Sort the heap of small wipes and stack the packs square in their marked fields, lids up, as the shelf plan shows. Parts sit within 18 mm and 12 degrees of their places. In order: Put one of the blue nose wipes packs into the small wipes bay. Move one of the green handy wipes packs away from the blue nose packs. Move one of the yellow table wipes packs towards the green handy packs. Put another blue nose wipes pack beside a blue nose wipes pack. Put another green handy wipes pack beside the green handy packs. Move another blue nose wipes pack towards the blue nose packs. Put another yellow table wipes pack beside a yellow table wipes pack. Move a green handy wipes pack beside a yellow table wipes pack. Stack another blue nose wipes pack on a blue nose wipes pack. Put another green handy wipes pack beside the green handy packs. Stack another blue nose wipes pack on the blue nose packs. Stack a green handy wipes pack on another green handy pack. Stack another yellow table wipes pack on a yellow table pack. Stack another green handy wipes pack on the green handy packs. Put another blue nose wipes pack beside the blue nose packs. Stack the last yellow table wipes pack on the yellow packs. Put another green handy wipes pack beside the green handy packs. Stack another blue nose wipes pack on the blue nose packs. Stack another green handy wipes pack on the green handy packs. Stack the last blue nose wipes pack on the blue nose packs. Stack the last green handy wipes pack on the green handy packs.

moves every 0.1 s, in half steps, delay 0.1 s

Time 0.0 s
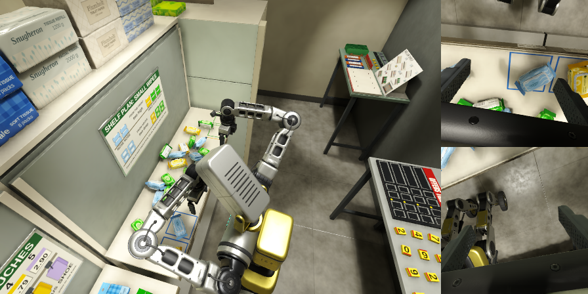C547 R508704451500600500538500592110e578662443 L475724374500600500462500407110e438677313

hold
R500494500 L500494500
R500482500e500482500 L500482500e500482500
R500464500e500464500 L500464500e500464500
R500452500e500454500 L500452500e500454500
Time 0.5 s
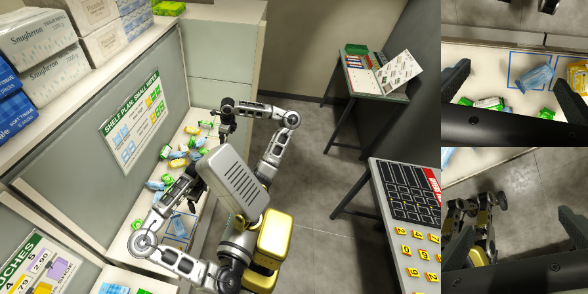C547 R508701451500600500538500592110e578661442 L475721375500600500462500407110e439676313

R500448500e499454498 L500448500e503452500
R500454500e499456498 L500454500e500456500
R500458500e500458500 L500458500e500458500
R500466500e501462502 L500466500e498462501
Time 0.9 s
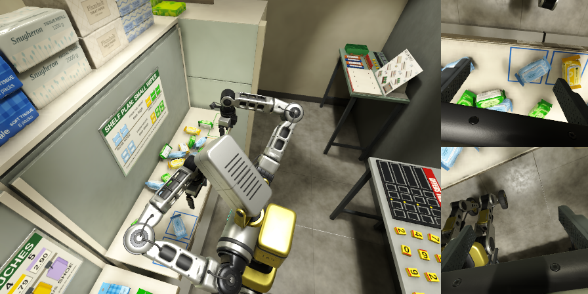C547 R508691451500600500538500592110e578651442 L475710374500600500462500407110e439666313

R500482500e502472503 L500482500e497474500
R500496500
L500500500
hold
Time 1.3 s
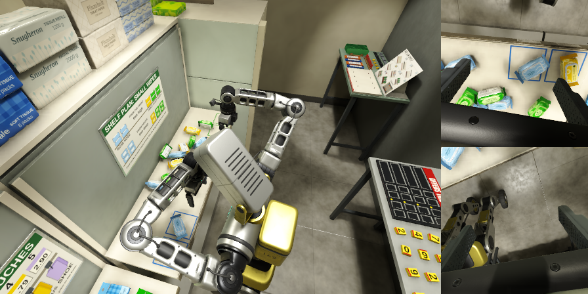C547 R508688451500600500538500592110e578645443 L475707374500600500462500407110e438660313

hold
hold
B500500498
B500500492
B500500485
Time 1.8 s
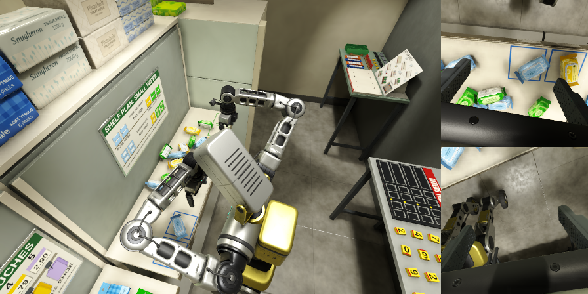C547 R508688451500600500538500592110e578645443 L475707375500600500462500408110e438660313

B500500477
B500500470
R503500500 B500500463
L501500501 B500500456
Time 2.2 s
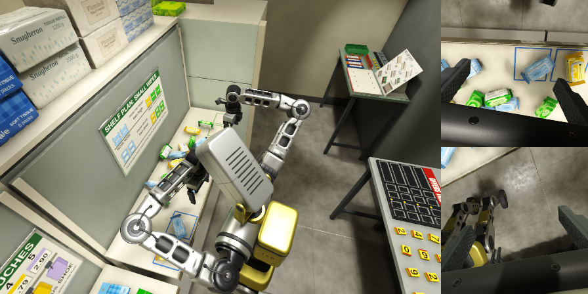C547 R515687453500600500544500590110e585645440 L478707378500600500456500410110e437660319

B500500450
B500500445
B500500439
B500500434
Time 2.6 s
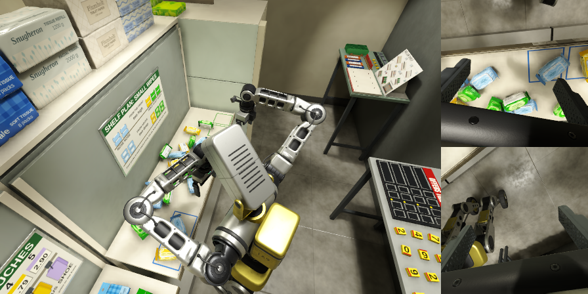C547 R532688455500600500557500582110e599646431 L485707386500600500444500417110e435660334

B500500429
B500500426
B500500422
B500500420
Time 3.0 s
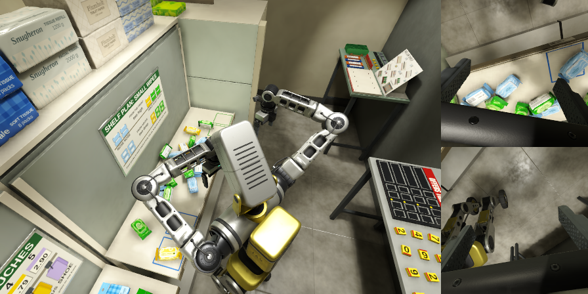C547 R556688453500600500573500569110e617646416 L496707396500600500428500431110e437660355

R503500499 B500500417
B500500416
B500500415
B500500415
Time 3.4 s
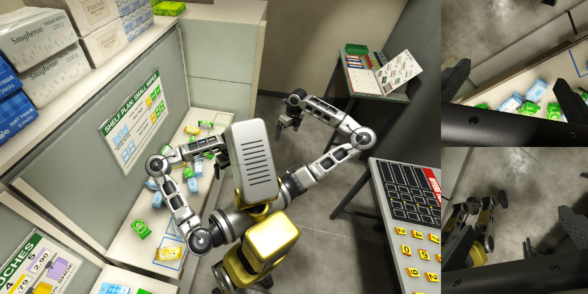C547 R584688444500600500587500549110e634646393 L511707404500600500413500451110e444660379

B500500415
B500500416
B500500418
B500500421
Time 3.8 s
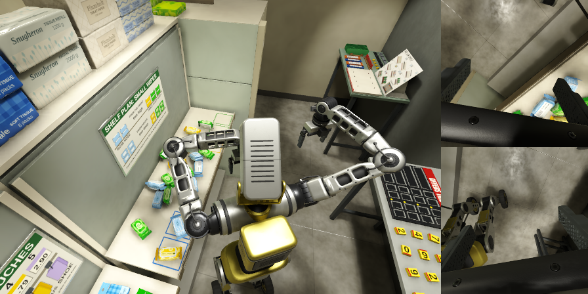C547 R609688428500600500597500526110e645646367 L528707408500600500403500474110e457660400

L500500500 B500500424
B500500428
B500500432
B500500436
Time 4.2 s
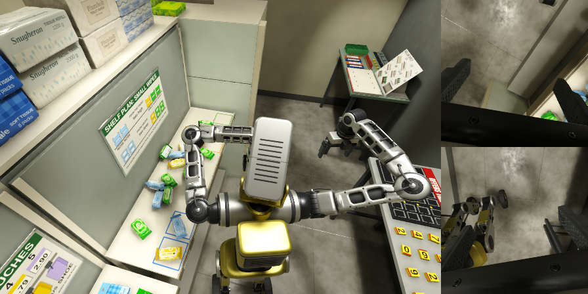C547 R628688409500600500600500503110e648646341 L544707408500600500400500497110e473660417

R499500502 B500500441
B500500447
B500500453
B500500460
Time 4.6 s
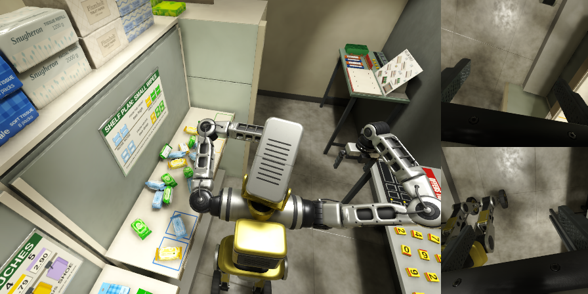C547 R639688392500600500599500485110e647646321 L557707405500600500401500515110e488660426

B500500466
L498500501 B500500473
B500500480
R498500501 B500500488
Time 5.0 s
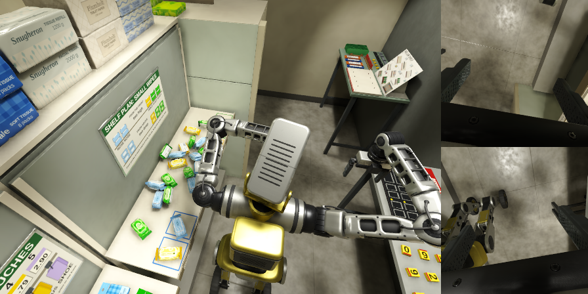C547 R644688381500600500597500475110e645646310 L563707402500600500403500525110e498660431

hold
R499500503 B505500500
B515500500
B526500500
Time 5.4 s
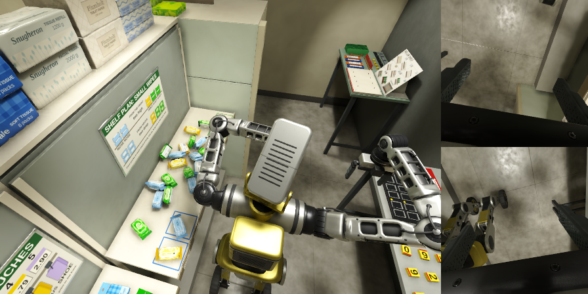C547 R644687379500600500596500473110e644646308 L565707402500600500404500527110e500660432

B536500500
B545500500
B553500500
B559500500
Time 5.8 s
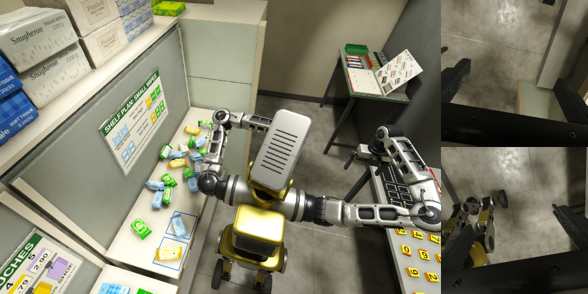C547 R648687393500600500596500473110e648646322 L569707416500600500404500527110e503660446

B564500500
B567500499
R500500500 B568500500
B567500500
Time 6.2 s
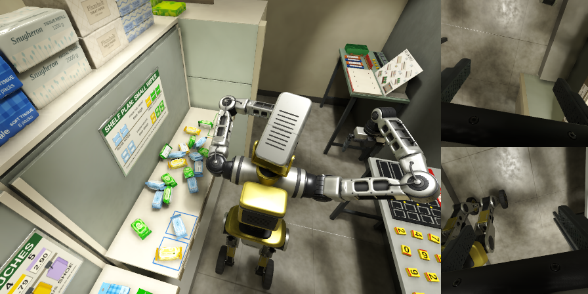C547 R656688419500600500596500472110e655646348 L576707442500600500404500527110e511660472

B565500500
B562500500
B557500500
B550500500
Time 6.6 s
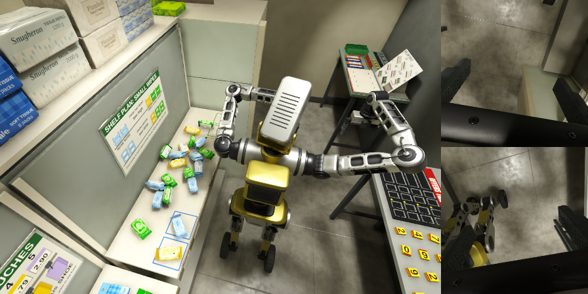C547 R664688446500600500596500473110e663646375 L584707469500600500404500527110e519660499

B542500500
B533500500
B523500500
B512500500
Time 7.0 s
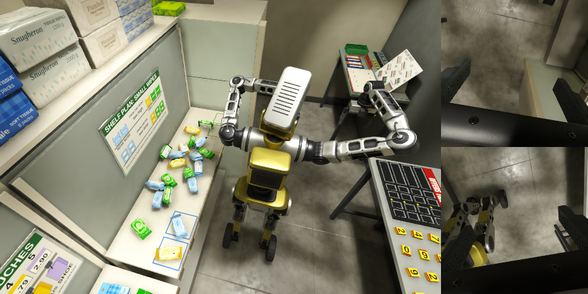C547 R669688464500600500596500473110e668646393 L589707488500600500404500527110e524660517

B503500501
B499500506
B499500513
B500500520
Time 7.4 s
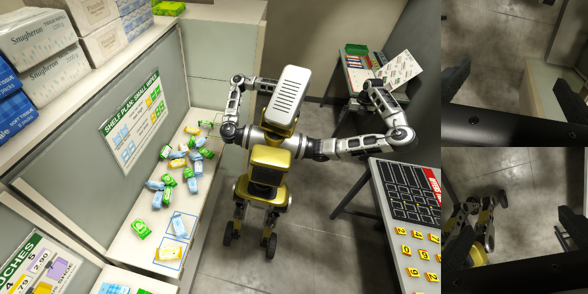C547 R669687467500600500596500473110e669646397 L589707490500600500404500527110e524660520

R499500503 L499500503 B501500527
B501500534
B501500540
R499500503 L498500501 B500500546
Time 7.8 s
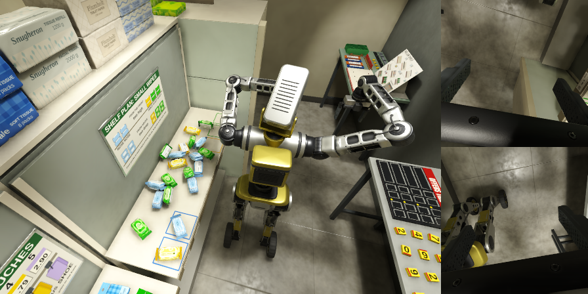C547 R666687476500600500598500481110e671645405 L584707492500600500402500519110e517660517

B500500552
B500500557
B500500562
B500500567
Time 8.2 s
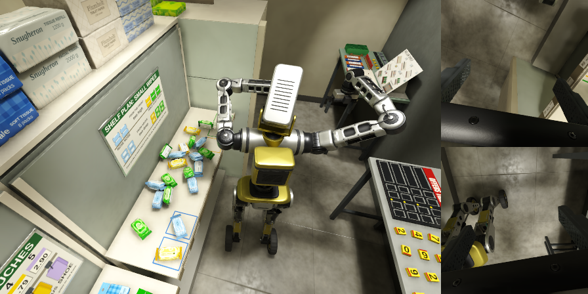C547 R657687491500600500600500496110e673645422 L574707495500600500400500504110e504660509

B500500572
B500500575
B500500578
B500500581
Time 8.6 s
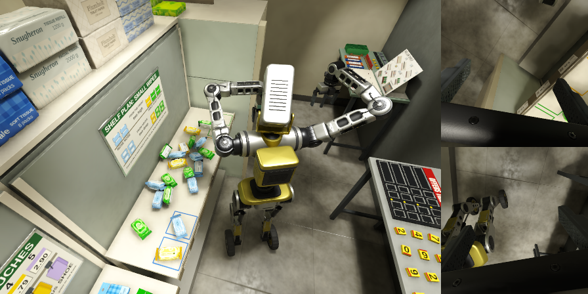C547 R641687510500600500599500517110e671645446 L559707497500600500401500483110e487660495

R498500500 B500500583
B500500584
B500500585
B500500586
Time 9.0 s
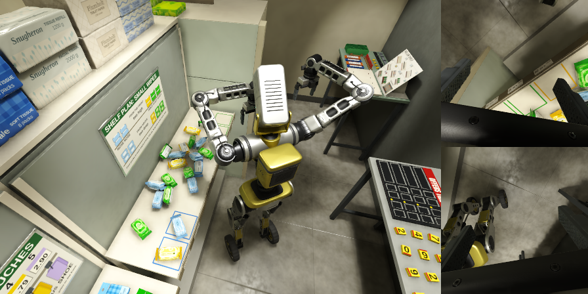C547 R618687528500600500591500540110e663645473 L542707494500600500409500459110e473660475

B500500586
B500500585
B500500583
B500500581
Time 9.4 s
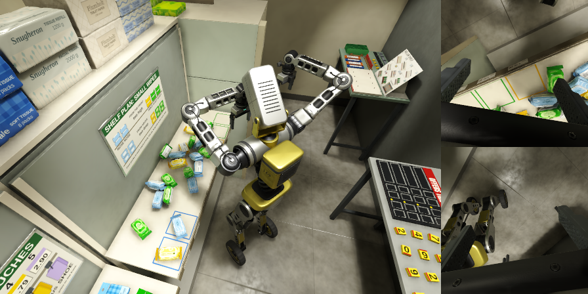C547 R590687539500600500578500562110e648645497 L525707487500600500422500437110e463660451

B500500579
B500500576
B500500573
B500500569
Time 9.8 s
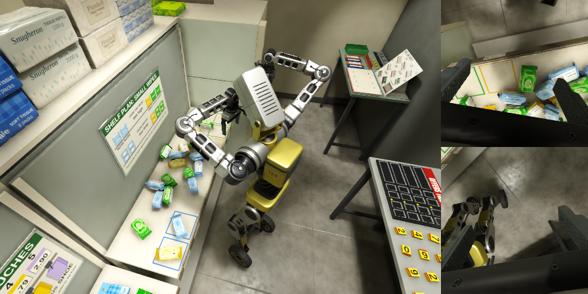C547 R563687543500600500561500579110e629645516 L512707477500600500439500421110e460660428

R502500501 B500500564
B500500559
B500500554
B500500548
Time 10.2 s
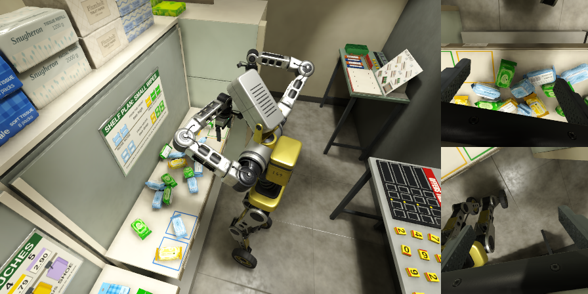C547 R541687541500600500545500589110e610645528 L503707467500600500456500410110e462660408

B500500542
B500500536
R503500500 B500500529
B500500522
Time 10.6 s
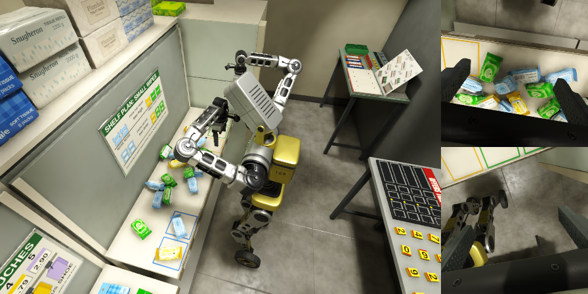C547 R526687538500600500533500594110e597645533 L499707459500600500468500405110e465660396

B500500516
L501500502 B500500509
hold
hold
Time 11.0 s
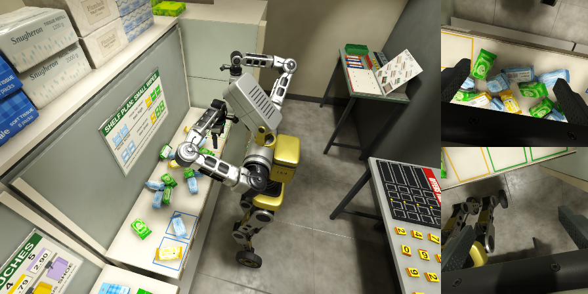C547 R521687536500600500528500596110e591645535 L497707456500600500472500404110e467660391

E501500
E515503
E538509
E559513
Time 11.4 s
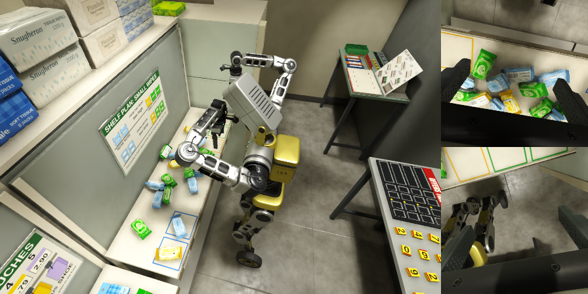C547 R521687536500600500528500596110e592645535 L497707456500600500472500404110e467660391

E561514
E542510
hold
hold
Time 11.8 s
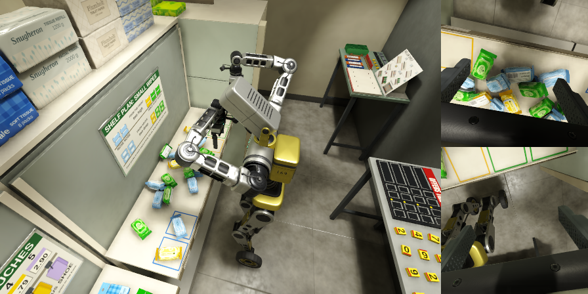C547 R521687536500600500528500596110e592645535 L497707456500600500472500404110e467660391

hold
hold
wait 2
L492502486500500500497
L480506466500498500490
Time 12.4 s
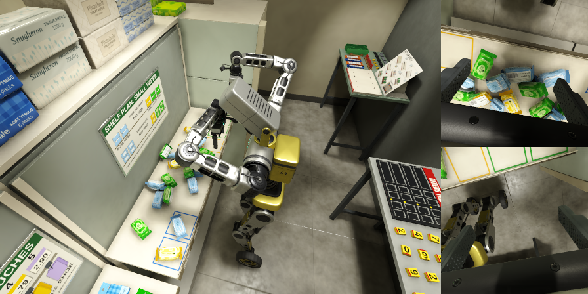C547 R521687536500600500528500596110e592645535 L497707456500600500472500404110e467660391

L464510440500496500500
L449514419500494500492
L441518403500494500500
L439520397500492500491e500530379
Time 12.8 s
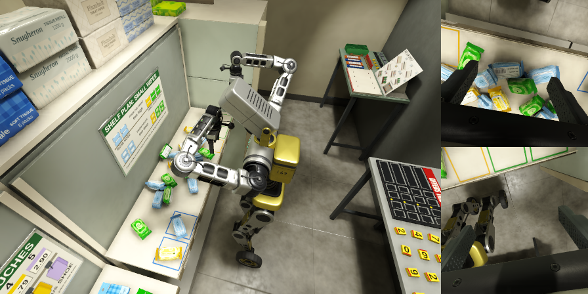C547 R521688536500600500528500596110e592646535 L490709445500600500475500403092e464664378

L438518395498492501500
L437518396498492501495
L437518396498494501500
L436518396498494501500
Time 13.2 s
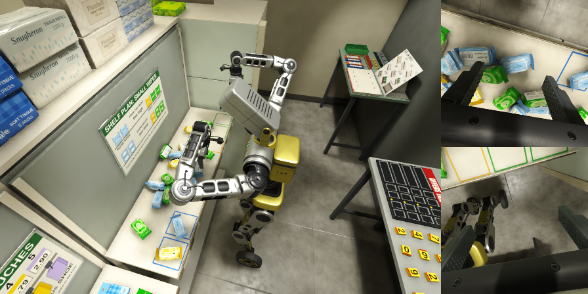C547 R521687536500600500528500596110e592646535 L477713422500600501480501402078e466672352

L436518396500492500500e549532405
L437518396500492500500e556530411
L436518396498494501500e555530424
L435518396498494501497e553530437
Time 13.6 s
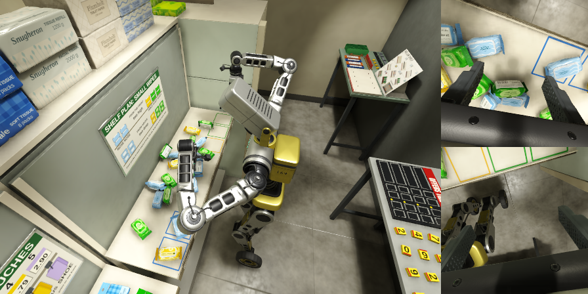C547 R521687536500600500528500596110e592646535 L463717400500600501486501401078e476680331

L438518401498492501497e550522448
L444516408498492501500
L457512431
L473508456
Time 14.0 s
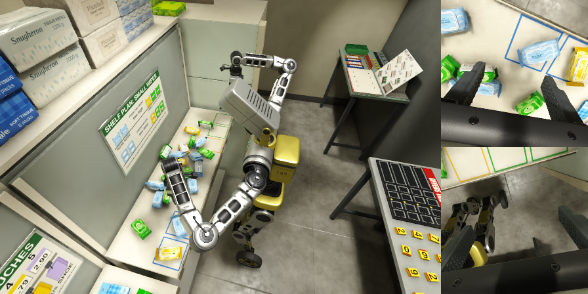C547 R521687536500600500528500596110e592646535 L450721379500600500491500400075e486685319

L486504479
hold
L498498501500498500500
hold
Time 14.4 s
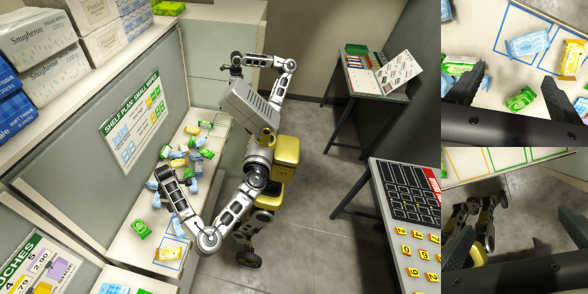C547 R521687536500600500528500596110e592646535 L447722372500600500491500400075e489686317

hold
hold
R501500502
R504502505498502501500
R505506511497506503500
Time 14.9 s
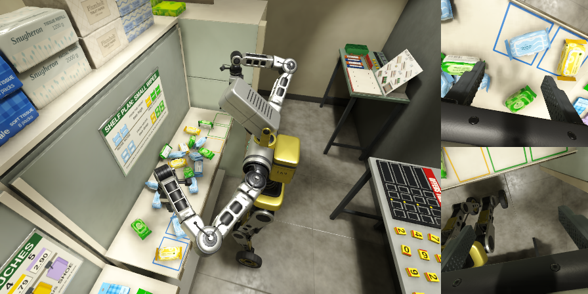C547 R521687536500600500528500596110e592646535 L446722373501600500492500400075e488686317

R509510518495510506500
R513514523493512506500
R514518525492514507500
R512524528490514507500e521544521
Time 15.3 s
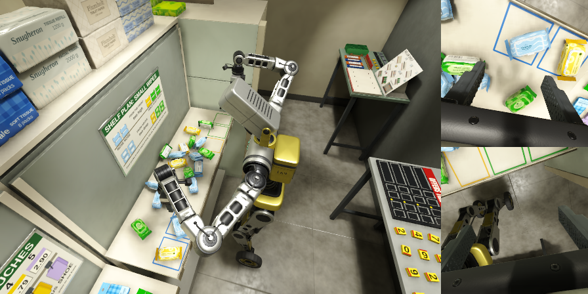C547 R523690540496600496535506594110e595650537 L446722373501600500492500400075e488686317

R510530528490516507500e518554526
R508538529487516506500e515556525
R505544526485514506500e511560524
R497548520485512504500e504566528
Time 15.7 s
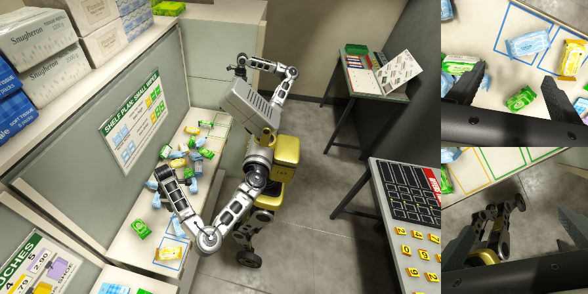C547 R525697546490599487545516588110e599660541 L446722373501600500492500400075e488686317

R489552513487510504500e496566528
R482554509486508502500e487568529
R475554501487506499500e477566529
R465554495489502499500e465560529 L500500500
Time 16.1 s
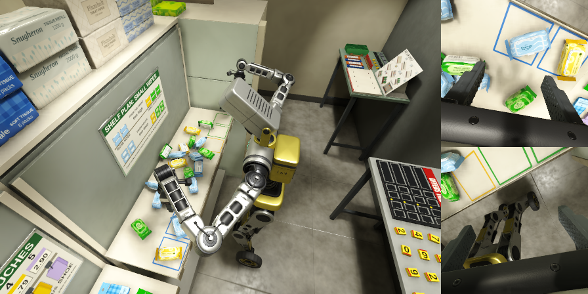C547 R522708549486596477550527582110e598675547 L446722373501600500492500400075e488686317

R457550489491498498500e458556529
R454544484495496497500e450548527
R449536481499494496500e444532522
R448532480503494495500e441524519
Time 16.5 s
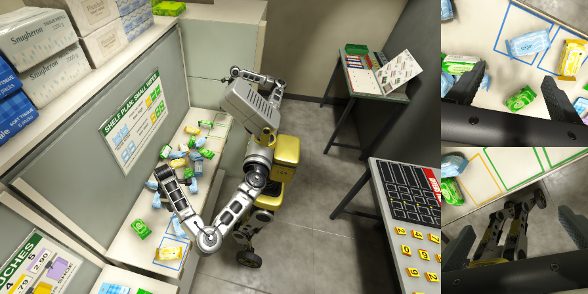C547 R513718546488595472550530581110e590687553 L446722373500600500492500400075e488685317

R450526479507492494500e438520516
R452518478510492493500
R455512482513492494500
R456506486515494496500
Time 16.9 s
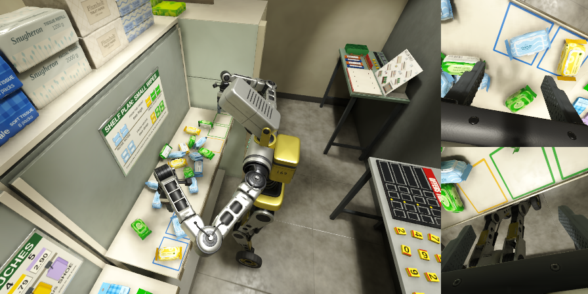C547 R502723542494597476546524586110e576691557 L446722373500600500492500400075e488686317

R461500488517494495500
R466496491518496497500
R474496495516496497500
R479496498516496497500
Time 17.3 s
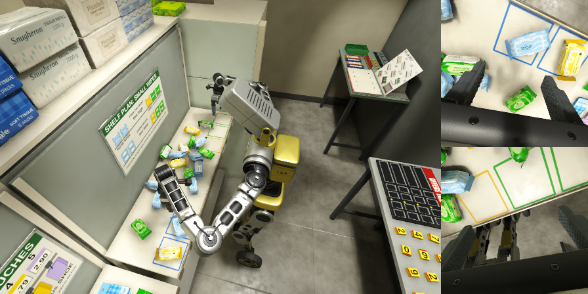C547 R494723540498599489543511589110e563695558 L446722373501600500492500400075e488686317

R481494499514498498500
R485494500512498499500
R490494501510500499500
Re502460499
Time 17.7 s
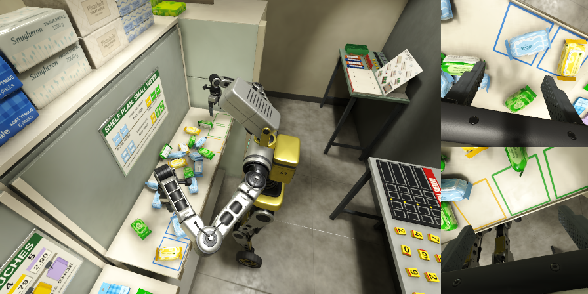C547 R491722540500600498542502591110e556695557 L446722373501600500492500400075e488686317

R498498501502500499500
hold
hold
L500506500500490500500
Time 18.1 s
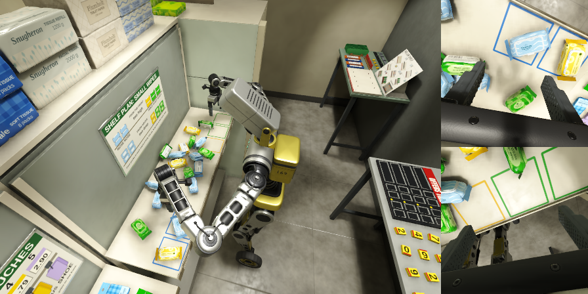C547 R490722540500600500542500591110e554695557 L446722373501600500492500400075e488686317

L499512498500476500500
L500522494500458500500
L500528492498442501500
L500532492498432501500
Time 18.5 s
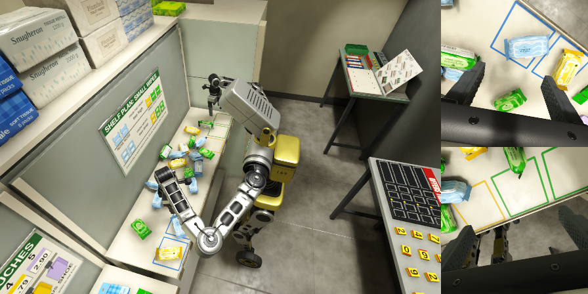C547 R490722540500600500542500591110e554695557 L446725372500600500515500401075e489686317

L498534494500428500500
L500536494501428502500
L500536492501428502500
L500534492500426500500
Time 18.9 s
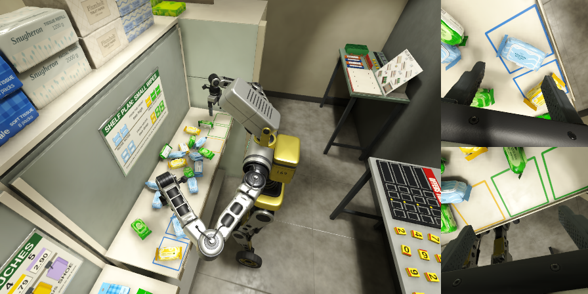C547 R490722540500600500542500591110e554695557 L446733370500600499563500422075e491689315

L500534492500426500500
L498536492500426500500
L500536492500428500500
L499534490500428500500e508502498
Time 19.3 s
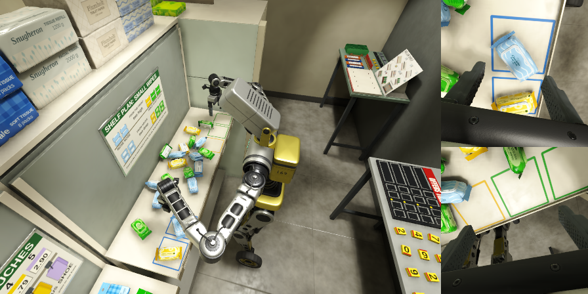C547 R490722540500600500542500591110e554695557 L446740369500600500594499466075e492690314

L500534492500428500500e508502498
L498534492501430502500e505504496
L500532494498434501500e505506494
L501522496500450500500e503504497
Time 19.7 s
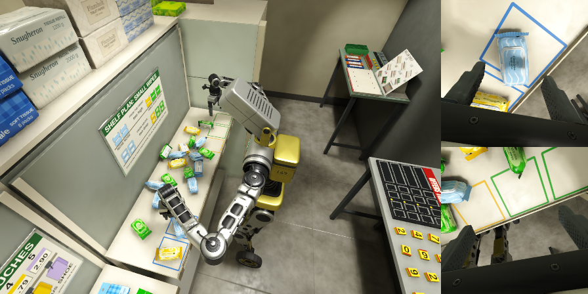C547 R490722540500600500542500591110e554695557 L446748367500600500598500518075e494691313

L499514496500468500500e501502498
L499508498500484500500e501500498
L500502500
hold
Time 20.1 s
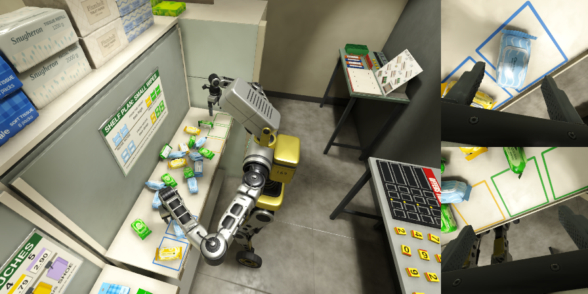C547 R490722540500600500542500591110e554695557 L446750366501600500592500538075e494692313

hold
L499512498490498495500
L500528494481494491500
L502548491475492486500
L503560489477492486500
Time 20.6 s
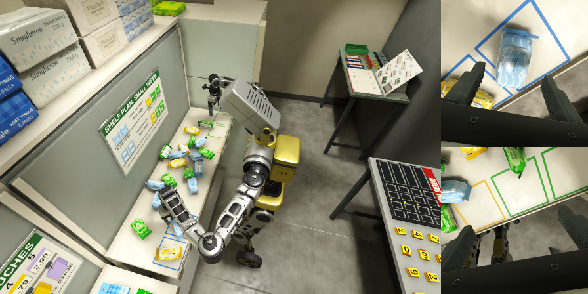C547 R490722540500600500542500591110e554695557 L446753366504600493592499540075e491692315

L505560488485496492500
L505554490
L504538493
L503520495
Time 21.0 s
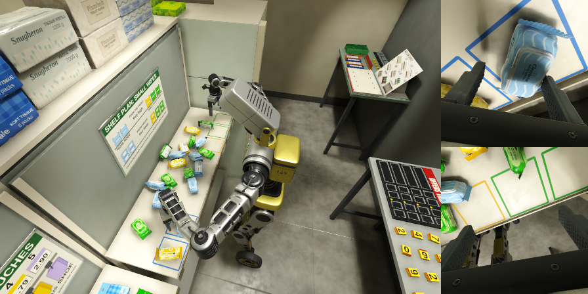C547 R490722540500600500542500591110e554695557 L447765363511598482590498544075e486696319

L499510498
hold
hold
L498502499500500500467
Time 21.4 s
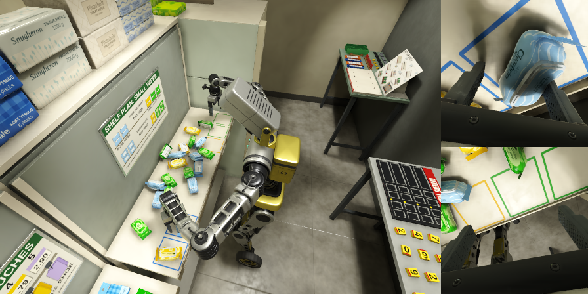C547 R490722540500600500542500591110e554695557 L447768363511598482590497543075e486696319

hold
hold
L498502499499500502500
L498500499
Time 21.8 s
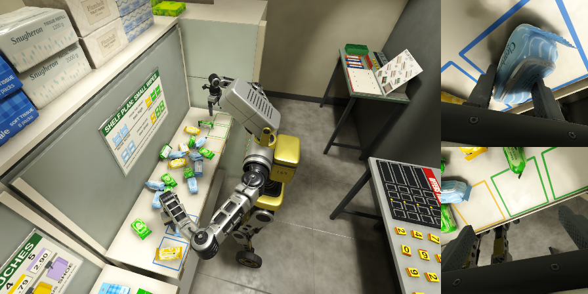C547 R490722540500600500542500591110e554695557 L447768363512598482590497544044e486696319

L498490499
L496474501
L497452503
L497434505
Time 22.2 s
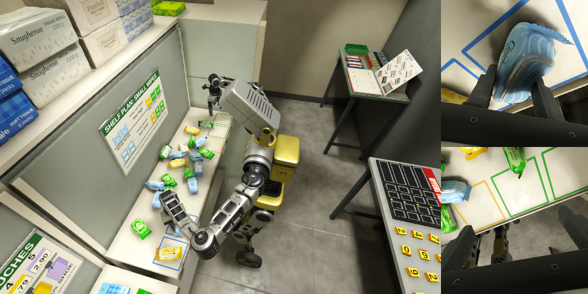C547 R490722540500600500542500591110e554695557 L447766363511598482590498544044e486696319

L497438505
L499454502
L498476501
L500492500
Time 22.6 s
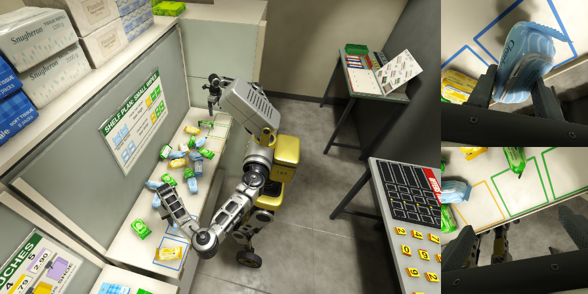C547 R490722540500600500542500591110e554695557 L446754364511598482590498544044e486693319

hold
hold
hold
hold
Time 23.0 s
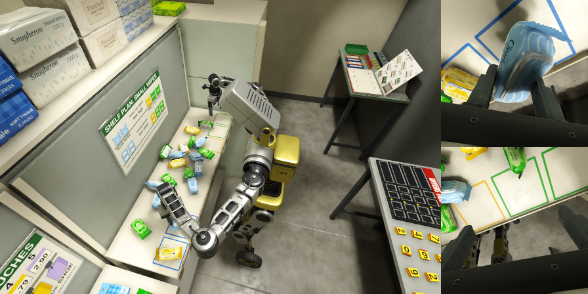C547 R490722540500600500542500591110e554695557 L446753364511598482590498544044e486693319

hold
R497510482501500502495 L496498501501508496500e491492505
R492520459503502503483e494498500 L493494504501518487500
R487536427506504507500e485500498 L487492506500532479500
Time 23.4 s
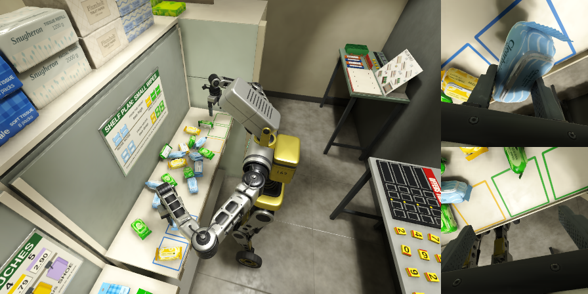C547 R490722538499600500542500591105e554695557 L446753364512598482591497542044e486692319

R482548403507506510488 L484492509502544472500
R480556387505506511500 L480492510505550467500
R479558383506506513495 L480496510505550465500
R478558381506506513500 L483512507504540472500
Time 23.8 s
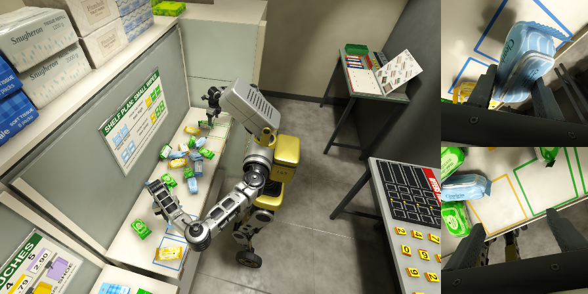C547 R487732519493600505546498589081e547698556 L443751365524594478597478513044e479692325

R478558381506508513500 L489530505505528482500
R479556383506508513500e406532450 L494544502504514491500
R481552391505506511500e413516450 L498552501
R487538418503504510500e433504455 L500550500
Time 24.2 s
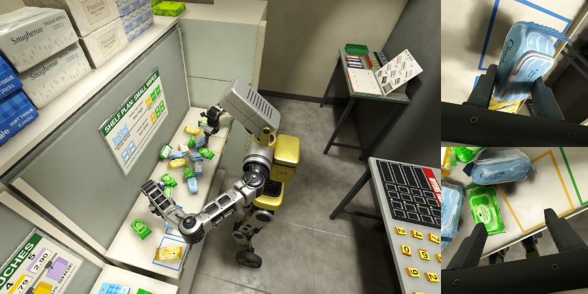C547 R482745494484598511550498586076e528705547 L440757367534591475593463492044e473694332

R493524446502504506500 L500542500
R497512474501502504500 L501528502
L501516502500502500516
L500506500
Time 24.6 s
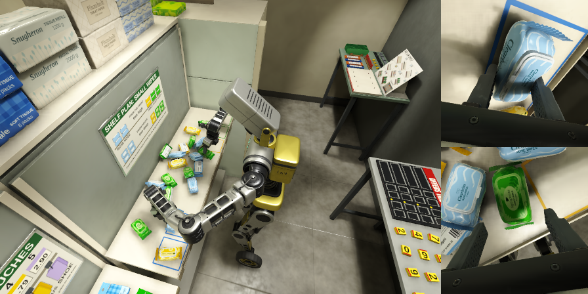C547 R480751481480597514553499585076e517707540 L440766367534591474593463492044e473698333

hold
hold
hold
hold
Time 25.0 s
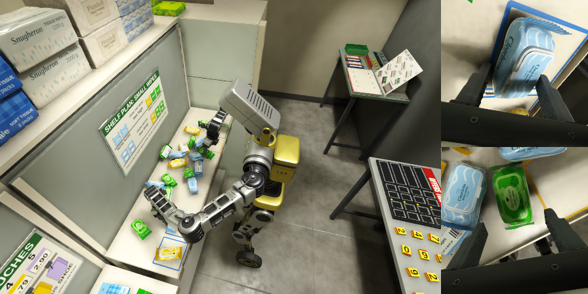C547 R480751481480597514553499585076e518707540 L440766367534591474592463491060e473698333

R498516501 L498484501
R499534502 L495466504501500502500
R497552505 L493440506507502508500
R493562506 L494416508515504516500
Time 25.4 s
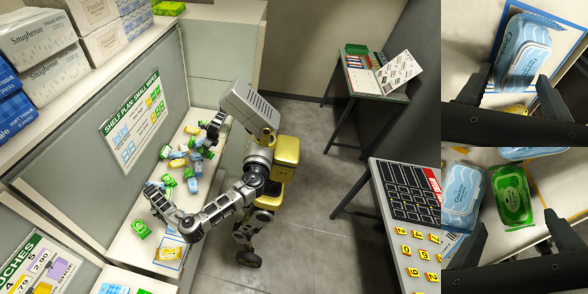C547 R480754481480597514553499585076e518709540 L440763367533591474593464491060e473697333

R491558505 L495400506527510530500
R491546505 L497398503534514540500
R495530504 L500416500531512537500
R497518503498500501464 L501442502522508525500
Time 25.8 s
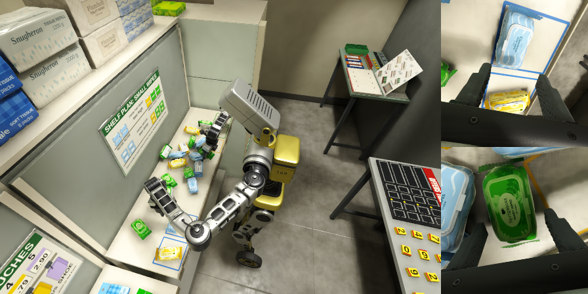C547 R478766482480597514553499585076e520714540 L439743368512599490597486480060e482691322

L499472502512504511500
R498502501500500500500
L500502500500500500500
R500498500
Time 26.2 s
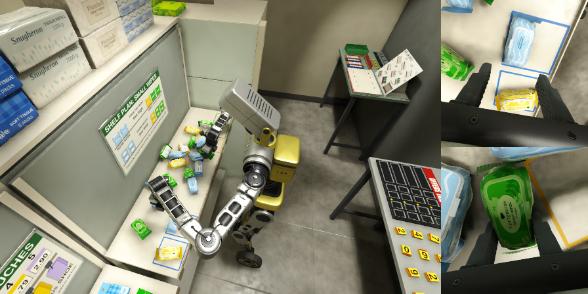C547 R477768483480597513553500585043e521715540 L439735369500600500597500475060e488689317

R502490499500500500497
R502476499
R503452497
R505430496e486462502
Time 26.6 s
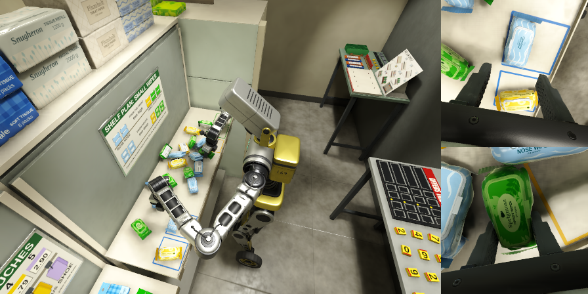C547 R478766483480597513553499585042e521714540 L439736369500600500597500475060e488690317

R505416496
R505414496
R505432496e487456499
R503454497e489454499
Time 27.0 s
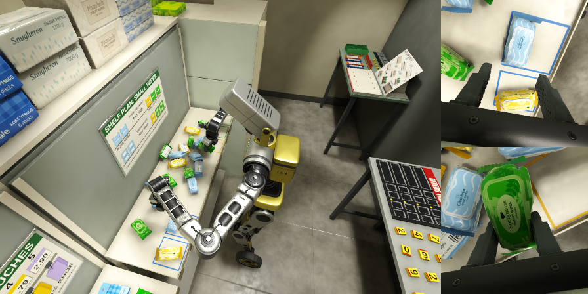C547 R479750482480597513553500585042e518706540 L439736369500600500597500475060e488690317

R501478498e494470500
hold
R500500500
hold
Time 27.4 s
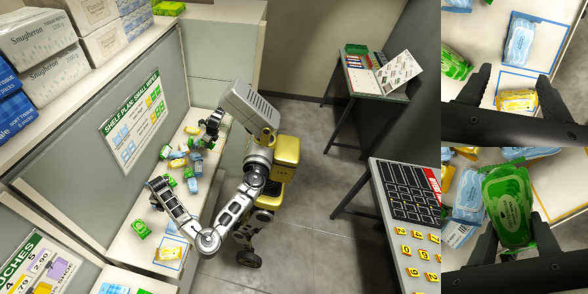C547 R479743481480597513553499585042e517700541 L439736369500600500597500475060e488689317

hold
hold
hold
hold
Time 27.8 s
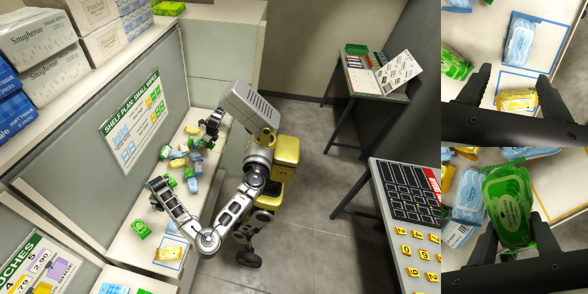C547 R479744481480597513553499585042e517700541 L439736369500600500597500475060e488689317

hold
R503500518500506500500 L502502493501490502500
R508500541499516498500 L502506485501478504505
R513500573498528499500 L505510474505462509500
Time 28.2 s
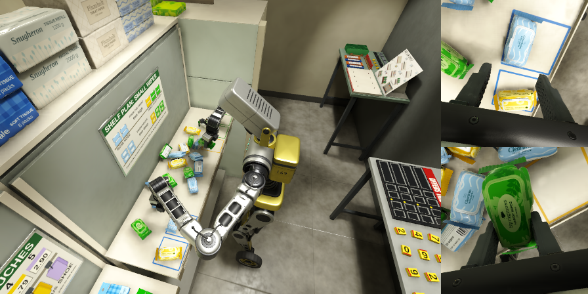C547 R480744484480597514555499583042e518700541 L439736367499600500598501480060e489690317

R516502599498538499500 L506514463506448513504
R517500618499546498500 L508516456508440512500
R520500625499548498500 L508516454510436514504
R520502627499548498500 L507518452512432513500
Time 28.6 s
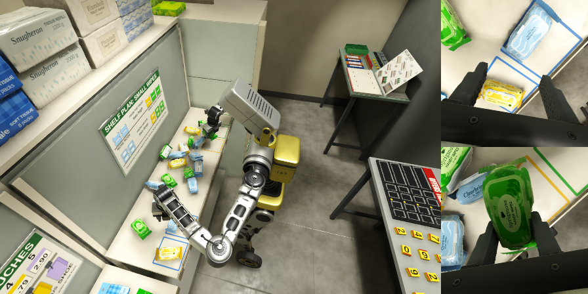C547 R483744506487598517577499564042e533700551 L440739359490599503598509519072e498691311

R520502627501550498500 L507518452514432513500
R520502627502550499500e571484517 L508518454516434512500
R520504627504548499500e568484514 L507518452516434512503
R520506627504548501500 L507516452518434513500e562504484
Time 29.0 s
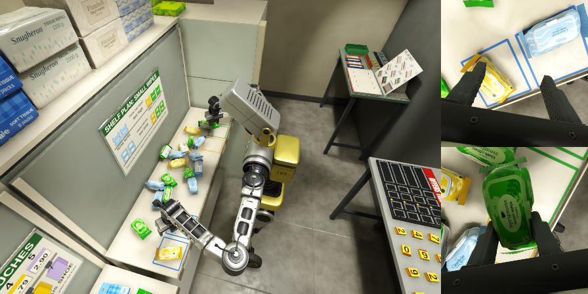C547 R488745533495598521595499532042e551697557 L442743349478597506575513565075e511692305

R520512625506550500500e545492504 L508516454522436512500e563504488
R519520624506550500500 L508518454524436512500e560506493
R516524620507546502500 L505516453524438510500e557502496
R517540601507540502500 L508518454526440509500e553506497
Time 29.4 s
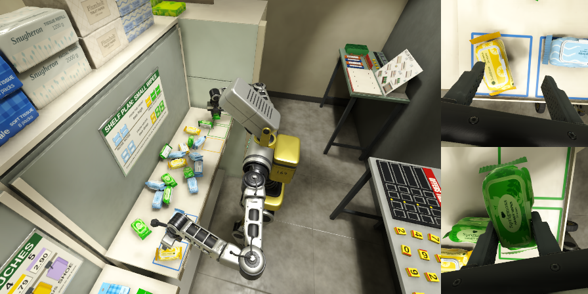C547 R492748560503597524600498495042e561696558 L443747339467594508535505594075e524692303

R513550580507532502500 L507514458526446509500e550504500
R506556548504520501500 L506512469519460507500e535504500
R502558520502510501500 L502506479512474505500e521506502
R499556504 L501504489506488500500e510502499
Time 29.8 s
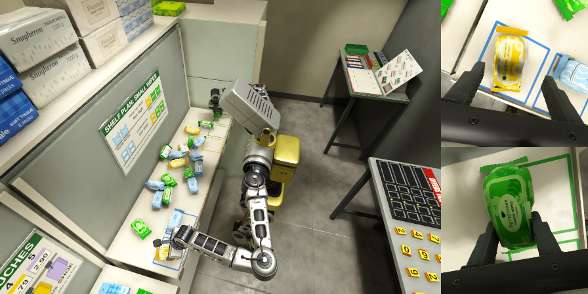C547 R494759575507596526597500475042e562697558 L444749332458590509501490600075e534693302

R500544500 L499500498502496499500e502498499
R500530500
R498516501502500499518 L500500500
R499506498
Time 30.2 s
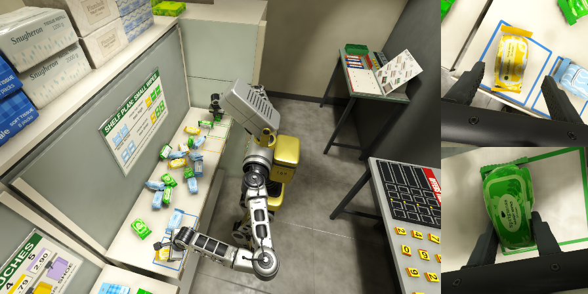C547 R494767575507596527597500474042e561700558 L444750331458590509497488599075e535693302

hold
hold
hold
hold
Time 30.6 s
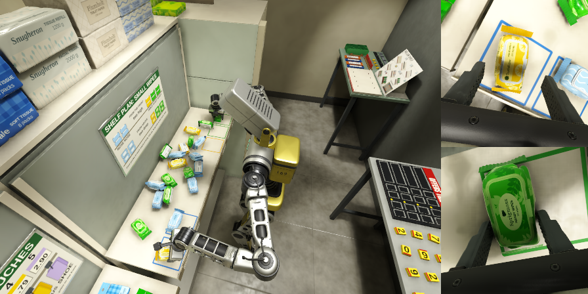C547 R494768575507596527597500474060e561700558 L444750331458590509497488599075e535693302

R499486498 L503516503492496500500
R499468496498500501500 L504534507485494498500
R496438495492500502500 L500554508482492497500
R496414495485500504500 L495564506483492499500
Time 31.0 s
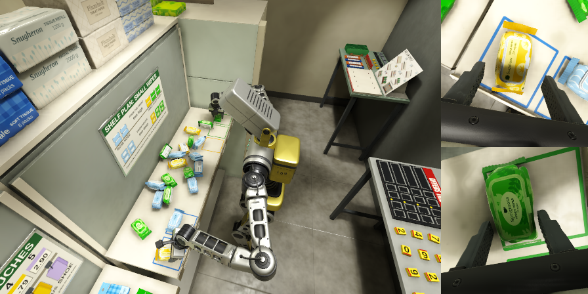C547 R494763575507596526597500474060e561700558 L445754332458591502494496600075e534693302

R494396495475498507500 L488562501489496499500
R493392496467498508500 L485548498496498499500
R493410498469500507500 L487530498
R493440498477500507500 L492518500500500500466
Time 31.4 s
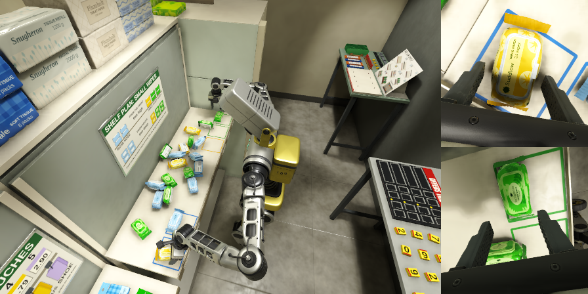C547 R493741574501600507597500475060e563695558 L442766332459591494491502600075e525692303

R498472499
hold
R500500500499500498500
R498500501 L500498500
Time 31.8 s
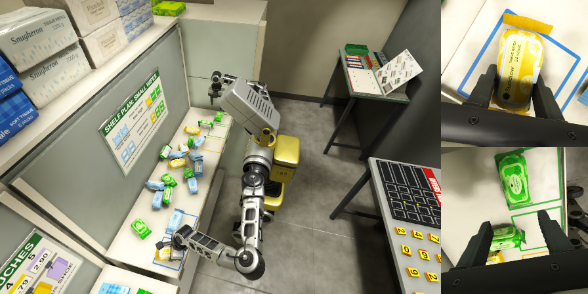C547 R492736573499600500597501475060e562694558 L442768332459591494491502600044e523692303

L502488499
R500500500 L504472501
L507450502
L509436502
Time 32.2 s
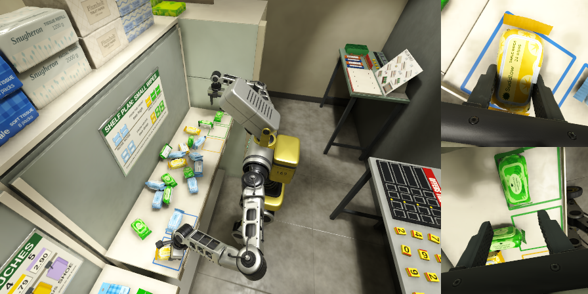C547 R492735573500600500597500475060e561694558 L442764332459591494491502600043e525692303

Re499500498 L509440502e525506499
L508456500
L504478501
L502494499
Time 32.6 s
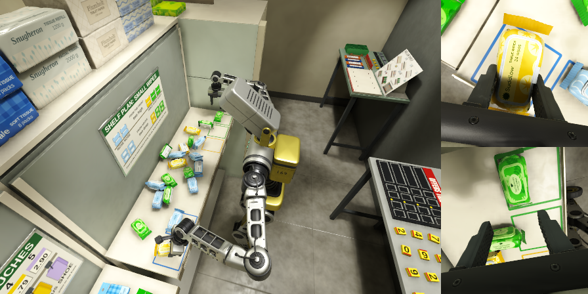C547 R492735573500600500597500475060e561694558 L444753332459591494491502600043e530693302

hold
hold
L505496517499506498500
L512490540499512496500
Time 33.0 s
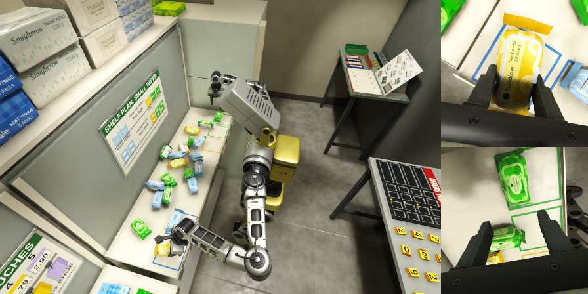C547 R492736573500600500597500475060e561694558 L444753332460591494491502600043e530693302

L519484574496522495500
L526480599495530491500
L532480618497538490500
L534482624497540490500
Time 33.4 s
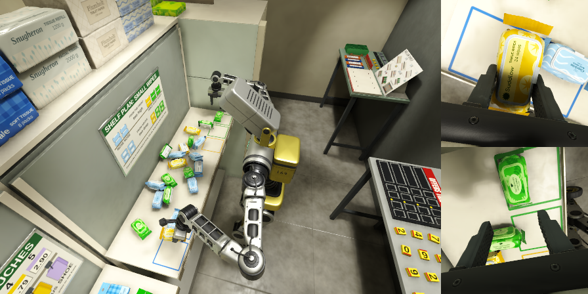C547 R492736574500600500597500475060e561694558 L449749349464593499510505599043e525692303

L536484625497540490500
L537484627499540490500
L537484627500540492500
Re501500502 L537486627500540492500e392490552
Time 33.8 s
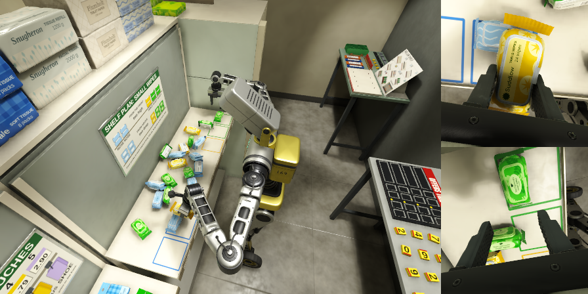C547 R492736573500600500597500475060e561694558 L456746377471595507539505592043e507692307

L537488627502542493500e392482567
L534488625503542495500
L536492625503540495500
L537492627505540494500
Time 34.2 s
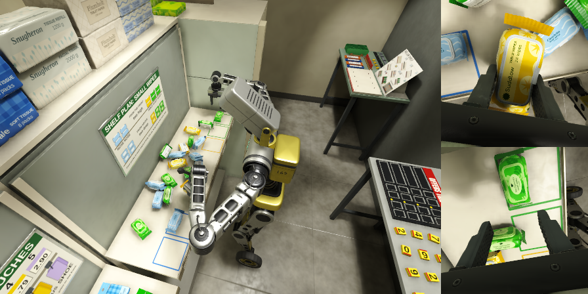C547 R492735573500600500597500475060e561694558 L464743404479597515565502576043e484689321

L537492629505542496500
L535492627506542498500e432492611
L537496627508540498500e446492616
L537496627508540498500
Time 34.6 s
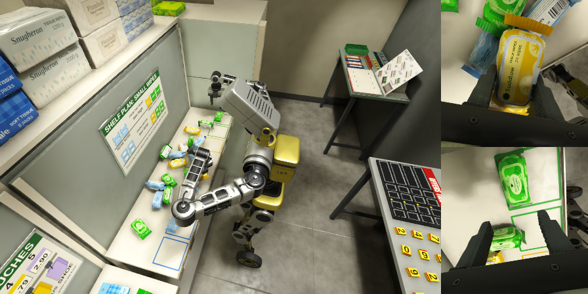C547 R492736574500600500597500475060e561694558 L472742431487596523585498553043e466688344

L537498627508540500500
L535500627509542502500
L535502627511542501500
L535506627511540501500
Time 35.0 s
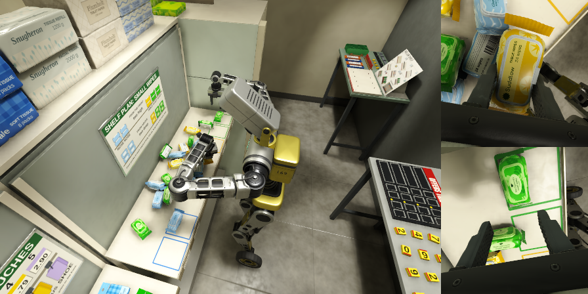C547 R492736574500600500597500475060e561694558 L480742458496595531597496525043e459689370

L534510625511540503500
L534514625514540504500e515514602
Re502494501 L532522624516538504500
L530528618514536504500
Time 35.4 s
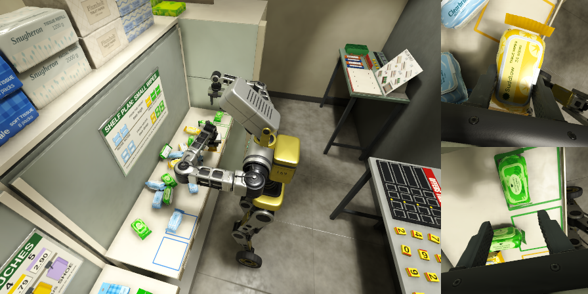C547 R492736574500600500597500475060e561694558 L488745485505592538600497495043e460692394

L524540597512530505500
L516552570512524505500
L507558540507514504500
L500560515
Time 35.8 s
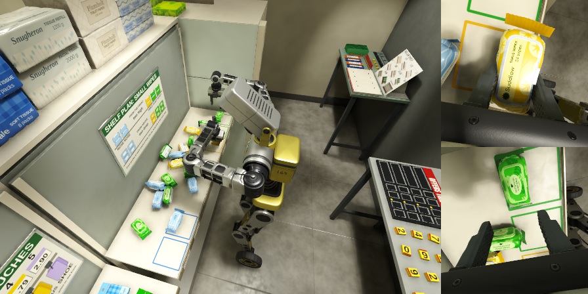C547 R492736574500600500597500475060e561693558 L494754504511590543597500474043e467699410

L497556503502500501500
L496546499502500499500
L496530499
L498518499500500500516
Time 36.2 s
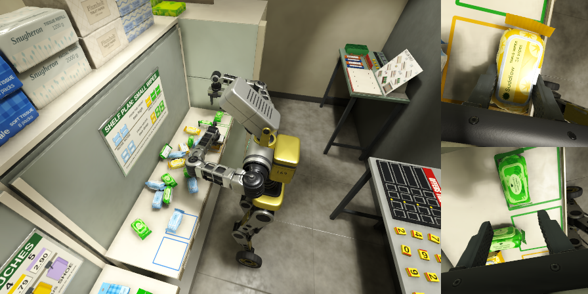C547 R492736574500600500597500475060e561693558 L494765505511589543596501473043e469706412

hold
L500502500
hold
hold
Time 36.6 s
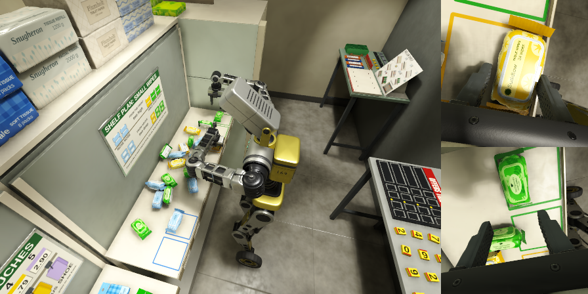C547 R492736573500600500597500475060e561693558 L493766505511589544596501473059e469707412

hold
R493504483501502502500 L499488498
R487506462500506506500 L498474494
R477510434498510509500 L493454481
R468514409499514513500 L486444467
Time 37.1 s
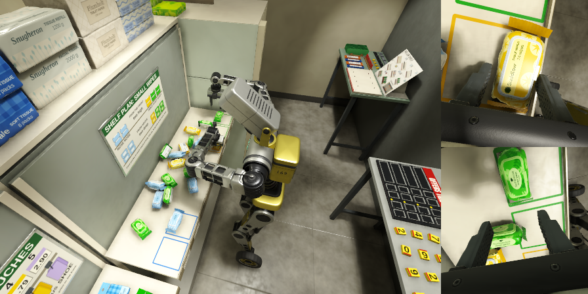C547 R491736570498600500596502473060e562694558 L493764504511589543596501473059e468705411

R460518391498516515500 L475442441
R458520385496516516500 L467448416498500501500
R457520381496516516500 L460458399496500501500
R458518383496516516500 L456468390496500499500
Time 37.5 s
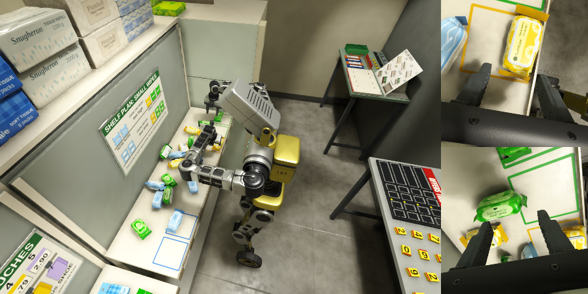C547 R483740548488599499592511463060e560695558 L489752492511589543596501473059e462699399

R458518383494516516500e452510493 L453474387496500499500
R458518383494518514500e445514491 L452478385
R461518388494516514500e437518485 L452480385496500499500
R464516398494514514500e439518482 L452484383
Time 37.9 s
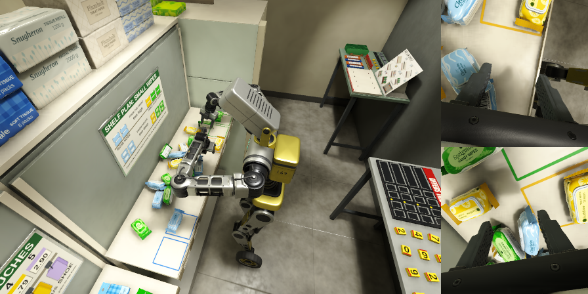C547 R474744523477597499585520451060e550698556 L479746468510590541596501474059e458695375

R473512422495512512500 L452486383496500501500
R481506449498508507500 L452486383496500501500
R493504475 L452486383496500499500
L452490383496500499500
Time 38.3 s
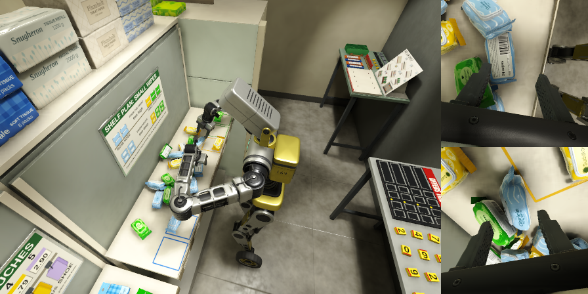C547 R468746506469595498579525444060e540702553 L468742443510591540597501474059e464693350

R500500500498500501500 L452490383496500501500
L451490381494500502500
L451490381e558490427
L452490383496498499500e559490437
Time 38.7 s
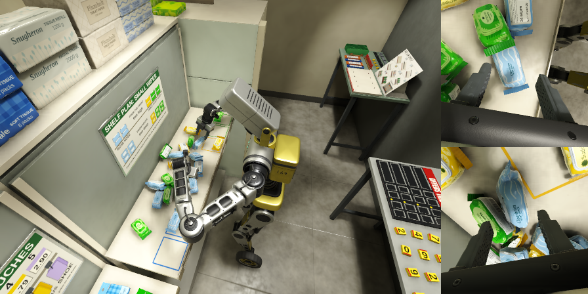C547 R467747505469595498578525443060e539702553 L458739418509592537597501474059e475693329

L450490383496498499500e556496448
L452490385e549498459
L453492389496500501500e543498469
L458492398496500501500e533498476
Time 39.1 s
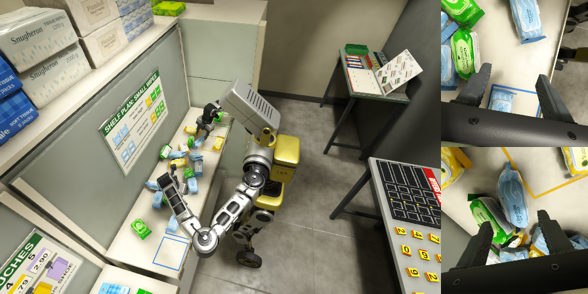C547 R467747505469595498578525443060e539702553 L448737393509593535597500475059e488692318

L468492424e521500486
L480494452e510500493
L489498476e503500497
L496500493498500501500e500500500
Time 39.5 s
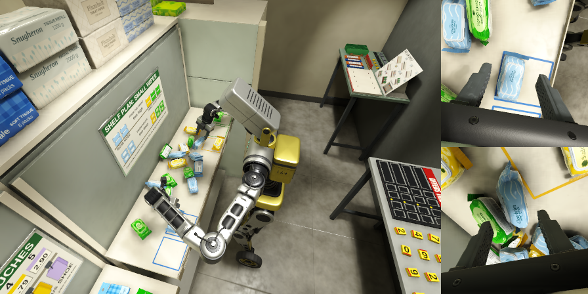C547 R467747505469595498579525443060e539702553 L441735376509594534597500475059e493691314

Le498500501
L501500502
R501502502
R503516512
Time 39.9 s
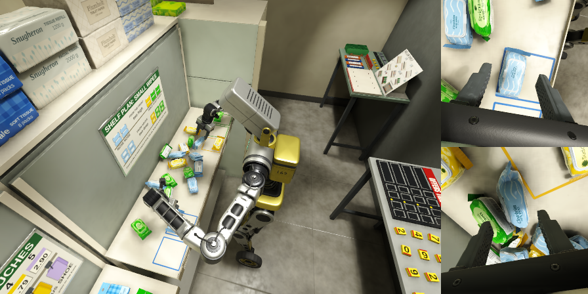C547 R467747505469595498578525443060e539702553 L440735375508594534597500475059e493691314

R504532522
R501552525
R496564522
R491564513502500499500
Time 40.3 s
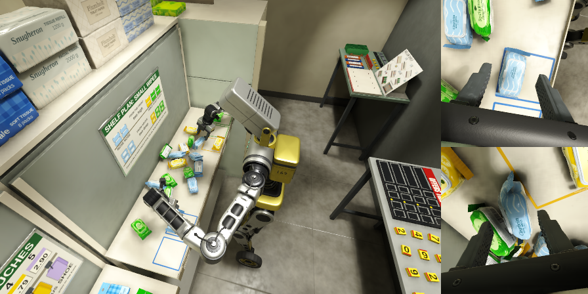C547 R468753509469595498579525443060e542704554 L440735376508594534597500475059e493691314

R488552503
R489534499
R494518500
R498506499
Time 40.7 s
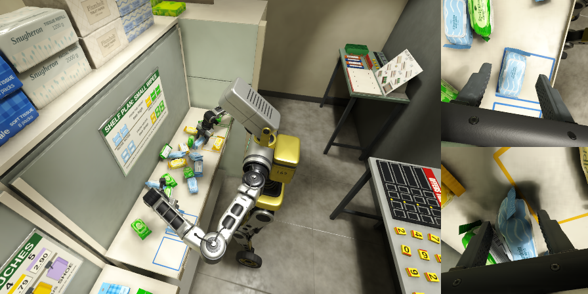C547 R466764510469595499579525443060e542708553 L440735376508594534597500475059e493691314

hold
hold
R500500500500500500473
hold
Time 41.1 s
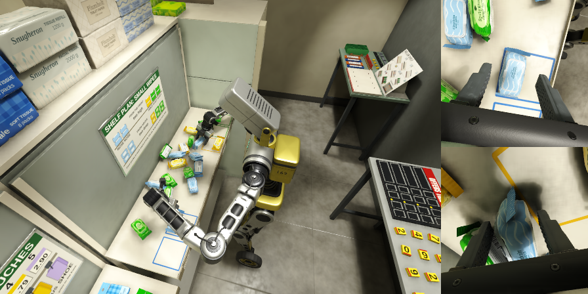C547 R465765510469595499579525443060e541709552 L440735376508594534597500475059e493691314

hold
R500500500500500500497
R500498500
R500490500
R502476501
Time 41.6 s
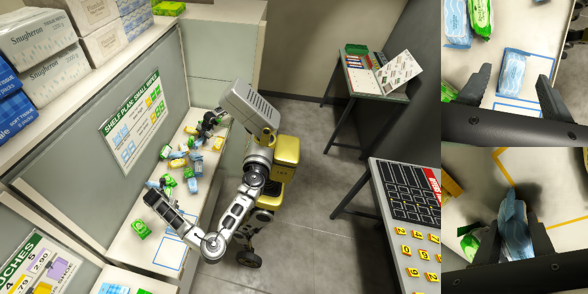C547 R465765510469595499579525443034e541709552 L440735376508594534597500475059e493691314

R504452501e504476507
R508430500
R509416502
R511414501
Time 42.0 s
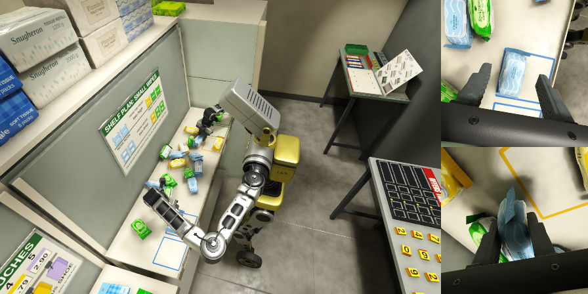C547 R466756510469595499579525444034e542705553 L440735376508594534597500475059e493691314

R508432500
R506454498
R502478499
hold
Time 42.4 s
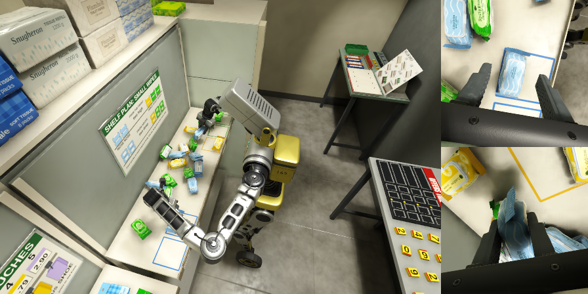C547 R468741510469595499579525443034e542700554 L440735376508594534597500475059e493691314

hold
hold
hold
hold
hold
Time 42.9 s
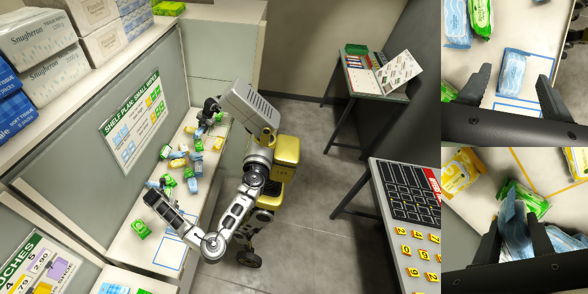C547 R468741510469595499579525443034e542700554 L440735376508594534597500475059e493691314

hold
hold
hold
hold
hold
R500498500
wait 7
R495498489499490504500 L502498520501496496503
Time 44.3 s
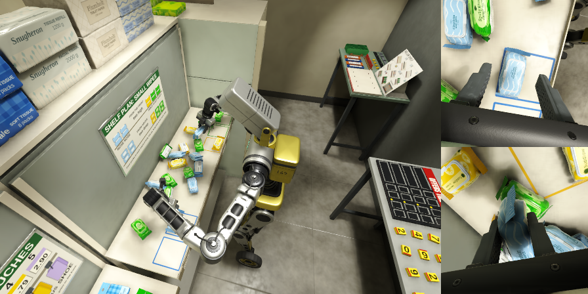C547 R468740510469595499579525443034e542700554 L440735376508594534597500475059e493691314

R490496474500478508500 L505494544501490489507
R480496454499464513500 L506488577503482480500
R473494437501450518500e479502492 L510482605505476474505
R471492427505442524500 L511478624506474469500
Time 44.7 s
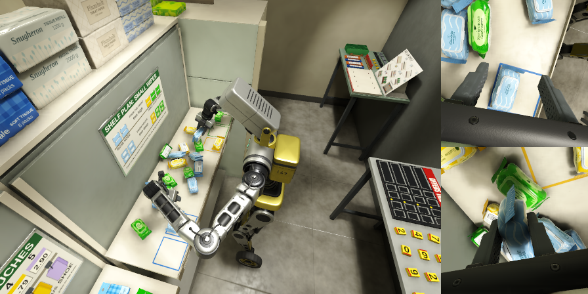C547 R465740503463593492586531460034e540700554 L441733388515592536598490484071e487691318

R469490422506438527500 L511476630505474467504
R468492420507438531500 L511478632503472466500e435490579
R468490418508438533500 L514482633502472464500e441488584
R470488417510440535500 L517486632500474465500
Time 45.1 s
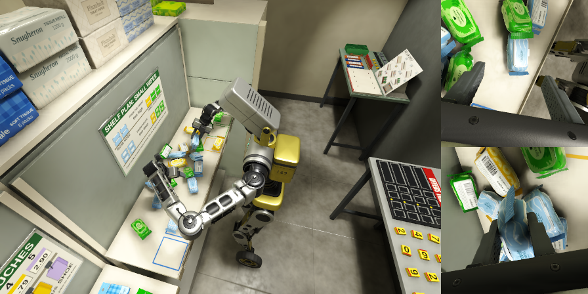C547 R458738486452584477586550503034e535702551 L444729416529586543594466503075e473691333

R468488420513444538500 L521492629500476465500
R470488425513448538500e470510482 L523502624499478467500
R474490431512454536500e472508483 L527514615498480471500
R481492447508466529500e479508485 L530528591498484478500
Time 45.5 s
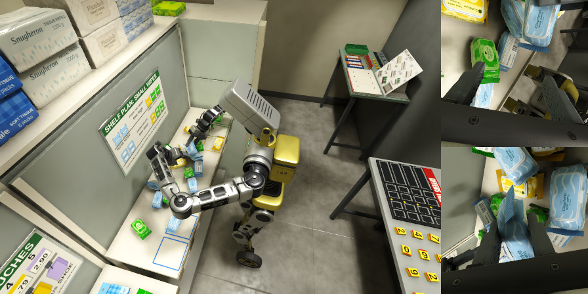C547 R452736469443573463561568540034e528705547 L449728443543577548581444519075e462691352

R488494466506478519500e487506489 L532536566500490485500
R496498485503488510500 L527538542
L522536527
R500500500 L515526515
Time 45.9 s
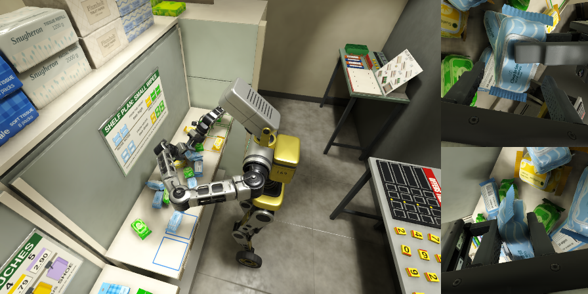C547 R449735463440567457546573551033e524706545 L455735456547573550574437524075e460695363

L509514508500500500464
hold
hold
hold
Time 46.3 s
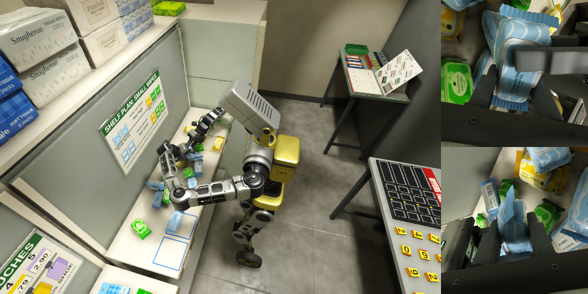C547 R449735463440567457546573550034e524707545 L456738458547573550574437524041e460697364

R500500500500500500525
L500500500
hold
hold
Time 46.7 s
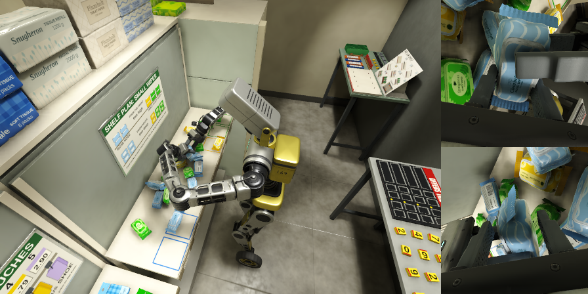C547 R449735463440567457546573550059e524707545 L456738458547573550574437524041e460697364

R501498502
R508492506
R516482512
R529466521
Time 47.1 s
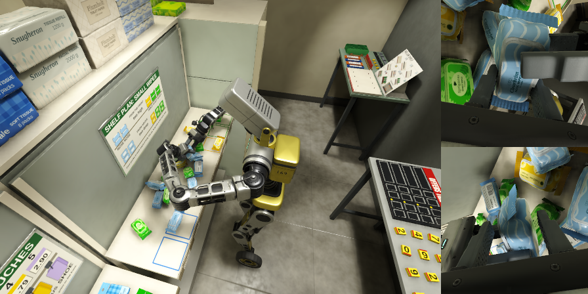C547 R450734464440567457546573550059e525706545 L456738458547573550574437524041e460697364

R539456526
R536460525
R528472517
R513484509
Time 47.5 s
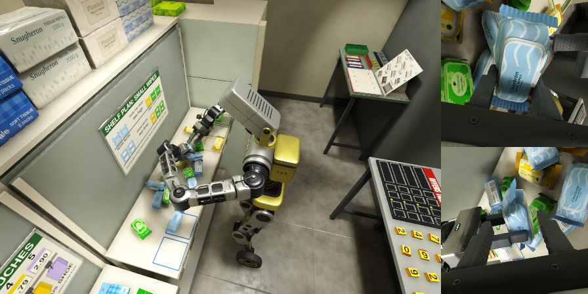C547 R458726469440567457546573550059e531702550 L456738458547573550574437524041e460697364

hold
R500500500
hold
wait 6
R501512512501506489503 L500502479500502506500
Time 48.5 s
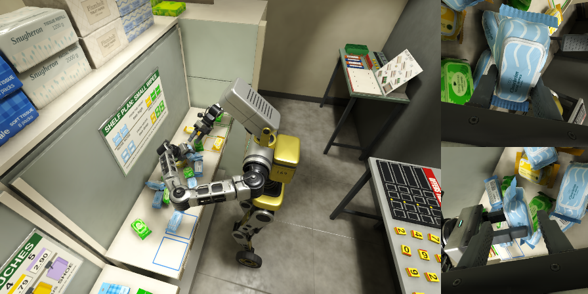C547 R459724470440567457546573550059e533701551 L456738458547573550574437524041e460697364

R502526529504512476511 L501504452498508513500
R504542549509520460500 L499508417493514521500
R507558567514528448506 L501512387491520527500e523476421
R508566577516536441500 L500512369488524531500
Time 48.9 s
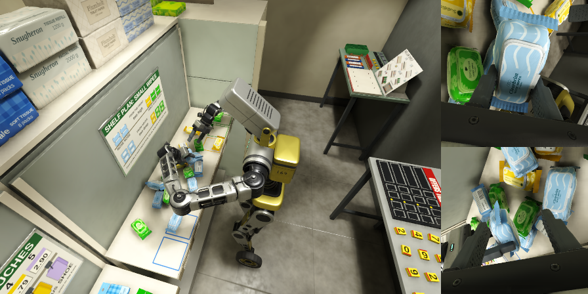C547 R459730475449578464562563548070e532700550 L456739448542578546580444521041e461695357

R509566581520540440500 L500510363486526531500
R509562581525540443500e463488481 L501512360486528531500
R510558576527538449500 L501514358486528531500
R508542558522530462500 L501516358484530530500
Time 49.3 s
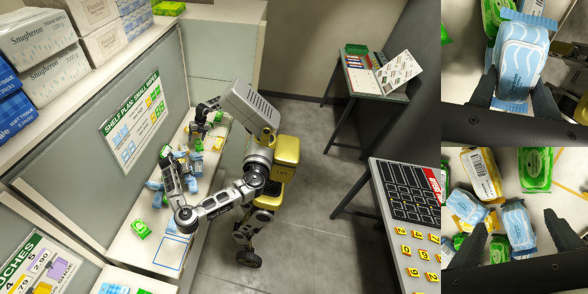C547 R461744492481597487592523532076e526698547 L456742419529590531594466509041e470691336

R507528538516520475500 L499516359481530526500
R504514520 L499520361478530525500
R500504506503504497500 L500528363478530525500
L500538369479530523500
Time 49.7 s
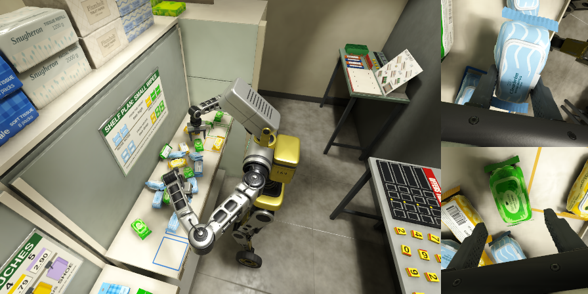C547 R462750501500600500598500518076e521698544 L456746389514598515599487491041e485691319

L499546382481528520500
R500500500 L500556413484522515500
L498560444488514510500
L499558473
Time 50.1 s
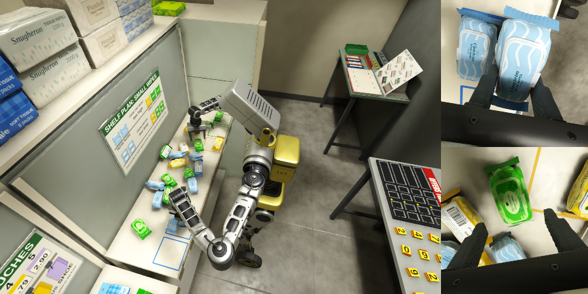C547 R462750501500600500599500517076e520698544 L456755365501600500596499473041e501693309

L500550492
L500532500
L500516500498500501519
L500506500
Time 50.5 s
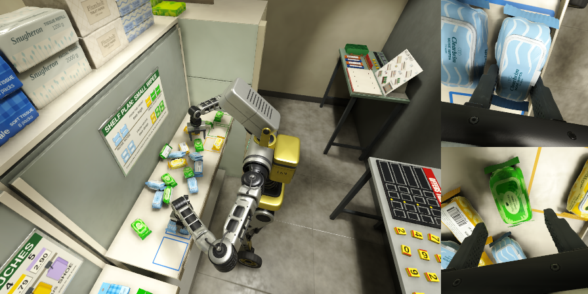C547 R462750501500600500599500517076e521698544 L456766362499600497595500470041e502694309

L501502502
hold
hold
hold
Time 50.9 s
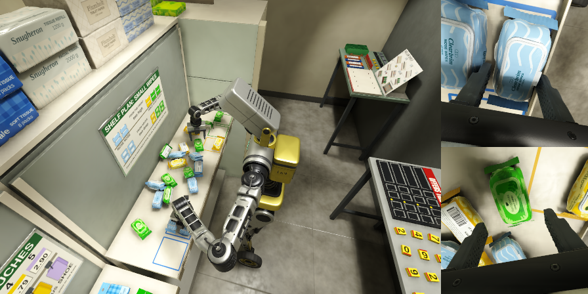C547 R462750501500600500599500517076e521698544 L456767362499600497595500470060e501694309

hold
hold
L500490500
R500502500500498500500 L500476500
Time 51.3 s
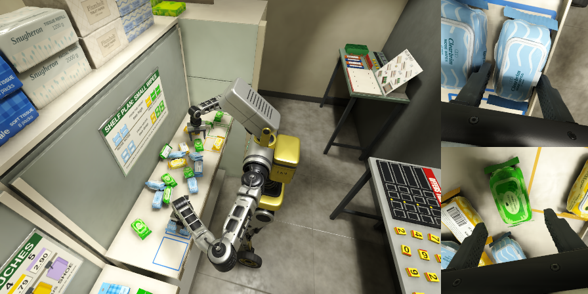C547 R462750501500600500599500517076e521698544 L456767362499600497595500470060e501694309

R498516507498496499500 L494452502502500499500
R495532512498494499500 L487434504
R496550514496494499500 L469420509502498499500
R497562511496494499500e505514503 L452416514502496499500e465482516
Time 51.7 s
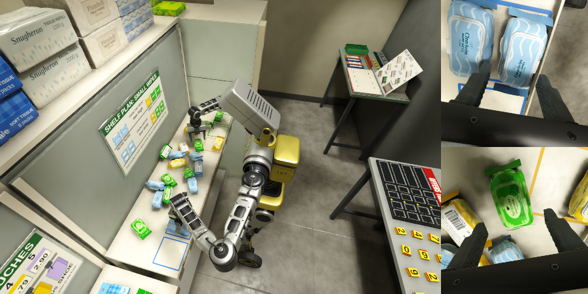C547 R462754503501600499598499520076e521700544 L455757362499600498595500470060e502693309

R498562507498496499500e504520499 L439420518502494499500
R499548502 L434428517504494499500
R502532499 L448448513
R502518499 L465466510502498499500
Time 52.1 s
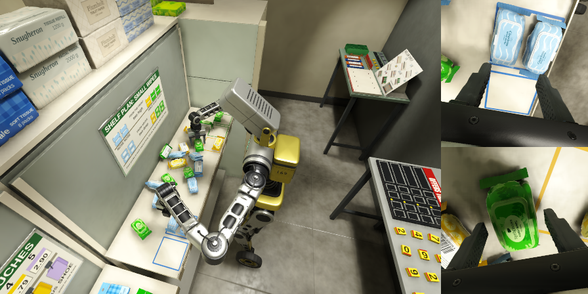C547 R461766504502600497597499523076e522704544 L443740365500600500596500474060e493689314

R500508500 L485482504500498500500
L494494502
hold
R500500500500500500467
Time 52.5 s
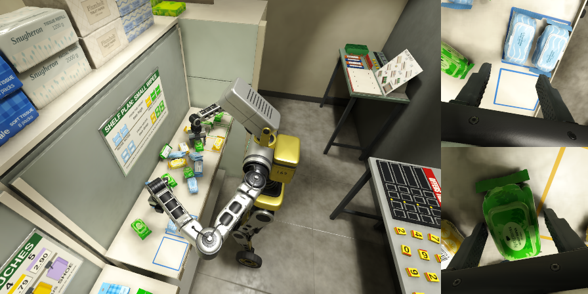C547 R461768504502600497597499523076e522705543 L438735367500600501597500475060e489688316

hold
hold
hold
R500498500
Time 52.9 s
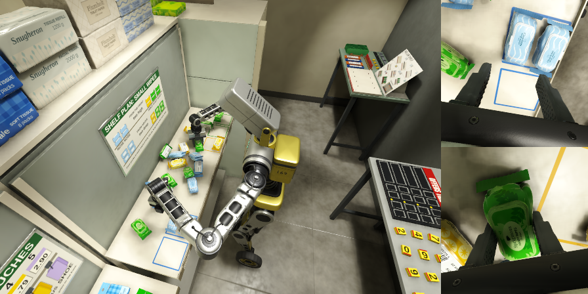C547 R461768504501600497597499523045e522705543 L438736367500600500597500475060e489688316

R500488500500500500497
R500474500
R500450500
R500428500
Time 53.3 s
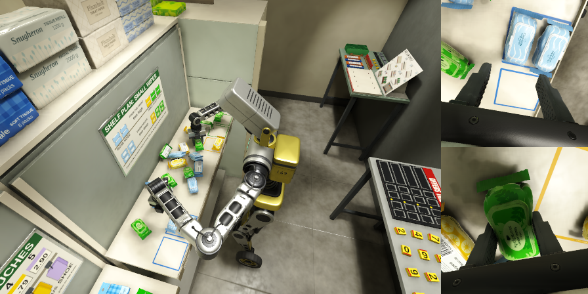C547 R461765504501600497597499523044e522704544 L438736367500600500597500475060e489688316

R498414501
R498412501
R500430500
R500454500
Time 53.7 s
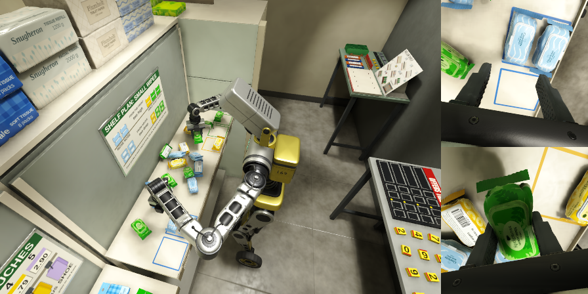C547 R461747504501600497597500522044e521698544 L438736367500600500597500475060e489688316

R500476500
hold
hold
hold
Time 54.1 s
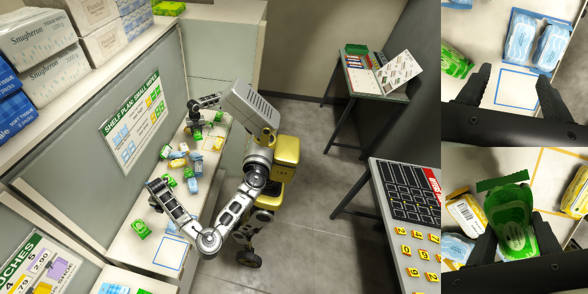C547 R461743504501600497597499523044e521695544 L438736367500600500597500475060e489688316

hold
R514502513500504500500 L504502515501496502500
R533502528500510500500e539494526 L509504539501492502504
R558504550500520500500e565492539 L516506570499488504500
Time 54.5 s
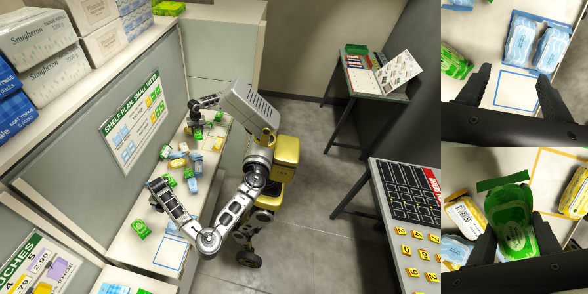C547 R463743506501600497598499521044e522696545 L439736369499600501597501477062e489688316

R578506567500526500500 L521506594500482506503
R590508580500530500500 L524508612500478506500e445488549
R597510584500532500500 L526510619500476506504e439488561
R597518584500532500500 L527512621500476508500e438490572
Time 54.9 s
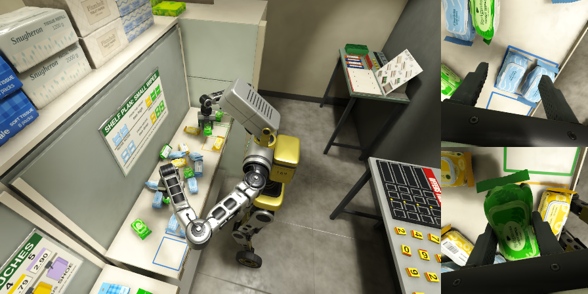C547 R480744521500600497600500501044e541694554 L443737390495600500599505490071e480688324

R594526579499532498500 L528512619502476508503e440492586
R580538568499528498500 L526510619502476508500
R563550553500522500500 L524510620502476508500
R539560535500514500500 L525510622502476508500
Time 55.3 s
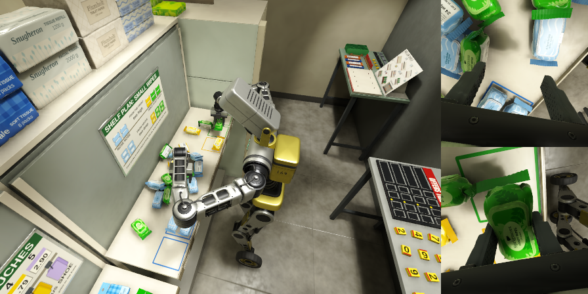C547 R499751537500600497598500479044e566694558 L449740416490599499599510508074e467686342

R520562517500508500500 L527510621504478507500
R506556507 L526512619504478507500
R501546502 L526512619505476509500
R500530500 L526510619505476509500e497498628
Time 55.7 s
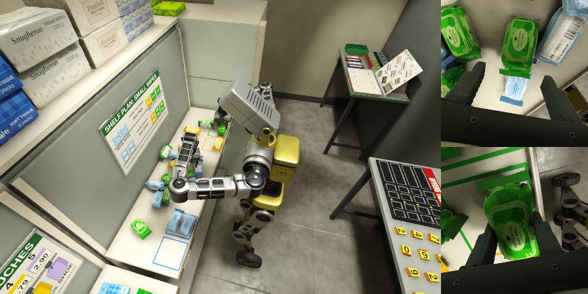C547 R503764540499600497597500474044e572695557 L455742442485599498596515525074e459686367

R500516500500500500516 L526510619505478509500e508494623
L524508614504478507500e518502620
L522508604504480507500e525508609
L516506579504486505500e524502576
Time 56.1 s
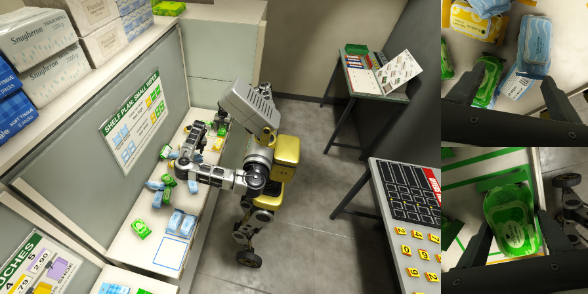C547 R503767540499600497597500474060e571695558 L460744467479598497589520541074e461686394

L511506551504490505500e518502549
L503500524
R499500498
hold
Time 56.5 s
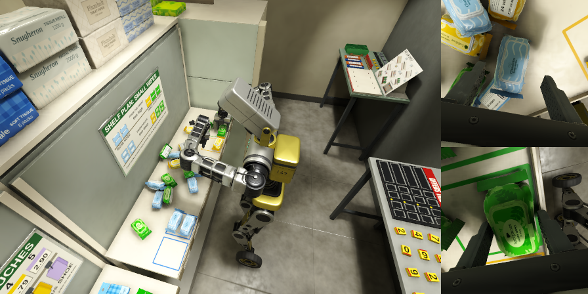C547 R503767540499600497597500474060e571695558 L462745476477597497586522547074e465686406

hold
hold
hold
R500488500
R500474500 L499504498
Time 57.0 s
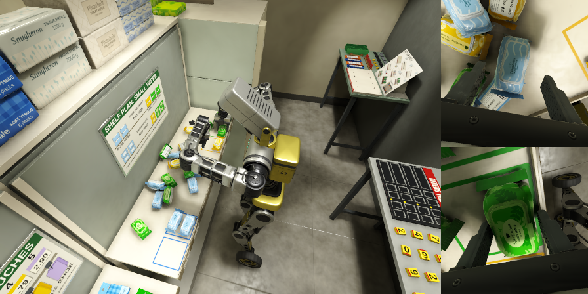C547 R503767540500600497597500474060e571696558 L462745476477597498586522547074e465686406

R495452504 L500516494497500505500
R487434504 L501532489493500510500
R469420509502500499500 L497550488491502513500
R452416514504500499500 L490562488493502510500
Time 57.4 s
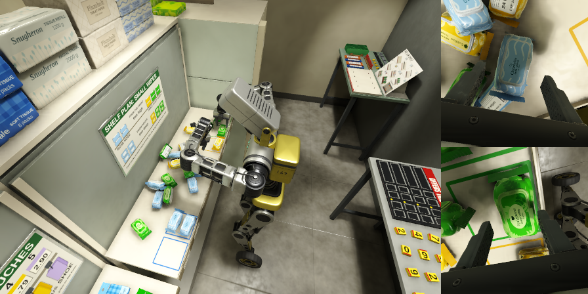C547 R501755541499600497597500474060e572694558 L462750475472596495585528546074e465687407

R438418516504498499500 L487560489
R434426517 L486548494499500502500
R448446513502500499500 L489530497
R465466508502500499500 L496516499
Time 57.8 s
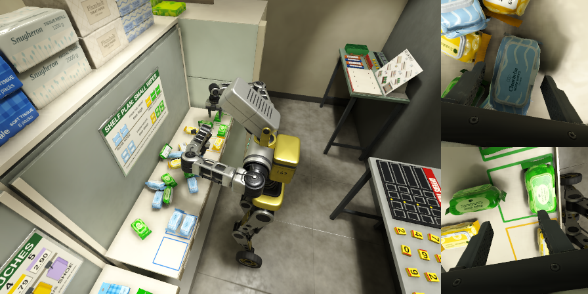C547 R488739544500600499597500475060e560693558 L459762473468594492584532544074e465693408

R483484505 L498506501
hold
hold
L500500500500500500468
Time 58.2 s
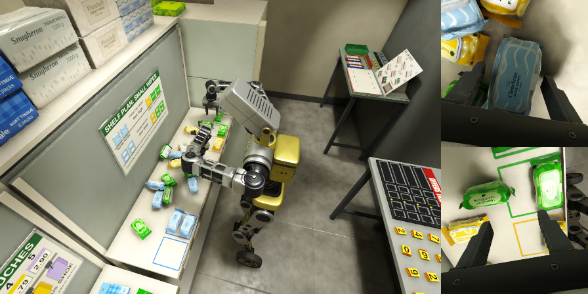C547 R485736545500600500597500475060e555693557 L459763473468594492584532544074e465694408

hold
hold
hold
L500498500
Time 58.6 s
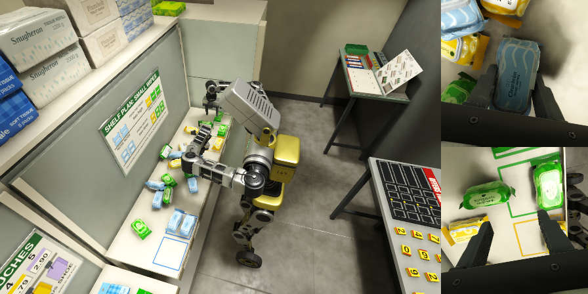C547 R485736545500600500597500475060e555693557 L459763473468594492584532544044e465694408

L502490499
L504476501
L506452500
L507432502
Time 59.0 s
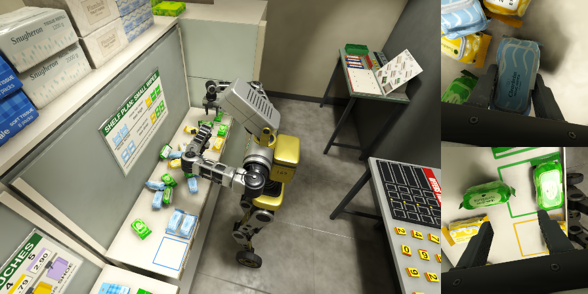C547 R485736545500600500597500475060e555693557 L460760473468594492584532544044e465693408

L509418504
L511416503
L509432502
L504454501
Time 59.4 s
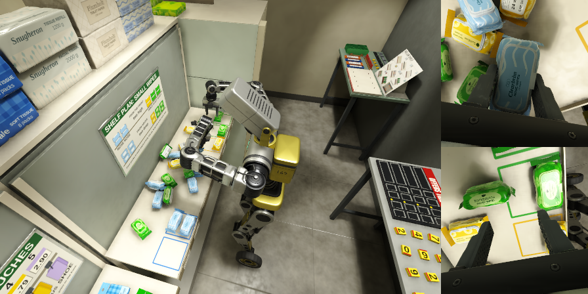C547 R485736545500600500597500475060e555693557 L462743473468594492584532544044e465684407

L502478499
hold
L500500500
hold
hold
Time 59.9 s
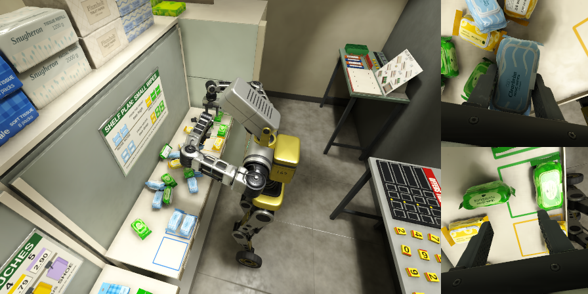C547 R485736545500600500597500475060e555693557 L462739473468594492584532544044e466681407

R491504498500488500503 L497500482502502499500
R482508497500474500507 L490502459505506496500
R466514491500454500500 L481506428508512491500
R455518490499438502505e463500494 L478508402511516488500
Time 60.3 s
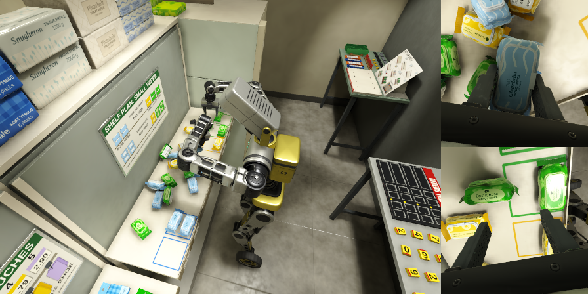C547 R482737545500600500599500488067e553693557 L461739468469595496586530542044e464681402

R449522488499428502500 L475508386513520488500
R449522488499424502504 L475506378514520490500
R447526488501424502500 L475506376514520490500
R445524489501424504500 L473508377514520490500
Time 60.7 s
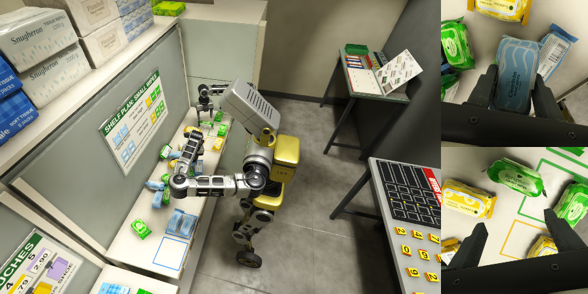C547 R471742542499600498592501540076e544694555 L455741443477597509593519532044e459684371

R447524488499422504500 L473508377514520490500
R449524488499424504500 L473506377514520490500
R449522488501426504500e457502479 L473506379514522490500
R451520489501430504500 L473508377514522492500
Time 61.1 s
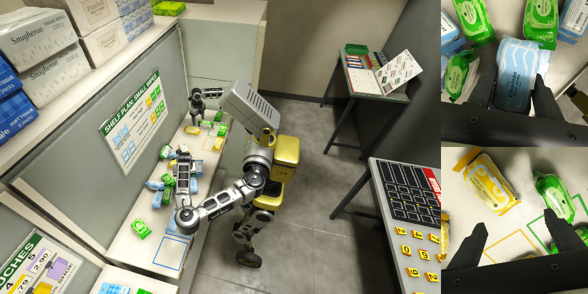C547 R460747539498600497556504583076e533696551 L450742417487597522598509519044e470690337

R462516492501446504500 L473510377515520494500
R476512497501464502500 L473508377517520493500
R487504499501482502500 L473508379517520493500
L473512377517520495500
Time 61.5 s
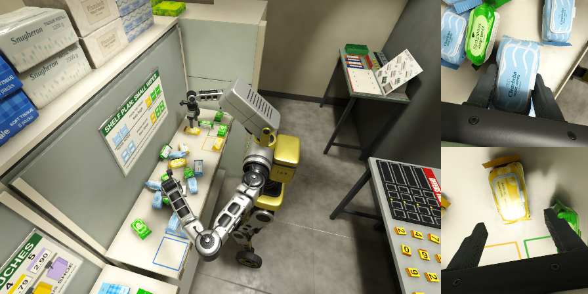C547 R452750538498600496523504597076e526697547 L444744390496593535600502504044e489693316

L473514377517522495500
L473516379517522495500
L474520381518520497500
L474524381518520497500
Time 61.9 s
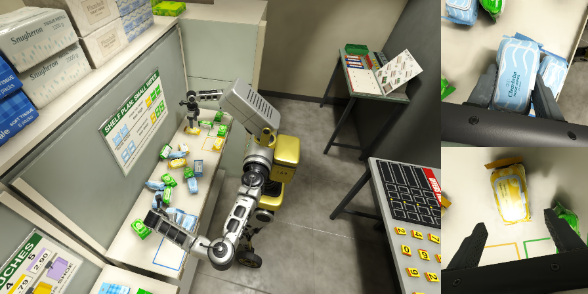C547 R452750538497600497523504597076e526697547 L438747364506588548599499490044e500693310

L476530388516518497500
L479540404514516498500e467508516
L486550431510512499500
L490554459506508500500
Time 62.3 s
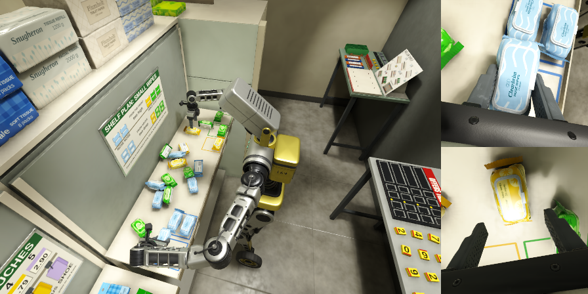C547 R452750538497600497523504597076e526697547 L433755342514581557597499478044e497695311

L497556482
L499548496
L500532500
L500518500500500500516
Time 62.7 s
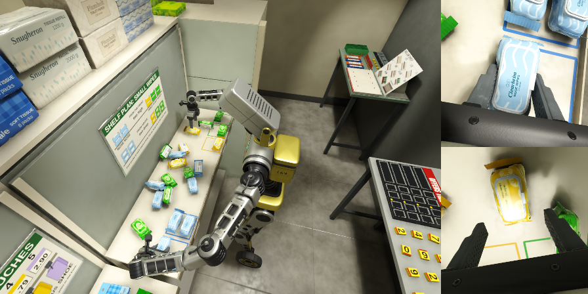C547 R452750538497600497523504597076e526697547 L432765338516580558597499475044e492698315

L500508500
hold
hold
hold
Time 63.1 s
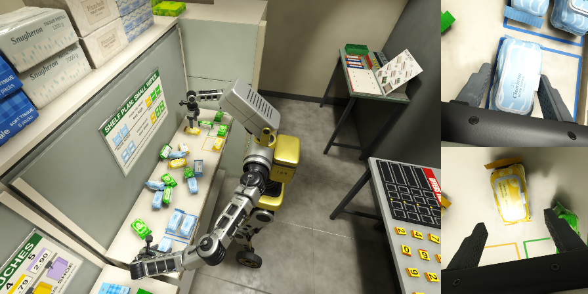C547 R452750538497600497523504597076e526697547 L432767338515580558597499475060e491699315

hold
L499488498
R499504498 L496474495
R494516500498500501500 L492452494496500501500
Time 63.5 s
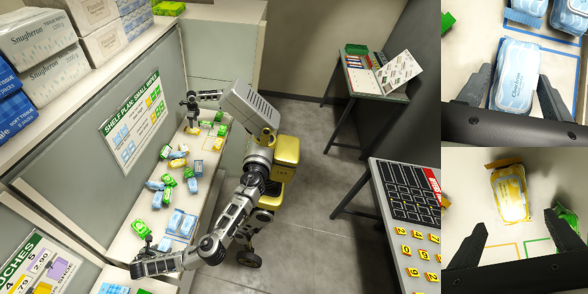C547 R452750538497600497523504597076e526697547 L432765338516580558597499475060e492699315

R485530500496500501500 L487434498490500503500
R482550501496500501500 L478420511485500504500
R482562501 L467414524477500507500
R489562499498500501500 L459416537471502508500
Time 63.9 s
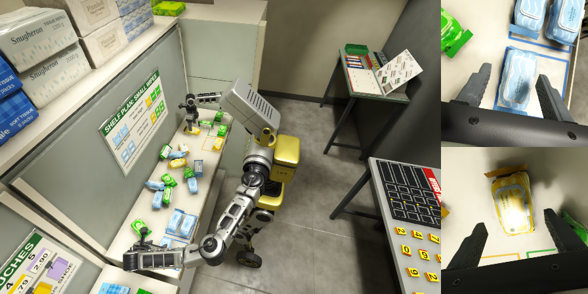C547 R449758538497600494523506597076e524700546 L429751339513585551597500475060e493695314

R495550497 L458424541471502508500
R498532499 L468444534479500506500
R500518500 L479464523487500504500
R499506498 L490482509492500502500
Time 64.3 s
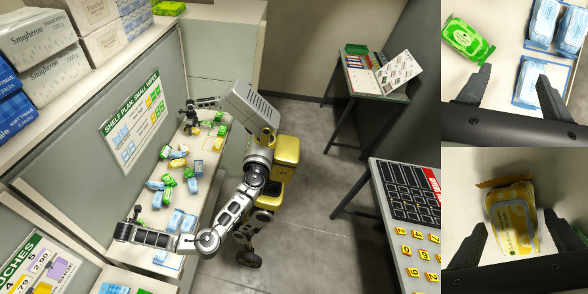C547 R448767538496600494523507597076e522705544 L421737346509593535597500475060e488691317

R500502500 L495494506
hold
R500500500500500500467 L500502500
hold
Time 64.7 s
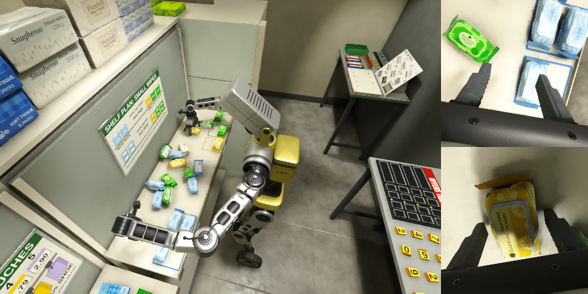C547 R448768538496600494523507597076e522705543 L420735347508594533597500475060e487690318

hold
hold
R500498500
R502486499500500500497
R502468499
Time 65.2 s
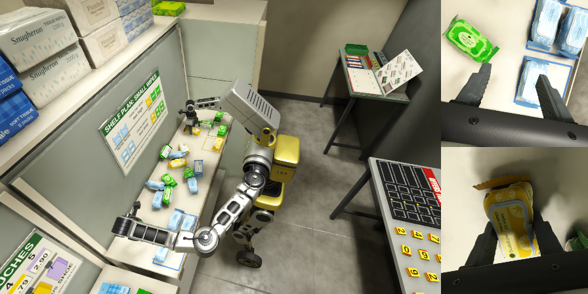C547 R448768538496600494523507597045e522705543 L420735347508594533597500475060e487690318

R508442500e510472512
R514422498e515462516
R518428499e517466516 Le500494500
R516448497
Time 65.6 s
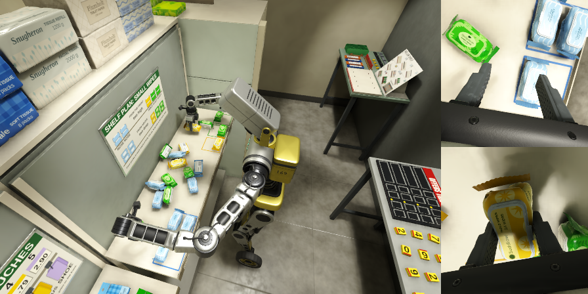C547 R450757537496600494523507597044e524700546 L420735347508594533597500475060e487690318

R510474497
R504492499
hold
hold
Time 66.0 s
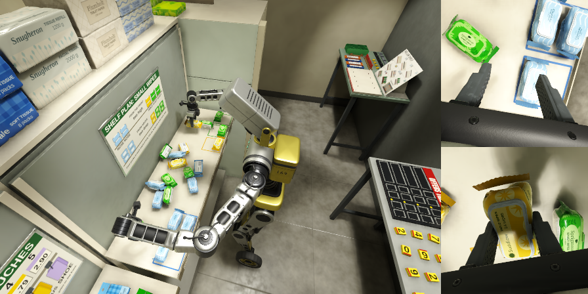C547 R452750537496600494523507597044e526697547 L420735347508594533597500475060e487689318

R507500494500488500500
R514500483502474501500
R527500471504456501500
R537498462504440501500
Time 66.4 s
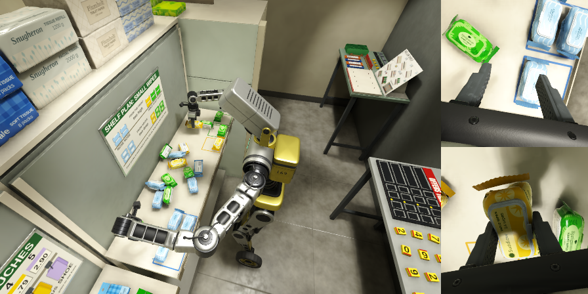C547 R454750535496600494510506599044e527697548 L420735347508594533597500475060e487689318

R542500457504430501500
R544500456504426501500
R543500454504424501500
R543502454504424501500e519496509
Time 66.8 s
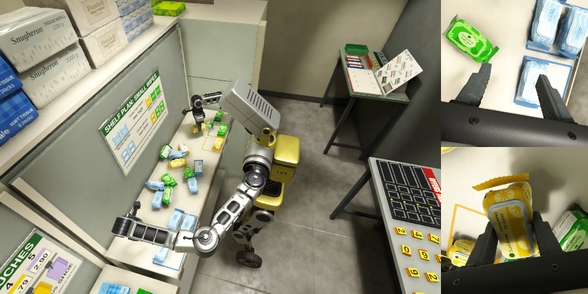C547 R463750526498600497459502591044e532698550 L420735347508594533597500475060e487689318

R543506454504424499500e514496506
R543508454504426499500e512500505
R540516457502428499500e509504504
R535526463501434498500e507504504
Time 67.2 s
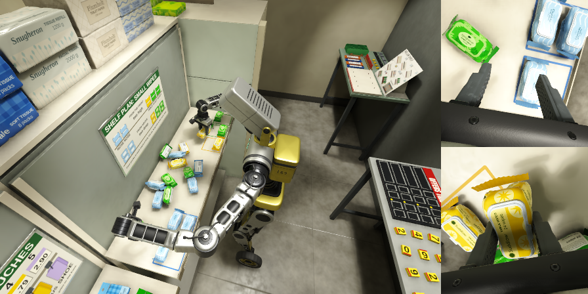C547 R472752516499600499416499555044e535698552 L420735347508594533597500475060e487689318

R526540474501452498500e502514499
R516550483502470499500e502516499
R506552492500486500500e499520496
R504548499e499520496
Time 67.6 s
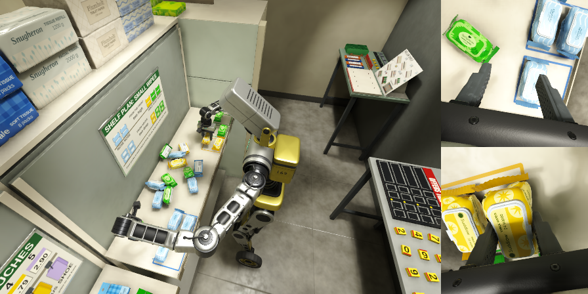C547 R477761511500600500403500526044e536700552 L420735347508594533597500475060e487689318

R500532500e499512498
R500520500500500500517
hold
hold
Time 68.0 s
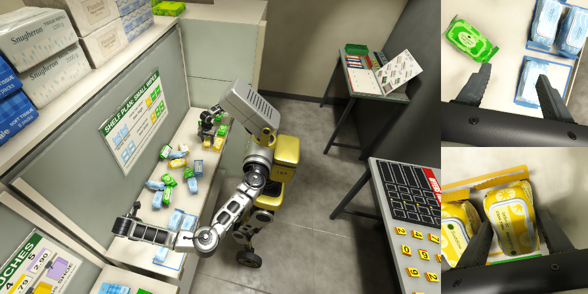C547 R477767511500600500403500525061e536703552 L420735347508594533597500475060e487689318

hold
hold
hold
R500488500
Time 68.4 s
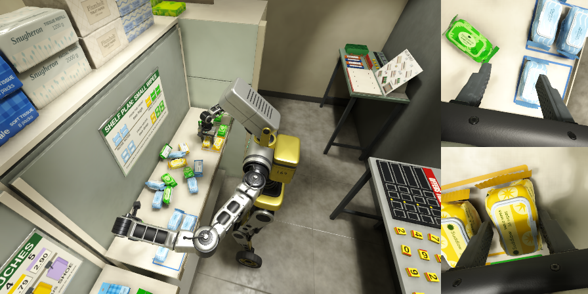C547 R477767510500600500403500525061e536703552 L420735347508594533597500475060e487689318

R501474502500502500500
R500458506501508502500
R499446513501516504500
R503448524500530508500
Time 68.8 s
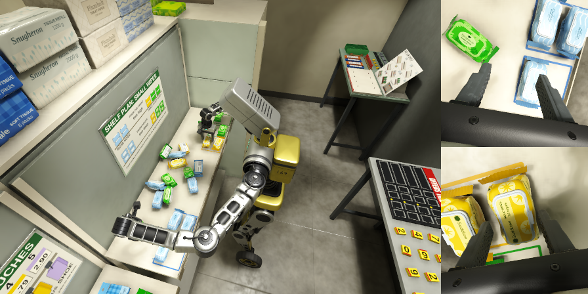C547 R477760511499600500404499529061e536701552 L420735347508594533597500475060e487689318

R504458536499546513500
R508472548501558516500
R508480556499564519500
R508486558495566518500
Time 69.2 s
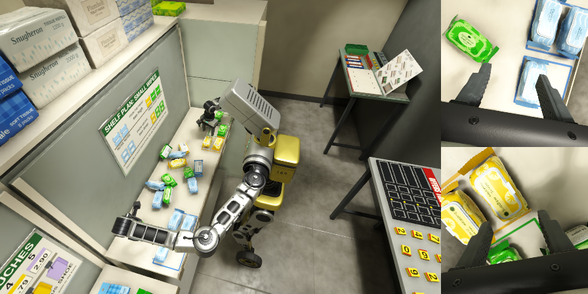C547 R478752520489599503421490561061e544698555 L420735347508594533597500475060e487689318

R507488560493566519500
R507492560491566519500
R507494560490566522500
R509496560488564522500
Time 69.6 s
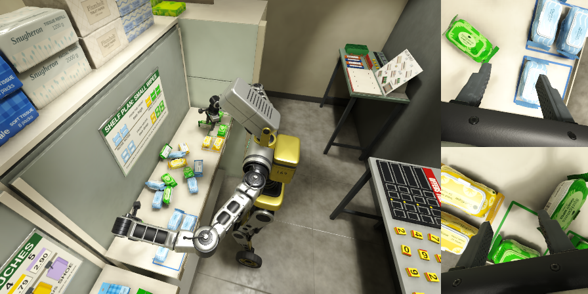C547 R480750533477597505462486591061e558697558 L420735347508594533597500475060e487689318

R509494560485562521500
R508494556485560521500
R507494552485554519500
R505496540487540514500
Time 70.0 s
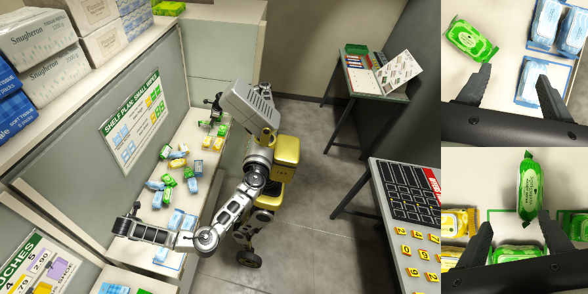C547 R482749545465593509508494599061e570695558 L420735347508594533597500475060e487689318

R503498526493526510500
R501498512495514506500
hold
hold
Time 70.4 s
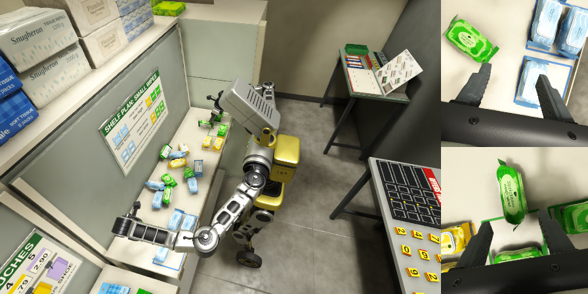C547 R482748550460591510525501597061e575694557 L420735347508594533597500475060e487689318

hold
hold
hold
R499502498
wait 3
R485510504499500490500
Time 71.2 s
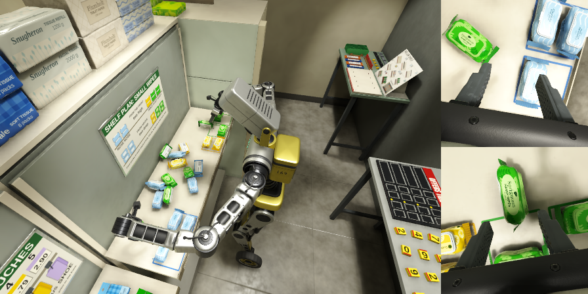C547 R482748550460591510525501597061e575694557 L420735347508594533597500475060e487689318

R469524509496500478500
R457542508494498473500e416516504
R459556510495498474500
R471558508497500484500
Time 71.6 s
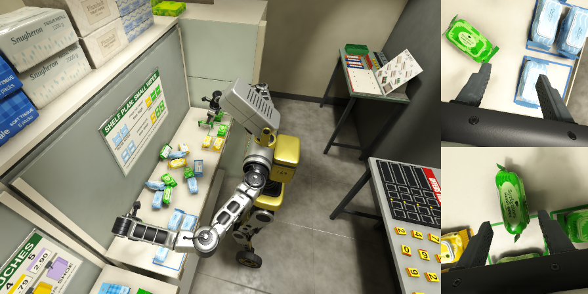C547 R477754551473596507525500597061e563697558 L420735347508594533597500475060e487689318

R485556504
R492536502500500500500
R496520501
hold
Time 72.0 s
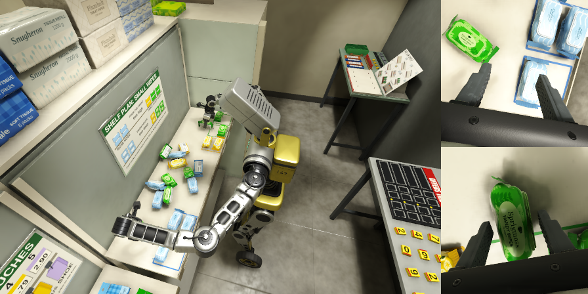C547 R472764552480598505524500597061e554700557 L420735347508594533597500475060e487689318

hold
R500500500
R500500500500500500473
hold
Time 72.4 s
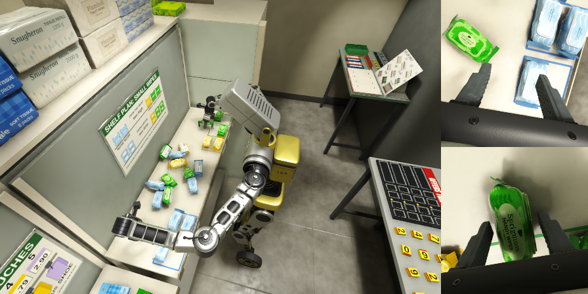C547 R472765552479598506524500597061e554700557 L420735347508594533597500475060e487689318

hold
R500500500
R500494500
R502482499
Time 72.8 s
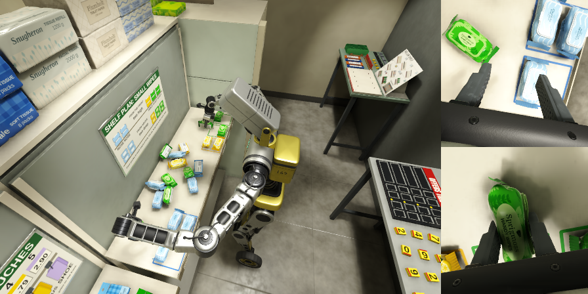C547 R472765552480598506524500597035e554700557 L420735347508594533597500475060e487689318

R502462499
R504440499
R504436499
R504448499
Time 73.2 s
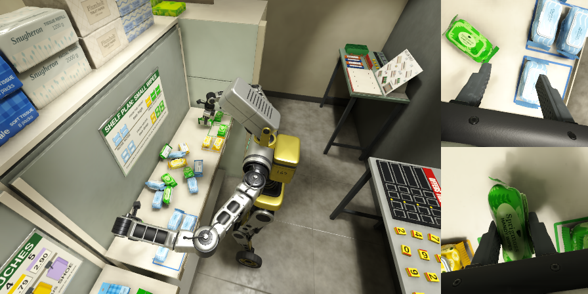C547 R473756552479598506524500597035e555698557 L420735347508594533597500475060e487689318

R504466499
hold
hold
hold
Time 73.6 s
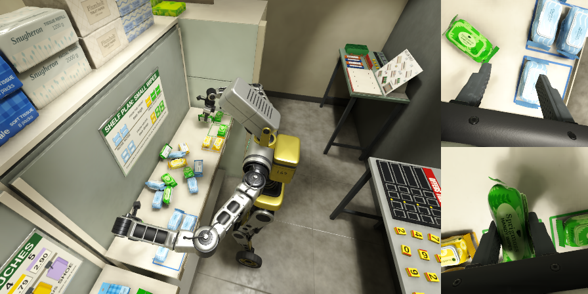C547 R473750552479598506524500597035e556697557 L420735347508594533597500475060e487689318

hold
R488498487
R473498470
R451496447499502498500e441500490
R433496428e418500482
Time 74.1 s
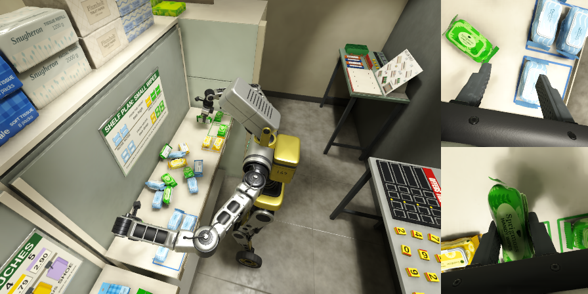C547 R470750548480598505524500597035e553697557 L420735347508594533597500475060e487689318

R421498415499502498500
R420504411
R426514415
R433528426500502500500
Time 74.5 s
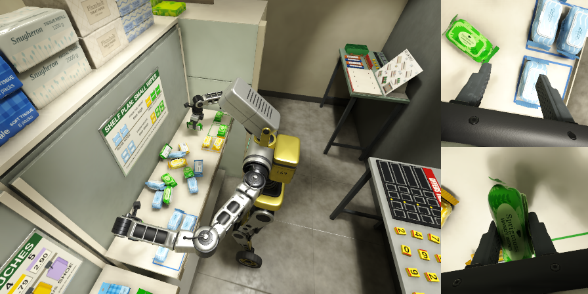C547 R453750530481598505526500597035e534698551 L420735347508594533597500475060e487689318

R451544445
R470552467498500501500
R488548487498500501500
R497540497e496512495
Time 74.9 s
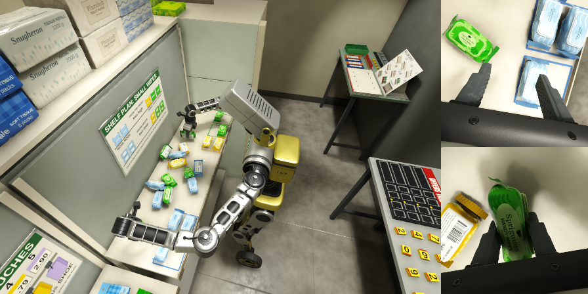C547 R444760520482598505527500596035e521703544 L420735347508594533597500475060e487689318

R499528498e499506498
R500516500500500500521e500500500
R500506500e500502500
hold
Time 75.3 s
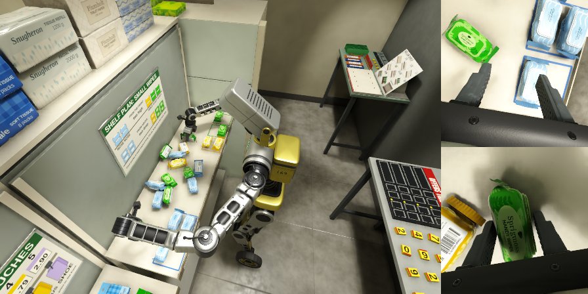C547 R443765519482598505527500596056e521705543 L420735347508594533597500475060e487689318

hold
hold
hold
R502488501
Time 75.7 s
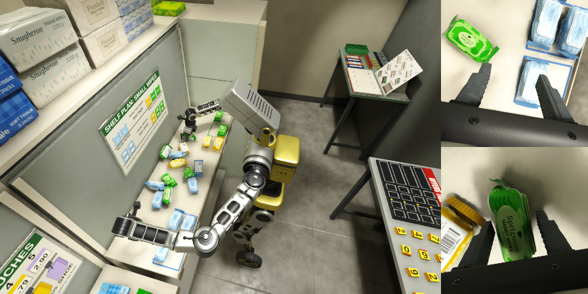C547 R444765519482598505527500596056e521705543 L420735347508594533597500475060e487689318

R504474499
R505454490498506501500
R510444476495516497507
R519442451491530496500
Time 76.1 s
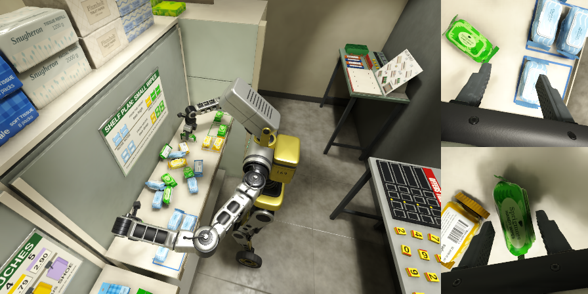C547 R445758518482598504530501595056e521703543 L420735347508594533597500475060e487689318

R528450423484544494508
R533466405481556491500
R535480392480562489504e473500479
R538492385482564487500e472502477
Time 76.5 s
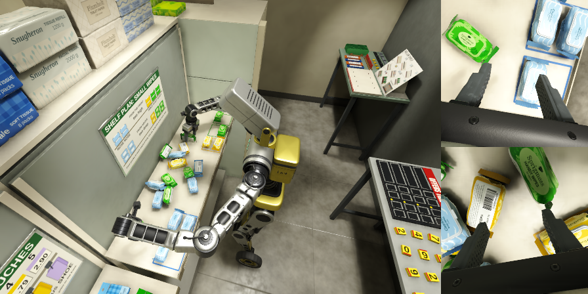C547 R451749501487599498561509579075e519701542 L420735347508594533597500475060e487689318

R538496385482566487500
R539502385481566485500
R538502387483566484500
R535502392485562484500
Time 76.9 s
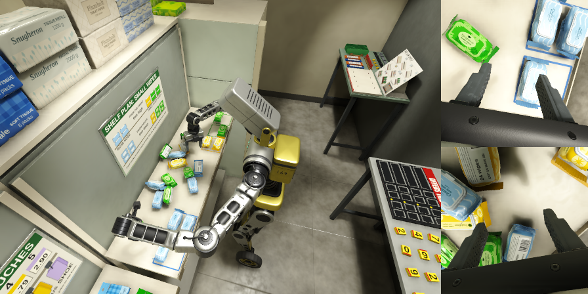C547 R459749476494599489591510540075e512703536 L420735347508594533597500475060e487689318

R532504401487556483500
R524502424490544486500e476508467
R515500452493528492500
R508500477496514495500
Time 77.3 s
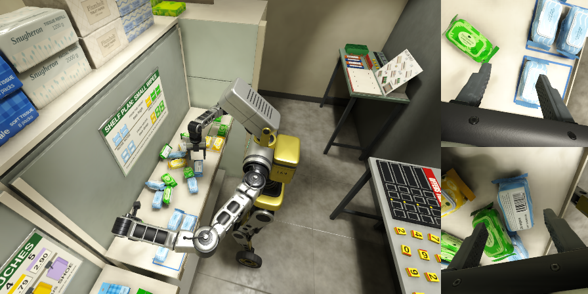C547 R465749458500598482600501504075e505706527 L420735347508594533597500475060e487689318

hold
hold
hold
hold
R499514511499498504500
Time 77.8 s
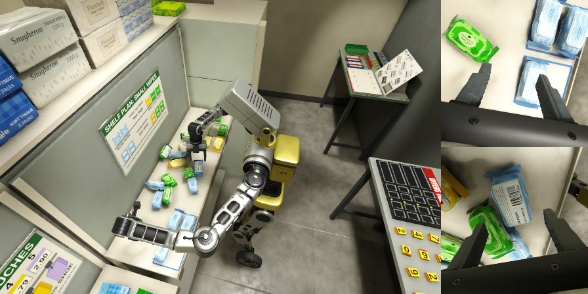C547 R466749456501598481600499500075e504706526 L420735347508594533597500475060e487689318

R498532521496496507500
R498554523496496507500
R499568517496498507500
R497564505497498505500
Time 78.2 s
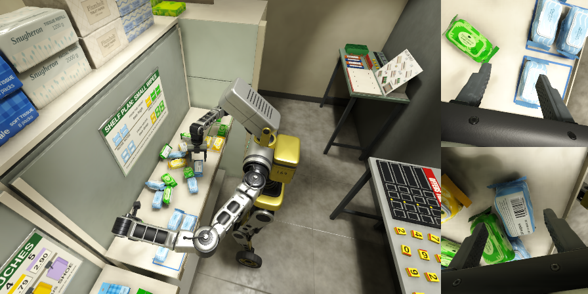C547 R465755459497598479600503502075e508710529 L420735347508594533597500475060e487689318

R496552495
R498536492
R500520494
R499508498
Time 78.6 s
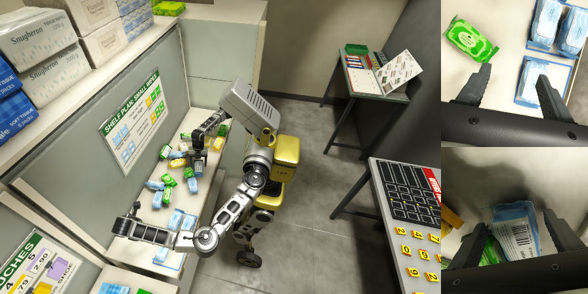C547 R465767459495597478600505503075e510716529 L420735347508594533597500475060e487689318

hold
hold
R500500500500500500466
hold
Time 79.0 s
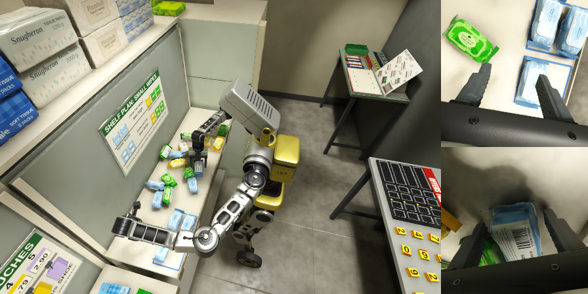C547 R465768459495597478600506503075e510716529 L420735347508594533597500475060e487689318

hold
hold
R500498500
R500488500500500500497
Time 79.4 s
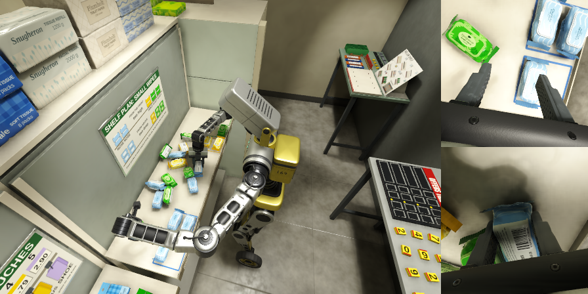C547 R465768459495597478600506503043e510716529 L420735347508594533597500475060e487689318

R501474502
R501452504
R502428506e495462512
R502412506e493454510
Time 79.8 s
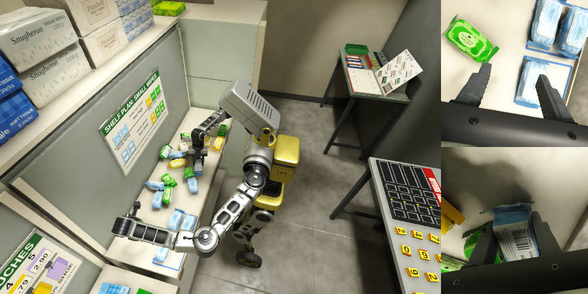C547 R465763459495597478600506503042e510714530 L420735347508594533597500475060e487689318

R500412508e492456507
R500430506e495468506
R501452504e496480501
R501476502e498488501
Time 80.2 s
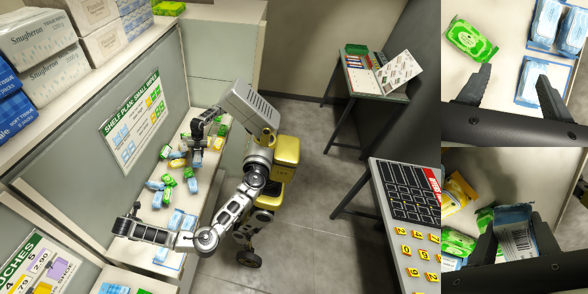C547 R465745461495597478600506503042e508705531 L420735347508594533597500475060e487689318

hold
hold
hold
hold
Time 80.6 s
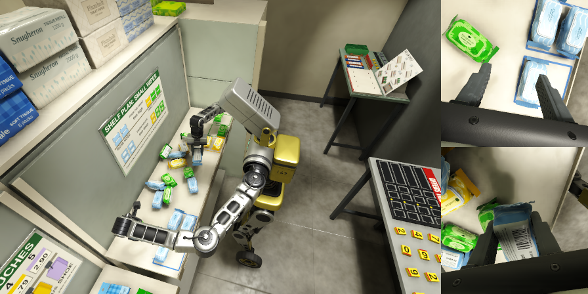C547 R465742461495597478600506503042e508704531 L420735347508594533597500475060e487689318

hold
R499498496488502501500 L507498519508500498500
R500496494474506503500 L519498544515500496505
R502494491456510506500 L533496578527500492500
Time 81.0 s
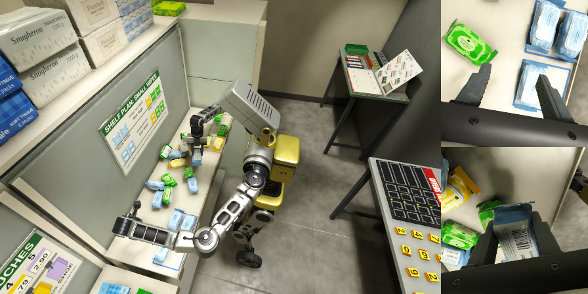C547 R465742461494596473600507502042e509704532 L421735350509593536597500475060e487689318

R501490487440512509500 L545494604537500491505
R500488485430514510500 L553494620543500490500
R500484485426514509500 L558492627547500489504
R501482487423512508500 L558490629548500486500
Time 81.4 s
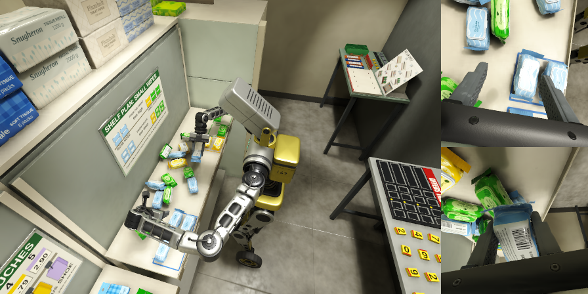C547 R465740458484574435599511488042e522715541 L431734372515579559597500475072e490692316

R499480490424510505500 L558490627548500486503
R500480494426508503500 L556488628549500488500e500512500
R501480496430506503500 L556488628549500488500e492512507
R501486498447504503500 L556486628549500488500
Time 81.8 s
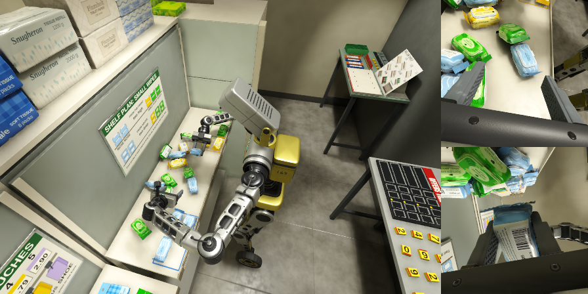C547 R465736456477529407597504477042e539730542 L443732399521553582597500475075e492695315

R499490498465504502500 L555488626548500486500
R499494498482502501500 L553486624548500486500
L550486623547498489500
L549486619545498489500
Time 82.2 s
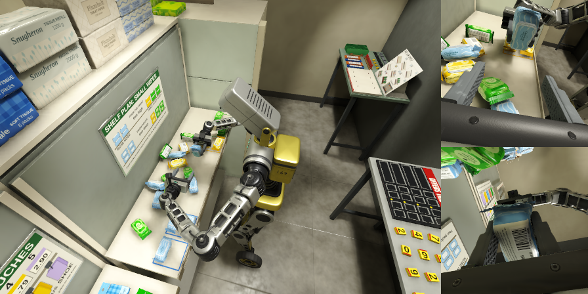C547 R465734456475507404597500474042e545739538 L455729426525519595597499474075e487701319

L545486612539500491500e462564557
L535488598529500494500e467556558
L526490584518498497500e472544554
L519494565508498498500
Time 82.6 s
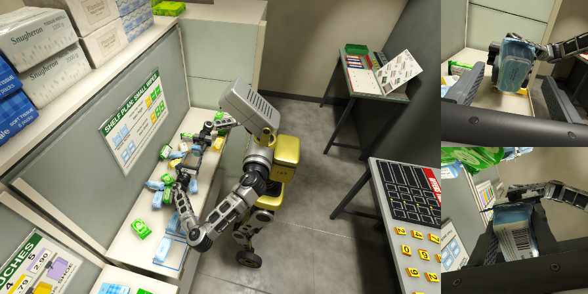C547 R465734456475507404597500475042e545739537 L463726449526494596597499474075e479714330

L514496550
R500498500 L509498531
L505498517500500500466
hold
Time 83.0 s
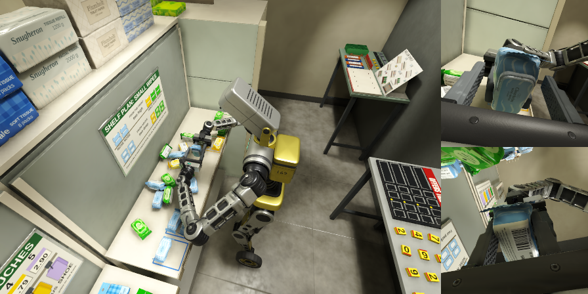C547 R465734456475507403597500475042e545739538 L466726458525492597597499475074e476718337

hold
hold
R500500500500500500531
hold
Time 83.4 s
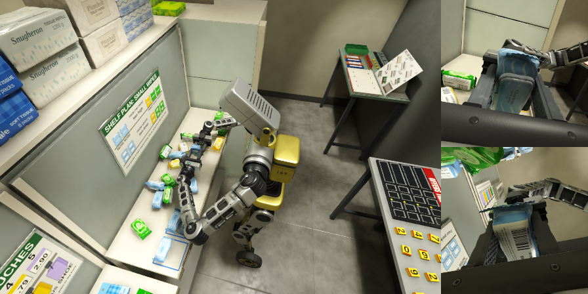C547 R465734456475507404597500475044e545739538 L466725458525492596597499475043e475718338

hold
hold
R501500502
R503500512
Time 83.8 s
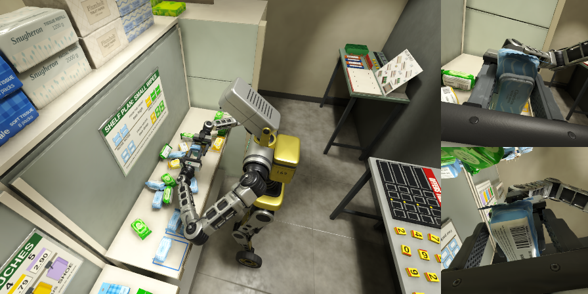C547 R465734456475507403597500475073e545739538 L466726458525492596597499475043e475718338

R507498525
R513496546
R518496561
R515496558
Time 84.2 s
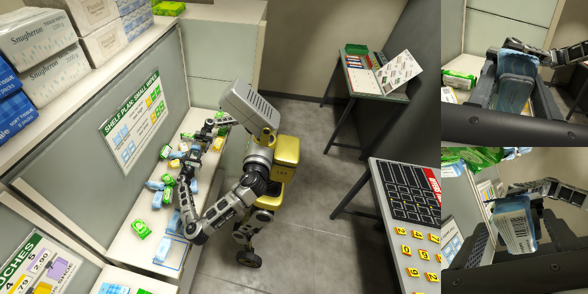C547 R467734463475507404597500475073e548738540 L466725458525492596597499475043e475718338

R510496543
R506498521
hold
R500500500
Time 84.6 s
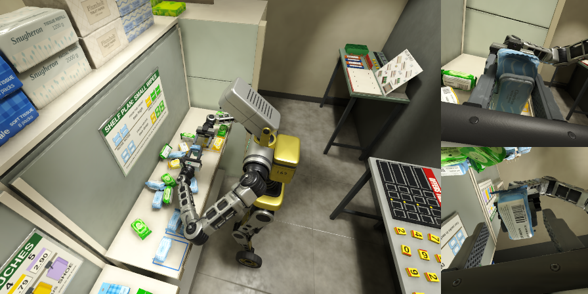C547 R469733471475507404597500475073e553736543 L466725458525492596597499475043e475718338

hold
L500500500
R494504493506496500500 L497504488492500502500
R487508485517492501500 L492508473483500505500
R477516471532484501500 L485516448465500510500
R470524461546478501503 L478524423448502513500
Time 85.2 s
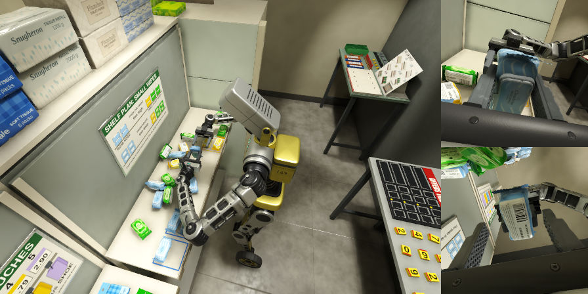C547 R468734469478512403597502478073e549735542 L465726456525498597597499475043e475715336

R462526455555472503500 L472526404438500516500
R459528451559468504500 L469528394434500517500e528408454
R457528452559466502500e430470474 L468528389430500518500e530426466
R458528454558464500500e379434433 L467530387428500519500e525438478
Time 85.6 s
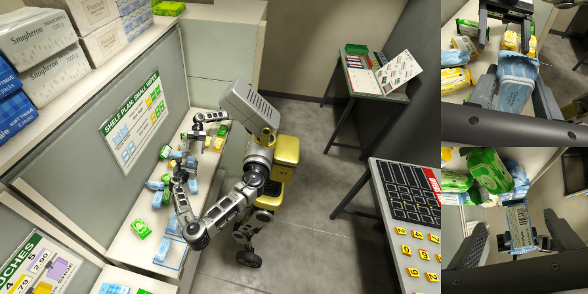C547 R460739460496547412600508500076e527727538 L460732437523540589597500475043e479694325

R457526458558460498500 L467528385428500519500e518450489
R460520462554462499500 L464530383428500519500e510458497
R471518471539472499500 L464532381428500519500e506466500
R480510481525482499500 L466530383428500517500
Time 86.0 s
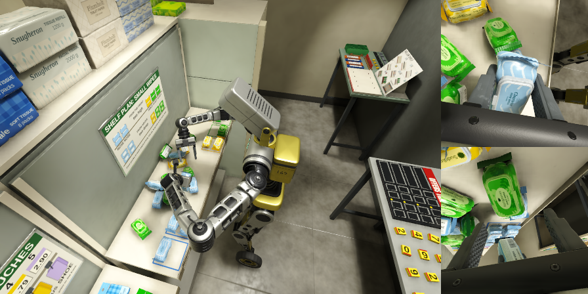C547 R452745451517578440596501529076e503713521 L453738412514581557597500475043e484683321

R491506492515490500500 L467532385428500517500
R497500497 L467534385428502519500
L469542394434502517500
L474548412442500515500
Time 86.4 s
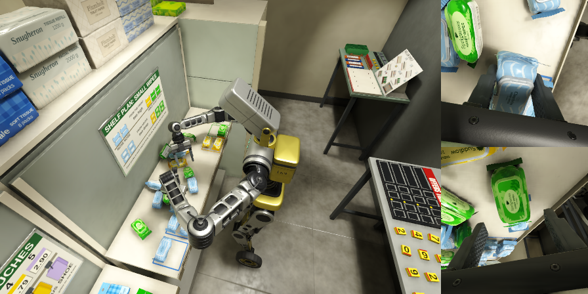C547 R449746448523585453592496538076e497709512 L446745388502600509597500476043e483678323

L485550440457500510500
L492544467474502505500
L496532487488502501500
L499520496496500501517
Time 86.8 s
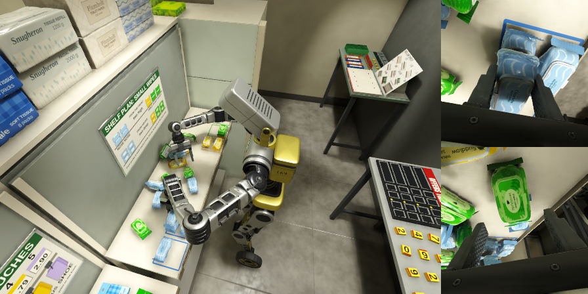C547 R449746448522585453593497538076e497709512 L442755374494597478597500476043e479679326

hold
hold
hold
hold
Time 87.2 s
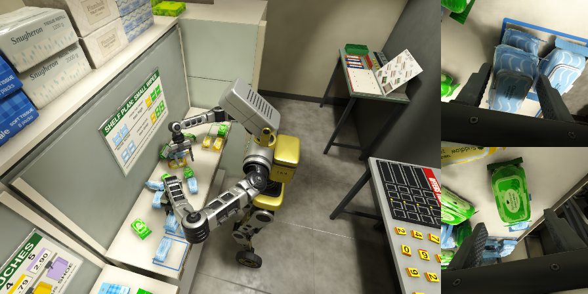C547 R449746448522585453593497538076e497709512 L442757373494597477597500476060e479679327

hold
hold
hold
hold
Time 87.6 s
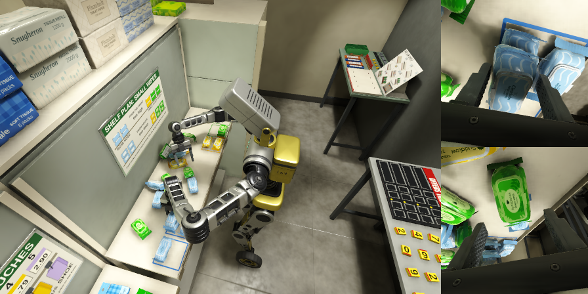C547 R449746448522585453593497538076e497709512 L442757373494597477597500476060e479679327

R502512491508502506500 L500490500
R506524484517502510500 L501478502
R512540476522502512500 L499458502504502499500
R511552472522502512500 L499440502512502497500
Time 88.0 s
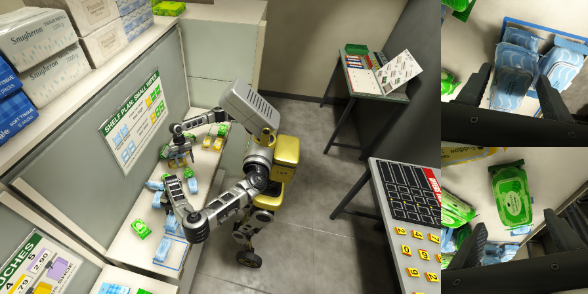C547 R450749447519589458593498537076e497709512 L442755373494597477597500476060e479679327

R512556476515500508500 L496430499519500494500
R509548481 L493428496527500492500
R505534488 L491442496527502492500
R502520493 L493462498521502494500
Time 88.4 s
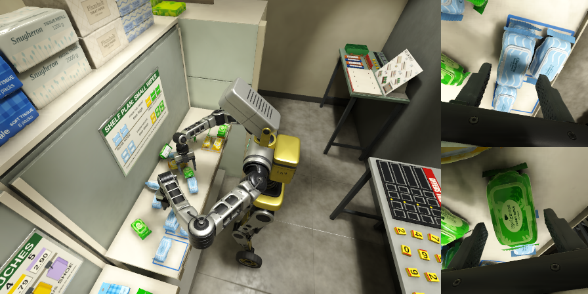C547 R452760441513594468593499536076e497712509 L441741373497599490597500475060e485678321

R499510498 L498482499512500497500
L499494498
hold
R500498500500500500467
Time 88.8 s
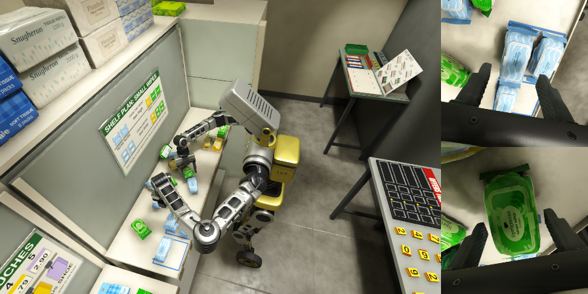C547 R452763441513594467593499536076e497714508 L440736373500600500597500474060e488679319

hold
hold
hold
hold
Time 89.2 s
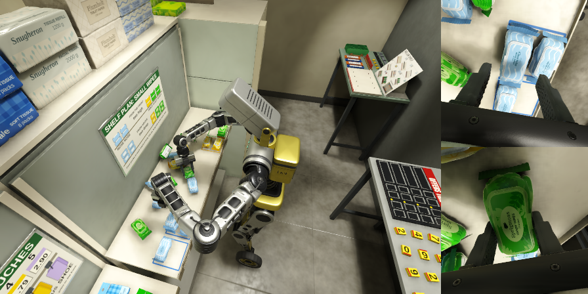C547 R452762441513594467593499536045e497714508 L440736373500600500597500474060e488679319

R501490502500500500497
R499476502
R497450505
R496430509e495460512
R495414512
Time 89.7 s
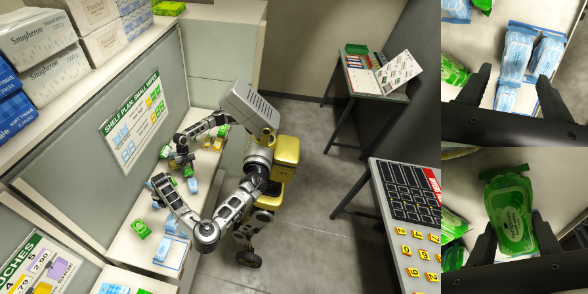C547 R452757441513594468593499536044e497711509 L440736373500600500597500474060e488679319

R495412512
R498428507
R497452505
R499478502
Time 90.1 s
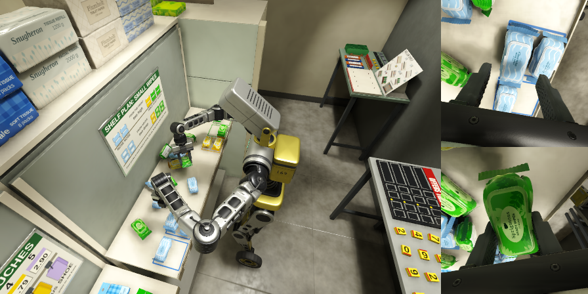C547 R451740443513594468593500536044e495702510 L440736373500600500597500474060e488678319

hold
R500500500
hold
R501500504 L501500504500500500503
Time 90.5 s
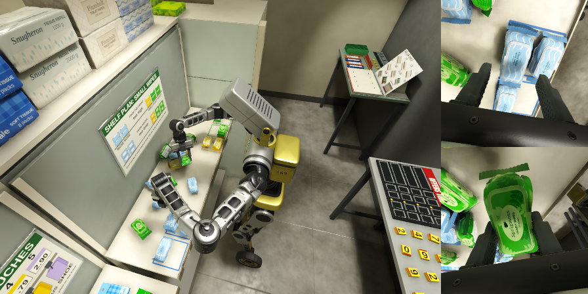C547 R451737444513594467593499536044e495701510 L440736373500600500597500474060e488678319

R507502519504504499500 L504504515500496500500
R514504542508508500500 L510510535499490498506
R525506574512512499500 L520516563501482496500
R536510604518516497500 L529522587501476496506
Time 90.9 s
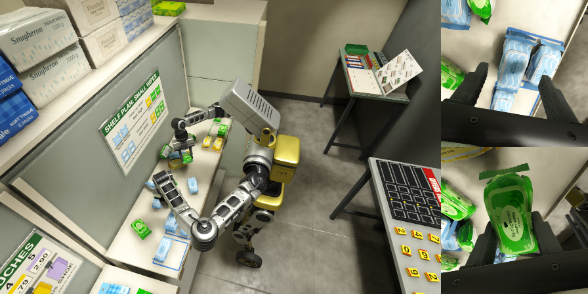C547 R453738450512595471595498533044e496701513 L441737378501600500598499479067e486678320

R543510621522520496500e549492582 L534528605501472496500
R545510627522520498500e557486583 L536530610501470496503
R545510628523522500500 L537530612501468496500e445480583
R545510628523522500500 L537528612501468496500
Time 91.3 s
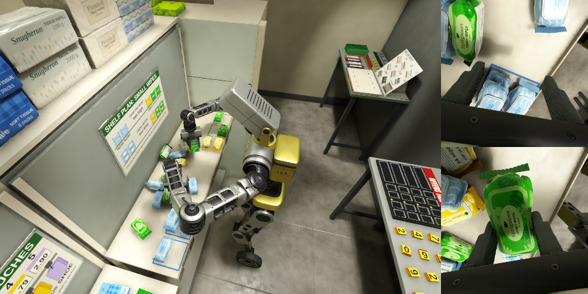C547 R462740476510598484598493518044e507700530 L449743400504600501600496500076e475675332

R545512628523522500500 L535528608501470496500
R543514629523522500500 L532526597501472496500
R545516627523522500500 L523520572501478496500
R545518627521522502500 L516512547501486498500
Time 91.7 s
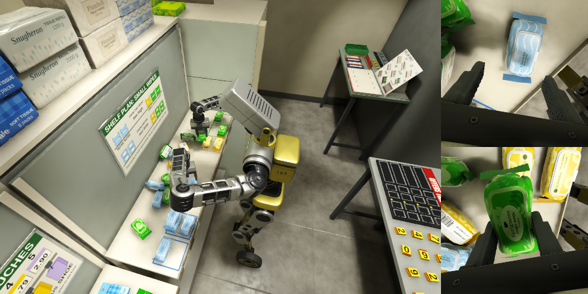C547 R471743503508600499600492499044e522699545 L456749422508600501597492522076e465673351

R544524625522522504500 L507504523
R544528623522520504500
R539538614520520505500e576496526 L500500500
R535548598518518505500e559498516
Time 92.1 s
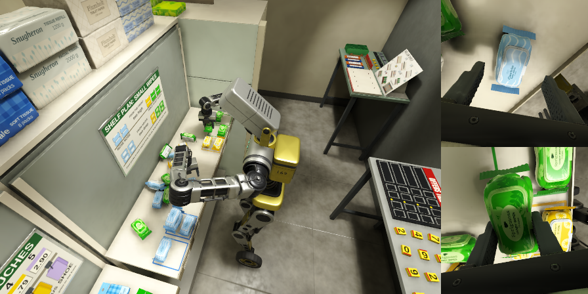C547 R481749530506599513598496483044e540699554 L457750427508600502596492526076e463674357

R524556568514512504500
R513560538509506502500
R504554515504504501500
R501546504
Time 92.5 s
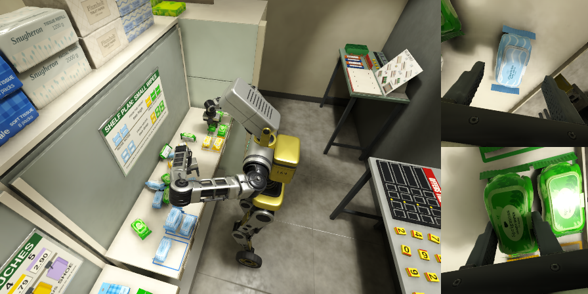C547 R486761543506598521597500475044e550700556 L457750426508600502596492526076e463674357

R500532500
R500518500500500500516
hold
hold
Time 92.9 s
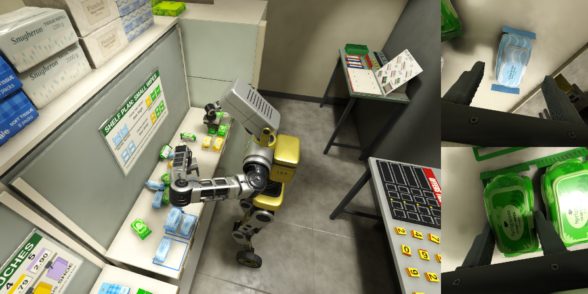C547 R486767543505598521597500474060e550702556 L457750426508600502596492525076e463674357

hold
hold
hold
R499486498 L504514491499500504500
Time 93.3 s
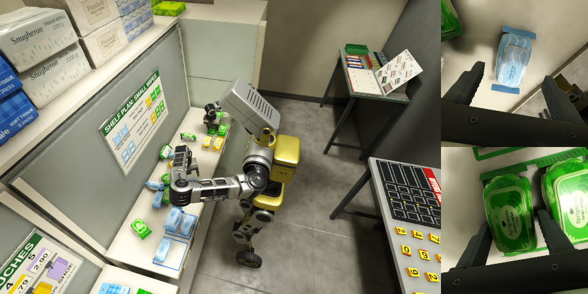C547 R486767543505598521597500474060e550702556 L457750426508600502596492525076e463674357

R501466498 L507532481498502509500e502500491
R507436494494500502500 L510552476499502511500
R516412491488498503500 L508562479499502511500
R532398489481498506500 L505562488
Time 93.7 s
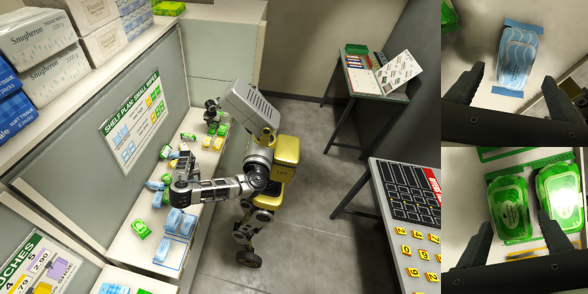C547 R487757542504598518597500474060e551700556 L459758423502600501597498525076e463675356

R544396487474500505500 L501552496
R543416490476500505500 L500534500
R531444493482498503500 L500518500500500500466
R517474495 L500508500
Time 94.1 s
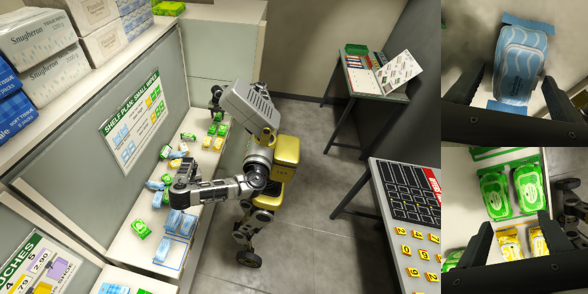C547 R495738539500600503597501475060e562694558 L459768422500600501597499524076e462680357

hold
R500500500
L500498500
L500484500
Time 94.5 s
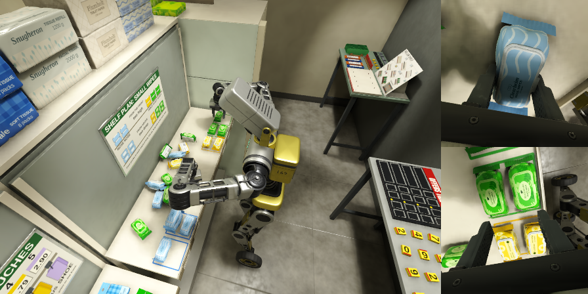C547 R496736539500600500597500475060e565693558 L459768422500600501597499524044e462681357

L500464500
L500430500
L500406500e518448482
L500412500
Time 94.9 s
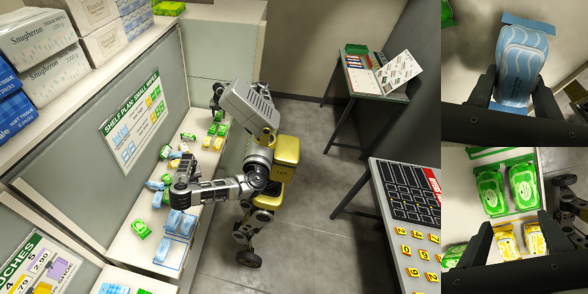C547 R496736539500600500597500475060e565693558 L459758422500600501597499524044e463677355

L500436500
L500466500
hold
hold
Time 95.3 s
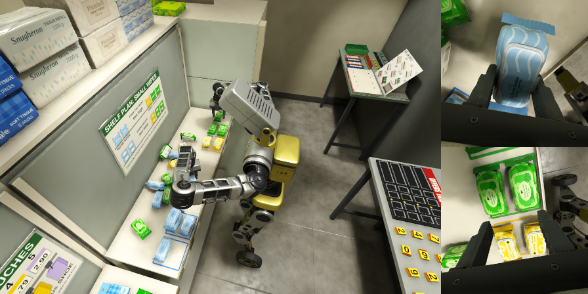C547 R496736539500600500597500475060e565693558 L459746422500600501597499524044e466670353

hold
R488502493500490500500 L499498482500504500500
R471506487498476501500 L499494459501510502500
R448512478498456501500e448500499 L497488424502518501500
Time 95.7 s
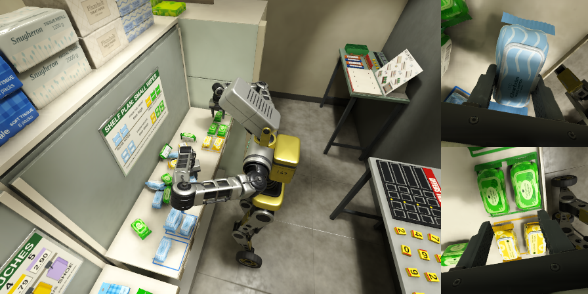C547 R494736538500600500598500481060e564693558 L459746419500600501598499522044e466670351

R432516474500440500500e429504493 L496486399502524499500
R422516468501430502500 L495484383502528499500
R417520466501426502500 L495484374502530499500
R417520466501426502500 L494488373502532499500
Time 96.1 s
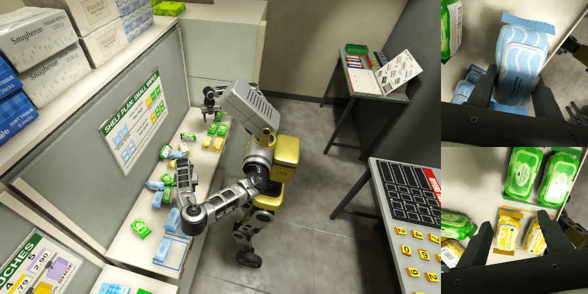C547 R479739532500600499597500525060e550695557 L458743397500600503600500504044e477673331

R417520466501426502500 L495496374502532499500
R415520466499424502500 L495510383502528499500
R415520466499424502500 L495526397502524501500
R420520467501428502500e425500457 L496544428500518500500
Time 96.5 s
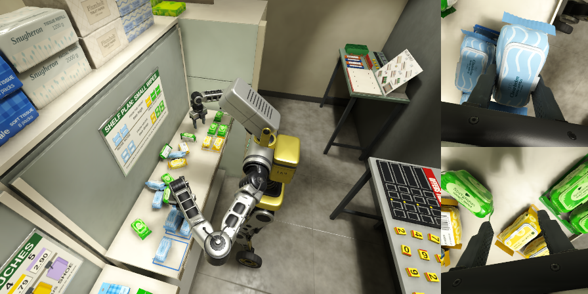C547 R461744525500600498569502573060e532698550 L457743372501600506598500482044e497685312

R425518472501434502500 L499554459500512500500
R442512479501448504500 L499552482
R463508486501466502500 L500544494
R483504492501484502500 L500528500
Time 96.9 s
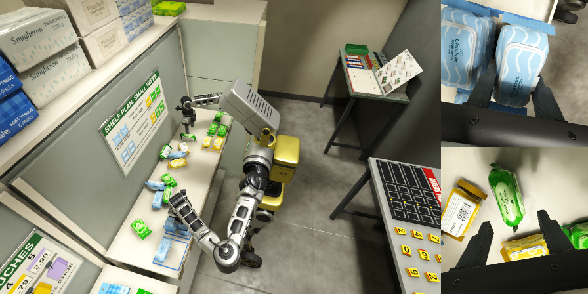C547 R447747519499600498531502595060e518698541 L457754363501600506597500475044e505691308

R493500498 L500516500498500501516
L500508500
hold
hold
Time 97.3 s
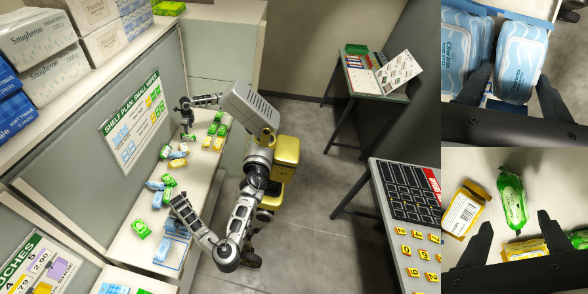C547 R446747519499600498527502596060e515698540 L457758364501600505597501475060e504691308

hold
hold
hold
hold
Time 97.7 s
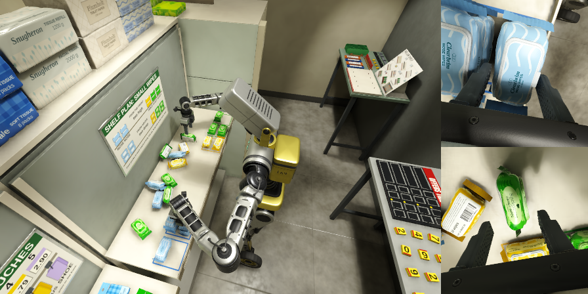C547 R446747519499600498528502596060e516698540 L457758363501600505597501475060e504691308

hold
hold
hold
R498504501500498500500 L500498500
R488514503 L500486500
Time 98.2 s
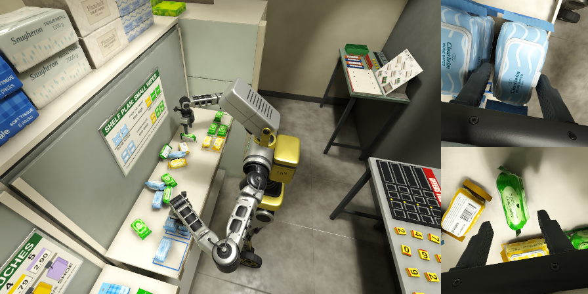C547 R446747519499600498528502596060e516698540 L457758363501600505597501475060e504691308

R477528507501498502500 L498468501
R471548506501498504500 L487446504
R473564506501496504500 L469428507498500501500
R483564505 L442426515494500500500
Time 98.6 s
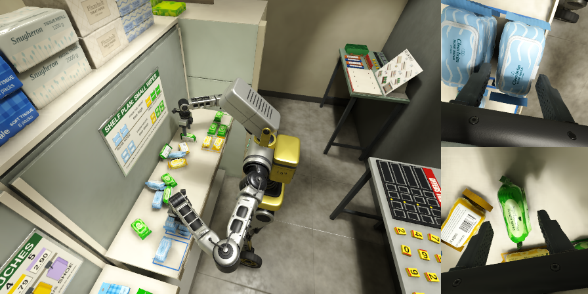C547 R442753520498600499526502597060e513701537 L456751364501600505597501475060e504691308

R492552502 L423434520492500500500e431448541
R496534499 L428452519e441454540
R498518499500500500472 L448470513496500501500
R501508498 L474488503
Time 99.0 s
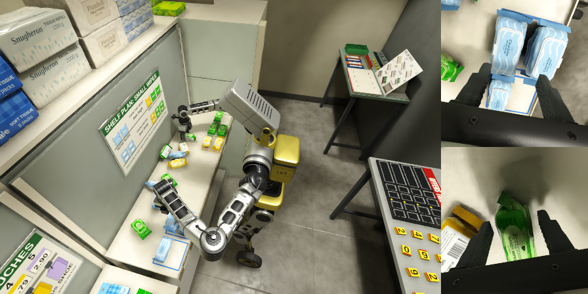C547 R439764521497600499525502597060e512705535 L442737367501600501597500475060e492682315

R500502500 L492496502
hold
R500498500
R500488500
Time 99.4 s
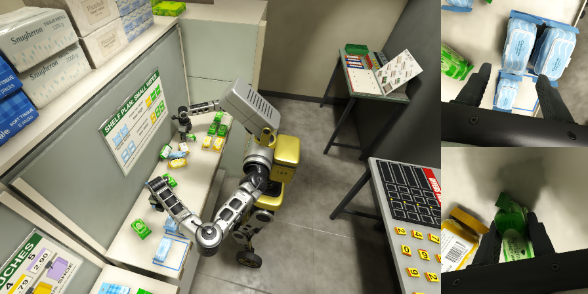C547 R439765520497600499525502597034e512706535 L439735368500600500597500475060e490680317

R502472499
R508450498
R516434497
R518438497e511468518
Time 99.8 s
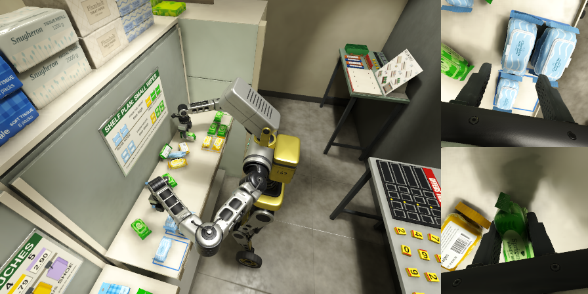C547 R440760520497600499525502597033e512704536 L439735368500600500597500475060e490680317

R518456497
R510478497
hold
hold
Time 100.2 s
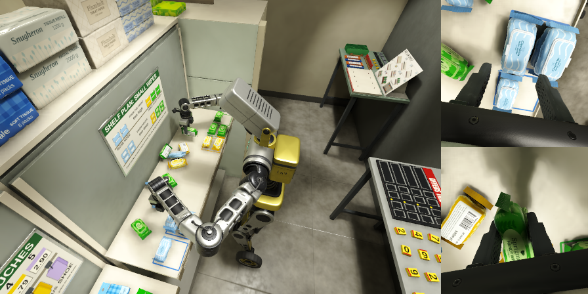C547 R443750520497600499525502597033e515699539 L439735368500600500597500475060e490680317

R499500498
hold
R502498493498502501500 L501500504500498500500
R506496477492504500500 L506498521505488496500
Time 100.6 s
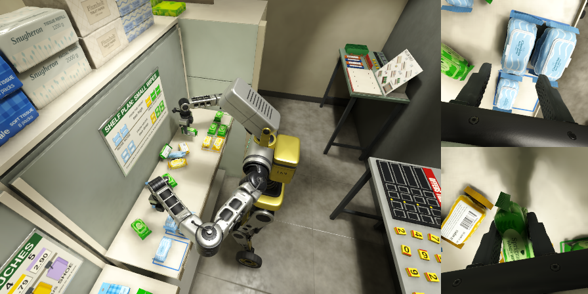C547 R443750519497600499525502597033e514699539 L439735368500600500597500475060e490680317

R514492454484508501500 L515494544510476491506
R523486421471512502500 L523488572516460485500
R530480394463516502500 L530482597521446479504e472480527
R536476379457518502500 L535480613522440475500e470478532
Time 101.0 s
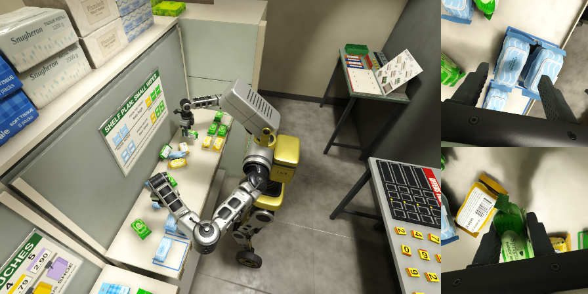C547 R446748509495599487530514594033e516701540 L441734377506600508600495492066e487679319

R538474372454520499500 L534478619523438471504e468482534
R539472370451520497500 L536478619522438467500e469484536
R538472370451518495500 L536478619519438463500
R535472377455516494500 L538482618517440458500
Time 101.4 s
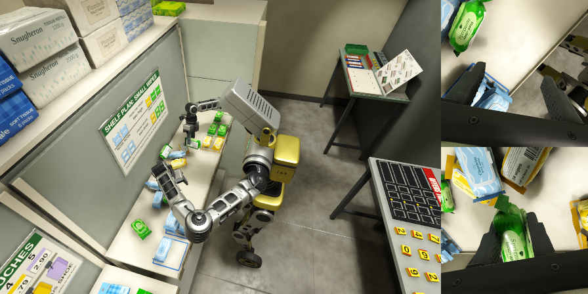C547 R454743483491590457543542580033e520706542 L449729402518594529590472534074e480675327

R532474393459514495500 L536484619514442454500
R523480421468510497500 L536488619513444452500
R515488450480506497500 L538494618511446451503e468500549
R505494476491502498500e499502498 L539502612509452452500e469504553
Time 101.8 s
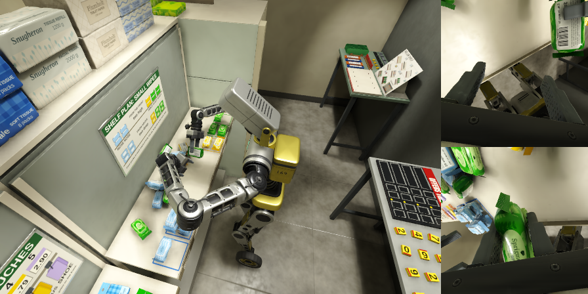C547 R460738461488575434552561560033e522713541 L457726427531582548555444562074e473674337

R502498493496500499500e501496502 L538512602508460456500e471510550
L535524584506472469500
L531532564503484482500
L523532545
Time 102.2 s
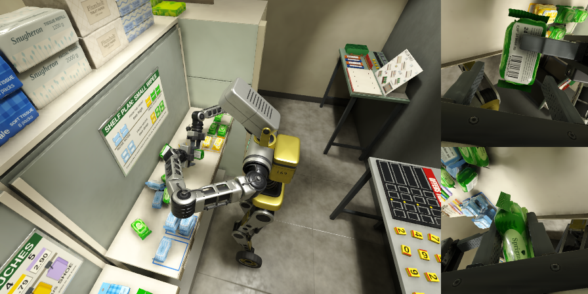C547 R461738458488572431553563557033e522713541 L465729449538569562515430569077e466675348

L517530530
L511520518
L505510509500500500465
hold
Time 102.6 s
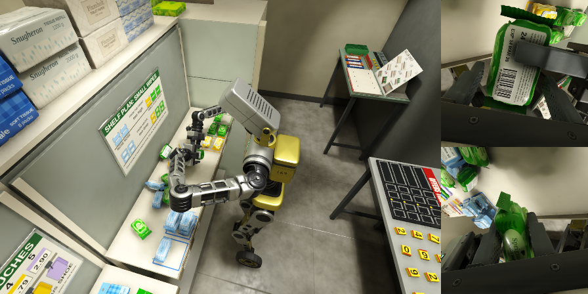C547 R461738458488572431553563557033e522713541 L469734456538567563511429569077e464678354

L500502500
hold
R499500498500500500525
L500500500502500499497
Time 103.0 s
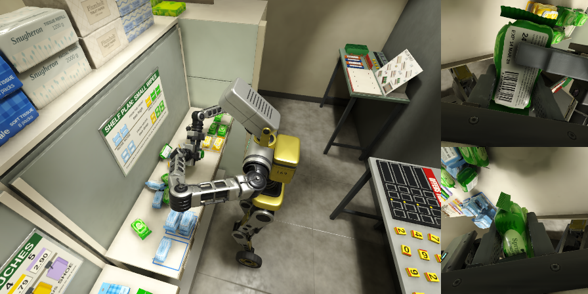C547 R461737458488572431553563557033e522713541 L469735456539567563511429569044e463678354

R500500500
hold
R501498504
R503490510
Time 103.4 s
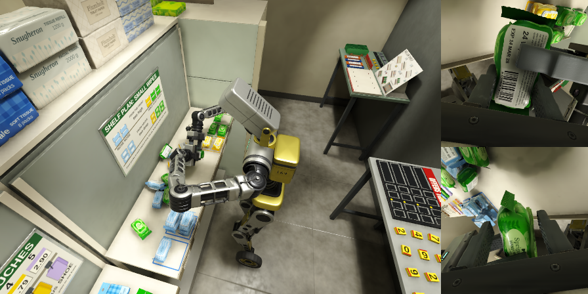C547 R461737458488572431553563557058e521713541 L469735456539567564511428569043e463678354

R504478520
R506462536
R507454546
R507460540
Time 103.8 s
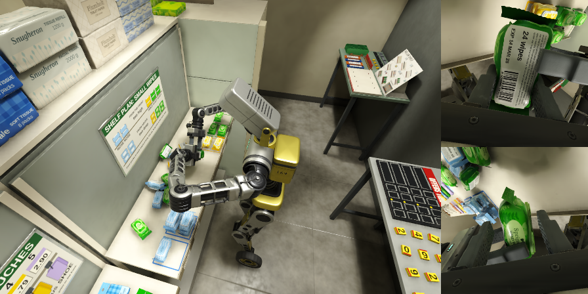C547 R462733462488572431553563557058e523711543 L469735456539567564511428569043e463678354

R505472526
R501486512
hold
hold
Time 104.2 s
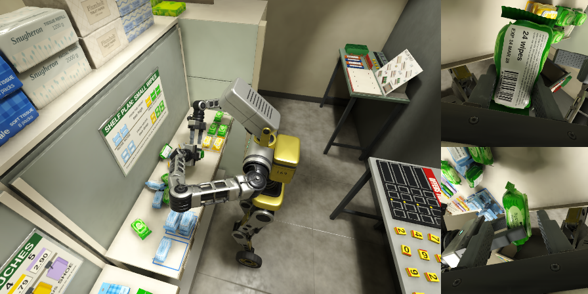C547 R463726468488572431553563557058e526708546 L469735456539567564511428569043e463678354

hold
hold
hold
hold
R500498500492502502503 L498494501505496496500
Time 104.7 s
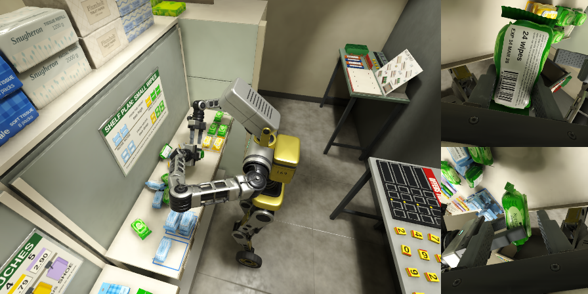C547 R463726468488572431553563557058e526708545 L469735456539567564511428569043e463678354

R500498500480506504512 L499486502513490488500
R502496499464510506500 L499476504527484478500
R501492498450512508505 L499466504537478469500
R501490498440514509500 L497460503543476463500
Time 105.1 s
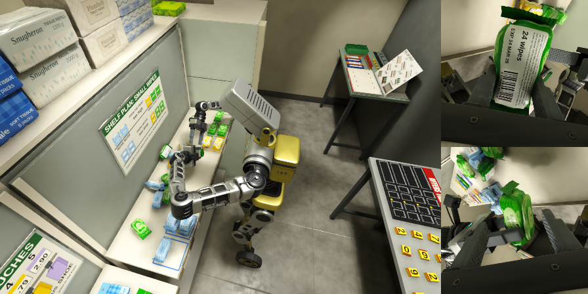C547 R463726468482557420553574541075e531712547 L469731457540553575496419559043e464683349

R502490499436514510500 L495456504547478459500
R499492496441514511500 L494458502546480458500
R497494488450512508500 L494462500543482461500
R492496473466506506500e508542479 L495472497532488472500
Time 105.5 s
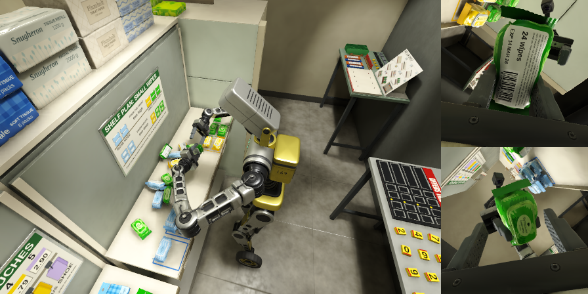C547 R463724467471516406549587500075e544725547 L468723458536513592463411527043e469701340

R487498462482502503500e488526479 L497480497522492481500
R486500458492502500500
R489502462 L500498500503500497500
R492502473
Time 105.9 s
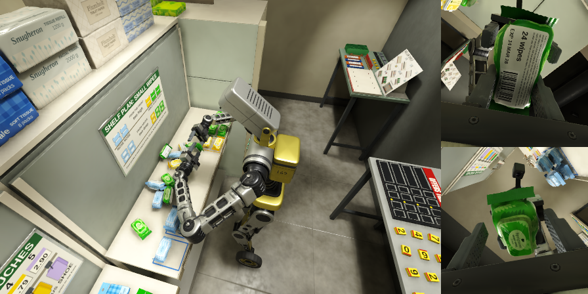C547 R460723460468504405547587487075e543732542 L467719457532497595452413513043e473711337

R496500485500500500465
hold
hold
hold
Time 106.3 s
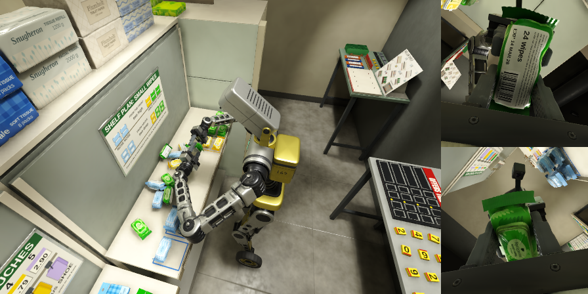C547 R460724457468504405547587487043e541733541 L467719457532497595452414513043e473711337

L500500500500500500529
R500500500500498500497
hold
R500498500500500500500
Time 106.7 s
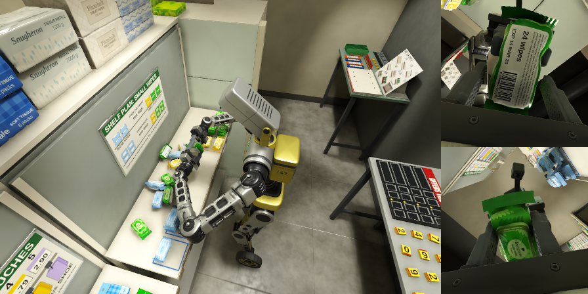C547 R460724457469504405548587488043e541733541 L467719457532497595452414513072e473711337

L499500498
L497500488
L491502476
L485502454
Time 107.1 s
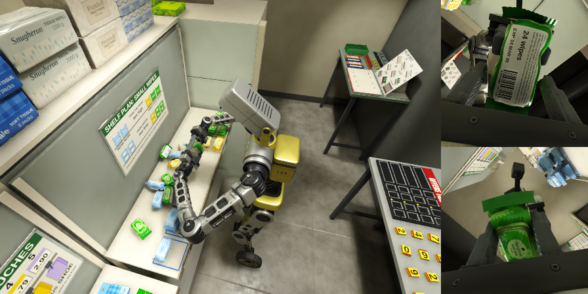C547 R460724457469504405547587488042e541733541 L467719456532497595452414513072e473711337

L480502439
L481502443
L486502458
L492502479
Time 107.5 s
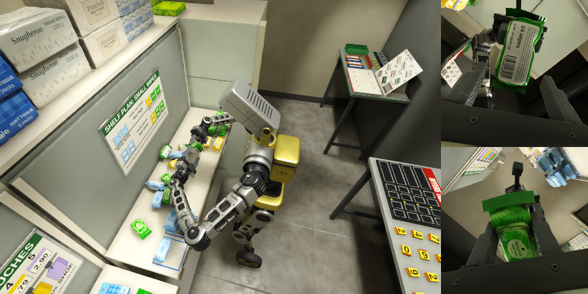C547 R460724457469504405547587488042e541733541 L463720444532497595452414513072e478709330

hold
hold
hold
hold
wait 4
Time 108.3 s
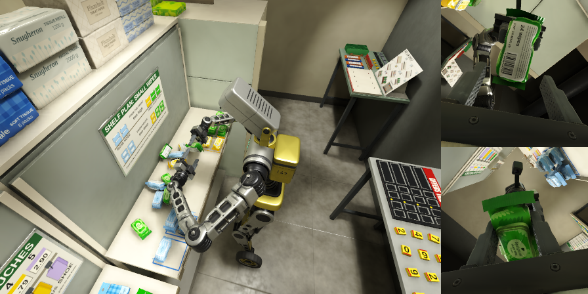C547 R460724457468504405547587488042e541733541 L462720443532497595452414513072e479709328

hold
hold
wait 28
R506506519506500492500 L497500511496500509500
R513512544513502482500 L491502526490498522500
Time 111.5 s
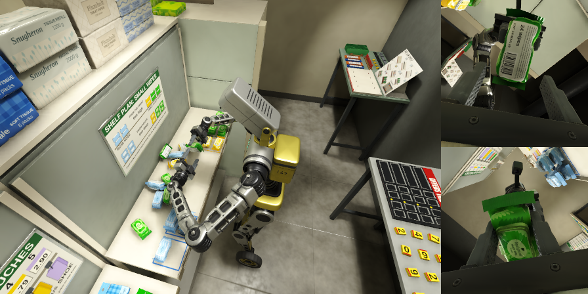C547 R460724457468504405547587488042e541733541 L462720443532497595452414513072e479709328

R523520579522504467500 L484508544482498539500
R531526608531506456500 L477514559476500553503
R537528627535510448500 L472520568470504563500
R538530633538514445500 L471528571469508565500e446424578
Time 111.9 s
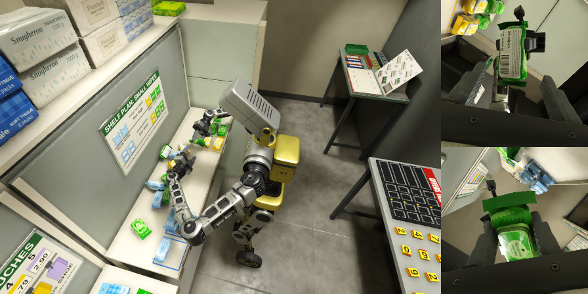C547 R464728472469526408566575499042e547722550 L459721451530516594476406524074e473704335

R541532634539518447500e521458517 L468532570466512564500e452418587
R541532636539522449500e537440520 L468536568464516562500e459418597
R542536638540526451500 L469538565463520561500
R541534640543528454500 L470538563463524559500
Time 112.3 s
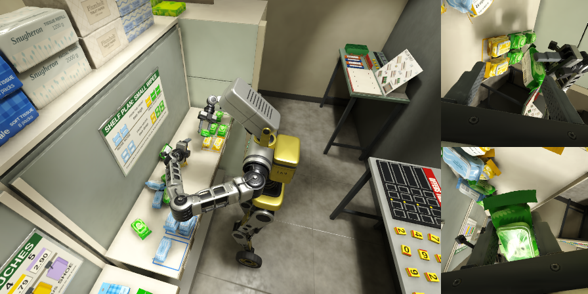C547 R473735500476561424590543506042e557708556 L453728467522551583523414546075e462688353

R541542636544530456500 L472540562462528555500
R539544636545534460500 L470542561459532551500
R539554628544534464500 L471544558458536548500
R535560613540530472500 L470546556457538546500
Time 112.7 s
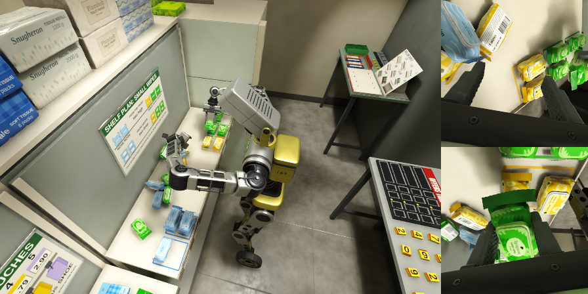C547 R482743530485587453599513492042e562701557 L446737480511579561564448557075e460676379

R523560581529522479500 L473546551457538539500
R514554548519514488500 L478546546458538533500
R506538519511506495500 L485536534467530524500
R502520506504502499518 L492526521477520515500
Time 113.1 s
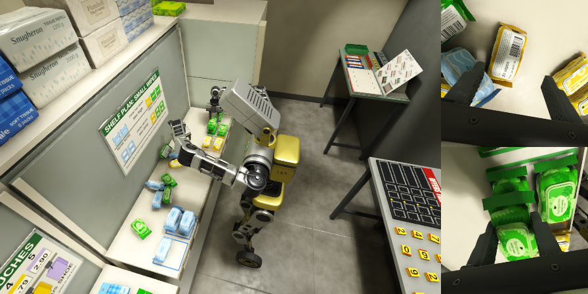C547 R487755548493597475597500476042e563701557 L440746491498595532589487545075e467678408

R499506498 L496514507
R499502498500500500500
L498502501500500500500
L500500500
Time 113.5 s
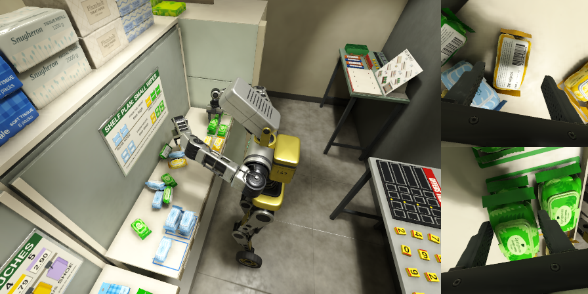C547 R487757549494597477597500475060e563702557 L439750494494597522593498537075e471682417

hold
hold
hold
hold
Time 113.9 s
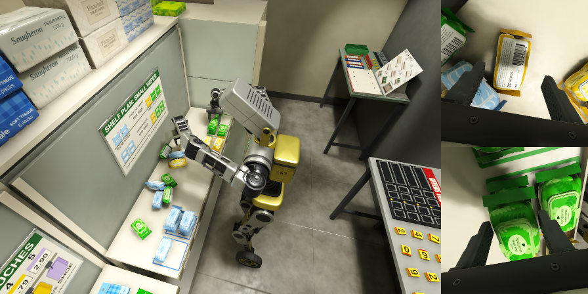C547 R487757549494597477597500475060e563702557 L439750494494597522593498537075e471682417

R501484502 L495516506510498505500
R499462502 L493534512517496510500
R496430501494500502500 L491552519522496512500
R494410500488500503500 L489562526522496512500
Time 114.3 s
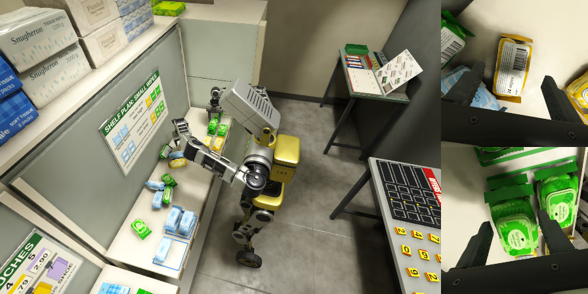C547 R487754549494597477597500475060e563701557 L438753495490595528592499538075e470682415

R493414498486500502500 L488562524
R492436494488500501500 L492552521505500503500
R494466495492500502500 L494534514
R498488499 L498518507
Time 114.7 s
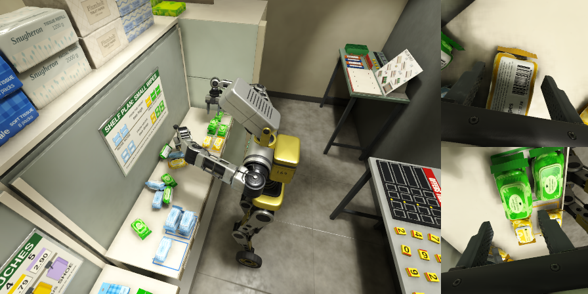C547 R486737549492595468597500475060e561699558 L436765500484591537592500540075e470691417

L499506502
hold
hold
L500500500500500500465
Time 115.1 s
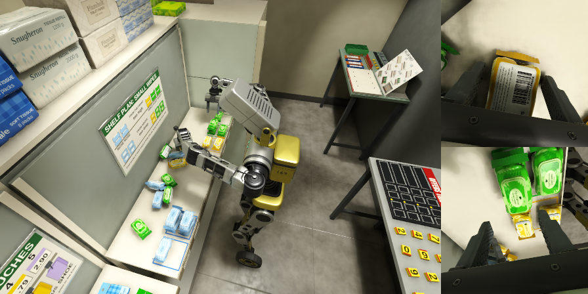C547 R486735549491594467597500475060e560698558 L436768501484591538592500540075e471693418

hold
hold
hold
L500498500
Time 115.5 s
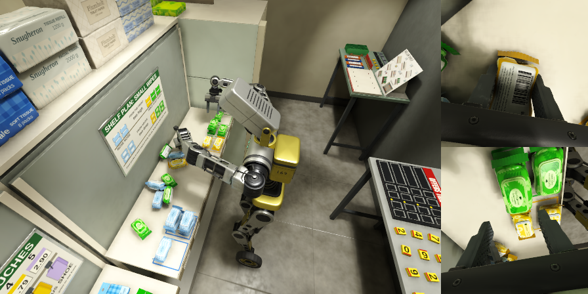C547 R486735549491594467597500475060e560698558 L436768501484591538592500540042e471693418

L502490499500500500497
L503476497
L504450493
L509428487
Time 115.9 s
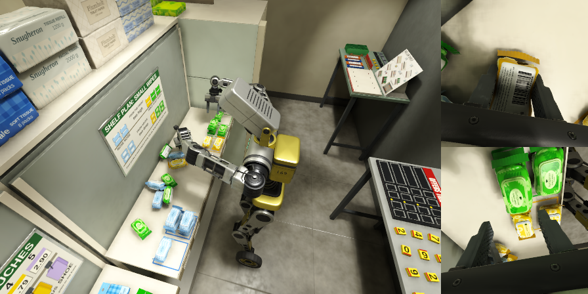C547 R486735549491594467597500475060e560699558 L436766501484591538592500540042e470691417

L516412485
L520412484
L519430486
L514454490
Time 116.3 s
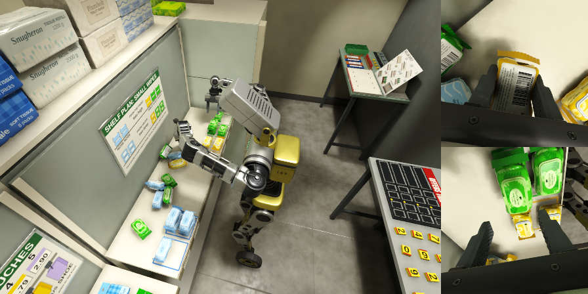C547 R486735549491594467597500475060e560698558 L439749498484591538592500540042e468678411

L507478496
L504492499
hold
hold
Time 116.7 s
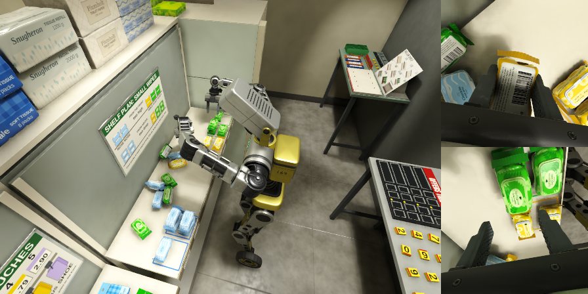C547 R486735549491594467597500475060e560698558 L441743497484591538592500540042e468673409

hold
hold
hold
hold
hold
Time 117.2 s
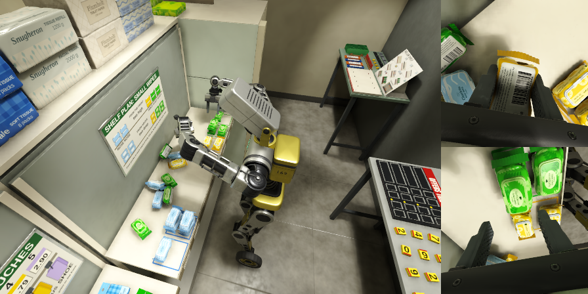C547 R486735549491594467597500475060e560698558 L441742497484591538592500540042e468673409

hold
hold
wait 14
R499500498498498501500 L499500498502498499500
R496500487494492502500 L504498493507496496500
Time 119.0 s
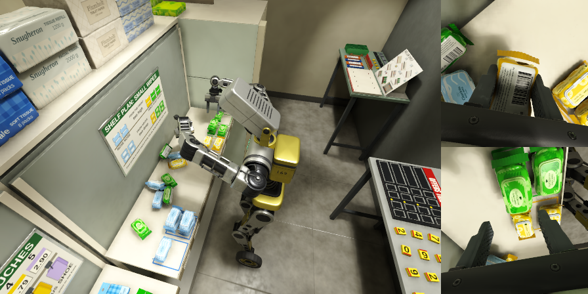C547 R486735549491594467597500475060e560698558 L441742497484591538592500540042e468673409

R493500469490482507504e498496501 L508494485516492489500
R488498443481470514500 L516490475529486479500
R484494421473458522504 L523486464541480469500
R480494408468452528500 L528482459547478461500
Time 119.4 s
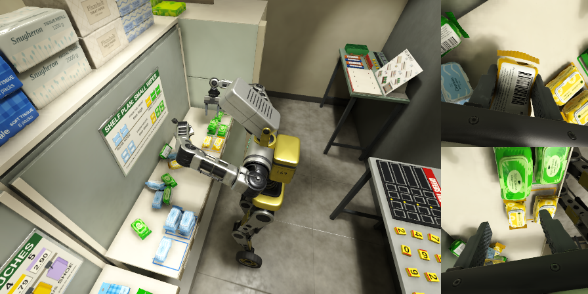C547 R484735540491589456599506491068e560698558 L443741493490586551587483546042e465673400

R480492404466450533504 L529480456548478457500
R480492402464452535500 L530480454547482453500
R480492402465454539503 L530478454546484451500
R478492402465458544500 L530478452545488447500
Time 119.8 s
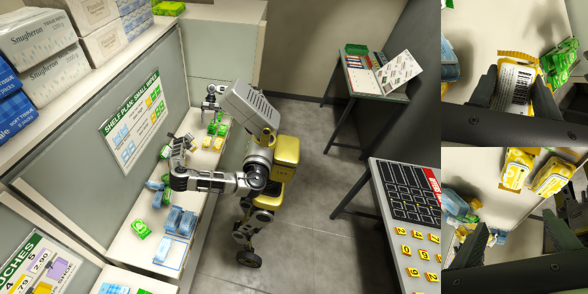C547 R479733519491573432592532522075e556703557 L450737483505564577568441544042e459679376

R479490404463462546500 L530476452543492446500
R480490404464464548500 L527478450542494444500
R480490404464466550500 L527476450540498443500
R481490406466472554500 L527478449536502446500
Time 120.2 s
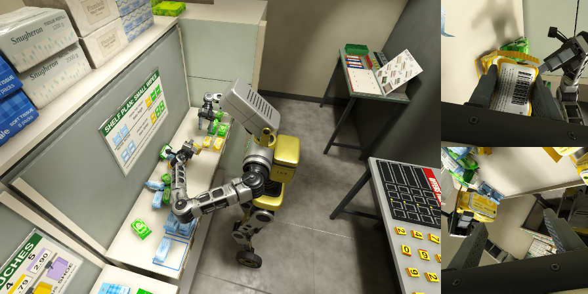C547 R475731498492549413566568532075e551711554 L456732473518532593534409524041e463703354

R484490407464476554500 L524478453534506451500
R484490407464480556500e474556468 L519482465526506461500
R484490407464484556500e472558462 L510488478518504474500
R487490410467488553500 L505494490509502487500
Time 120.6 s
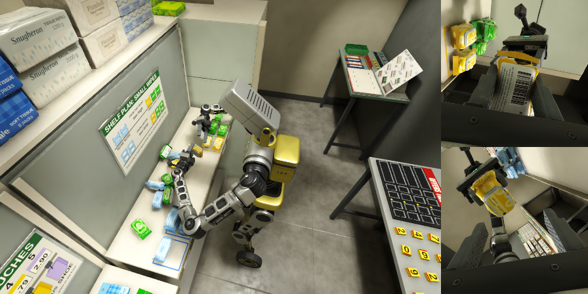C547 R471729478494522403528594519075e545723548 L460728464527504596503400503041e473722345

R488492416472492546500
R490494424480496531500
R495496433489498518500
R498498444
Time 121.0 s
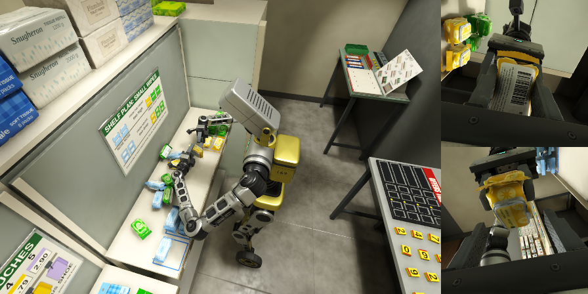C547 R469727460496502400499600502075e539735539 L460728463527501596500400501041e474724344

R499500454
R498500471
R500502485500500500465
R500502494
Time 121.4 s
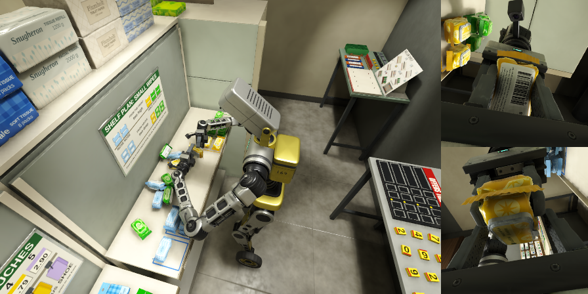C547 R468727452496501400497600501073e536738535 L460728463527501596500400501041e474724344

hold
R500498500
L500500500500500500531
hold
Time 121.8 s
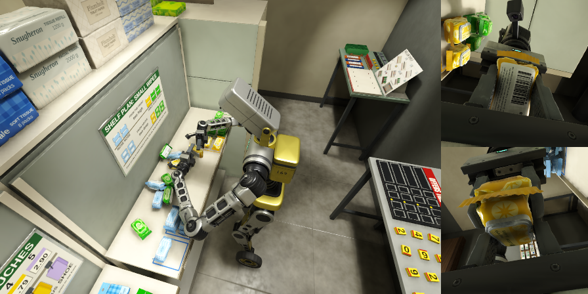C547 R468728452496501400497600501043e536738534 L460727463527501596500400501041e474724344

hold
hold
L499500498
R500500500 L497500488
L494500473
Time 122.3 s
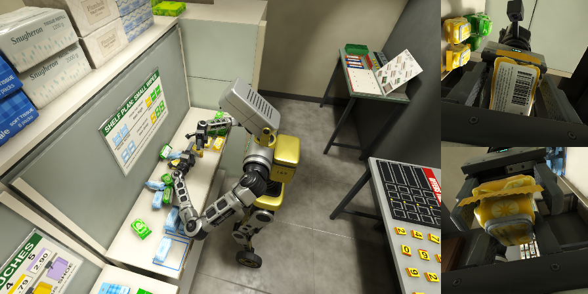C547 R468727452496501400497600501043e536738534 L460727463527501596500400501072e474724344

L488500451
L482500439
L483500442
L488500458
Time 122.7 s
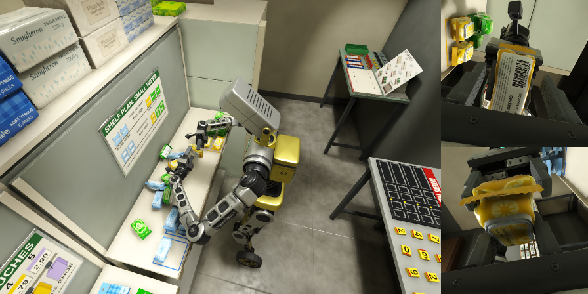C547 R468728452496501400497600501042e536738534 L458727454527501596500400501072e477722337

L494500479
hold
hold
hold
hold
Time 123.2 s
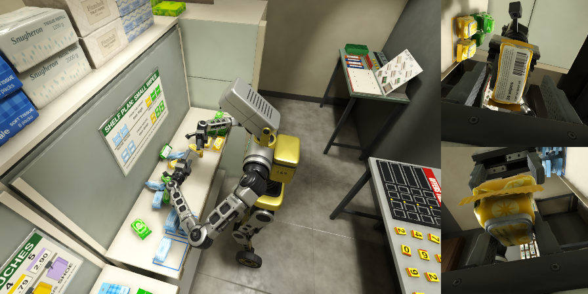C547 R468728452496501400497600501042e536738534 L456727448527501596500400501072e479721334

hold
hold
hold
hold
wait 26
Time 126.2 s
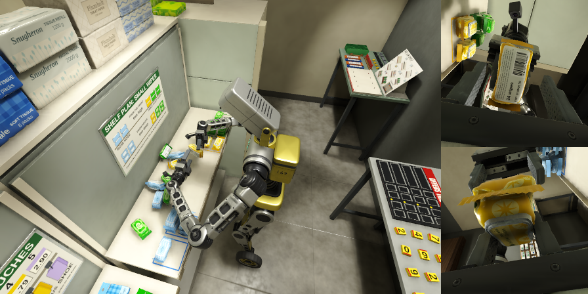C547 R468728452496501400497600501042e536738534 L456727448527501596500400501072e479721334

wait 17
R501502510504502491500 L493504490494498493500
R502504522511504480500 L485508475485494484500
R505508538519506465500 L475512455473490472500
R509512552526510453500 L466518439466486462500
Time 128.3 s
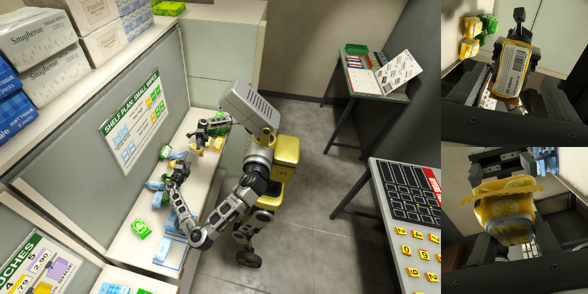C547 R469728455495506400507600506042e537736537 L454729444525506597491401508072e480719332

R510514564530514444500e524434554 L459522429460480455500
R509514568528518440500e523430550 L457522423457476452500
R508514571528524440500 L456522421459472451500
R510514570531526441500 L454524420461468453503
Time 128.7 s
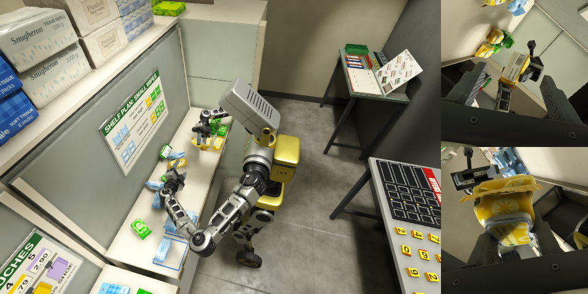C547 R470731468491530405549585522042e541723547 L445733429515528595457415532072e483708324

R510514570530530444500 L454524420461464453500
R510516570528534444500 L456522419462462455500
R510518570528538446500 L456522419464458456500
R510520570529540448500 L455522417467454458500
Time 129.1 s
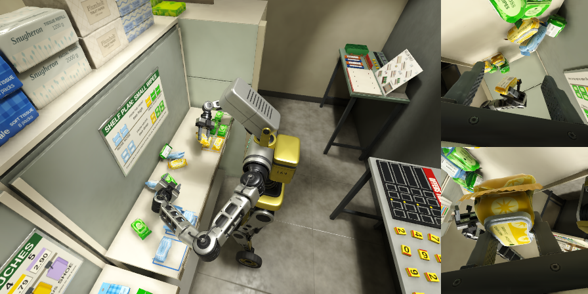C547 R473735483488554417583551521042e546712553 L436738412504550587424446535075e487699318

R508524571528544452500 L453522418469452459500
R508528571527546455500 L453520418472450462500
R510534562524544460500 L456520419473446464500
R507542552522542467500 L455520417474444468500e505482494
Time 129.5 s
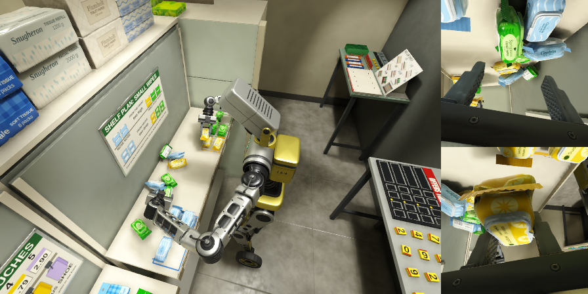C547 R475740498486574434599517498042e551705556 L426742394492568573403477511075e490696316

R504550536516530477500 L455520415477442469500
R502554520509518487500 L455520415478440473500
R502552508505508494500 L455520415478438475500
R502544501 L457518417481436478500
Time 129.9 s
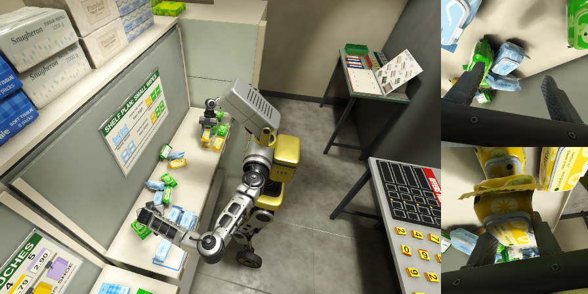C547 R475751505486582445598503479042e552704556 L416747375481582553405497470075e491693315

R500528500 L458518420483438484500
R500516500500500500518 L462516426484442488500
L471510444489456491500
R500502500 L481508464494470493500
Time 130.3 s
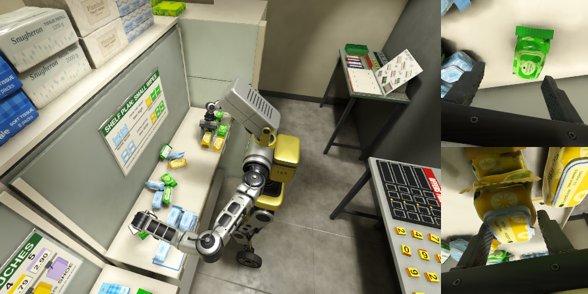C547 R476757505486582445598503479060e552706556 L408750359472590533426501433075e490692315

L491504482
L498502494498496501500
hold
L501500502
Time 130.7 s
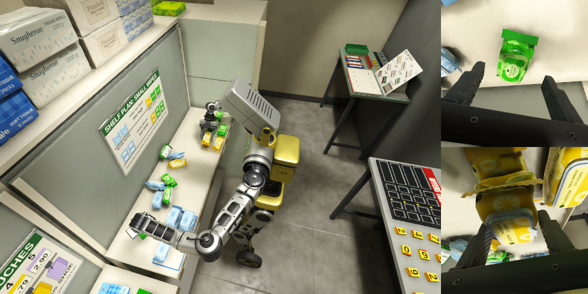C547 R476757505486582445598503479060e552706556 L406751356470591528433501426075e490692316

R500498500
R501488502
R502472508 L500502500
R505450524504500499500 L496514501
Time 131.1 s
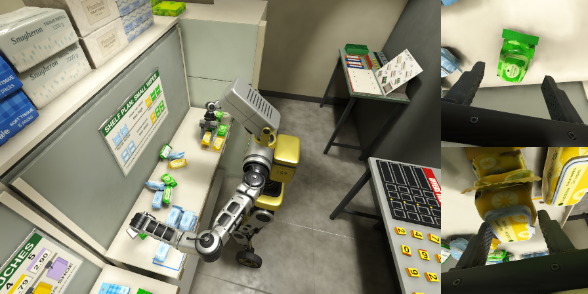C547 R476755506486582445598503479060e553706556 L406751356470591528433501426075e490692316

R510436541508500498500 L493532504
R516436570513502496500 L490550509498502501500
R521444596519504493500 L487558514
R524456612523506491500 L485556515e475510520
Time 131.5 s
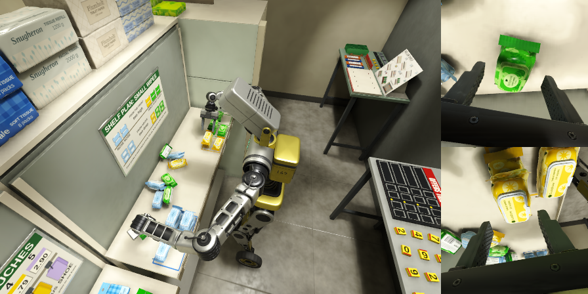C547 R478742517487587452598502478060e556701557 L404759357470591528432500426075e488693318

R523466610523504491500 L485546513e478506519
R519476588519502493500 L490528509
R513486559513502494500 L495516504500500500465
R506494529508502498500
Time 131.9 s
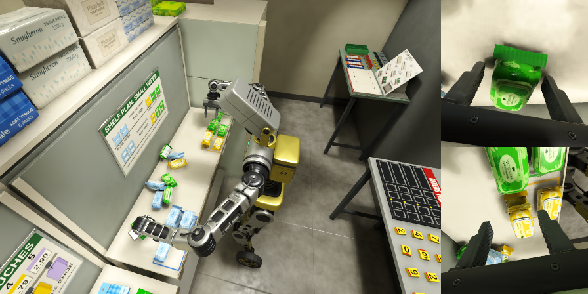C547 R483736538491593465597500476060e559697558 L402767359470591528432500427075e483695321

hold
hold
L500498500
L502488499
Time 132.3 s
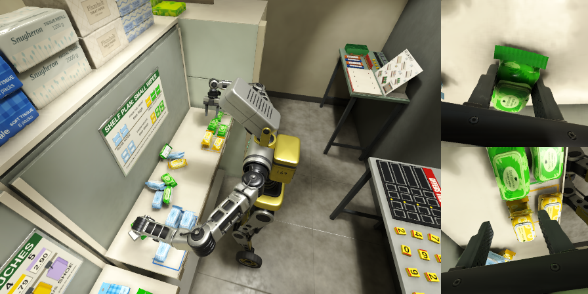C547 R483735540491594467597500475060e559697558 L402768359470591528432500427042e483696322

L503474497501500502497
L505450494
L507434494500500500500
L507440494
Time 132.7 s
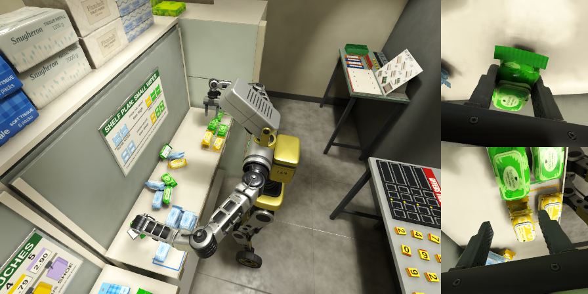C547 R483735540491594467597500475060e559697558 L402760359470591528432500426042e485694320

L505456496
L503476497
hold
hold
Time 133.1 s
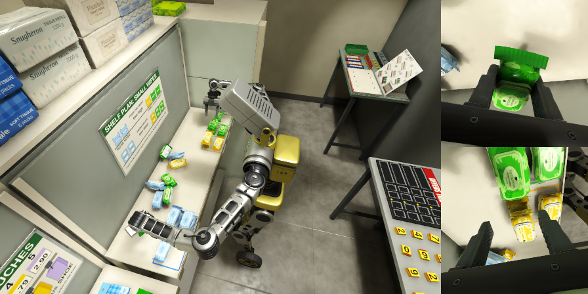C547 R483735540491594467597500475060e559697558 L403753358470591527432500427042e487692318

hold
R499498490501490504500 L509494516498508501500
R496496478502478508504 L518486534496516499500
R493494460506464515500e492492500 L534476559493528498500
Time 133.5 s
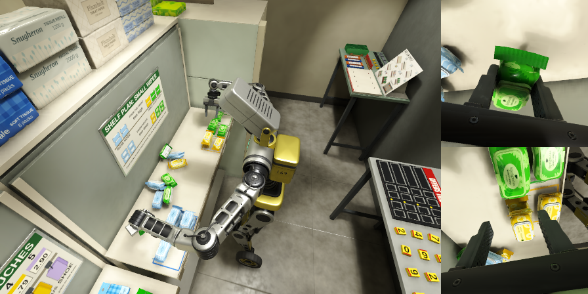C547 R483735538491594467598502480060e559697558 L405752360471592528429499429042e487692318

R491490446507450519503 L546472580491538496500
R490486436509440523500 L555470597489544497500
R487486433511436524503 L559472604489548497500
R486486431511434524500 L560476608493550496500e469482530
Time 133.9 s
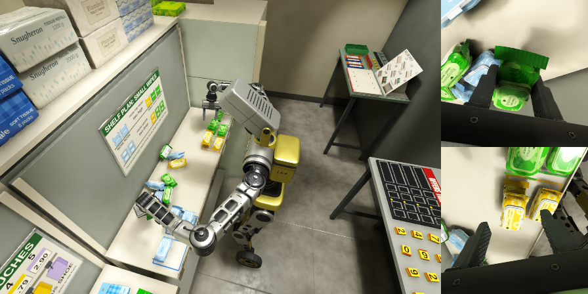C547 R481733527490595469597517518070e556696558 L415746378481594528412496452042e485690320

R488486431511434524503 L563478609494552495500e463480538
R488486431511436522500 L563480609495552497500
R488486431511436522500 L563482609495550497500
R486486431511434522500 L562486607497550497500
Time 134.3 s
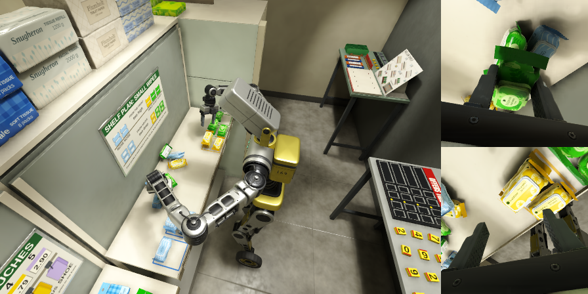C547 R478730512488595472573528563073e549697556 L428742401494596528401497488042e477686328

R486488431511434522504 L562488607499550496500
R486488431512434521500 L565488608501550496500
R486490431512436521500 L563488609503550495500e459490581
R486492429512436521500 L563494609505552494500e462492586
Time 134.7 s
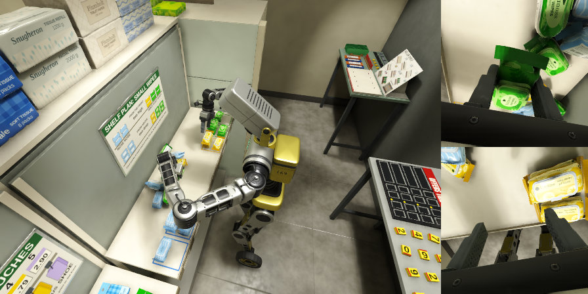C547 R475727497486595474529529591077e539698553 L442739424507596526403500526042e468685341

R486494431514434519500 L562496607507550496500
R486494431514434519500 L559500604507548496500
R486498429514434519500 L554504593507542496500
R486502431514434519500e446494466 L541506569505532496500
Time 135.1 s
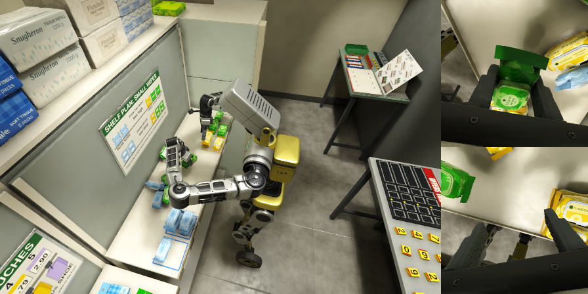C547 R472726482484596476478520596077e526698548 L455739447519595525419501559042e461684360

R484508432514436519500e450494464 L525506545506522498500
R484516436513440517500 L512502521
R486526444510448514500
R486538460507464510500 L500500500
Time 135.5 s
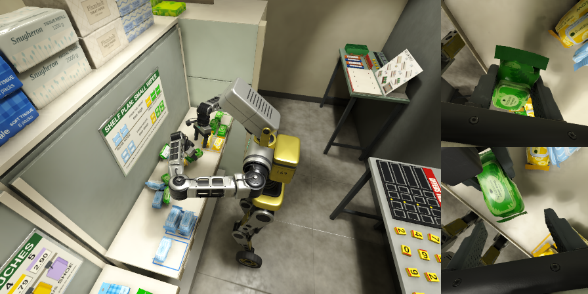C547 R469728468482596478436505576077e515697540 L460740455524594525428500569042e459686370

R488546472504480507500
R491548482
R492542488500498500500
R494528495
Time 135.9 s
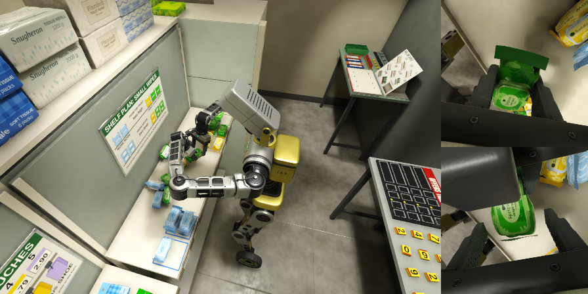C547 R467738462482596479426501567077e511702535 L460740455524594525428500569041e459686370

R498514499500500500464
R500506500
hold
hold
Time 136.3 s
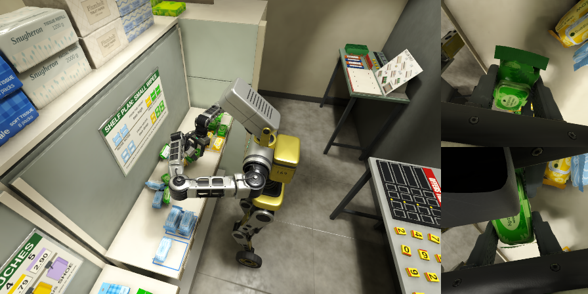C547 R466741462482596479426501567043e511704535 L460740455524594525428500569041e459686370

L500500500500500500530
R500500500500500500497
hold
hold
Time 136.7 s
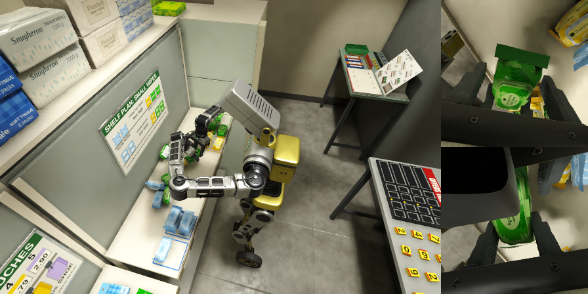C547 R466741462482596479426501567042e511704535 L460740455524594525428500569071e459686370

L500498500
L497488497
L494474493
L488454487
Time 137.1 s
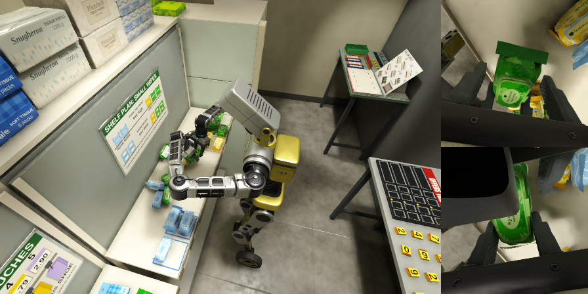C547 R466741462482596479426501567042e511704534 L459738455524594525428500569071e459686370

L485440484
L487444485
L491458490
L494478495
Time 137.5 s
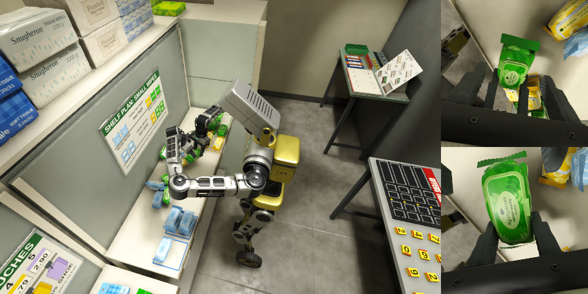C547 R466741462482596479426501567042e511704534 L457727452524594525428500569071e460681368

hold
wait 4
L500500500
hold
hold
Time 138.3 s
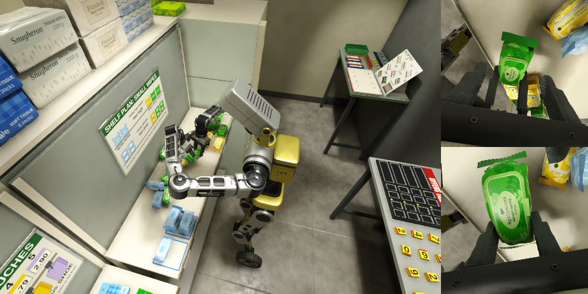C547 R466741462482596479426501567042e511704534 L456725451524594525428500569071e460680368

hold
hold
hold
hold
hold
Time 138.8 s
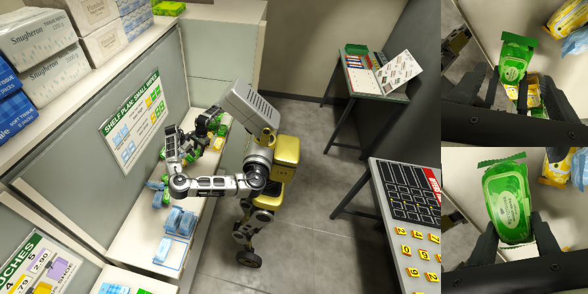C547 R466741462482596479426501567042e511704534 L456725451524594525428500569071e460680368

hold
hold
hold
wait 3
R501498502 L500500500500502500500
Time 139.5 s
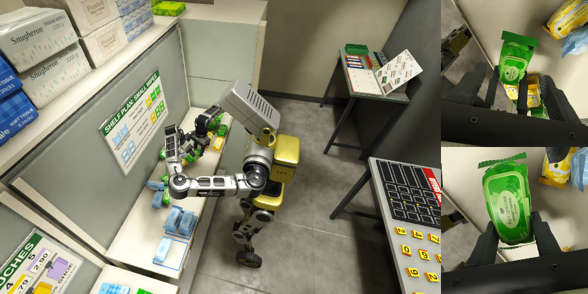C547 R466741462482596479426501567042e511704534 L456725451524594525428500569071e460680368

R507498519500498500500 L495506506498510507500
R518498541500494500500 L489512513496518516500
R534496574502488499500 L480520525495534524500
R545492599502484499500 L475528534493548533503
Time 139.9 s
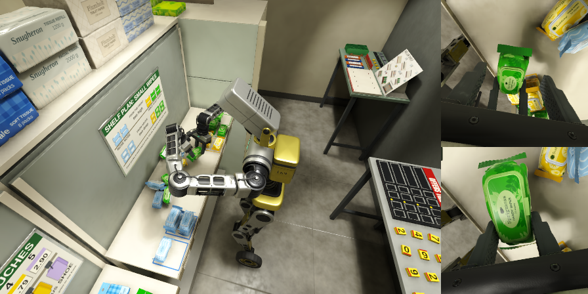C547 R469741468483596478424501565042e514704538 L454727453519596521435496576071e460680370

R552492614504482499500 L470532540488556539500
R556490621504480499500 L468532540484558540500
R558490623504480499500e619476551 L466532541481560537500
R556494621502480499500e622474540 L466534539477560536500
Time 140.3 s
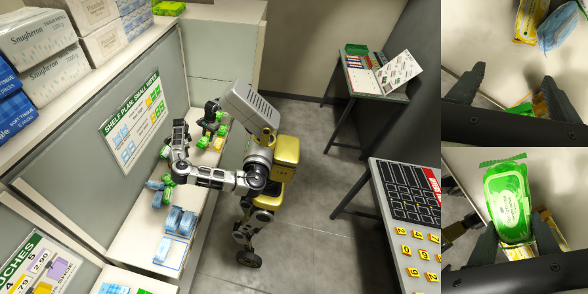C547 R480739492486597479415499553042e535702551 L448734461498600508474492596074e460679384

R556496621502480499500e615476525 L465532539475560534500
R556498623503480497500e608478515 L466530541472560531500
R556502623503478497500 L468530540467558528500
R554510622502478499500 L468532540464556527500
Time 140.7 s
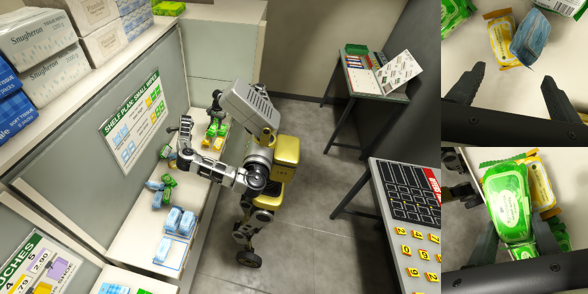C547 R492738518490597478409499540042e561697558 L441741470475597494518511598074e463679400

R552522614502480499500 L468530540461554524500
R546532601502482499500 L471526537462550519500
R533546572502488499500 L479520527471538515500
R521556544502492499500 L484512517480524510500
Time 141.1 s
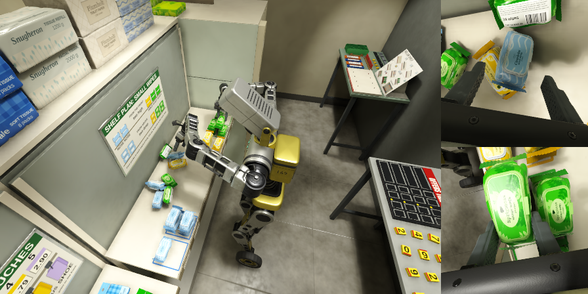C547 R502744542493597478404500527042e577692557 L434747478456588481548541577074e471683418

R509556518 L492506509489512505500
R502548506
R500532500
R500518500500500500519
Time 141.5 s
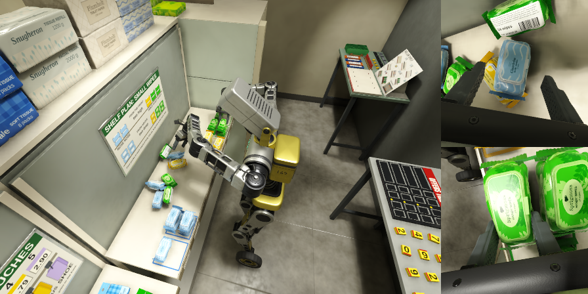C547 R504755545494597478403500525042e579693556 L433748480451585479553548570074e475685423

R500508500
hold
hold
hold
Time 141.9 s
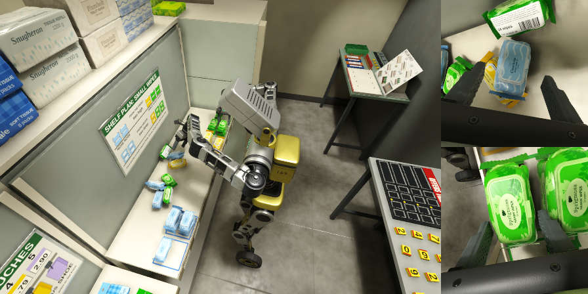C547 R504756545494597478403500525061e579693556 L433748480451585479553548570074e475685423

hold
hold
R500486500 L494514493503502497500
R497468503 L488532489507502496500
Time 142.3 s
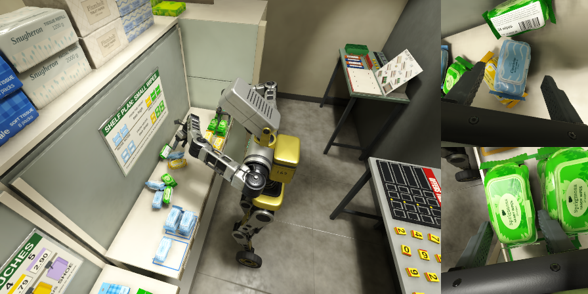C547 R504756545494597478403500525061e579693556 L433748480451585479553548570074e475685423

R485444506498500501500 L479548483509504495500
R469430509494500502500 L475556484508504498500
R441428513488500501500 L473554487504502499500
R420438513484500503500 L479544492
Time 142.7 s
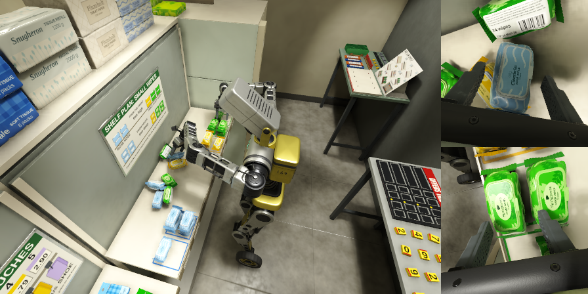C547 R500744547493597475403499525061e577693557 L428758477453587485556542571074e471689418

R426456511487500504500e424510505 L484528496
R446472507492500502500 L491514498
R473486506496500501500 L498506499
hold
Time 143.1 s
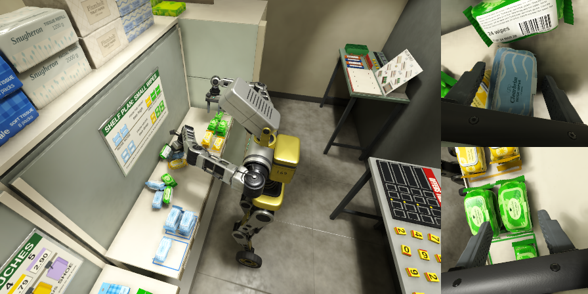C547 R486735549492594467403500525061e562696558 L425764476453587485556542571074e471694418

L500500500
R502500499 L500498500500500500467
hold
hold
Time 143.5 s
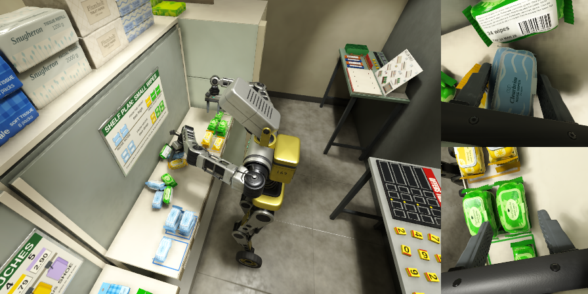C547 R486735549492594467403500525061e561696558 L425764476453587485556542571046e471694418

hold
L500498500
L502486501
L507468502
L519440501
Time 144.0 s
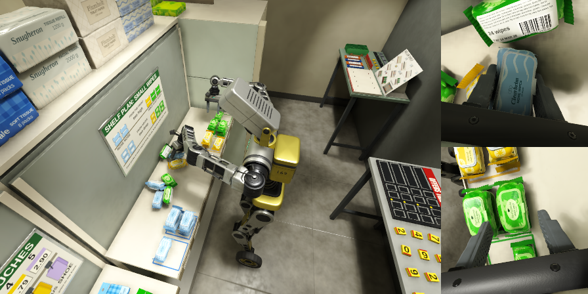C547 R486735549492594467403500525061e561696558 L425763476453587485556542571043e471693418

L529422500
L529428500
L525448499
L514474498
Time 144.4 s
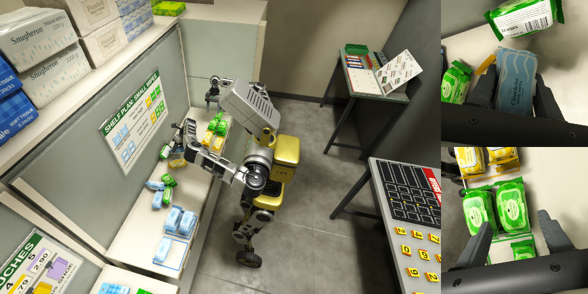C547 R486735549491594467403500525061e561696558 L431749476453587486556542571043e470684415

hold
hold
hold
hold
hold
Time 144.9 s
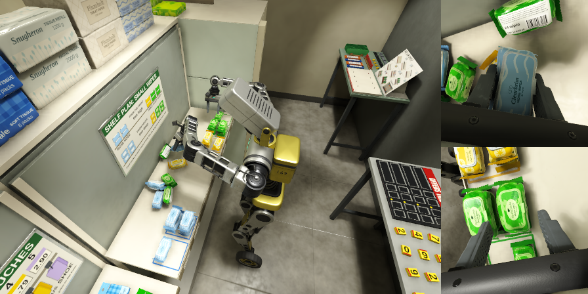C547 R486735549492594467403500525061e561696558 L432746476453587485556542571043e469681414

hold
hold
hold
hold
hold
hold
hold
hold
hold
hold
L500498500
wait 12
R489502484501506498500 L503500482503504497500
R480506466503512495504 L505498461505510494500
R463510438504520493500 L505496430507516490500
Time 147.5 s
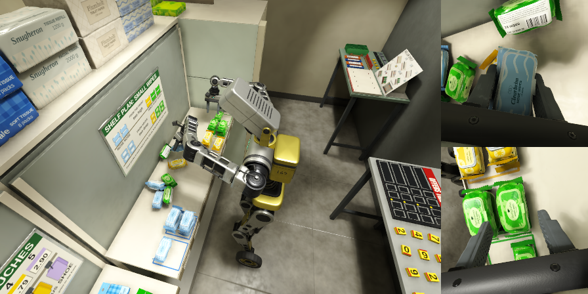C547 R485735548492594467404501527061e560696558 L433746475454588486557541571043e468681412

R451516416505526490504 L510496405511524487500e462468367
R441518403507532488500 L513494388513528486500
R436516396509534487504 L516492381514530483500
R436518394509536487500 L515492379514530483500
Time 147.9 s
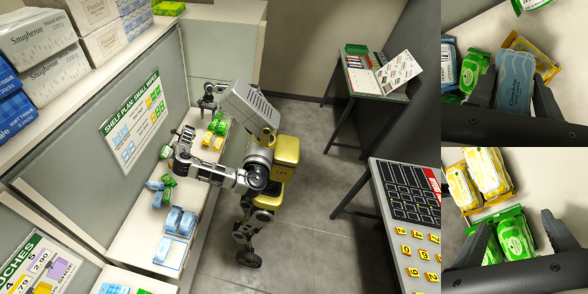C547 R475738532493596472410506544069e549698556 L434745456460591500571531563043e461675387

R438520395507536490503e411506467 L515492379515532485500
R438518395508536491500 L515492379517532487500
R437518396508536491500 L517490379518532489500
R436518394508538491500 L517492379518530489500
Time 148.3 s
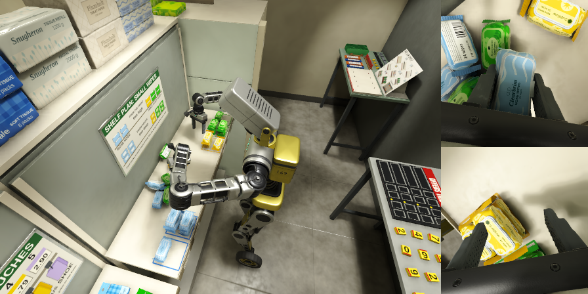C547 R462742509495598480426510566076e529700549 L438743430471594519586517548043e465677350

R436518396508538491500 L515492379518530491500
R438518395508536493500 L515492379518532491500
R439518397508536493500e420494409 L515492379519532493500
R440516401509536495500 L514494377519530494500
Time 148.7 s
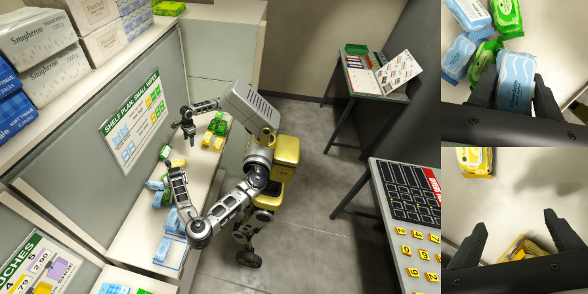C547 R448746487497599488447509584076e509702533 L441741405484592537596505528043e484685321

R445516410509532495500 L514496377519530494500
R459512431506524498500 L515496379522530496500
R473508456504516499500 L515498379522530496500
R486504481502508499500 L517500379522530498500
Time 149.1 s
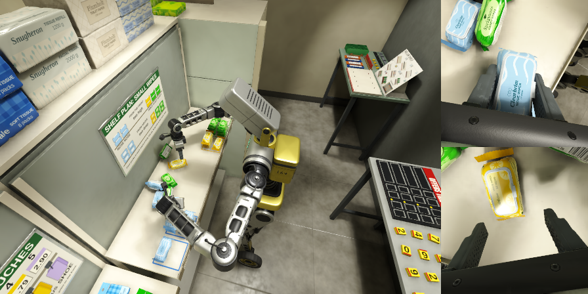C547 R437750467499600494468505594076e496701512 L444740378497585553600499507043e505691308

L515502379525530499500
L516508381525528499500
L515516387523526500500
R500500500 L513530407519522501500
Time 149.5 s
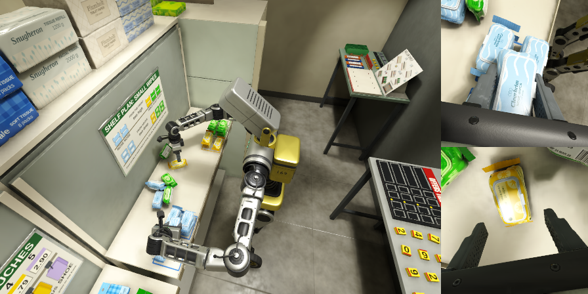C547 R435750465499600495471504596076e494700509 L448741352510574567599499486043e513693305

L507542431515518500500
L503552462
L502560485502504499500
R501500502 L501564498
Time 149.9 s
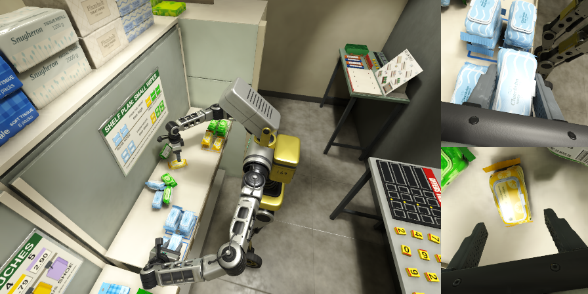C547 R435750465499600495471504596076e494700509 L450749337518566573597502474043e508693306

L500562500
L500554500
L500546500
L500530500
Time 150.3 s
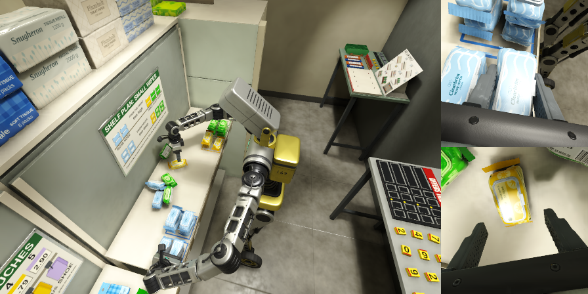C547 R435750465499600495471504596076e494700509 L450762336519565573596502474043e503695308

L500516500499500498516
L500506500
L506504498499502498500
hold
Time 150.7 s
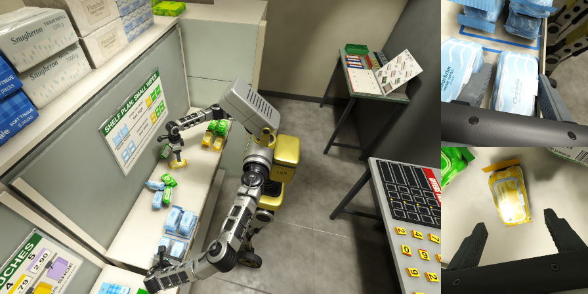C547 R435750465499600495471504596076e494700509 L449766337519565573596502474058e501695310

R499500498 L508504498
R499500498
hold
hold
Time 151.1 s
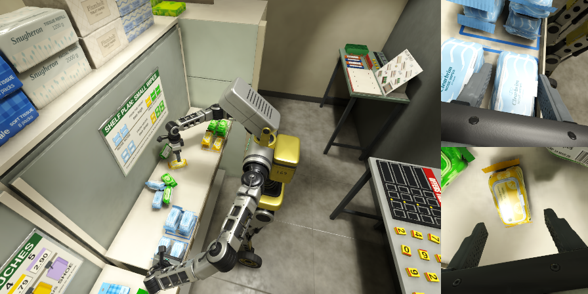C547 R435750465499600495471504596076e494700509 L449766337519565573596502474058e501696310

hold
hold
R502498499
R502498501
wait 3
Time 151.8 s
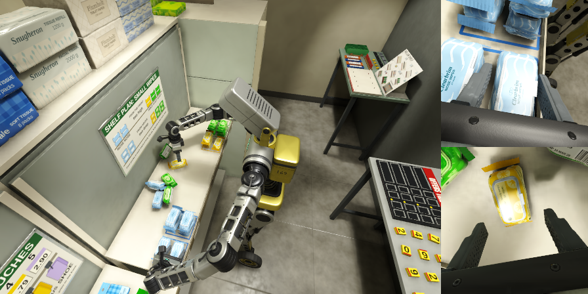C547 R435750465499600495471504596076e495700509 L449766337519565573596502474058e501696310

L507490494
R500502500 L503472489498500499500
R494514495501500502500 L490442486492500500500
R490530493 L468422497482500503500
R487550491502500501500 L442418515468500505500
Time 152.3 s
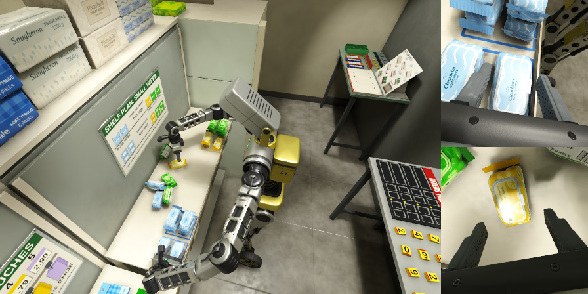C547 R435751465499600495471504596076e494701508 L448759335518567572597502474059e503694308

R488562493 L420422533459500508500
R492562494 L407430546453500511500
R497550497 L408438548453498511500
R499532498 L426454540463498509500
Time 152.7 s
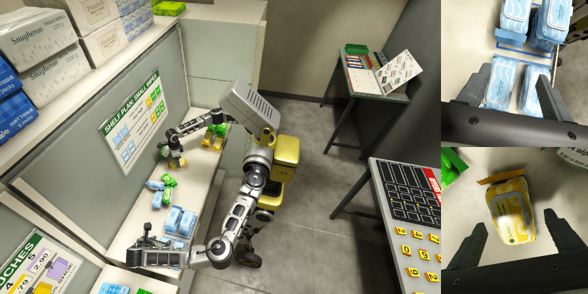C547 R432763463498600496471503596076e494706504 L433743341514585550597500474059e497691311

R500518500501502502467 L451470527477498507500
L477486513488500503500e480486516
R500502500500500500500 Le493488506
R500500500
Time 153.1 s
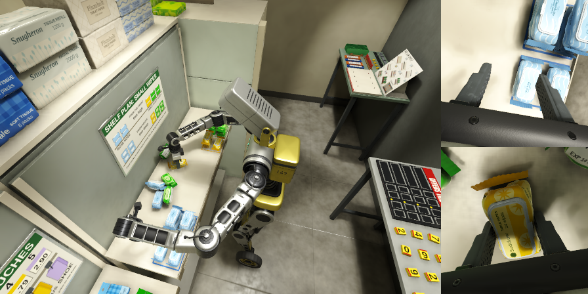C547 R432768463498600497472503596045e494709504 L421736347509594532597499475059e488687318

R500498500
R500486500500500500497
R500468500
R500438500 L500500500
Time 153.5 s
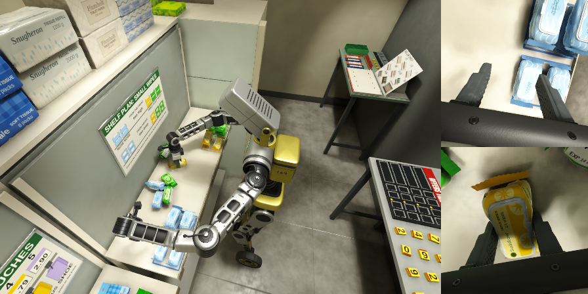C547 R432767463498600497471503596044e494708504 L421736347509594532597499475059e487686318

R501418502e495456510
R501424502e496458507
R500444500e496470501
R502472499
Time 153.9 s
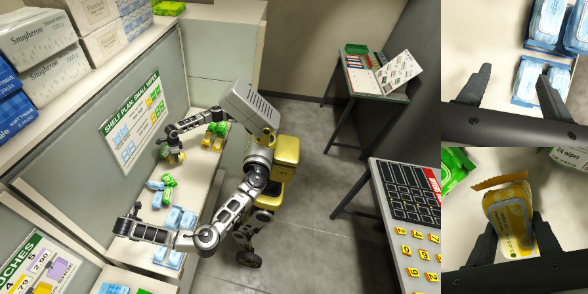C547 R432752463497600497471503596044e493701506 L421736347509594532597499475059e487686318

R500490500
hold
hold
hold
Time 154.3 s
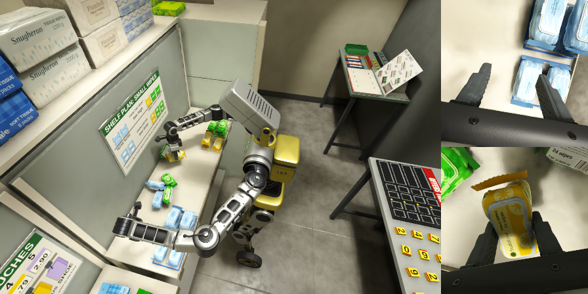C547 R432749463498600496471503596044e493699506 L421736347509594532597499475059e487686318

hold
hold
R499502498
hold
R500500500
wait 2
R516496512500492500500 L502502514496498501500
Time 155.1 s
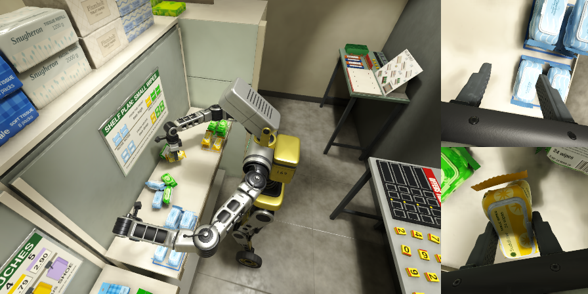C547 R432749463498600497471503596044e493699505 L421736347509594532597499475059e487686318

R536492525502484499500 L506506534493494504504
R563488546502472499500 L512508563486492508500
R586482560502460499500 L514512585480488510500
R602478571504454499500e562492605 L517514601479486512500
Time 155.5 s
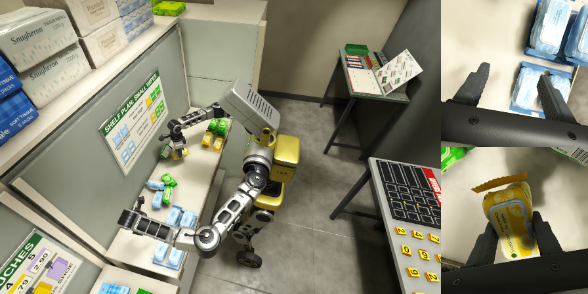C547 R440747468498600497460502592044e497700515 L422737354506596527598501478063e488686317

R607478573504452499500 L517514610477486513504
R608478577505450496500 L518514611477484513500
R608482577505450496500 L520516611477484515500
R610488577503450497500 L519516609477484515500e442476567
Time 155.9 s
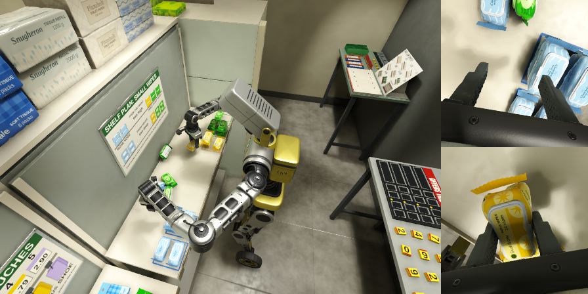C547 R462743484499600500431499573044e511699536 L426740377494599510599507488067e482684323

R610494577503452495500 L517514610477484515500e437470585
R602508573503454495500 L517510608480486516500
R591524563503458497500 L515510596482488516500
R567540545503468497500 L512510569487490512500
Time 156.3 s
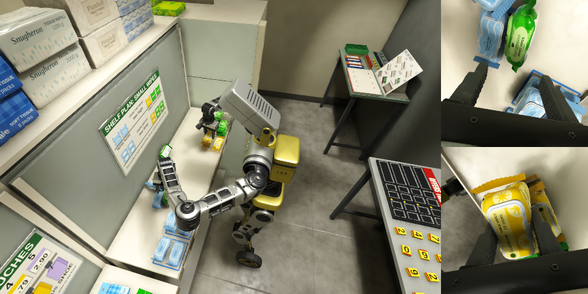C547 R484742500500600502410499544044e533698551 L430743400483598492598517497067e469679340

R539552526501480498500 L509506545492492507500
R515554510 L504504520495496504500
R506548505 L500502506
R502532501 L500500500
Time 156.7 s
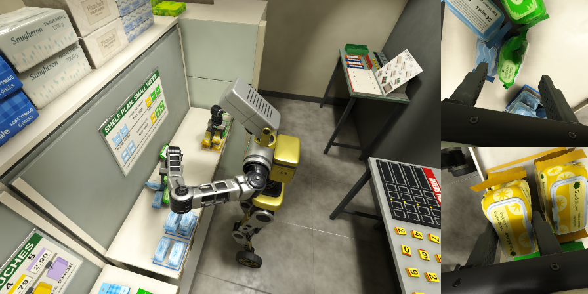C547 R494752507500600503404499529044e546701555 L432744411477596483597523501067e464678352

R500518500500500500517
hold
hold
hold
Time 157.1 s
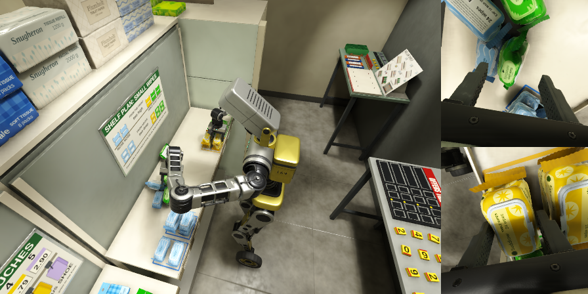C547 R494757507501600503404500529061e546702555 L432744411477596483597523501067e464678352

hold
hold
hold
hold
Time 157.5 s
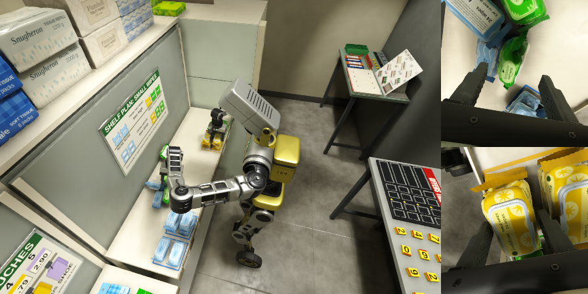C547 R494757507501600503404500529061e546702555 L432744411477596483597523500067e464678352

hold
hold
R500486500
R501470502 L500502500
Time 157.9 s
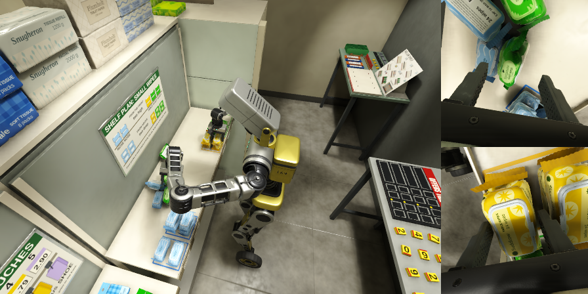C547 R494757507501600503404500529061e546702555 L432744411477596483597523500067e464678352

R499450513 L495516504499498498500
R500434529500498500500 L490532507497496497500
R502434564498496499500 L485550506
R506444592 L484562501498496499500
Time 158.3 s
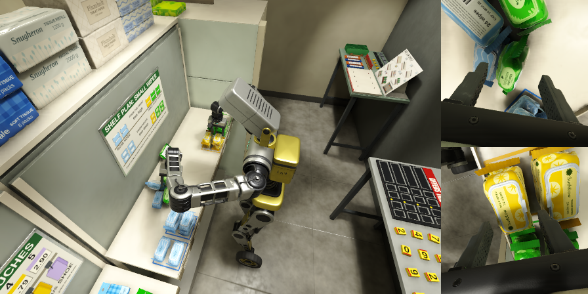C547 R494745511500600503404499528061e548699556 L430749412479596482598522502067e463679354

R506458608498498501500 L486560496
R507468610496496501500 L490548493
R505480588 L494530493
R504488557 L496518495500500500464
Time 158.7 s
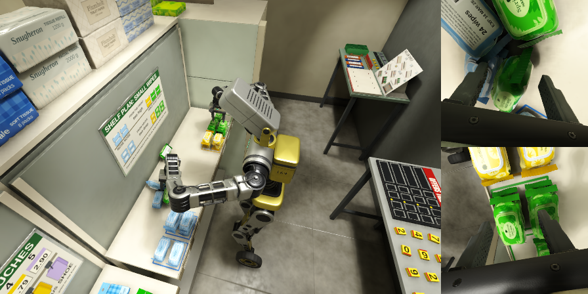C547 R496737534500600500403500526061e561694558 L428760411480596480598521503067e461685357

R502494529
hold
hold
L500498500
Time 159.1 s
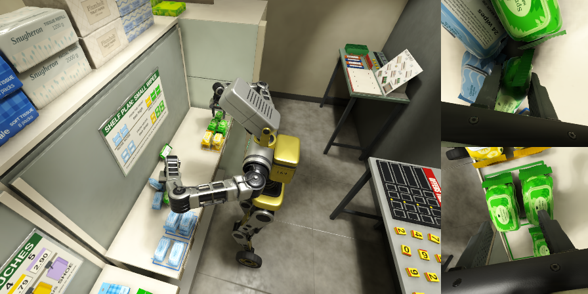C547 R496736539500600500403500525061e564694558 L427762411480596480598521503033e461687357

L500488500
L502476501
L504452505
L506432507
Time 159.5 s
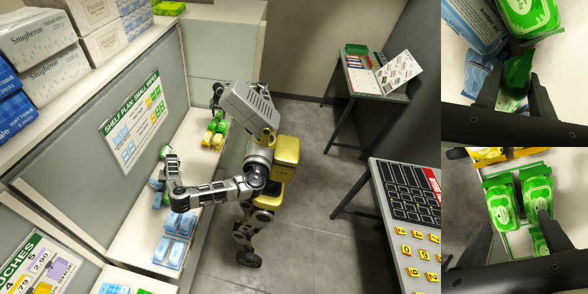C547 R496736539500600501403500525061e564694558 L428759411480596480598521503033e461686357

L506418507e507456496
L506416507
L506432505
L505454503
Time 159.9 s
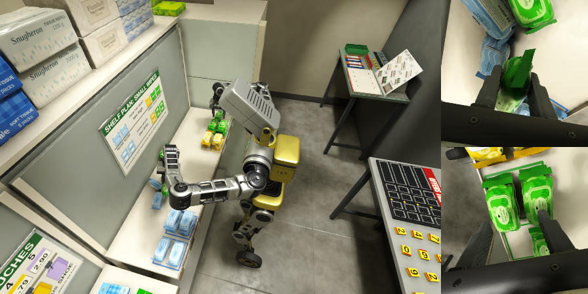C547 R496736539500600501403500525061e564694558 L429742412479596481598522503033e463678356

L502478501
hold
hold
hold
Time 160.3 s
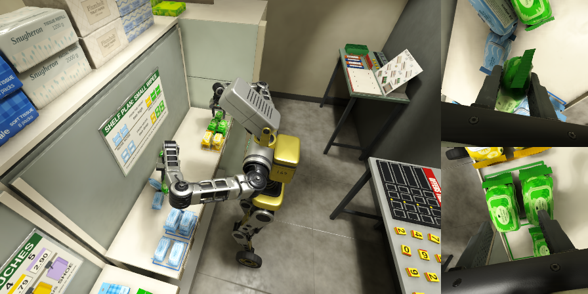C547 R496736539500600501403500525061e564694558 L429738413480596481598521503033e463675356

hold
hold
hold
L506500507503510497500
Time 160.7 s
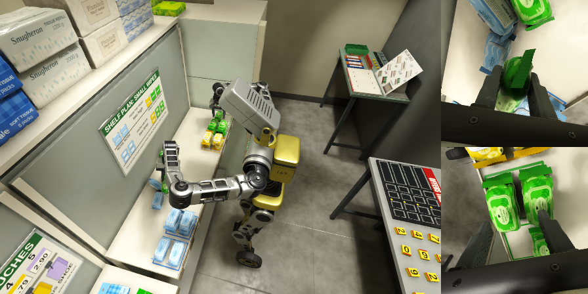C547 R496736539500600501403500525061e564694558 L429738413480596480598521503033e463675356

L513500517510522493500
L525502528521536488500
R498500499500498500500 L536502538530550483500
R493498483496492501500 L542502544535560484500
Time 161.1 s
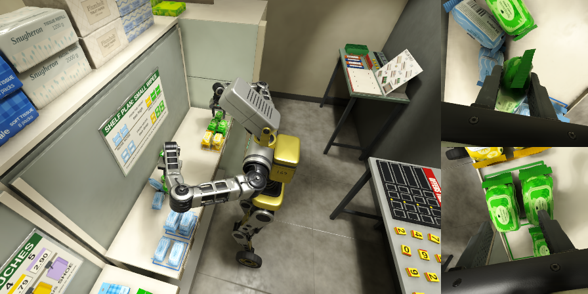C547 R496736539500600500403500525061e564694558 L433738417484599495598515485033e464677353

R486494465494486502505 L543502548538562487500
R473486435491476505500e465496500 L543502548541562492500
R462480411486466508505e451496497 L542500546545562497500
R454476392484458511500e436498494 L544498545546560501500
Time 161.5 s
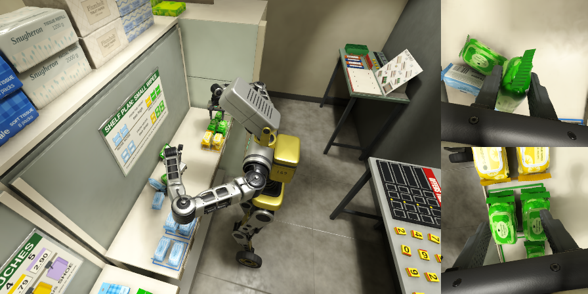C547 R492734529498600495401499512071e560694558 L442739427497596528583518447033e466683344

R453476387483456513504 L545496547547558505500
R452476383484456515500 L543496548549556511500
R452476383484456515500 L544494545552554514500
R452480383484456517500 L544494544553550518500e516542477
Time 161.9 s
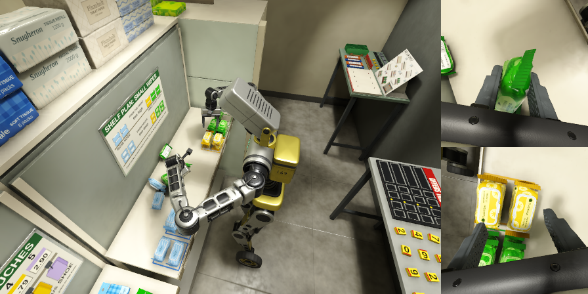C547 R482728505492598482403489480075e545694556 L452738437511581558554544428033e469692338

R450484383485456519500 L544494544556546521500
R452490383485458521500e424506461 L544492544557542525500
R452496385486460523500 L543492542558540529500
R457508394488464522500 L540492538559534531500
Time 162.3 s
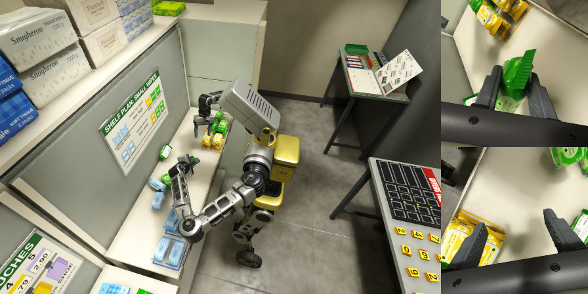C547 R471725479487594468417472452075e527695548 L461736447523554581521578441033e473702334

R461524407491468519500 L537494535556528530500
R470538432493480512500 L529492527544520523500
R480546452496490507500 L520494517530512516500
R485544471 L511496509515506508500
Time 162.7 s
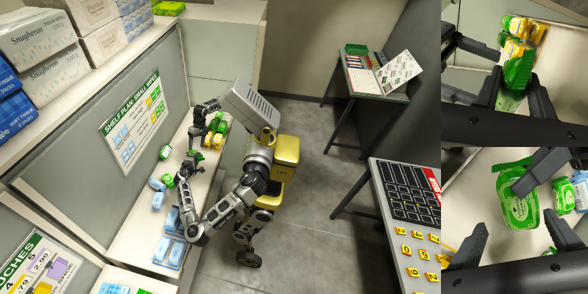C547 R464731461484590459431460439075e516700539 L468735453531528591497596471033e476717336

R491538482
R495526491500500500500
R499514496500500500468
R499506498
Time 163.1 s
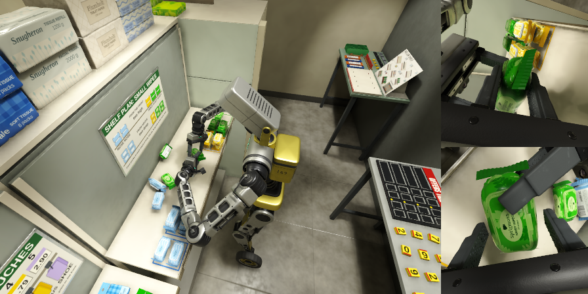C547 R462738458484590459432459439075e513704536 L469735454532525591494597475033e477720336

hold
L500500500
L500500500501500502525
R500500500500500500497
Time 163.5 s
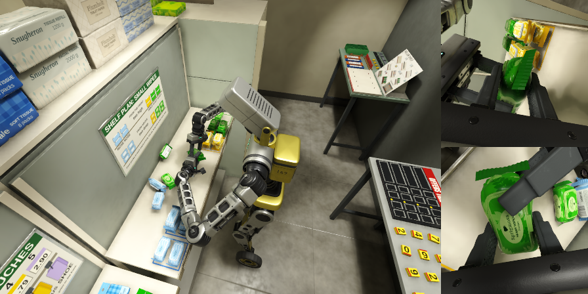C547 R462738457483590459432459439045e513705536 L469735454532525591494597475033e477720336

hold
hold
L499500498
L497498488
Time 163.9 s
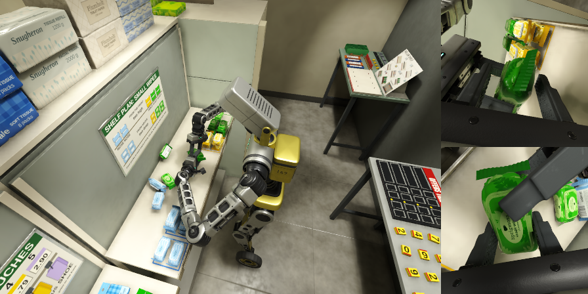C547 R462739457483590459432459439044e513705536 L469735454532525591493597476058e477720336

L493494475
L485488456
L479484442
L482486445
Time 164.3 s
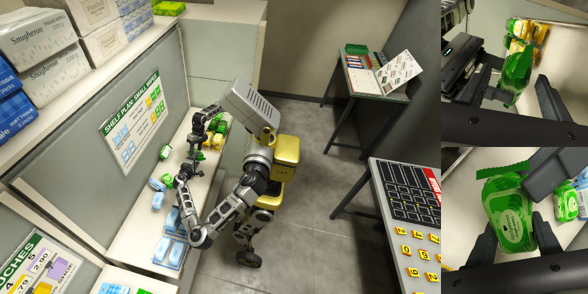C547 R462739457483590459432459439044e513705536 L467733447531525591493597475058e480718333

L486488460
L493494481
hold
L500500500
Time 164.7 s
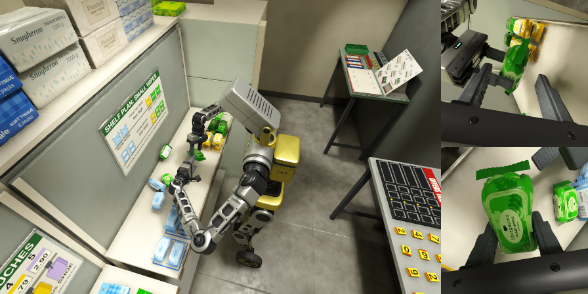C547 R462739457483590459432459439044e513705536 L464731440532525591493597475058e483716327

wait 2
R505500511499508496500 L492504494492498494500
R509500523499520490500 L482508489482494487505
R515498539497538482500e524486526 L467514480467490478500
R523498552497550476500e535484536 L458520470454486470504
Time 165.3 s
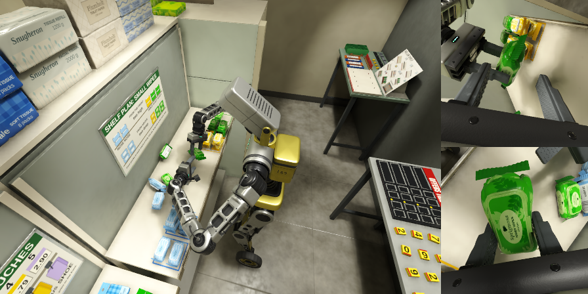C547 R463739460484590460427462444044e515705538 L462732439531530590498595469063e482714327

R528498563497558474500e541490534 L450522464448478465500
R530498566498564471500 L448522463444474466503
R530498568498566471500 L445524462444470466500
R528498569498566471500 L445524462445466468504
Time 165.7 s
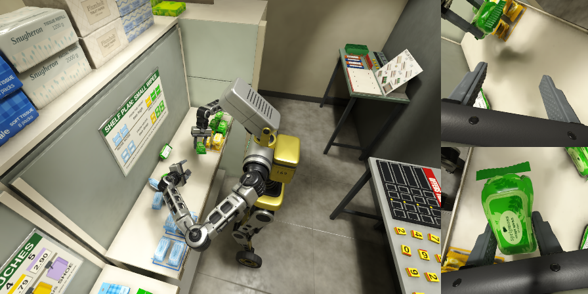C547 R468738472485592465405477480044e523702545 L452736432529554579526575440070e478707329

R528498569499566473500 L445524460444462472500e474460524
R530498566499566475500 L445522460445460476500
R530498566499566475500 L445520460448456480500
R530496566499566475500 L445522460449454481500
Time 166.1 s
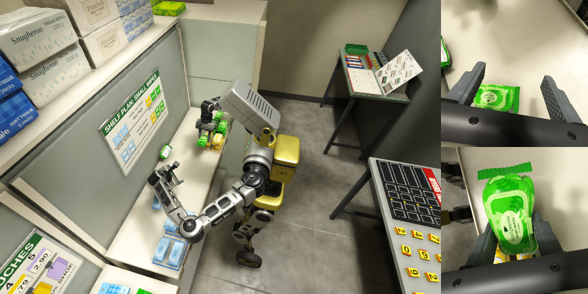C547 R474738487487595470404496529044e534700551 L440741423524577560557539428074e472699334

R528496569500568477500 L444520458448452486500
R528498569500568479500 L444518458449450490503
R530500568501568481500 L444518458453446495500
R530498566501568481500 L446518457454446499500
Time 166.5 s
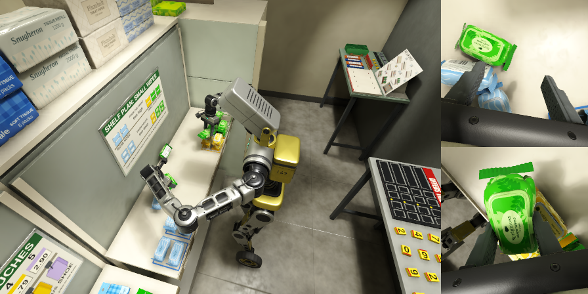C547 R481738502489596476431510572044e545698555 L428745414517592535583506445077e467694341

R530498566501568481500 L447516459454448501500
R528498567501570483500 L450514464459452503500
R528500569503570482500 L463512473470462504500
R530500568504568484500 L477508479481476506500
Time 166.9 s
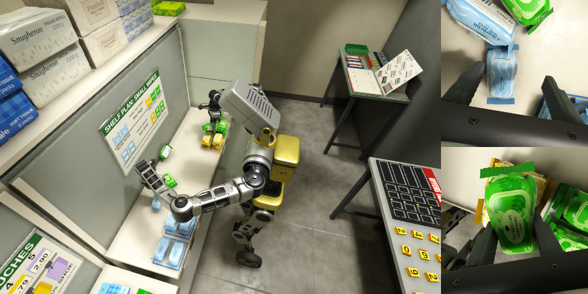C547 R487737516491598481477516596044e556696557 L417749406509599508598493481077e463690350

R530500566502568485500 L488502489491488505500
R530500566502570487500 L497500497
R530502568505570488500
R530502568505570488500
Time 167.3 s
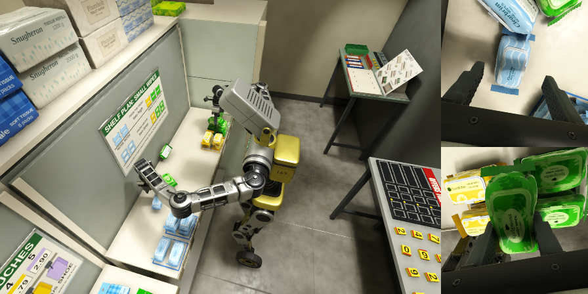C547 R493737530494599487529514595044e565694558 L414750403506600500600494493077e462689353

R528502567505570490500
R528504567506570492500
R530506568506570492500
R530506568506570492500
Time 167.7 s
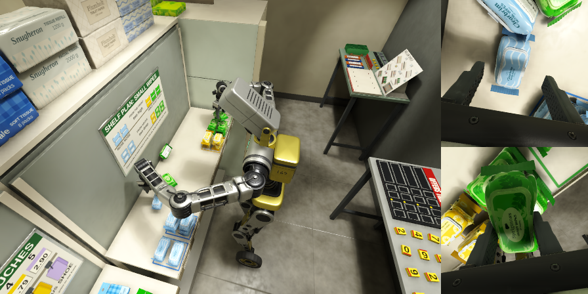C547 R500738545496600493574507567044e573693557 L414750403506600500600494493077e462689353

R528508567507570494500
R527510565507570496500
R529516564507570496500
R526520561508568498500
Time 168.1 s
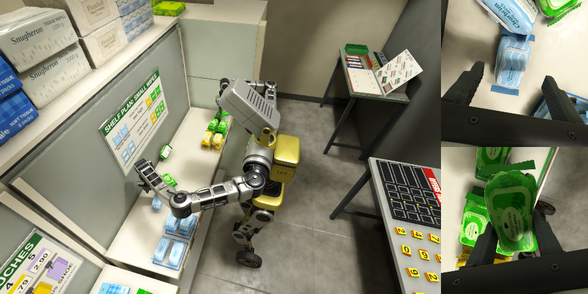C547 R506740560499600499598501521044e578692557 L414750403506600500600494493077e462689353

R521530550508556498500
R517540537506540498500
R511550522504524499500
R505558509
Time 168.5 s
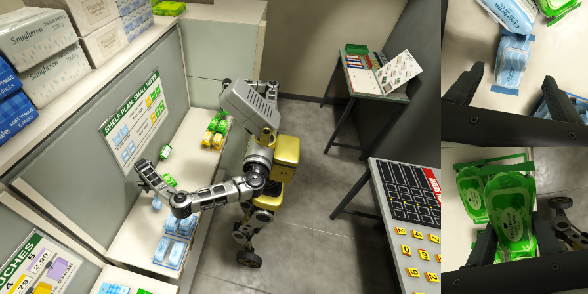C547 R511747570501600503598499480044e581691556 L414750403506600500600494493077e462689353

R501562502500502500500
R498560501
R499552498
R499544498
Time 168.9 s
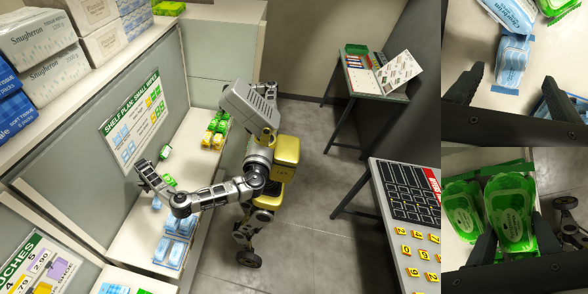C547 R511760572502600503597499475044e580692556 L414750403506600500600494493077e462689353

R500528500
R500516500501500502516
hold
hold
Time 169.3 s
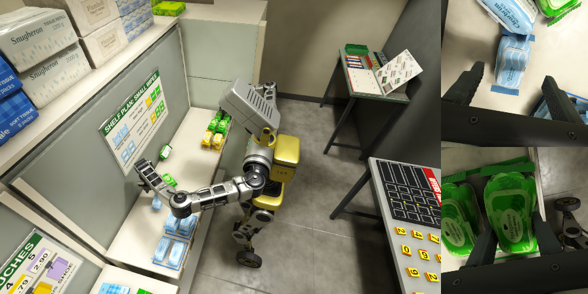C547 R511767572501600503597500475044e579693556 L414750403506600500600494493077e462689353

hold
hold
hold
R500490500
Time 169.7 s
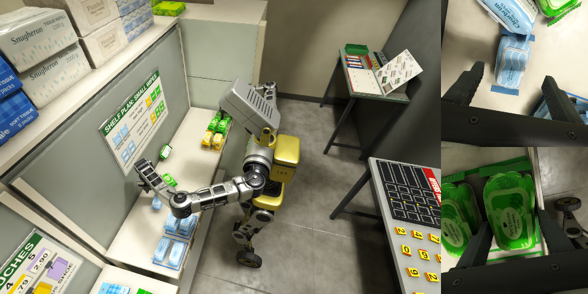C547 R511767571501600504597500475060e579693556 L414750403506600500600494493077e462689353

R498474501 L500502500
R494452500 L500516494497500503500
R485434500 L501532487495500506500
R468420503498500501500 L501552483496498507500
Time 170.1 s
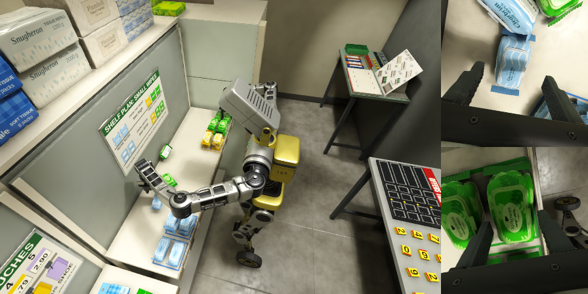C547 R511761572501600504597500475060e580693556 L414751403505600499600495493077e462690353

R447416505496500501500 L499564484498498507500
R434420509496500499500 L499562490
R432428509496500499500 L501550496499500502500
R446448507 L500534500
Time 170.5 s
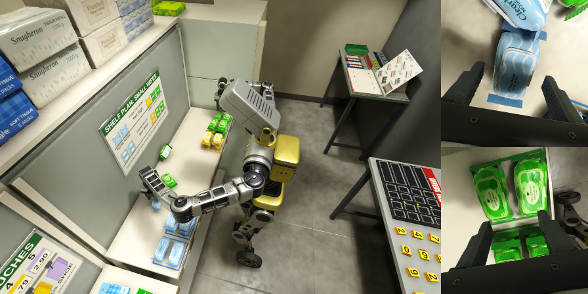C547 R501744573501600501597500475060e571694558 L414763399501600497600499494077e463694351

R464466504 L500518500500500500500
R482484501
R494496500 L500502500
hold
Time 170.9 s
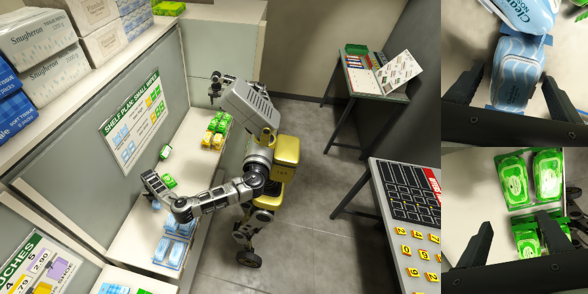C547 R492736574501600500597499475060e561696558 L414768399500600496600500494077e463697351

L500500500500500500465
hold
hold
hold
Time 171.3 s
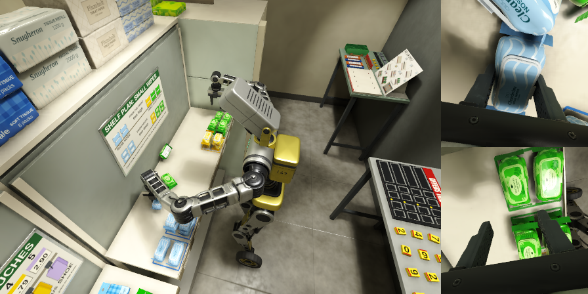C547 R492736574501600500597500475060e561696558 L414768399500600496600500494044e463697351

L500498500
L500490500
L500476500
L501452502
L501430502
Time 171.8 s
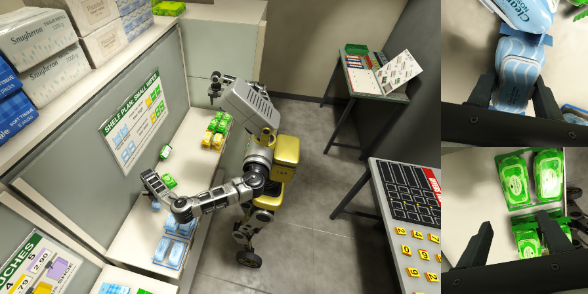C547 R492736574501600500597500475060e561696558 L414766399500600496600500494043e463696351

L501414502
L500414500
L500432500
L501454502
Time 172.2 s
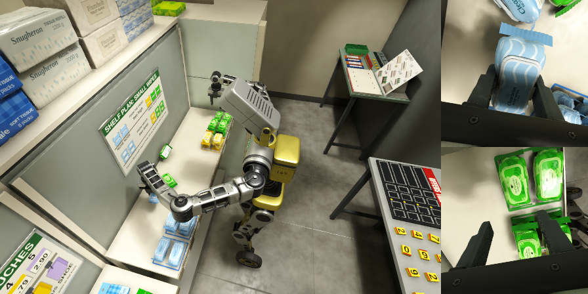C547 R492736574501600500597500475060e561696558 L414749399500600497600500494043e464689349

L500478500
L500492500
hold
hold
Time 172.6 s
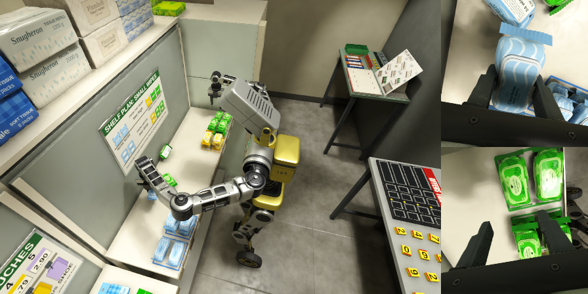C547 R492736574501600500597500475060e561696558 L414743400500600497600500494043e464686349

hold
hold
hold
hold
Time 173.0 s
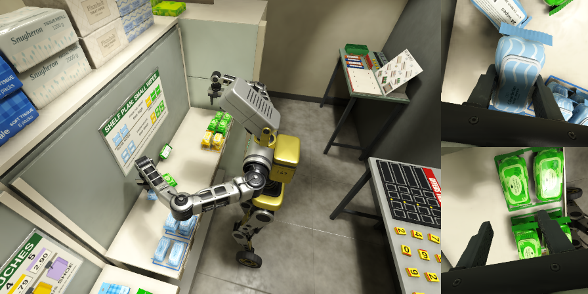C547 R492736574501600500597500475060e561696558 L414743399500600497600500494043e464686349

hold
R499500498 L501498498
R491502484498498501500 L504498484500502500500
R483504463499494502504 L510496464500504500500
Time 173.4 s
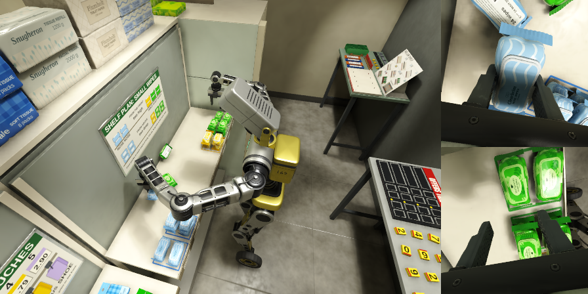C547 R492736574501600500597500475060e561696558 L414743399500600496600500494043e464686349

R471506436499488502500 L518492434502506499500
R459508410497482503505 L526490409502508499500
R450510392497478505500e462506497 L529488392502510499500e553496416
R448510386497478505503e455506494 L531488385502512499500e563494415
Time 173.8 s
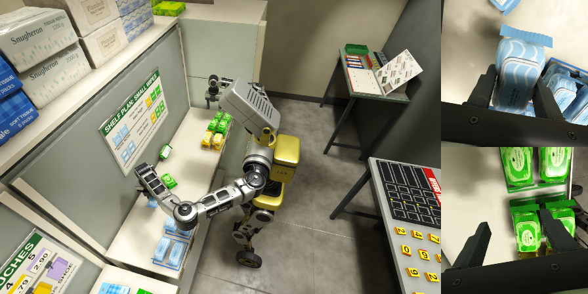C547 R486737561499600499599501483067e557697558 L418742386500600497599500490043e470686338

R448510386497478505500e447510490 L533490384502512499500
R448512386495478506503 L533494384502512499500
R446512386495478506500 L533500384502512499500
R446512384497478505503 L532508387502510499500
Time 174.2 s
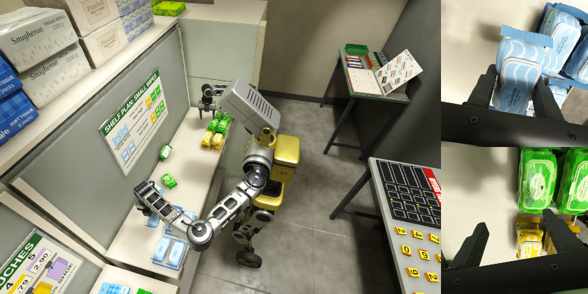C547 R475739536495600497600505500073e546699555 L425740362500600499598500481043e484687321

R446510385497478505500 L529524398499510498500
R448510386497478505503 L524538416499508498500
R447512388497478505500e423510456 L516548446500506500500
R446512386498478507500e423506449 L508554471
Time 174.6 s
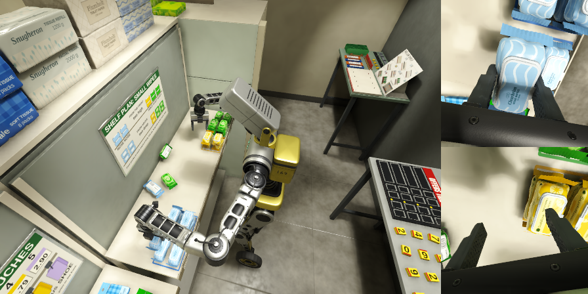C547 R463742512493600494598508516079e529703548 L431745340500600500596500473043e497690311

R446510384498476507500e425508443 L503550489
R448512386498476507500e427508436 L501542498
R448510386498478507500e429504429 L499526502
R448510386498478507500 L501516502500500500516
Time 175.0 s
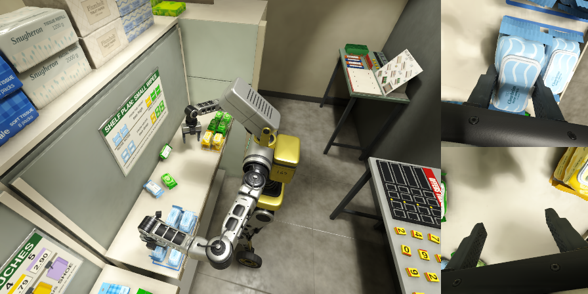C547 R452744487490599491594512533079e513705536 L432755336500600500596500472043e499692310

R448510384498478509500 L500506500
R446512386500478508500
R446512386500478508500
R448510386498478509500
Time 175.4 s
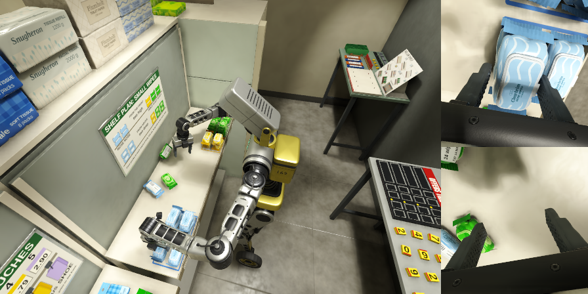C547 R441747462487598488586517547079e499705518 L432757336500600500596500472059e499692311

R450510392498480509500e465488400
R453510401500482506500
R464506425500486506500
R478504452499490504500
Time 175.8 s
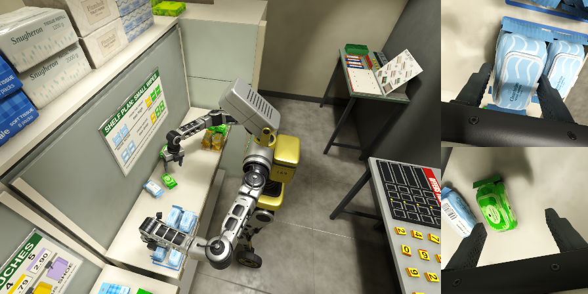C547 R430749439484598486577521560079e491703495 L432758336500600500596500472059e499692311

R488502479
hold
hold
hold
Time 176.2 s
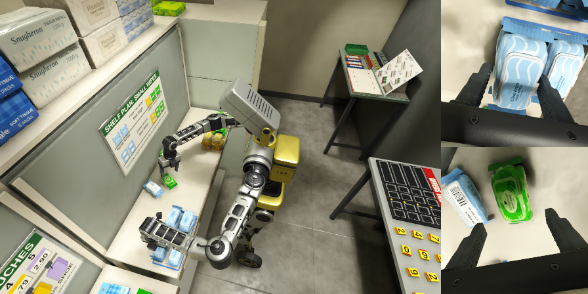C547 R427750432483597485574522563079e490703488 L432757336500600500596500472059e499692311

R493514504501500502500 L500486500
R485532506 L498470501
R482550503501498502500 L492450507
R481562499 L481434514500498500500
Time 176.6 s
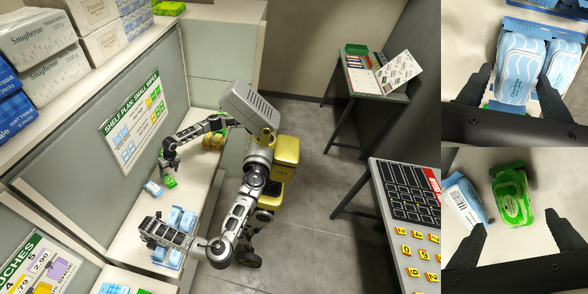C547 R425753433482597485574523563079e491704487 L432754336500600500596500472059e499692310

R485560498501500502500 L462426526
R490548495 L448430536499496498500
R493530496 L452448535e450478535
R495518497 L464470525500498500500e466480526
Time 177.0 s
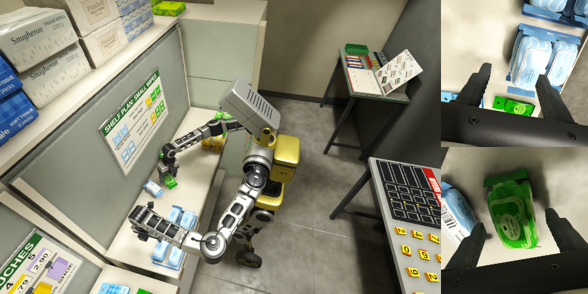C547 R422765433482597485574523564079e491709482 L424740341500600500597500474059e491689315

L481486512
hold
R500500500
R500500500500500500464
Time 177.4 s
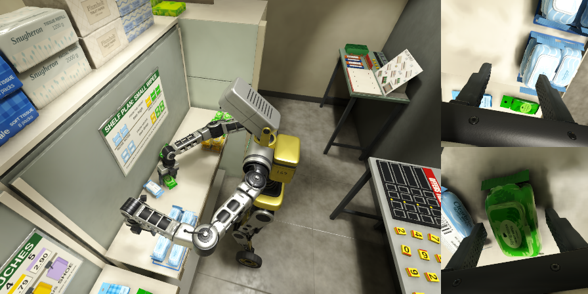C547 R422767432482597486574523564079e492709480 L420736345500600500597500475059e486686319

hold
hold
hold
R500498500
R502488501
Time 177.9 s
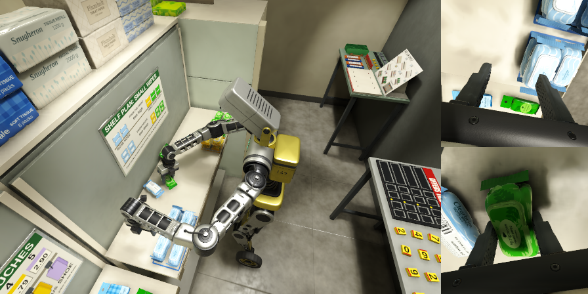C547 R422767432482597486574523564044e492709480 L420736345500600500597500475059e487686319

R502474501
R503450503
R503434503
R503440503e494468514
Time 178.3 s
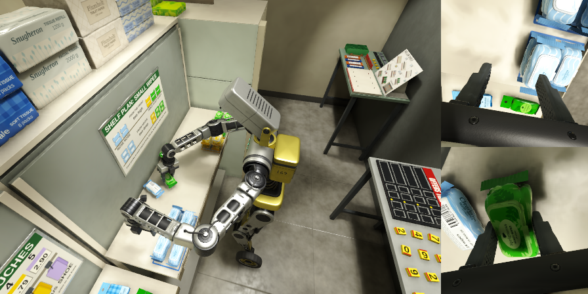C547 R422761432482597485574523564044e491707482 L420736345500600500597500475059e487686319

R502456501e494472508
R502478501
R502492501
hold
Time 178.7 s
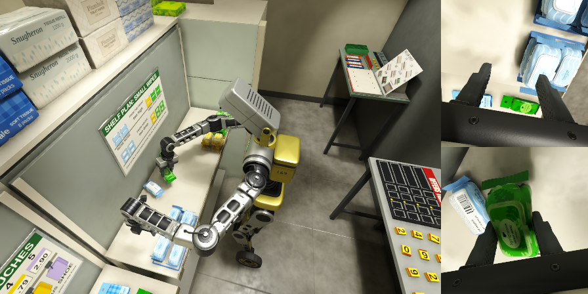C547 R423752433482597486574523564044e490702485 L420736345500600500597500475059e487686319

hold
hold
hold
hold
R509498516500504500500 L499504517502492501503
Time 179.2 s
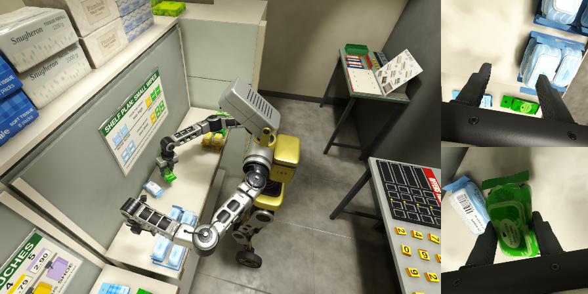C547 R423752433482597486574523564044e490702485 L420736345500600500597500475059e487686319

R520496540502508499500 L494508537506482505507
R534492574502514499500 L489512570509470508500
R547490597499518498500 L486516596511460509505
R555488611499520498500 L482520611515452510500
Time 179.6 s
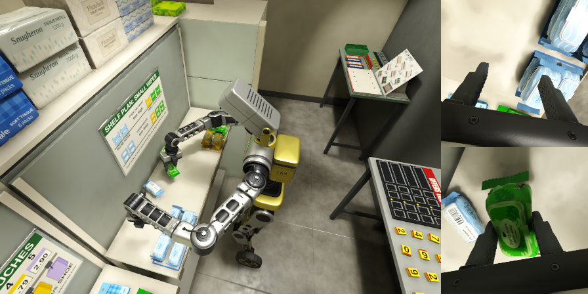C547 R428750444481597488578523558044e491704495 L418738355496600504599505491071e485687320

R559486618501522498500e544502616 L480522618520446511504
R560486620502524499500e553496612 L481522620522446510500
R560486620502524499500 L483522620521446508500
R560486620501522498500 L481522622523446508500
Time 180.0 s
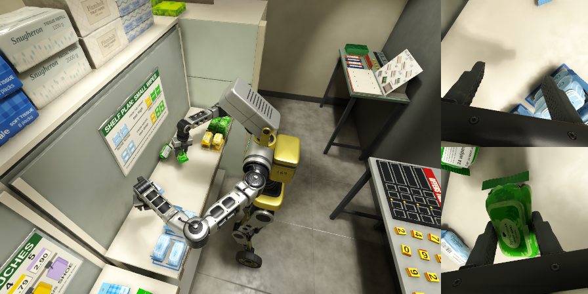C547 R440748469479597492587523545044e501705521 L414742380485598514595510530075e479688326

R560484620501522498500 L479522623524448505500e462506548
R560486620501524498500 L481520614526450505500e466504547
R560486620500524500500 L484518603524456504500
R560488620500522500500 L489514578520466503500
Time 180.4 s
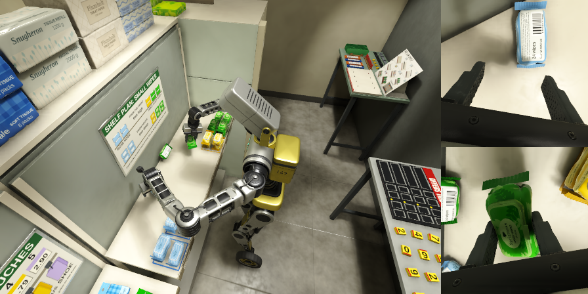C547 R453745494478598496593522529044e517705540 L410747405474594524576505565075e471689336

R560488620502522499500e598484557 L492508550513478502500
R560488620502522499500e599480548 L494504523506490500500
R559488618501524502500e601478540
R560490620501524502500e603480531
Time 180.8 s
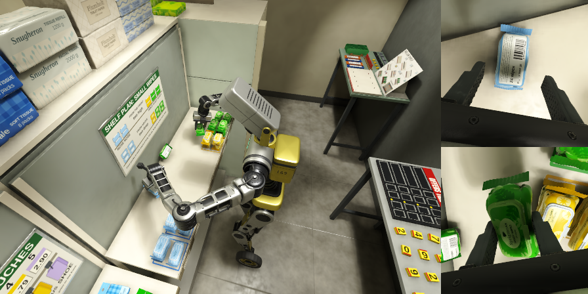C547 R466742520477597500596523514044e538702553 L408749415471592527567500574075e467691342

R560492620501522502500e595478520 L499498498501500502500
R559494618501522502500e591476513
R557496619501522502500
R558498621501524502500
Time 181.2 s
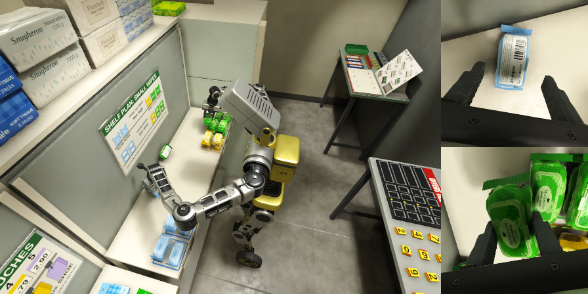C547 R479741546476597504597524497044e560697558 L408749415470591527567500574075e467691342

R559504618501524502500
R556512613501522504500
R550522600501518504500
R536536573501514502500
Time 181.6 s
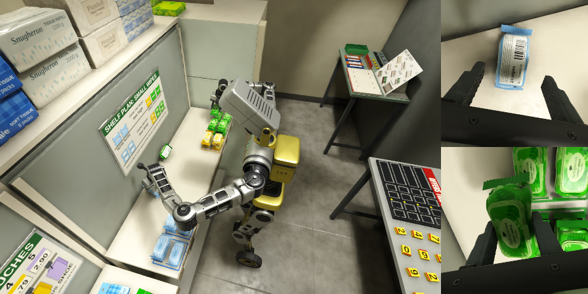C547 R491743571474596509594527481044e575693557 L408749415470591527567500574075e467691342

R523546545502508499500
R510550520502504499500
R504546507
R500532500
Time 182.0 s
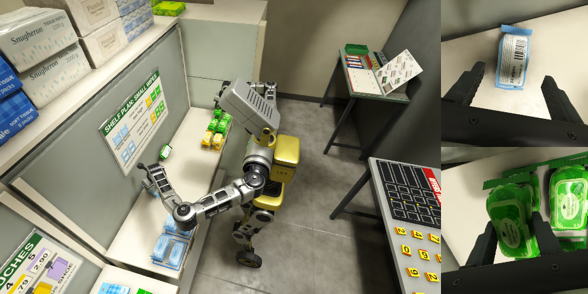C547 R495752579475596510593527476044e579693556 L408749415470591527567500574075e467691342

R499518498500500500516
R499506498
hold
hold
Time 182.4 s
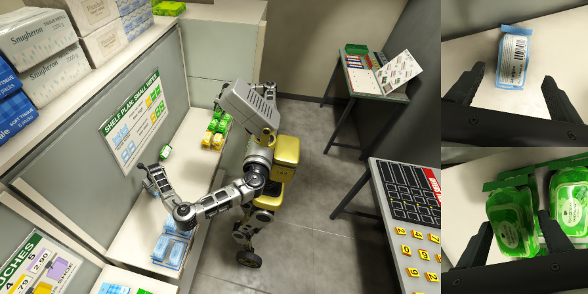C547 R495756579475596511593527476060e579693557 L408749415470591527567500574075e467691342

hold
hold
hold
hold
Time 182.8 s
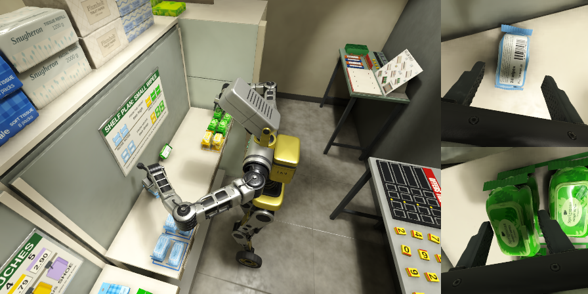C547 R495756579475596510593527476060e579693557 L408749415470591527567500574075e467691342

hold
hold
R500490500 L505518496500496500500
R502476499 L510538493500492500500
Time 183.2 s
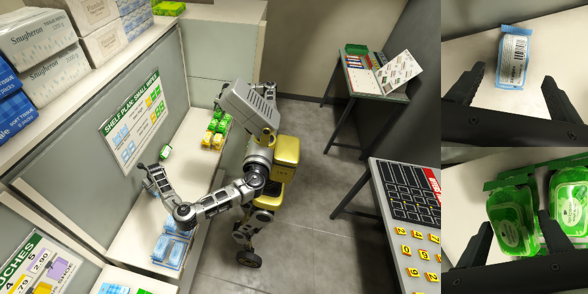C547 R495756579475596510593527476060e579693557 L408749415470591527567500575075e467691342

R501456496498500494500 L508558493500490500500
R499440490495500489500 L501568498500492500500
R491434484489500478500 L491566505
R486436479487500468500 L486552510500498500500
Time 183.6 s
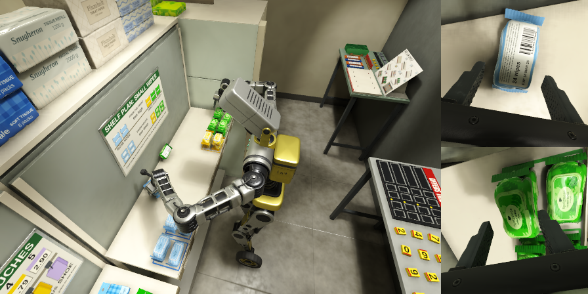C547 R495745578480598508595521475060e577693557 L409761414468591525562500579075e467696342

R484450480487500470500 L488532510
R487468485491500477500e436502502 L493518506
R493484492496500487500e465496500
hold
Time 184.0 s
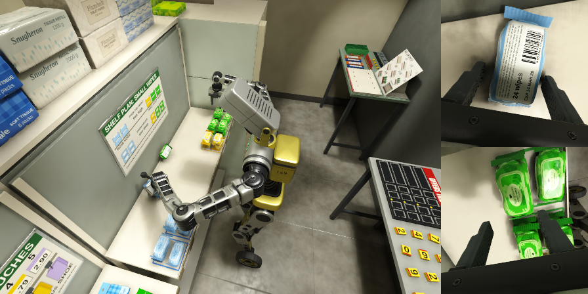C547 R492736574499600500597501475060e563696558 L407768416468591525562500579075e466699345

hold
L500500500500500500464
hold
hold
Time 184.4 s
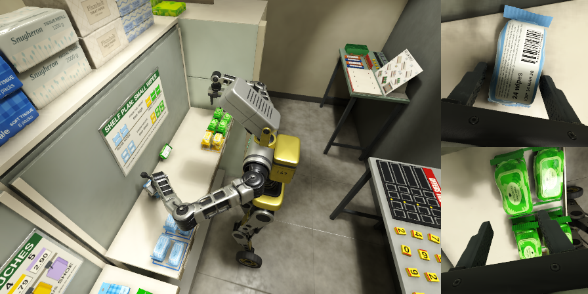C547 R492736574500600500597500475060e561695558 L407768416468591525562500579055e466699345

hold
L499498498
L501486498
L505472496
L513450494
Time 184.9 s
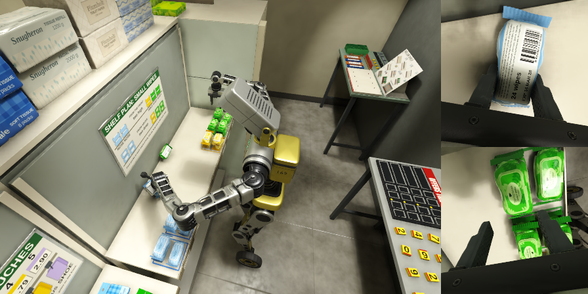C547 R492736574500600500597500475060e561695558 L407767415468591525562500579041e466699345

L523434491e511466474
L524438489
L521458492
L512480497
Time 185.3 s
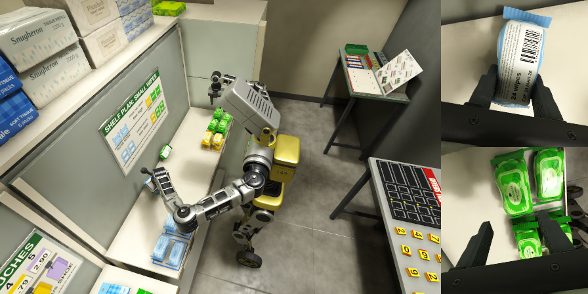C547 R492736574500600500597500475060e561695558 L411755414468591525562500579041e468693340

L504492499
hold
hold
hold
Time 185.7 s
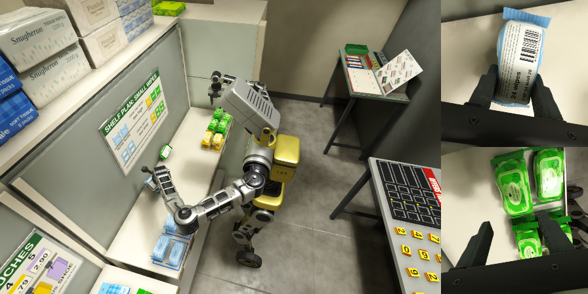C547 R492736574500600500597500475060e561695558 L413753413468591525561500579041e469692339

hold
R497498490498490501500 L513496511507500494500
R494498479498476501500 L530492525517500487500
R489496462496460501500 L554488543528502475500
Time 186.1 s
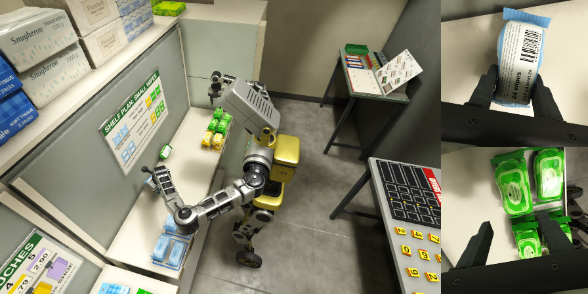C547 R492736573500600500597500477060e561695558 L414752414470592526561498579041e469692339

R485494448494444500500 L573482558538502464500
R482492439492434500500 L588478568544502456500
R481490435492430502500 L596474574547504453500
R482490432491430505500 L598472574546506449500
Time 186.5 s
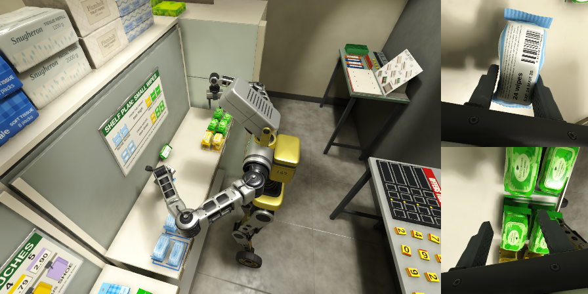C547 R489734563500600496599500515060e559696558 L428749425492586550557463573041e470695337

R481490433491430505500 L598470574543506448500
R481490435491430505500 L598468574541508447500
R481490435492430507500 L598468572538510445500e495542520
R481490435492430509500 L590468566536512446500
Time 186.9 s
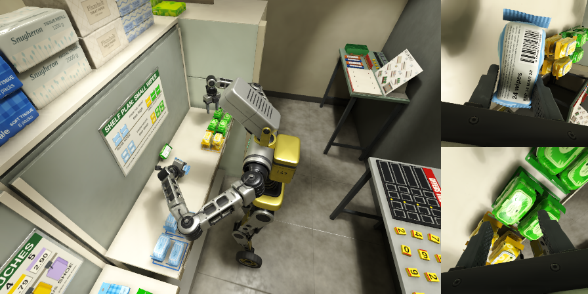C547 R485732549501599490578506563060e554697557 L449743441524564574538424553041e471703337

R481490435490430509500e474500495 L581470558532512451500
R481490433490430509500e471500494 L560478543523510464500
R481490433491432511503e464502492 L541484528516506477500
R481492435491432511500e466506491 L520492513509504487500
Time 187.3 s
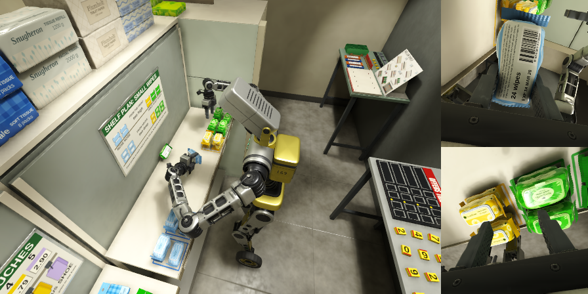C547 R481730534501599484535515592060e548697556 L466737453547534582512406532041e470713343

R481492435491430513500e464502490
R481492435492430515500e463506488
R483492434490432515500e465508487
R482492432490432515500
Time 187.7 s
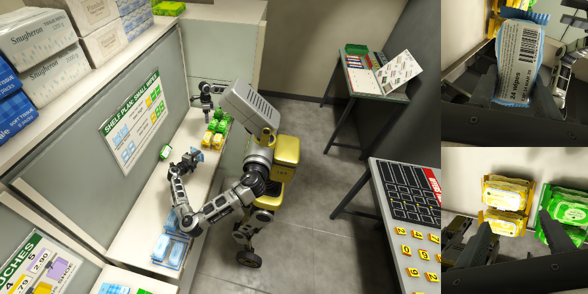C547 R477728520502598478483522596063e540698554 L469736455550528582507404528041e470715344

R481492433490432517500
R481494433491432519500
R481494435489432520500
R481494435489432520500 L500500500
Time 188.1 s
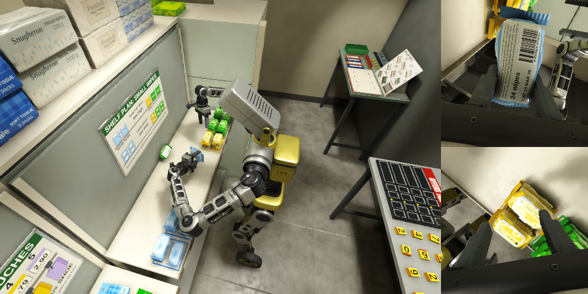C547 R473727506502596473436523573063e532700550 L469736455550528582507404528041e470715344

R481496435490434522500
R482496432490434522500
R482498432490434524500
R483500434490434524500
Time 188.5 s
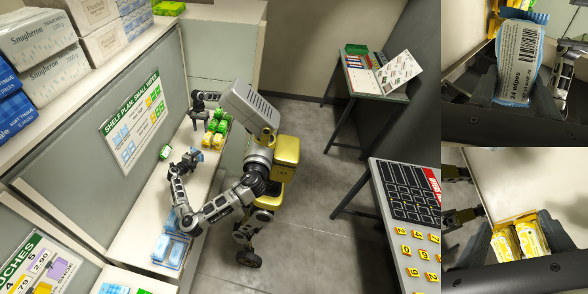C547 R469726491503594466406514531063e523703545 L469736455550528582507404528041e470715344

R483502434491434526500e464508471
R483504434489434526500e466508470
R485506434489436528500e468510470
R486514437491442526500
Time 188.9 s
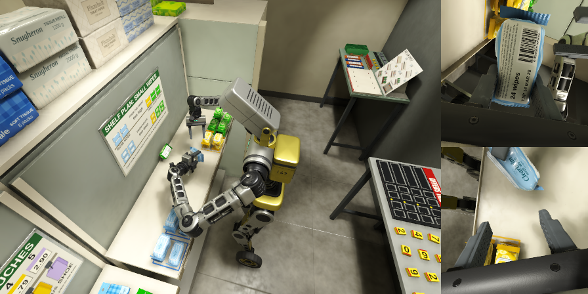C547 R465726477504592461402496482063e515705538 L469736455550528582507404528041e470715344

R490522443492450523500
R494532452494464516500
R497542461495480510500
R500544471497492505500
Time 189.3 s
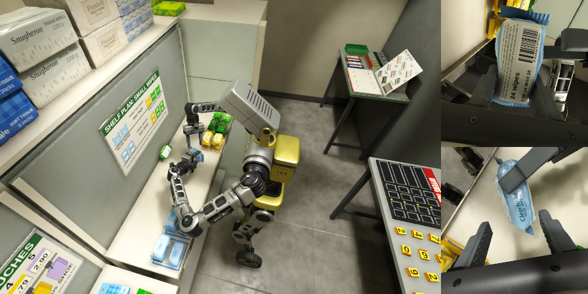C547 R463730465504590457417480449063e510709532 L469736455550528582507404528041e470715344

R502540479
R501526487
R500514494500500500469
hold
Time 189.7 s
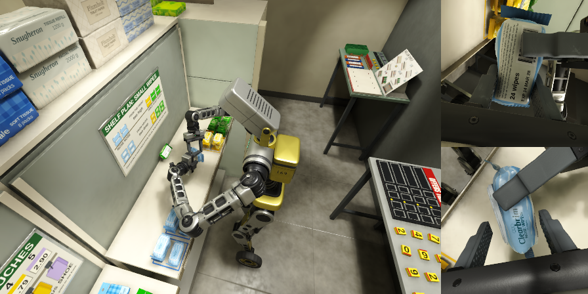C547 R463739460504590456419477446063e510713530 L469736455550528582507404528041e470715344

R500502500
hold
L500500500500500500531
R502500499
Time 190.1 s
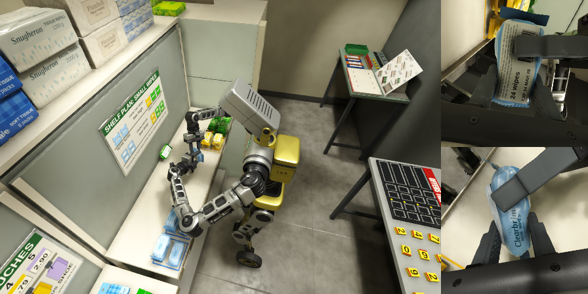C547 R463739460504590456419477446034e510714530 L469736455550528582507404528041e470715344

hold
hold
L499500498
L493496490
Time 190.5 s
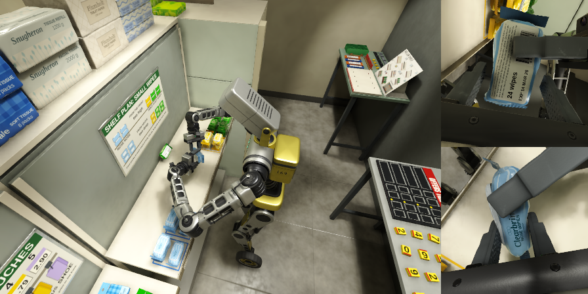C547 R463739460504590457419477446034e510714530 L469736455550528582507404528072e470715344

L485492477
L476486459
L470482448
L472482452
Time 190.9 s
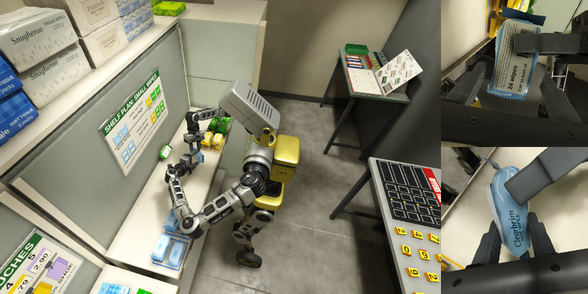C547 R463739460504590457419477446034e510714530 L466734450550528582507404528072e471714341

L477488465
L488494481
L496498495500500500500
hold
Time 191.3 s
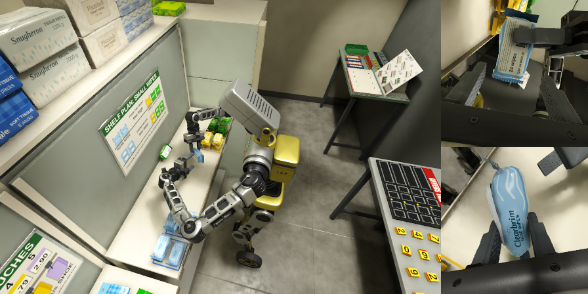C547 R463739460504590457419477446034e510714530 L461731442550528582507404528072e473712337

hold
hold
R498500501498508494500
R496498501497518488500
R494498502493532481500
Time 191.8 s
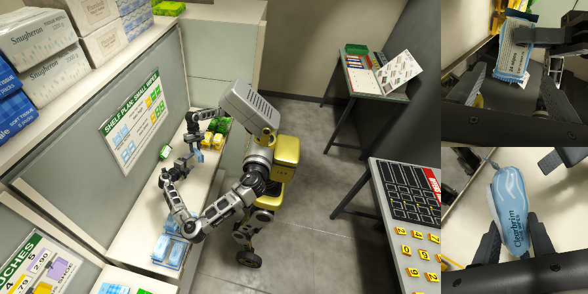C547 R463739460504590456418478448034e510714530 L461731442550528582507404528072e473712337

R492498502490544472500 L500500500500498500500
R490500503490552465500 L497500503494492502500
R490498503491556461500 L493500506486482502500
R490498503490556459500 L489498512476466505500
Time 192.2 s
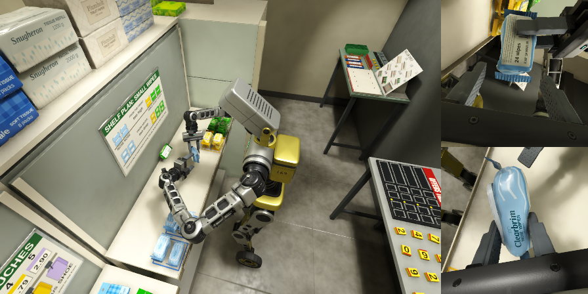C547 R461739460507586449403493476034e511715530 L461732443548530583507405530072e473711337

R491498505490554459500e506500505 L484496517471454506503
R491498505491546463500 L482494518471450506500
R490498503494540466500 L483496513473452506500
R492498502494538466500 L482496511476454505500e490426503
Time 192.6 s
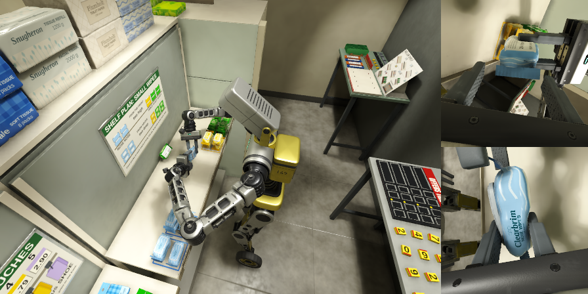C547 R459739461510580440403522514034e512716531 L458731446521548585499413549075e474701332

R494498502495534468500 L484494511481456506500e490420509
R495498504496530470500 L486496510483460505500e489436518
R494498502496530472500 L486498510483460505500e484472525
R492496502494534466500 L481502512483454507500e477500536
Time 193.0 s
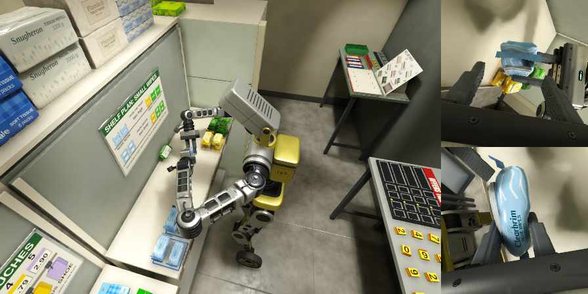C547 R458739461512575435418545536034e512717531 L455730448492560579485421559075e472686334

R490498503495536462500 L474504518486450508500
R492498502495530468500 L472514527492460507500
R496500501498520478500 L474524532495476504500
R498500501499510490500 L477530529497488503500
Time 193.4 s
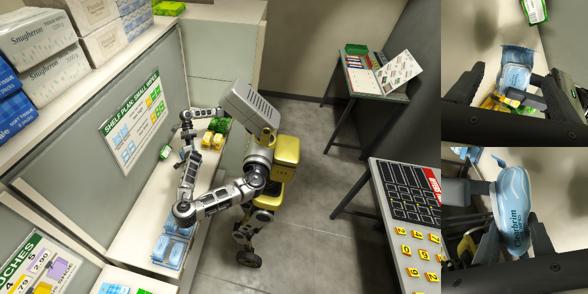C547 R456738462514569429443564551034e512717530 L450732452466567566470426560075e466687344

L482528526
L489520518
L495512510500500500465
hold
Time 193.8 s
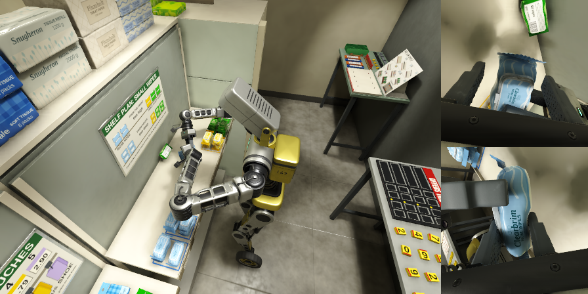C547 R456738462514568428448567553034e512717530 L446737458462567563468426559075e463691352

hold
L500500500
R501498502500500500525 L500500500500500500497
hold
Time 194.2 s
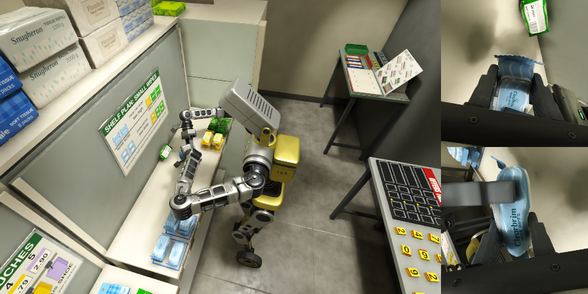C547 R456738462514568428448566553034e512717530 L446738458462567563468426559042e463691352

hold
hold
R498500501
R498492509
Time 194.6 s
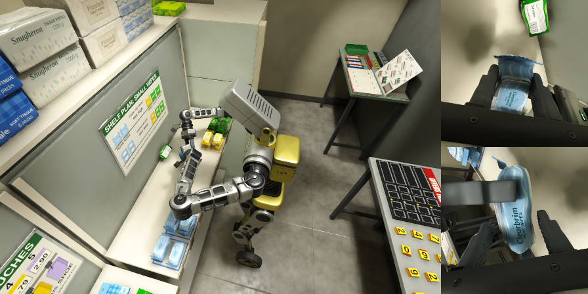C547 R456738462514568428448567553059e512717530 L446738458462568563468426559040e463691352

R497482520
R494466535
R490456545
R491458542
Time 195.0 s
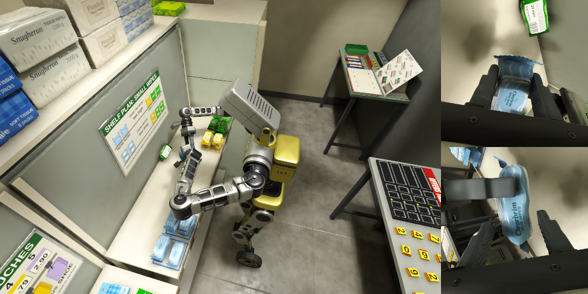C547 R455734466514568428448566553059e512715532 L446738458462567563468426559040e463691352

R494470531
R497484518
hold
hold
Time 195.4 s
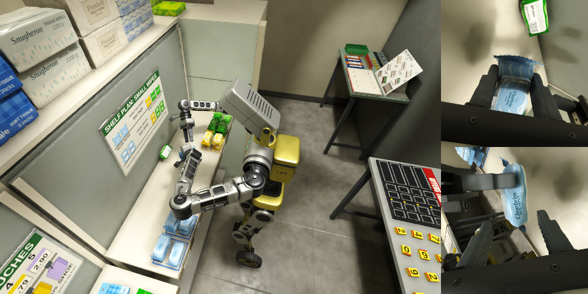C547 R454727473514568428448567553059e512711533 L446738458462567563468426559040e463691352

hold
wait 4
R502500501 L499500496501500498500
R508502514502502501500 L500500479498498494500
R516504535507502502500 L500500458497494490500e513484467
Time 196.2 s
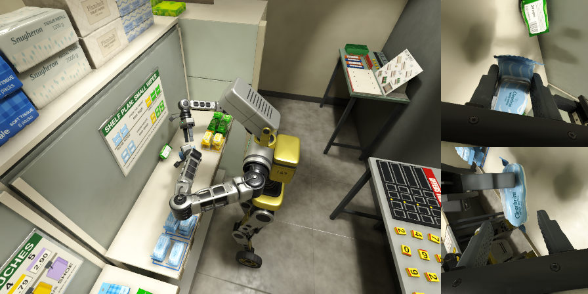C547 R454727473514568428448567553059e512711533 L446738458462568563467426559040e463691352

R527508563512504505500 L501498425496490485500e528480440
R540512588517504508500e557488552 L501500396494488479500e546482416
R549514605521506508500 L502500377491486476500e560484404
R551510610523506508500 L502496370490484474500
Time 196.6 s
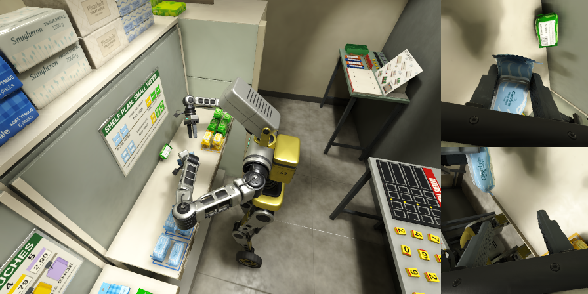C547 R459730486509575434447560560059e520710541 L446738443466574558456432559040e469688339

R552514614523506508500 L501498366488482474500
R550514615523506508500 L499496365488482474500
R552514616525506507500e583474536 L501498366488480474500
R552512614524506510500 L503498366486480475500
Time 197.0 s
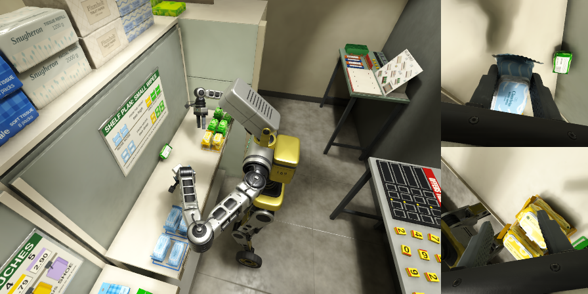C547 R470732510501585447447545572059e537707551 L446738415473583549437447557040e485688320

R548512609523506508500 L502498364485480475500
R543512598521504507500 L500500365485480477500
R532508574516504506500 L498502365485478477500
R522506548509502504500 L500502365485478477500
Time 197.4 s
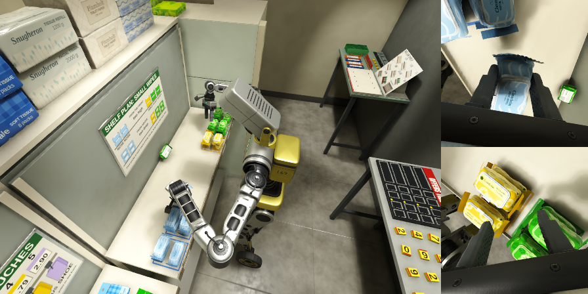C547 R480735533494592462448529580059e554702557 L446737386482591537421464550040e501690309

R511502524504502501500 L502504364484478480500
L502508364484478480500
L500512363482478480500
L500516365482476480500
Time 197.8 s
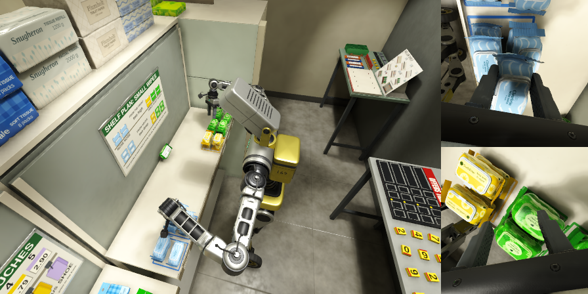C547 R484735540491594466449525582059e558701557 L447738358491596525410482539040e512692305

L499524375483478484500
L502534391483482486500e508508498
Re500498500 L501546423487486489500
L501554454492492494500e500504500
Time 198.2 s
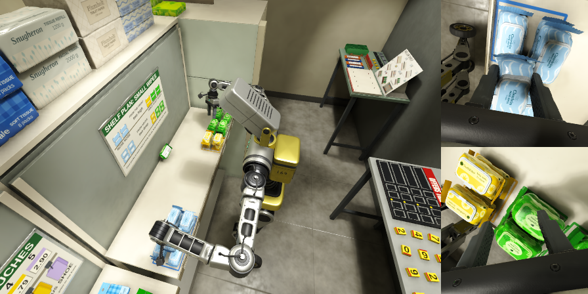C547 R483735540492594467449525582059e558701557 L447743332500599513403497526040e516693304

L498552480
L500546494498498499500
L500530500
L500518500500500500520
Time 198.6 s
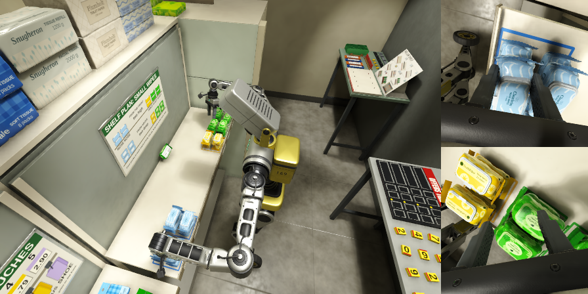C547 R483735540492594466449525582059e558701557 L447754326503599510402501522040e515693304

hold
hold
L500500500
hold
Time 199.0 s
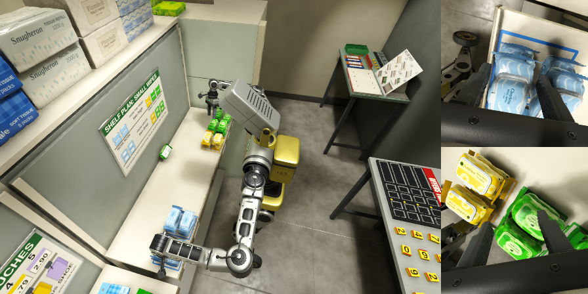C547 R483735540492594466449525582059e558701557 L447756326503599510402501522060e515693304

hold
R484502488502504501497 L500486500
R463502473505510503500 L498470501
R436504452509518504492 L487448506498500501500
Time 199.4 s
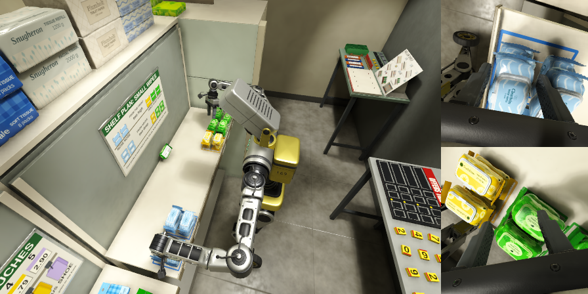C547 R482735539491594467450524583056e557702557 L447755326503599510402501522060e515693304

R415504435512526507482 L471436517496500501500
R399504423513530509500 L444436537494502502500
R396504420511532509491 L422446554492504502500
R393504418512534511500 L408460564490504503500
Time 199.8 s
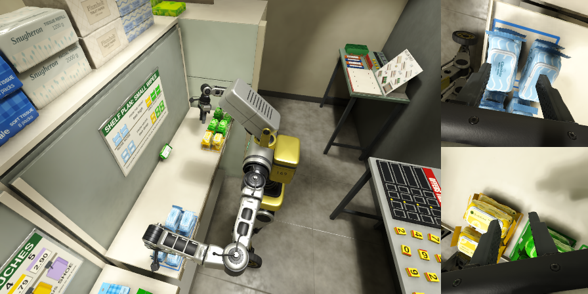C547 R466736526482596477464515592038e542705554 L441743330502600507403500522060e509692306

R394504420512534511496 L409472566490502503500
R394506420510532512500 L428482552492502502500
R392508421510532514500e410498432 L452490535495502504500
R393512418509532516500e411492424 L479494514
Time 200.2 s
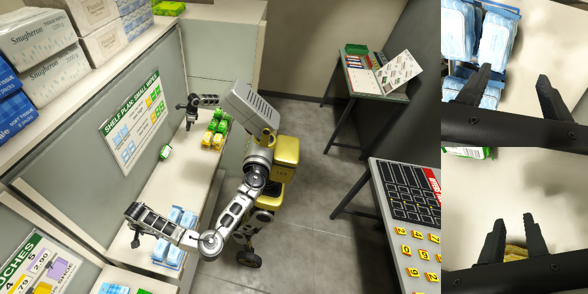C547 R443737509471595490486506599025e521707543 L422736343501600501403500525060e489690316

R394518422509532516500 L495498504e497494503
R398528427507532517500 L500500500e500494500
R404536436507530517500 Le500496500
R424550453506522513500
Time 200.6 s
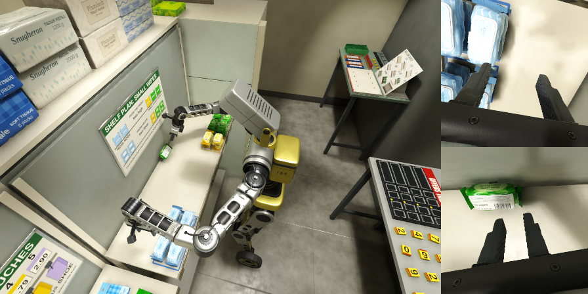C547 R420741492460592504510500600025e503706524 L420736345499600500403500525060e487689318

R446556470503514510500 L500500500
R470558490502508506500
R485550500
R493536504
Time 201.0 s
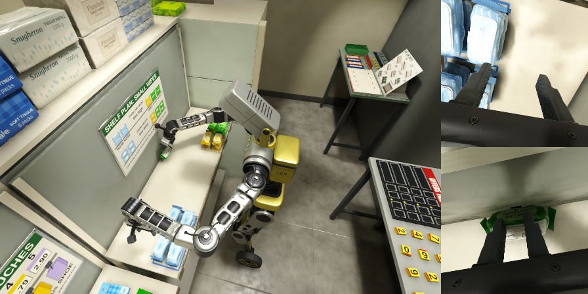C547 R408752484455589512522498598025e496709510 L420736345499600500403499525060e487689318

R499520502
R509510502
R520504498
R534502494
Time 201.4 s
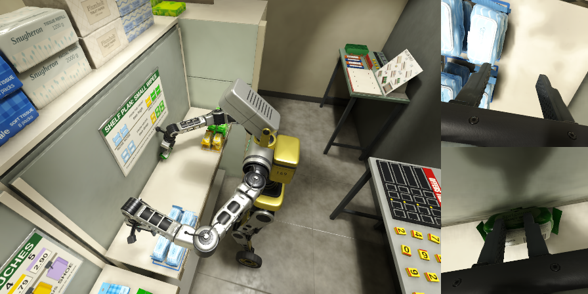C547 R407757484455588512522498598025e497712510 L420736345499600500403499525060e487689318

R543502492
R547504491
R545502491500500500507
R540490493
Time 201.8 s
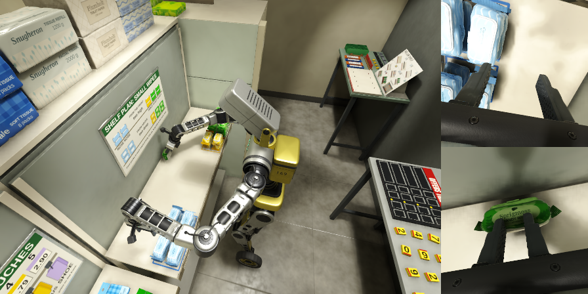C547 R416757483454588512522498598025e501715516 L420736345499600500403499525060e487689318

R535472492499500498519
R527448492e500476515
R517430495500500500509e495464512
R512434497
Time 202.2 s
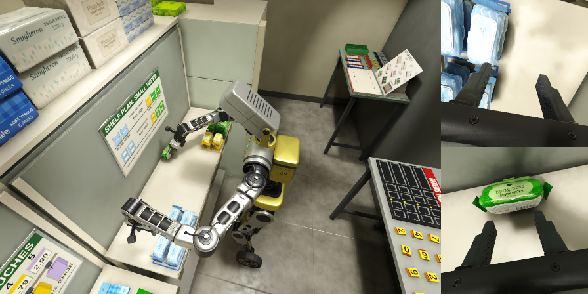C547 R423751481455588512522498598051e503714520 L420736345499600500403499525060e487689318

R508452498
R504474499
hold
hold
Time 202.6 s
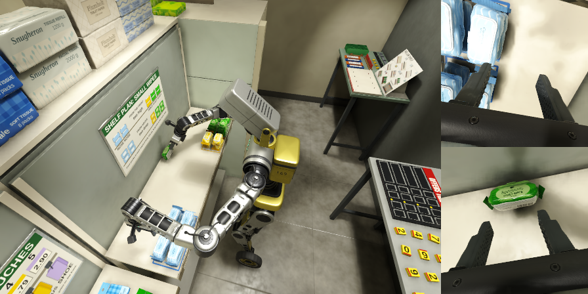C547 R425741481454588512522498598060e502709522 L420736345499600500403499525060e487689318

hold
R487506504498500492486
R471514506496500487467
R453522509494502481500
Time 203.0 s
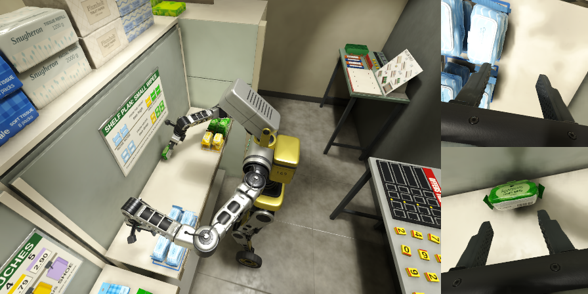C547 R424741481456589512522498598060e501708521 L420736345499600500403499525060e487689318

R446532514493502477494
R451540512492502479500
R463552509493502483500
R477552507497500490500
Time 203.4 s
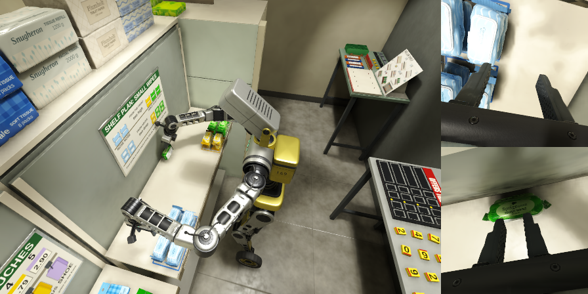C547 R414748483471595507523499597024e495706509 L420736345499600500403499525060e487689318

R488546503
R494534502
R498520501
R504510499
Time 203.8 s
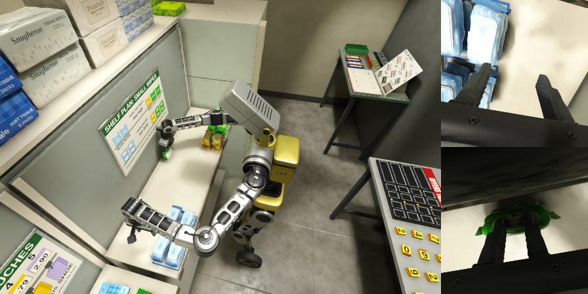C547 R411757484475597506523500597024e493707502 L420736345499600500403499525060e487689318

R513506496
R526506495
R538504493
R545506491
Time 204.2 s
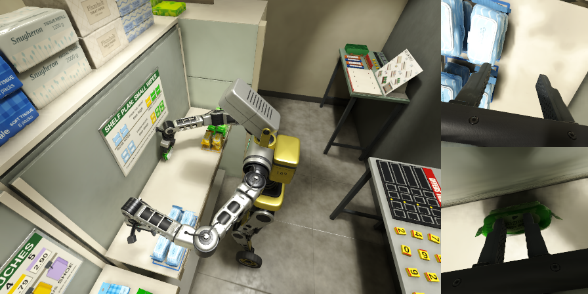C547 R413758483475597506523500597024e495709505 L420736345499600500403499525060e487689318

R547506491e520514542
R547508491
R547506491499500498509
R541496490
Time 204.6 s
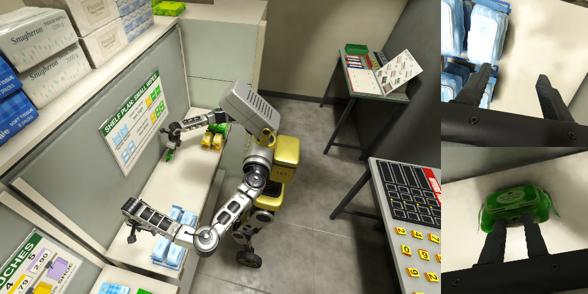C547 R423759481475596506523500597024e499713514 L420736345499600500403499525060e487689318

R533478492500502500518
R523454493
R515432496499500498509
R510430497
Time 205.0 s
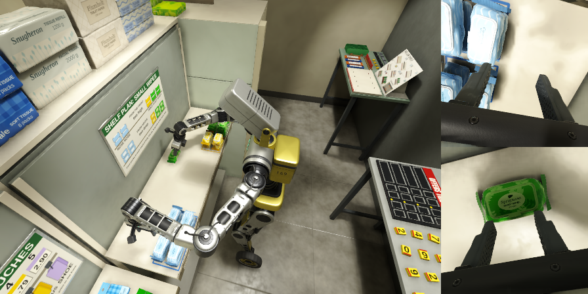C547 R430754479475596507524500597051e501713518 L420736345499600500403499525060e487689318

R506446498
R502468499500500500500
hold
hold
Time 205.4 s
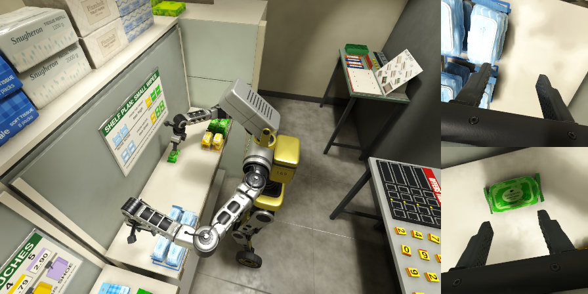C547 R432743479475597506523500597060e500708519 L420736345499600500403499525060e487689318

R499502498500502500503
R499502498498510499500
R498504499493524498504
R496506499488542495500
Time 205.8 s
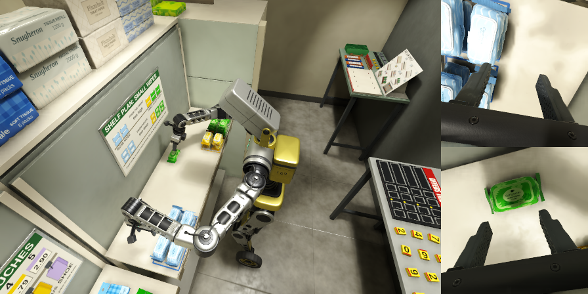C547 R432742479476597506526500596063e500708518 L420736345499600500403499525060e487689318

R496508499485558492505e491500482
R494508495485568492500
R494508495485572492504
R494510495487574489500
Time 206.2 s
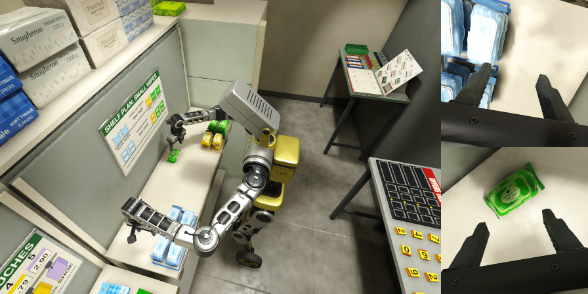C547 R431744478483598505562507578072e498709514 L420736345499600500403499525060e487689318

R493510498488574489500
R493510496491574490500
R494510495491574492500
R495508497493572492500
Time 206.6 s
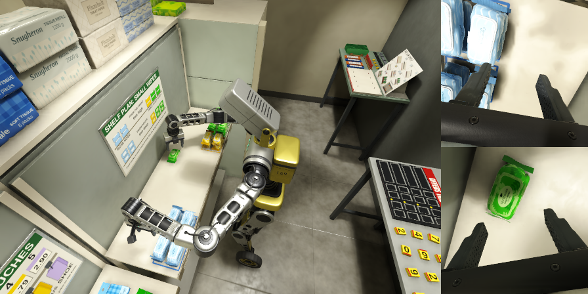C547 R429746478493600503594506534076e495710508 L420736345499600500403499525060e487689318

R495508497495566489500
R495506497498550492500
R497504497499534496500e493490490
R498500499499518498500
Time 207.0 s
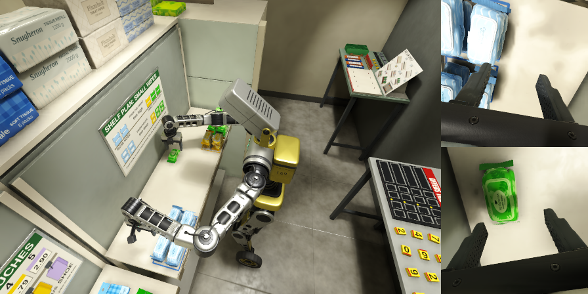C547 R428748477501600501599500487076e494709502 L420736345499600500403499525060e487689318

hold
hold
hold
R494516514
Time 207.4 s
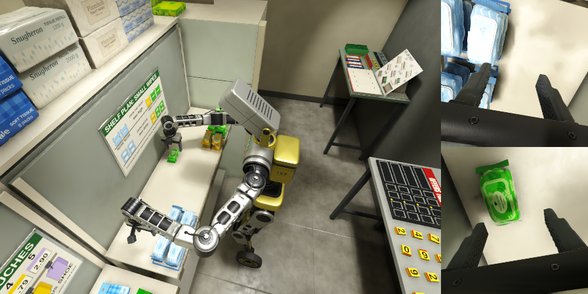C547 R428748477501600500598499479076e493708501 L420736345499600500403499525060e487689318

R487536527
R482558532499502502500
R483572528
R489570520
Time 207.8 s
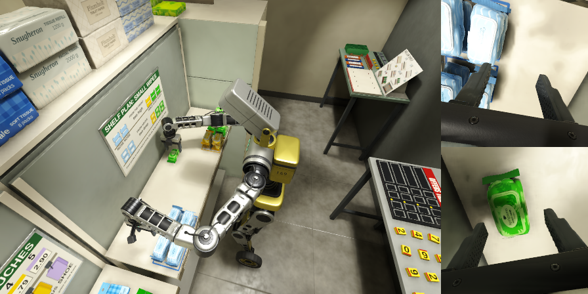C547 R425757482501600500598499478076e494710501 L420736345499600500403499525060e487689318

R496558507
R498538501
R499522498
R500508500
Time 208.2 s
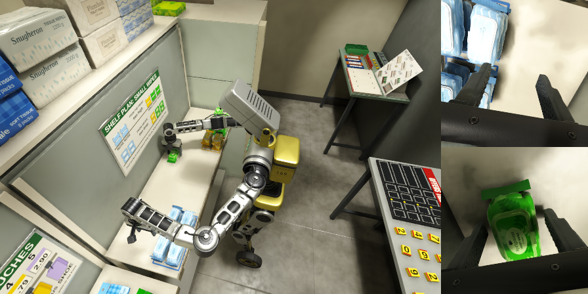C547 R424768484501600500598499478076e494714499 L420736345499600500403499525060e487689318

hold
R500500500
R500500500500500500467
hold
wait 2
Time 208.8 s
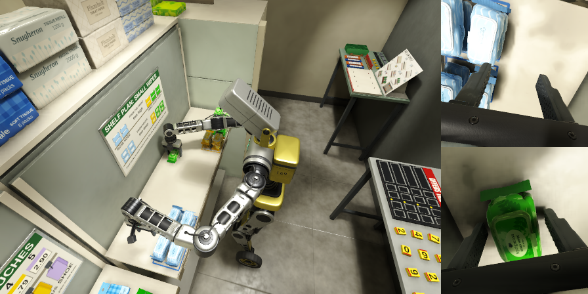C547 R424768484500600500598500478076e494714499 L420736345499600500403499525060e487689318

hold
hold
R500498500
R500488500500500500497
R502472499
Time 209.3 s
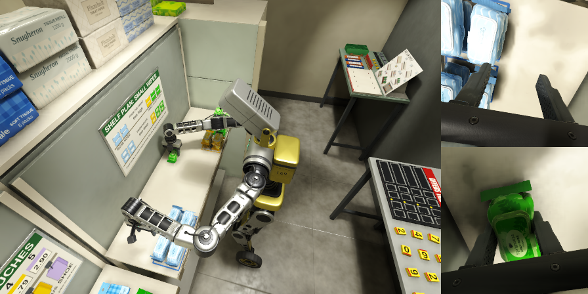C547 R424768484500600500598500478045e494714499 L420736345499600500403499525060e487689318

R506450498
R513434496
R517440495
R515458496
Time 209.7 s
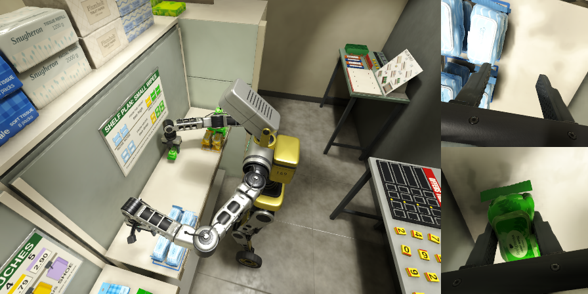C547 R426759483500600500598500478044e495712502 L420736345499600500403499525060e487689318

R510478497
R504492499
hold
hold
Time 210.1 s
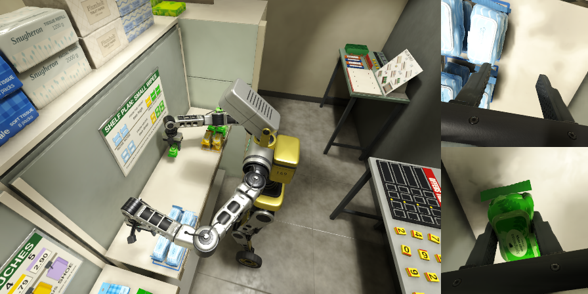C547 R428753483500600500598500478044e495712505 L420736345499600500403499525060e487689318

hold
R512496513e509502523
R527494530e519510544
R550490556e538520572
R565488575500502500500e551510596
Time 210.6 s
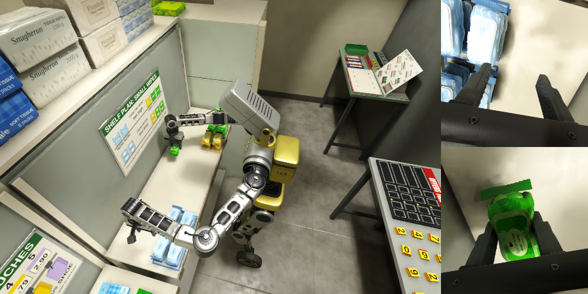C547 R430752486500600500598500478044e497713509 L420736345499600500403499525060e487689318

R577484588e564486615
R585482594e575468616
R588480595e584464605
R585482594499502498500e588472587
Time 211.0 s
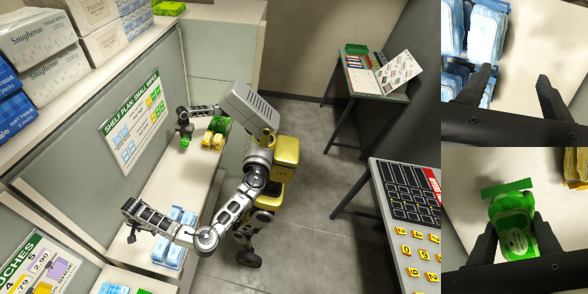C547 R446750503499600500597501478044e510711532 L420736345499600500403500525060e487689318

R585482594501502498500
R586482596
R586482596
R586484596
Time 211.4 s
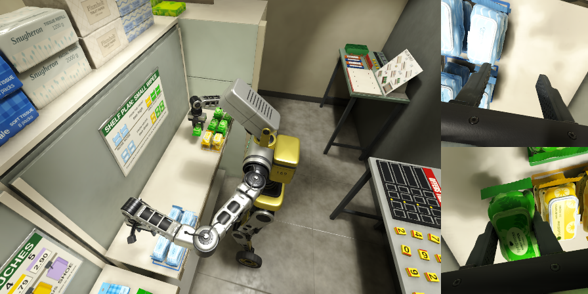C547 R464746523500600501597500477044e530707548 L420736345499600500403499525060e487689318

R586486596500502500500
R586488596
R585490594
R584492595501502498500
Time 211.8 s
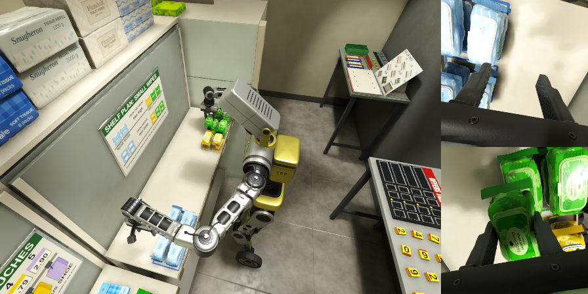C547 R483743544499600501597501476044e553703556 L420736345499600500403499525060e487689318

R584496595
R584502595
R579512587
R568524576
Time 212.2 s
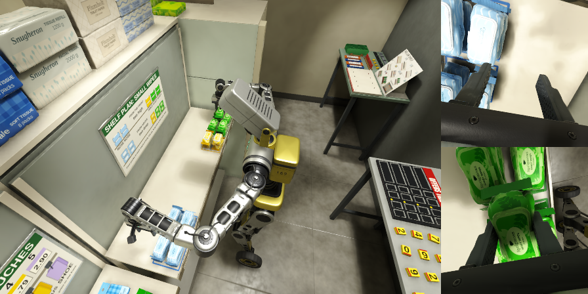C547 R501742564500600501597500475044e572696557 L420736345499600500403499525060e487689318

R547538553
R528548532502502499500
R512550513
R505544503
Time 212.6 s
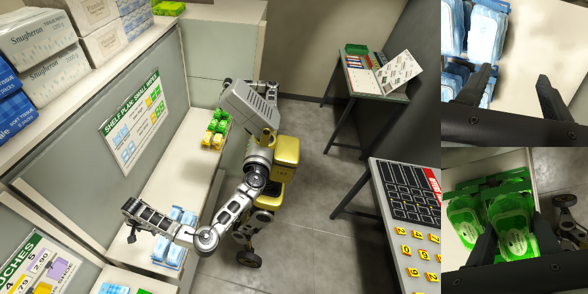C547 R512750576500600502597500475044e581692556 L420736345499600500403499525060e487689318

R500530500
R500516500500500500516
R500506500
hold
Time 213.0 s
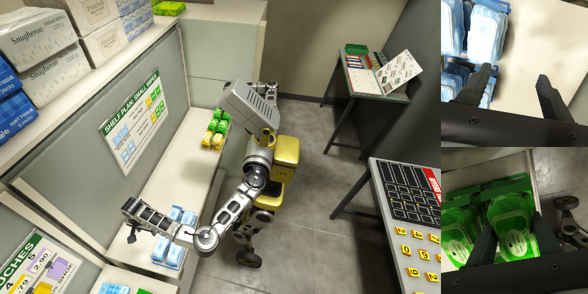C547 R512757577501600502597500474055e581692556 L420736345499600500403499525060e487689318

hold
hold
hold
hold
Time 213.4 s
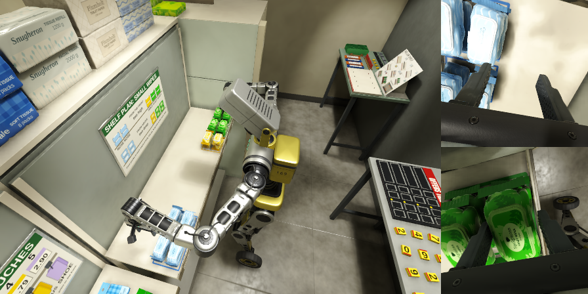C547 R512757577500600502597500474060e581692556 L420736345499600500403499525060e487689318

R500484500
R496466499
R483442492
R466428483498500501500
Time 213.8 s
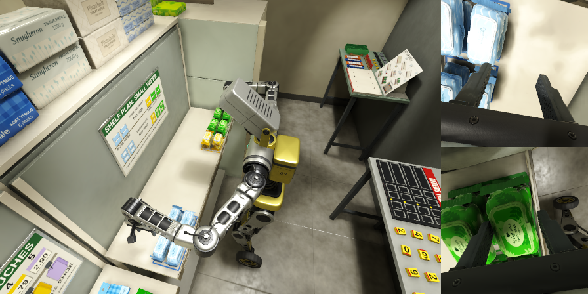C547 R512754577500600502597500474060e581692556 L420736345499600500403499525060e487689318

R438428472
R419438465498498499500
R424456468498498499500
R445474476498500501500e444510502
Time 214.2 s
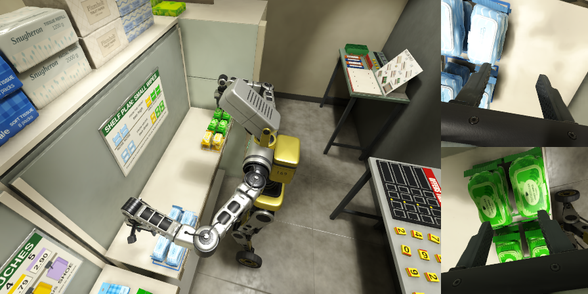C547 R500739571500600501597500475060e570697558 L420736345499600500403499525060e487689318

R474488489
R493496496
hold
R500502500
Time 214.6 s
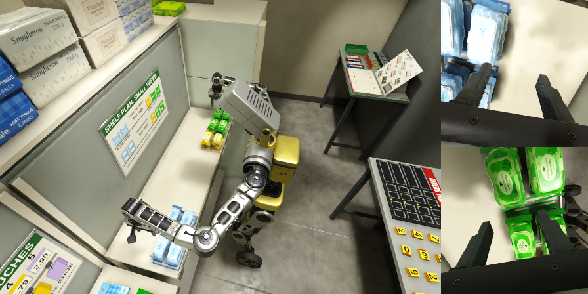C547 R493735568500600500597500475060e562698558 L420736345499600500403499525060e487689318

hold
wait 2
R499500502
hold
hold
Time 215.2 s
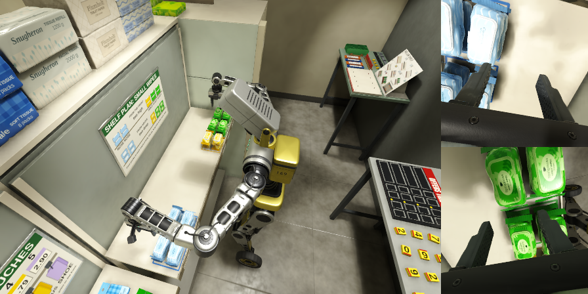C547 R493736568500600500597500475060e562698558 L420736345499600500403499525060e487689318

hold
hold
hold
hold
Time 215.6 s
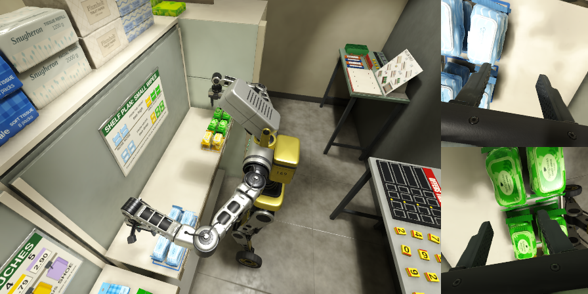C547 R493735568500600500597500475060e562698558 L420736345499600500403499525060e487689318

hold
hold
hold
hold
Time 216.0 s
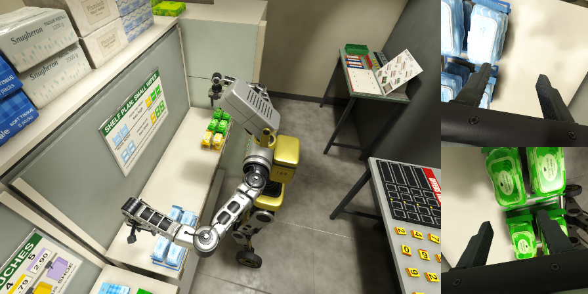C547 R493735568500600500597500475060e562698558 L420736345499600500403499525060e487689318

done
